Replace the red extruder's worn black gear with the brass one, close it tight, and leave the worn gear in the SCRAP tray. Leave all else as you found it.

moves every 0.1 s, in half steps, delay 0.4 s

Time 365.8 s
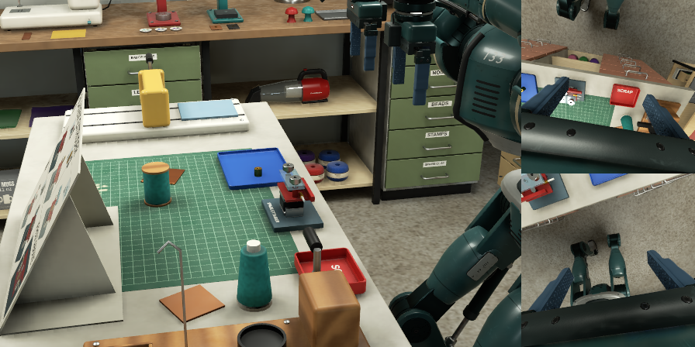C524 R553613642501600500487500599110e566570715 L564606569500600500514500401110e601565505

hold
B503497498
B511491494
B522482488
B531474484
B534471482
B533471482
B528476484
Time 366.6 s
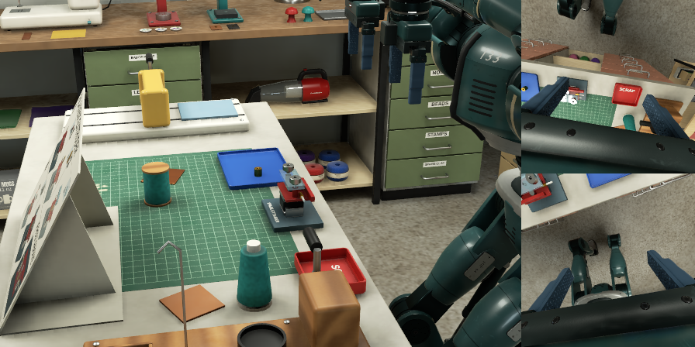C524 R551613645501600501488500599110e565570717 L561606571500600500512500401110e599565506

B519484490
hold
hold
hold
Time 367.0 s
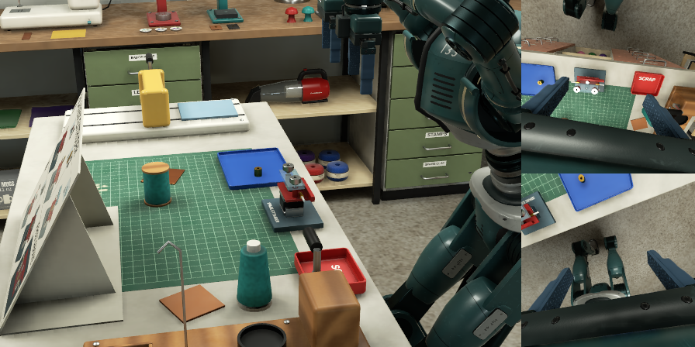C524 R537613660501600500493500600110e555570730 L543606586501600500507500400110e578565518

hold
hold
hold
hold
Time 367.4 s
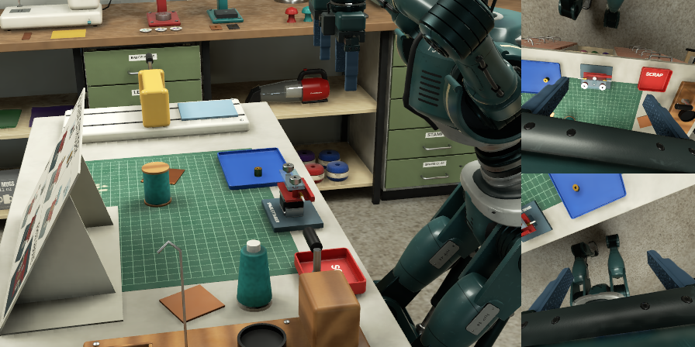C524 R534613663501600500494500600110e552570735 L539606589500600500506500400110e571565523

L486500498500500500460
L468502497500500500460
L448508496500500500460
L436518494500500500460
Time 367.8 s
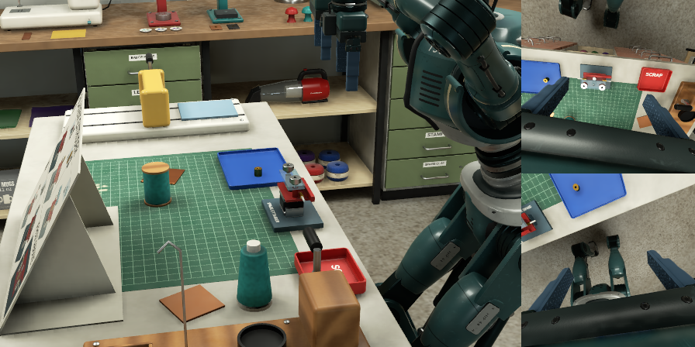C524 R534613663501600500494500600110e552570735 L539606589500600500506500400110e571565523

L440542495500500500460e474514508
L454564495500500502460
L468582497500500502463
L476594496
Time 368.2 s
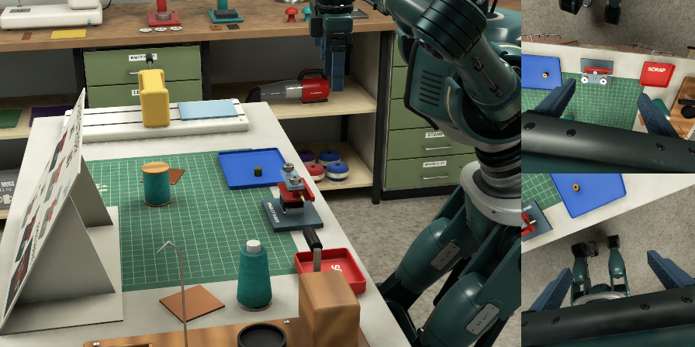C524 R534613663501600500494500600110e552570735 L531607588501600500506500400087e569566524

L478598497e479532495
L480596499e480530497
L482590499e480530499
L482584499
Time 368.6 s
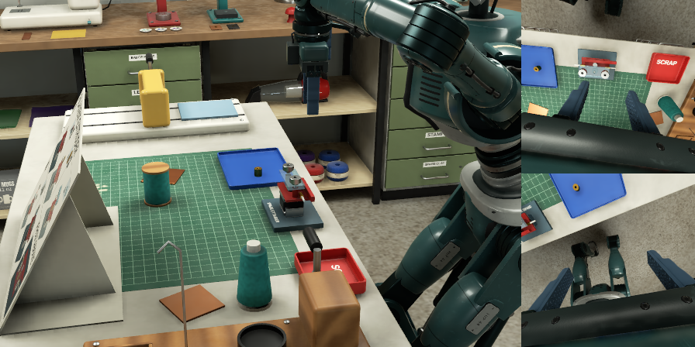C524 R534613663501600500494500600110e552570735 L522622587500600500506500400051e563570524

L486564498
L492542499
L496520499
hold
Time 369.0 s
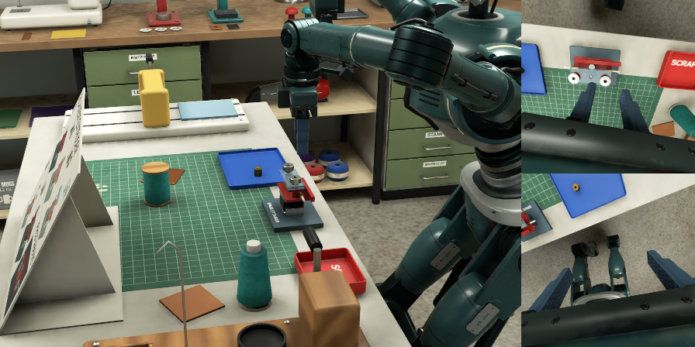C524 R534613663501600500494500600110e552570735 L518642587500600500506500400037e558577524

hold
hold
L500500500
hold
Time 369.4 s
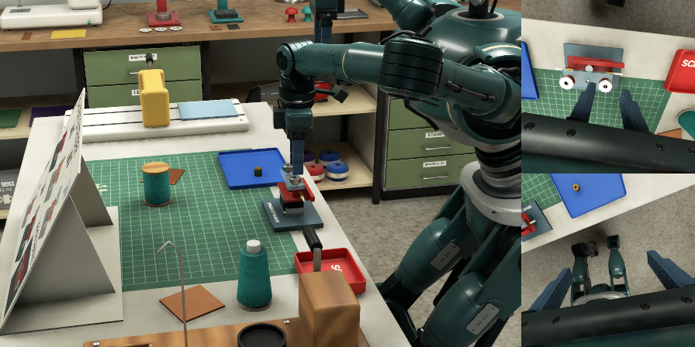C524 R534613663501600500494500600110e552570735 L516650587500600500506500400037e556582524

L500504502
L497508504
L497516504
L497524504
L499530504
L500528502
L500520500
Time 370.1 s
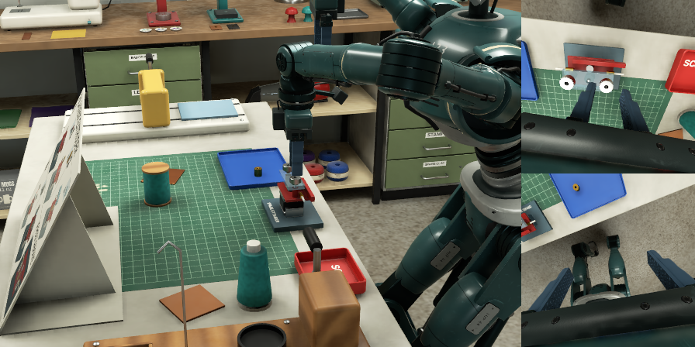C524 R534613663501600500494500600110e552570735 L516651587500600500506500400037e555582524

L500510500
L500504500
hold
hold
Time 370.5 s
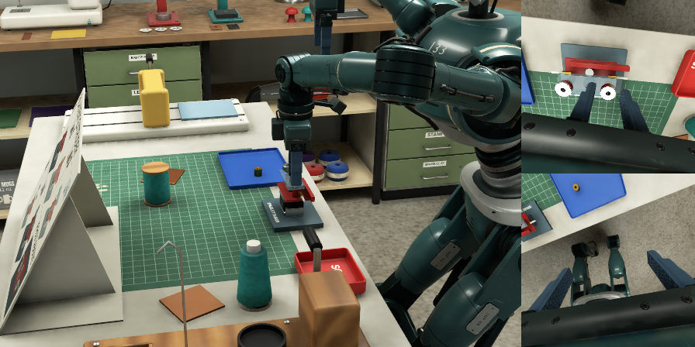C524 R534613663501600500494500600110e552570735 L516657588500600500506500400037e553584525

L500500500500500500464
hold
hold
hold
hold
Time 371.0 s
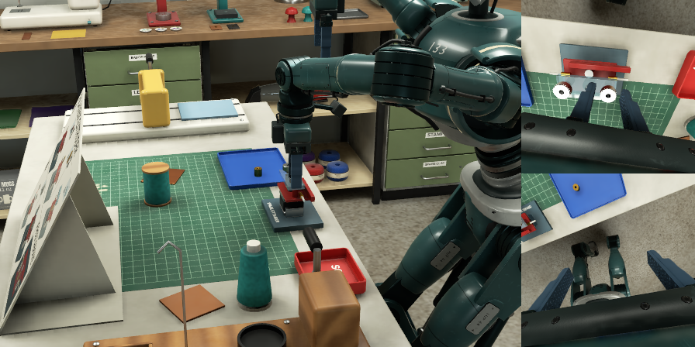C524 R534613663501600500494500600110e552570735 L516658588500600500506500400037e553585525

hold
hold
hold
L500500500500454500500e501488504
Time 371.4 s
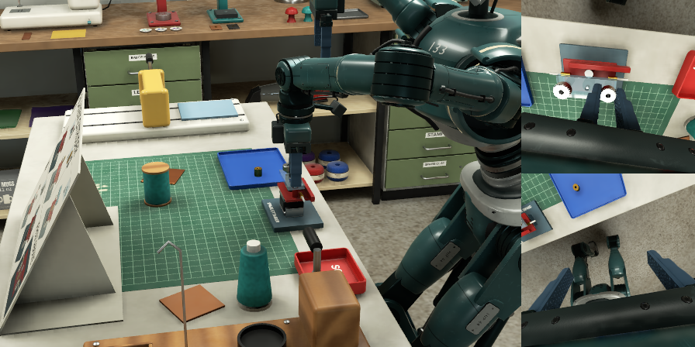C524 R534613663501600500494500600110e552570735 L516658588500600500506500400021e553585525

L500500500500410500500
L500500500500390500500
L500500500500390500500e503482507
L500500500500388500500
L500500500500388500500e503482509
L500500500502386500500
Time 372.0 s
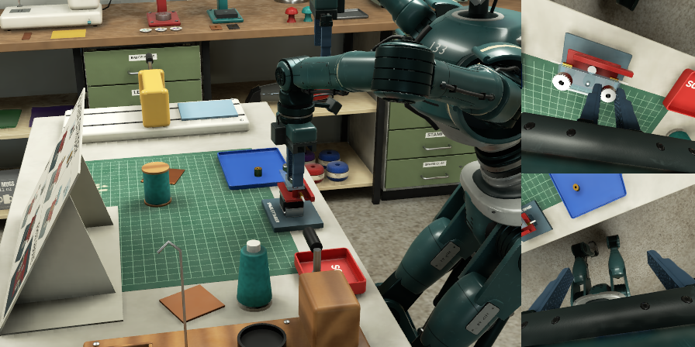C524 R534613663501600500494500600110e552570735 L516658588500600500537500407021e553583525

L498500500502388500500e504478511
L498500500500388500500
L498500500500388500500
L498500500500388500500e500500500
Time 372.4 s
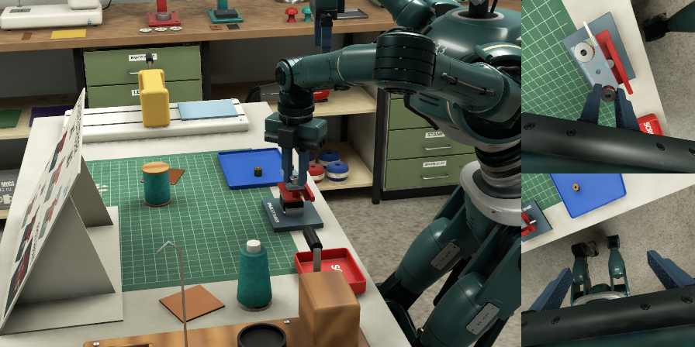C524 R534613663501600500494500600110e552570735 L516658588500600500593500463021e554580527

L498500500500388500500
L498500500500386500500
L498500500500388500500e500502498
L498500500500388500500
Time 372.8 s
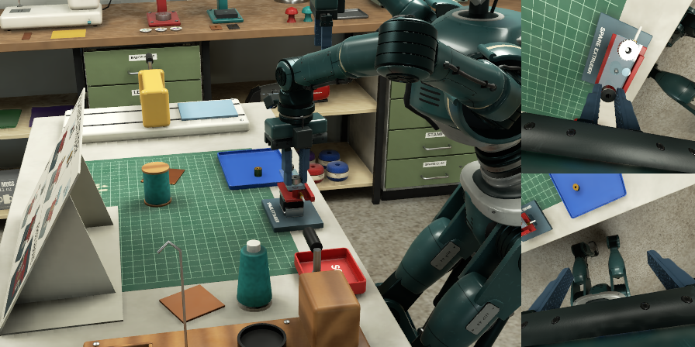C524 R534613663501600500494500600110e552570735 L516658588500600500591500542021e554575529

L498500500500386500500e498504498
L498500500500388500500
L498500500500388500500e502496502
L498500500502388500500e501506496
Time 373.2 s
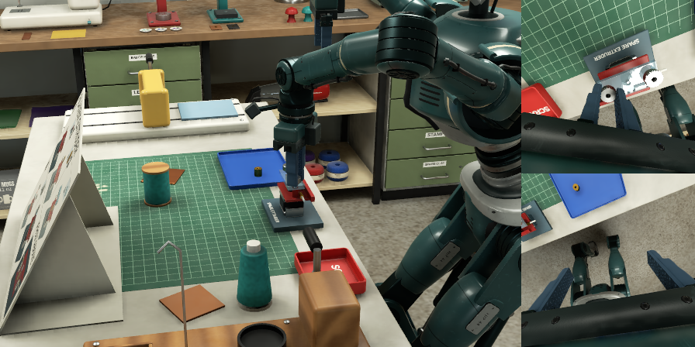C524 R534613663501600500494500600110e552570735 L516658588500600500532500595021e554575529

L498500500502388500500
L498500500500388500500
L498500500500388500500
L498500500500388500500
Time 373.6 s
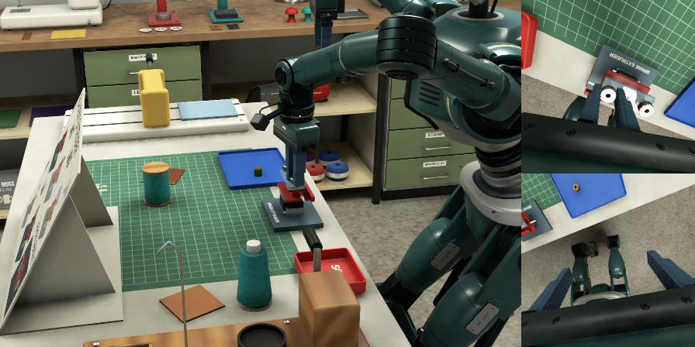C524 R534613663501600500494500600110e552570735 L516658588500600500452501588021e554575529

L498500500500396500510
L498500500500434500509
L500500500500474500500
hold
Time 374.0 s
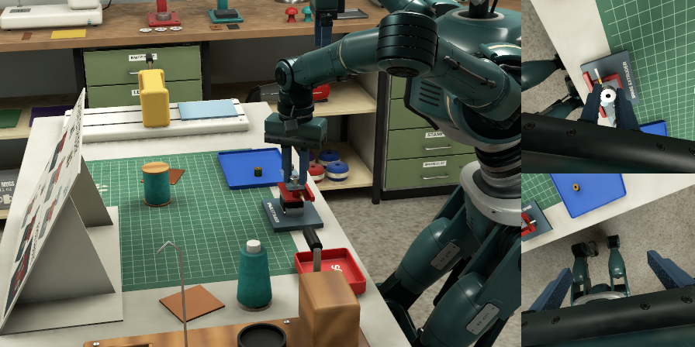C524 R534613663501600500494500600110e552570735 L516657588501600500403500525021e555574530

hold
hold
L500500500500546500500
L500500500500592500500
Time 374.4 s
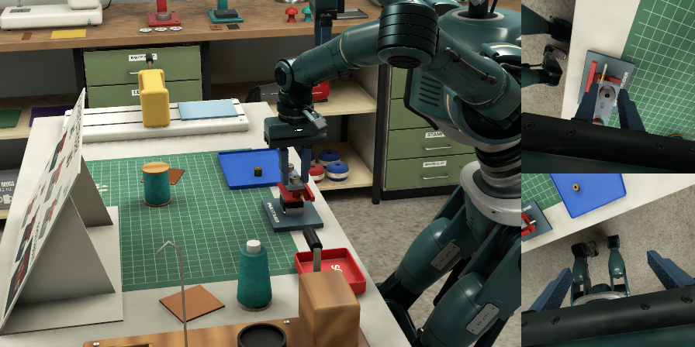C524 R534613663501600500494500600110e552570735 L516657588500600500403500475030e555571532

L500500500500612500500
L500500500500612500500
L500500500498612502500e497516491
L500500500500612502500
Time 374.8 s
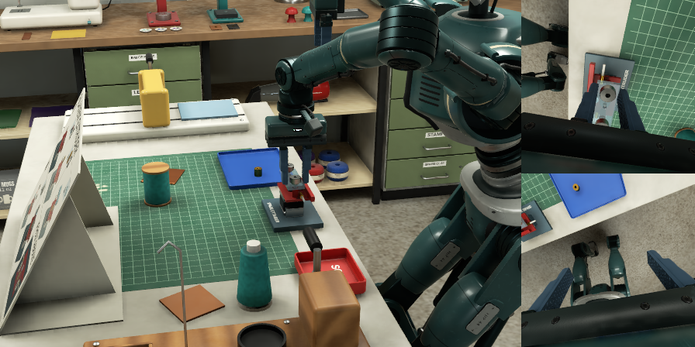C524 R534613663501600500494500600110e552570735 L516657588500600500400500497030e555572531

L500500500500612500500
L500500498500612500500
L500500500498614500500e497514493
L502500500498614500500
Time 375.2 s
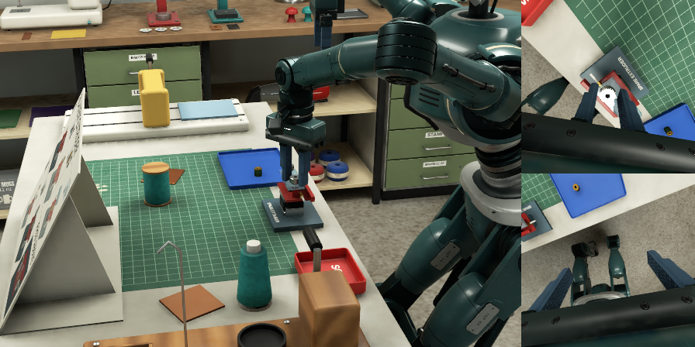C524 R534613663501600500494500600110e552570735 L516657588500600500430500571030e554577528

L500500500500614500500
L500500500500612500500e499514492
L500500500500612500500
L500500500500612500500
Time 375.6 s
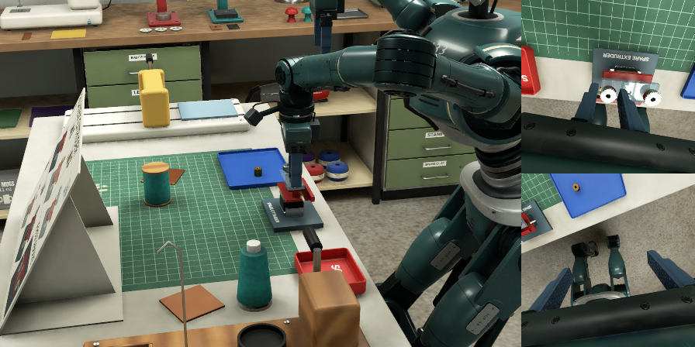C524 R534613663501600500494500600110e552570735 L516657588500600500504500600030e554581526

L500500500500612500500e499512496
L500500500500614500500
L502500502500614500500
L500502500500612500500e499510496
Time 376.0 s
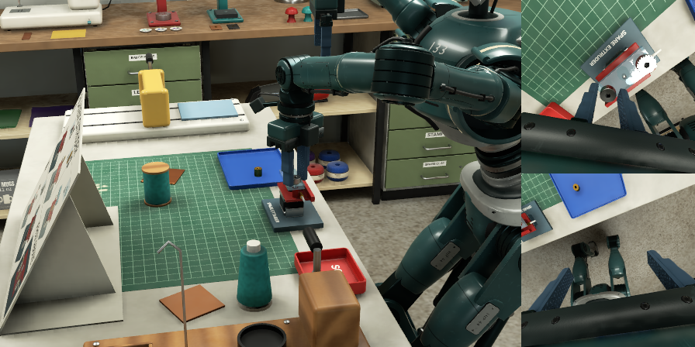C524 R534613663501600500494500600110e552570735 L516657588500600500576500565030e553584525

L500500500500612500500
L500500500500612500500
L500500500500614500500
L500500498498614500500e498508500
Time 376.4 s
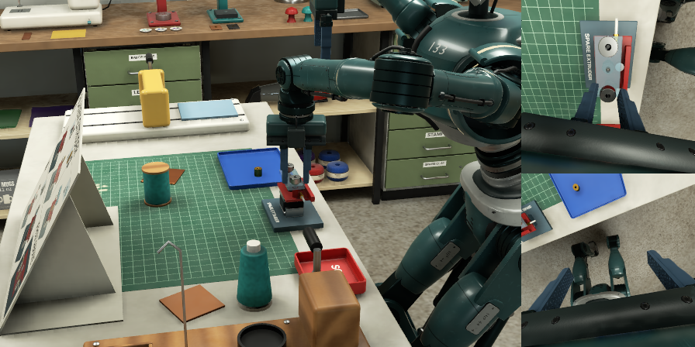C524 R534613663501600500494500600110e552570735 L516657588500600500599500488030e553587524

L500500500500612502500
L500500500500612500500
L500500500500614500500e498508500
L500500500498612500500
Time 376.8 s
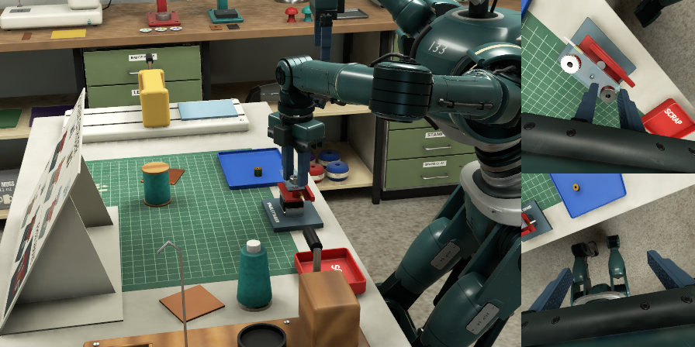C524 R534613663501600500494500600110e552570735 L516657588500600500558500419030e552590523

L502500500498614500500
L502500500500606500500
L500500500500566500500
L500500500500524500500e500496502
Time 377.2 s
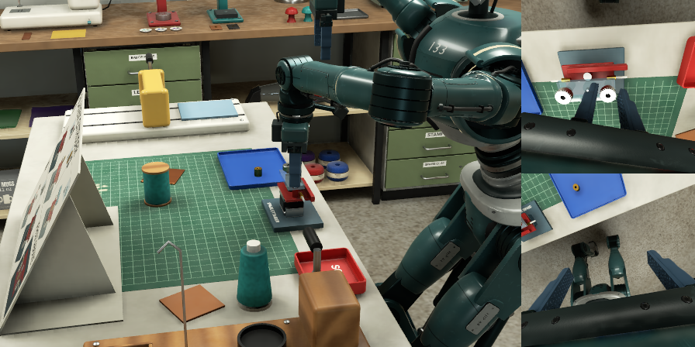C524 R534613663501600500494500600110e552570735 L516657588500600500480500402030e552592522

hold
L500500500500500500471
hold
hold
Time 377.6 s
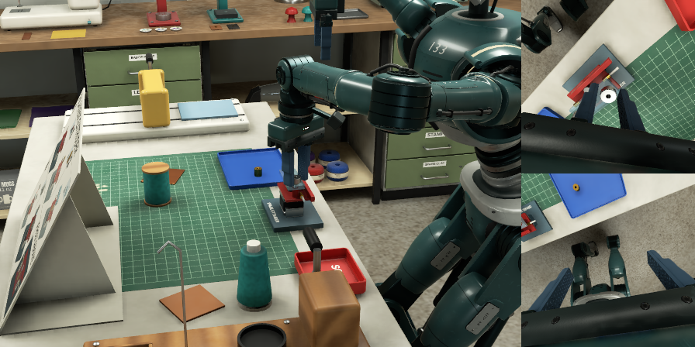C524 R534613663501600500494500600110e552570735 L516657588500600500428500430030e552594522

hold
L500500500500492500500
L500500500500454500500
L500500500500412500500
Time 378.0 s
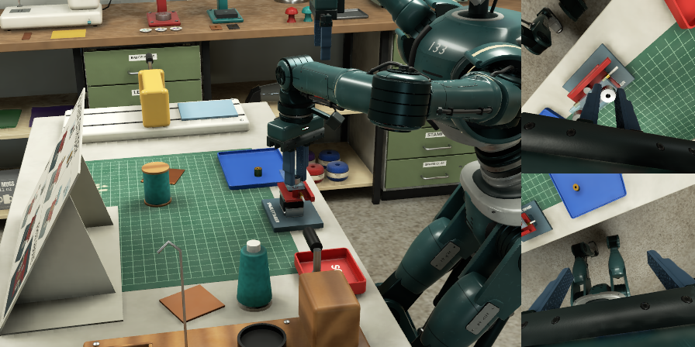C524 R534613663501600500494500600110e552570735 L516657588500600500428500431021e552593522

L500500500500390500500e502488502
L500500500500384500500
L500500500502384500500
L500500500502386500500e501488504
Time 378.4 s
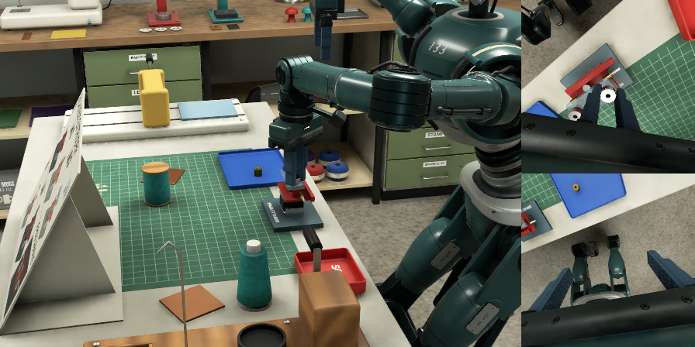C524 R534613663501600500494500600110e552570735 L516657588500600500445500417021e552593522

L500500500502386500500
L500500500502386500500
L500500500502384500500e504488501
L500500500502386500500
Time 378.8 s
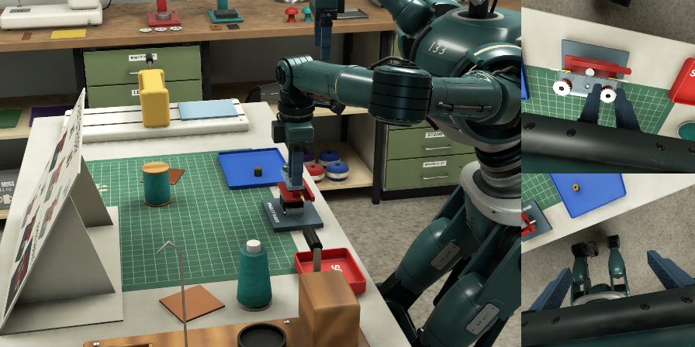C524 R534613663501600500494500600110e552570735 L516657588500600500525500403021e552591523

L500500500502386500500
L500500500500384500500e504486501
L502500500500386500500
L502500500500384500500
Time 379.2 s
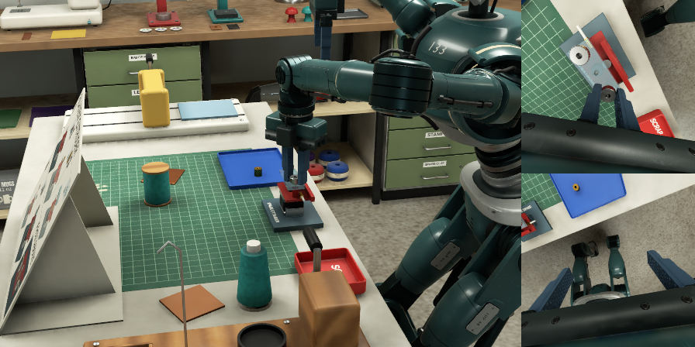C524 R534613663501600500494500600110e552570735 L516657588500600500588500453021e552589524

L502500500500386500500e503484505
L502500500500386500500
L502500500500386500500
L502500500500384500500e503482505
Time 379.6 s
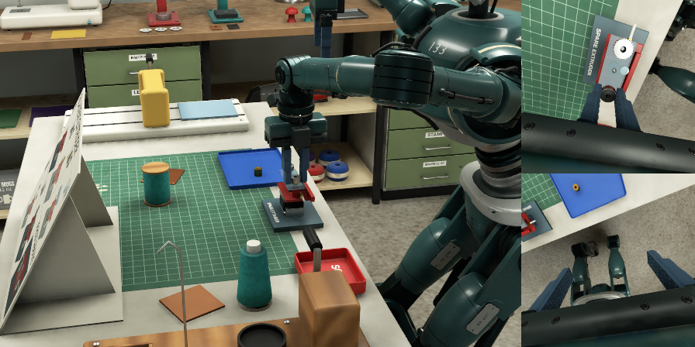C524 R534613663501600500494500600110e552570735 L516657588500600500594500534021e553586524

L502500500500386500500
L502500500500386500500
L502500500500386500500e505480507
L502500500500384500500
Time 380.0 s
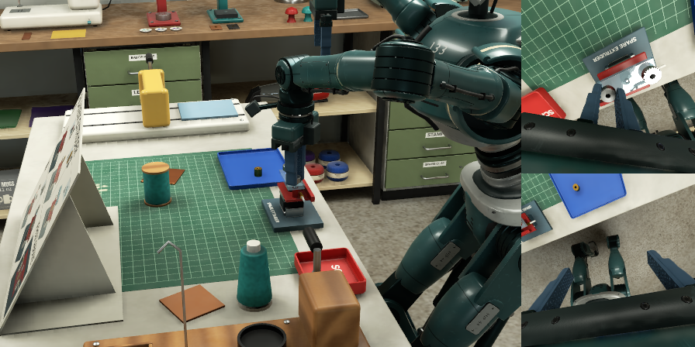C524 R534613663501600500494500600110e552570735 L516657588500600500538500593021e553583525

L502500500500386500500
L502500500500386500500
L502500500500386500500e504476515
L502500500500384500500
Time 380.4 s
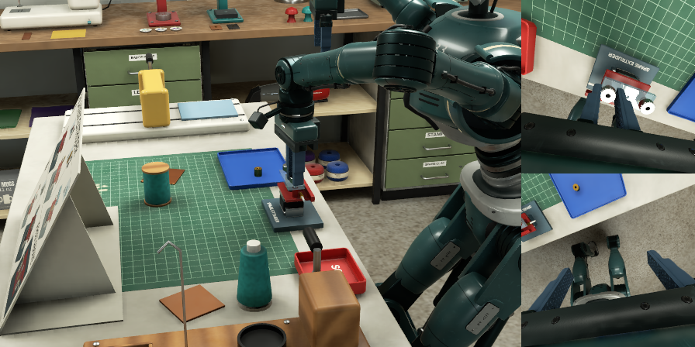C524 R534613663501600500494500600110e552570735 L516657588500600500457500590021e554579527

L502500500500384500500
L502500500500392500510
L502500500500434502508
L502500500500474502500
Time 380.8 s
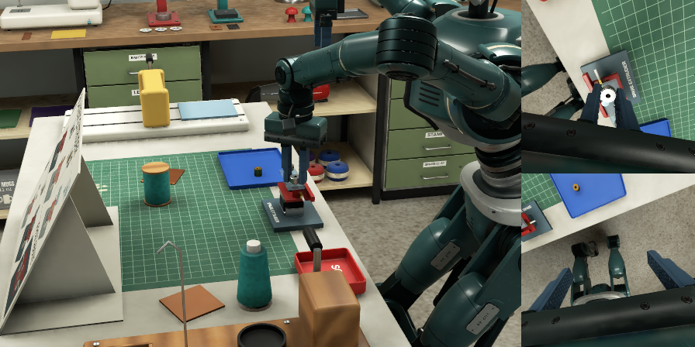C524 R534613663501600500494500600110e552570735 L516657588501600500404501529021e555575529

hold
hold
hold
hold
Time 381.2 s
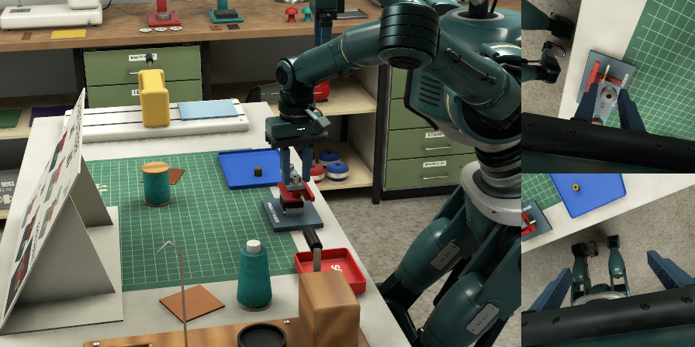C524 R534613663501600500494500600110e552570735 L516657588500600500405500468031e555571531

hold
L498500502500544500500
L498500502500588500500e495516491
L500500500500606500500
L500500500500606500500
L500500500500606500500
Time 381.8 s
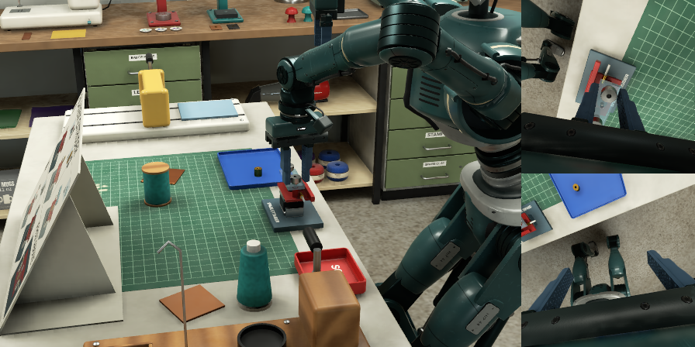C524 R534613663501600500494500600110e552570735 L516657588500600500405500467029e556571531

L500500500500606500500e497516491
L500500500498606500500
L500500500498608500500
L500502500500608500500
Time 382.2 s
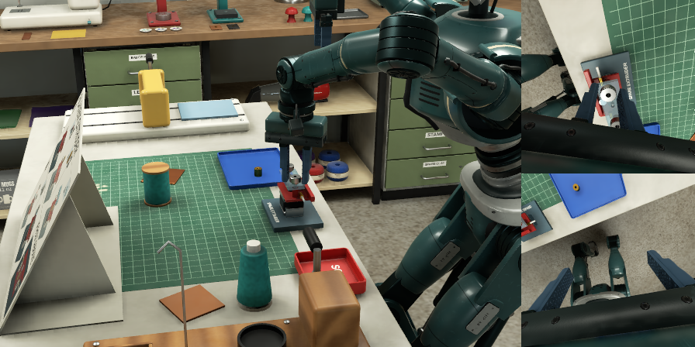C524 R534613663501600500494500600110e552570735 L516657588500600500407500536029e555575529

L500502500500608500500
L500500500500606500500e499512494
L500500500500606500500
L500500500500606500500
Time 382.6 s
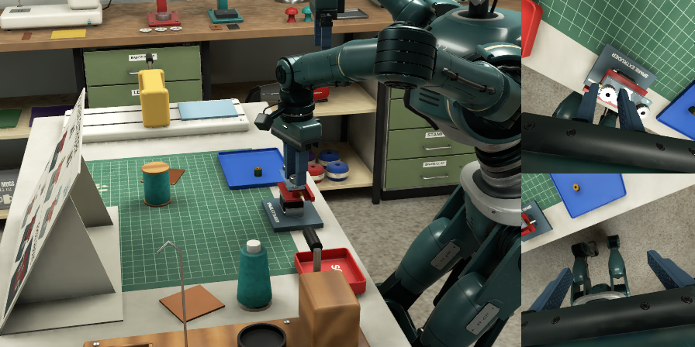C524 R534613663501600500494500600110e552570735 L516657588500600500458501591029e554579527

L500500500500606500500
L500500500500606500500e499510496
L500500500500606500500
L498500502500606500500
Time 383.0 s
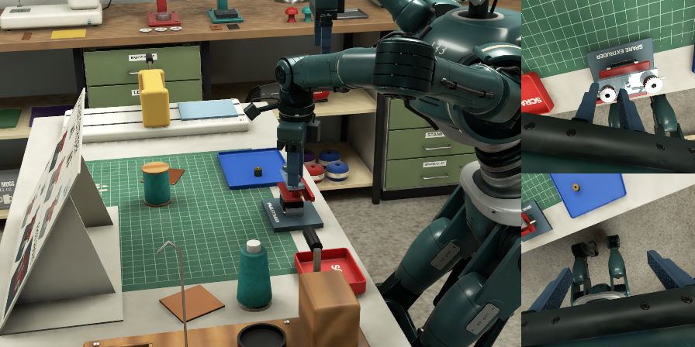C524 R534613663501600500494500600110e552570735 L516657588500600500535500594029e553582526

L498502500500608500500e499512496
L500502500500608500500
L500500500500606500500
L500500500500608500500e498510498
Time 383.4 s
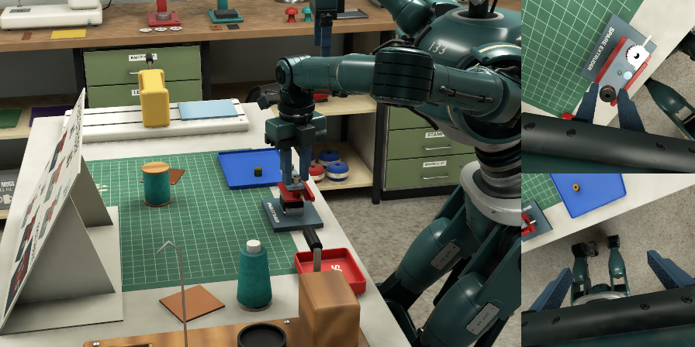C524 R534613663501600500494500600110e552570735 L516657588500600500591500542029e553585524

L500500500500608502500
L500500500500608500500
L500500500498608500500
L498500500500608500500e498506500
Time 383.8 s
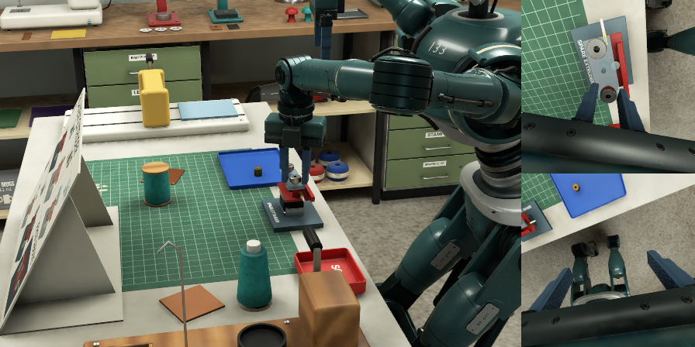C524 R534613663501600500494500600110e552570735 L516657588500600500594500467029e552588524

L500502500500606500500
L500500500500606500500
L500500500500608500500
L500500500500606500500e498506502
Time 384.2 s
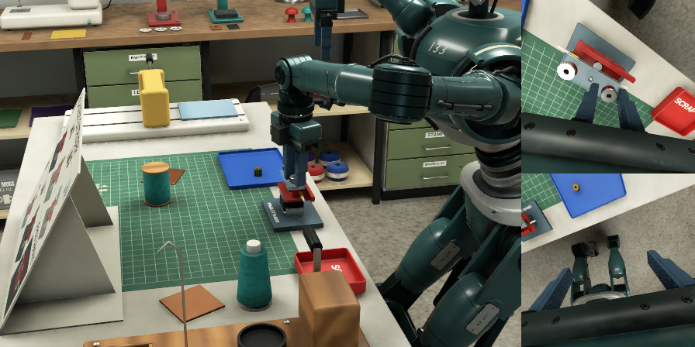C524 R534613663501600500494500600110e552570735 L516657588500600500543500410029e552591523

L500500502500600502500
L500500502500566502500
L500500500498524500500
hold
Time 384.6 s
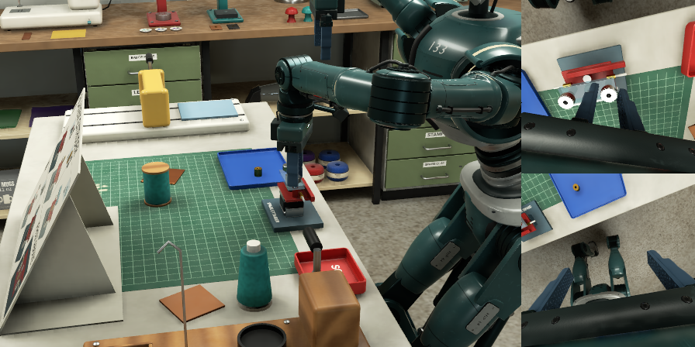C524 R534613663501600500494500600110e552570735 L516657588500600500467501406029e552593522

L500500500500500500471
hold
hold
hold
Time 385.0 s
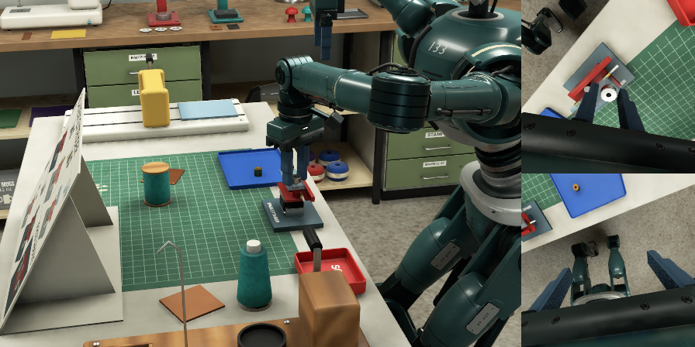C524 R534613663501600500494500600110e552570735 L516657588500600500427500432029e552594522

L500500500500492500500
L500500500500452500500
L500500500500412500500e502488502
L500500500500390500500
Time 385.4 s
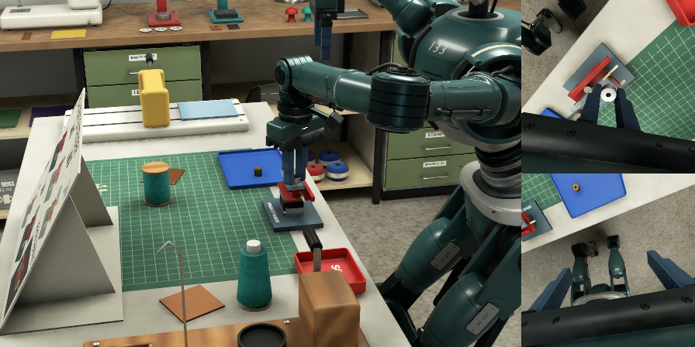C524 R534613663501600500494500600110e552570735 L516657588500600500427500432021e552594522

L502500500500386500500
L502500502502384500500e502488502
L502500502502384500500
L502500502502386500500
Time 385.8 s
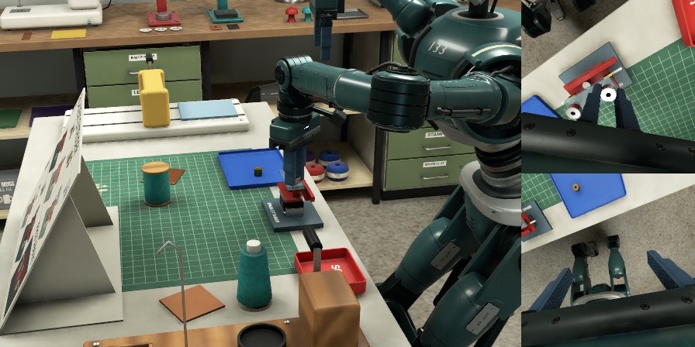C524 R534613663501600500494500600110e552570735 L516657588500600500452500412021e552593523

L501500504502386500500e501488504
L501500504502384500500
L501500506502386500500
L501500506502386500500e501488504
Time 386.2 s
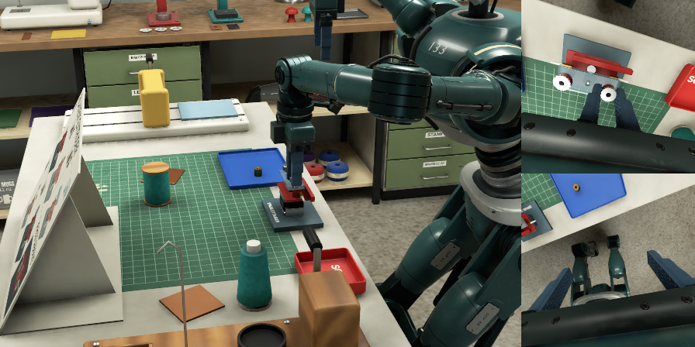C524 R534613663501600500494500600110e552570735 L516657587500600499533500406021e552590523

L499500506502386502500
L499500506502386502500
L499500506502386502500e501484506
L497500506502384502500
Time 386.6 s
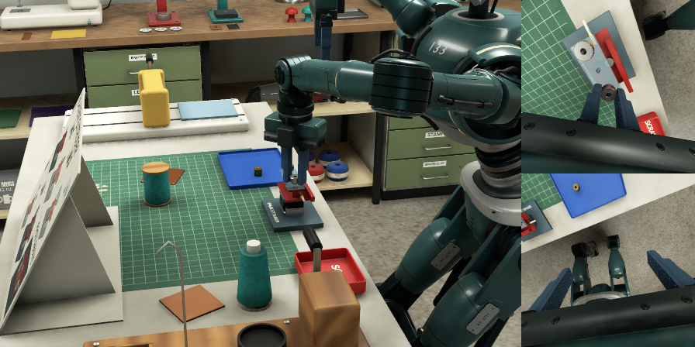C524 R534613663501600500494500600110e552570735 L516657587500600499592499461021e552588524

L497500506502386502500
L495500505502386502500e503484507
L495500505502384502500
L495500505502384502500
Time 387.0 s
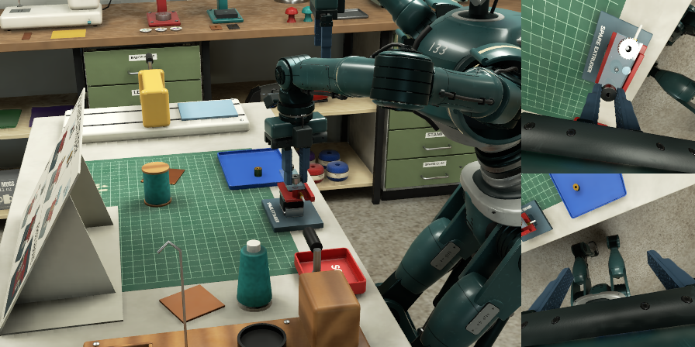C524 R534613663501600500494500600110e552570735 L516657587501600499591500543021e553585525

L495500503500386502500
L493500503500386502500e502478510
L493500503500386502500
L494500501500384502500
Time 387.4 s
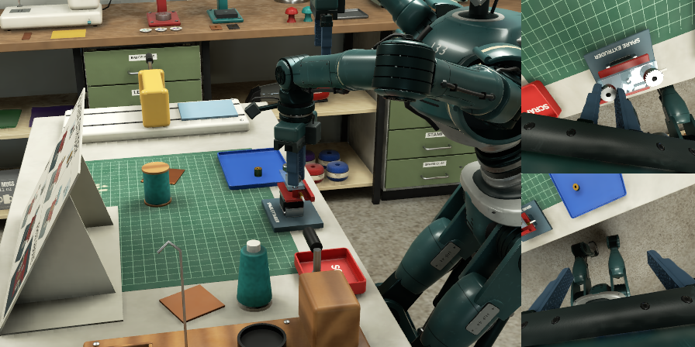C524 R534613663501600500494500600110e552570735 L516657587501600500529500596021e553582526

L496500501500384502500
L496500501500384502500e504474515
L496500499500386502500
L496500499500386500500
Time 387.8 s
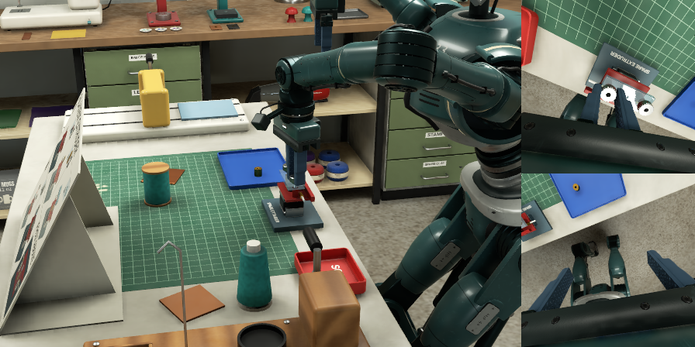C524 R534613663501600500494500600110e552570735 L516657588501600500449500586021e554579527

L498500500500394500510
L498500500500430500508
hold
L500500500498496500500
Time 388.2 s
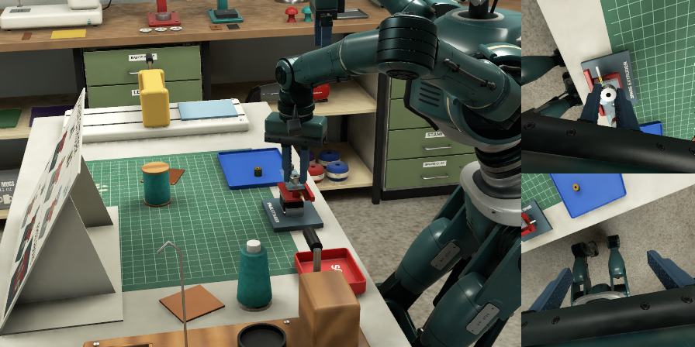C524 R534613663501600500494500600110e552570735 L516657588500600501402500519021e555574530

hold
hold
hold
L500500500500546500500e501504494
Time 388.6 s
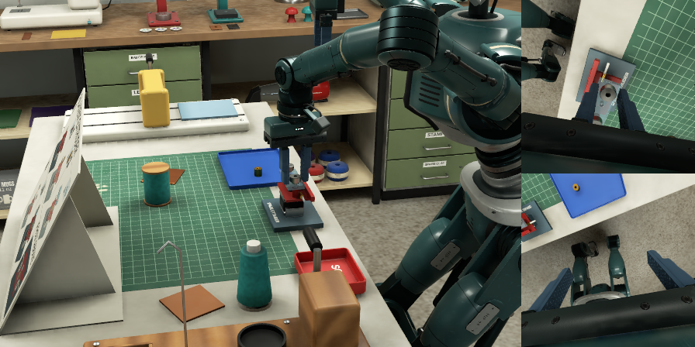C524 R534613663501600500494500600110e552570735 L516657588500600501405500469029e555572531

L500500500500594500500
L500500500500614500500
L500500500500614500500
L500500498500612500500e498518488
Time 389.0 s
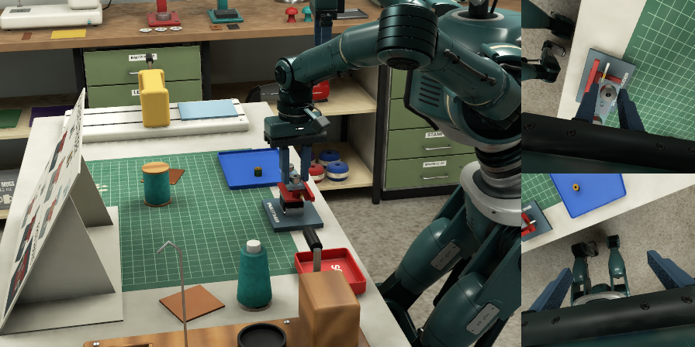C524 R534613663501600500494500600110e552570735 L516657588500600500405500469029e555571532

L500500498500614500500
L500500500500616500500
L500500500500614500500
L498500500500614500500e497514493
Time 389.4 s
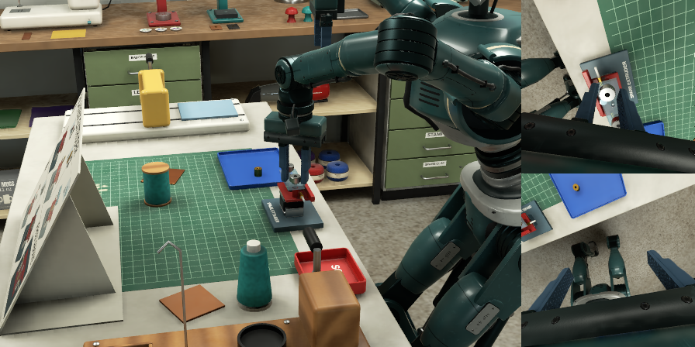C524 R534613663501600500494500600110e552570735 L516657588500600500409500541029e554576529

L500500500500614500500
L500500500500616502500
L500502500500614500500
L500500500500614500500e499512496
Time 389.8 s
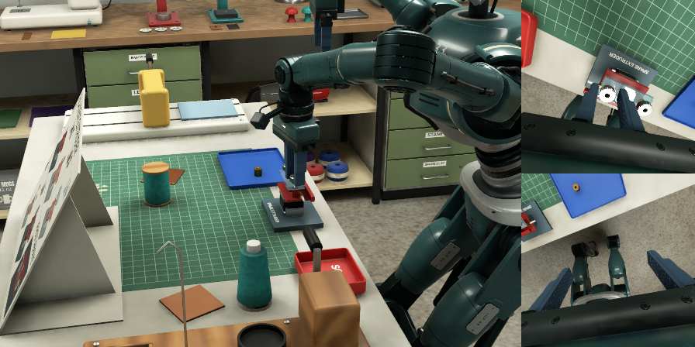C524 R534613663501600500494500600110e552570735 L516657588500600500469500595029e554580527

L500500500500614500500
L500500500500614500500
L500500500500616500500e499512496
L500500498500612500500
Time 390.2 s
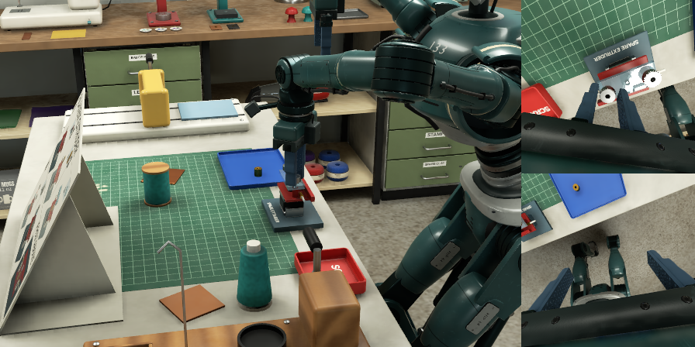C524 R534613663501600500494500600110e552570735 L516657588500600500550500587029e553584525

L500500500500614502500
L500500500500614500500
L500500500498614500500e498508498
L500500500498612500500
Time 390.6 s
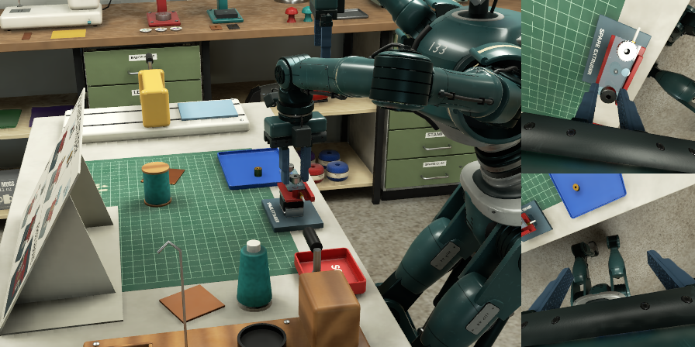C524 R534613663501600500494500600110e552570735 L516657588500600500598500521029e553586524

L500500500500614500500
L500500500500614500500e501510494
L500500498500616500500
L500500500500614500500
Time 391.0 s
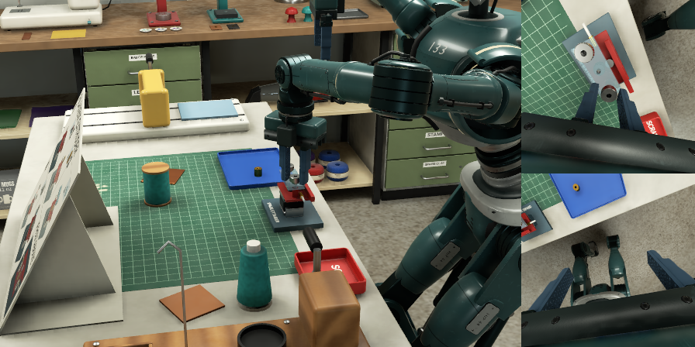C524 R534613663501600500494500600110e552570735 L516657588500600500581500442029e552589523

L500502500500614500500e498508500
L500500500500614500500
L500500500498606500500
L500500500498568500500
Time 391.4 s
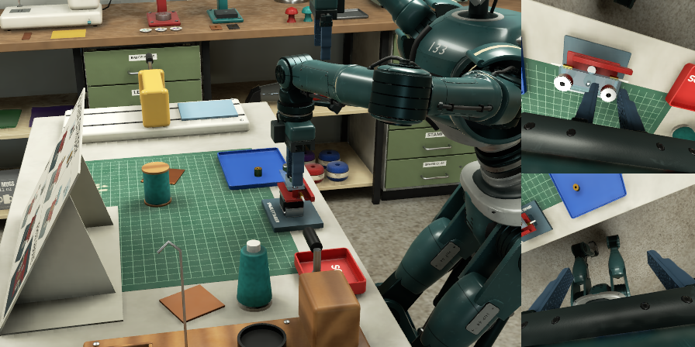C524 R534613663501600500494500600110e552570735 L516657588500600500511500401029e552592523

hold
hold
L500500500500500500471
hold
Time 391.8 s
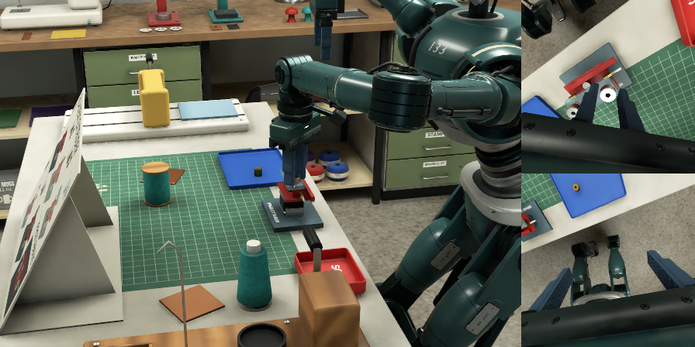C524 R534613663501600500494500600110e552570735 L516657588500600500436500423029e552594522

hold
hold
L500500500500492500500
L500500500500452500500e502492500
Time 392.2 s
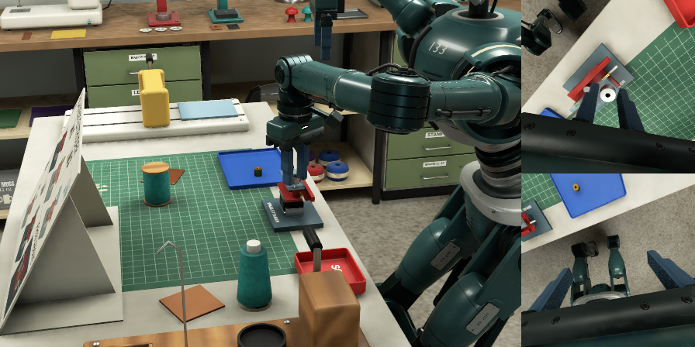C524 R534613663501600500494500600110e552570735 L516657588500600500427500431024e552594522

L500500500500412500500
L500500500500390500500
L500500500502388500500e504488501
L500500500500384502500
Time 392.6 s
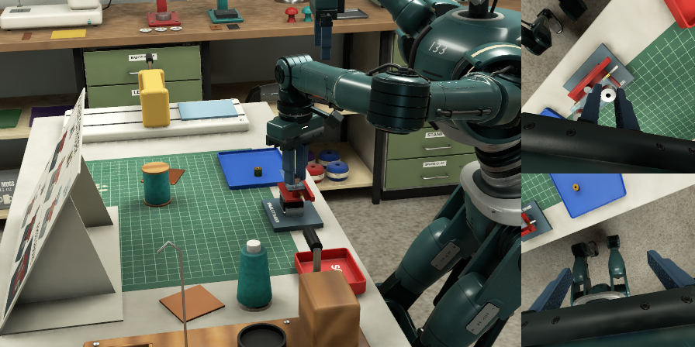C524 R534613663501600500494500600110e552570735 L516657588501600500429500430021e552594522

L500500500500384500500
L500500500502386500500e502488502
L500500500500386500500
L500500500500388500500
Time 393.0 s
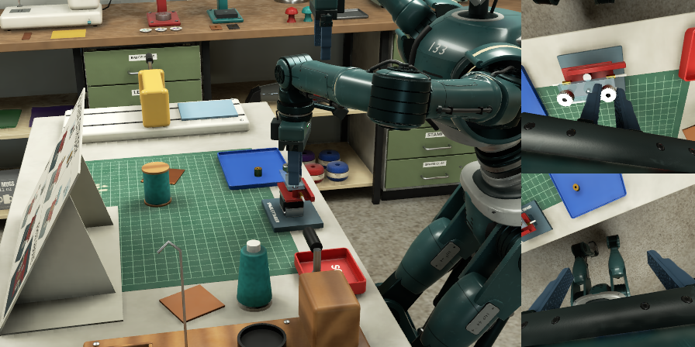C524 R534613663501600500494500600110e552570735 L516657588500600500492500400021e552592523

L500500502502386500500
L500500502502384500500e503486505
L500500502502384500500
L498500502500386500500
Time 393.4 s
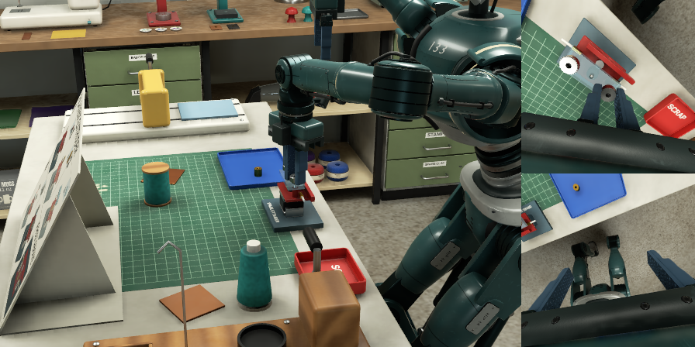C524 R534613663501600500494500600110e552570735 L516657588500600500569500428021e552589523

L498500502500386500500e501484504
L498500502500384502500
L498500502500386502500
L498500502502386502500e503484505
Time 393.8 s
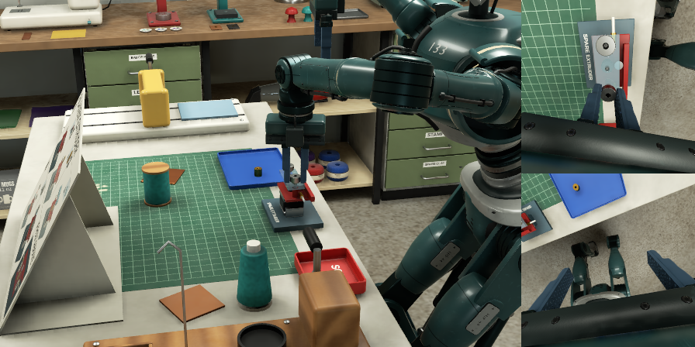C524 R534613663501600500494500600110e552570735 L516657587500600500600500503021e553587524

L498500502502386502500
L498500502500386500500
L498500500500384500500e503482509
L498500500500386500500
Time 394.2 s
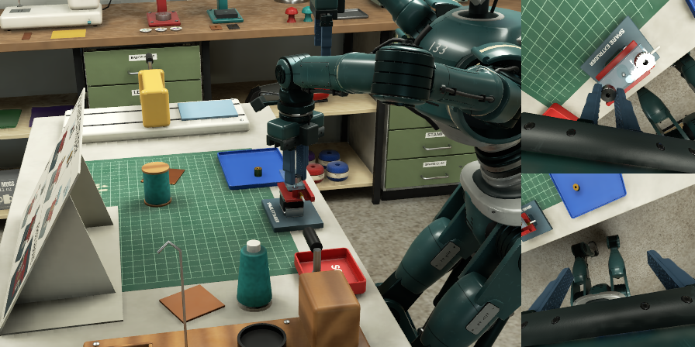C524 R534613663501600500494500600110e552570735 L516657588501600500565500576021e553584525

L498500500500384500500
L498500500500384502500e504478511
L498500500500384500500
L498500500500384500500
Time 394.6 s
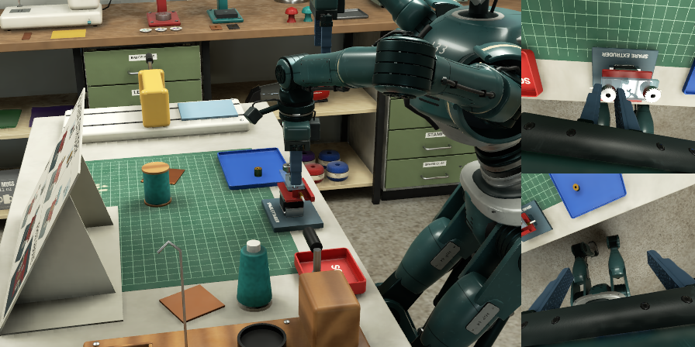C524 R534613663501600500494500600110e552570735 L516657588501600500488500599021e554581526

L498500500500386500500
L498500500500386500500e506472515
L498500500500392500510
L498500500500434500509
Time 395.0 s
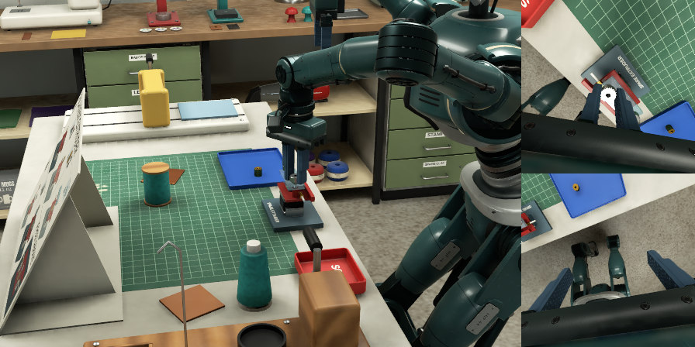C524 R534613663501600500494500600110e552570735 L516657588501600500418500557021e554577528

L498500498500474500500
hold
hold
hold
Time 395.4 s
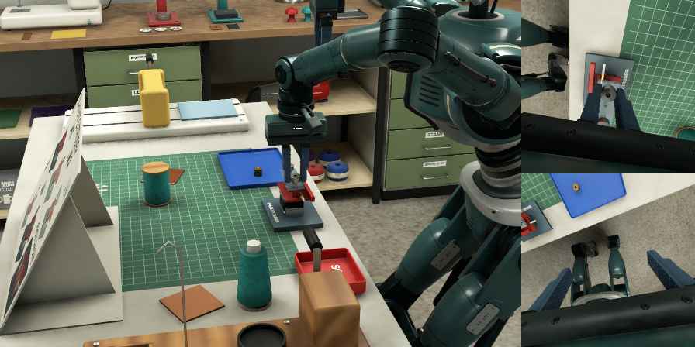C524 R534613663501600500494500600110e552570735 L516657588500600500402500479022e555572531

L502500502500546500500
L502500500500592500500
L500500500500612502500
L500500500500614502500
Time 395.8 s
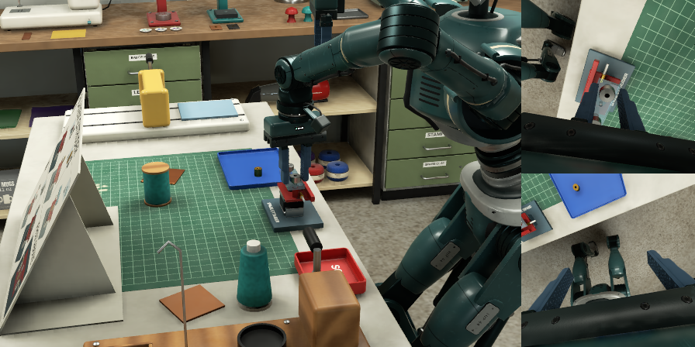C524 R534613663501600500494500600110e552570735 L516657587500600500405500468030e555571531

L500500500500614500500e495518491
L500500500498614500500
L500500500500614500500
L502502500500616500500
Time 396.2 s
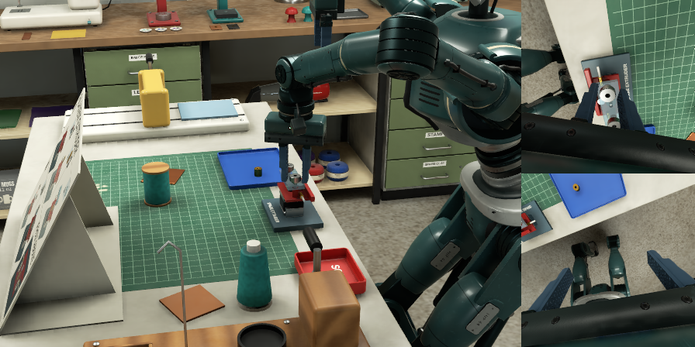C524 R534613663501600500494500600110e552570735 L516656588500600500405500531030e555575529

L500500500500614500500e499514494
L500500500500616500500
L500500500500614502500
L500500500500614500500
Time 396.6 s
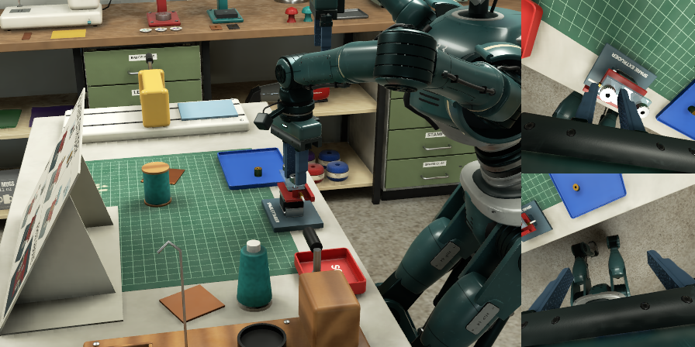C524 R534613663501600500494500600110e552570735 L516656588500600500459500591030e554579527

L500500500500614500500e496512497
L500500500500614500500
L500500500500614502500
L500500500500614502500
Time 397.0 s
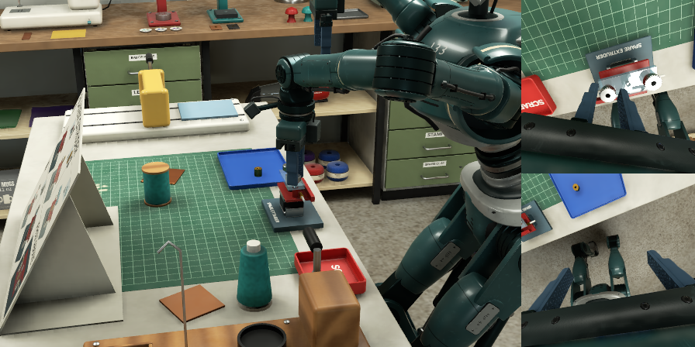C524 R534613663501600500494500600110e552570735 L516657588500600500540500592030e554583525

L500502500498612500500e498508498
L500500500498614500500
L500500500500614500500
L500500500500616500500e499512496
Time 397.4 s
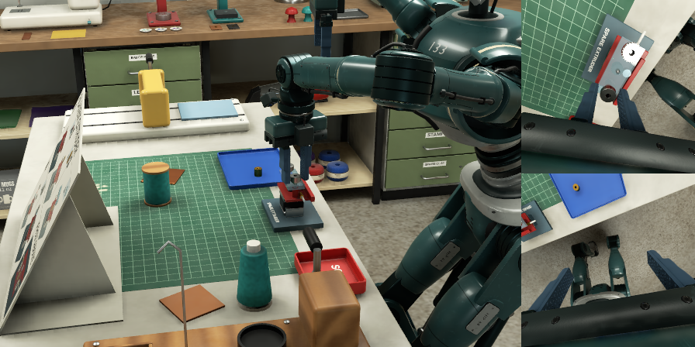C524 R534613663501600500494500600110e552570735 L516656588500600500595500532030e553586524

L500500500500616500500
L500500500498616500500
L500500500498614500500e498510498
L500500500500614500500
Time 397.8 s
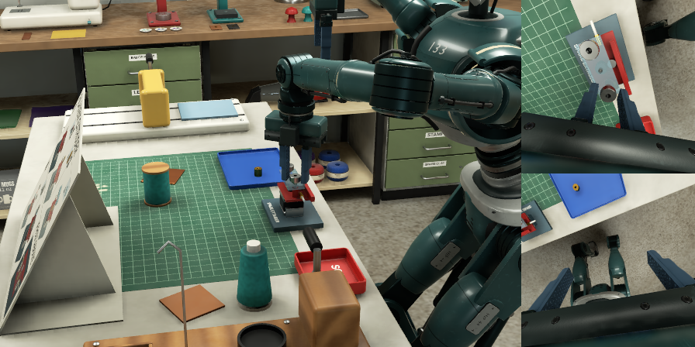C524 R534613663501600500494500600110e552570735 L516657588500600500588500452030e553589523

L500500500500616500500
L500502500500616500500e501506496
L502500500500614500500
L502500500498606500500
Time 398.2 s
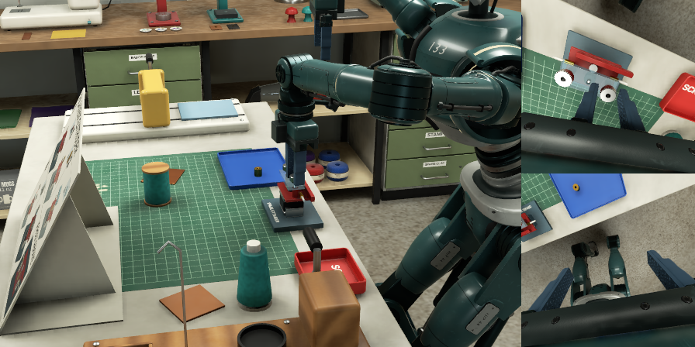C524 R534613663501600500494500600110e552570735 L516657588500600500524500403030e552591523

L500500500498568500500
hold
L500500500
L500500500500500500471
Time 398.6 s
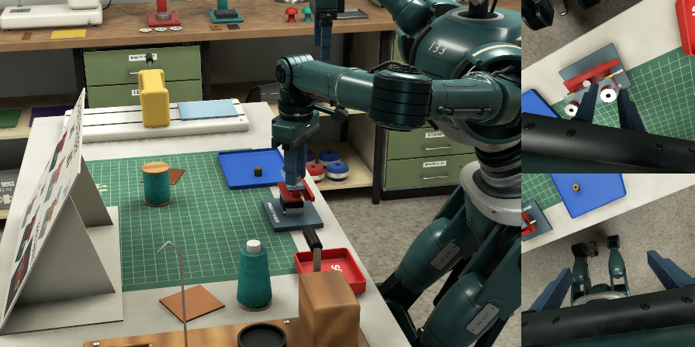C524 R534613663501600500494500600110e552570735 L516657588500600500444500417030e552593522

hold
L500500500
hold
L502500500500492500500
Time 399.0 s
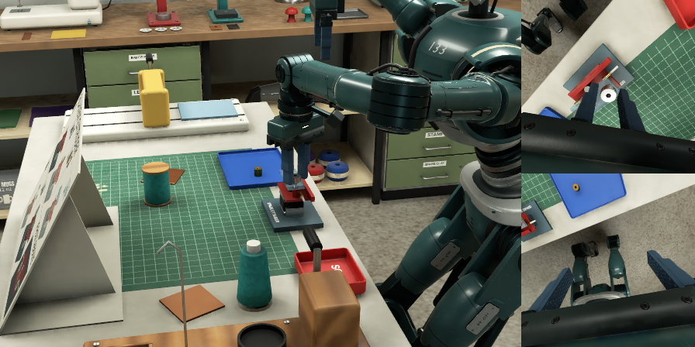C524 R534613663501600500494500600110e552570735 L516657588500600500428500430028e552594522

L502500500500456500500
L502500500500418500500e502488502
L500500500502396500500
L500500500502392500500
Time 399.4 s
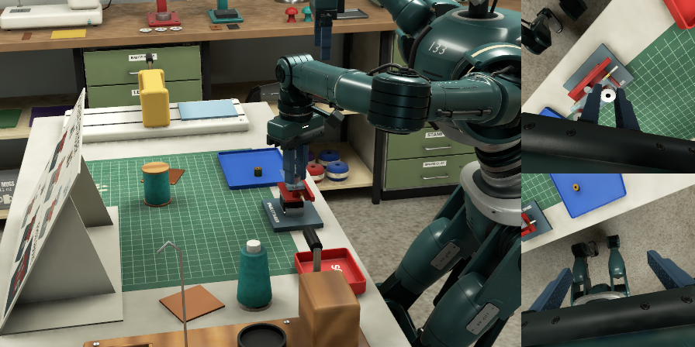C524 R534613663501600500494500600110e552570735 L516656588500600500429500430021e552594522

L502500500500392500500e502490502
L502500500500394500500
L502500500502394500500
L502500500502394500500e502488502
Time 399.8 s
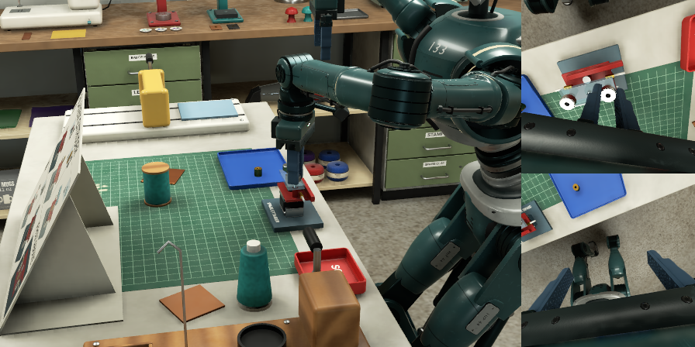C524 R534613663501600500494500600110e552570735 L516656588500600500480500402021e552592522

L502500500502392500500
L502500500502392500500
L502500500502392500500e504488503
L502500500502394500500
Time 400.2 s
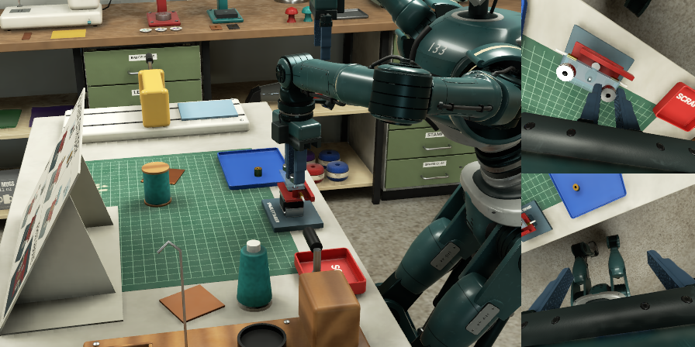C524 R534613663501600500494500600110e552570735 L516656588500600500554500416021e552591523

L502500500502392500500
L502500500502392500500e503486505
L502500500500392500500
L502500500500392500500
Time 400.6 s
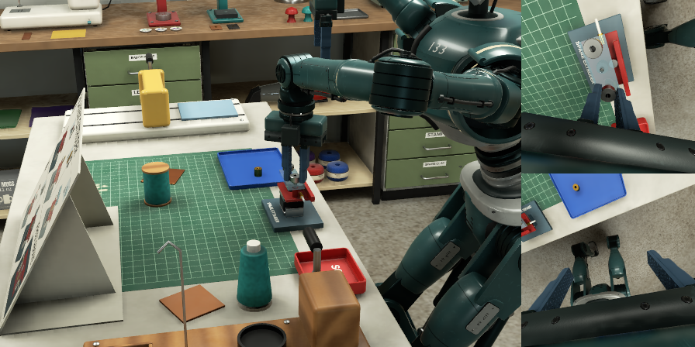C524 R534613663501600500494500600110e552570735 L516656588500600500598500478021e553588523

L502500500500392500500
L502500500500400500500e504484503
L502496500502436500500
L500494500
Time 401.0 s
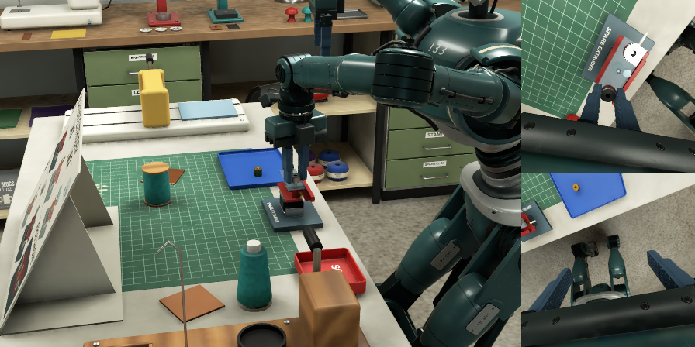C524 R534613663501600500494500600110e552570735 L516656588500600500584500554021e553585524

L500496500500496500500
hold
L500498500
hold
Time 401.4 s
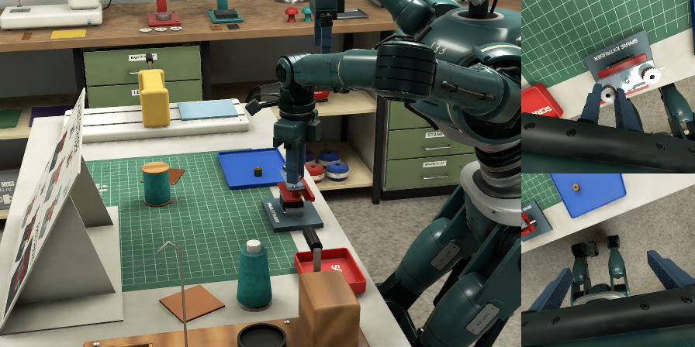C524 R534613663501600500494500600110e552570735 L516656588500600500541500591021e554583525

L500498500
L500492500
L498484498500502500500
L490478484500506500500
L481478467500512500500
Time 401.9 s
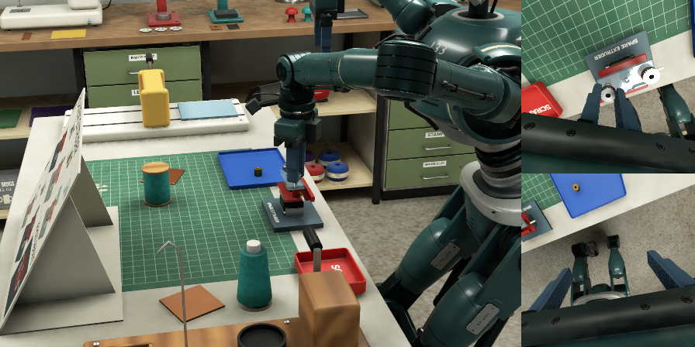C524 R534613663501600500494500600110e552570735 L516656588500600500541500591021e554583525

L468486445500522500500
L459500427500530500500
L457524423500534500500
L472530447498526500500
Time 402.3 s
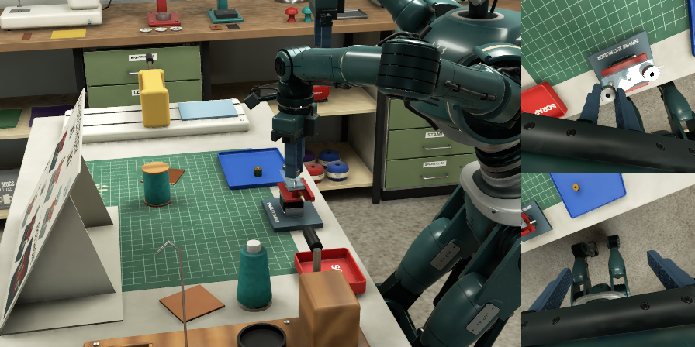C524 R534613663501600500494500600110e552570735 L515652586500600500544500590022e555582524

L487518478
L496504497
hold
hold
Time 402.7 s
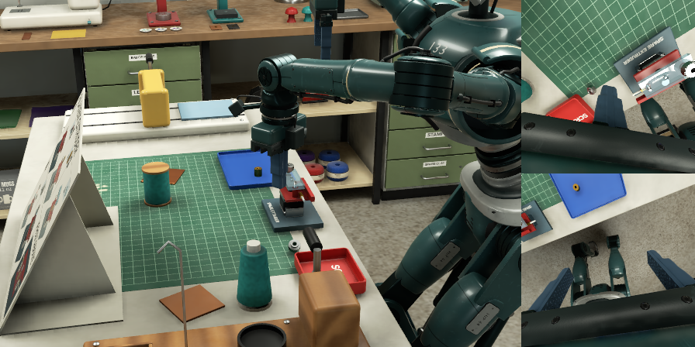C524 R534613663501600500494500600110e552570735 L507654571500600500561500579000e559586518

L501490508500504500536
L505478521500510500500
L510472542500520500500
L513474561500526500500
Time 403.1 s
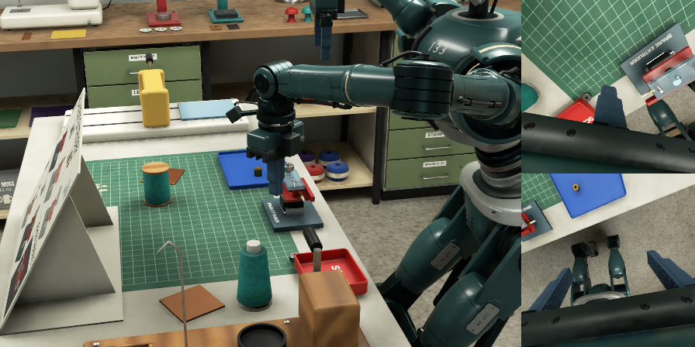C524 R534613663501600500494500600110e552570735 L506655570500600500564500577000e559588518

L516482581500530500500
L519492590500532500500
L520500592500532500500e461484555
L519500586502528500500
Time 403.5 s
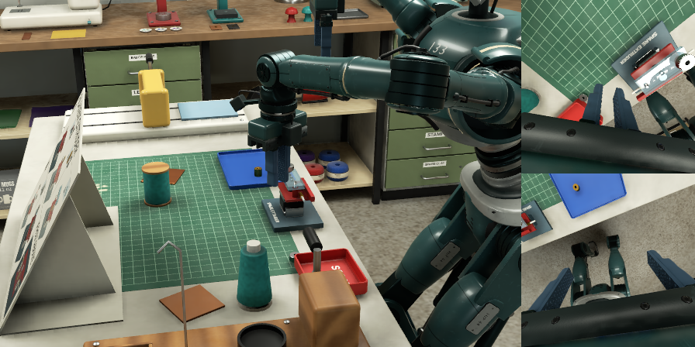C524 R534613663501600500494500600110e552570735 L508651576500600500571500570022e558586520

L514500567502522500500
L510500544500514500500
L505500521500506500500
hold
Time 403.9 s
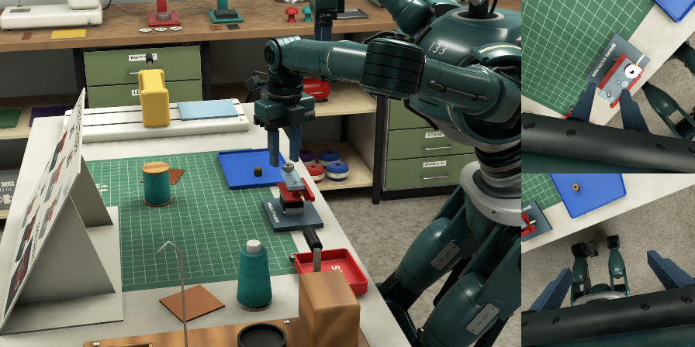C524 R534613663501600500494500600110e552570735 L511649595500600499585500552036e550583529

hold
hold
L500504500
L500506500
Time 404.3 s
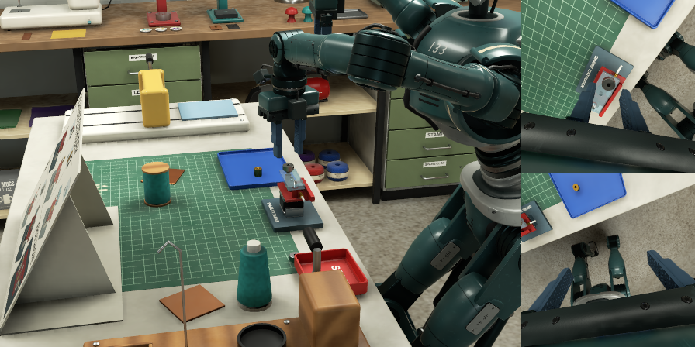C524 R534613663501600500494500600110e552570735 L513649603500600500589501545036e546582536

L500512500
L500518500
L500526500
L500528500
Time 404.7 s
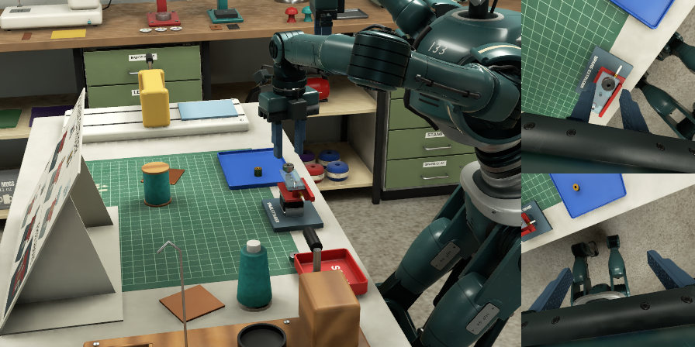C524 R534613663501600500494500600110e552570735 L513650603500600500589500545036e546582536

L500524500
L500520500
L500514500
L500508500500506500500
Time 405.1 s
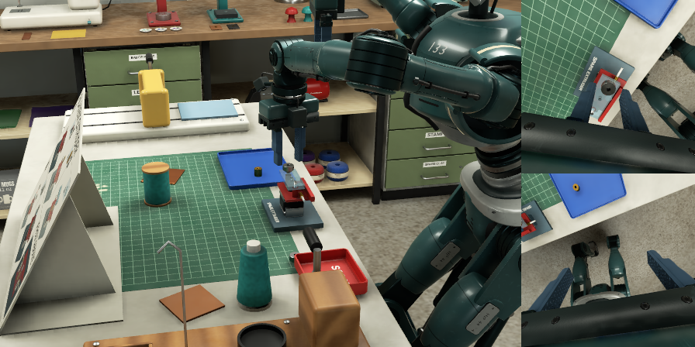C524 R534613663501600500494500600110e552570735 L513654603500600500589500545036e545584536

L500504500500536500500
L500500500500570500500e498506498
L500500500500586500500
L500498500500588500500
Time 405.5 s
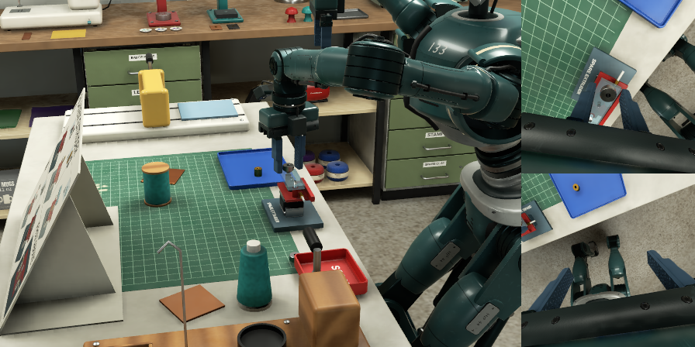C524 R534613663501600500494500600110e552570735 L513658603500600500589500545036e544586536

L500500500500588500500
L498500500500588500500
L498500500500588500500e498508502
L500500500498582500500
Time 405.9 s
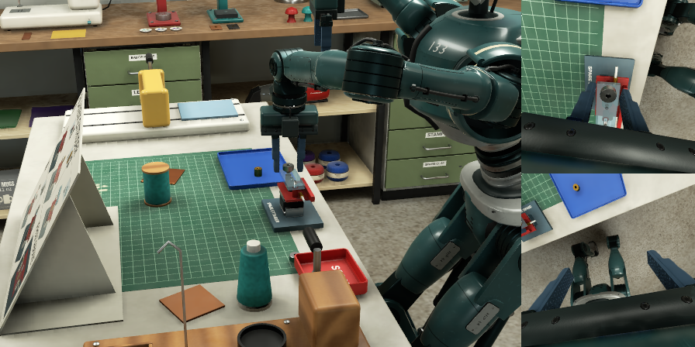C524 R534613663501600500494500600110e552570735 L513658603500600500600500496036e543587536

L500500500500554500500
hold
hold
L500500500500500500464
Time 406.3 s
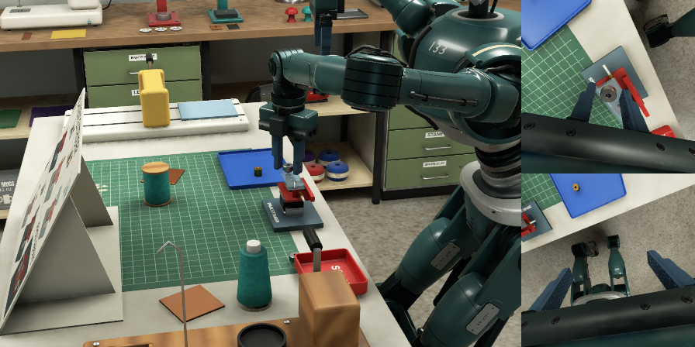C524 R534613663501600500494500600110e552570735 L513658603500600500578500438036e543590535

hold
hold
hold
hold
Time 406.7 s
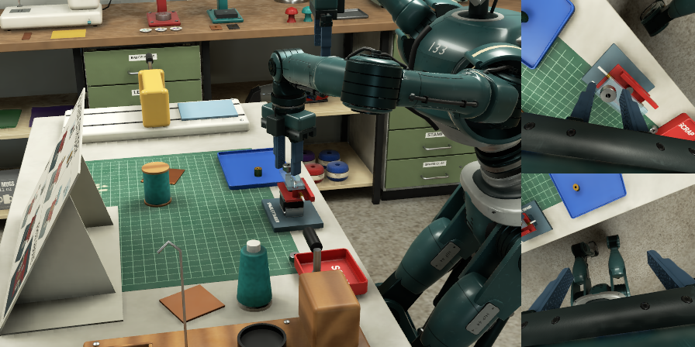C524 R534613663501600500494500600110e552570735 L513658603500600500567500426036e543591535

hold
hold
hold
L500500500500454500500
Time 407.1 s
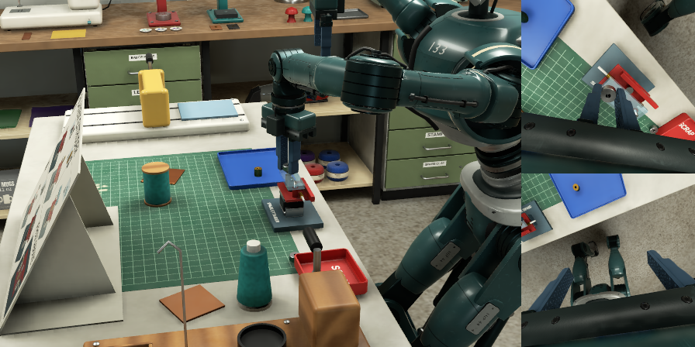C524 R534613663501600500494500600110e552570735 L513658603500600500567500426021e543591535

L500500500500408500500e501486504
L500500500500388500500
L500500500500388500500
L500500500500388500500e503482507
L500500502500386500500
L500500502500388500500
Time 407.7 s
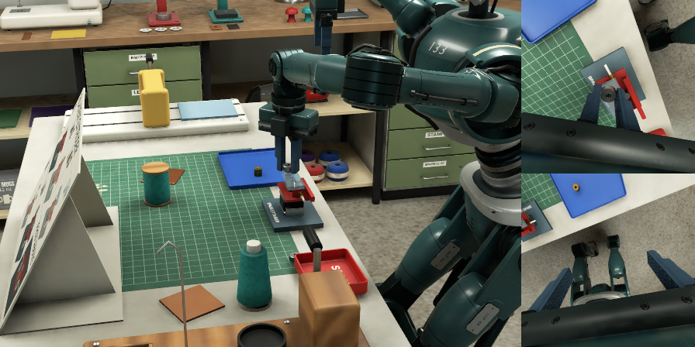C524 R534613663501600500494500600110e552570735 L513658603500600500592500460021e543590535

L498500502502388500500
L498500502502388500500e505480507
L498500500502384500500
L498500500502386500500
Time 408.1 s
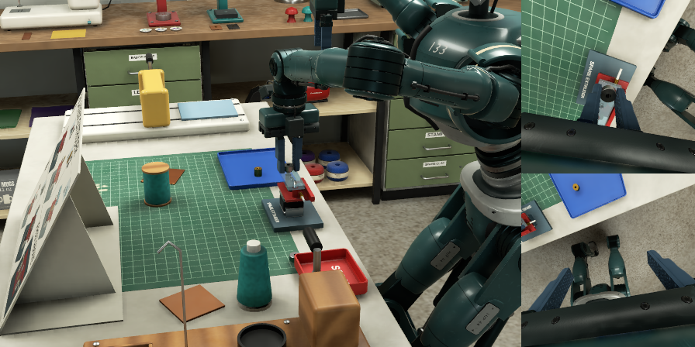C524 R534613663501600500494500600110e552570735 L513658603500600500592500540021e544586536

L498500500500386500500
L498500500502388500500e504478511
L498500500502388500500
L498500500502388500500
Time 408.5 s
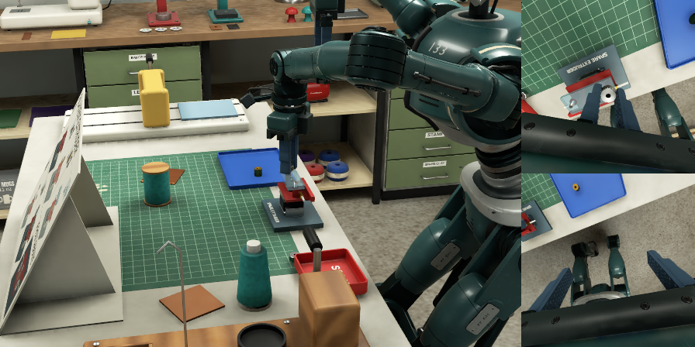C524 R534613663501600500494500600110e552570735 L513658603500600500533500594021e544582538

L498500500502386500500
L498500500500388500500
L498500498500388500500e508472515
L498500498500386500500
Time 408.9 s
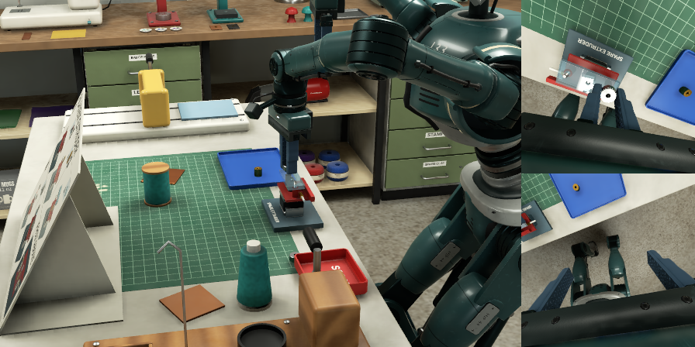C524 R534613663501600500494500600110e552570735 L513658603500600500454500589021e545578540

L498500498500392500510
L498500498500432500508
hold
hold
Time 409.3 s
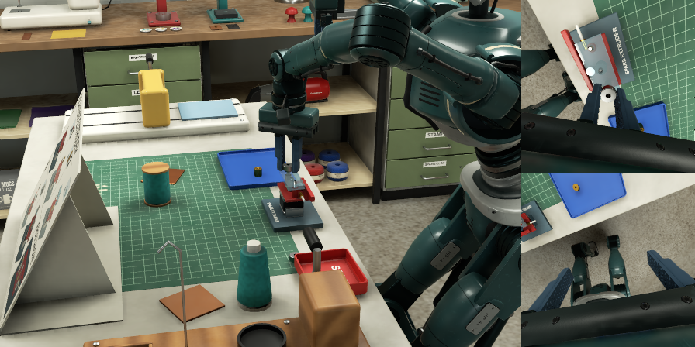C524 R534613663501600500494500600110e552570735 L513658603500600500404500527021e546574542

hold
L500500500500500500500
hold
hold
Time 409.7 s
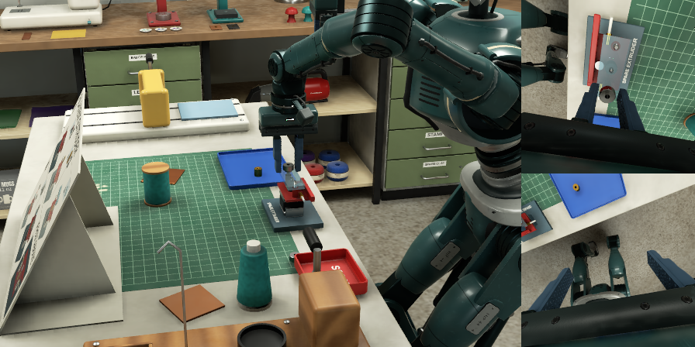C524 R534613663501600500494500600110e552570735 L513658603500600500401500486029e547570544

L502500500500546500500
L502498500500592500500
L500500500500610500500
L498500500500612500500
L500500500500612500500e496518489
L500500500500612500500
L500500500500612502500
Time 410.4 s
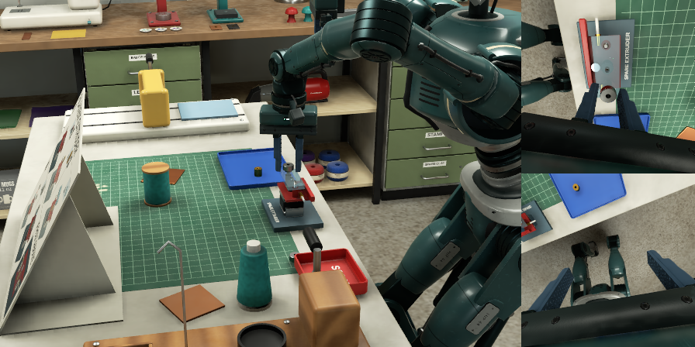C524 R534613663501600500494500600110e552570735 L513657603500600500402500518029e547572543

L500500500500612502500
L502500500500612500500
L502500500500612500500e497516491
L500500500500612500500
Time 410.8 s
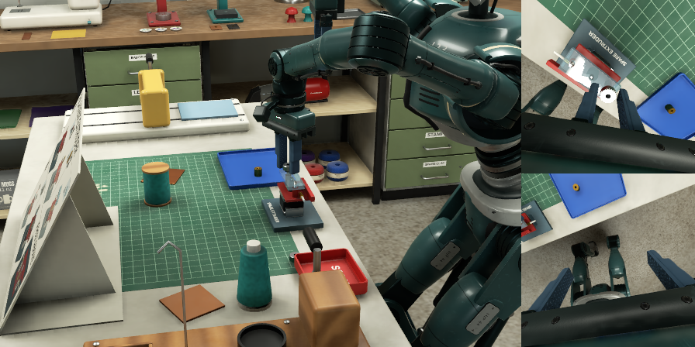C524 R534613663501600500494500600110e552570735 L513657603500600500446500584029e546577540

L500500500500612500500
L500500500498612500500
L500500500500614500500e497514495
L500500500500612500500
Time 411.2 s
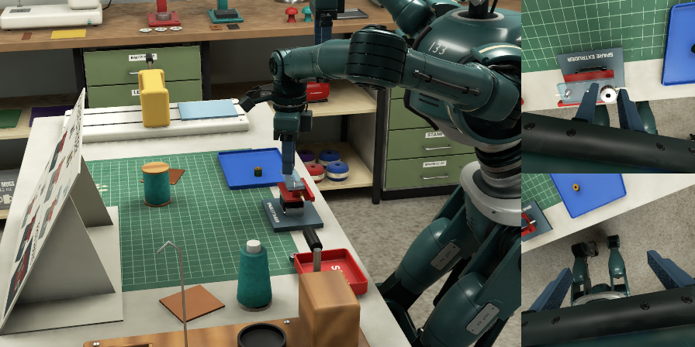C524 R534613663501600500494500600110e552570735 L513657603500600500524500597029e545582538

L500500500500612500500
L500500500500612500500
L500500500500610500500e499512496
L500500500500612500500
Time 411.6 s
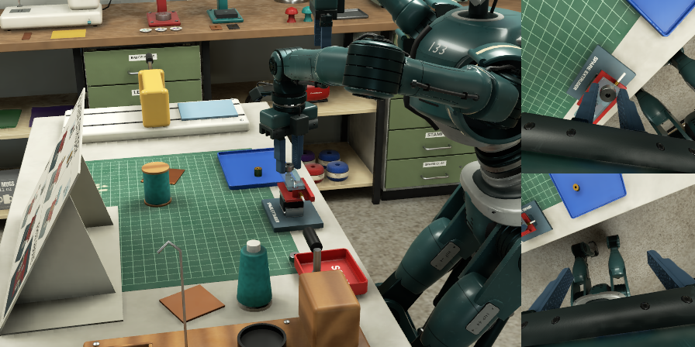C524 R534613663501600500494500600110e552570735 L513657603500600500587500549029e544586536

L500500500500614500500
L500500500500614500500
L500500500500612500500e498508500
L500500500500610502500
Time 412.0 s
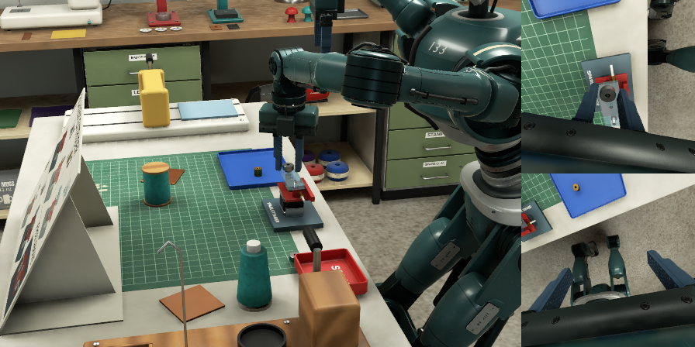C524 R534613663501600500494500600110e552570735 L513657603500600500595500470029e543589535

L500500500500612502500
L500500500498614500500
L500500500498612500500e498506502
L502500500500612500500
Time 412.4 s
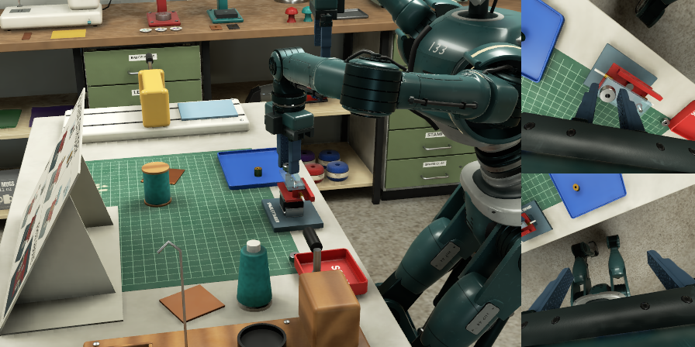C524 R534613663501600500494500600110e552570735 L513657603500600500543500410029e543592534

L502498500500604500500
L500500500500566500500
L498500500500528500500
hold
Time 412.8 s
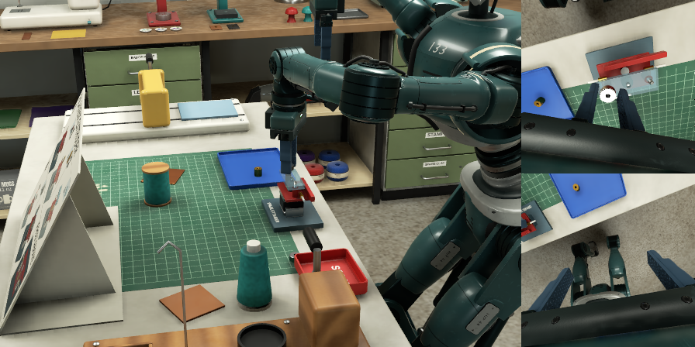C524 R534613663501600500494500600110e552570735 L513657603500600500463500407029e542594534

L500500500500500500471
hold
hold
hold
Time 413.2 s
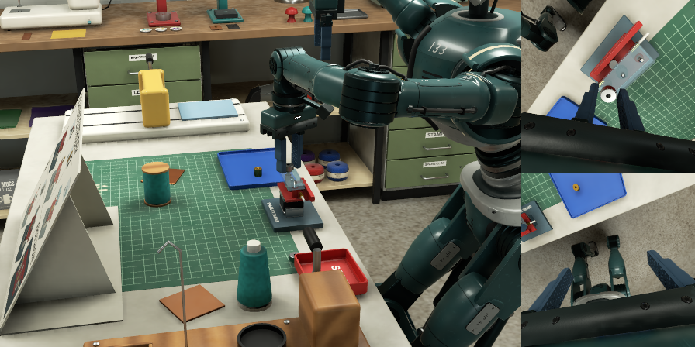C524 R534613663501600500494500600110e552570735 L513657603500600500423500436029e542596534

L502500500500492500500
L502500500500452500500
L502500500500412500500e501486504
L500500500500390500500
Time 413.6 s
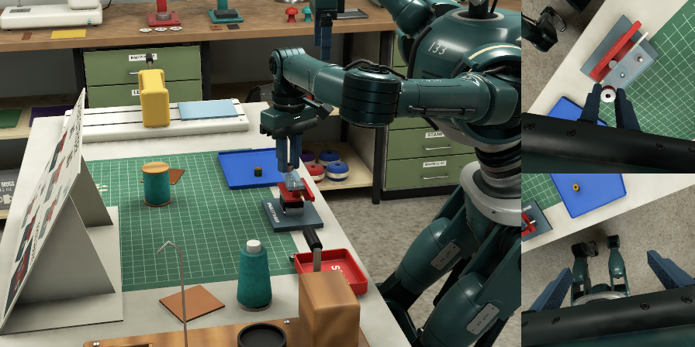C524 R534613663501600500494500600110e552570735 L513657603500600500423500437021e542596534

L500500500500384500500
L500500500500386500500
L500500500500386500500e502484502
L500500500500386500500
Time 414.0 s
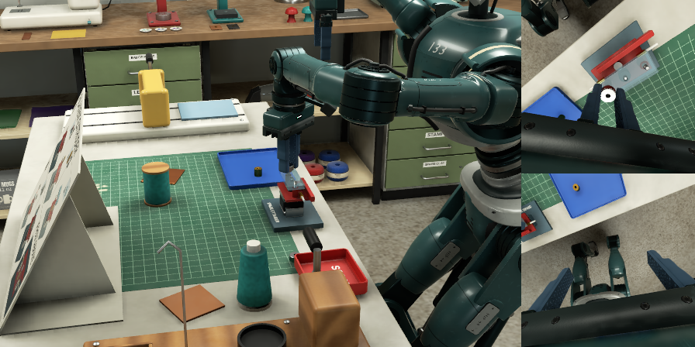C524 R534613663501600500494500600110e552570735 L513657603500600500447500415021e542595534

L500500500500386500500
L500500500502384500500e504486503
L500500498502386500500
L500500498502384500500
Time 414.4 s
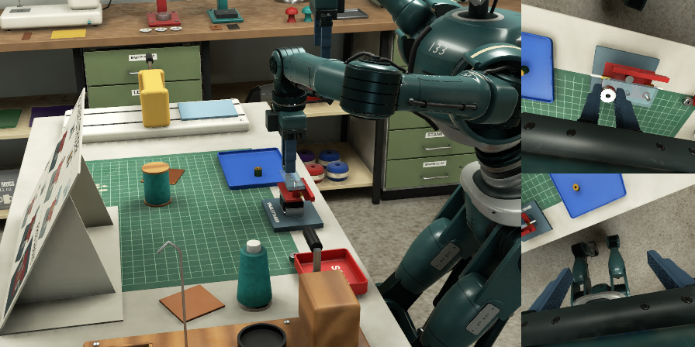C524 R534613663501600500494500600110e552570735 L513657603500600500527500404021e543592535

L500500498502384500500e504484503
L502500498500386500500
L502500498500384500500
L502500498500386500500
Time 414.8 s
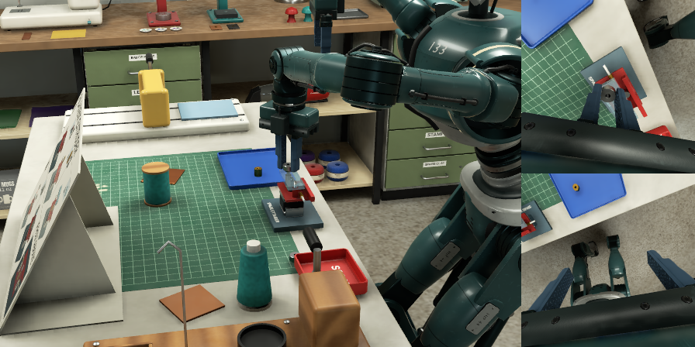C524 R534613663501600500494500600110e552570735 L513657603500600500589500455021e543589535

L502500498500386500500e505480507
L502500498500386500500
L502500498500384500500
L502500498500386500500e505478507
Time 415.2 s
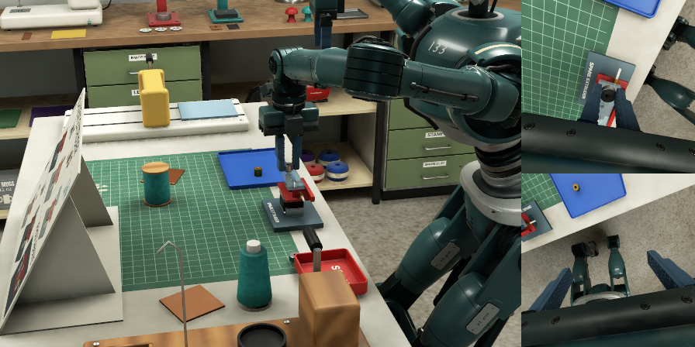C524 R534613663501600500494500600110e552570735 L513657603500600500593500537021e544586536

L504500499500386500500
L504500501502384500500
L504500501502388500500e507478509
L504500501502386498500
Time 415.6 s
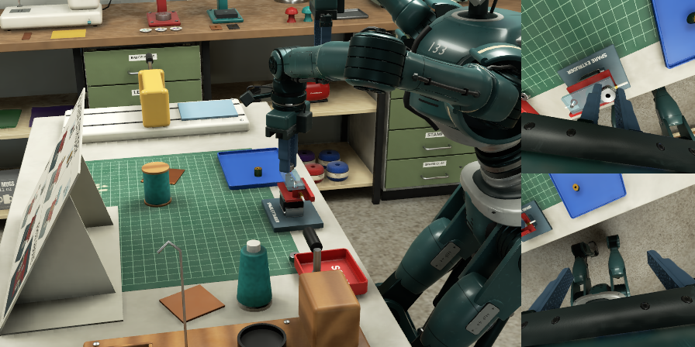C524 R534613663501600500494500600110e552570735 L513657603500600500535500594021e544582537

L504500501502386498500
L504500501502386498500
L504500501502386498500e507472517
L502500500502384500500
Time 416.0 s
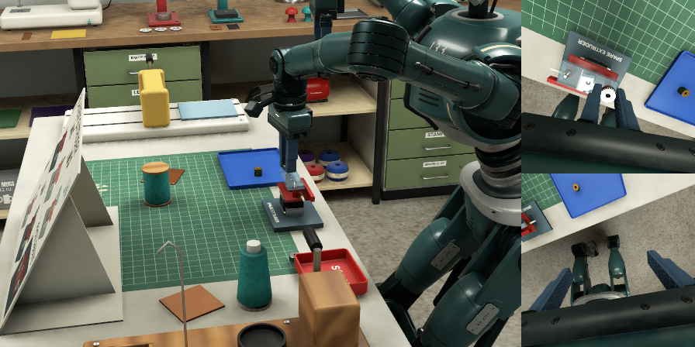C524 R534613663501600500494500600110e552570735 L513657603499600500454500589021e546578539

L502500500500392500510
L502500500500432500509
L500500502500474500500
L500500500
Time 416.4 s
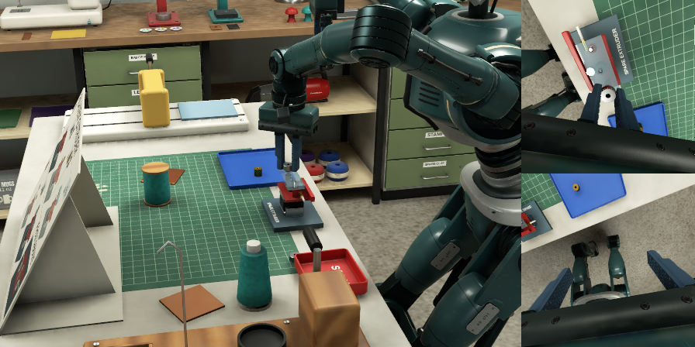C524 R534613663501600500494500600110e552570735 L513657603500600500404500526021e547573542

hold
hold
L500500500500548500500
L500500500500594500500
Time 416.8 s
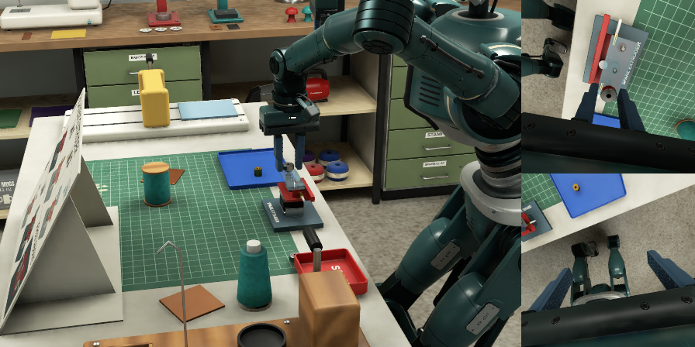C524 R534613663501600500494500600110e552570735 L513657603500600500403500475030e548569545

L500500500500614500500
L500500500500612500500
L500500502500614500500
L500500500500614500500e496520489
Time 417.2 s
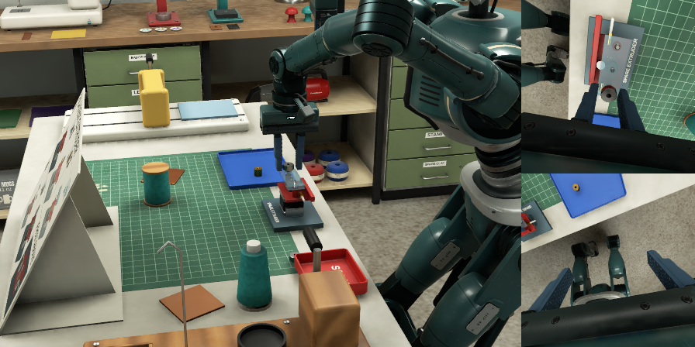C524 R534613663501600500494500600110e552570735 L513657603500600500400500497030e548570544

L498500500500614500500
L500500500500616500500
L500502500500612500500
L500502500500614502500e498516490
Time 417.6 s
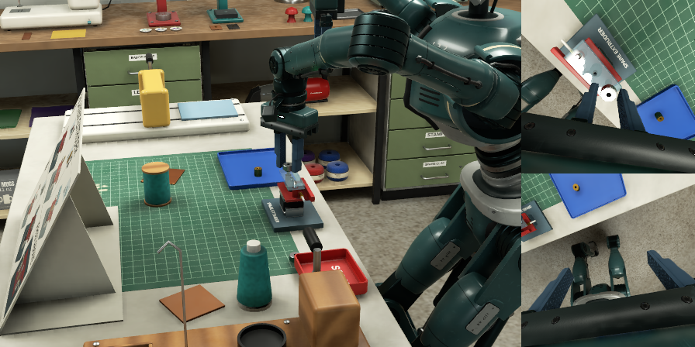C524 R534613663501600500494500600110e552570735 L513657603500600500430500572030e546576540

L500500500500614500500
L500500500500614500500
L500502500500616500500
L498500500500614500500e497514495
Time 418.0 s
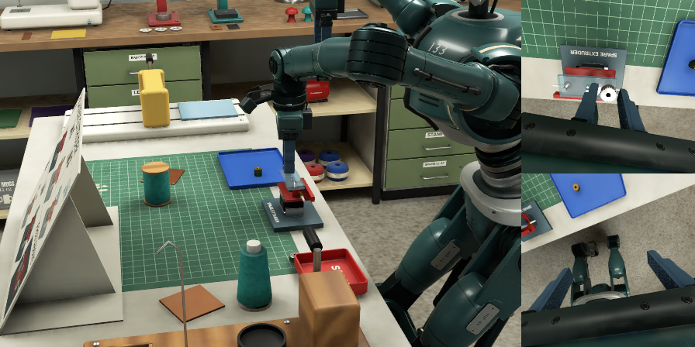C524 R534613663501600500494500600110e552570735 L513657603500600500506500600030e545581538

L500500500500614500500
L500500500500614500500
L500500500500616500500
L500500500500616500500e498512498
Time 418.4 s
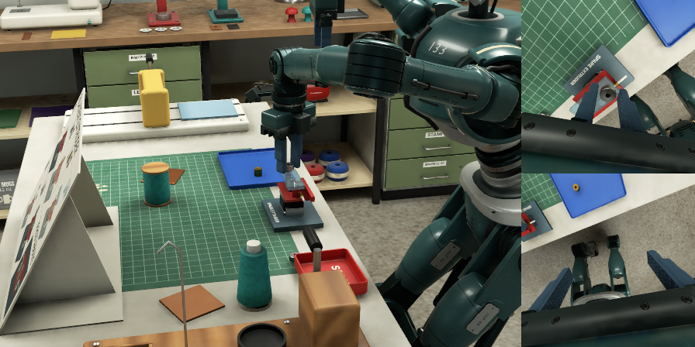C524 R534613663501600500494500600110e552570735 L513657603500600500578500562030e544585536

L500500500500614502500
L500500500500614502500
L500500500500616500500
L500502500498616500500e496510501
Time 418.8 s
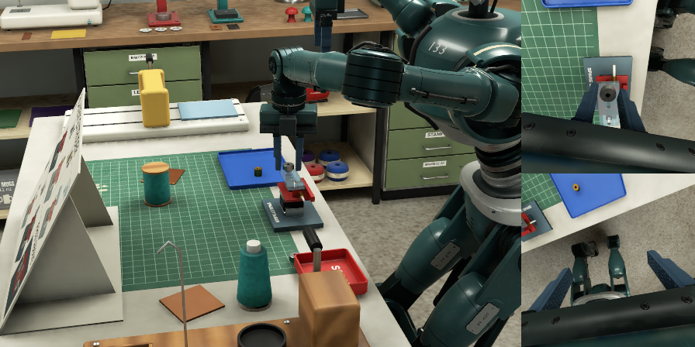C524 R534613663501600500494500600110e552570735 L513657603500600500599500484030e543589535

L498500500498614500500
L500500500500614500500
L500500500500614500500e498510500
L500500500500614500500
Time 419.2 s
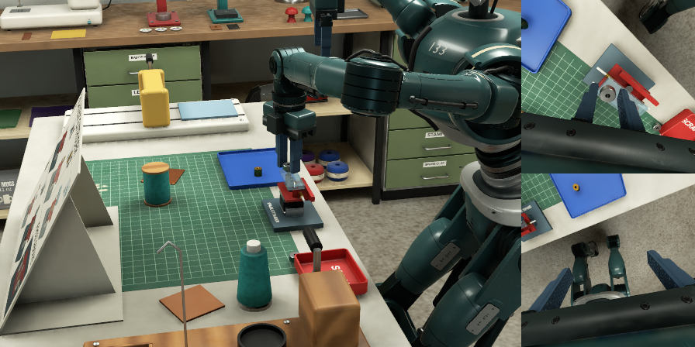C524 R534613663501600500494500600110e552570735 L513657603500600500554500416030e543592534

L500500500498616500500
L500502500500606500500
L500500500500570500500
hold
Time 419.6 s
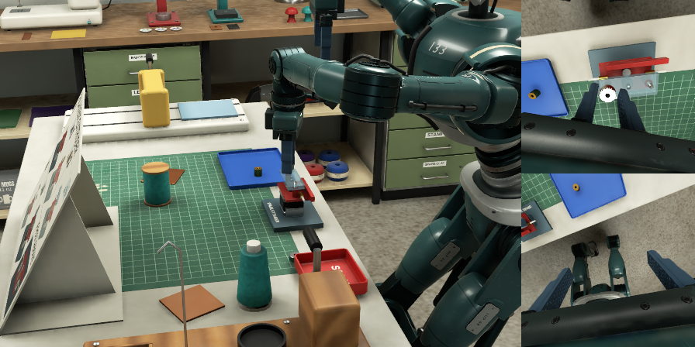C524 R534613663501600500494500600110e552570735 L513657603500600500474500403030e543594534

hold
L500500500500500500471
hold
hold
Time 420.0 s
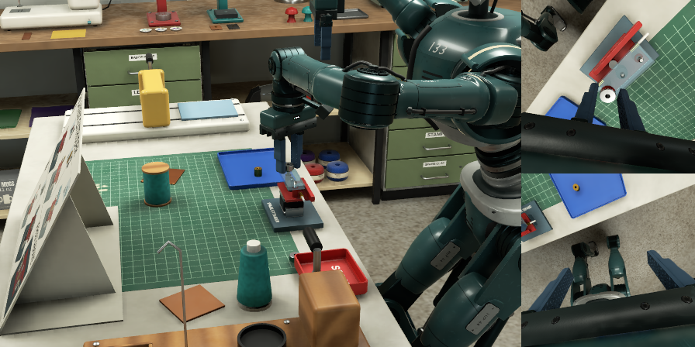C524 R534613663501600500494500600110e552570735 L513657603501600500423500436030e542596534

L498500500
L498500500500492502500e502490500
L498500500500452502500
L498500500500410500500
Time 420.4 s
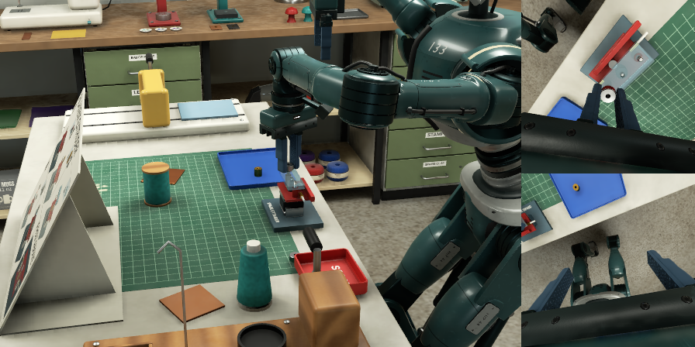C524 R534613663501600500494500600110e552570735 L513657603501600500422500437021e542596534

L498500500500390500500
L498500500500386500500e502486502
L498500500500384500500
L498500500500386500500
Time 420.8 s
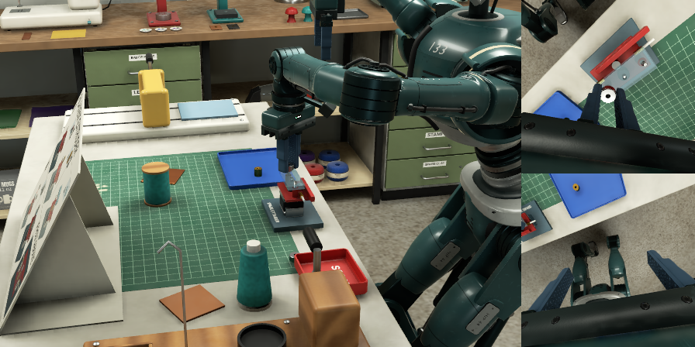C524 R534613663501600500494500600110e552570735 L513657603500600500439500421021e542595534

L498500500500384500500e504484501
L498500500500384500500
L498500500502386500500
L498500500502386500500
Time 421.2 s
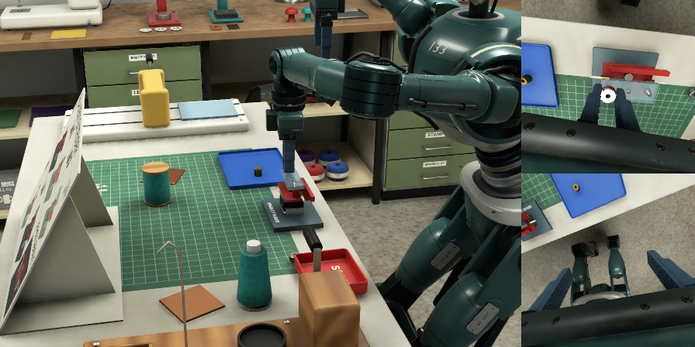C524 R534613663501600500494500600110e552570735 L513657603500600500516500401021e542593534

L498500498500384500500e504484503
L498500498500384500500
L498500498500386500500
L498500498500386500500e503482505
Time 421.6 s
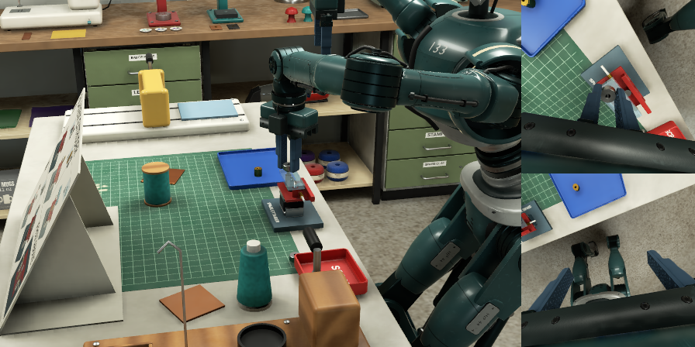C524 R534613663501600500494500600110e552570735 L513657603500600500584500446021e543590535

L500500498500386500500
L500500498500382500500
L500500498500384500500
L500500498502388500500e505480507
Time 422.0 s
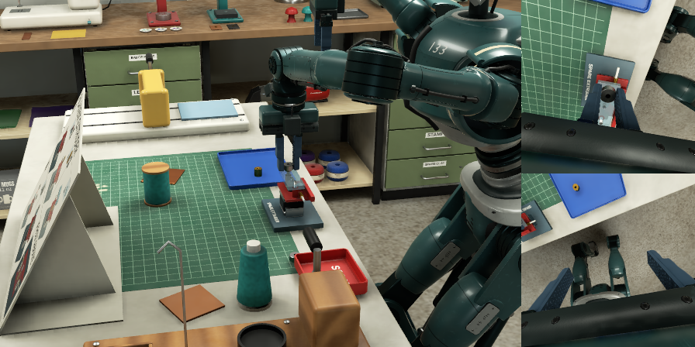C524 R534613663501600500494500600110e552570735 L513657603500600500597500526021e543588536

L500500498502386500500
L500500500500384500500
L500500500500386500500
L500500500500386500500e506474511
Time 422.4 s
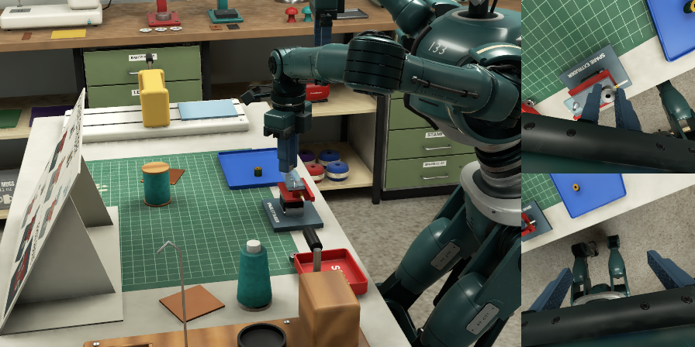C524 R534613663501600500494500600110e552570735 L513657603500600500545500589021e544584537

L500500500500386500500
L500500500500384500500
L500500500502386500500
L500500500502384500500
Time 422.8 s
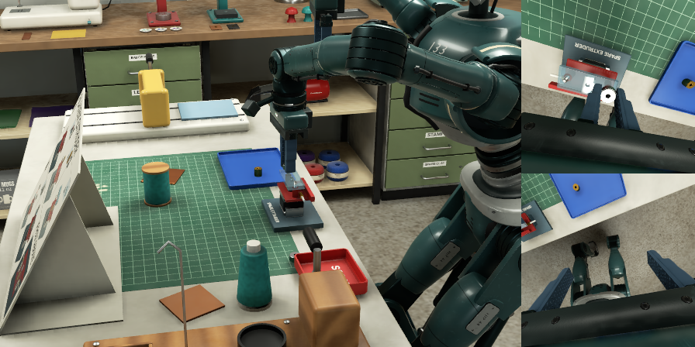C524 R534613663501600500494500600110e552570735 L513657603500600500464500593021e545580538

L500500500500386500500e509470518
L500500500500394500510
L500500500500432500509
L500500500500474500500
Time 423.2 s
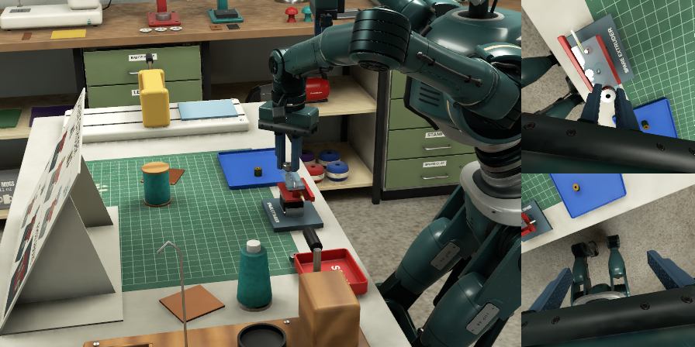C524 R534613663501600500494500600110e552570735 L513657603500600500407500536021e546575541

hold
hold
hold
L500500500500546500500
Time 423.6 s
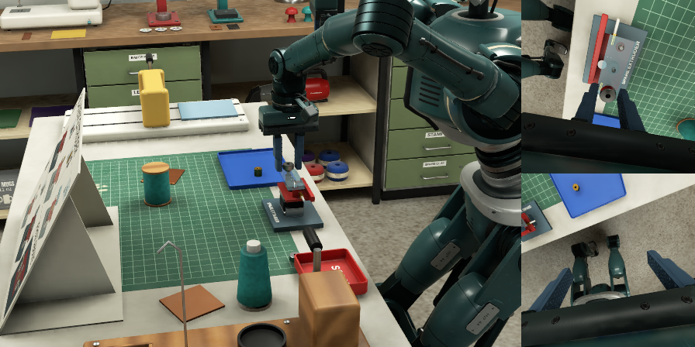C524 R534613663501600500494500600110e552570735 L513657603500600500403500476030e548570544

L500500500500592500500
L500500500500612500500
L500500500500614500500
L500500500500614500500e496518487
L498500500500614500500
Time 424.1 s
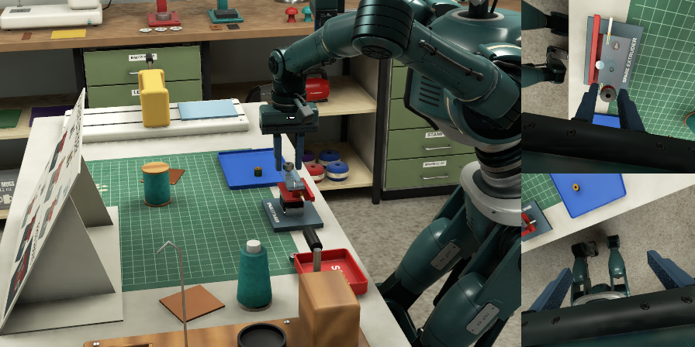C524 R534613663501600500494500600110e552570735 L513657603500600500400500497030e547571544

L500500500500616500500
L500500500500614500500
L500500500500614500500
L500500500500614500500
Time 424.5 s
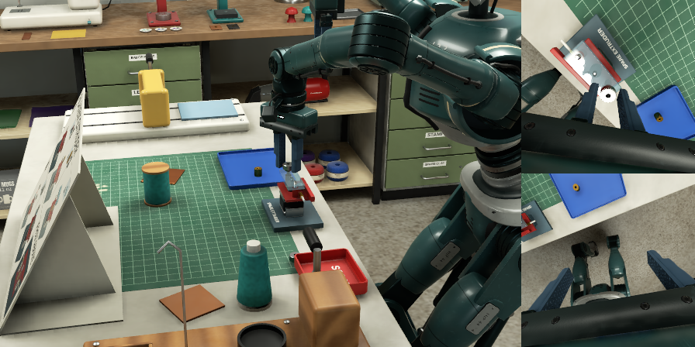C524 R534613663501600500494500600110e552570735 L513657603500600500430500572030e546576540

L500500500500616502500e497514493
L500500500500614502500
L500500500500614500500
L500502500500616500500
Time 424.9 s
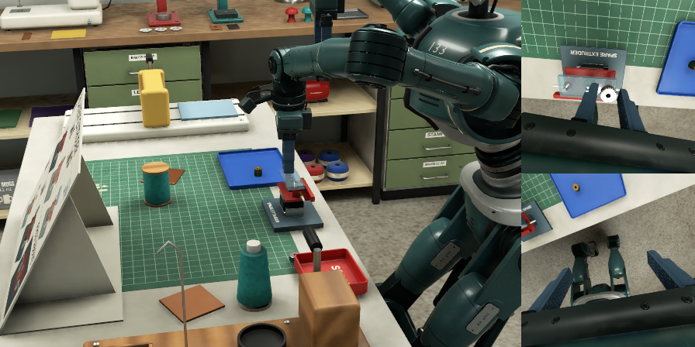C524 R534613663501600500494500600110e552570735 L513657603500600500507500600030e545581538

L500500500500616500500e499514496
L500500500498614500500
L500498500498614500500
L500500500500616500500
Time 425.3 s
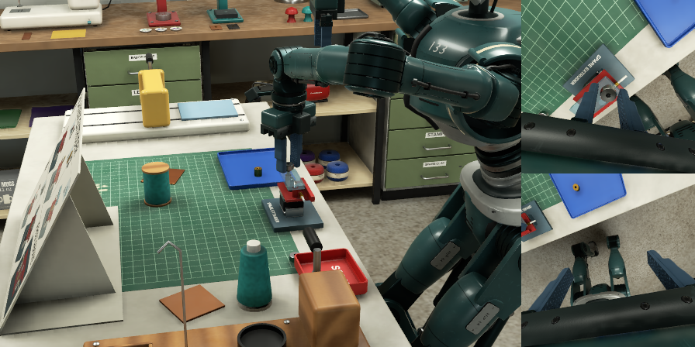C524 R534613663501600500494500600110e552570735 L513657603500600500578500562030e544585536

L500500500500614500500e499510496
L500500500500616500500
L500500500500614500500
L500502500500614500500
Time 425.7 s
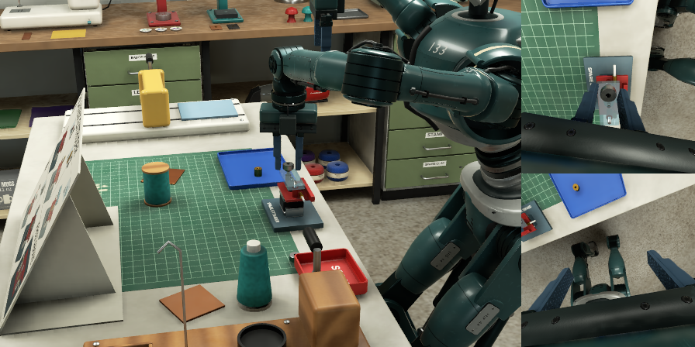C524 R534613663501600500494500600110e552570735 L513657603500600500599500484030e543588536

L500500500500614500500e498508500
L500500500498614500500
L500500500500616500500
L500500500500614500500
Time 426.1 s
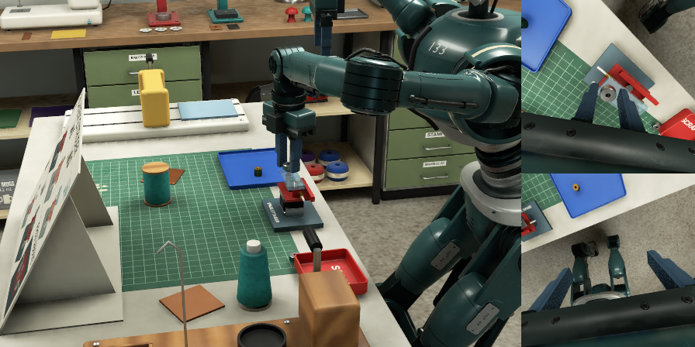C524 R534613663501600500494500600110e552570735 L513657603500600500554500416030e543591535

L500500500500612500500e498508500
L500500500500606502500
L500500500500570500500
hold
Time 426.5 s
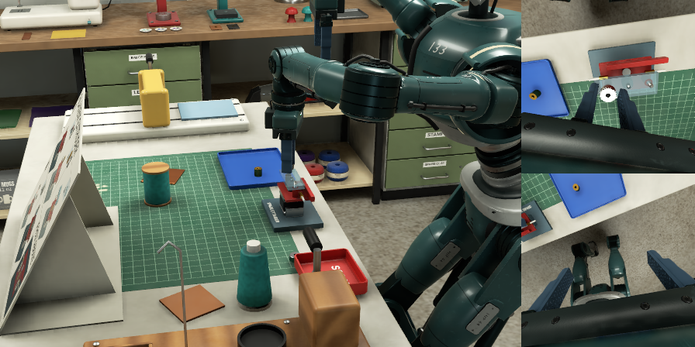C524 R534613663501600500494500600110e552570735 L513657603500600500473500404030e542594534

hold
L500500500500500502471
hold
hold
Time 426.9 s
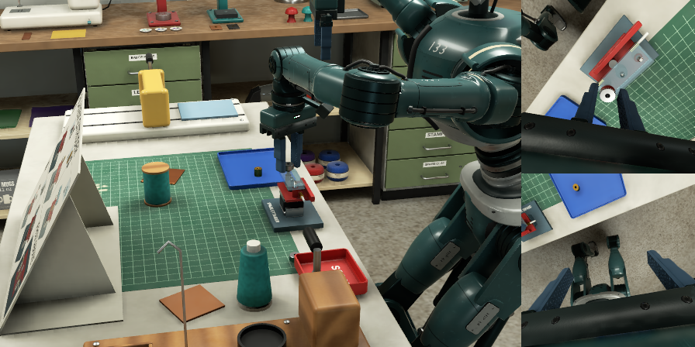C524 R534613663501600500494500600110e552570735 L513657603500600500423501436030e542596534

hold
L498500500500492500500
L498500500500452500500
L498500500500410500500
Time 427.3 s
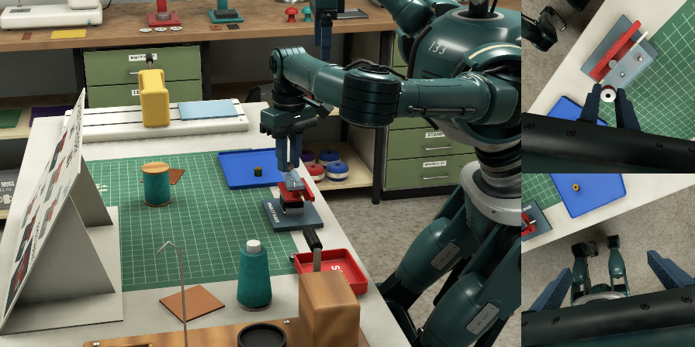C524 R534613663501600500494500600110e552570735 L513657603500600500423500437022e542596534

L498500500500390498500e501486504
L498500500500386498500
L498500500500384500500
L498500500500384500500
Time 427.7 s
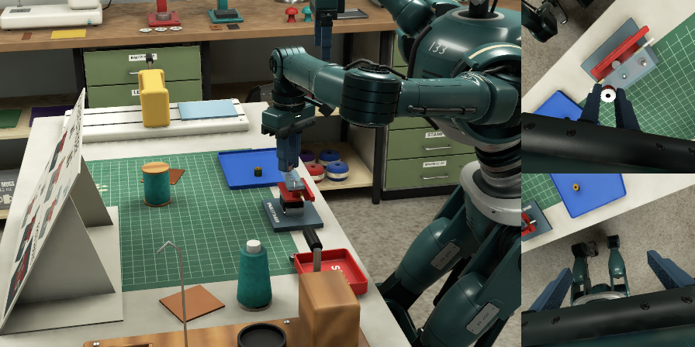C524 R534613663501600500494500600110e552570735 L513657603500600500439500421021e542596534

L498500500500384500500e501484504
L498500500500386500500
L498500500500384500500
L498500500500384500500e504484503
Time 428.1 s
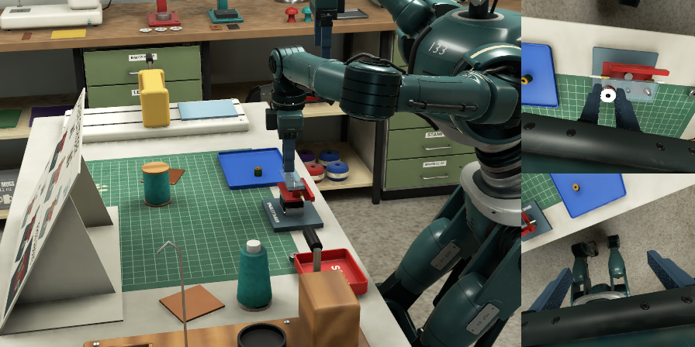C524 R534613663501600500494500600110e552570735 L513657603500600500517500401021e542593534

L498500500500382500500
L498500500500386500500
L498500500500386502500
L498500500500384500500e503482505
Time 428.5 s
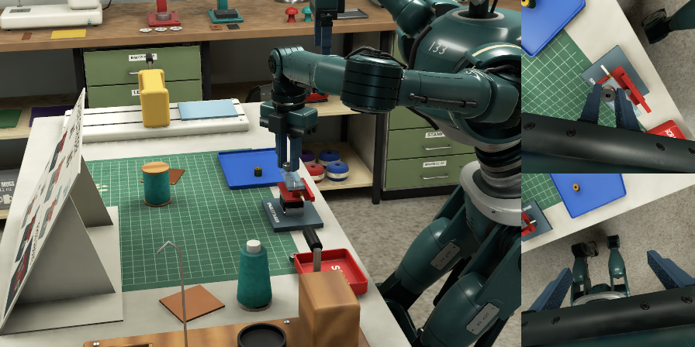C524 R534613663501600500494500600110e552570735 L513657603501600500585500447021e543591535

L500500500502384500500
L500500500500388502500
L500500500500384500500e505478507
L500500500500386500500
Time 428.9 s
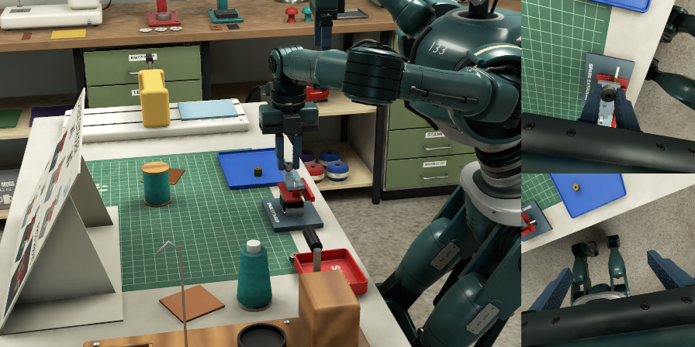C524 R534613663501600500494500600110e552570735 L513657603500600500596500527021e543588536

L500500500500386500500
L500500500500386500500
L500500500500386500500e505478509
L500500500500386500500
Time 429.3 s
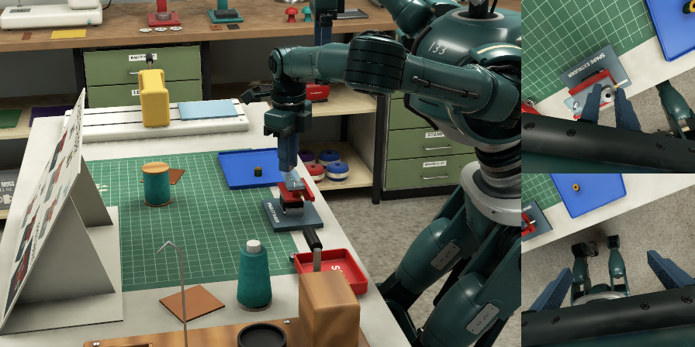C524 R534613663501600500494500600110e552570735 L513657603500600500545500590021e544584537

L500500500500384500500
L500500500502386500500e508474511
L500500500500386500500
L500500500500386500500
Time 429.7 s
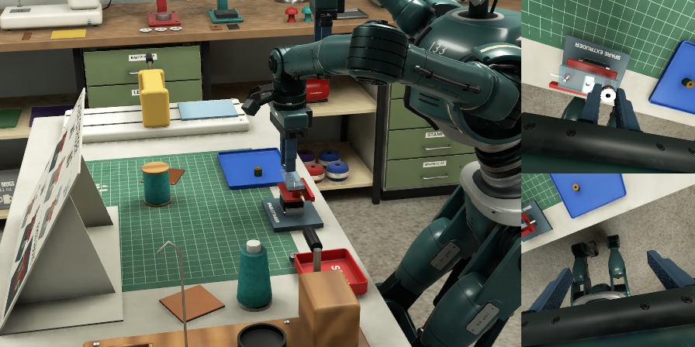C524 R534613663501600500494500600110e552570735 L513656603500600500464500593021e545580538

L500500500500384500500
L500500500500392500510
L500500500500434500509
L500500500500476500500
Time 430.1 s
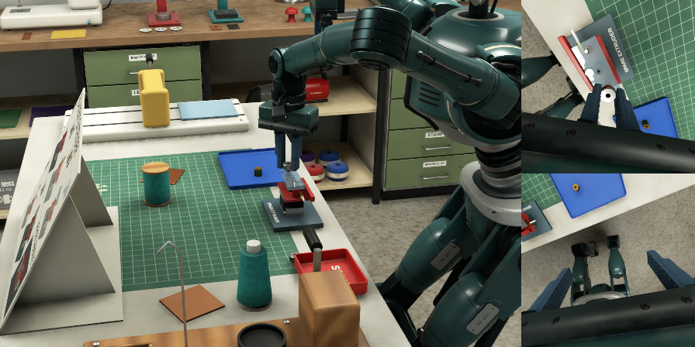C524 R534613663501600500494500600110e552570735 L513656603500600500407500536021e546574541

hold
L500500500500500500500
hold
hold
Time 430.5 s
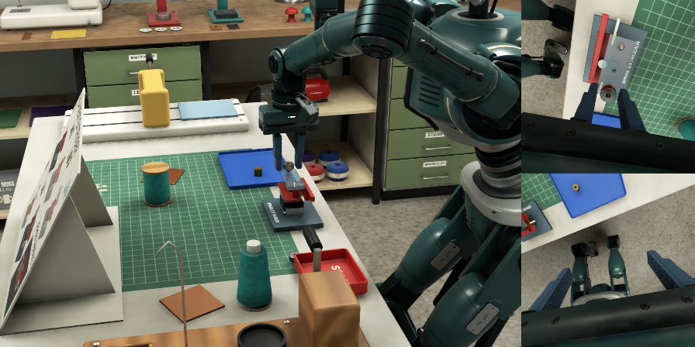C524 R534613663501600500494500600110e552570735 L513656603500600500403500476030e548570544

L500500500500546500500
L500500500500592500500
L500500500500612500500
L498500500500616500500e494522487
L500500500500614500500
L500500500500616500500
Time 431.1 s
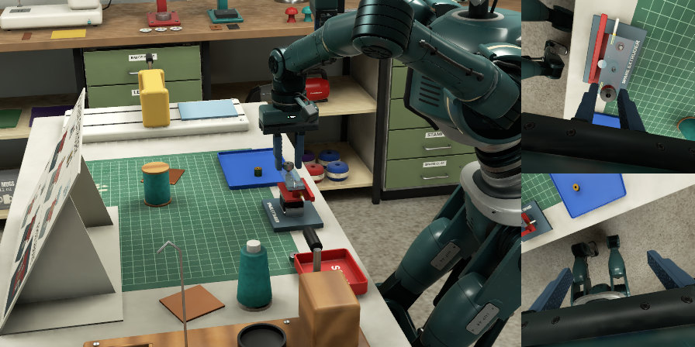C524 R534613663501600500494500600110e552570735 L513656603500600500401500487030e547571543

L500502500500614500500
L500500500500614500500
L500500500500614502500e497516491
L500500500500614502500
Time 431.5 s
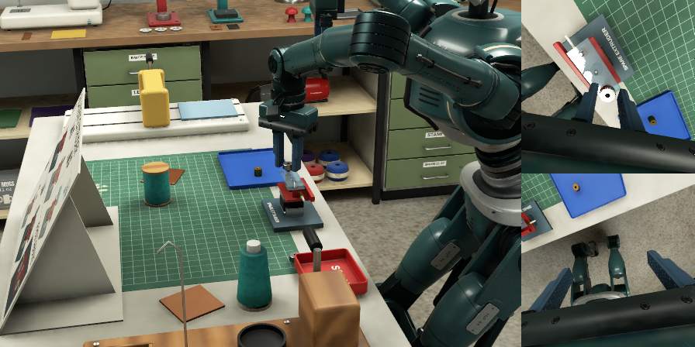C524 R534613663501600500494500600110e552570735 L513656603500600500423500564030e546576540

L500500500500614500500
L500502500500614500500
L498500500500614500500e497514495
L500500500500614500500
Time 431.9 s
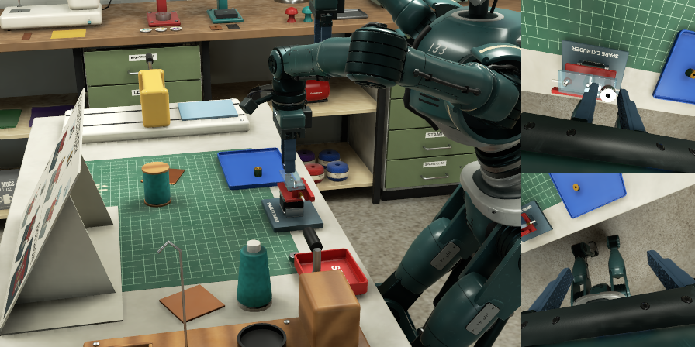C524 R534613663501600500494500600110e552570735 L513657603500600500496500600030e545581538

L500500500500614500500
L500502500500614500500
L500500500500616500500e498510498
L500500500498616500500
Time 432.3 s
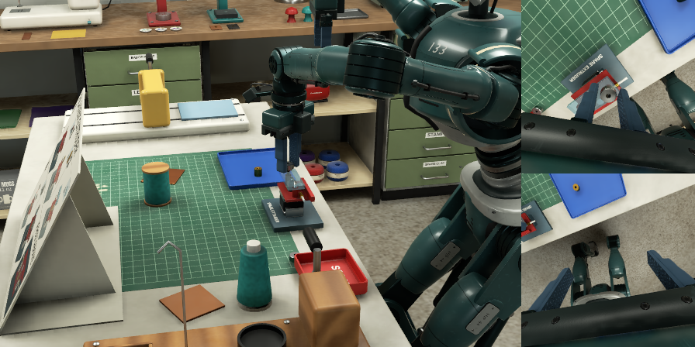C524 R534613663501600500494500600110e552570735 L513657603500600500572500570030e544585536

L500500500498614502500
L500502500500614500500
L500500500500614500500e499512496
L500500500500614500500
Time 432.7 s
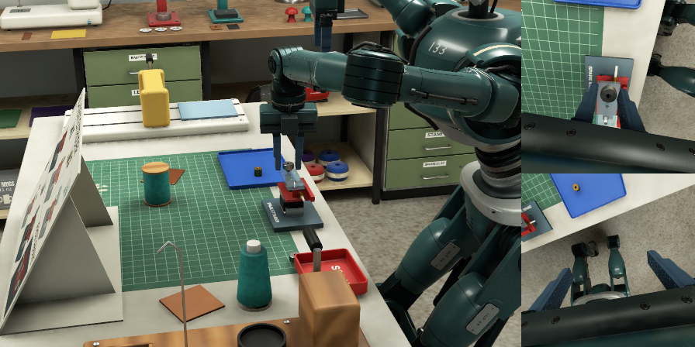C524 R534613663501600500494500600110e552570735 L513657603500600501600500494030e543589535

L500500500500616500500
L500502498500616500500e498510500
L500500500500614500500
L502500500500614500500
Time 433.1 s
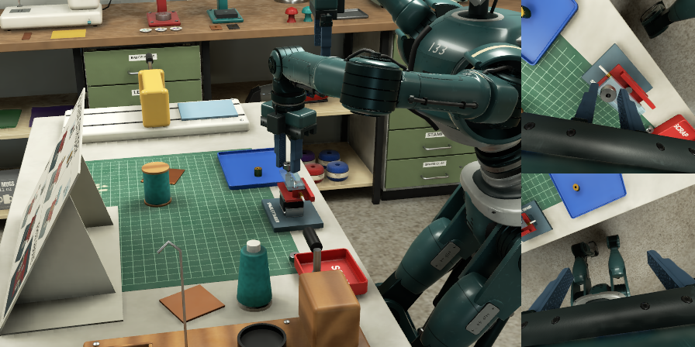C524 R534613663501600500494500600110e552570735 L513657603500600500563500422030e543592535

L500500500498614500500
L498500500498606502500
L500500500500570500500e500502500
hold
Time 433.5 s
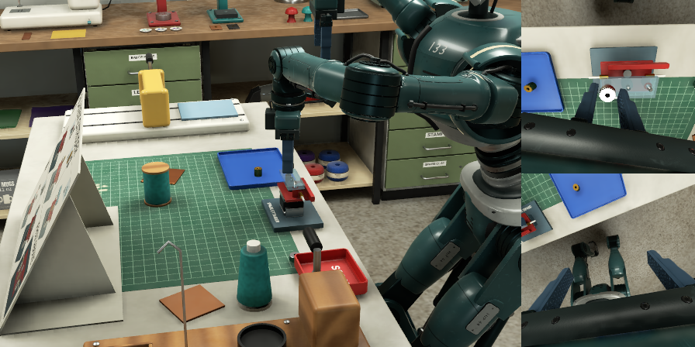C524 R534613663501600500494500600110e552570735 L513657603500600500484500401030e543594534

hold
L500500500500500500471
hold
hold
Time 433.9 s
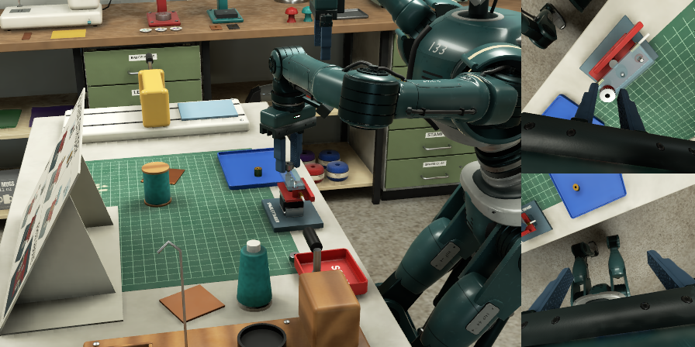C524 R534613663501600500494500600110e552570735 L513657603500600500424500435030e542596534

hold
L498502500500492500500
L498500500500456500500
L498500500500416500500
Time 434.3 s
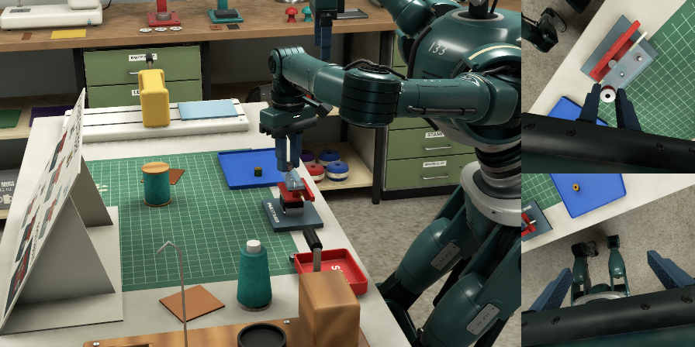C524 R534613663501600500494500600110e552570735 L513657603500600500422501437022e542596534

L498500500500398500500
L498500500500392500500e502486502
L498500500500392500500
L498500500500392500500
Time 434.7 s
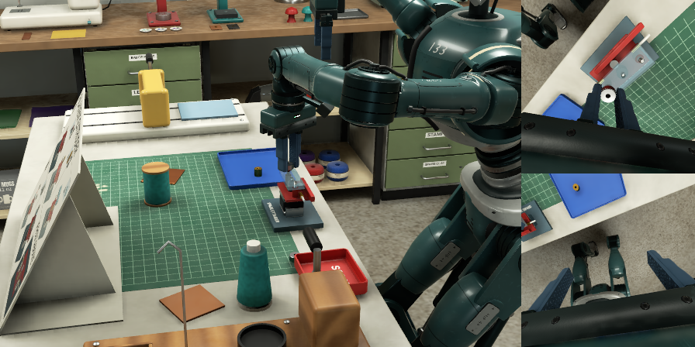C524 R534613663501600500494500600110e552570735 L513657603501600500431501427021e542596534

L498500500500392500500
L498500500500392500500e504482501
L498500500500392500500
L498500500500392500500
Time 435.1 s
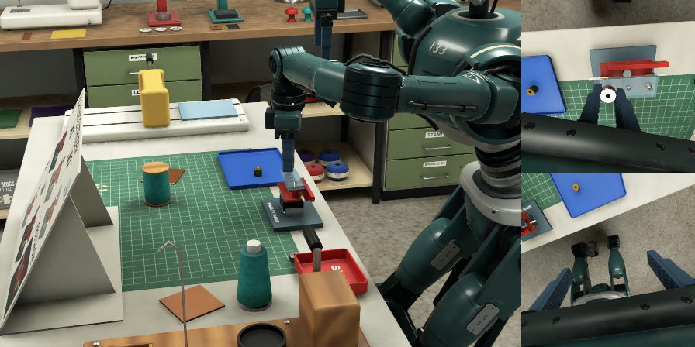C524 R534613663501600500494500600110e552570735 L513657603500600500500500400021e543594534

L498500500500392500500
L498500498500392500500
L498500498500392500500e504484503
L498500498500392500500
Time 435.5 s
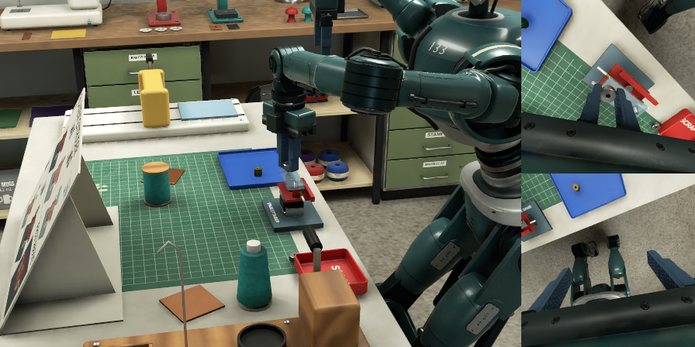C524 R534613663501600500494500600110e552570735 L513657603500600500570500429021e543591535

L498500498502392500500
L500500498502394500500e505482505
L500500498500392500500
L500500498500394500500
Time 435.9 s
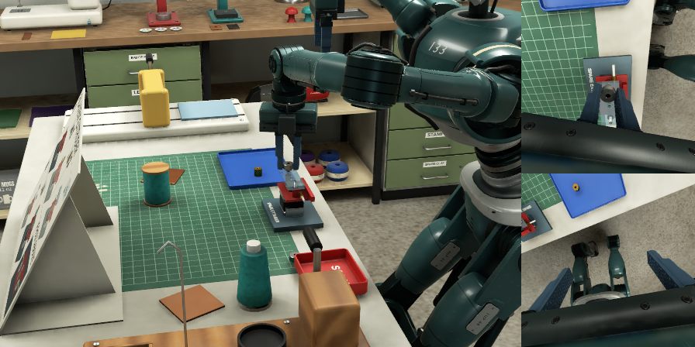C524 R534613663501600500494500600110e552570735 L513657603500600500600500499021e543589535

L500500498500394500500
L500500500500392500500
L500500500500392500500e505476509
L500500500500400500500
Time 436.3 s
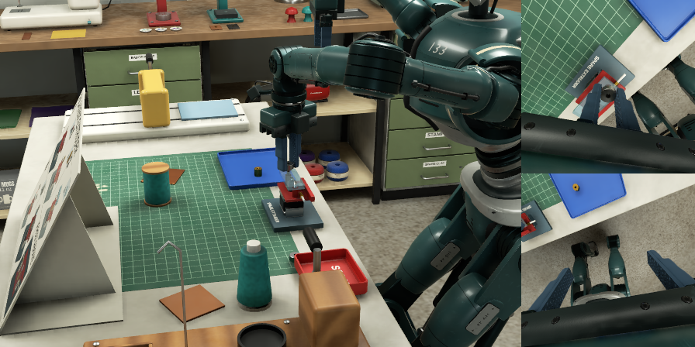C524 R534613663501600500494500600110e552570735 L513656603500600500571500571021e544585536

L500498500500436500500
L500494500
hold
L500496500500500500500
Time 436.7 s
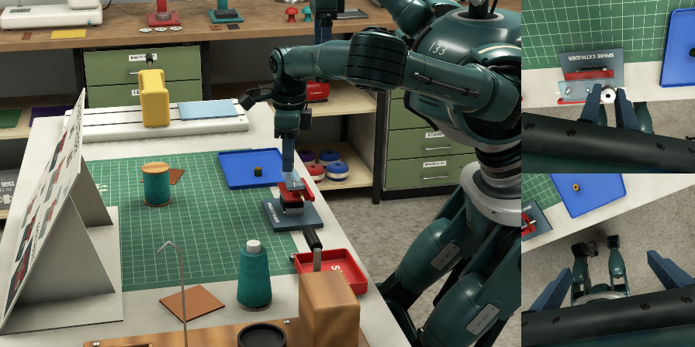C524 R534613663501600500494500600110e552570735 L513656603500600500501500600021e545582538

hold
L500500500
L500500500
L500494500
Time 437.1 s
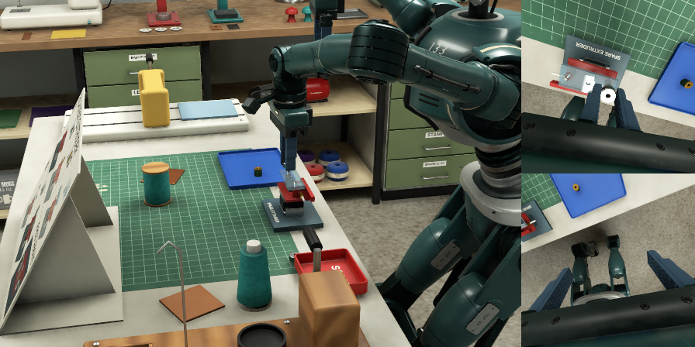C524 R534613663501600500494500600110e552570735 L513656603500600500473500596021e545580538

R498500498500500500490 L498486498
R496500485 L492478487
R491500468500498500500 L484476471
R484500443 L471482449
R476500421500496500500 L458490429
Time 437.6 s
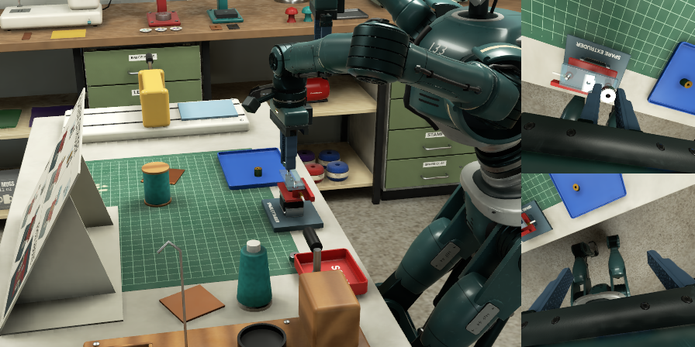C524 R534613663501600500494500600110e552570735 L513655603500600500473500596021e545579538

R472500407500496500500e462478415 L452496416
R470500402500496500500e465480408 L449500411
R471500400500494502500e468486404 L447500409
R470502402498494502500e472494407 L449500411
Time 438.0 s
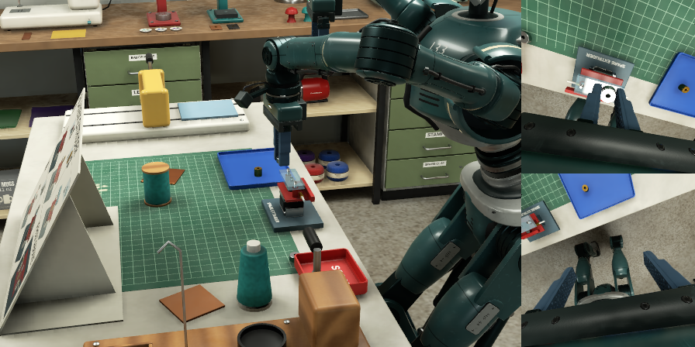C524 R531613654501600500493500600100e548568729 L508651595500600500473500596021e548579534

R472506407498496500500e477500410 L450506416
R473516411500496500500 L453516420
R478538422500496502500 L458536429
R480560432498496502500 L465556440
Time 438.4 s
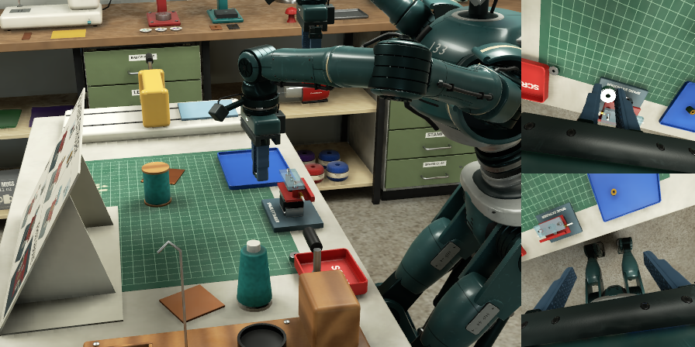C524 R525613634501600501489499599100e541565710 L498650576500600500473500596021e552583527

R480576444498496502500 L469574449
R483584449500496502500 L472582455e488534500
R485588449500496500500 L479578466
R485588449498494500500 L485568478
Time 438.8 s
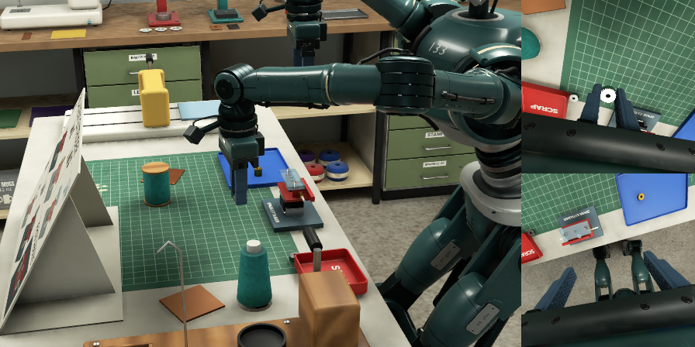C524 R521619616501600501486499599100e536566691 L489656560500600500473500596021e553588523

R485584453e489542450 L492554487
R487578455500496502500 L497540495
R489558466 L500522500
R493540479 L500512502
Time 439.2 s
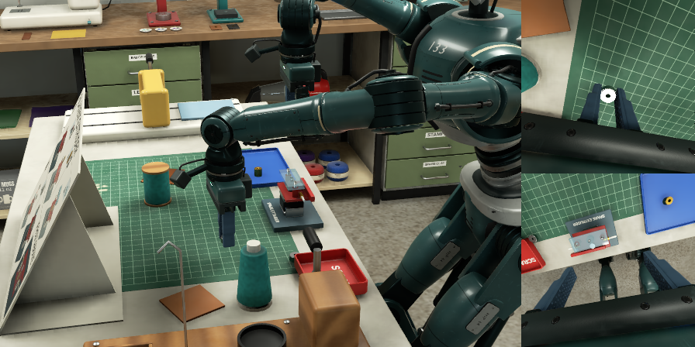C524 R517636604501600501483499599100e532575679 L484672551500600500473500596021e551595523

R496518489498498500500
hold
hold
hold
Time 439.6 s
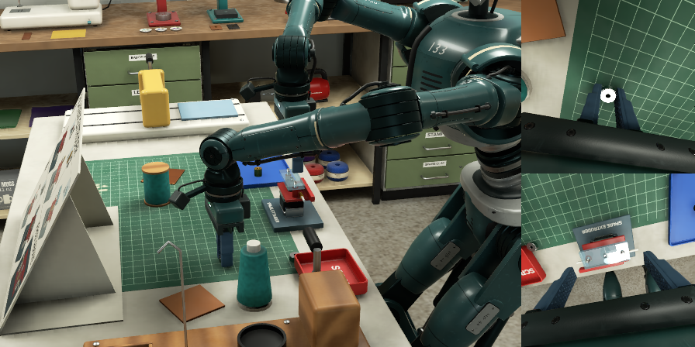C524 R515651596500600500481500598100e530583669 L483680550500600500473500596021e549600523

R500504500
R500510500
R502520502
R502528502
R500530500
R500528498
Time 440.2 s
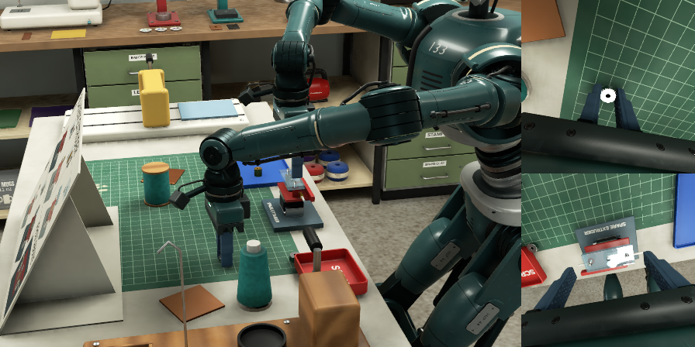C524 R515652595500600500480500598100e530585668 L483680550500600499473501596021e549600524

R500522500
R500514500
R498504500
hold
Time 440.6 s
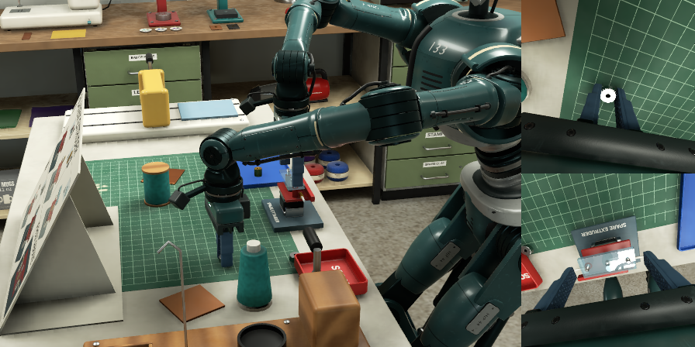C524 R515658595500600500480500598100e529588668 L483680550500600499473501596021e549600524

R498500500500500500460
R498500500500500500460
R500500500500500500460
R500500500500500500460
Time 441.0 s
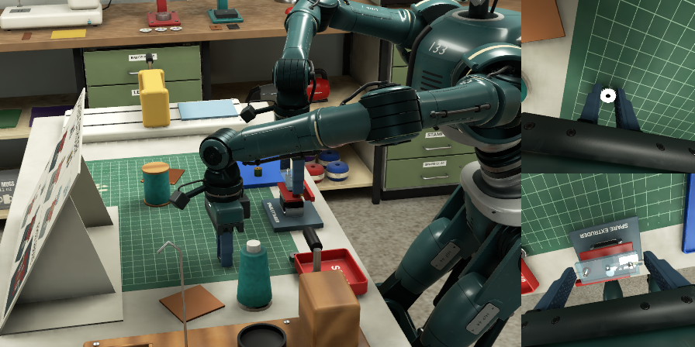C524 R515661595500600500480500598100e529589668 L483680550500600499473501596021e549600524

R500500500500500500490
R500500500500500500490
R500500500500500500490
hold
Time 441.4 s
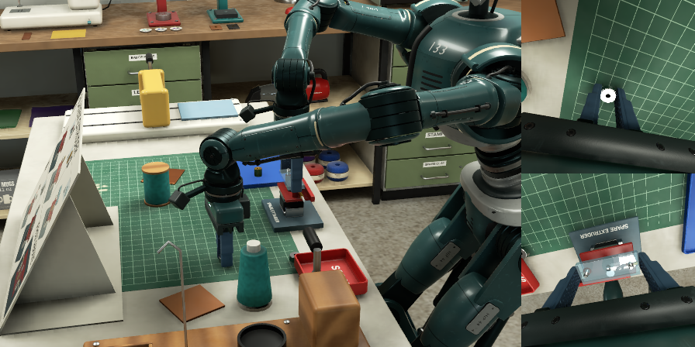C524 R515661595500600500480500598083e529589668 L483680550500600499473501596021e549600524

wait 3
R500492500 L500504500502500500515
R500484500 L500502500
R500468502 L500494500
R499456508 L502482502
R496448526 L503468505
R495452544500502500500 L507454509500500500489
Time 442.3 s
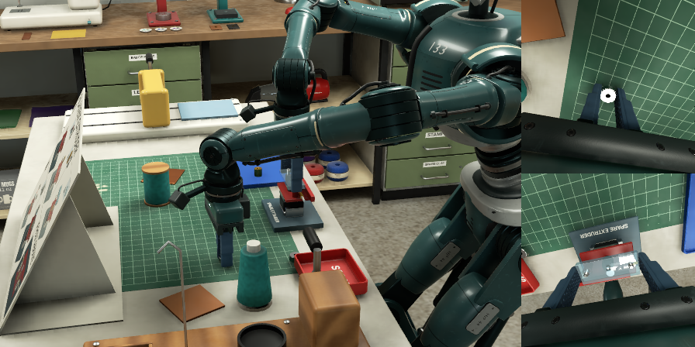C524 R515660595500600500480500598083e529589668 L483680550500600500473500596025e549600523

R491464570e500468567 L513436520
R488478589 L521424532498502500500
R487492601 L528422539498504498500
R486498605502502500500 L534426546500504498500e514456502
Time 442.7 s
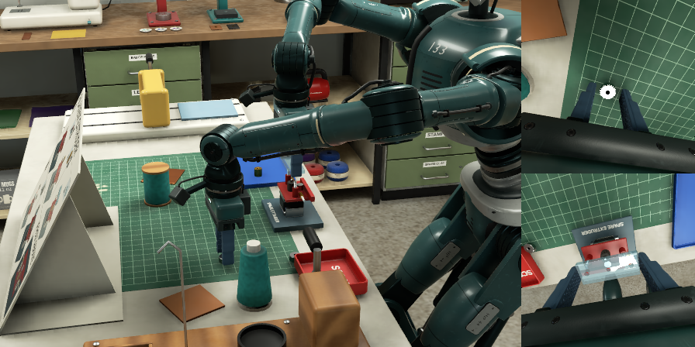C524 R515652598500600500480500598083e529585671 L483677550500600500473500596036e550599523

R488500605 L540444555
R488500607 L547462566500502500500
R486500607e522498594 L553482575500504500500
R486500607500502500500e529500591 L557494579
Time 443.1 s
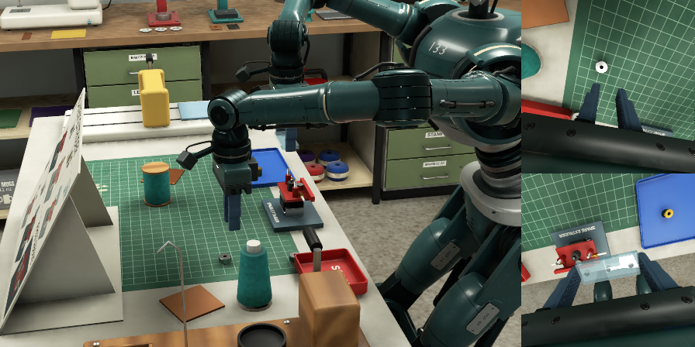C524 R512647615500600499481501598083e529580688 L487662556500600500474500597025e553592522

R488500605e531506588 L559500580500504498500
R488502607502502498500e536510584 L558502582
R488502607502502498500 L555502579
R486500605 L550504570500502500500
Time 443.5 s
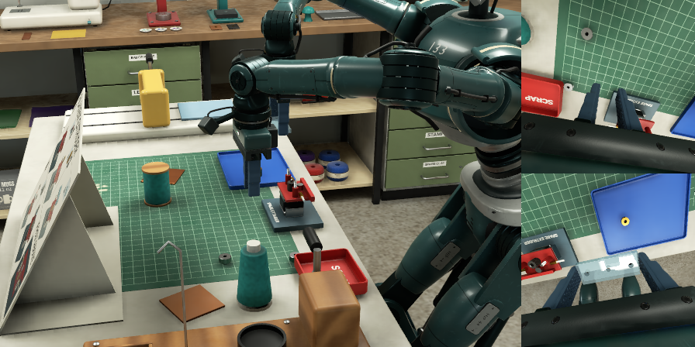C524 R509646638500600500481500598083e532579709 L497653570499600500476500597025e555585523

R486500605502502500500 L539504552
R488500607e549516566 L525504534502502498500
R488500607e550516560 L512504516502502498500
R488500607500502500500e550520556
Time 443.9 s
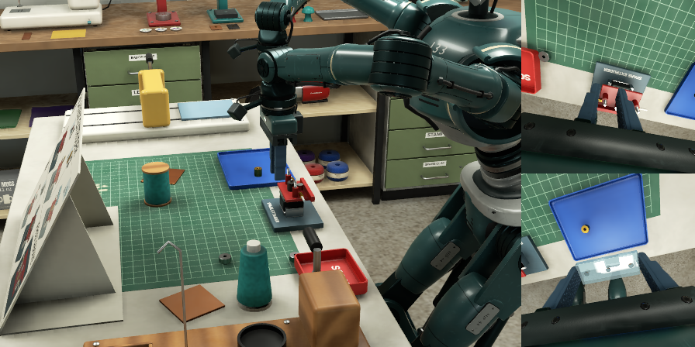C524 R506647660500600499483501599083e539581728 L509653587500600499478500598025e552581528

R488500603e545522547
R490500596502502500500e541520539
R491500571e530514527
R493500545
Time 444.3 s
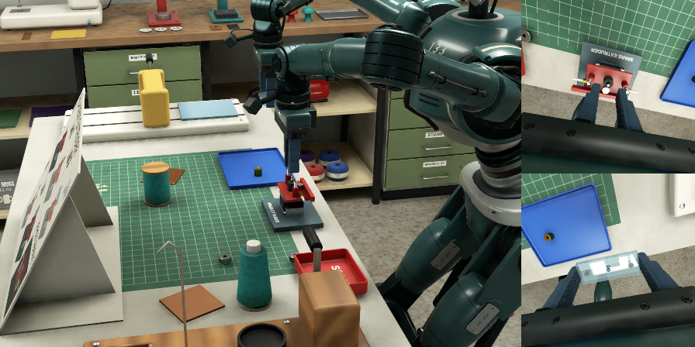C524 R503647682500600500484500599083e549586742 L515654595500600500480500598025e550580531

R496500524
hold
hold
hold
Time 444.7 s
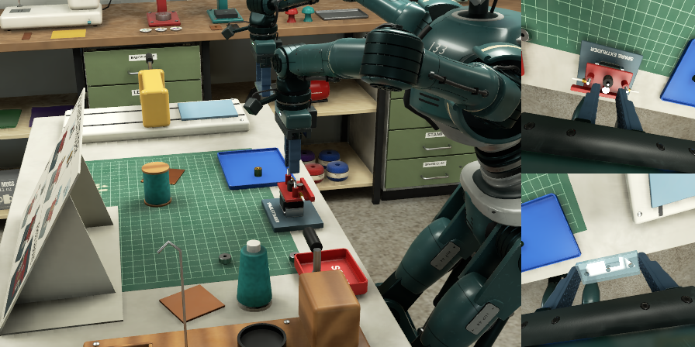C524 R500647702500600500485500599083e558590751 L515654595500600500480500598025e550580531

L500502500
L500506502
L500514500
L500522500
L500530500
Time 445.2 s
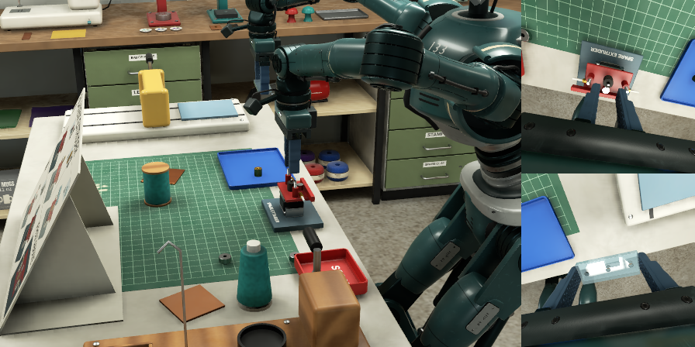C524 R500647705500600500485500599083e559590752 L515654595500600500480500598025e550580531

L500534500
L500530500
L500524500
L500518500
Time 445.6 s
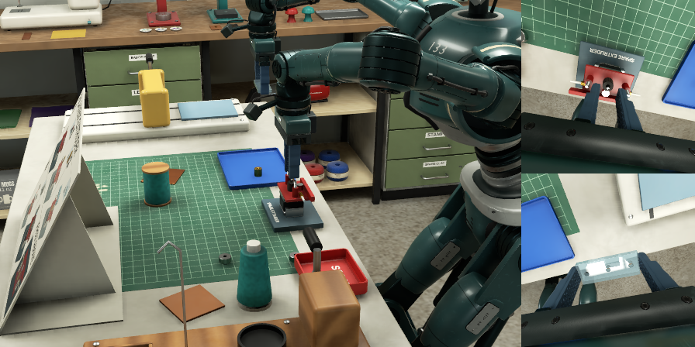C524 R500647705500600500485500599083e559590752 L515657595500600500480500598025e549581531

L500510500
hold
L500500500
L500500500500500500475
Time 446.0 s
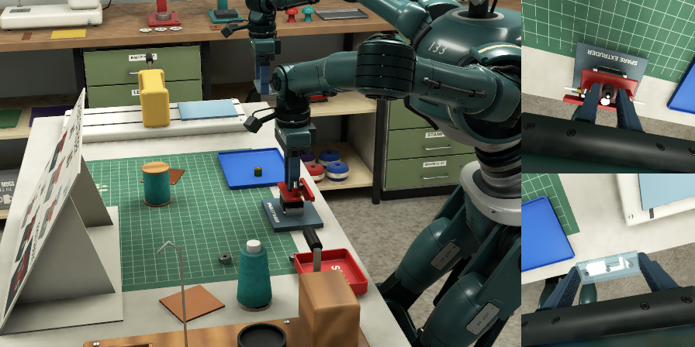C524 R500647705500600500485500599083e559590752 L515663595500600500480500598025e547584532

hold
hold
hold
hold
hold
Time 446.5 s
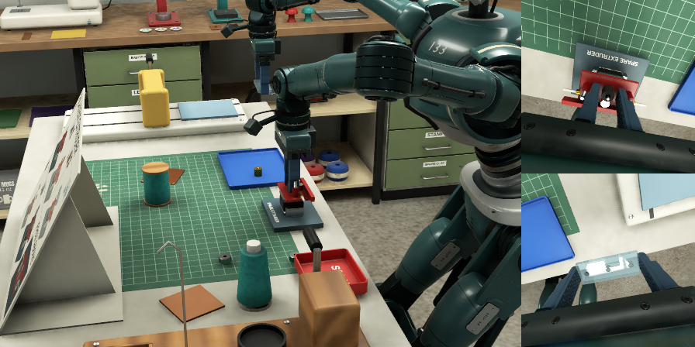C524 R500647705500600500485500599083e559590752 L515664595500600500480500598022e547585532

L500492500
L500484500
L500470500
L500460498
L503456490500502500500
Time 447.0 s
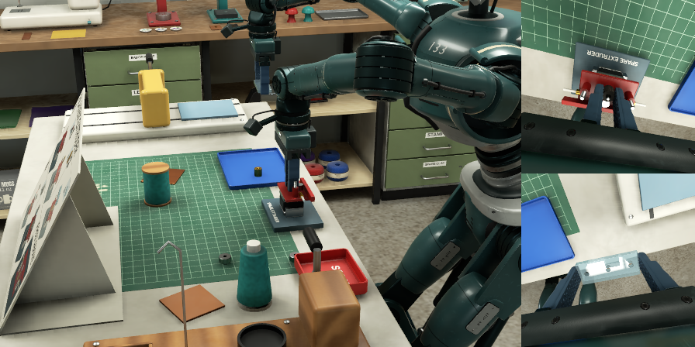C524 R500647705500600500485500599083e559590752 L515664595500600500480500598016e547585532

L508460477500504500500e525480482
L513470451500508500500
L521480428498512500500
L526492409498514500500
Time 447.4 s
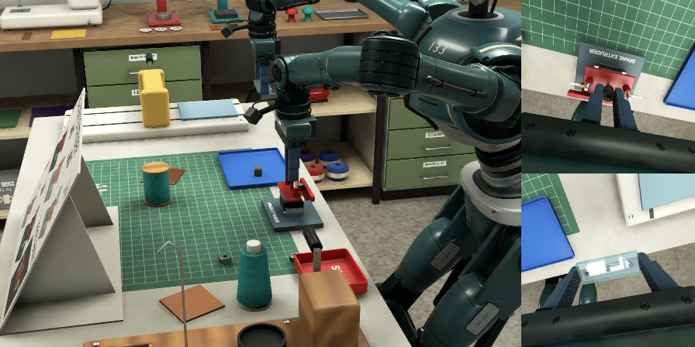C524 R500647705500600500485500599083e559590752 L515657595500600500480500598016e549582531

L529498401500514500500
L529500399500514500500
L529500399498516500500
L529502399498516500500e583538446
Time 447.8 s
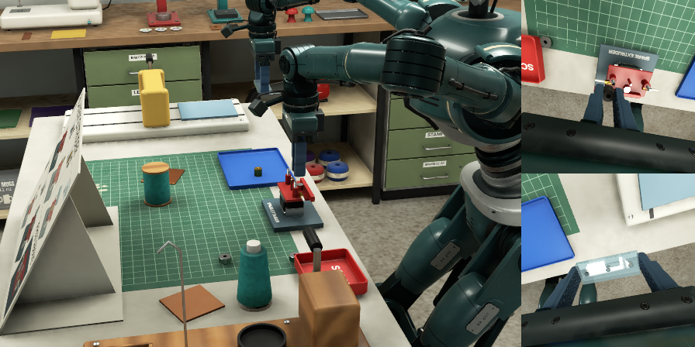C524 R500647705500600500485500599083e559590752 L518651584500600500487500599016e556581523

L529508401498516500500e584542452
L528524411498516500500e574546463
L524544423498516498500
L518560438500514498500
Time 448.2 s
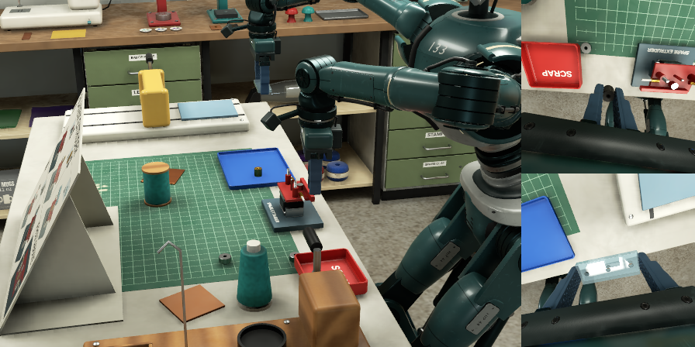C524 R500647705500600500485500599083e559590752 L525651562499600500498500600016e573588508

L514570448500514500500
L510560463500510500500
L506538477498506502500
L502518488
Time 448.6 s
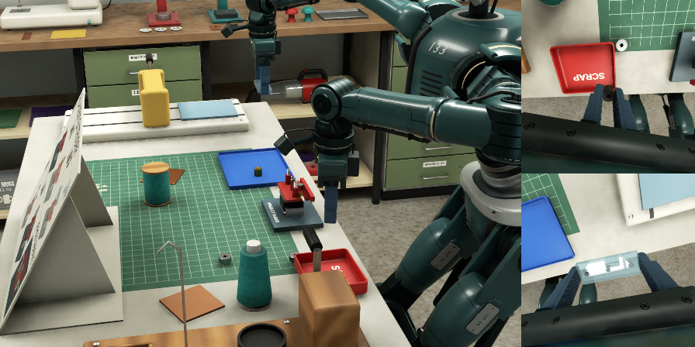C524 R500647705500600500485500599083e559590752 L530658545500600500509500600016e589598500

L501506496500502500500
hold
hold
L500502500
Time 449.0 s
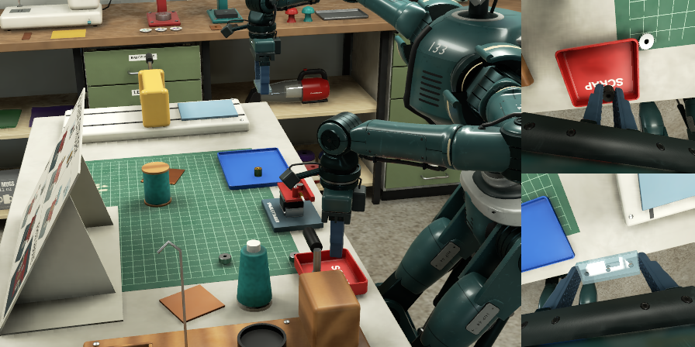C524 R500647705500600500485500599083e559590752 L532669538500600500516500599016e595604498

L500506498
L501512496
L501520494
L501526496e500514498
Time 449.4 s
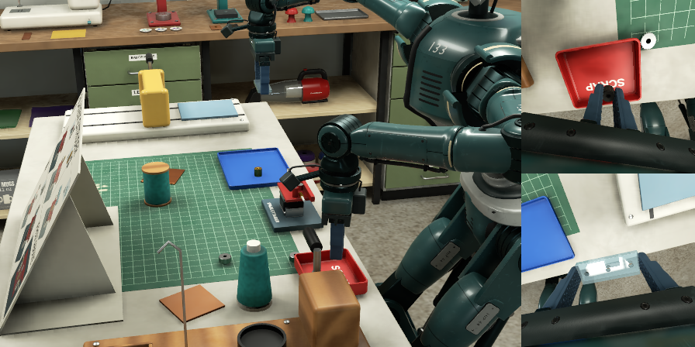C524 R500647705500600500485500599083e559590752 L532669538500600500516500599016e596605498

L500530498
L500528500
L498520500
L500512500
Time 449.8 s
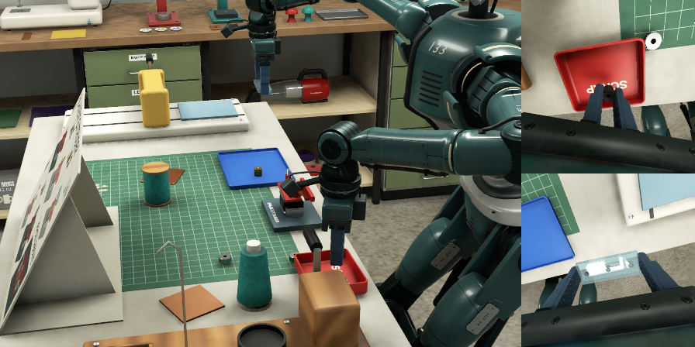C524 R500647705500600500485500599083e559590752 L533672537500600500516500599016e596605498

L500508500500500500514
hold
hold
hold
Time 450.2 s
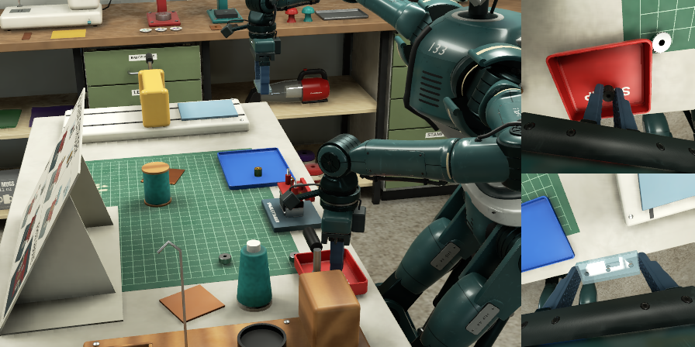C524 R500647705500600500485500599083e559591752 L533678536500600500516500599016e595607498

hold
hold
L500492500
L500484502
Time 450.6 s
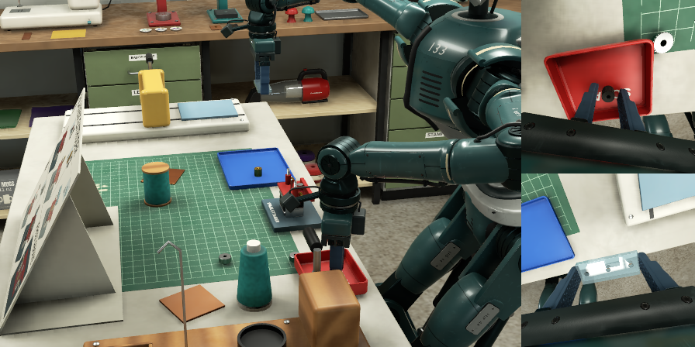C524 R500647705500600500485500599083e559591752 L533678537500600500516500599030e595607498

L499468504
L499454508500498500504
L495438519500496500500
L489428531500494500500
L485420544500494500500
L483422556500492500500
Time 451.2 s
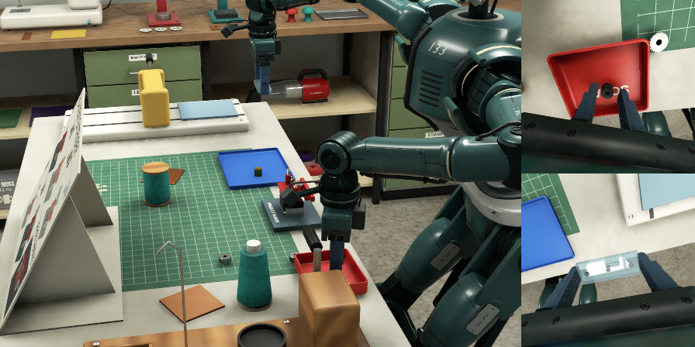C524 R500647705500600500485500599083e559591752 L532675537500600500516500599030e595607498

L479440570500492500500
L474462579500492500500e431452530
L470482589500492498500e421452539
L469494598500492500500e416456548
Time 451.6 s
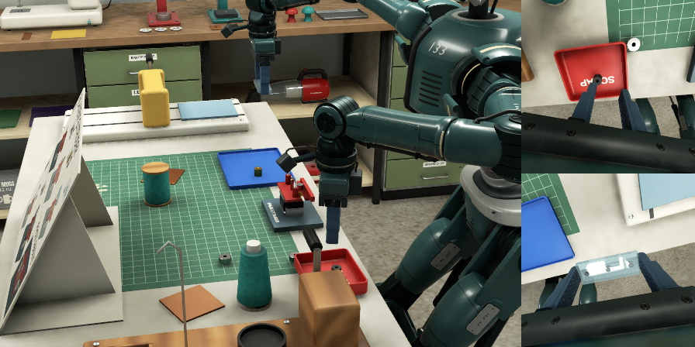C524 R500647705500600500485500599083e559591752 L530660543500600500513500599034e592603499

L470500603502492500500
L469500600502492500500
L469500600502492500500
L469502600500492500500
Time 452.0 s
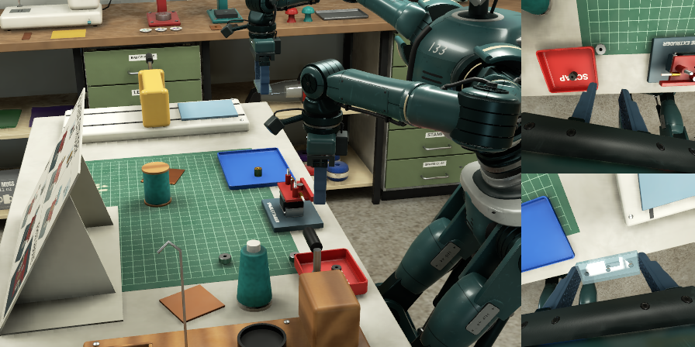C524 R500647705500600500485500599083e559590752 L525651559500600499506501600034e577593505

L469500600500492500500e431478581
L469500600502492500500e439482584
L469500600502492502500e444488587
L469500598502492502500e450494588
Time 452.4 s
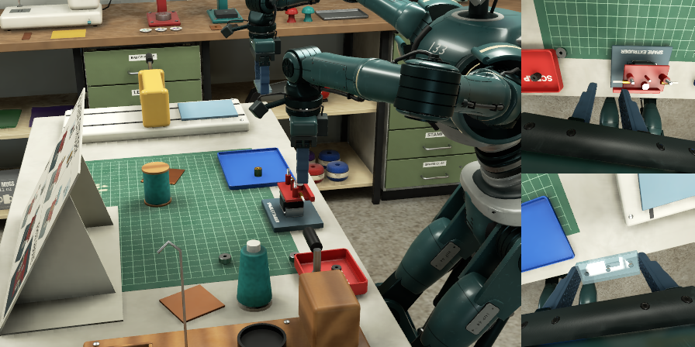C524 R500647705500600500485500599083e559590752 L518651581500600500500500600034e559587518

L469500598502492500500
L469500600500492500500
L469502600500492500500
L469506596500492500500
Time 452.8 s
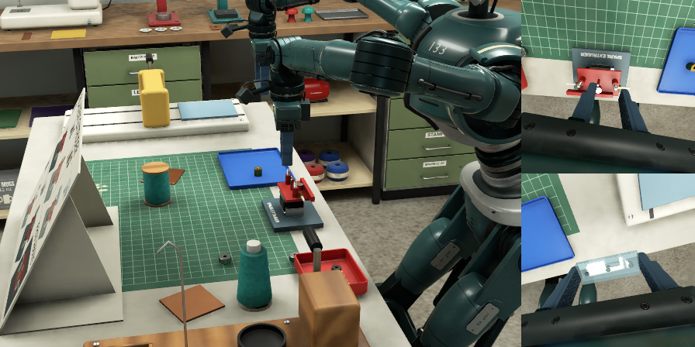C524 R500647705500600500485500599083e559590752 L511651602500600500494500600034e545583536

L471522587502492502500
L474542575502492502500
L479562561502492502500
L482570550500494500500
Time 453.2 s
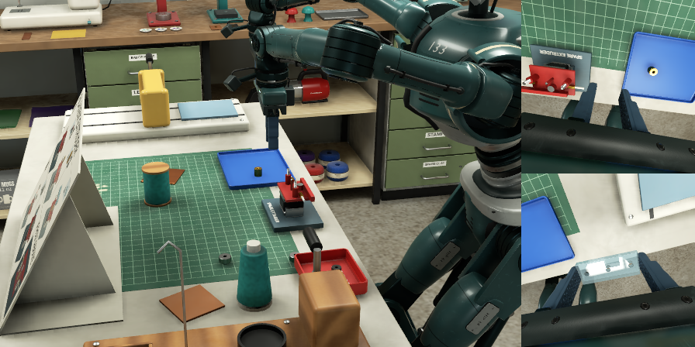C524 R500647705500600500485500599083e559590752 L504651623501600499488501599034e536584556

L487560534500494500500
L493540521
L497520508
hold
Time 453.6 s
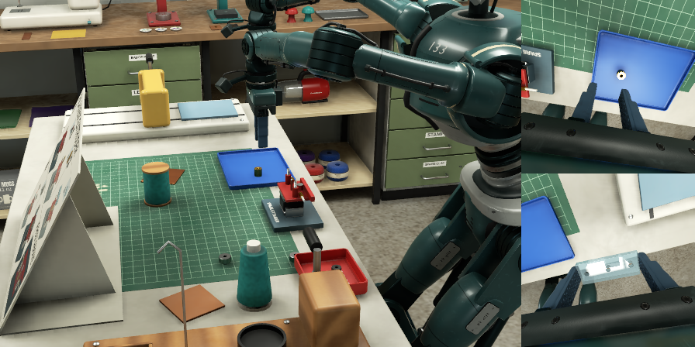C524 R500647705500600500485500599083e559590752 L499659640500600500482500598034e531590573

hold
L500500500
hold
L500502500
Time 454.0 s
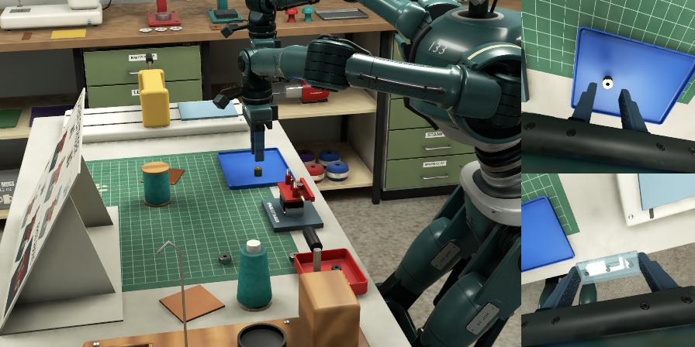C524 R500647705500600500485500599083e559590752 L497668645500600500480500598034e530596580

L502506500
L504516501
L504524501
L502530498
L500532498
L500530500
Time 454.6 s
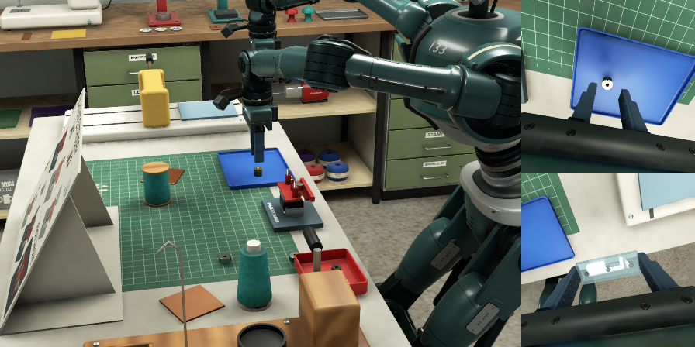C524 R500647705500600500485500599083e559590752 L497669645500600500480500598034e530596580

L500524500
L500516500
L500510500
hold
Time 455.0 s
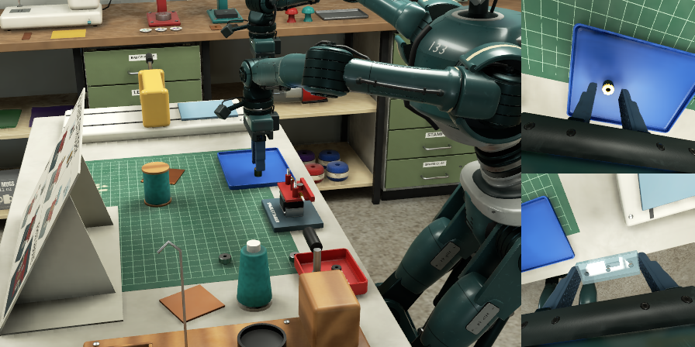C524 R500647705500600500485500599083e559590752 L497675645500600500480500598034e530599580

hold
L500500500500500500466
hold
hold
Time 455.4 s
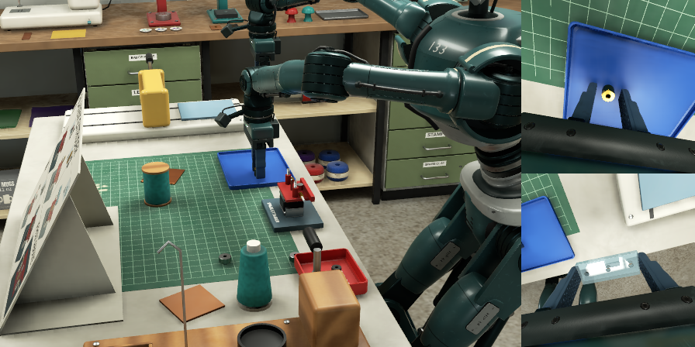C524 R500647705500600500485500599083e559590752 L497679645500600500480500598034e529602581

hold
hold
hold
hold
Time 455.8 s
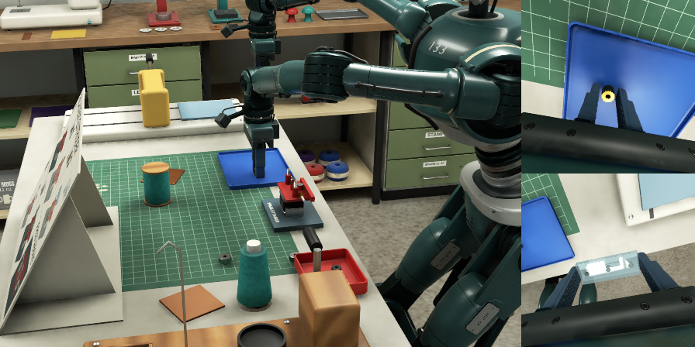C524 R500647705500600500485500599083e559590752 L497679645500600500480500598021e529602581

hold
L500492500
L500482498
L501462494
L504446486
L510428471
L515416456
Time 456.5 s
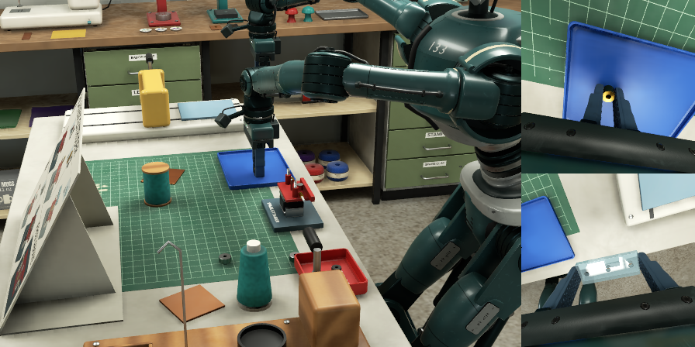C524 R500647705500600500485500599083e559590752 L497678645500600500480500598016e529601581

L519418444e517440440
L522430435e520448432
L526452419
L531476406
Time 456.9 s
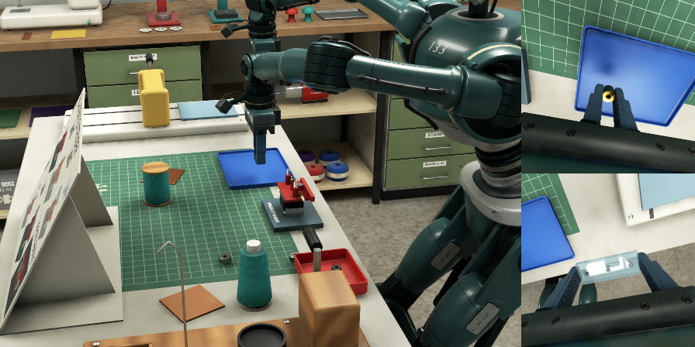C524 R500647705500600500485500599083e559590752 L498668642500600500480500598016e530595576

L534494398
L534500394
L534504398
L531504406
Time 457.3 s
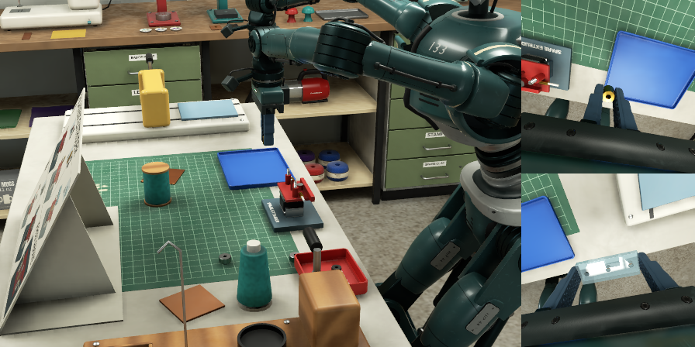C524 R500647705500600500485500599083e559590752 L503653628500600500480500598016e535584561

L523504427
L515502452
L508502477
hold
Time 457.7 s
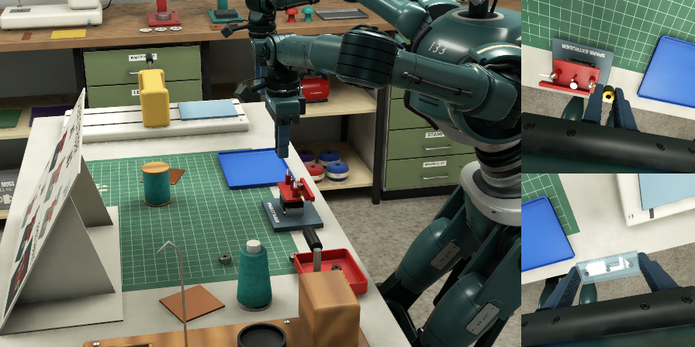C524 R500647705500600500485500599083e559590752 L511652607500600500480499598016e543583540

L500500500
hold
L500500500
L500502500
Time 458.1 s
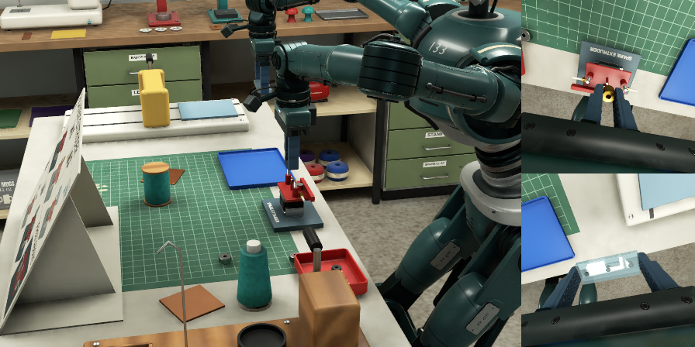C524 R500647705500600500485500599083e559590752 L515653595500600500480500598016e549584530

L500508500
L500516498
L500524498e498502502
L500528500
L500528502
L500526500
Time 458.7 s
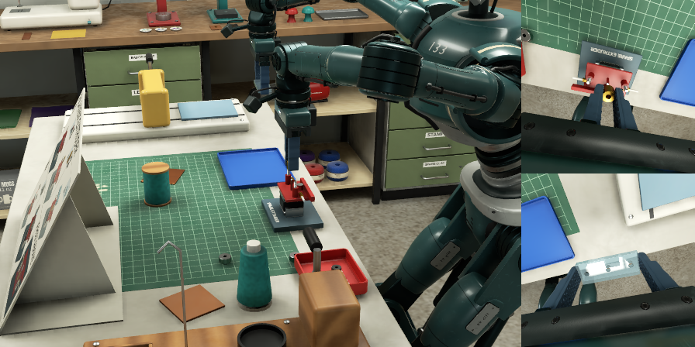C524 R500647705500600500485500599083e559590752 L515653595500600500480500598016e549585530

L500522500
R500500500 L498522500
L498520500
L498516500
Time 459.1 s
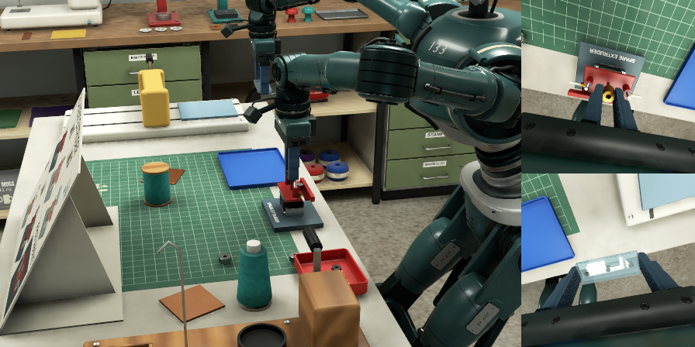C524 R500647705500600500485500599083e559590752 L515659595500600500480500598016e548586530

L498510500
hold
hold
hold
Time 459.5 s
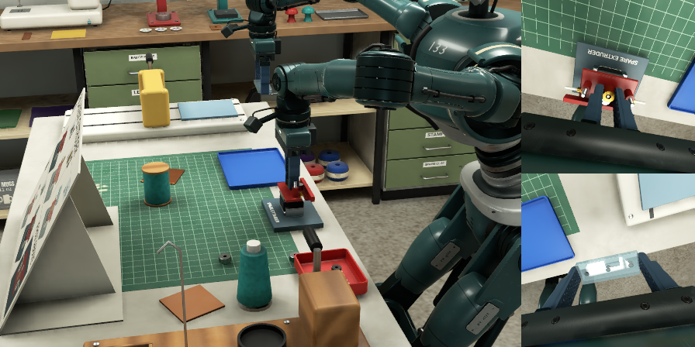C524 R500647705500600500485500599083e559590752 L515663595500600500480500598016e547588530

L498500500500500502510
L498500500500500502508
hold
hold
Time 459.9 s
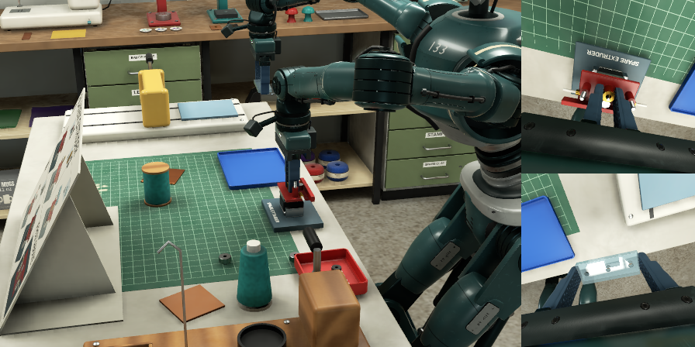C524 R500647705500600500485500599083e559590752 L515665595501600500480500598016e546589531

R502500490 L500496500
R504500476 L500490500
R506500450 L500478500
R508498420 L500466498
R511498399500498500500e456476457 L499456496500498500500
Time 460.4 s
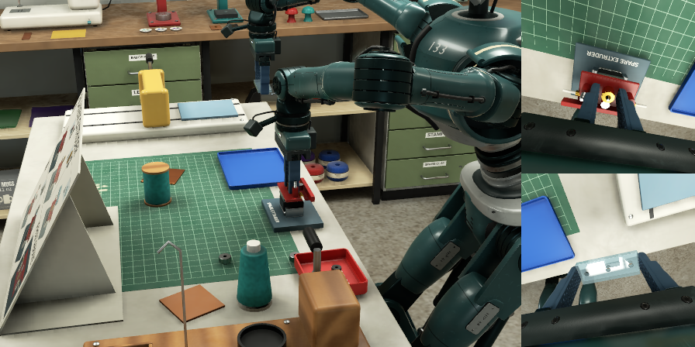C524 R500647705500600500485500599083e559590752 L515665595500600500480500598026e546589531

R513500389e452472446 L495454491500496500500
R513500387498498500500e449476440 L485460479500492500512
R513500387e449478434 L470470459500484498500
R513500385498498500500e450480428 L455480438500478498500
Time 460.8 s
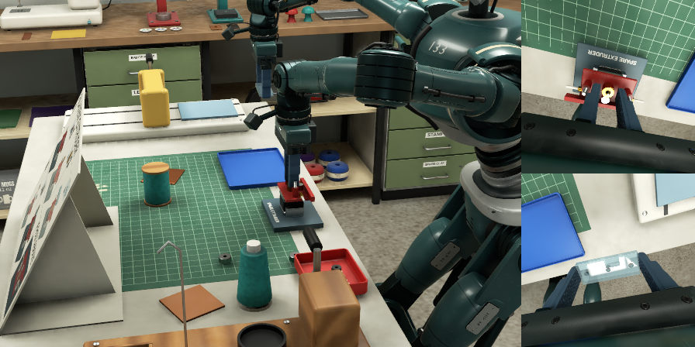C524 R501647695500600500485500599083e554589748 L515660595500600500480500598024e547587530

R513500387e453482422 L447494425500474500500
R513498387e456484416 L442498418500472500500
R513498387498498500500e461488411 L440500414500470500500
R513500387e465492408 L442504416500470500500
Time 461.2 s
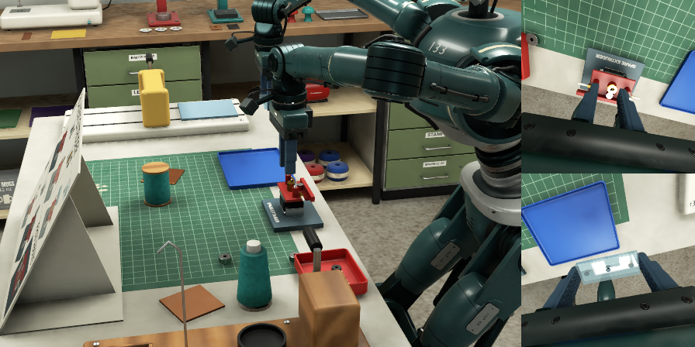C524 R504647671500600500484500599083e544583735 L511652591500600500473500596033e551584528

R513500389e470494404 L443510421500470502500
R513500389500498502500e477496401 L448524429498472502500
R515500387e483500398 L455546438498472500500
R515500387498498500500e489504399 L461564448500472500500
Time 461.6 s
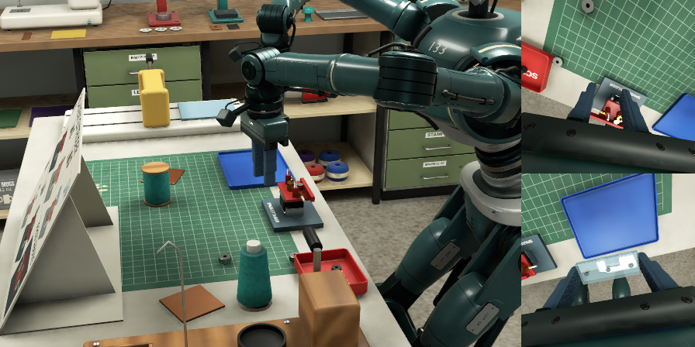C524 R508647648500600500483500599083e534580717 L499651573500600500455500589036e554587523

R513500389498498500500 L468574457500472502500
R512508395 L475566466500476502500
R512520407 L483550477500484502500
R509528429498498500500 L490528486500492500500
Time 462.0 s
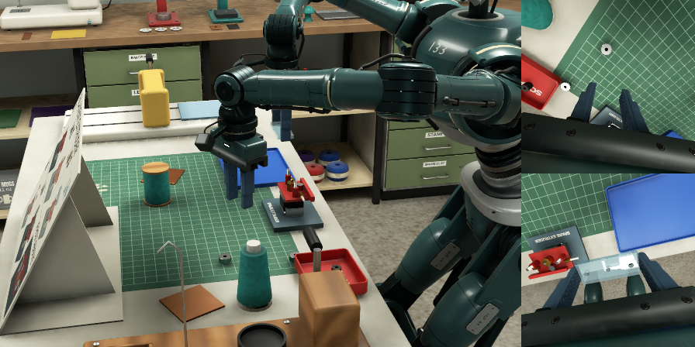C524 R511647624500600501482499598083e529579696 L489656558501600500437500577036e553591522

R505528454 L495512495500496500500
R501522478
R499510492
hold
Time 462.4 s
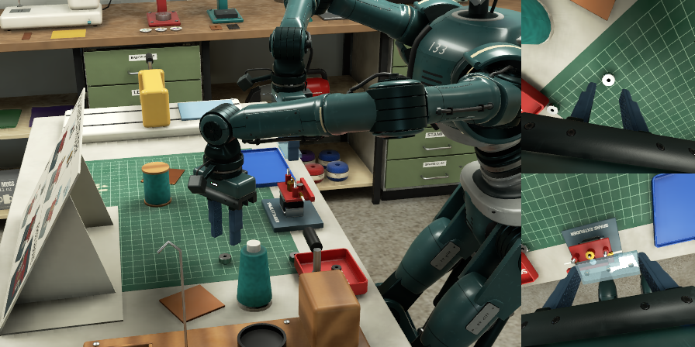C524 R514649602500600500481500598083e529582675 L484670550500600500424500566036e551597522

hold
hold
R502504502
R502508502
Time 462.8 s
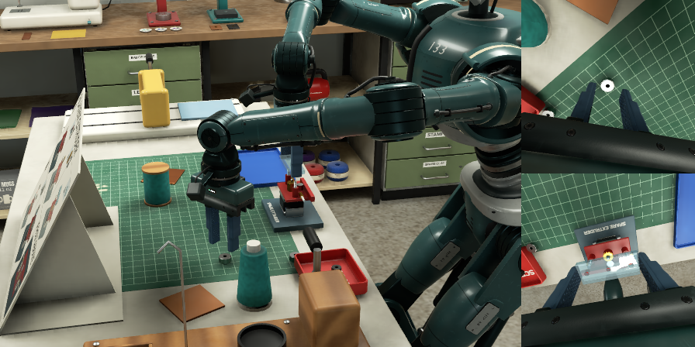C524 R515653595500600500480500598083e529586668 L483671550500600500423500564036e550598523

R500514500
R500520500
R500524500
R500524500
R500520500
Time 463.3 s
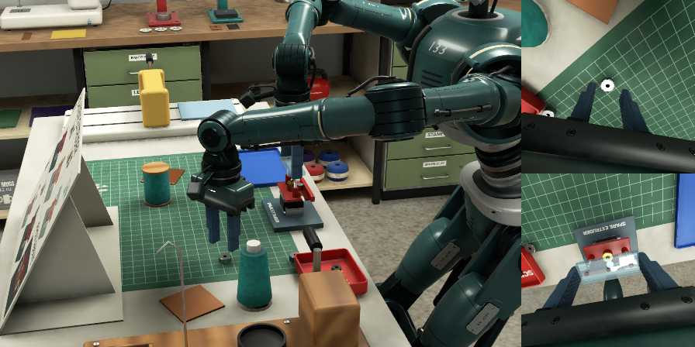C524 R515654595500600500480500598083e529586669 L483671550500600500423500564036e551598523

R500518500
R500512500
R500508500
hold
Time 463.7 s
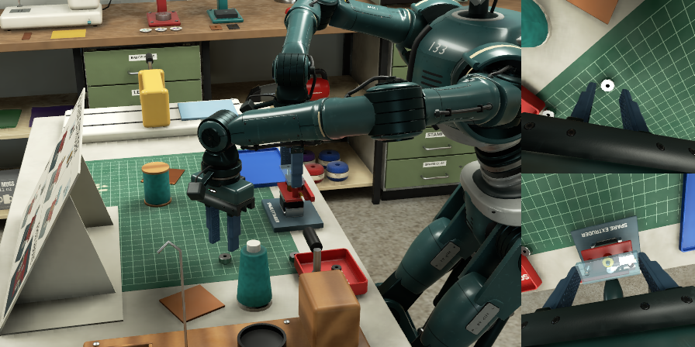C524 R515659595500600499480501598083e529588668 L483671550500600500423500564036e551598522

hold
L500504500
L502508500
L502520500
L502528502
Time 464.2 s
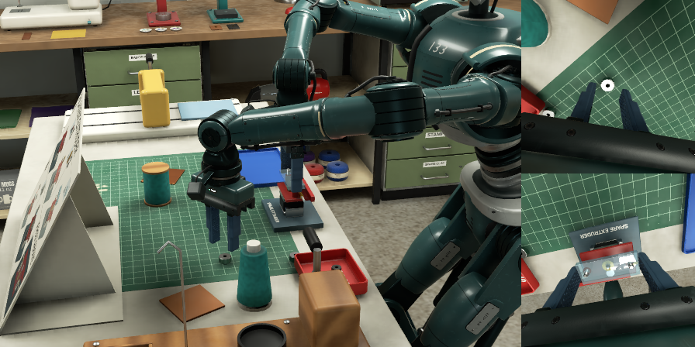C524 R515661595500600500480500598083e528589668 L483671550500600500423500564036e551598522

L500532502
L500530500
L500522500
L500512500
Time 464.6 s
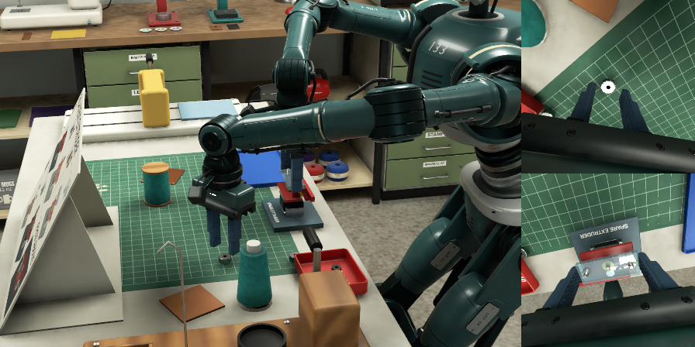C524 R515661595500600500480500598083e528589668 L483674550500600500423500564036e550599522

L500504500
hold
L500500500500500500464
hold
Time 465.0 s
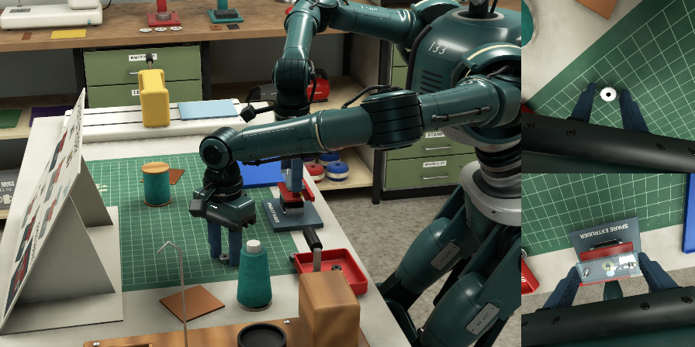C524 R515661595500600500480500598083e528589668 L483679550500600500423500564036e550601523

hold
hold
hold
hold
hold
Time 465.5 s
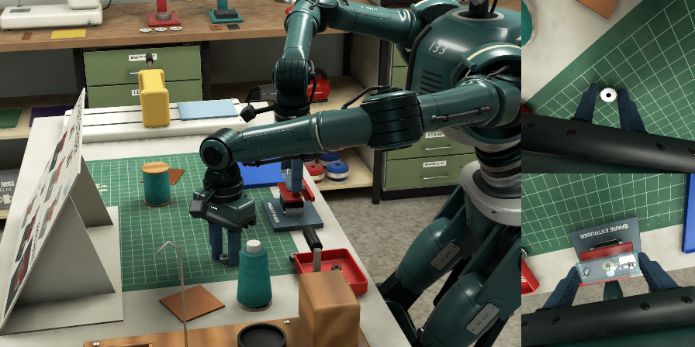C524 R515661595500600500480500598083e528589668 L483680550500600500423500564026e550601523

hold
R500504500500500500513
hold
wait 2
R500496500 L500498500
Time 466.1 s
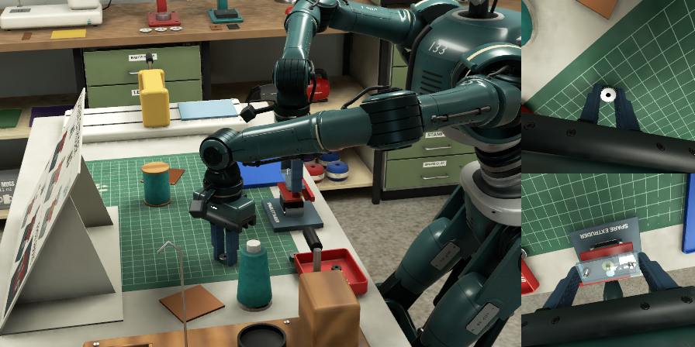C524 R515661595500600500480500598083e528589668 L483680550500600500423500564021e550601523

R500488500 L500490500
R499472504 L502474502
R500454510e506470511 L507456509500498500500
R502438525e508458526 L513438522500494500500
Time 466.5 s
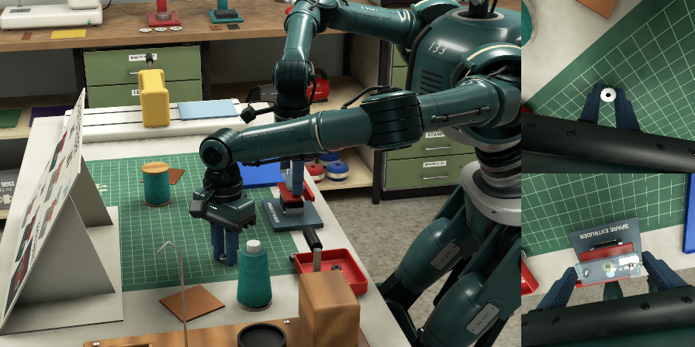C524 R515661595500600500480500598096e528590668 L483680550500600500423500564021e550601523

R504424539 L519422533500490500500e512454500
R504424555 L526418544500488500500
R505436572 L531420551500488498500
R505460588 L535438560500488498500
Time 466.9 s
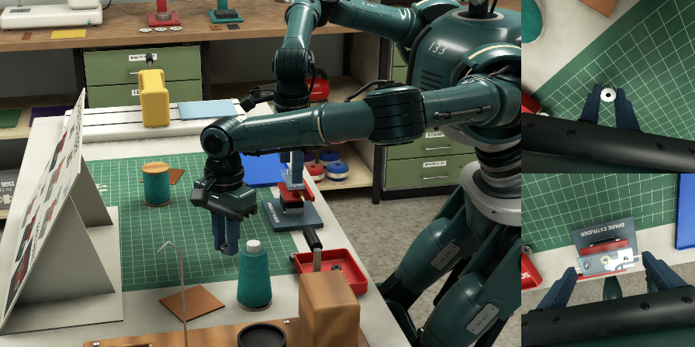C524 R515654597500600500480500598096e529586669 L484673551500600500423500563021e551599522

R507480600 L541460573500488500500
R508494608 L546482582500488500500
R507500612e518494606 L551492589500488498500
R507502612502500500500e527494603 L551498591500488498500
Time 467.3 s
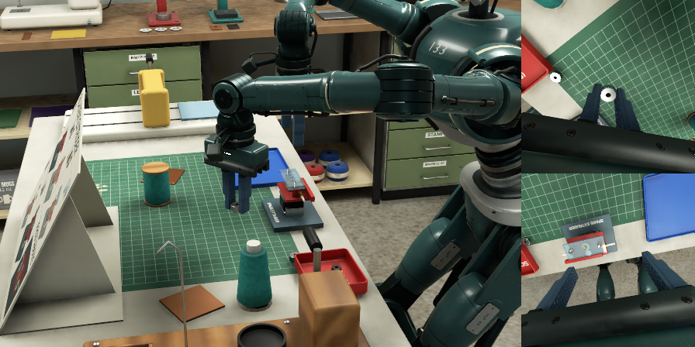C524 R516640610500600499480500598096e530577681 L490656561500600500418500557021e553590522

R507502614e533502604 L553500591500488500500
R507502614e537512603 L553500589500488500500
R507500612e545516602 L550500586502488500500
R507500610e550518595 L543502573502490498500
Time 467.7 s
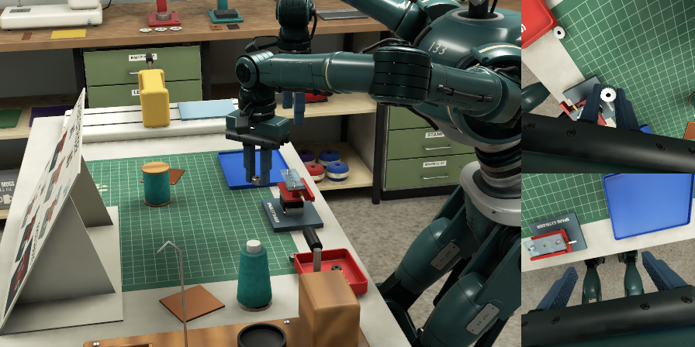C524 R517638632500600499480501598096e532575703 L499652579500600500413500549021e552585525

R506502604e552522585 L531500551500492498500
R507500588e548520570 L518500529
R506502566
R502500537
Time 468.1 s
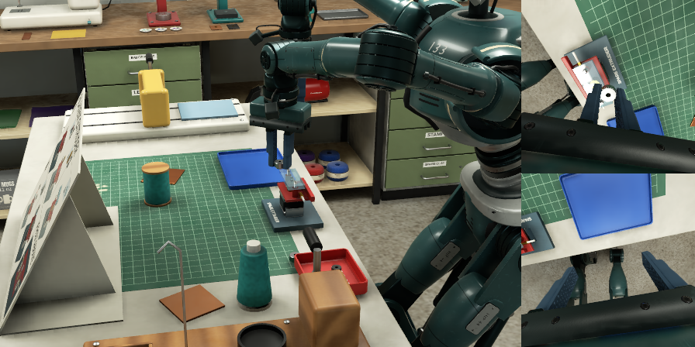C524 R518638656500600499480501598096e540577726 L510652597499600500409500541021e548581533

R500500514
L498500500
hold
hold
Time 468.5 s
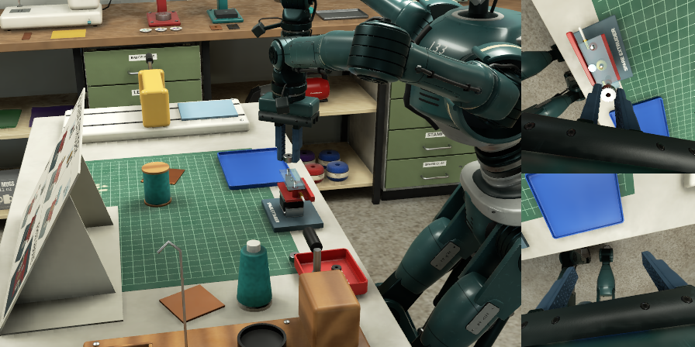C524 R520638673500600499480501598096e550581741 L513652603500600500408500539021e546579538

L500502500
L500506502
L502512502
L502518502
L500518502
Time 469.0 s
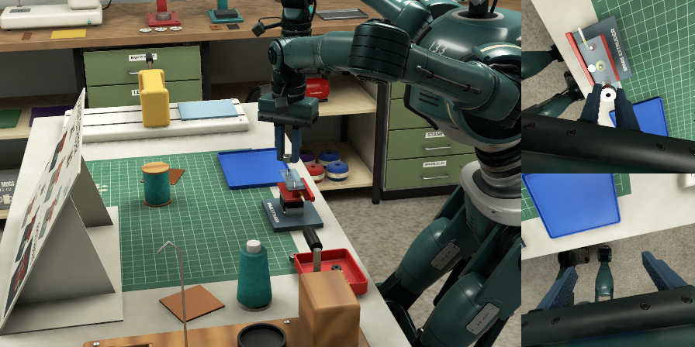C524 R519638674500600500480500598096e551582742 L513652603500600500408500539021e546579538

L500516500
L500510500
L500506502
hold
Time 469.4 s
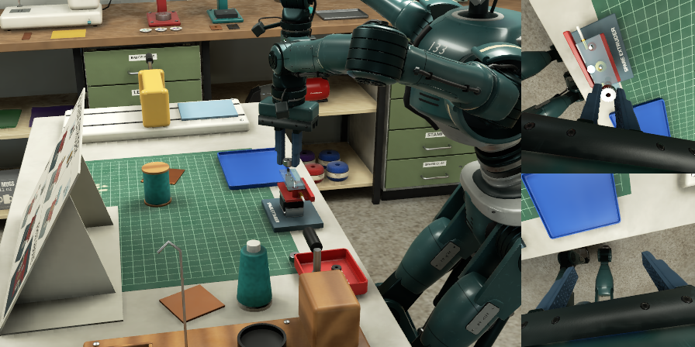C524 R519638674500600500480500598096e551582742 L513655603500600500408500539021e545580538

hold
L500506500500544500500
L500506502500590500500
L498506502500610500500e497516493
L498506502500612500500
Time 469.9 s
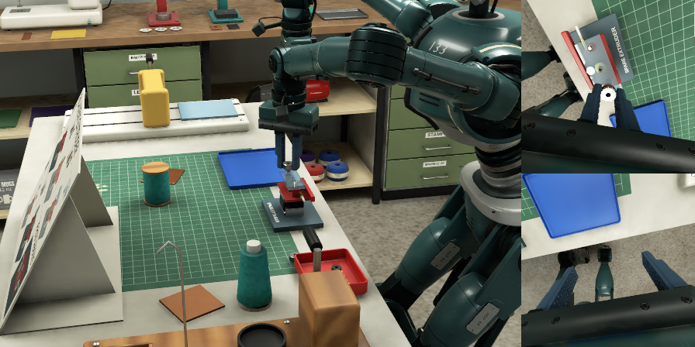C524 R520638673500600500480500598096e551582742 L513656603500600500408500539021e544581538

L498506502500614500500
L498506502500612500500
L498506502500612500500
L497506504500612500500e496514497
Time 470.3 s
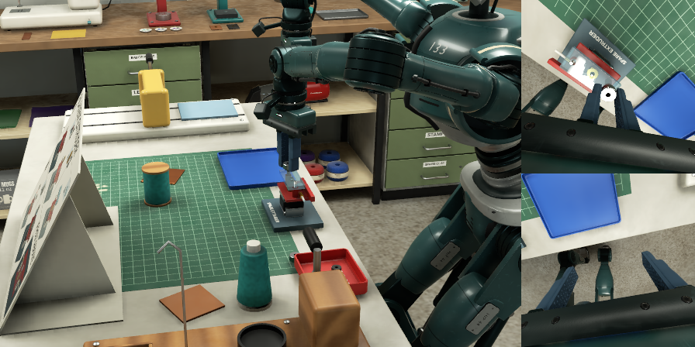C524 R520638673500600500480500598096e551582742 L513656603500600500446501584021e544583537

L497506504500612500500
L497506504500614500500
L497506504500614500500
L497506504500614500500e496512499
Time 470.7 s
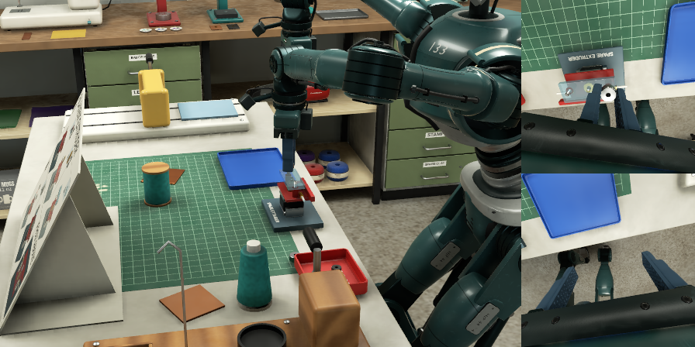C524 R520638673500600500480500598096e551582742 L513656603500600500525500597021e543587536

L499506504500612500500
L499506506500612500500
L499506506502614500500
L499506506502612500500e498512498
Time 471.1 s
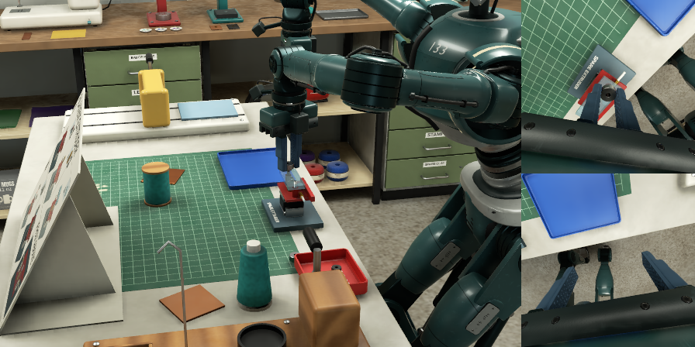C524 R520638673500600500480500598096e551582742 L513657603500600500587500549021e543590535

L501506506500614500500
L501508504500614500500
L501508504500614498500
L501508504500612498500e498512498
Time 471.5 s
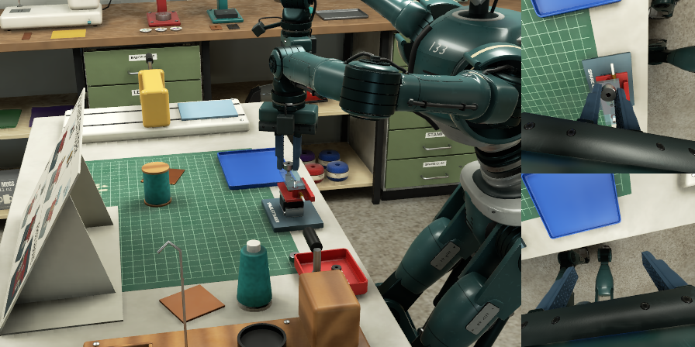C524 R520638673500600500480500598096e551582742 L513657603500600500596500470021e542593535

L501508504500614498500e498510500
L501508504500612498500e498510500
L501508504500614498500
L502508502500612500500
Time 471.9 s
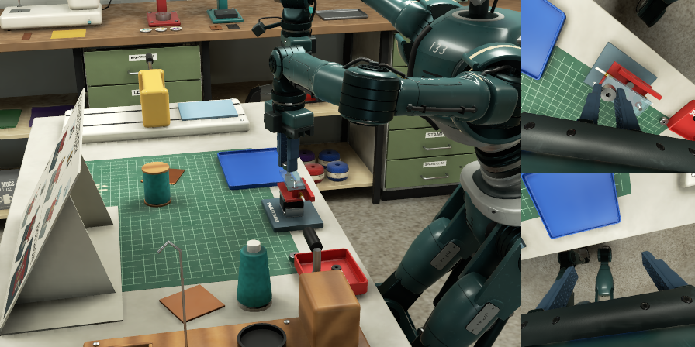C524 R519638673500600500480500598096e551582742 L513657603500600500544500410021e542595534

L502508502500612500500
L502508502498606500510
L502508502498568500508
L500506502500528500500
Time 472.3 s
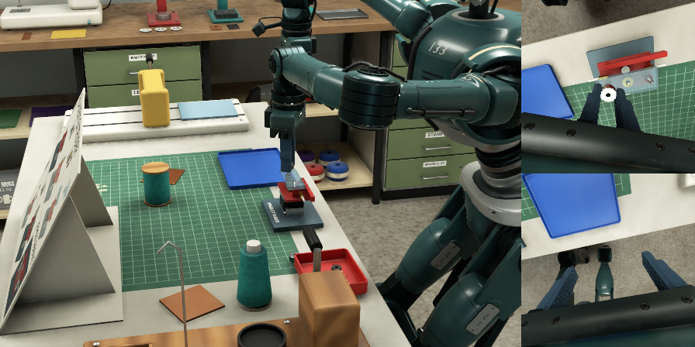C524 R520638673500600500480500598096e551582742 L513657603500600500465500406021e542597534

L500500500
L500498498500500500500
hold
L500500500
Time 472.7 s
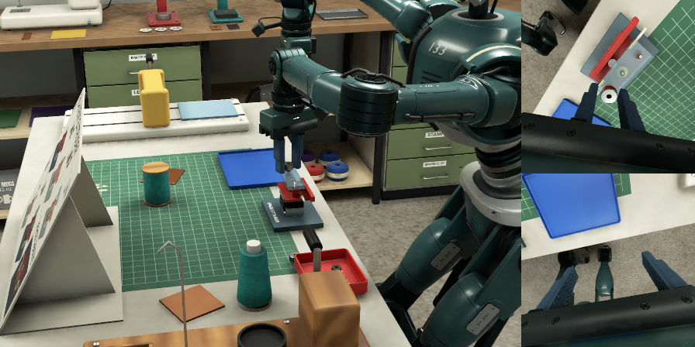C524 R519638674500600500480500598096e551582742 L513658603500600500418500442029e541599534

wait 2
L500500500500454500500e499490504
L500500500500408500500
L500500500500388500500
L500500500500386500500e502488500
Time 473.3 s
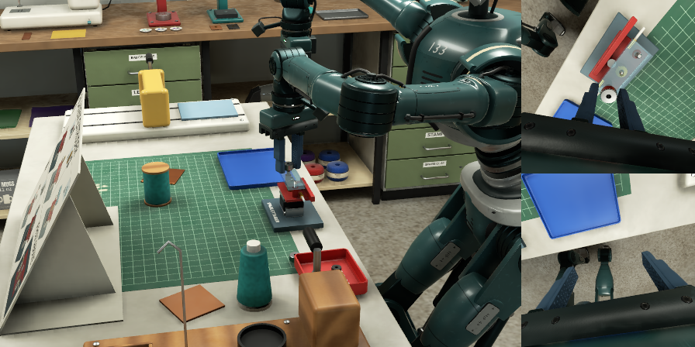C524 R519638674500600500480500598096e551582742 L513658603500600500418500443029e542600534

L500498500502386500500
L500498500502388500500
L500500500500388500500
L500500500500386500500e502486502
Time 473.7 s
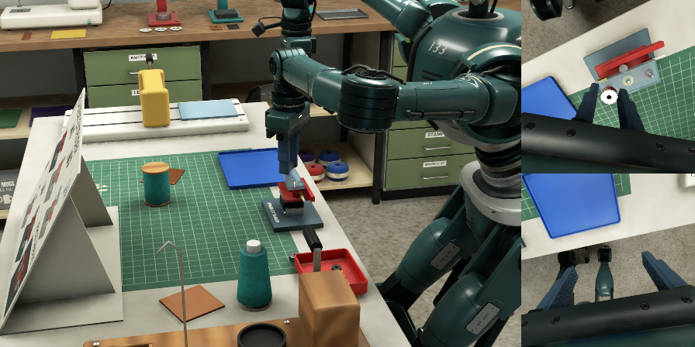C524 R519638674500600500480500598096e551582742 L513658603500600500467500406029e542598534

L500500500502386500500
L500500498502388500500
L500500498500386498500
L500500500500386498500e501484504
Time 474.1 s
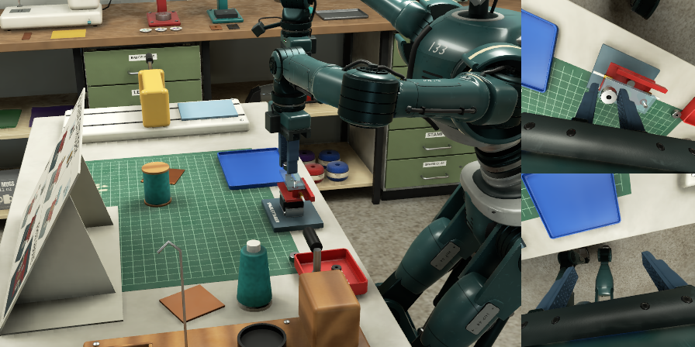C524 R519638674500600500480500598096e551582742 L513657603500600500547500412029e542596534

L500500502500386500500
L500498500500386502500
L500500500500388500500
L500500500502388500500e504486503
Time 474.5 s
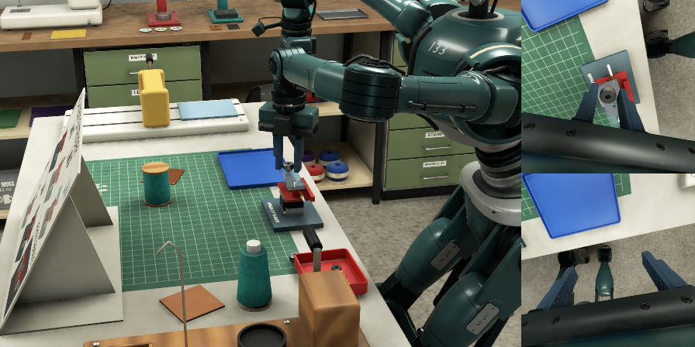C524 R519638674500600500480500598096e551582742 L513657603500600500597500474029e542594534

L500500500502388500500
L500498500500386500500
L500498498500386500500
L500500500500388500500e503480505
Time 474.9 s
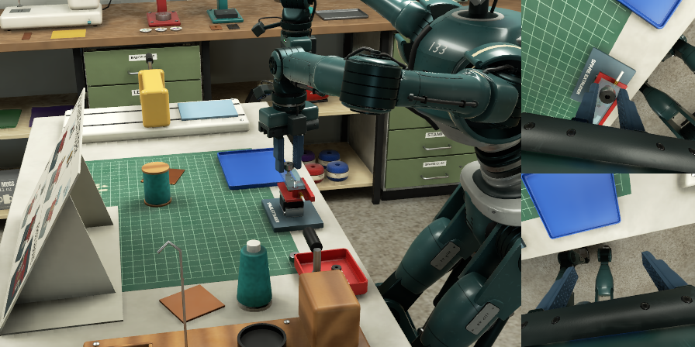C524 R519638674500600500480500598096e551582742 L513657603500600500584500554029e543591535

L500500500500386500500
L500500500500386500500
L500500500500388500500
L500500500502386500500e505480507
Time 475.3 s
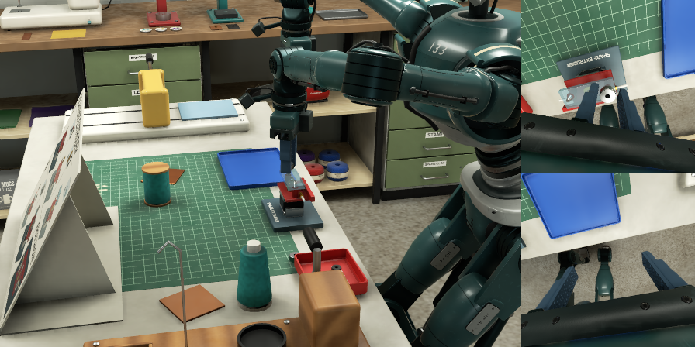C524 R519638674500600500480500598096e551582742 L513657603500600500518500598029e543588536

L500498500502386500500
L500498500500388500500
L500500500500388498500
L500500500500392500500
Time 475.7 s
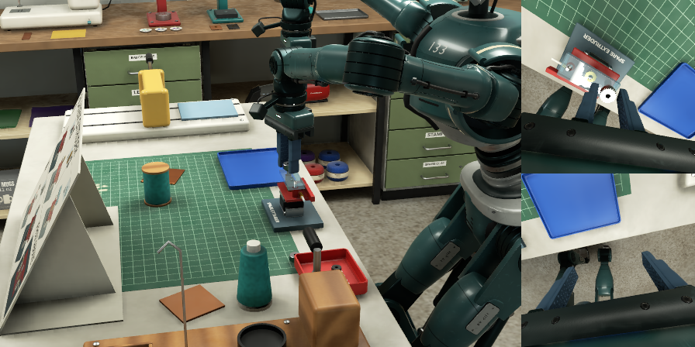C524 R519638674500600500480500598096e551582742 L513657603500600500440500580029e544584537

L500500498500432500500
L500500500500474500500
L500500500
L500500500500500500471
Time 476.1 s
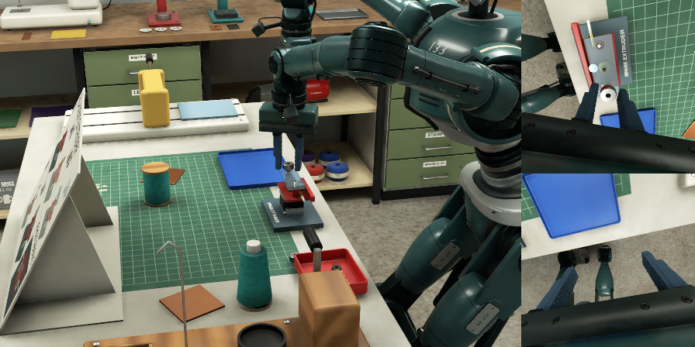C524 R519638674500600500480500598096e551582742 L513657603500600500400500510029e545580538

hold
hold
hold
L500500500500508500500
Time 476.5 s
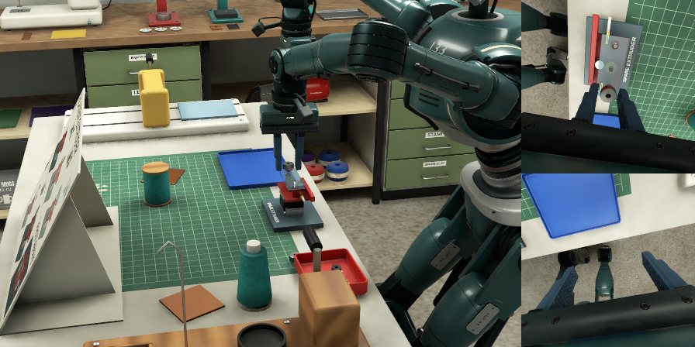C524 R519638674500600500480500598096e551582742 L513657603500600500401500489029e545579539

L500500500500548500500
L500500500500590500500e497512493
L500500500500608500500
L500500500500612500500
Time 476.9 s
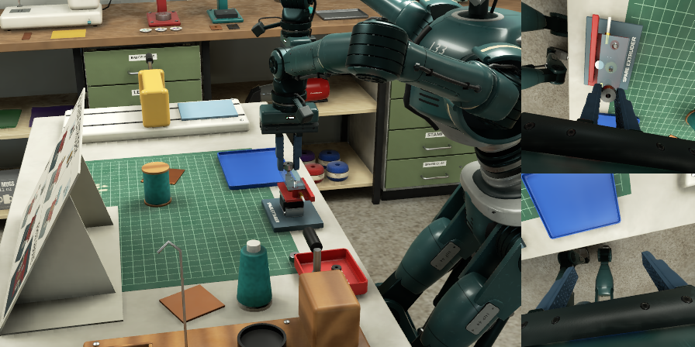C524 R519638674500600500480500598096e551582742 L513657603500600500401500490021e545579539

L500500500500614500500
L500500500500614500500
L500500500500616500500e499512496
L500500500500614500500
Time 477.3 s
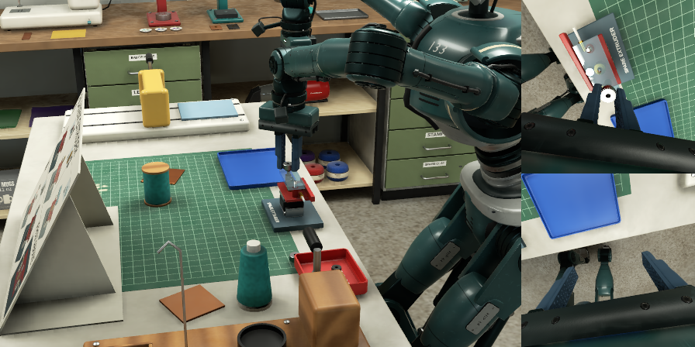C524 R519638674500600500480500598096e551582742 L513657603500600500414500551021e545581538

L500500500498614502500
L500500500500616502500
L500500500500616500500
L500500500498614500500e496510501
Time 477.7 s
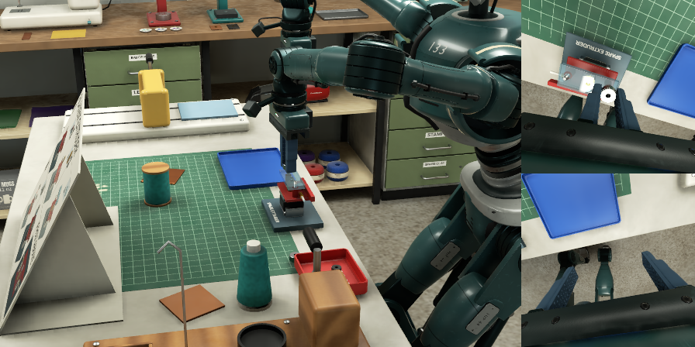C524 R519638674500600500480500598096e551582742 L513657603500600500479500598021e544585536

L500500500500614500500
L500500500500614500500
L500500500500614502500
L500500500500614502500e498510500
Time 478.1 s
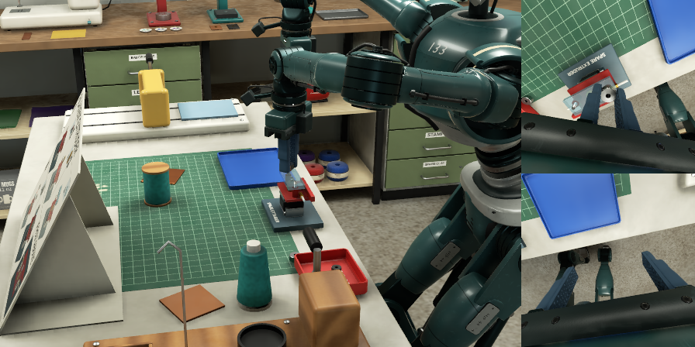C524 R519638674500600500480500598096e551582742 L513657603500600500559500581021e543589535

L500500500500614502500
L500500500500614502500
L500500500500616502500
L500500500500614502500e498508502
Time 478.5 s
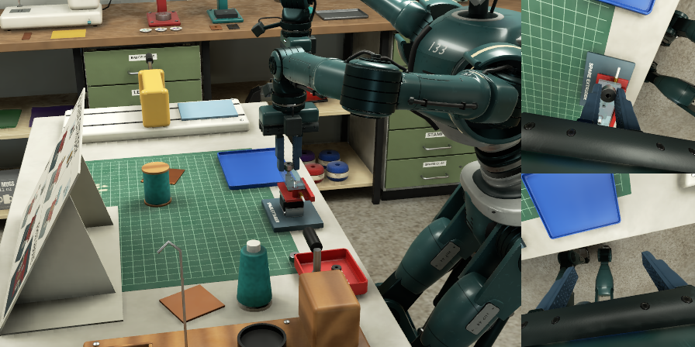C524 R519638674500600500480500598096e551582742 L513657603500600500599500510021e543592534

L500500500500616502500
L500500500500616502500
L500500500500616500500
L500500500500616500500e500504498
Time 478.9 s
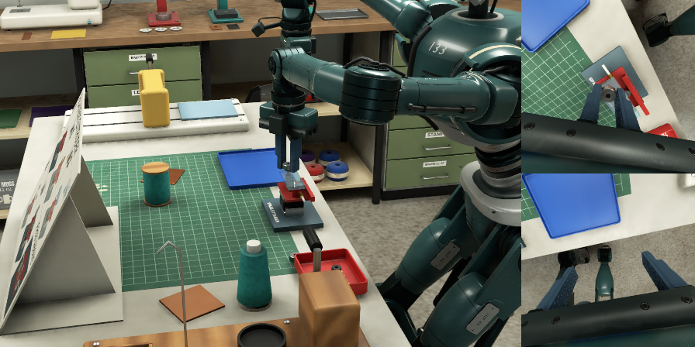C524 R519638674500600500480500598096e551582742 L513657603500600500575500434021e542595534

L500500500500616502500
L500500500500614502500
L500500500500614500500
L500500500498608500510
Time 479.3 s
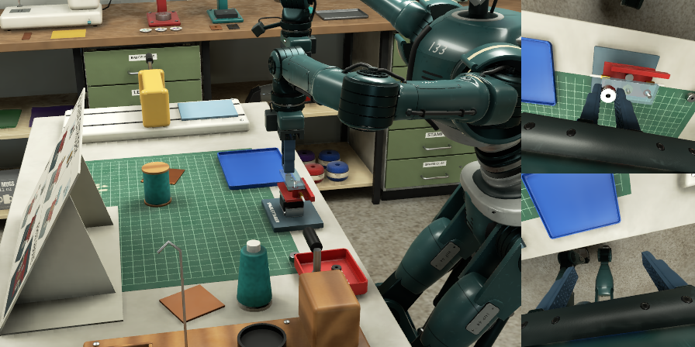C524 R519638674500600500480500598096e551582742 L513657603500600500501500400021e542597534

L500500500500570502508e500500500
L500500500500526500500
L500500500500504500500
hold
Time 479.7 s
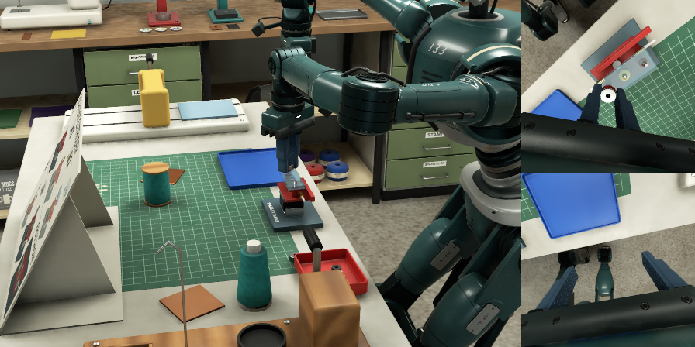C524 R519638674500600500480500598096e551582742 L513657603500600500427500432023e542599534

hold
hold
L500500500500454500500
L500500500500408500500
L502500500500386500500
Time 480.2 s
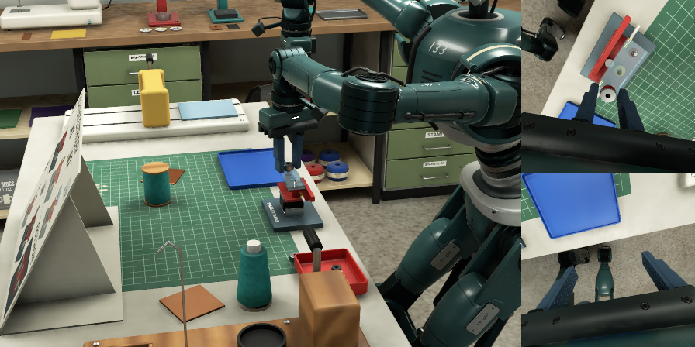C524 R519638674500600500480500598096e551582742 L513657603500600500414500449029e542599534

L500500500500386500500e502488500
L500500500502384500500
L500500500502386500500
L500500500500386498500e502488500
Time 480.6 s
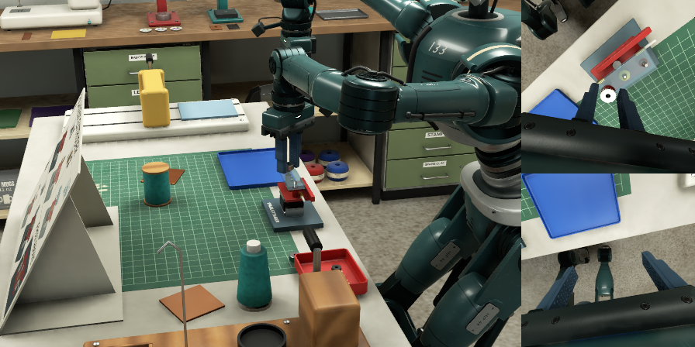C524 R519638674500600500480500598096e551582742 L513657603500600500443500418029e542599534

L500500500500384498500
L500500500500386500500
L500500500500384500500
L500498500500388500500e502486502
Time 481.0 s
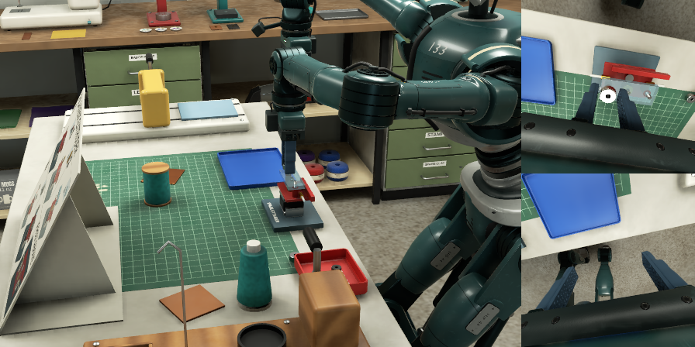C524 R519638674500600500480500598096e551582742 L513657603500600500523500403029e542597534

L500500500500386500500
L500500500502386500500
L500500500502386500500
L500500500500386500500e504482503
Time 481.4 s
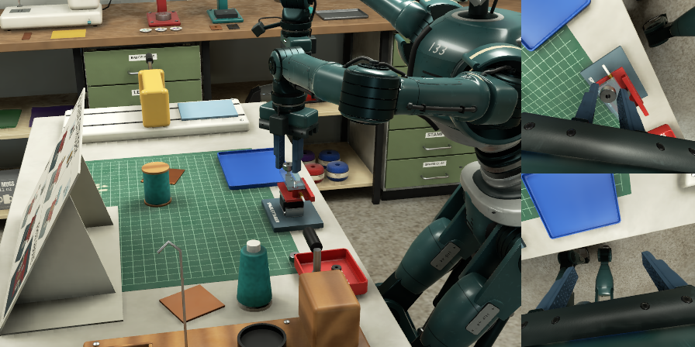C524 R519638674500600500480500598096e551582742 L513657603500600500588500452029e542595534

L500500500500386500500
L500500500500386500500
L500500500500386500500
L500500500500386500500
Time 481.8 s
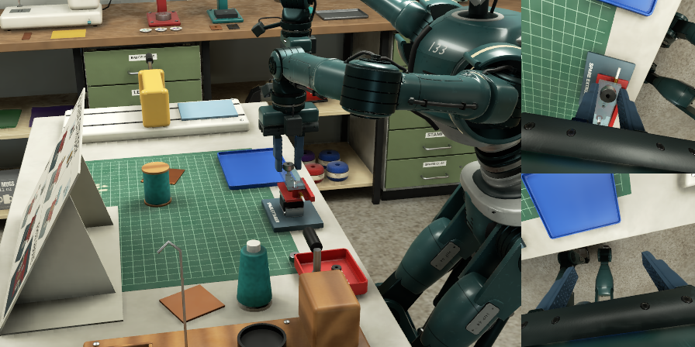C524 R519638673500600500480500598096e551582742 L513657603500600501594500533029e543592534

L500500500500386500500e503480505
L500500500500388500500
L500500500500388500500
L500500500500384500500
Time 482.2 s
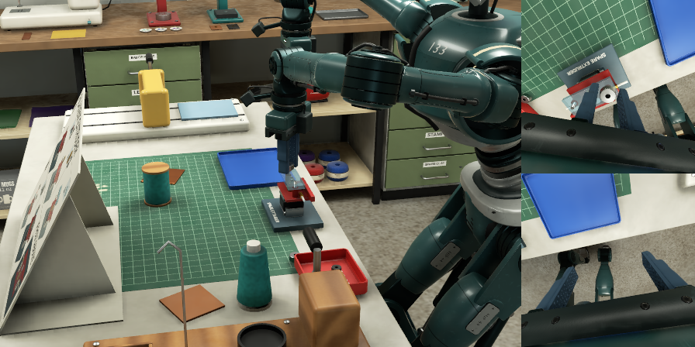C524 R519638674500600500480500598096e551582742 L513657603500600500539500592029e543589535

L500500500500384500500e505478507
L500500500502386500500
L500500500500386500500
L500500500500386500500
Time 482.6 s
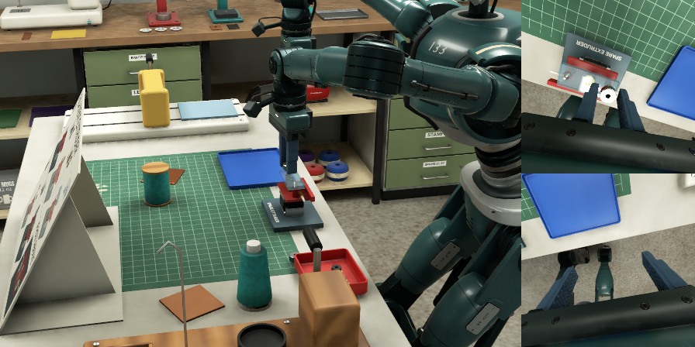C524 R519638674500600500480500598096e551582742 L513657603500600500458500591029e544586536

L500500500500394500500
L500500500502432500500
hold
L500500500500496498500
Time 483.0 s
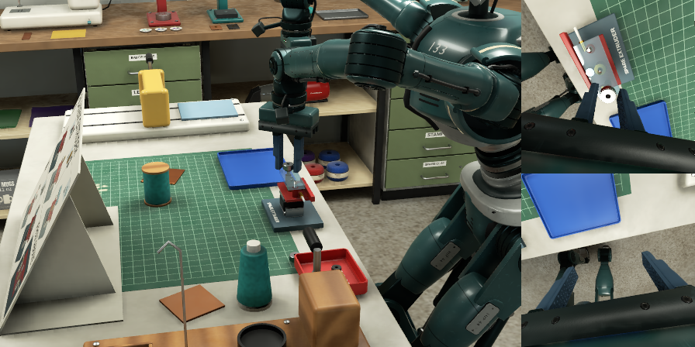C524 R519638674500600500480500598096e551582742 L513657603500600500404500529029e545582538

L500500500500500500471
L502500500500500500500
hold
hold
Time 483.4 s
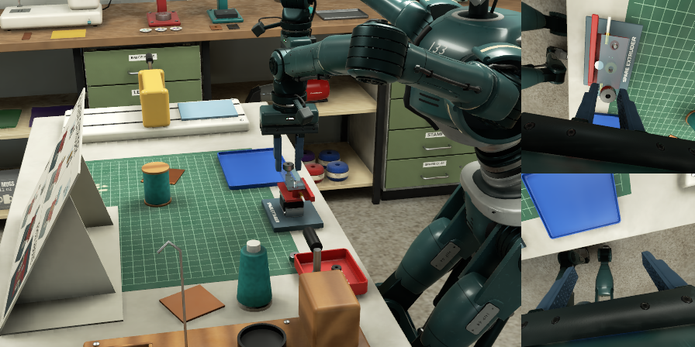C524 R519638674500600500480500598096e551582742 L513657603500600500401500489029e545580539

L500500500500508500500
L500500500500546500500
L500500500500588500500e496512497
L500500500498612500500
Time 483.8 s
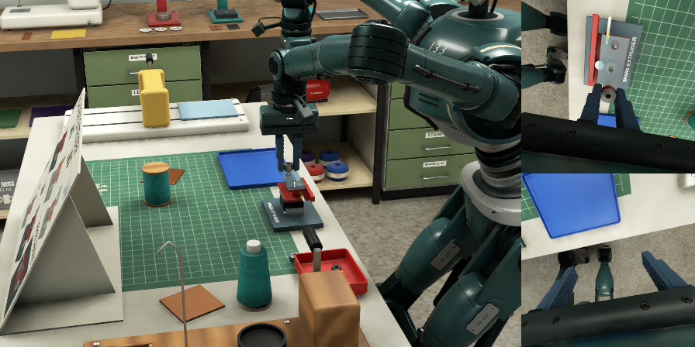C524 R519638674500600500480500598096e551582742 L513657603500600500401500489021e545580539

L500500500498616500500
L500500500500616500500
L500500500500614500500
L500500500500612500500e496514497
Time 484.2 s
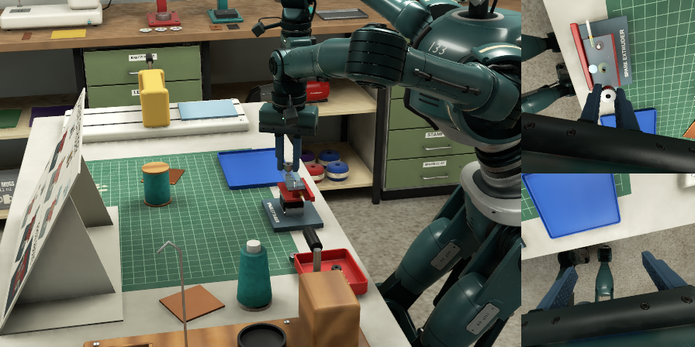C524 R519638674500600500480500598096e551582742 L513657603500600500405500531021e545581538

L500500500500614500500
L500500500500616500500
L500500500500616500500
L500500500500614502500e498510498
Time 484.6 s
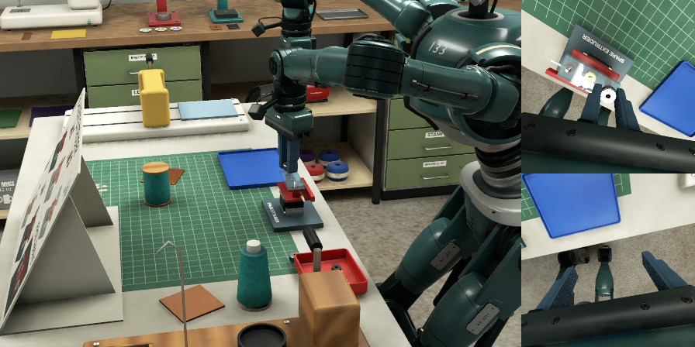C524 R519638674500600500480500598096e551582742 L513657603500600500459500591021e544586536

L500500500500614502500
L500500500500616502500
L500500500498616500500
L500500500498614500500e498508500
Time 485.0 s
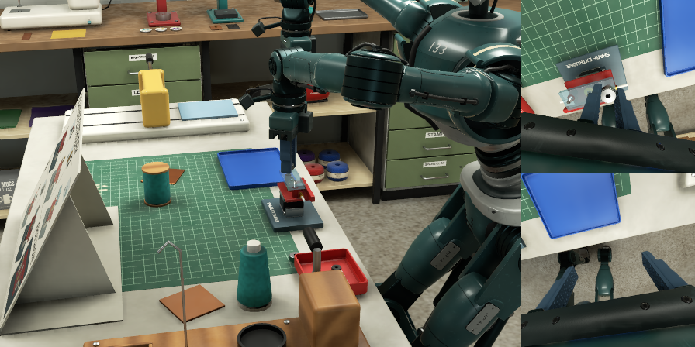C524 R519638674500600500480500598096e551582742 L513657603500600500540500592021e543589535

L500500500500616502500
L500500500500614502500
L500500500500614502500
L500500500500614502500e498508500
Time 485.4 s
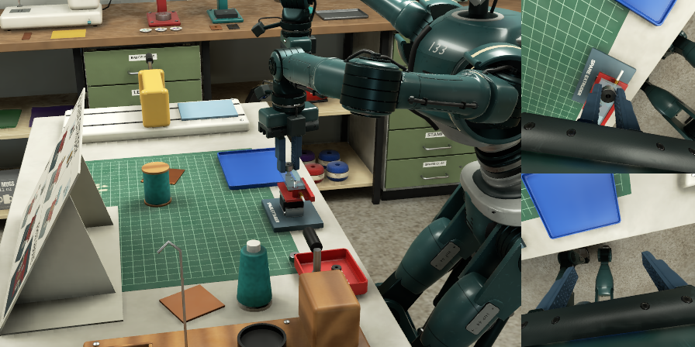C524 R519638674500600500480500598096e551582742 L513657603500600500595500531021e543592535

L500500500500614502500
L500500500500614502500
L500500500500616500500
L500500500500614500500e498508502
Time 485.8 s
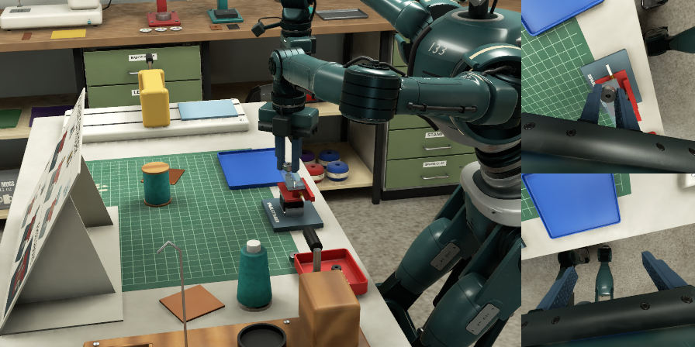C524 R519638674500600500480500598096e551582742 L513657603500600500587500450021e542594534

L500500500500614500500
L500500500500614502500
L500500500500616502500e500504498
L500500500500614500500
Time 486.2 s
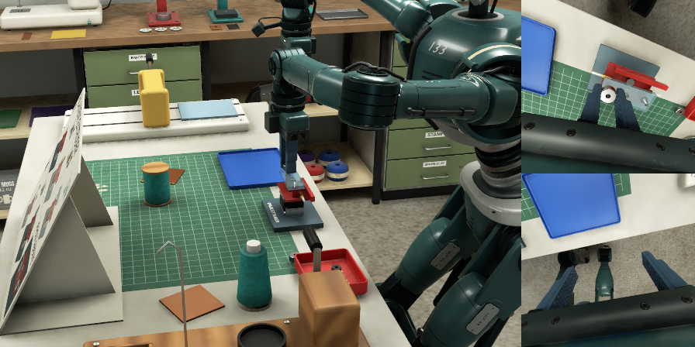C524 R519638674500600500480500598096e551582742 L513657603500600500521500402021e542597534

L500500500498606500510
L500500500498568500509
hold
hold
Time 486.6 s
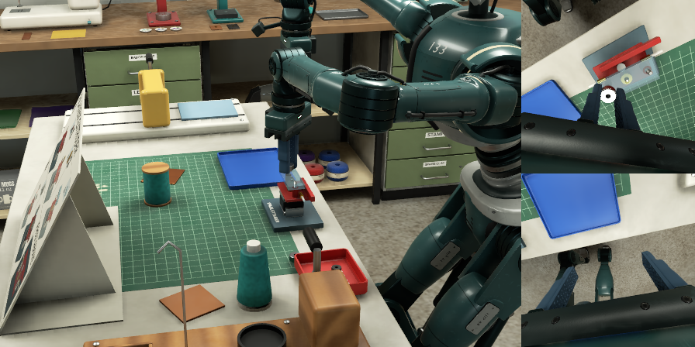C524 R519638674500600500480500598096e551582742 L513658603500600500442500419021e542598534

hold
L500500500500500500500
hold
hold
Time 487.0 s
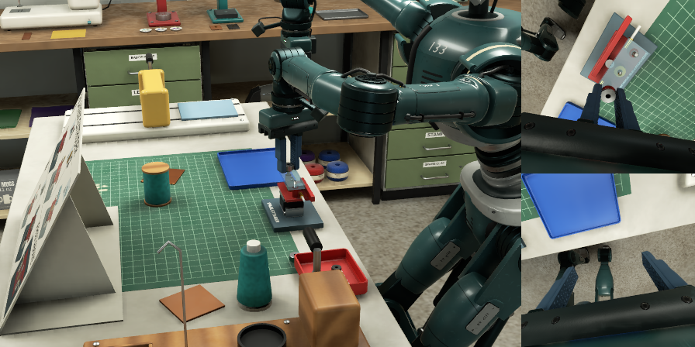C524 R519638674500600500480500598096e551582742 L513658603500600500414500448025e542599534

L500500500500454500500
L500500500500406500500
L500500500500386500500e502486500
L502500500500386500500
L500498500500386500500
L500500500500386500500
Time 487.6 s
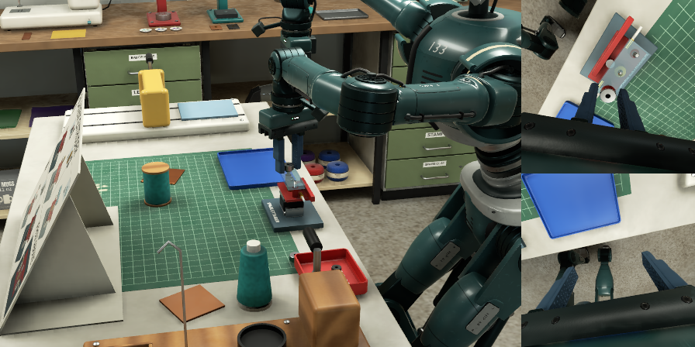C524 R519638674500600500480500598096e551582742 L513658603500600500421500439030e542599534

L500500500500384500500e502490500
L500500500502384500500
L500498500502386500500
L500500500500386500500e502486502
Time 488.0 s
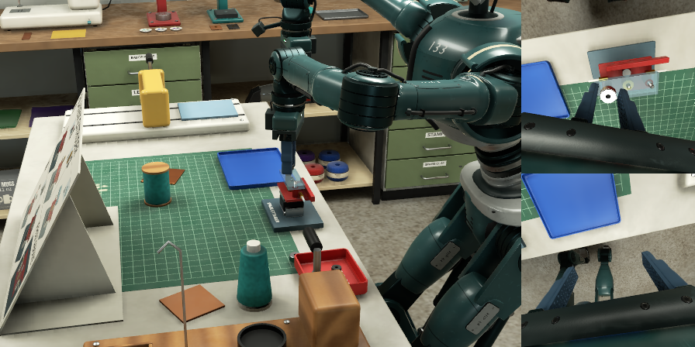C524 R519638674500600500480500598096e551582742 L513657603500600500492500400030e542597534

L500500500500386500500
L500500500500384500500
L500500500500386500500
L500500500500386500500e501486504
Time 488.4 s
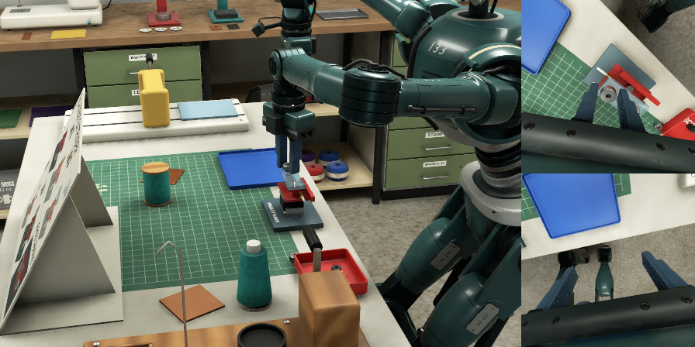C524 R519638674500600500480500598096e551582742 L513657603500600500569500428030e542596534

L500500500500384500500
L500498500502386500500
L500500500502386500500e504484503
L500500500500386500500
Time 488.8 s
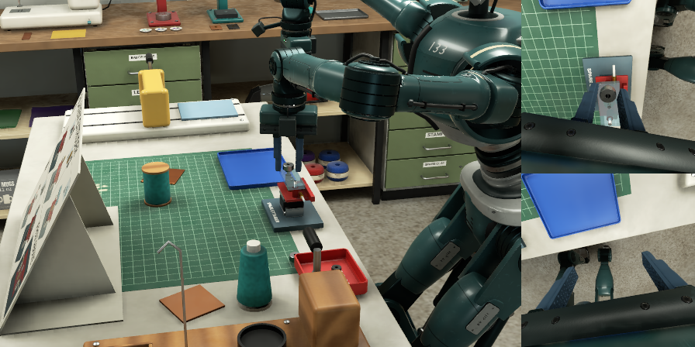C524 R519638674500600500480500598096e551582742 L513657603500600500600500502030e542593534

L500500500500388500500
L500500500500388500500
L500498500500384500500e503482505
L500498500500384500500
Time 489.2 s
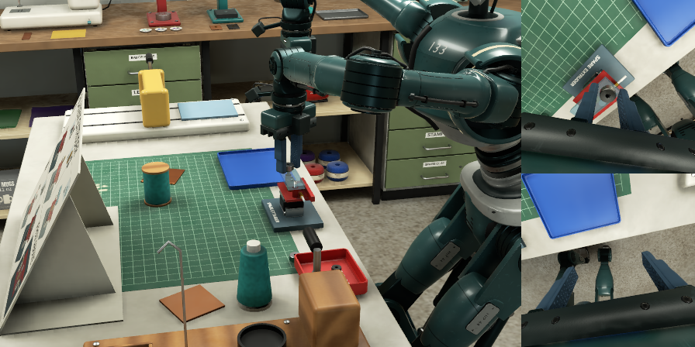C524 R519638674500600500480500598096e551582742 L513657603500600500565500576030e543590535

L500500500500384500500
L500500500500384500500
L500500500500384500500e505478509
L500500500502388500500
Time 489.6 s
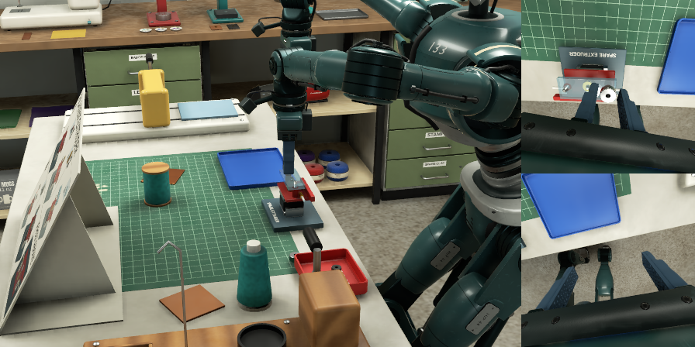C524 R519638673500600500480500598096e551582742 L513657603500600500488500599030e544587536

L500500500502386500500
L500500500500392498500
L500500500500432500500
L500500500
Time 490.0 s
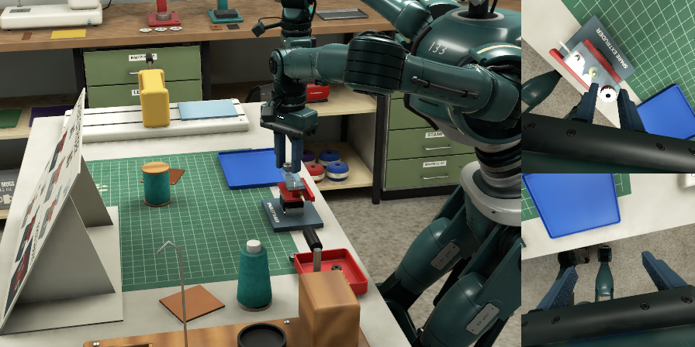C524 R519638674500600500480500598096e551582742 L513657603500600500418500557030e544583537

L500500500500496500500
L500500500500500500471
hold
hold
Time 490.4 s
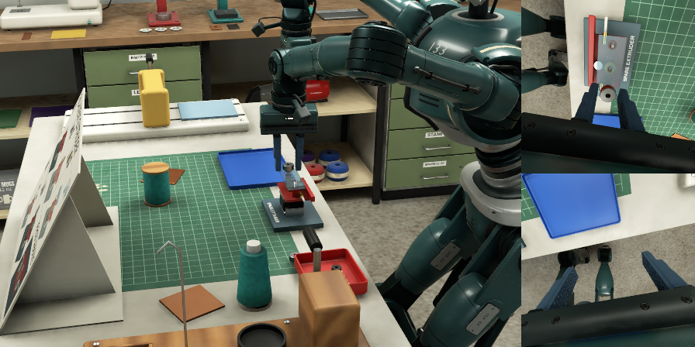C524 R519638674500600500480500598096e551582742 L513657603500600500400500491030e545580539

hold
L500500500500508500500
L500500500500548500500
L500500500500588500500e497510495
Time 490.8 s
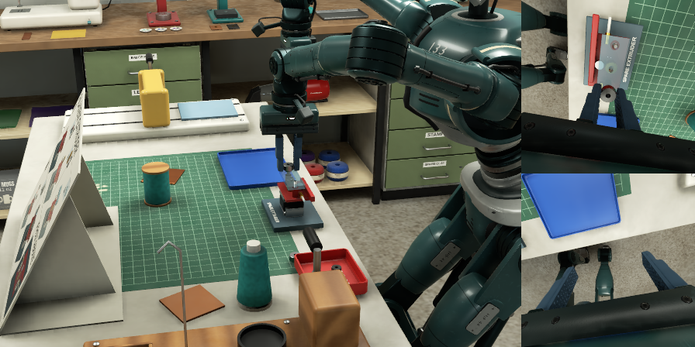C524 R519638674500600500480500598096e551582742 L513657603500600500401500489022e545580539

L500500500500610500500
L500500500498612500500
L500500500498616500500
L500500500500614500500
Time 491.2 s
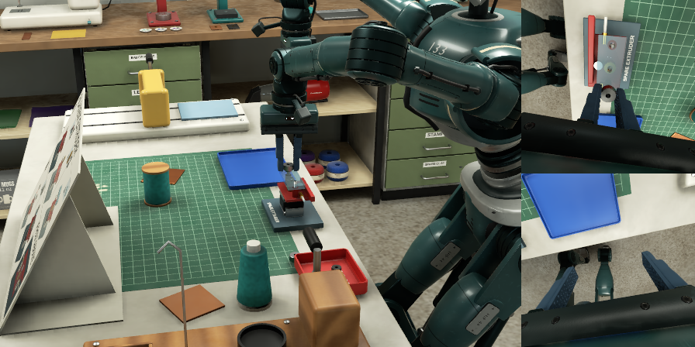C524 R519638674500600500480500598096e551582742 L513657603500600500400500502021e545581538

L500500500500614500500
L500500500500616500500e498512498
L500500500500616500500
L500500500498614500500
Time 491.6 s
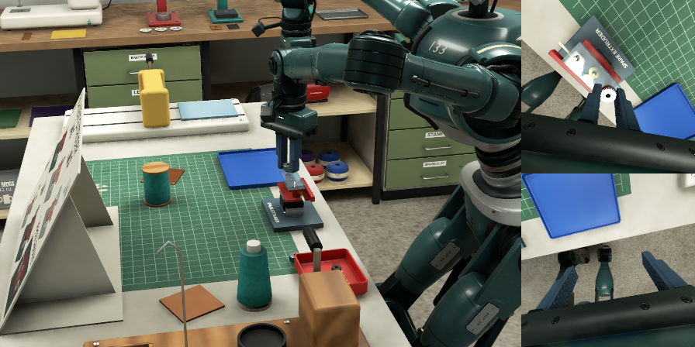C524 R519638674500600500480500598096e551582742 L513657603500600500433500574021e544584537

L500500500498614500500
L500500500500614500500
L500500500500616500500e498508498
L500500500500614502500
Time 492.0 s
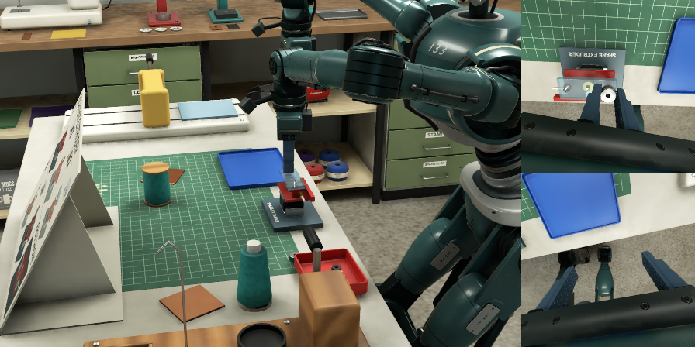C524 R519638674500600500480500598096e551582742 L513657603500600500510500599021e544588536

L500500500500614502500
L500500500500614500500
L500500500500616500500
L500500500500614502500e498508502
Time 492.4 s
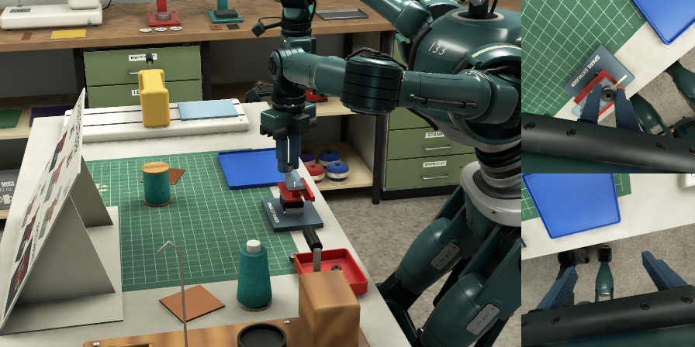C524 R519638674500600500480500598096e551582742 L513657603500600500581500559021e543591535

L500500500500614502500
L500500500500616502500
L500500500500616502500
L500500500500614502500e498508502
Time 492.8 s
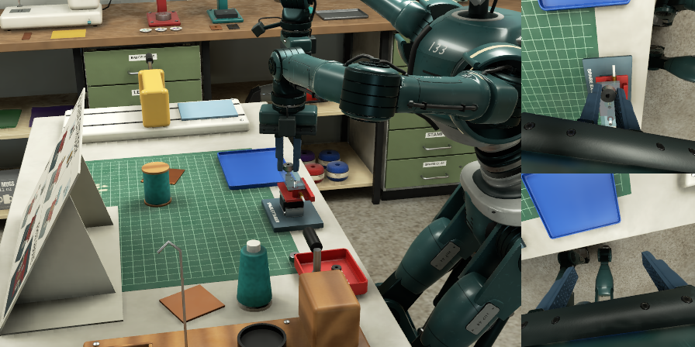C524 R519638674500600500480500598096e551582742 L513657603500600500598500480021e542594534

L500500500500616500500
L500500500500614500500
L500500500500614500500e500504498
L500500500500614500500
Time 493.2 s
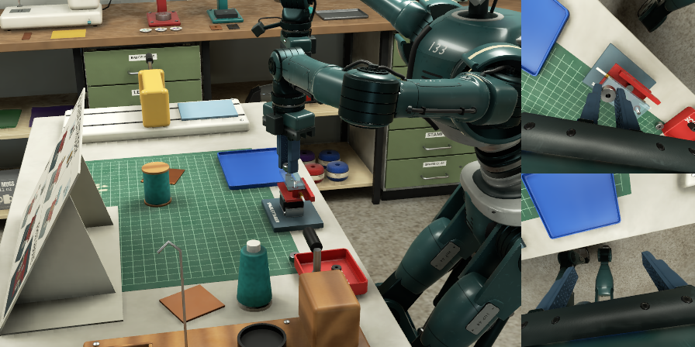C524 R519638674500600500480500598096e551582742 L513657603500600500551500414021e542596534

L500500500500616502500
L500500500500606502510
L500500500500568500509
L500500500500528500500
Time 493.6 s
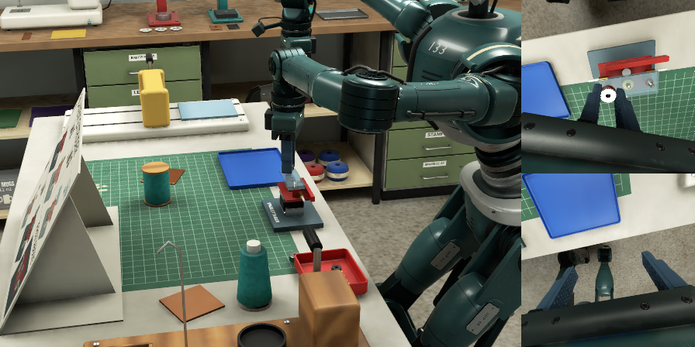C524 R519638674500600500480500598096e551582742 L513657603500600500471500404021e542598534

hold
hold
hold
L500500500500452500500
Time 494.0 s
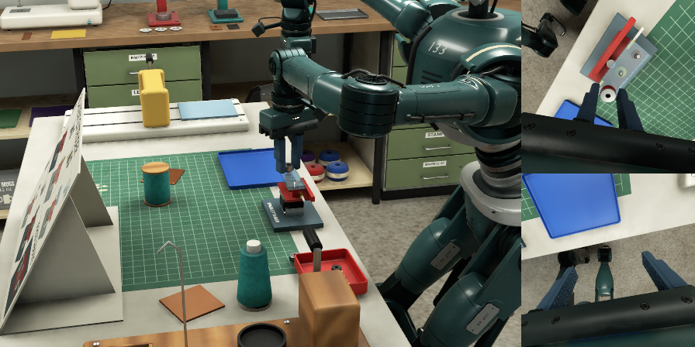C524 R519638674500600500480500598096e551582742 L513657603500600500416500446030e542600533

L500500500500406500500e502486500
L500500500500386500500
L500500500500386500500
L500500500500386500500
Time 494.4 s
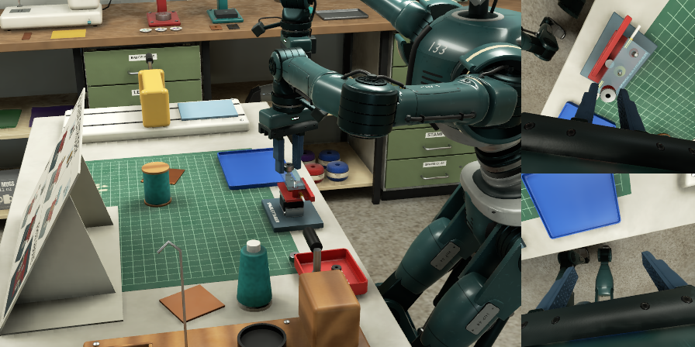C524 R519638674500600500480500598096e551582742 L513657603500600500416500446030e542600533

L500500500500386498500e502488500
L500500500502386498500
L500500500502386500500
L500500500500384500500
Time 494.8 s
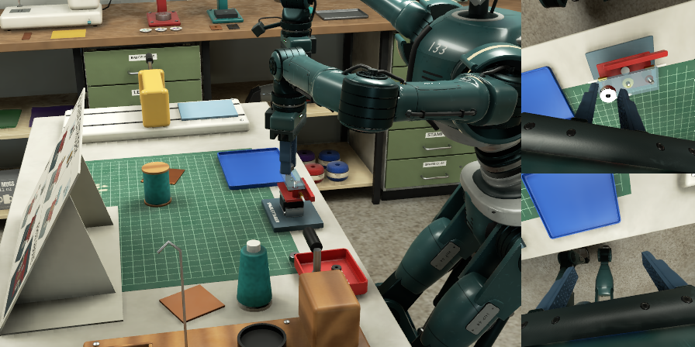C524 R519638674500600500480500598096e551582742 L513657603500600500482500402030e542598534

L500500500500384500500
L500500500500388500500e502484502
L500500500500386500500
L500498500500384500500
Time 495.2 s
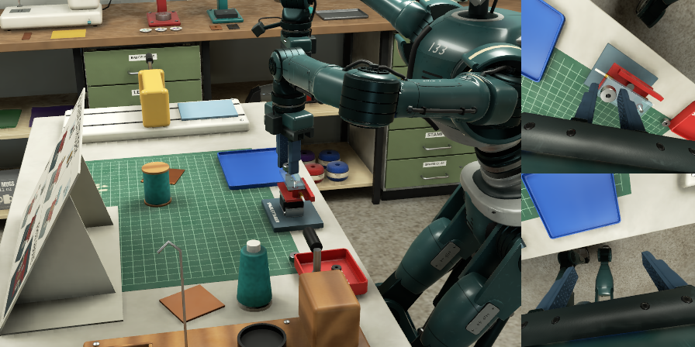C524 R519638674500600500480500598096e551582742 L513658603500600500561500421030e542596534

L500500500500386500500
L500500500502386500500e504486503
L500500500502386500500
L500500500500384500500
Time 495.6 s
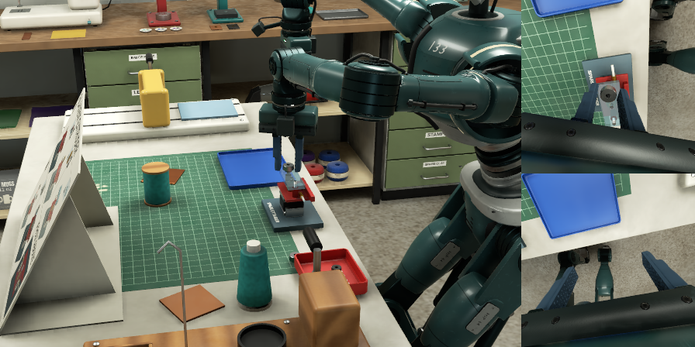C524 R519638674500600500480500598096e551581742 L513657603500600500600500492030e542593534

L500500500500384500500
L500500500500386500500e503480505
L502500500500384500500
L500500500500384500500
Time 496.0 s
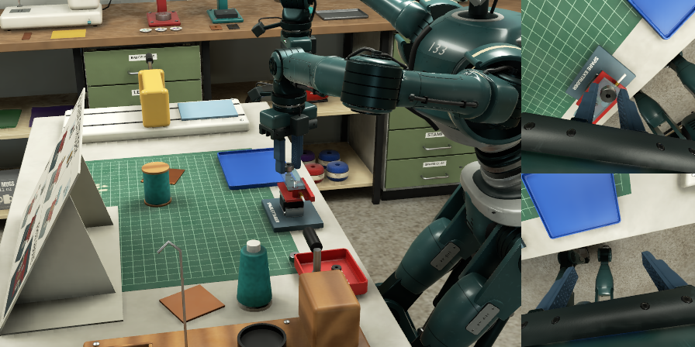C524 R519638674500600500480500598096e551582742 L513657603500600500573500568030e543591535

L500500500502386500500
L500500500502384500500
L500500500500386500500e503480507
L500500500500386498500
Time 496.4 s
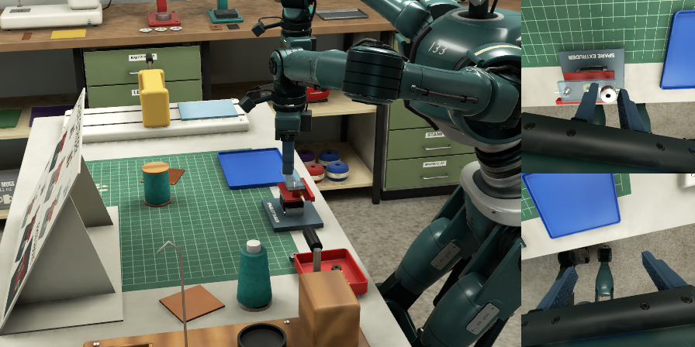C524 R519638674500600500480500598096e551582742 L513657603500600500498500600030e543588536

L500498500500386500500
L500500500500386500500
L500500500500392500500e504478511
L500500500500432500500
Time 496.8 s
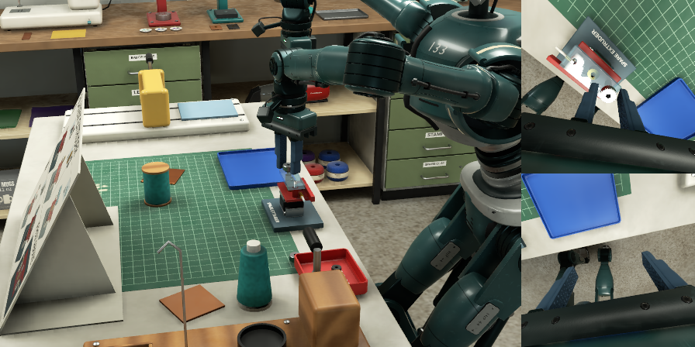C524 R519638674500600500480500598096e551582742 L513658603500600500424500565030e544585537

L500500500500476500500
hold
L500500500500500500471
hold
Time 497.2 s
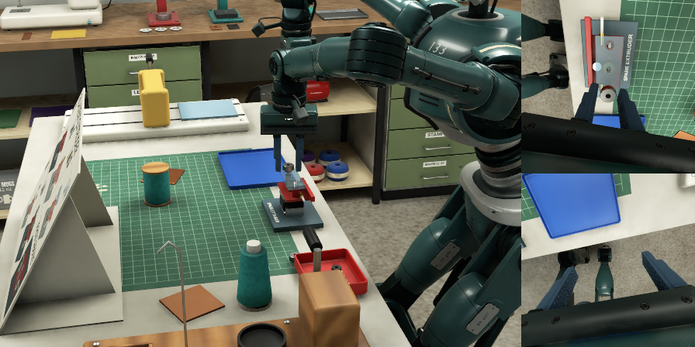C524 R519638674500600500480500598096e551582742 L513657603500600500400500493030e545581538

hold
hold
L500500500500506500500
L500500500500542500500
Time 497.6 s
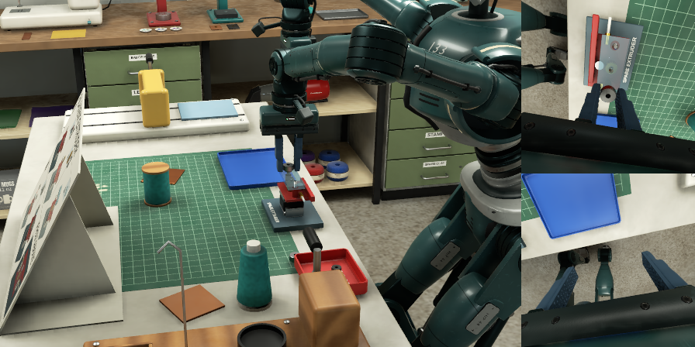C524 R519638674500600500480500598096e551582742 L513657603500600500401500489022e545580539

L500500500500580500500
L500500500500600500500
L500500500500604500500
L500500500500604500500
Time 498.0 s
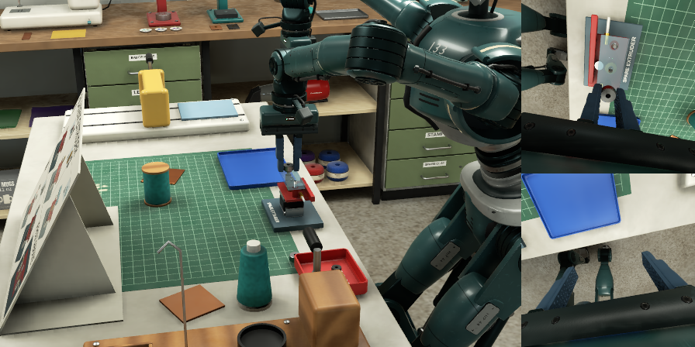C524 R519638674500600500480500598096e551582742 L513657603500600500400500493021e545580539

L500500500500604500500e496514497
L500500500500602500500
L500500500498604500500
L500500500498604500500
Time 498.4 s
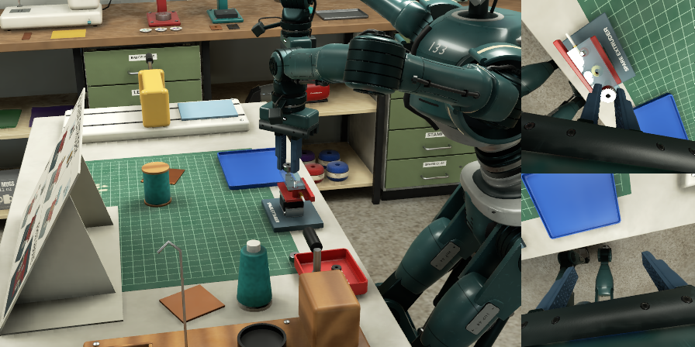C524 R519638674500600500480500598096e551582742 L513658603500600500421500561021e544584537

L500500500500604500500e498510498
L500500500500604500500
L500500500500604500500
L500500500500604500500
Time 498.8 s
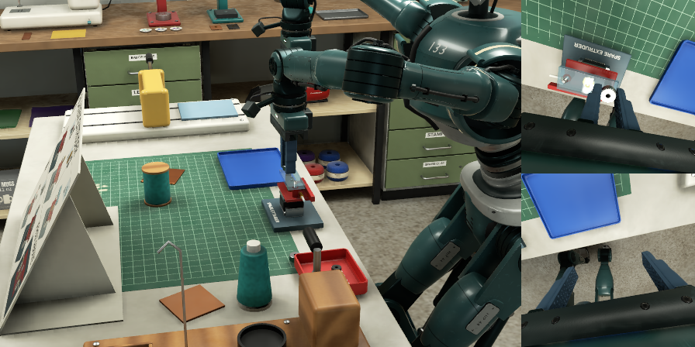C524 R519638674500600500480500598096e551582742 L513658603500600500484500599021e543587536

L500500500500604502500
L500500500500604502500e498506502
L500500500498604500500
L500500500498604500500
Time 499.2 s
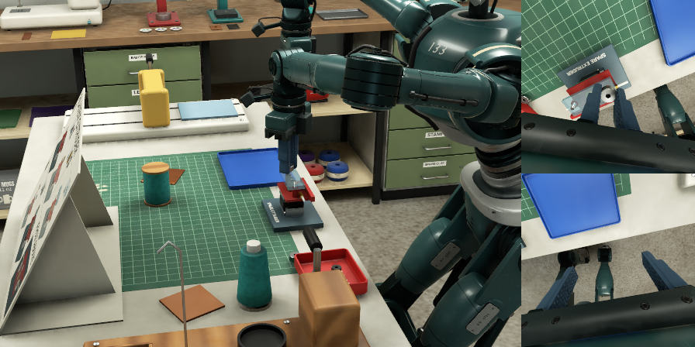C524 R519638674500600500480500598096e551582742 L513658603500600500556500583021e543590535

L500500500500606502500
L500500500500604502500
L500500500500596500500e500504498
L500500500500564500500
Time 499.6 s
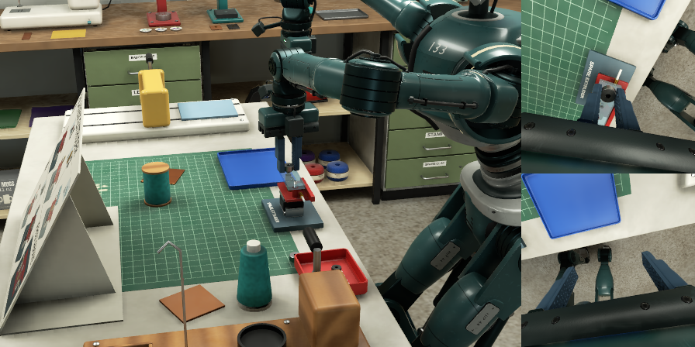C524 R519638674500600500480500598096e551582742 L513658603500600500598500522021e543592535

L500500500500528500500
hold
hold
L500500500500502500513
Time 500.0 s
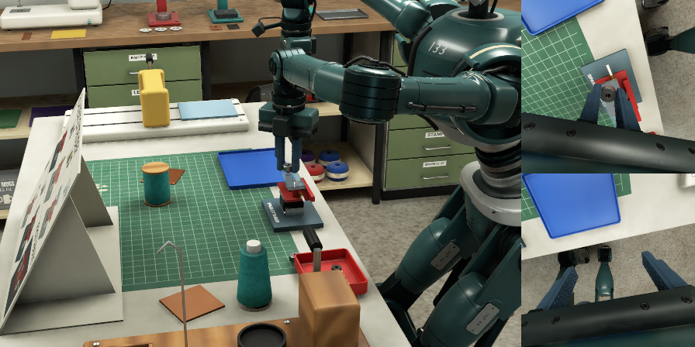C524 R519638674500600500480500598096e551582742 L513658603500600500589500455021e542594534

hold
hold
hold
hold
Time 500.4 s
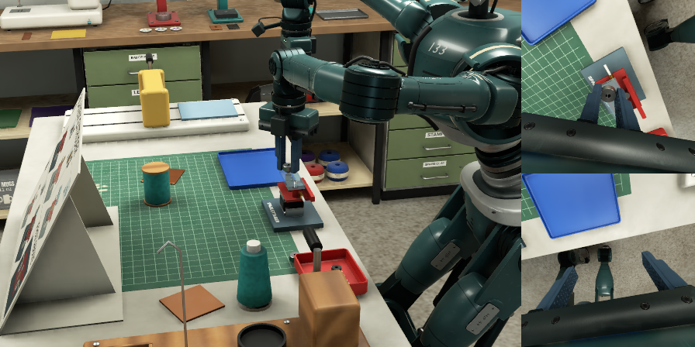C524 R519638674500600500480500598096e551582742 L513658603500600500586500450021e542594534

L500494500
L500486500
L501474494500496500500
L501470482500492500500
L502476462500484500500
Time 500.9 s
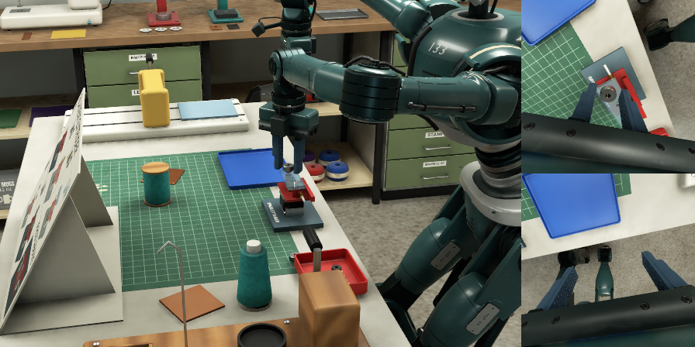C524 R519638674500600500480500598096e551582742 L513658603500600500586500449034e542594534

L502484444500476500500
L503492428500468500500
L502498421500466500500
L502500417500466500500
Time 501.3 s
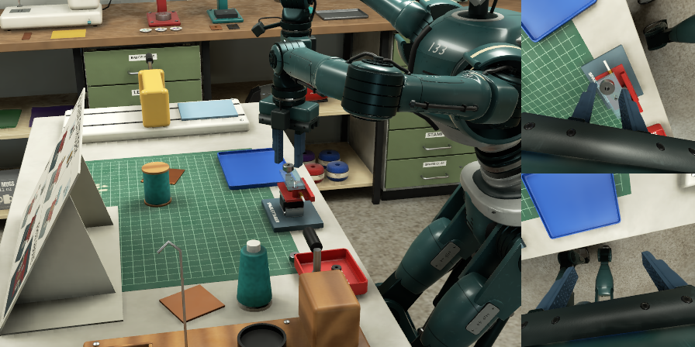C524 R519638674500600500480500598096e551582742 L513653601500600500587500451034e544593533

L502498417500466500500
L502498417500464500500e551504455
L502502419498464500500
L503514428498466500500
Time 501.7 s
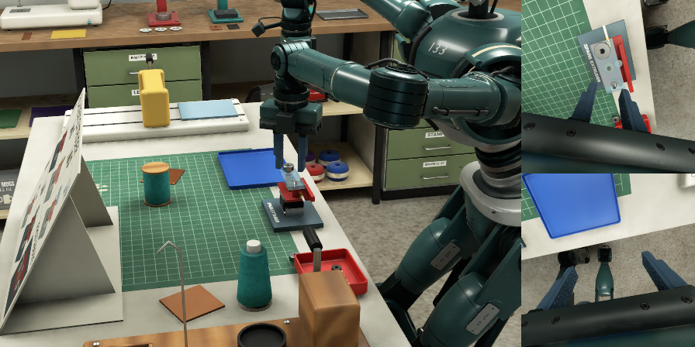C524 R519638674500600500480500598096e551582742 L514651587500600500596500471034e552593522

L502528434500466498500
L502546446500466500500
L501558452500464500500
L500564460500466500500
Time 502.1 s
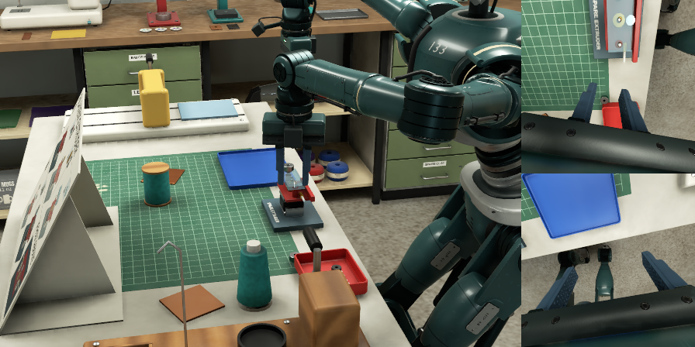C524 R519638674500600500480500598096e551582742 L515651570500600500600500496034e563595512

L500562462500468500500
L500546472500478500500
L501530482500486500500
L502516490498492500500
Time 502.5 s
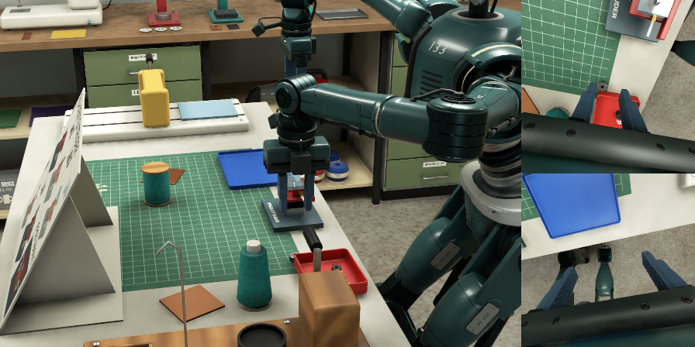C524 R519638674500600500480500598096e551582742 L515659558500600500598500521034e571600507

hold
L500500500500500500500
hold
hold
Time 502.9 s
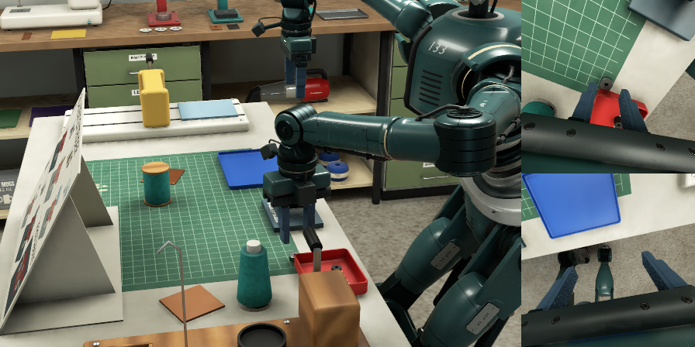C524 R519638674500600500480500598096e551582742 L515670551500600500592500538034e574604505

L500502500
L498506502
L498514500
L498520500
L498526500e496502501
L498528500e496502501
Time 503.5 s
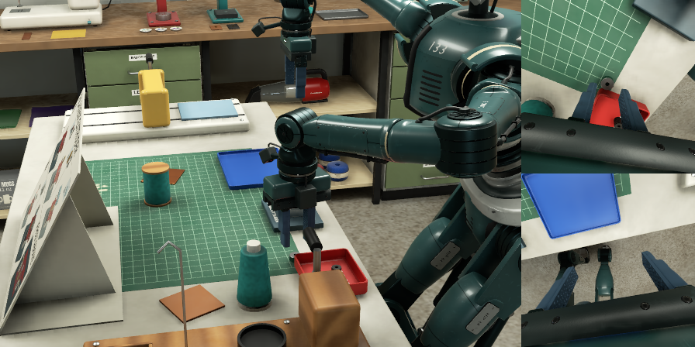C524 R519638674500600500480500598096e551582742 L516671551500600500592500540034e574604505

L500526500e496506501
L500522500e498504502
L500514500
L500508500
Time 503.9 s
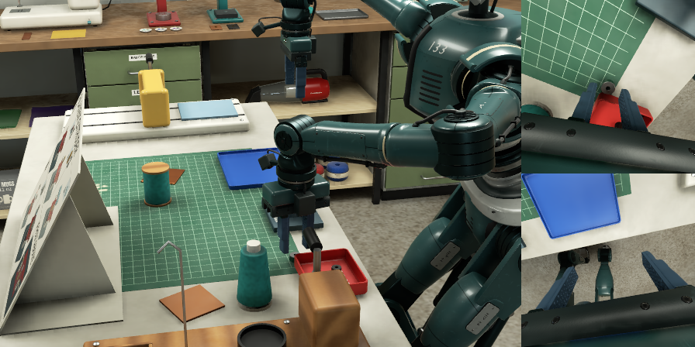C524 R519638674500600500480500598096e551581742 L515675551500600500592500540034e573605505

hold
hold
hold
L500500500500500500466
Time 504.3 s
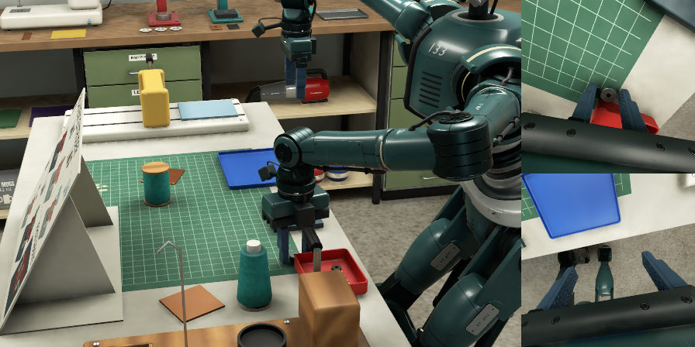C524 R519639674500600500480500598096e551582742 L515679551500600500592500540034e572606506

hold
hold
hold
hold
hold
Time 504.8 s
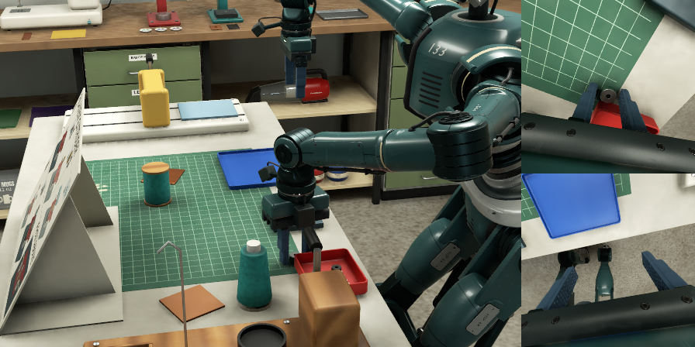C524 R519638674500600500480500598096e551582742 L515680551500600500592500540029e572606506

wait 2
L500492500
L500482502
L501464508500496500500
L502448514500490500500
L502432527500480500500
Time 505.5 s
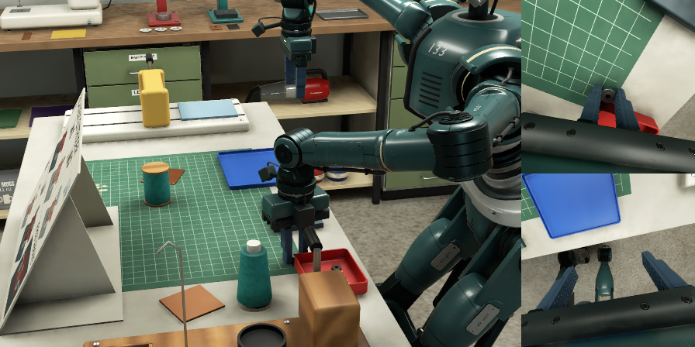C524 R519638674500600500480500598096e551582742 L515680551500600500592500540021e572606506

L502422541500472500500
L502420553500466500500
L503426561500464500500
L503446575500464500500
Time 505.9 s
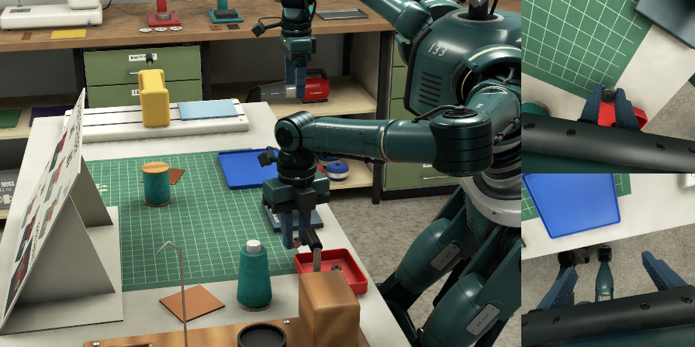C524 R519638674500600500480500598096e551582742 L515671553500600500590500544021e572604506

L503468585500464498500e449466541
L504486592500464498500e444470548
L505496590502466500500e448474551
L503502571502474500500e457488544
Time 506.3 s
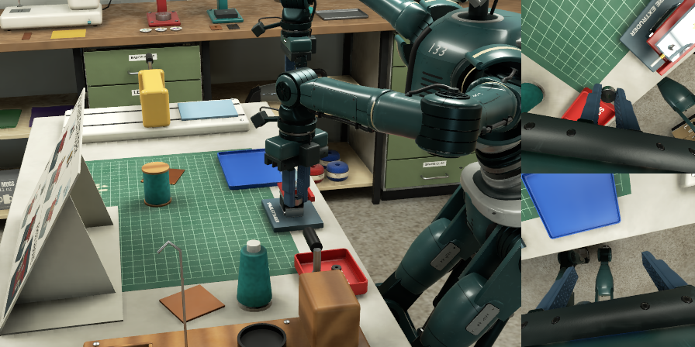C524 R519638674500600500480500598096e551582742 L515655565499600500576501565021e568598509

L503500547500482500500
L501500522
hold
L500500500502500500500
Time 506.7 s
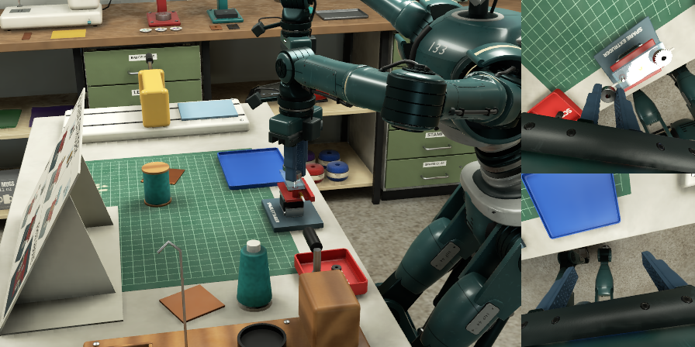C524 R519638674500600500480500598096e551582742 L516652583500600500558500582021e556592518

L500500500
hold
L500502500
L500506500
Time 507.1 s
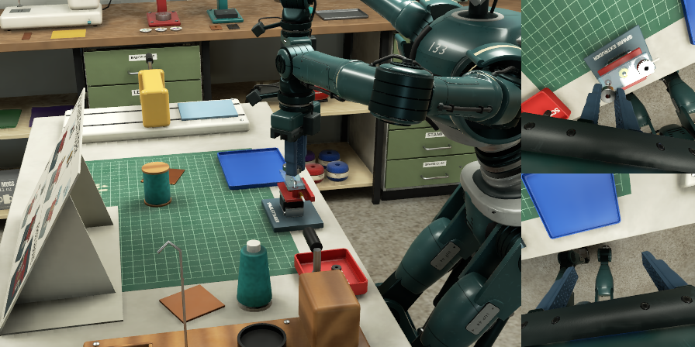C524 R519638674500600500480500598096e551582742 L516652588500600500553500585021e553591523

L500512500
L498518500
L498518500
L500516500
L500512500
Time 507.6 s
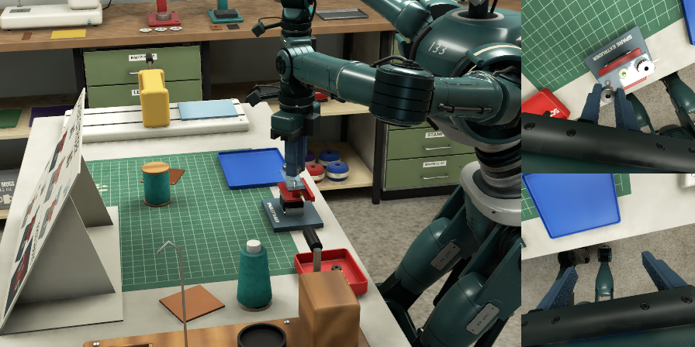C524 R519638674500600500480500598096e551582742 L516653588500600500553500585021e553591522

L500508500
hold
hold
L500504500500542500500
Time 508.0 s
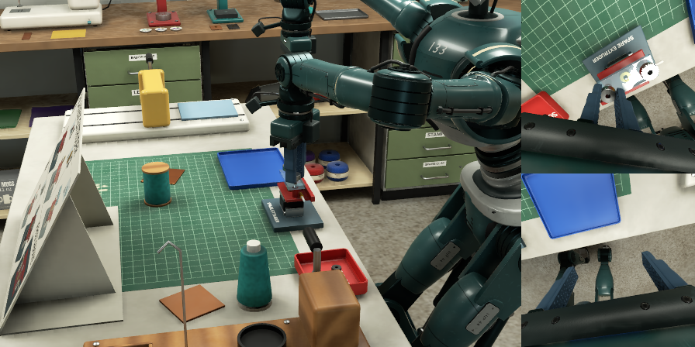C524 R519638674500600500480500598096e551582742 L516656588500600500553500585021e552593522

L500504500500586500500
L500504500500606500500e498506502
L500504500500608500500
L500504500500606500500
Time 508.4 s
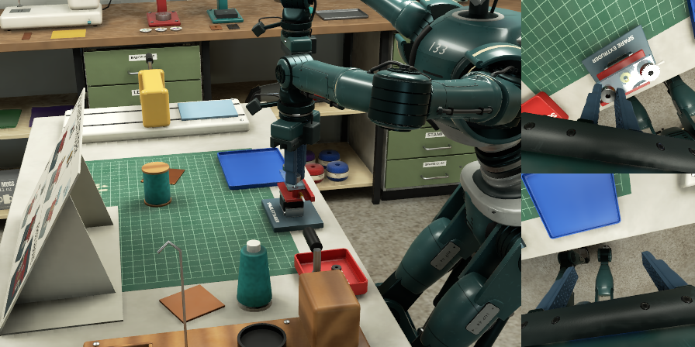C524 R519638674500600500480500598096e551582742 L516657588500600500555500583021e552593522

L500504500500608502500
L500504500500608502500e500506498
L500504500500608500500
L498504500498608500500
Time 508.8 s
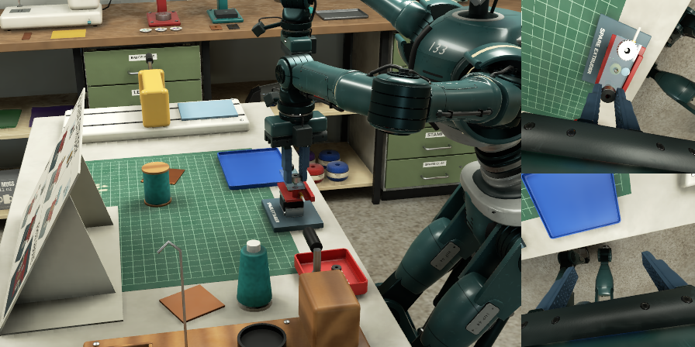C524 R519638674500600500480500598096e551582742 L516657588500600500597500523021e552594522

L498504500500610502500
L498504500500606502500e500506498
L498504500500608500500
L498504500500608500500
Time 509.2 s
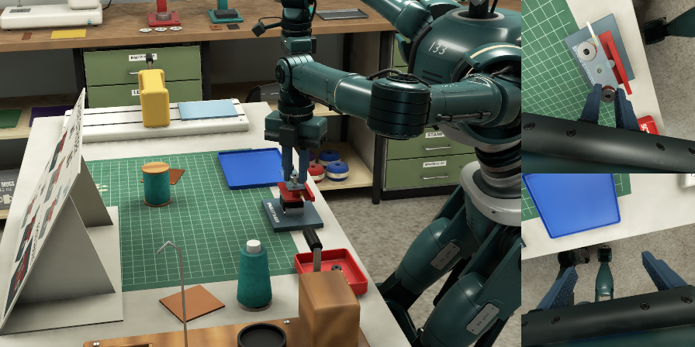C524 R519638674500600500480500598096e551582742 L516657588500600500586500448021e552596522

L498504500500608502500
L498504500500608502500e500504500
L498504500500606502500
L498504500500606502500
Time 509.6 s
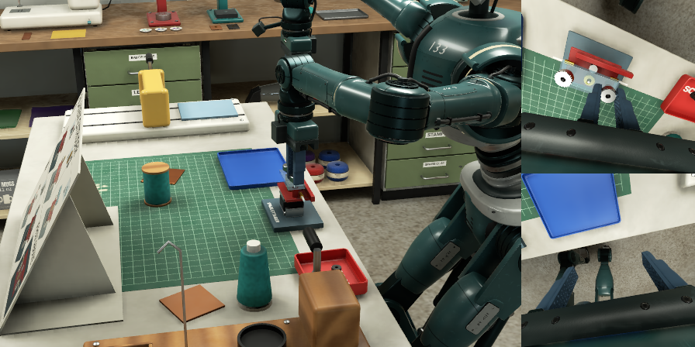C524 R520638674500600500480500598096e551582742 L516657588501600500525500403021e551598522

L498506500500600502510
L498504502498564500509
L500504500498526500500
L500500500
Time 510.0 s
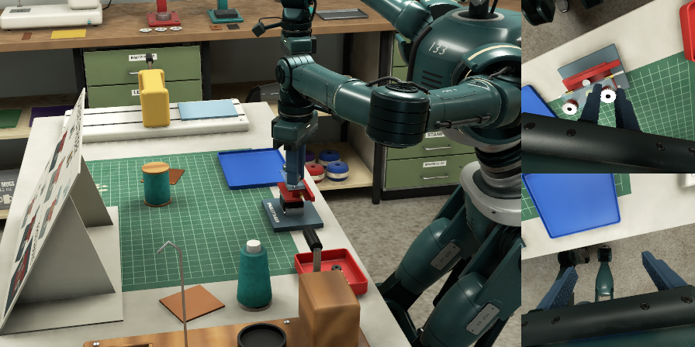C524 R520638674500600500480500598096e551582742 L516657588500600500450500414021e551599521

hold
hold
hold
L500500500502454500500e502490500
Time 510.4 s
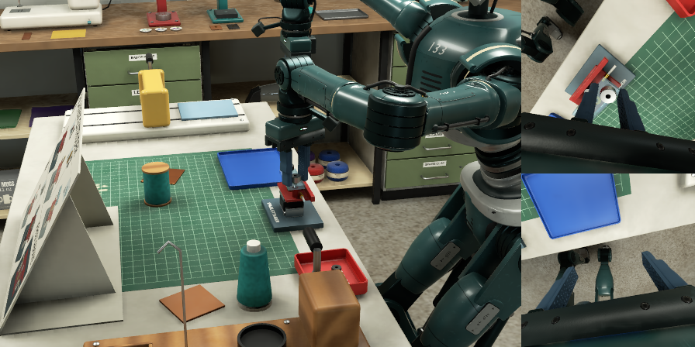C524 R519638674500600500480500598096e551582742 L516657588501600500421500439030e551601522

L500500500502408500500
L500498500500390500500
L500500500500386500500
L500500500500386500500e502490500
L500500500500384500500
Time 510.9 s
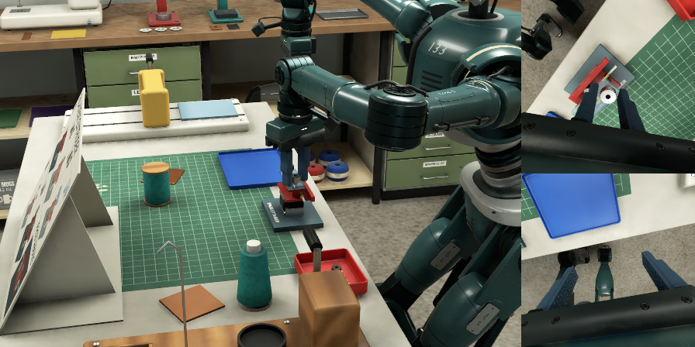C524 R519638674500600500480500598096e551582742 L516658588500600500429500429030e551600521

L500498500500386500500
L500498500502386500500
L500500500502388500500e502490500
L500500500500384500500
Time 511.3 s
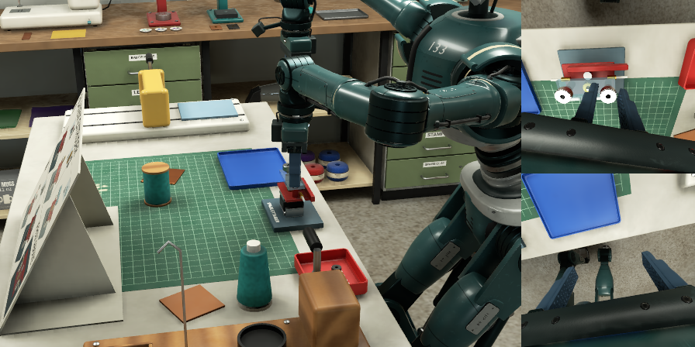C524 R519638674500600500480500598096e551582742 L516657588500600500503500400030e551598522

L500500500500384500500
L500500500502386500500
L500500500502384500500e502488502
L500500500500388500500
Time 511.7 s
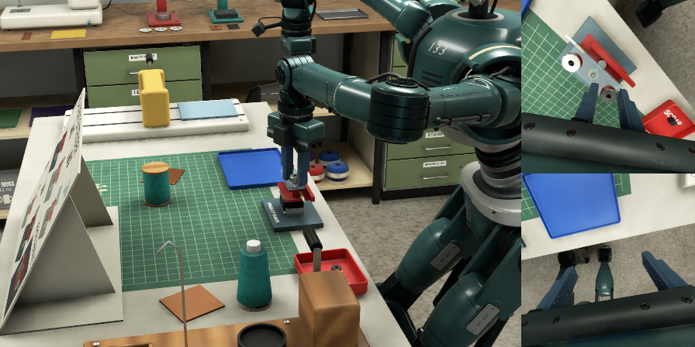C524 R519638674500600500480500598096e551582742 L516657588500600500575500434030e552597522

L500498500500386500500
L500500500500386500500
L500500500502386500500e502488502
L500500500502386500500
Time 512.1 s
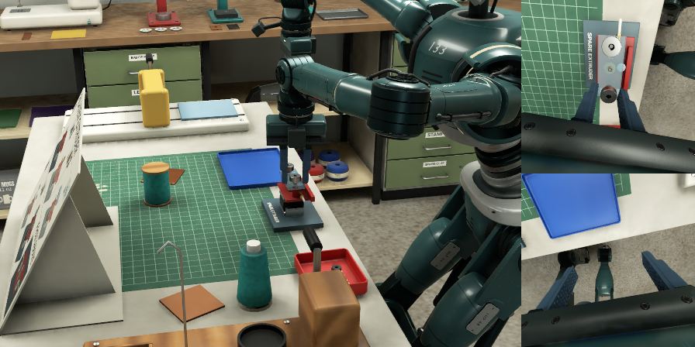C524 R519638673500600500480500598096e551582742 L516657588500600500599500512030e552595522

L500498500500388500500
L500500500500386500500
L500500500500386500500e501486504
L502500500502384500500
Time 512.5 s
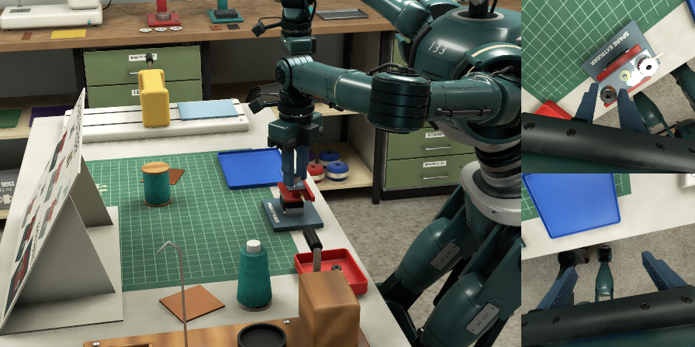C524 R519638674500600500480500598096e551582742 L516657588500600500557500582030e552593522

L500498500502386500500
L500500500500388498500
L500500500500386498500e501484506
L500498500500386500500
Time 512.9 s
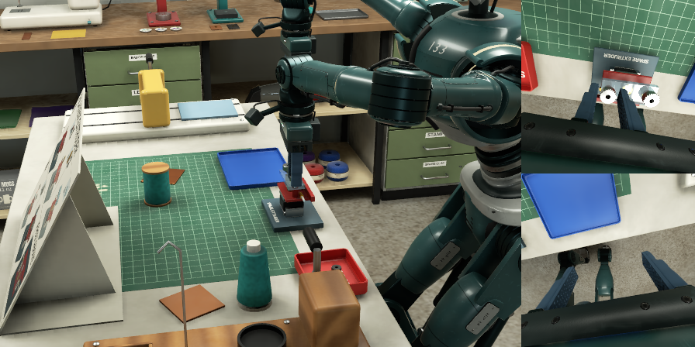C524 R519638674500600500480500598096e551582742 L516657588500600500478500598030e552591523

L500498500500388500500
L500500500500394500500
L500500500500430500500
hold
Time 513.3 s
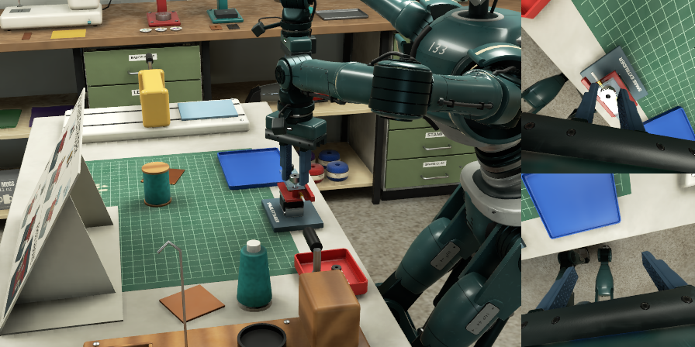C524 R519638674500600500480500598096e551582742 L516657588500600500413500550030e553589523

hold
L500500500500500500471
hold
hold
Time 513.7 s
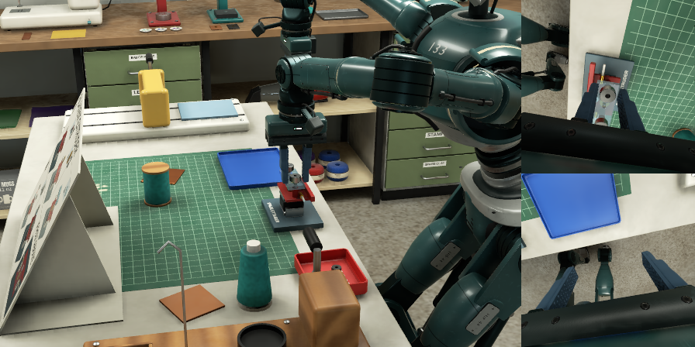C524 R519638674500600500480500598096e551582742 L516657588500600500402500482030e553587524

hold
L500500500500508500500
L500500500500546500500
L500500500500588500500e498506498
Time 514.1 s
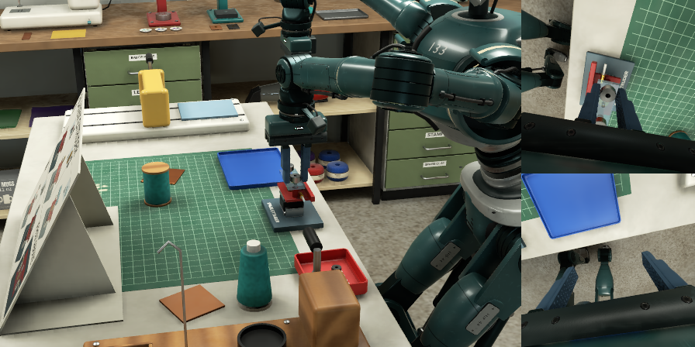C524 R519638674500600500480500598096e551582742 L516657588500600500402500480022e553587524

L500500500500610500500
L500502500500614500500
L500502500500616500500
L500502500500616500500e498510500
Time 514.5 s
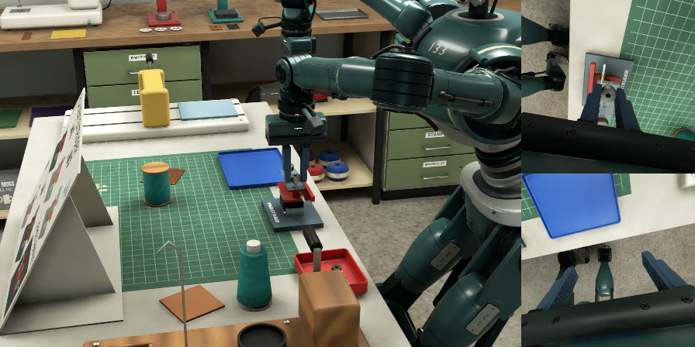C524 R519638674500600500480500598096e551582742 L516657588500600500400500493021e553587524

L500502500500614500500
L500502500500616500500
L500502500500616502500
L500502500500614502500e498506502
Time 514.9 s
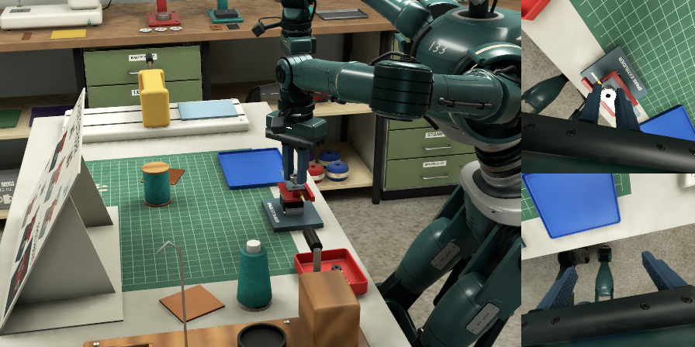C524 R519638674500600500480500598096e551582742 L516657588500600500427500568021e552590523

L500502500498612500500
L500502500498614500500
L500502500500614502500
L500502500500616502500e498508502
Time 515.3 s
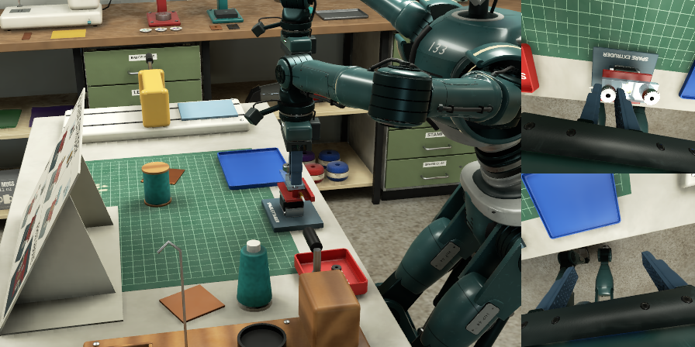C524 R519638674500600500480500598096e551582742 L516657588500600500502500600021e552592522

L500502500500616502500
L500502500498616502500
L500502500498612502500
L500502500500614500500e500504498
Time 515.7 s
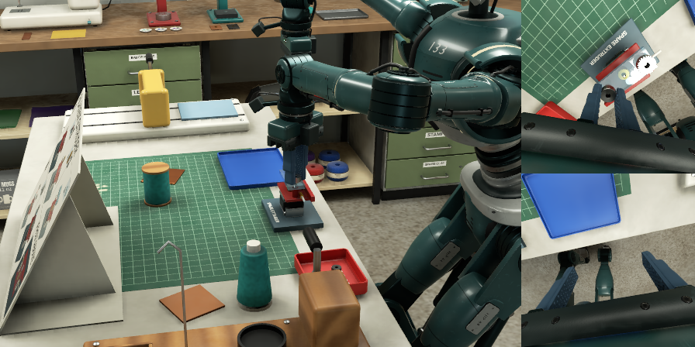C524 R519638674500600500480500598096e551582742 L516657588500600500575500566021e552594522

L500502500500614500500
L500502500500614500500
L500502500500614500500
L500502500500614500500e500502500
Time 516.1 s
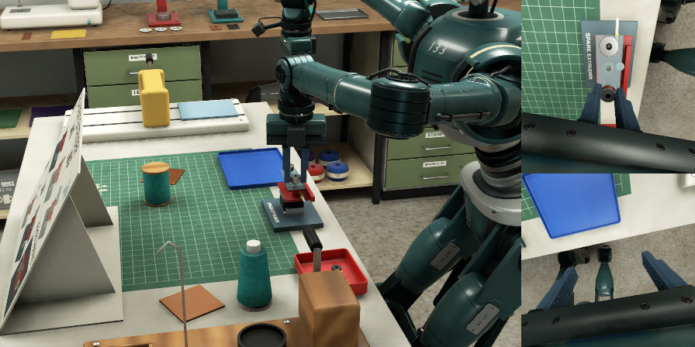C524 R519638674500600500480500598096e551582742 L516657588500600500599500488021e552596522

L500502500500614500500
L500502500500614500500
L500502500500616500500
L500502500500614502500
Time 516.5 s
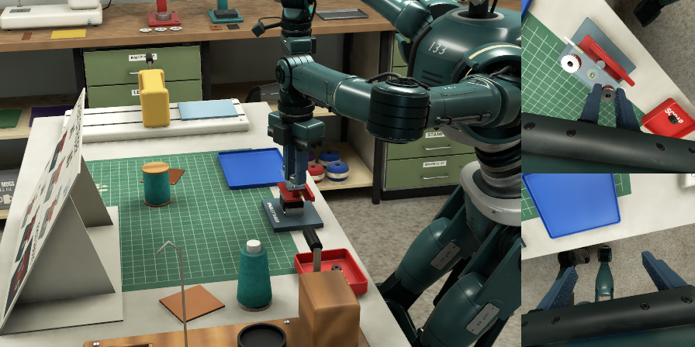C524 R519638674500600500480500598096e551582742 L516657588500600500558500418021e551598522

L500502500500614502500e500502500
L500502500498608500510
L500502500498568500509
L498500500500526502500
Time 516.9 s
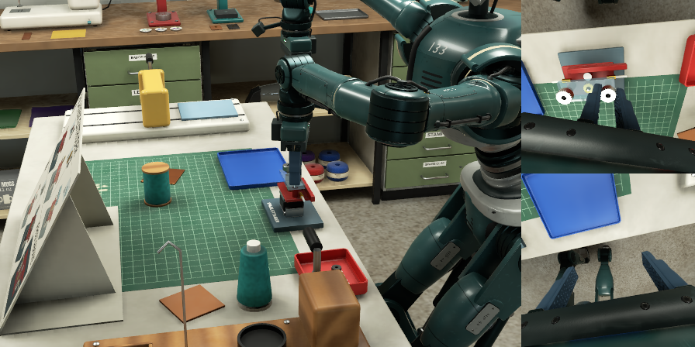C524 R519638674500600500480500598096e551582742 L516657588500600500478500402021e551599521

hold
hold
hold
L500500500500456500500
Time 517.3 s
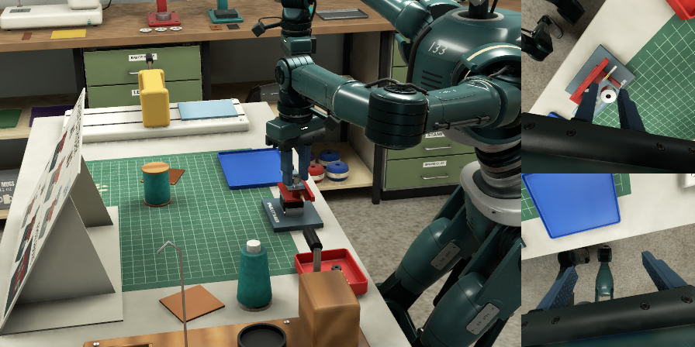C524 R519638674500600500480500598096e551582742 L516657588501600500421500439030e551600522

L500500500500412500500
L500500500500394498500
L500500500500394498500e502490498
L500500500502392500500
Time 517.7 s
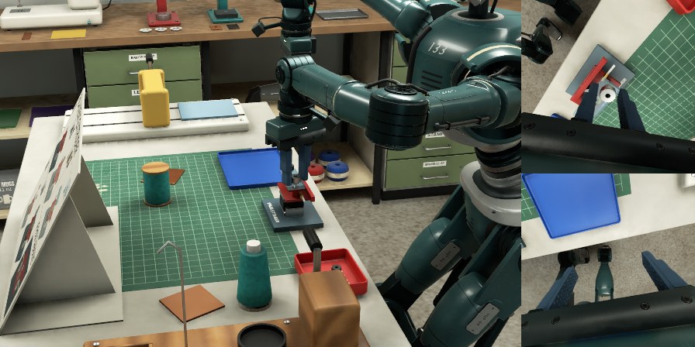C524 R519638674500600500480500598096e551582742 L516657588500600500421500439030e551600521

L500500500500392502500
L500500500500394500500
L500500502500392500500e500490502
L500500502502394500500
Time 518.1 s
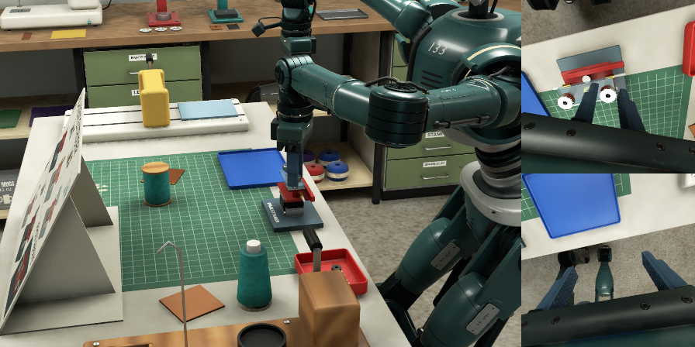C524 R519638674500600500480500598096e551582742 L516657588500600500485500401030e551599522

L500500500502392500500
L500500498500394500500
L500500500500394500500e502488500
L500500500500392500500
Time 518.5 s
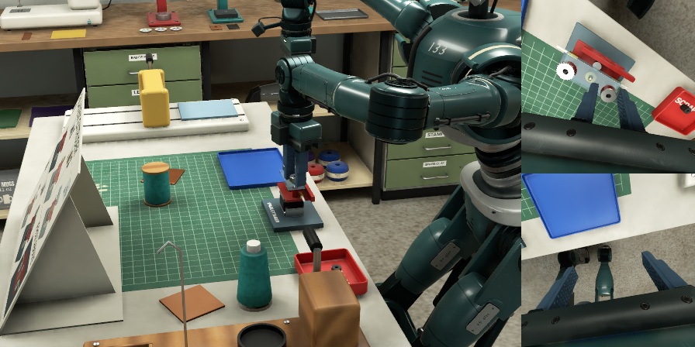C524 R519638674500600500480500598096e551582742 L516657588500600500560500420030e551598522

L500500500502392500500
L500500500502394500500
L500500500500394500500e502488500
L500500500500394500500
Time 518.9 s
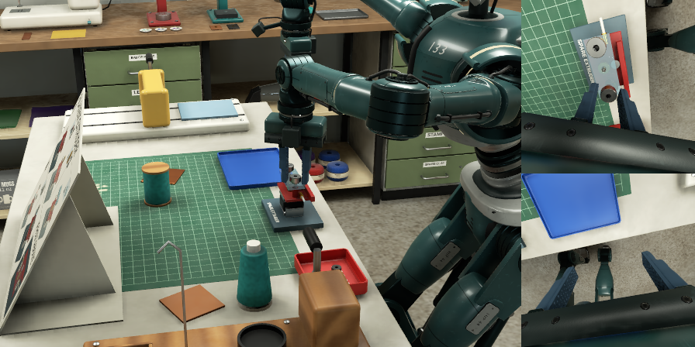C524 R519638674500600500480500598096e551582742 L516657588500600500599500484030e552596522

L500500500500394500500
L500500500502392500500
L500500500500394500500e502486502
L500500500500392500500
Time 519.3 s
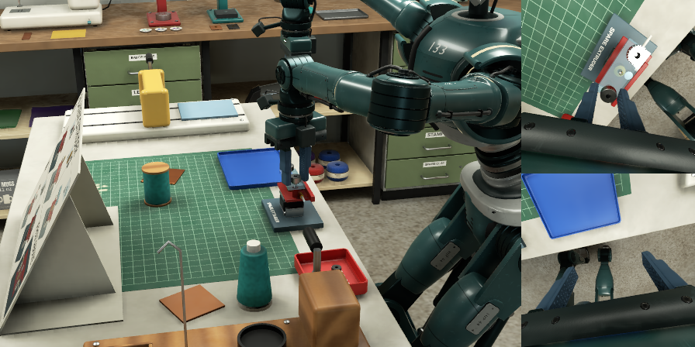C524 R519638674500600500480500598096e551582742 L516657588500600500581500558030e552595522

L500500502500392500500
L500500500502392500500
L500500500502392500500e501488504
L500500500500392500500
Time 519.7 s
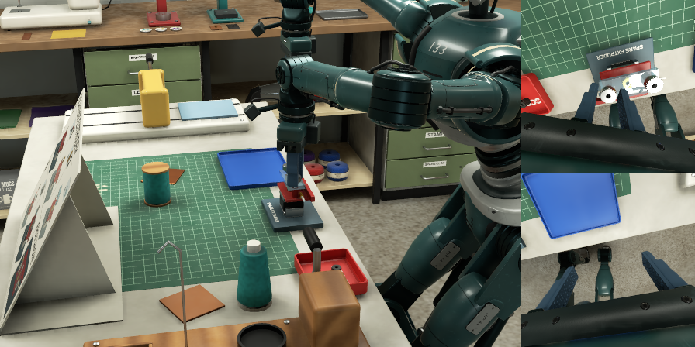C524 R519638673500600500480500598096e551582742 L516657588500600500517500599030e552593522

L500500500500394498500
L500500500500394500500
L500498500500394500500e501486504
L500500500500394500500
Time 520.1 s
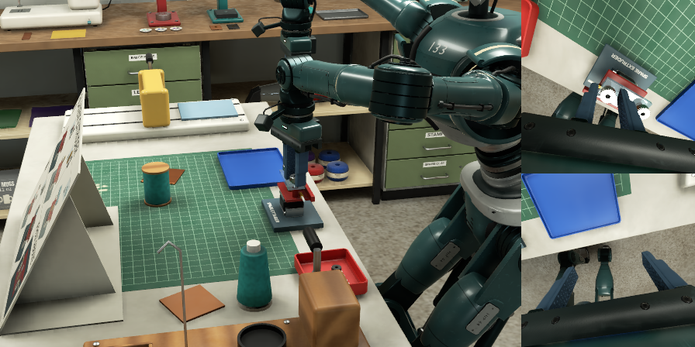C524 R519638673500600500480500598096e551582742 L516657588500600500442500581030e552591523

L500500500500400500500
L500500500502436500500
hold
L500500500500496500500
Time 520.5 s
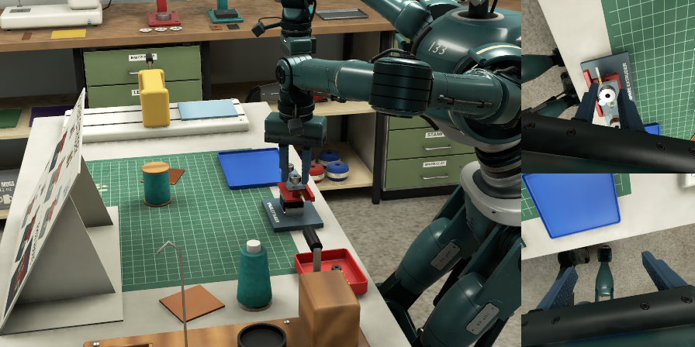C524 R519638674500600500480500598096e551582742 L516657588500600500402500517030e552588524

L500500500500500500471
hold
hold
hold
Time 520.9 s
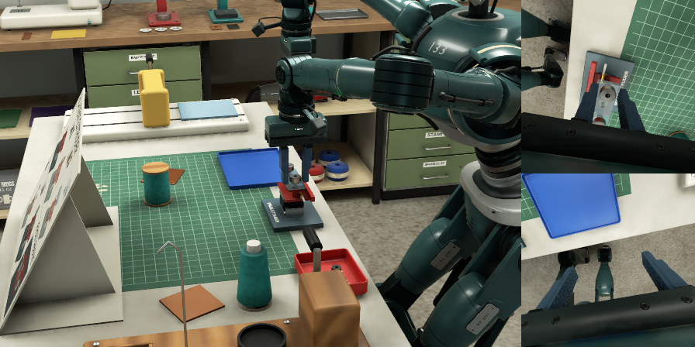C524 R519638674500600500480500598096e551582742 L516657588500600500402500479030e553587524

L500500500500508500500
L500500500500546500500
L500500500498588500500e498504500
L500500500498610500500
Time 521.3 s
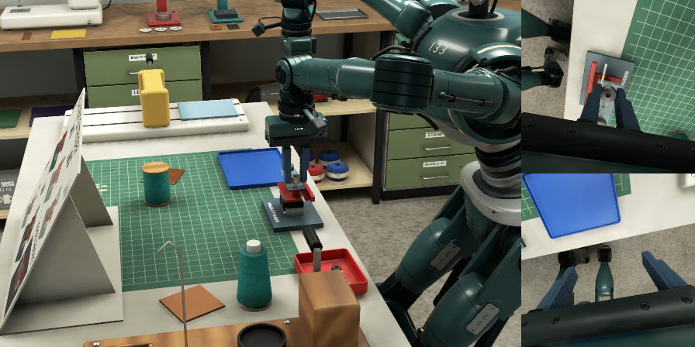C524 R519638674500600500480500598096e551582742 L516657588500600500402500479021e553587524

L498500500500614500500
L498500500500616500500
L498500500500616500500e501506496
L498500500500614500500
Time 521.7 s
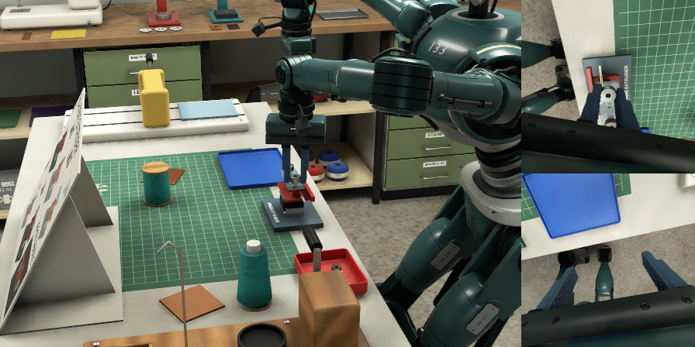C524 R519638674500600500480500598096e551582742 L516657588500600500402500521021e553588524

L498500500500616502500
L498500500500614502500
L498500500500614502500e498506502
L498502500500614502500
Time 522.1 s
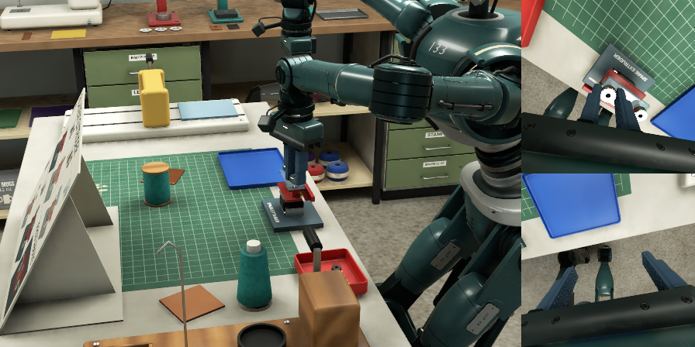C524 R519638674500600500480500598096e551582742 L516657588500600500451500587021e552591523

L498502500500614502500
L498502502500614502500
L498502502500616502500
L498502502500616502500e500504498
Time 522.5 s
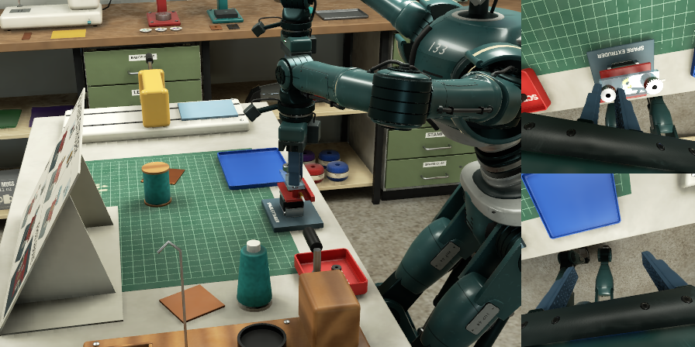C524 R519638674500600500480500598096e551582742 L516657588500600500531500595021e552593522

L498502502500616502500
L500502502500616502500
L500502502500616502500
L500502502500616502500e500504498
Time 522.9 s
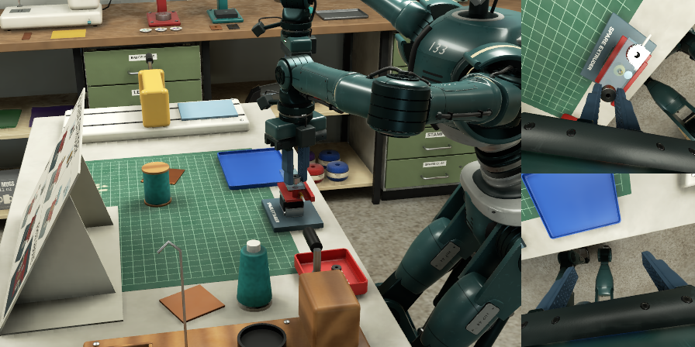C524 R519638673500600500480500598096e551582742 L516657588501600500591499541021e552595522

L500502502500616502500
L500502502500614500500
L500502502500614500500
L500502502500614500500e500504498
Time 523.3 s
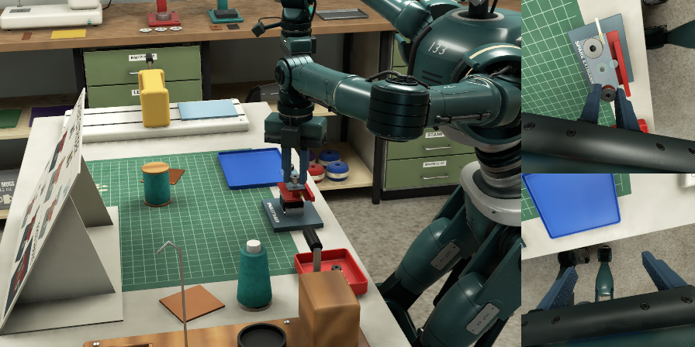C524 R519638674500600500480500598096e551582742 L516657588500600500591500460021e551597522

L500502500500616500500
L500502500500616500500
L500502500500614500500
L500502500500614500500e500504498
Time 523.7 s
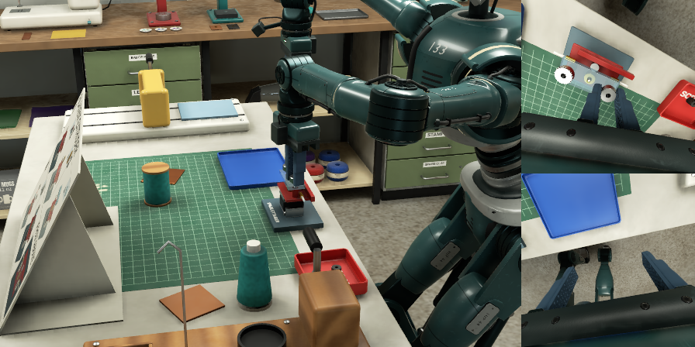C524 R519638673500600500480500598096e551582742 L516657588500600500532500405021e551598522

L500502500500608500510
L500502500500568500508
hold
hold
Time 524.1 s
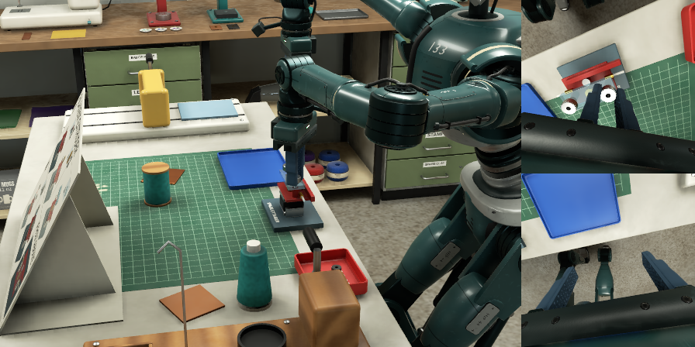C524 R519638674500600500480500598096e551582742 L516657588500600500450500413021e551600521

hold
hold
L500500500500454500500
L500500500500408500500
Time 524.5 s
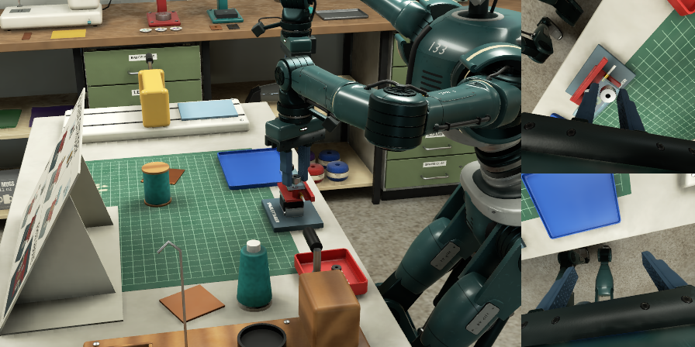C524 R519638674500600500480500598096e551582742 L516657588500600500420500440029e551600521

L500500500500388500500e502492498
L500500500500384500500
L500498500500384500500
L500500500500386500500e502492498
L500500500500386500500
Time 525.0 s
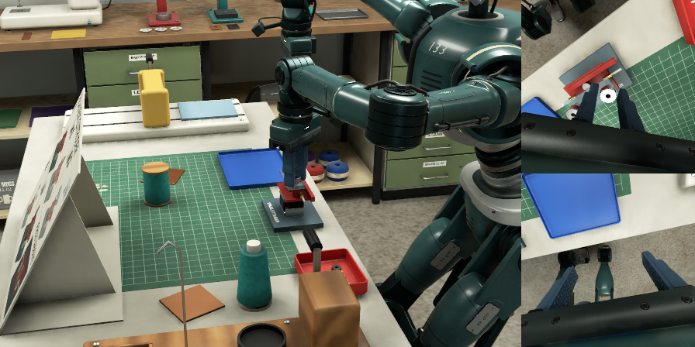C524 R519638674500600500480500598096e551582742 L516658588500600500452500413029e551600521

L500500500502386500500
L500500500502384500500e502490500
L500500500500386500500
L500500500500386500500
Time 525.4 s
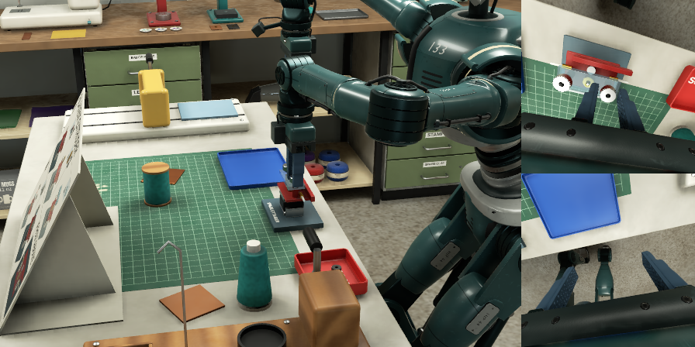C524 R519638674500600500480500598096e551582742 L516657588500600500533500405029e551599522

L500500500500384500500
L500500500502384500500e502490502
L500500500502386500500
L500500500500386500500
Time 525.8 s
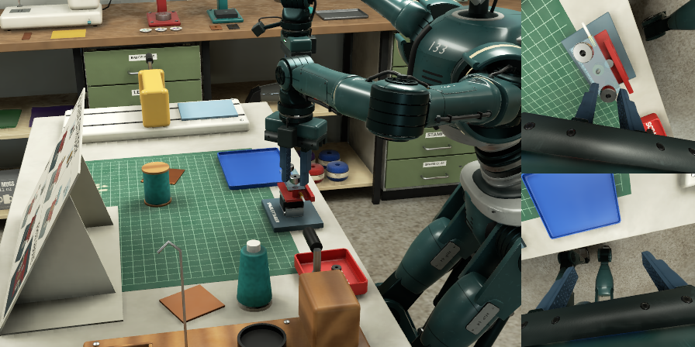C524 R519638674500600500480500598096e551582742 L516657588500600500592500461029e551597522

L500500500500386500500e499488506
L500500500500386500500
L500500500500384500500
L500500500500384500500
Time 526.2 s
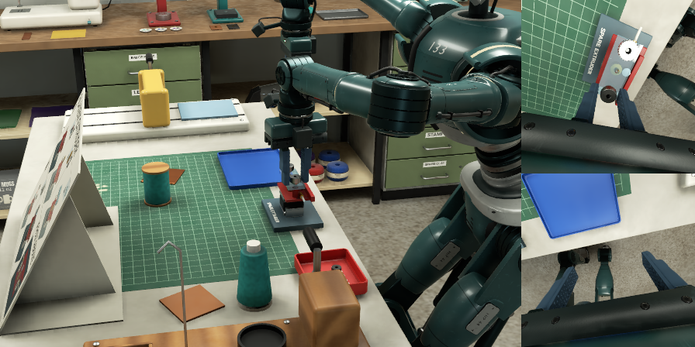C524 R519638674500600500480500598096e551582742 L516657588500600500591500542029e552595522

L500500500502386500500e502488502
L500500500502386500500
L500500500500386500500
L500500500500384500500
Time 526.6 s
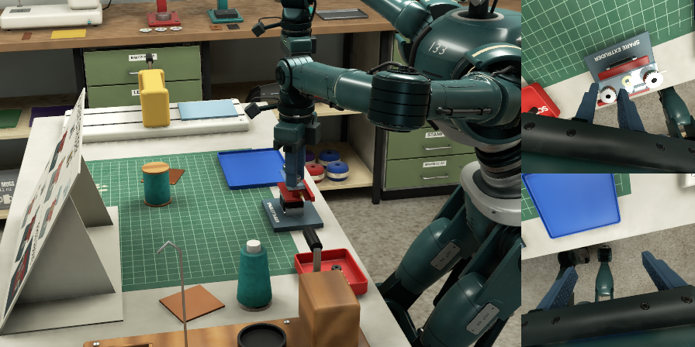C524 R519638674500600500480500598096e551582742 L516657588500600500530500595029e552593522

L500498500500384500500e501486504
L502500500500386500500
L500500500500386500500
L500500500502386500500e504486503
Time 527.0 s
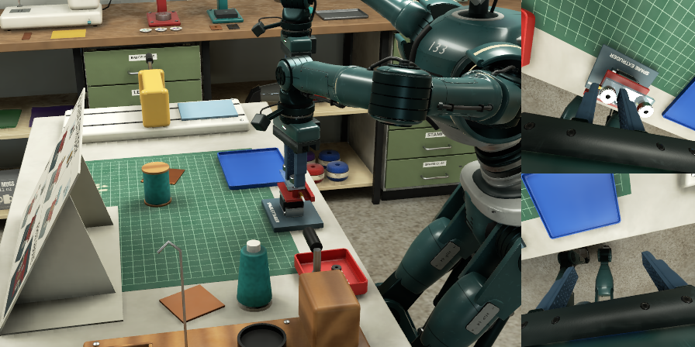C524 R519638674500600500480500598096e551582742 L516658588500600500449500586029e552591523

L500500500502394500500
L500500500500432500500
L500500500500474498500
hold
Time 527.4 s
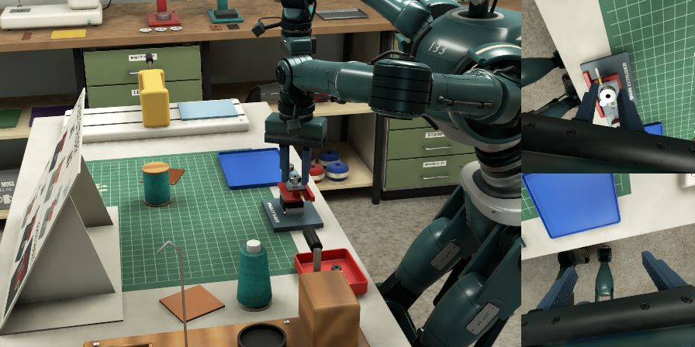C524 R519638674500600500480500598096e551582742 L516657588500600500402500520029e552589523

L500500500500500500471
hold
hold
hold
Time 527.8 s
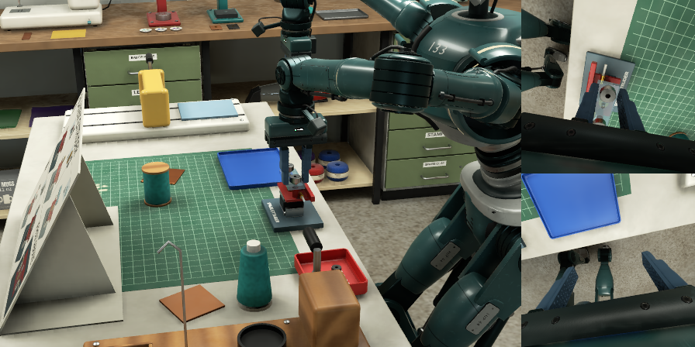C524 R519638674500600500480500598096e551582742 L516657588500600500402500479029e553587524

L500500500500508500500
L500500500500548500500
L500500500500590500500
L500500500500610500500e498508498
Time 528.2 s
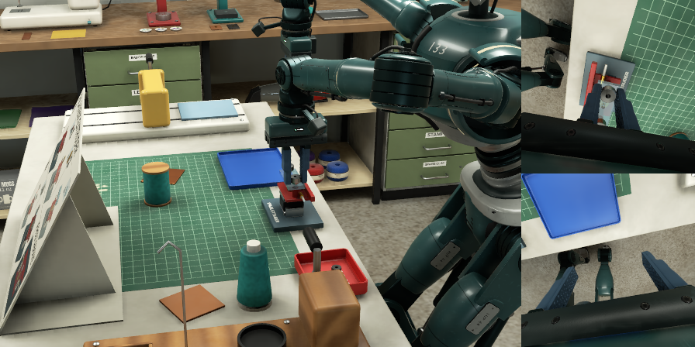C524 R519638674500600500480500598096e551582742 L516657588500600500402500479021e553587524

L500500500500612500500
L500500500500616500500
L500500500500616500500
L500500500500614502500e500508498
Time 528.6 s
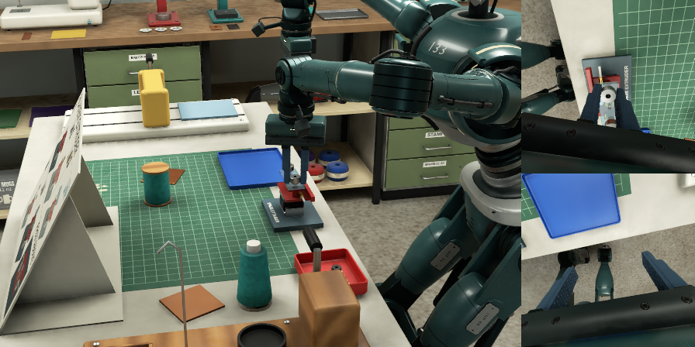C524 R519638674500600500480500598096e551582742 L516657588500600500402500522021e553589523

L500500500500614502500
L500500500500614500500
L500500500500614500500
L500500500500614500500e498506500
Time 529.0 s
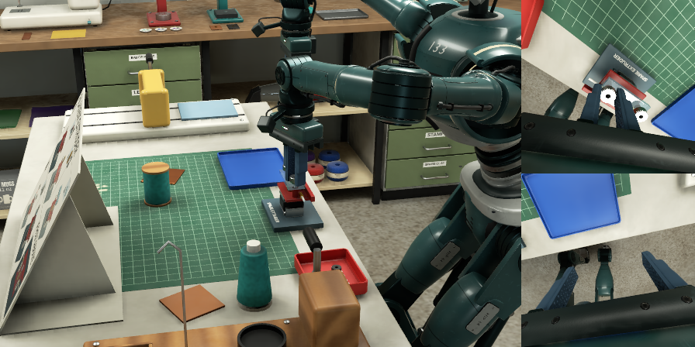C524 R519638674500600500480500598096e551582742 L516657588500600500451500587021e552591523

L500500500500614502500
L500500500500616502500
L500500500498614500500
L500500500498614500500e498504502
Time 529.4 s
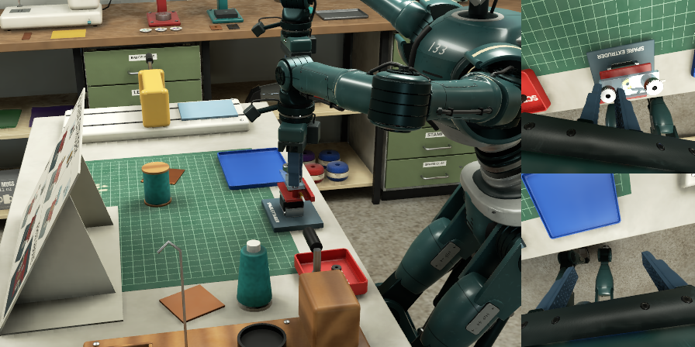C524 R519638674500600500480500598096e551582742 L516657588500600500531500595021e552593522

L500500500500614502500
L500500500500616502500
L500500500500616502500
L500500500500614502500e500502500
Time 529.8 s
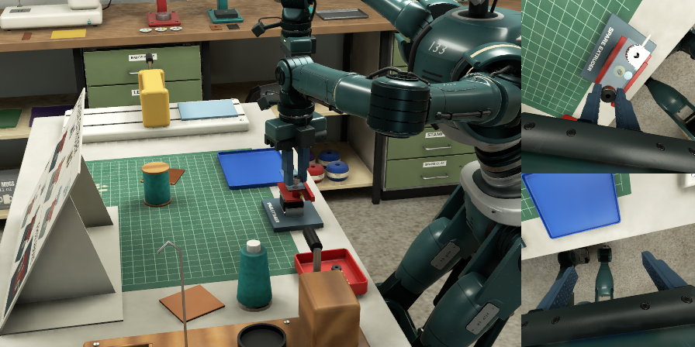C524 R519638674500600500480500598096e551582742 L516657588500600500591500541021e552595522

L500502500500614502500
L500502500500614502500
L500502500500616500500
L500502500500614500500e500504498
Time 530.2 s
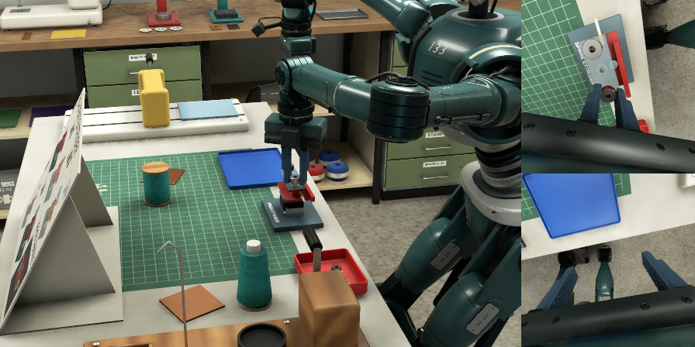C524 R519638674500600500480500598096e551582742 L516657588500600500591500459021e552597522

L500502500500616502500
L500502500500616502500
L500502500500614500500
L500502500498614500500e498504502
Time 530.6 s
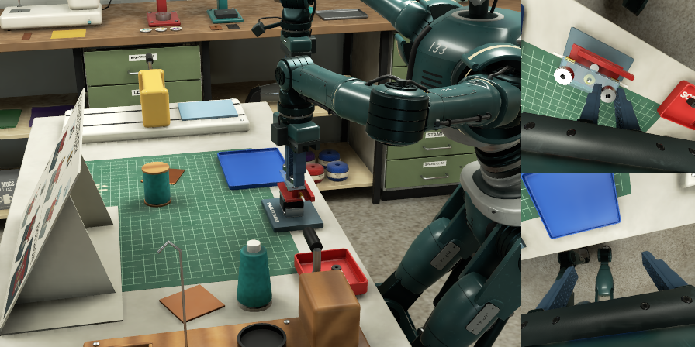C524 R519638674500600500480500598096e551582742 L516658588500600500531500405021e551598522

L500502500498608500510
L500502500500570500508
hold
hold
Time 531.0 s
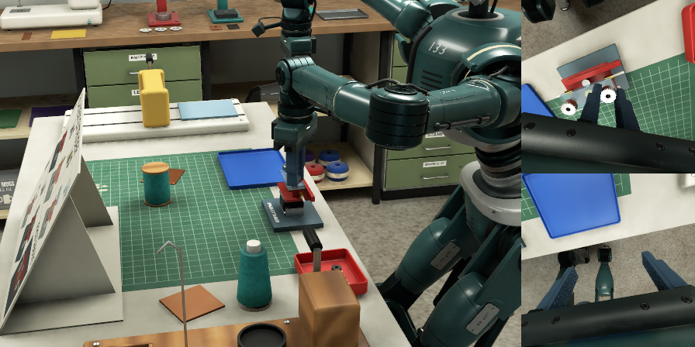C524 R519638674500600500480500598096e551582742 L516658588500600500451500413021e551600521

hold
hold
hold
hold
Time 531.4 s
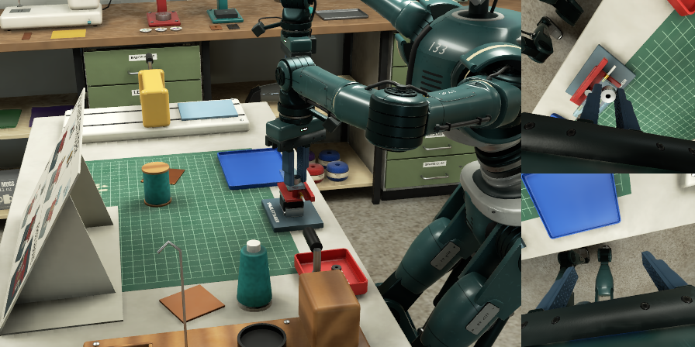C524 R519638674500600500480500598096e551582742 L516658588500600500420500440021e551600521

L500498500500454500500
L500498500500408500500
L500500500500388500500e499488504
L500500500500388500500
L498498500500388500500
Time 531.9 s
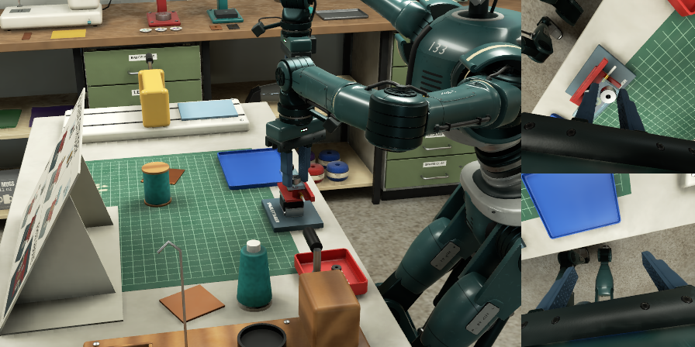C524 R519638674500600500480500598096e551582742 L516658588500600500422500437029e551601521

L500500500500388500500
L500500500500384500500e502492498
L500500502502386500500
L500498502502386500500
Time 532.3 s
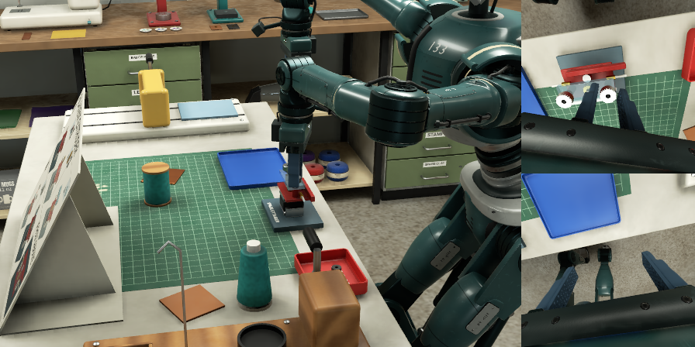C524 R519638674500600500480500598096e551582742 L516658588500600500491500400029e551599521

L500500500500386500500e502488500
L500500498500386500500
L500500500502386500500
L500500500502386500500
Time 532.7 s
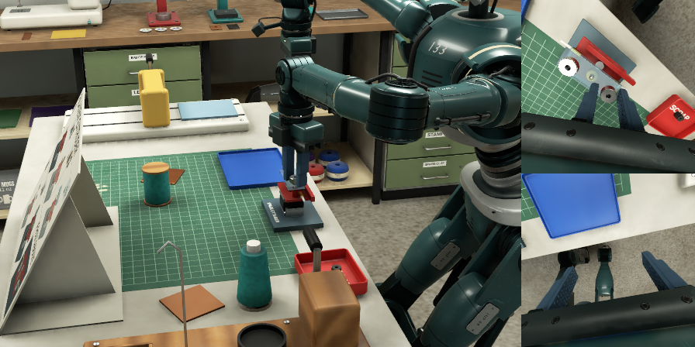C524 R519638674500600500480500598096e551582742 L516658588500600500568500427029e551598522

L500500500500384500500e500492502
L500500500500386500500
L500500500500386500500e502488500
L500500500502386500500
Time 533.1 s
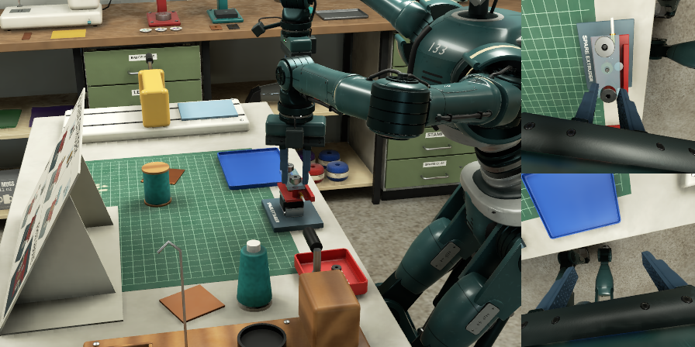C524 R519638674500600500480500598096e551582742 L516658588500600500600500501029e552596522

L500498502502386500500
L500500500500384500500e502488502
L500500500500386500500
L500500500500386500500
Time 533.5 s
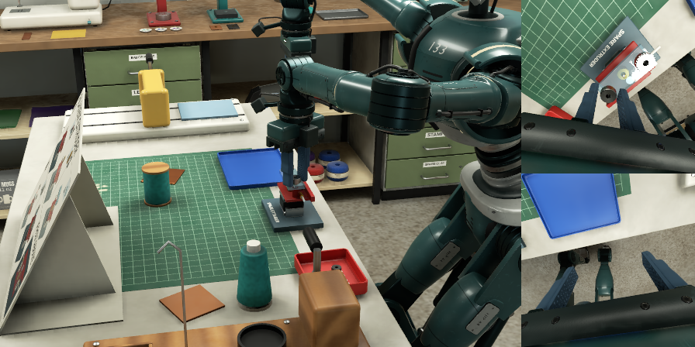C524 R519638674500600500480500598096e551582742 L516658588500600500567500575029e552594522

L500500500500388498500
L500500500502386498500e502486502
L500500500500386500500
L500498500500386500500
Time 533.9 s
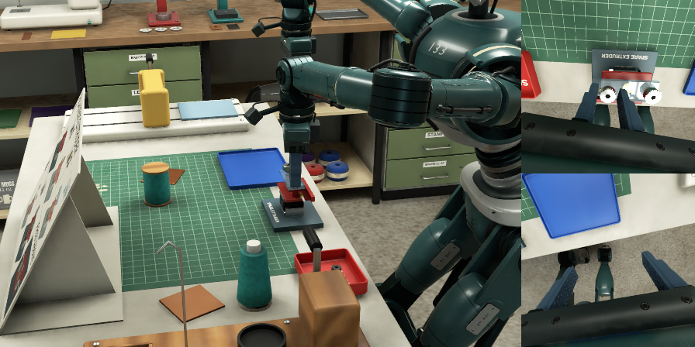C524 R519638674500600500480500598096e551582742 L516657588499600500489500599029e552592523

L500500500500386500500
L500500500500384500500e504486503
L500500500500394500500
L500500500500430500500
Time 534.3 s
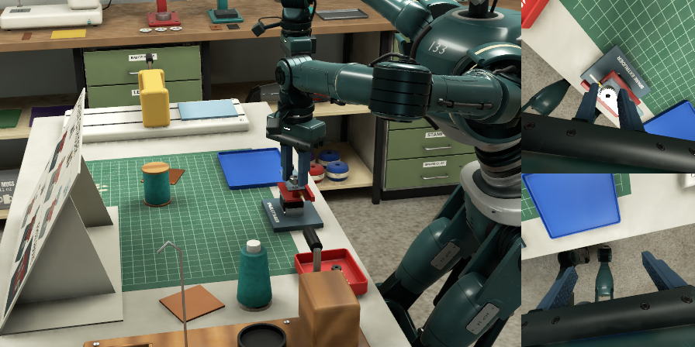C524 R519638674500600500480500598096e551582742 L516657588500600500419500559029e552590523

hold
hold
L500500500500500500471
hold
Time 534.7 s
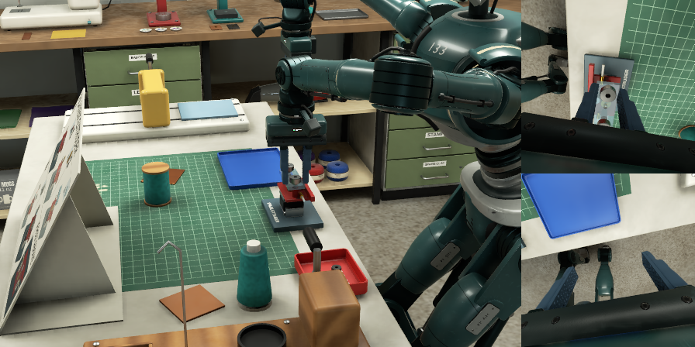C524 R519638674500600500480500598096e551582742 L516657588500600500401500485029e553588524

hold
hold
L500500500500508500500
L500500500500544500500
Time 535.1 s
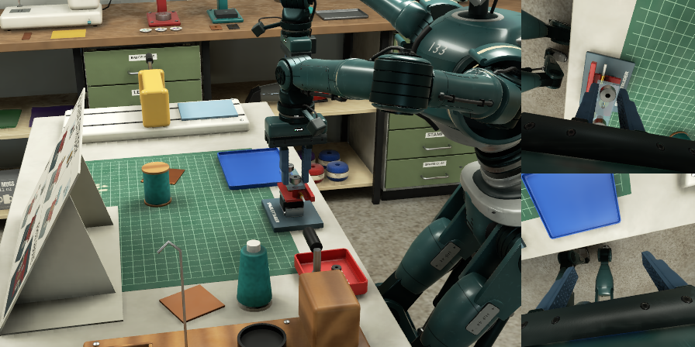C524 R519638674500600500480500598096e551582742 L516657588500600500402500480025e553587524

L500500500500584500500
L500500500500604500500e498508498
L500500500500610500500
L500500500500608500500
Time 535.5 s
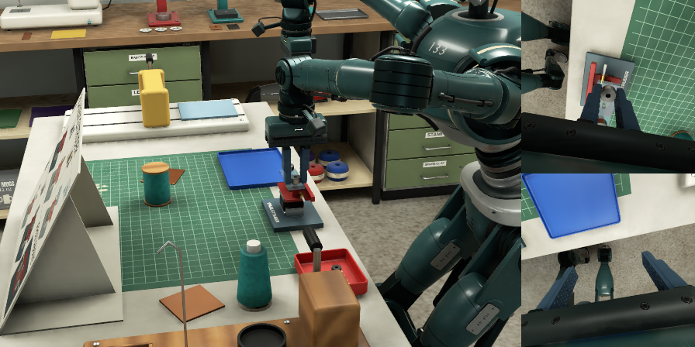C524 R519638674500600500480500598096e551582742 L516657588500600500401500486021e553588524

L498500500500608500500
L498500500500610500500e498506500
L498500500500610502500
L498500500500608502500
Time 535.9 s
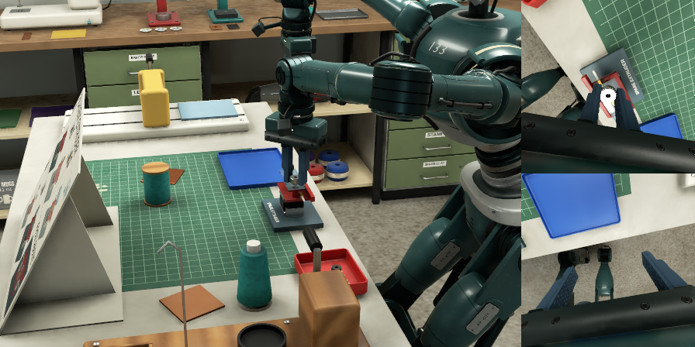C524 R519638674500600500480500598096e551582742 L516657588500600500418500557021e552590523

L498500500500608502500
L498500500500610502500
L498500500500610502500e500504500
L498500500500608502500
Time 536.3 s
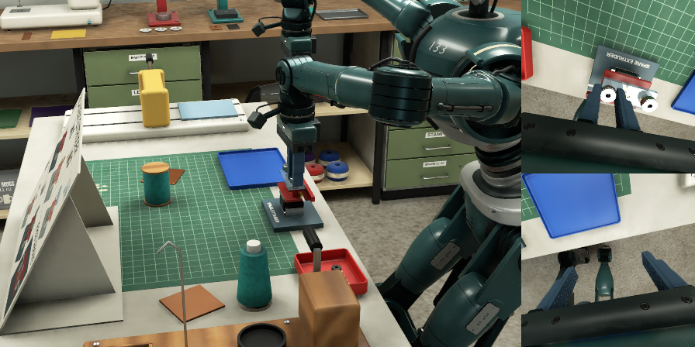C524 R519638674500600500480500598096e551582742 L516657588500600500483500599021e552592523

L498500500500610502500
L498500502500610502500
L498500502500610502500e498504502
L498500502500610502500
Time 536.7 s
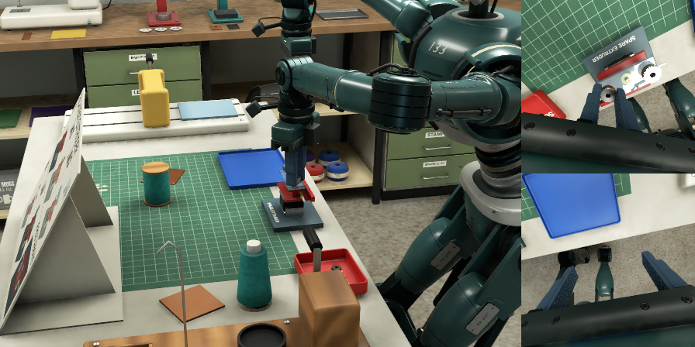C524 R519638674500600500480500598096e551582742 L516657588500600500558499581021e552594522

L500500502500608502500
L500500502500608502500
L500500502500610502500e500504498
L500500502500610502500
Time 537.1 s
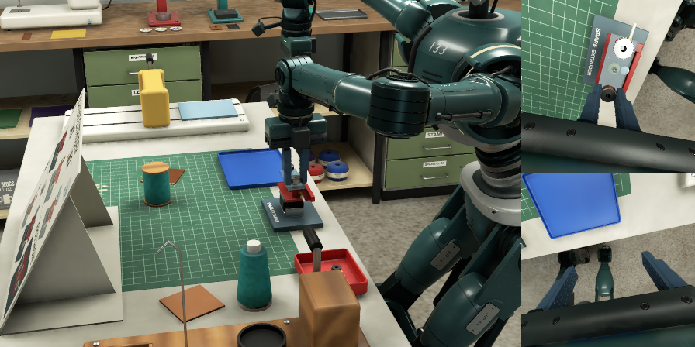C524 R519638673500600500480500598096e551582742 L516658588501600500599499514021e552596522

L500500502500610502500
L500500500500610500500
L500500500500610500500e500502500
L500500500500608500500
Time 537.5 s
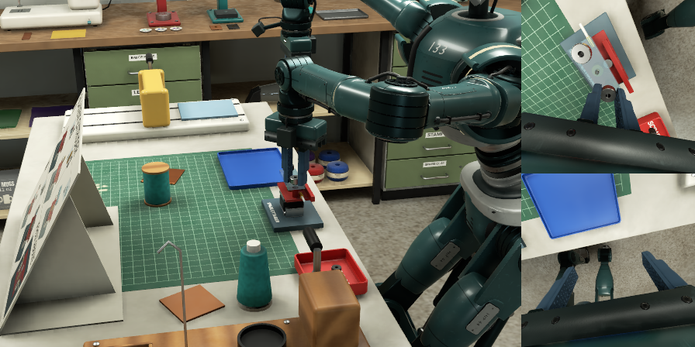C524 R519638674500600500480500598096e551582742 L516658588501600500580499440021e551597522

L500500500500608500500
L500500500500610500500
L500500500500604500500e500502500
L500500500500566500500
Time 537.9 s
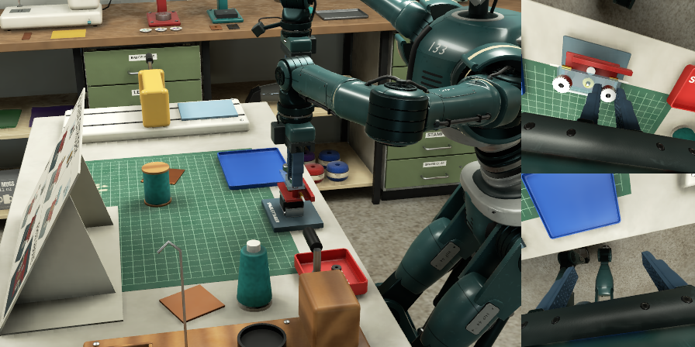C524 R519638674500600500480500598096e551582742 L516658588500600500513500401021e551599522

L500500500500528500500
hold
hold
L500500500500504500514
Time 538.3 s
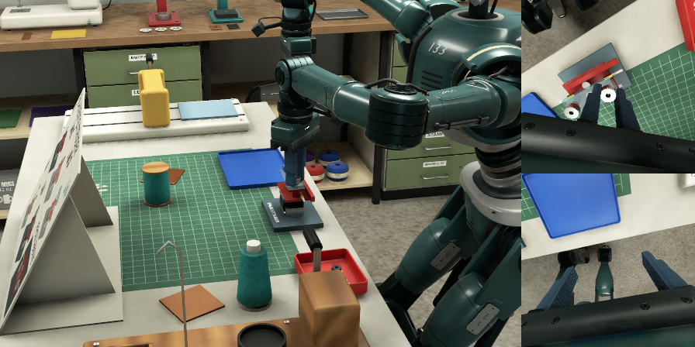C524 R519638674500600500480500598096e551582742 L516658588500600500444500417021e551600521

hold
hold
hold
hold
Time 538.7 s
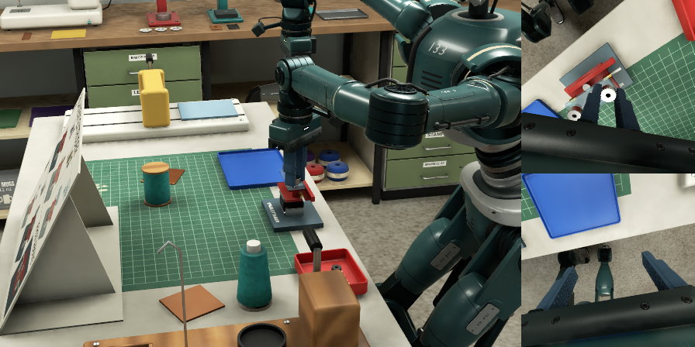C524 R519638674500600500480500598096e551582742 L516658588500600500440500420021e551600521

L500494500
L502482498
L506464499
L514446498500500500526
L529428496
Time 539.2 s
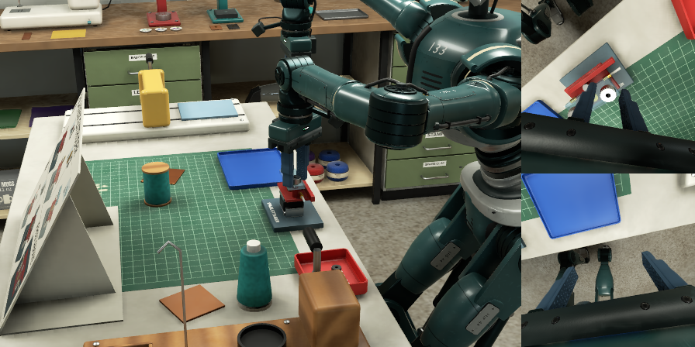C524 R519638674500600500480500598096e551582742 L516658588500600500438500421035e551600521

L546418493
L562424489
L577440487e538466477
L587464485e540478474
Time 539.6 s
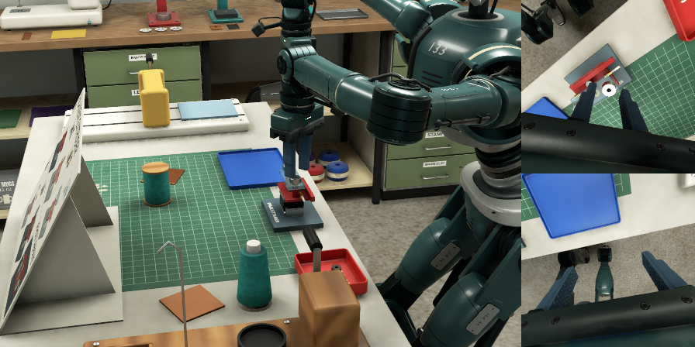C524 R519638674500600500480500598096e551582742 L517651588500600500438500421039e552597521

L589484485e538494473
L573496489e532500477
L550500493
L527502496
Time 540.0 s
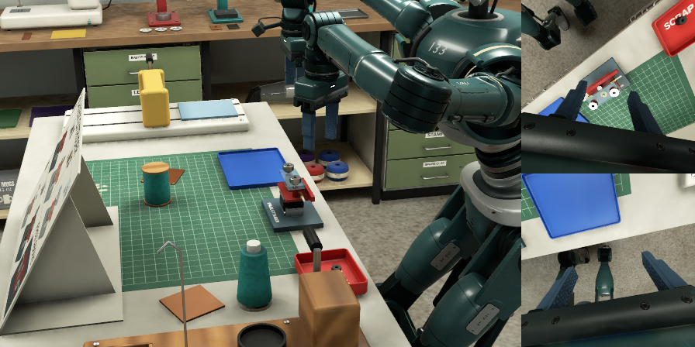C524 R519638674500600500480500598096e551582742 L530635586500600500438500421061e559590517

hold
hold
hold
hold
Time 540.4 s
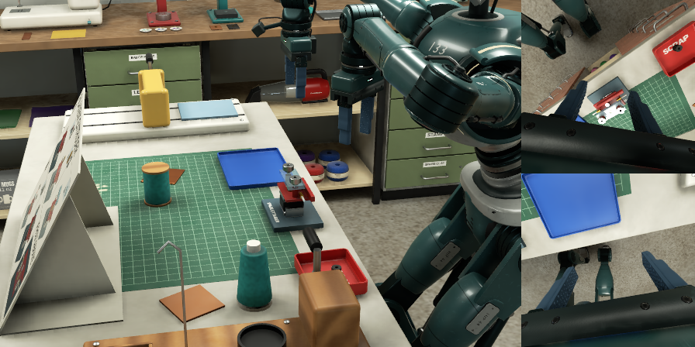C524 R519638674500600500480500598096e551582742 L545633584500600500438500421061e566589512

hold
hold
hold
hold
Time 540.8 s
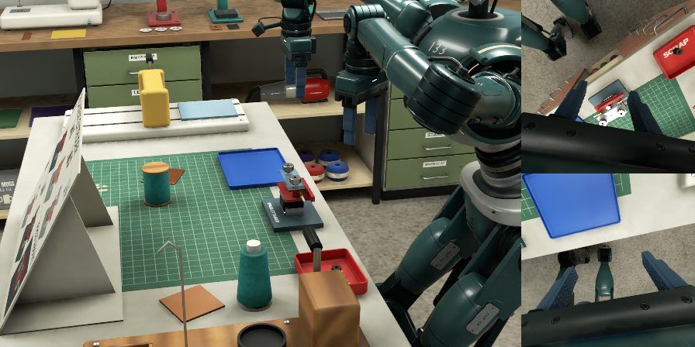C524 R519638674500600500480500598096e551582742 L546633583500600500438500421061e566590512

hold
hold
hold
hold
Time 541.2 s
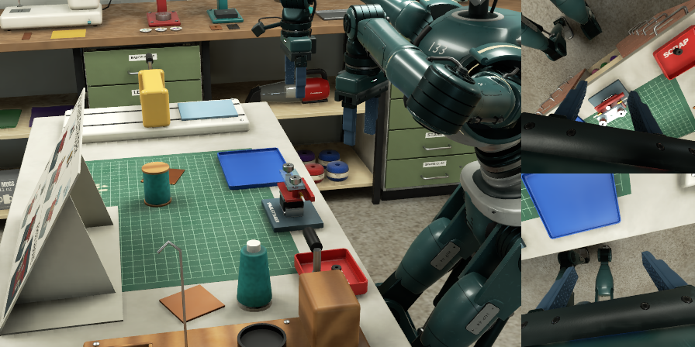C524 R519638674500600500480500598096e551582742 L546633583500600500438501421061e566590512

hold
hold
hold
hold
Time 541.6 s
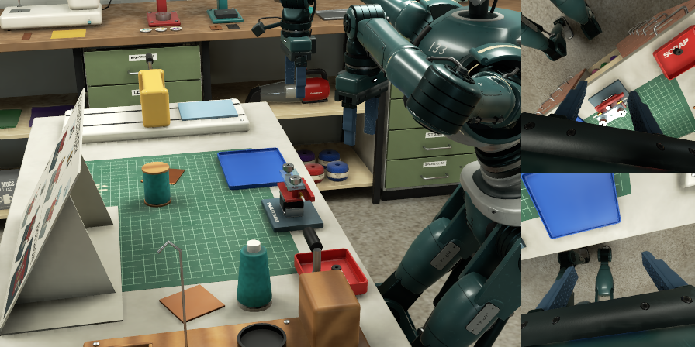C524 R519638674500600500480500598096e551582742 L546633583500600500438501421061e566590512

done
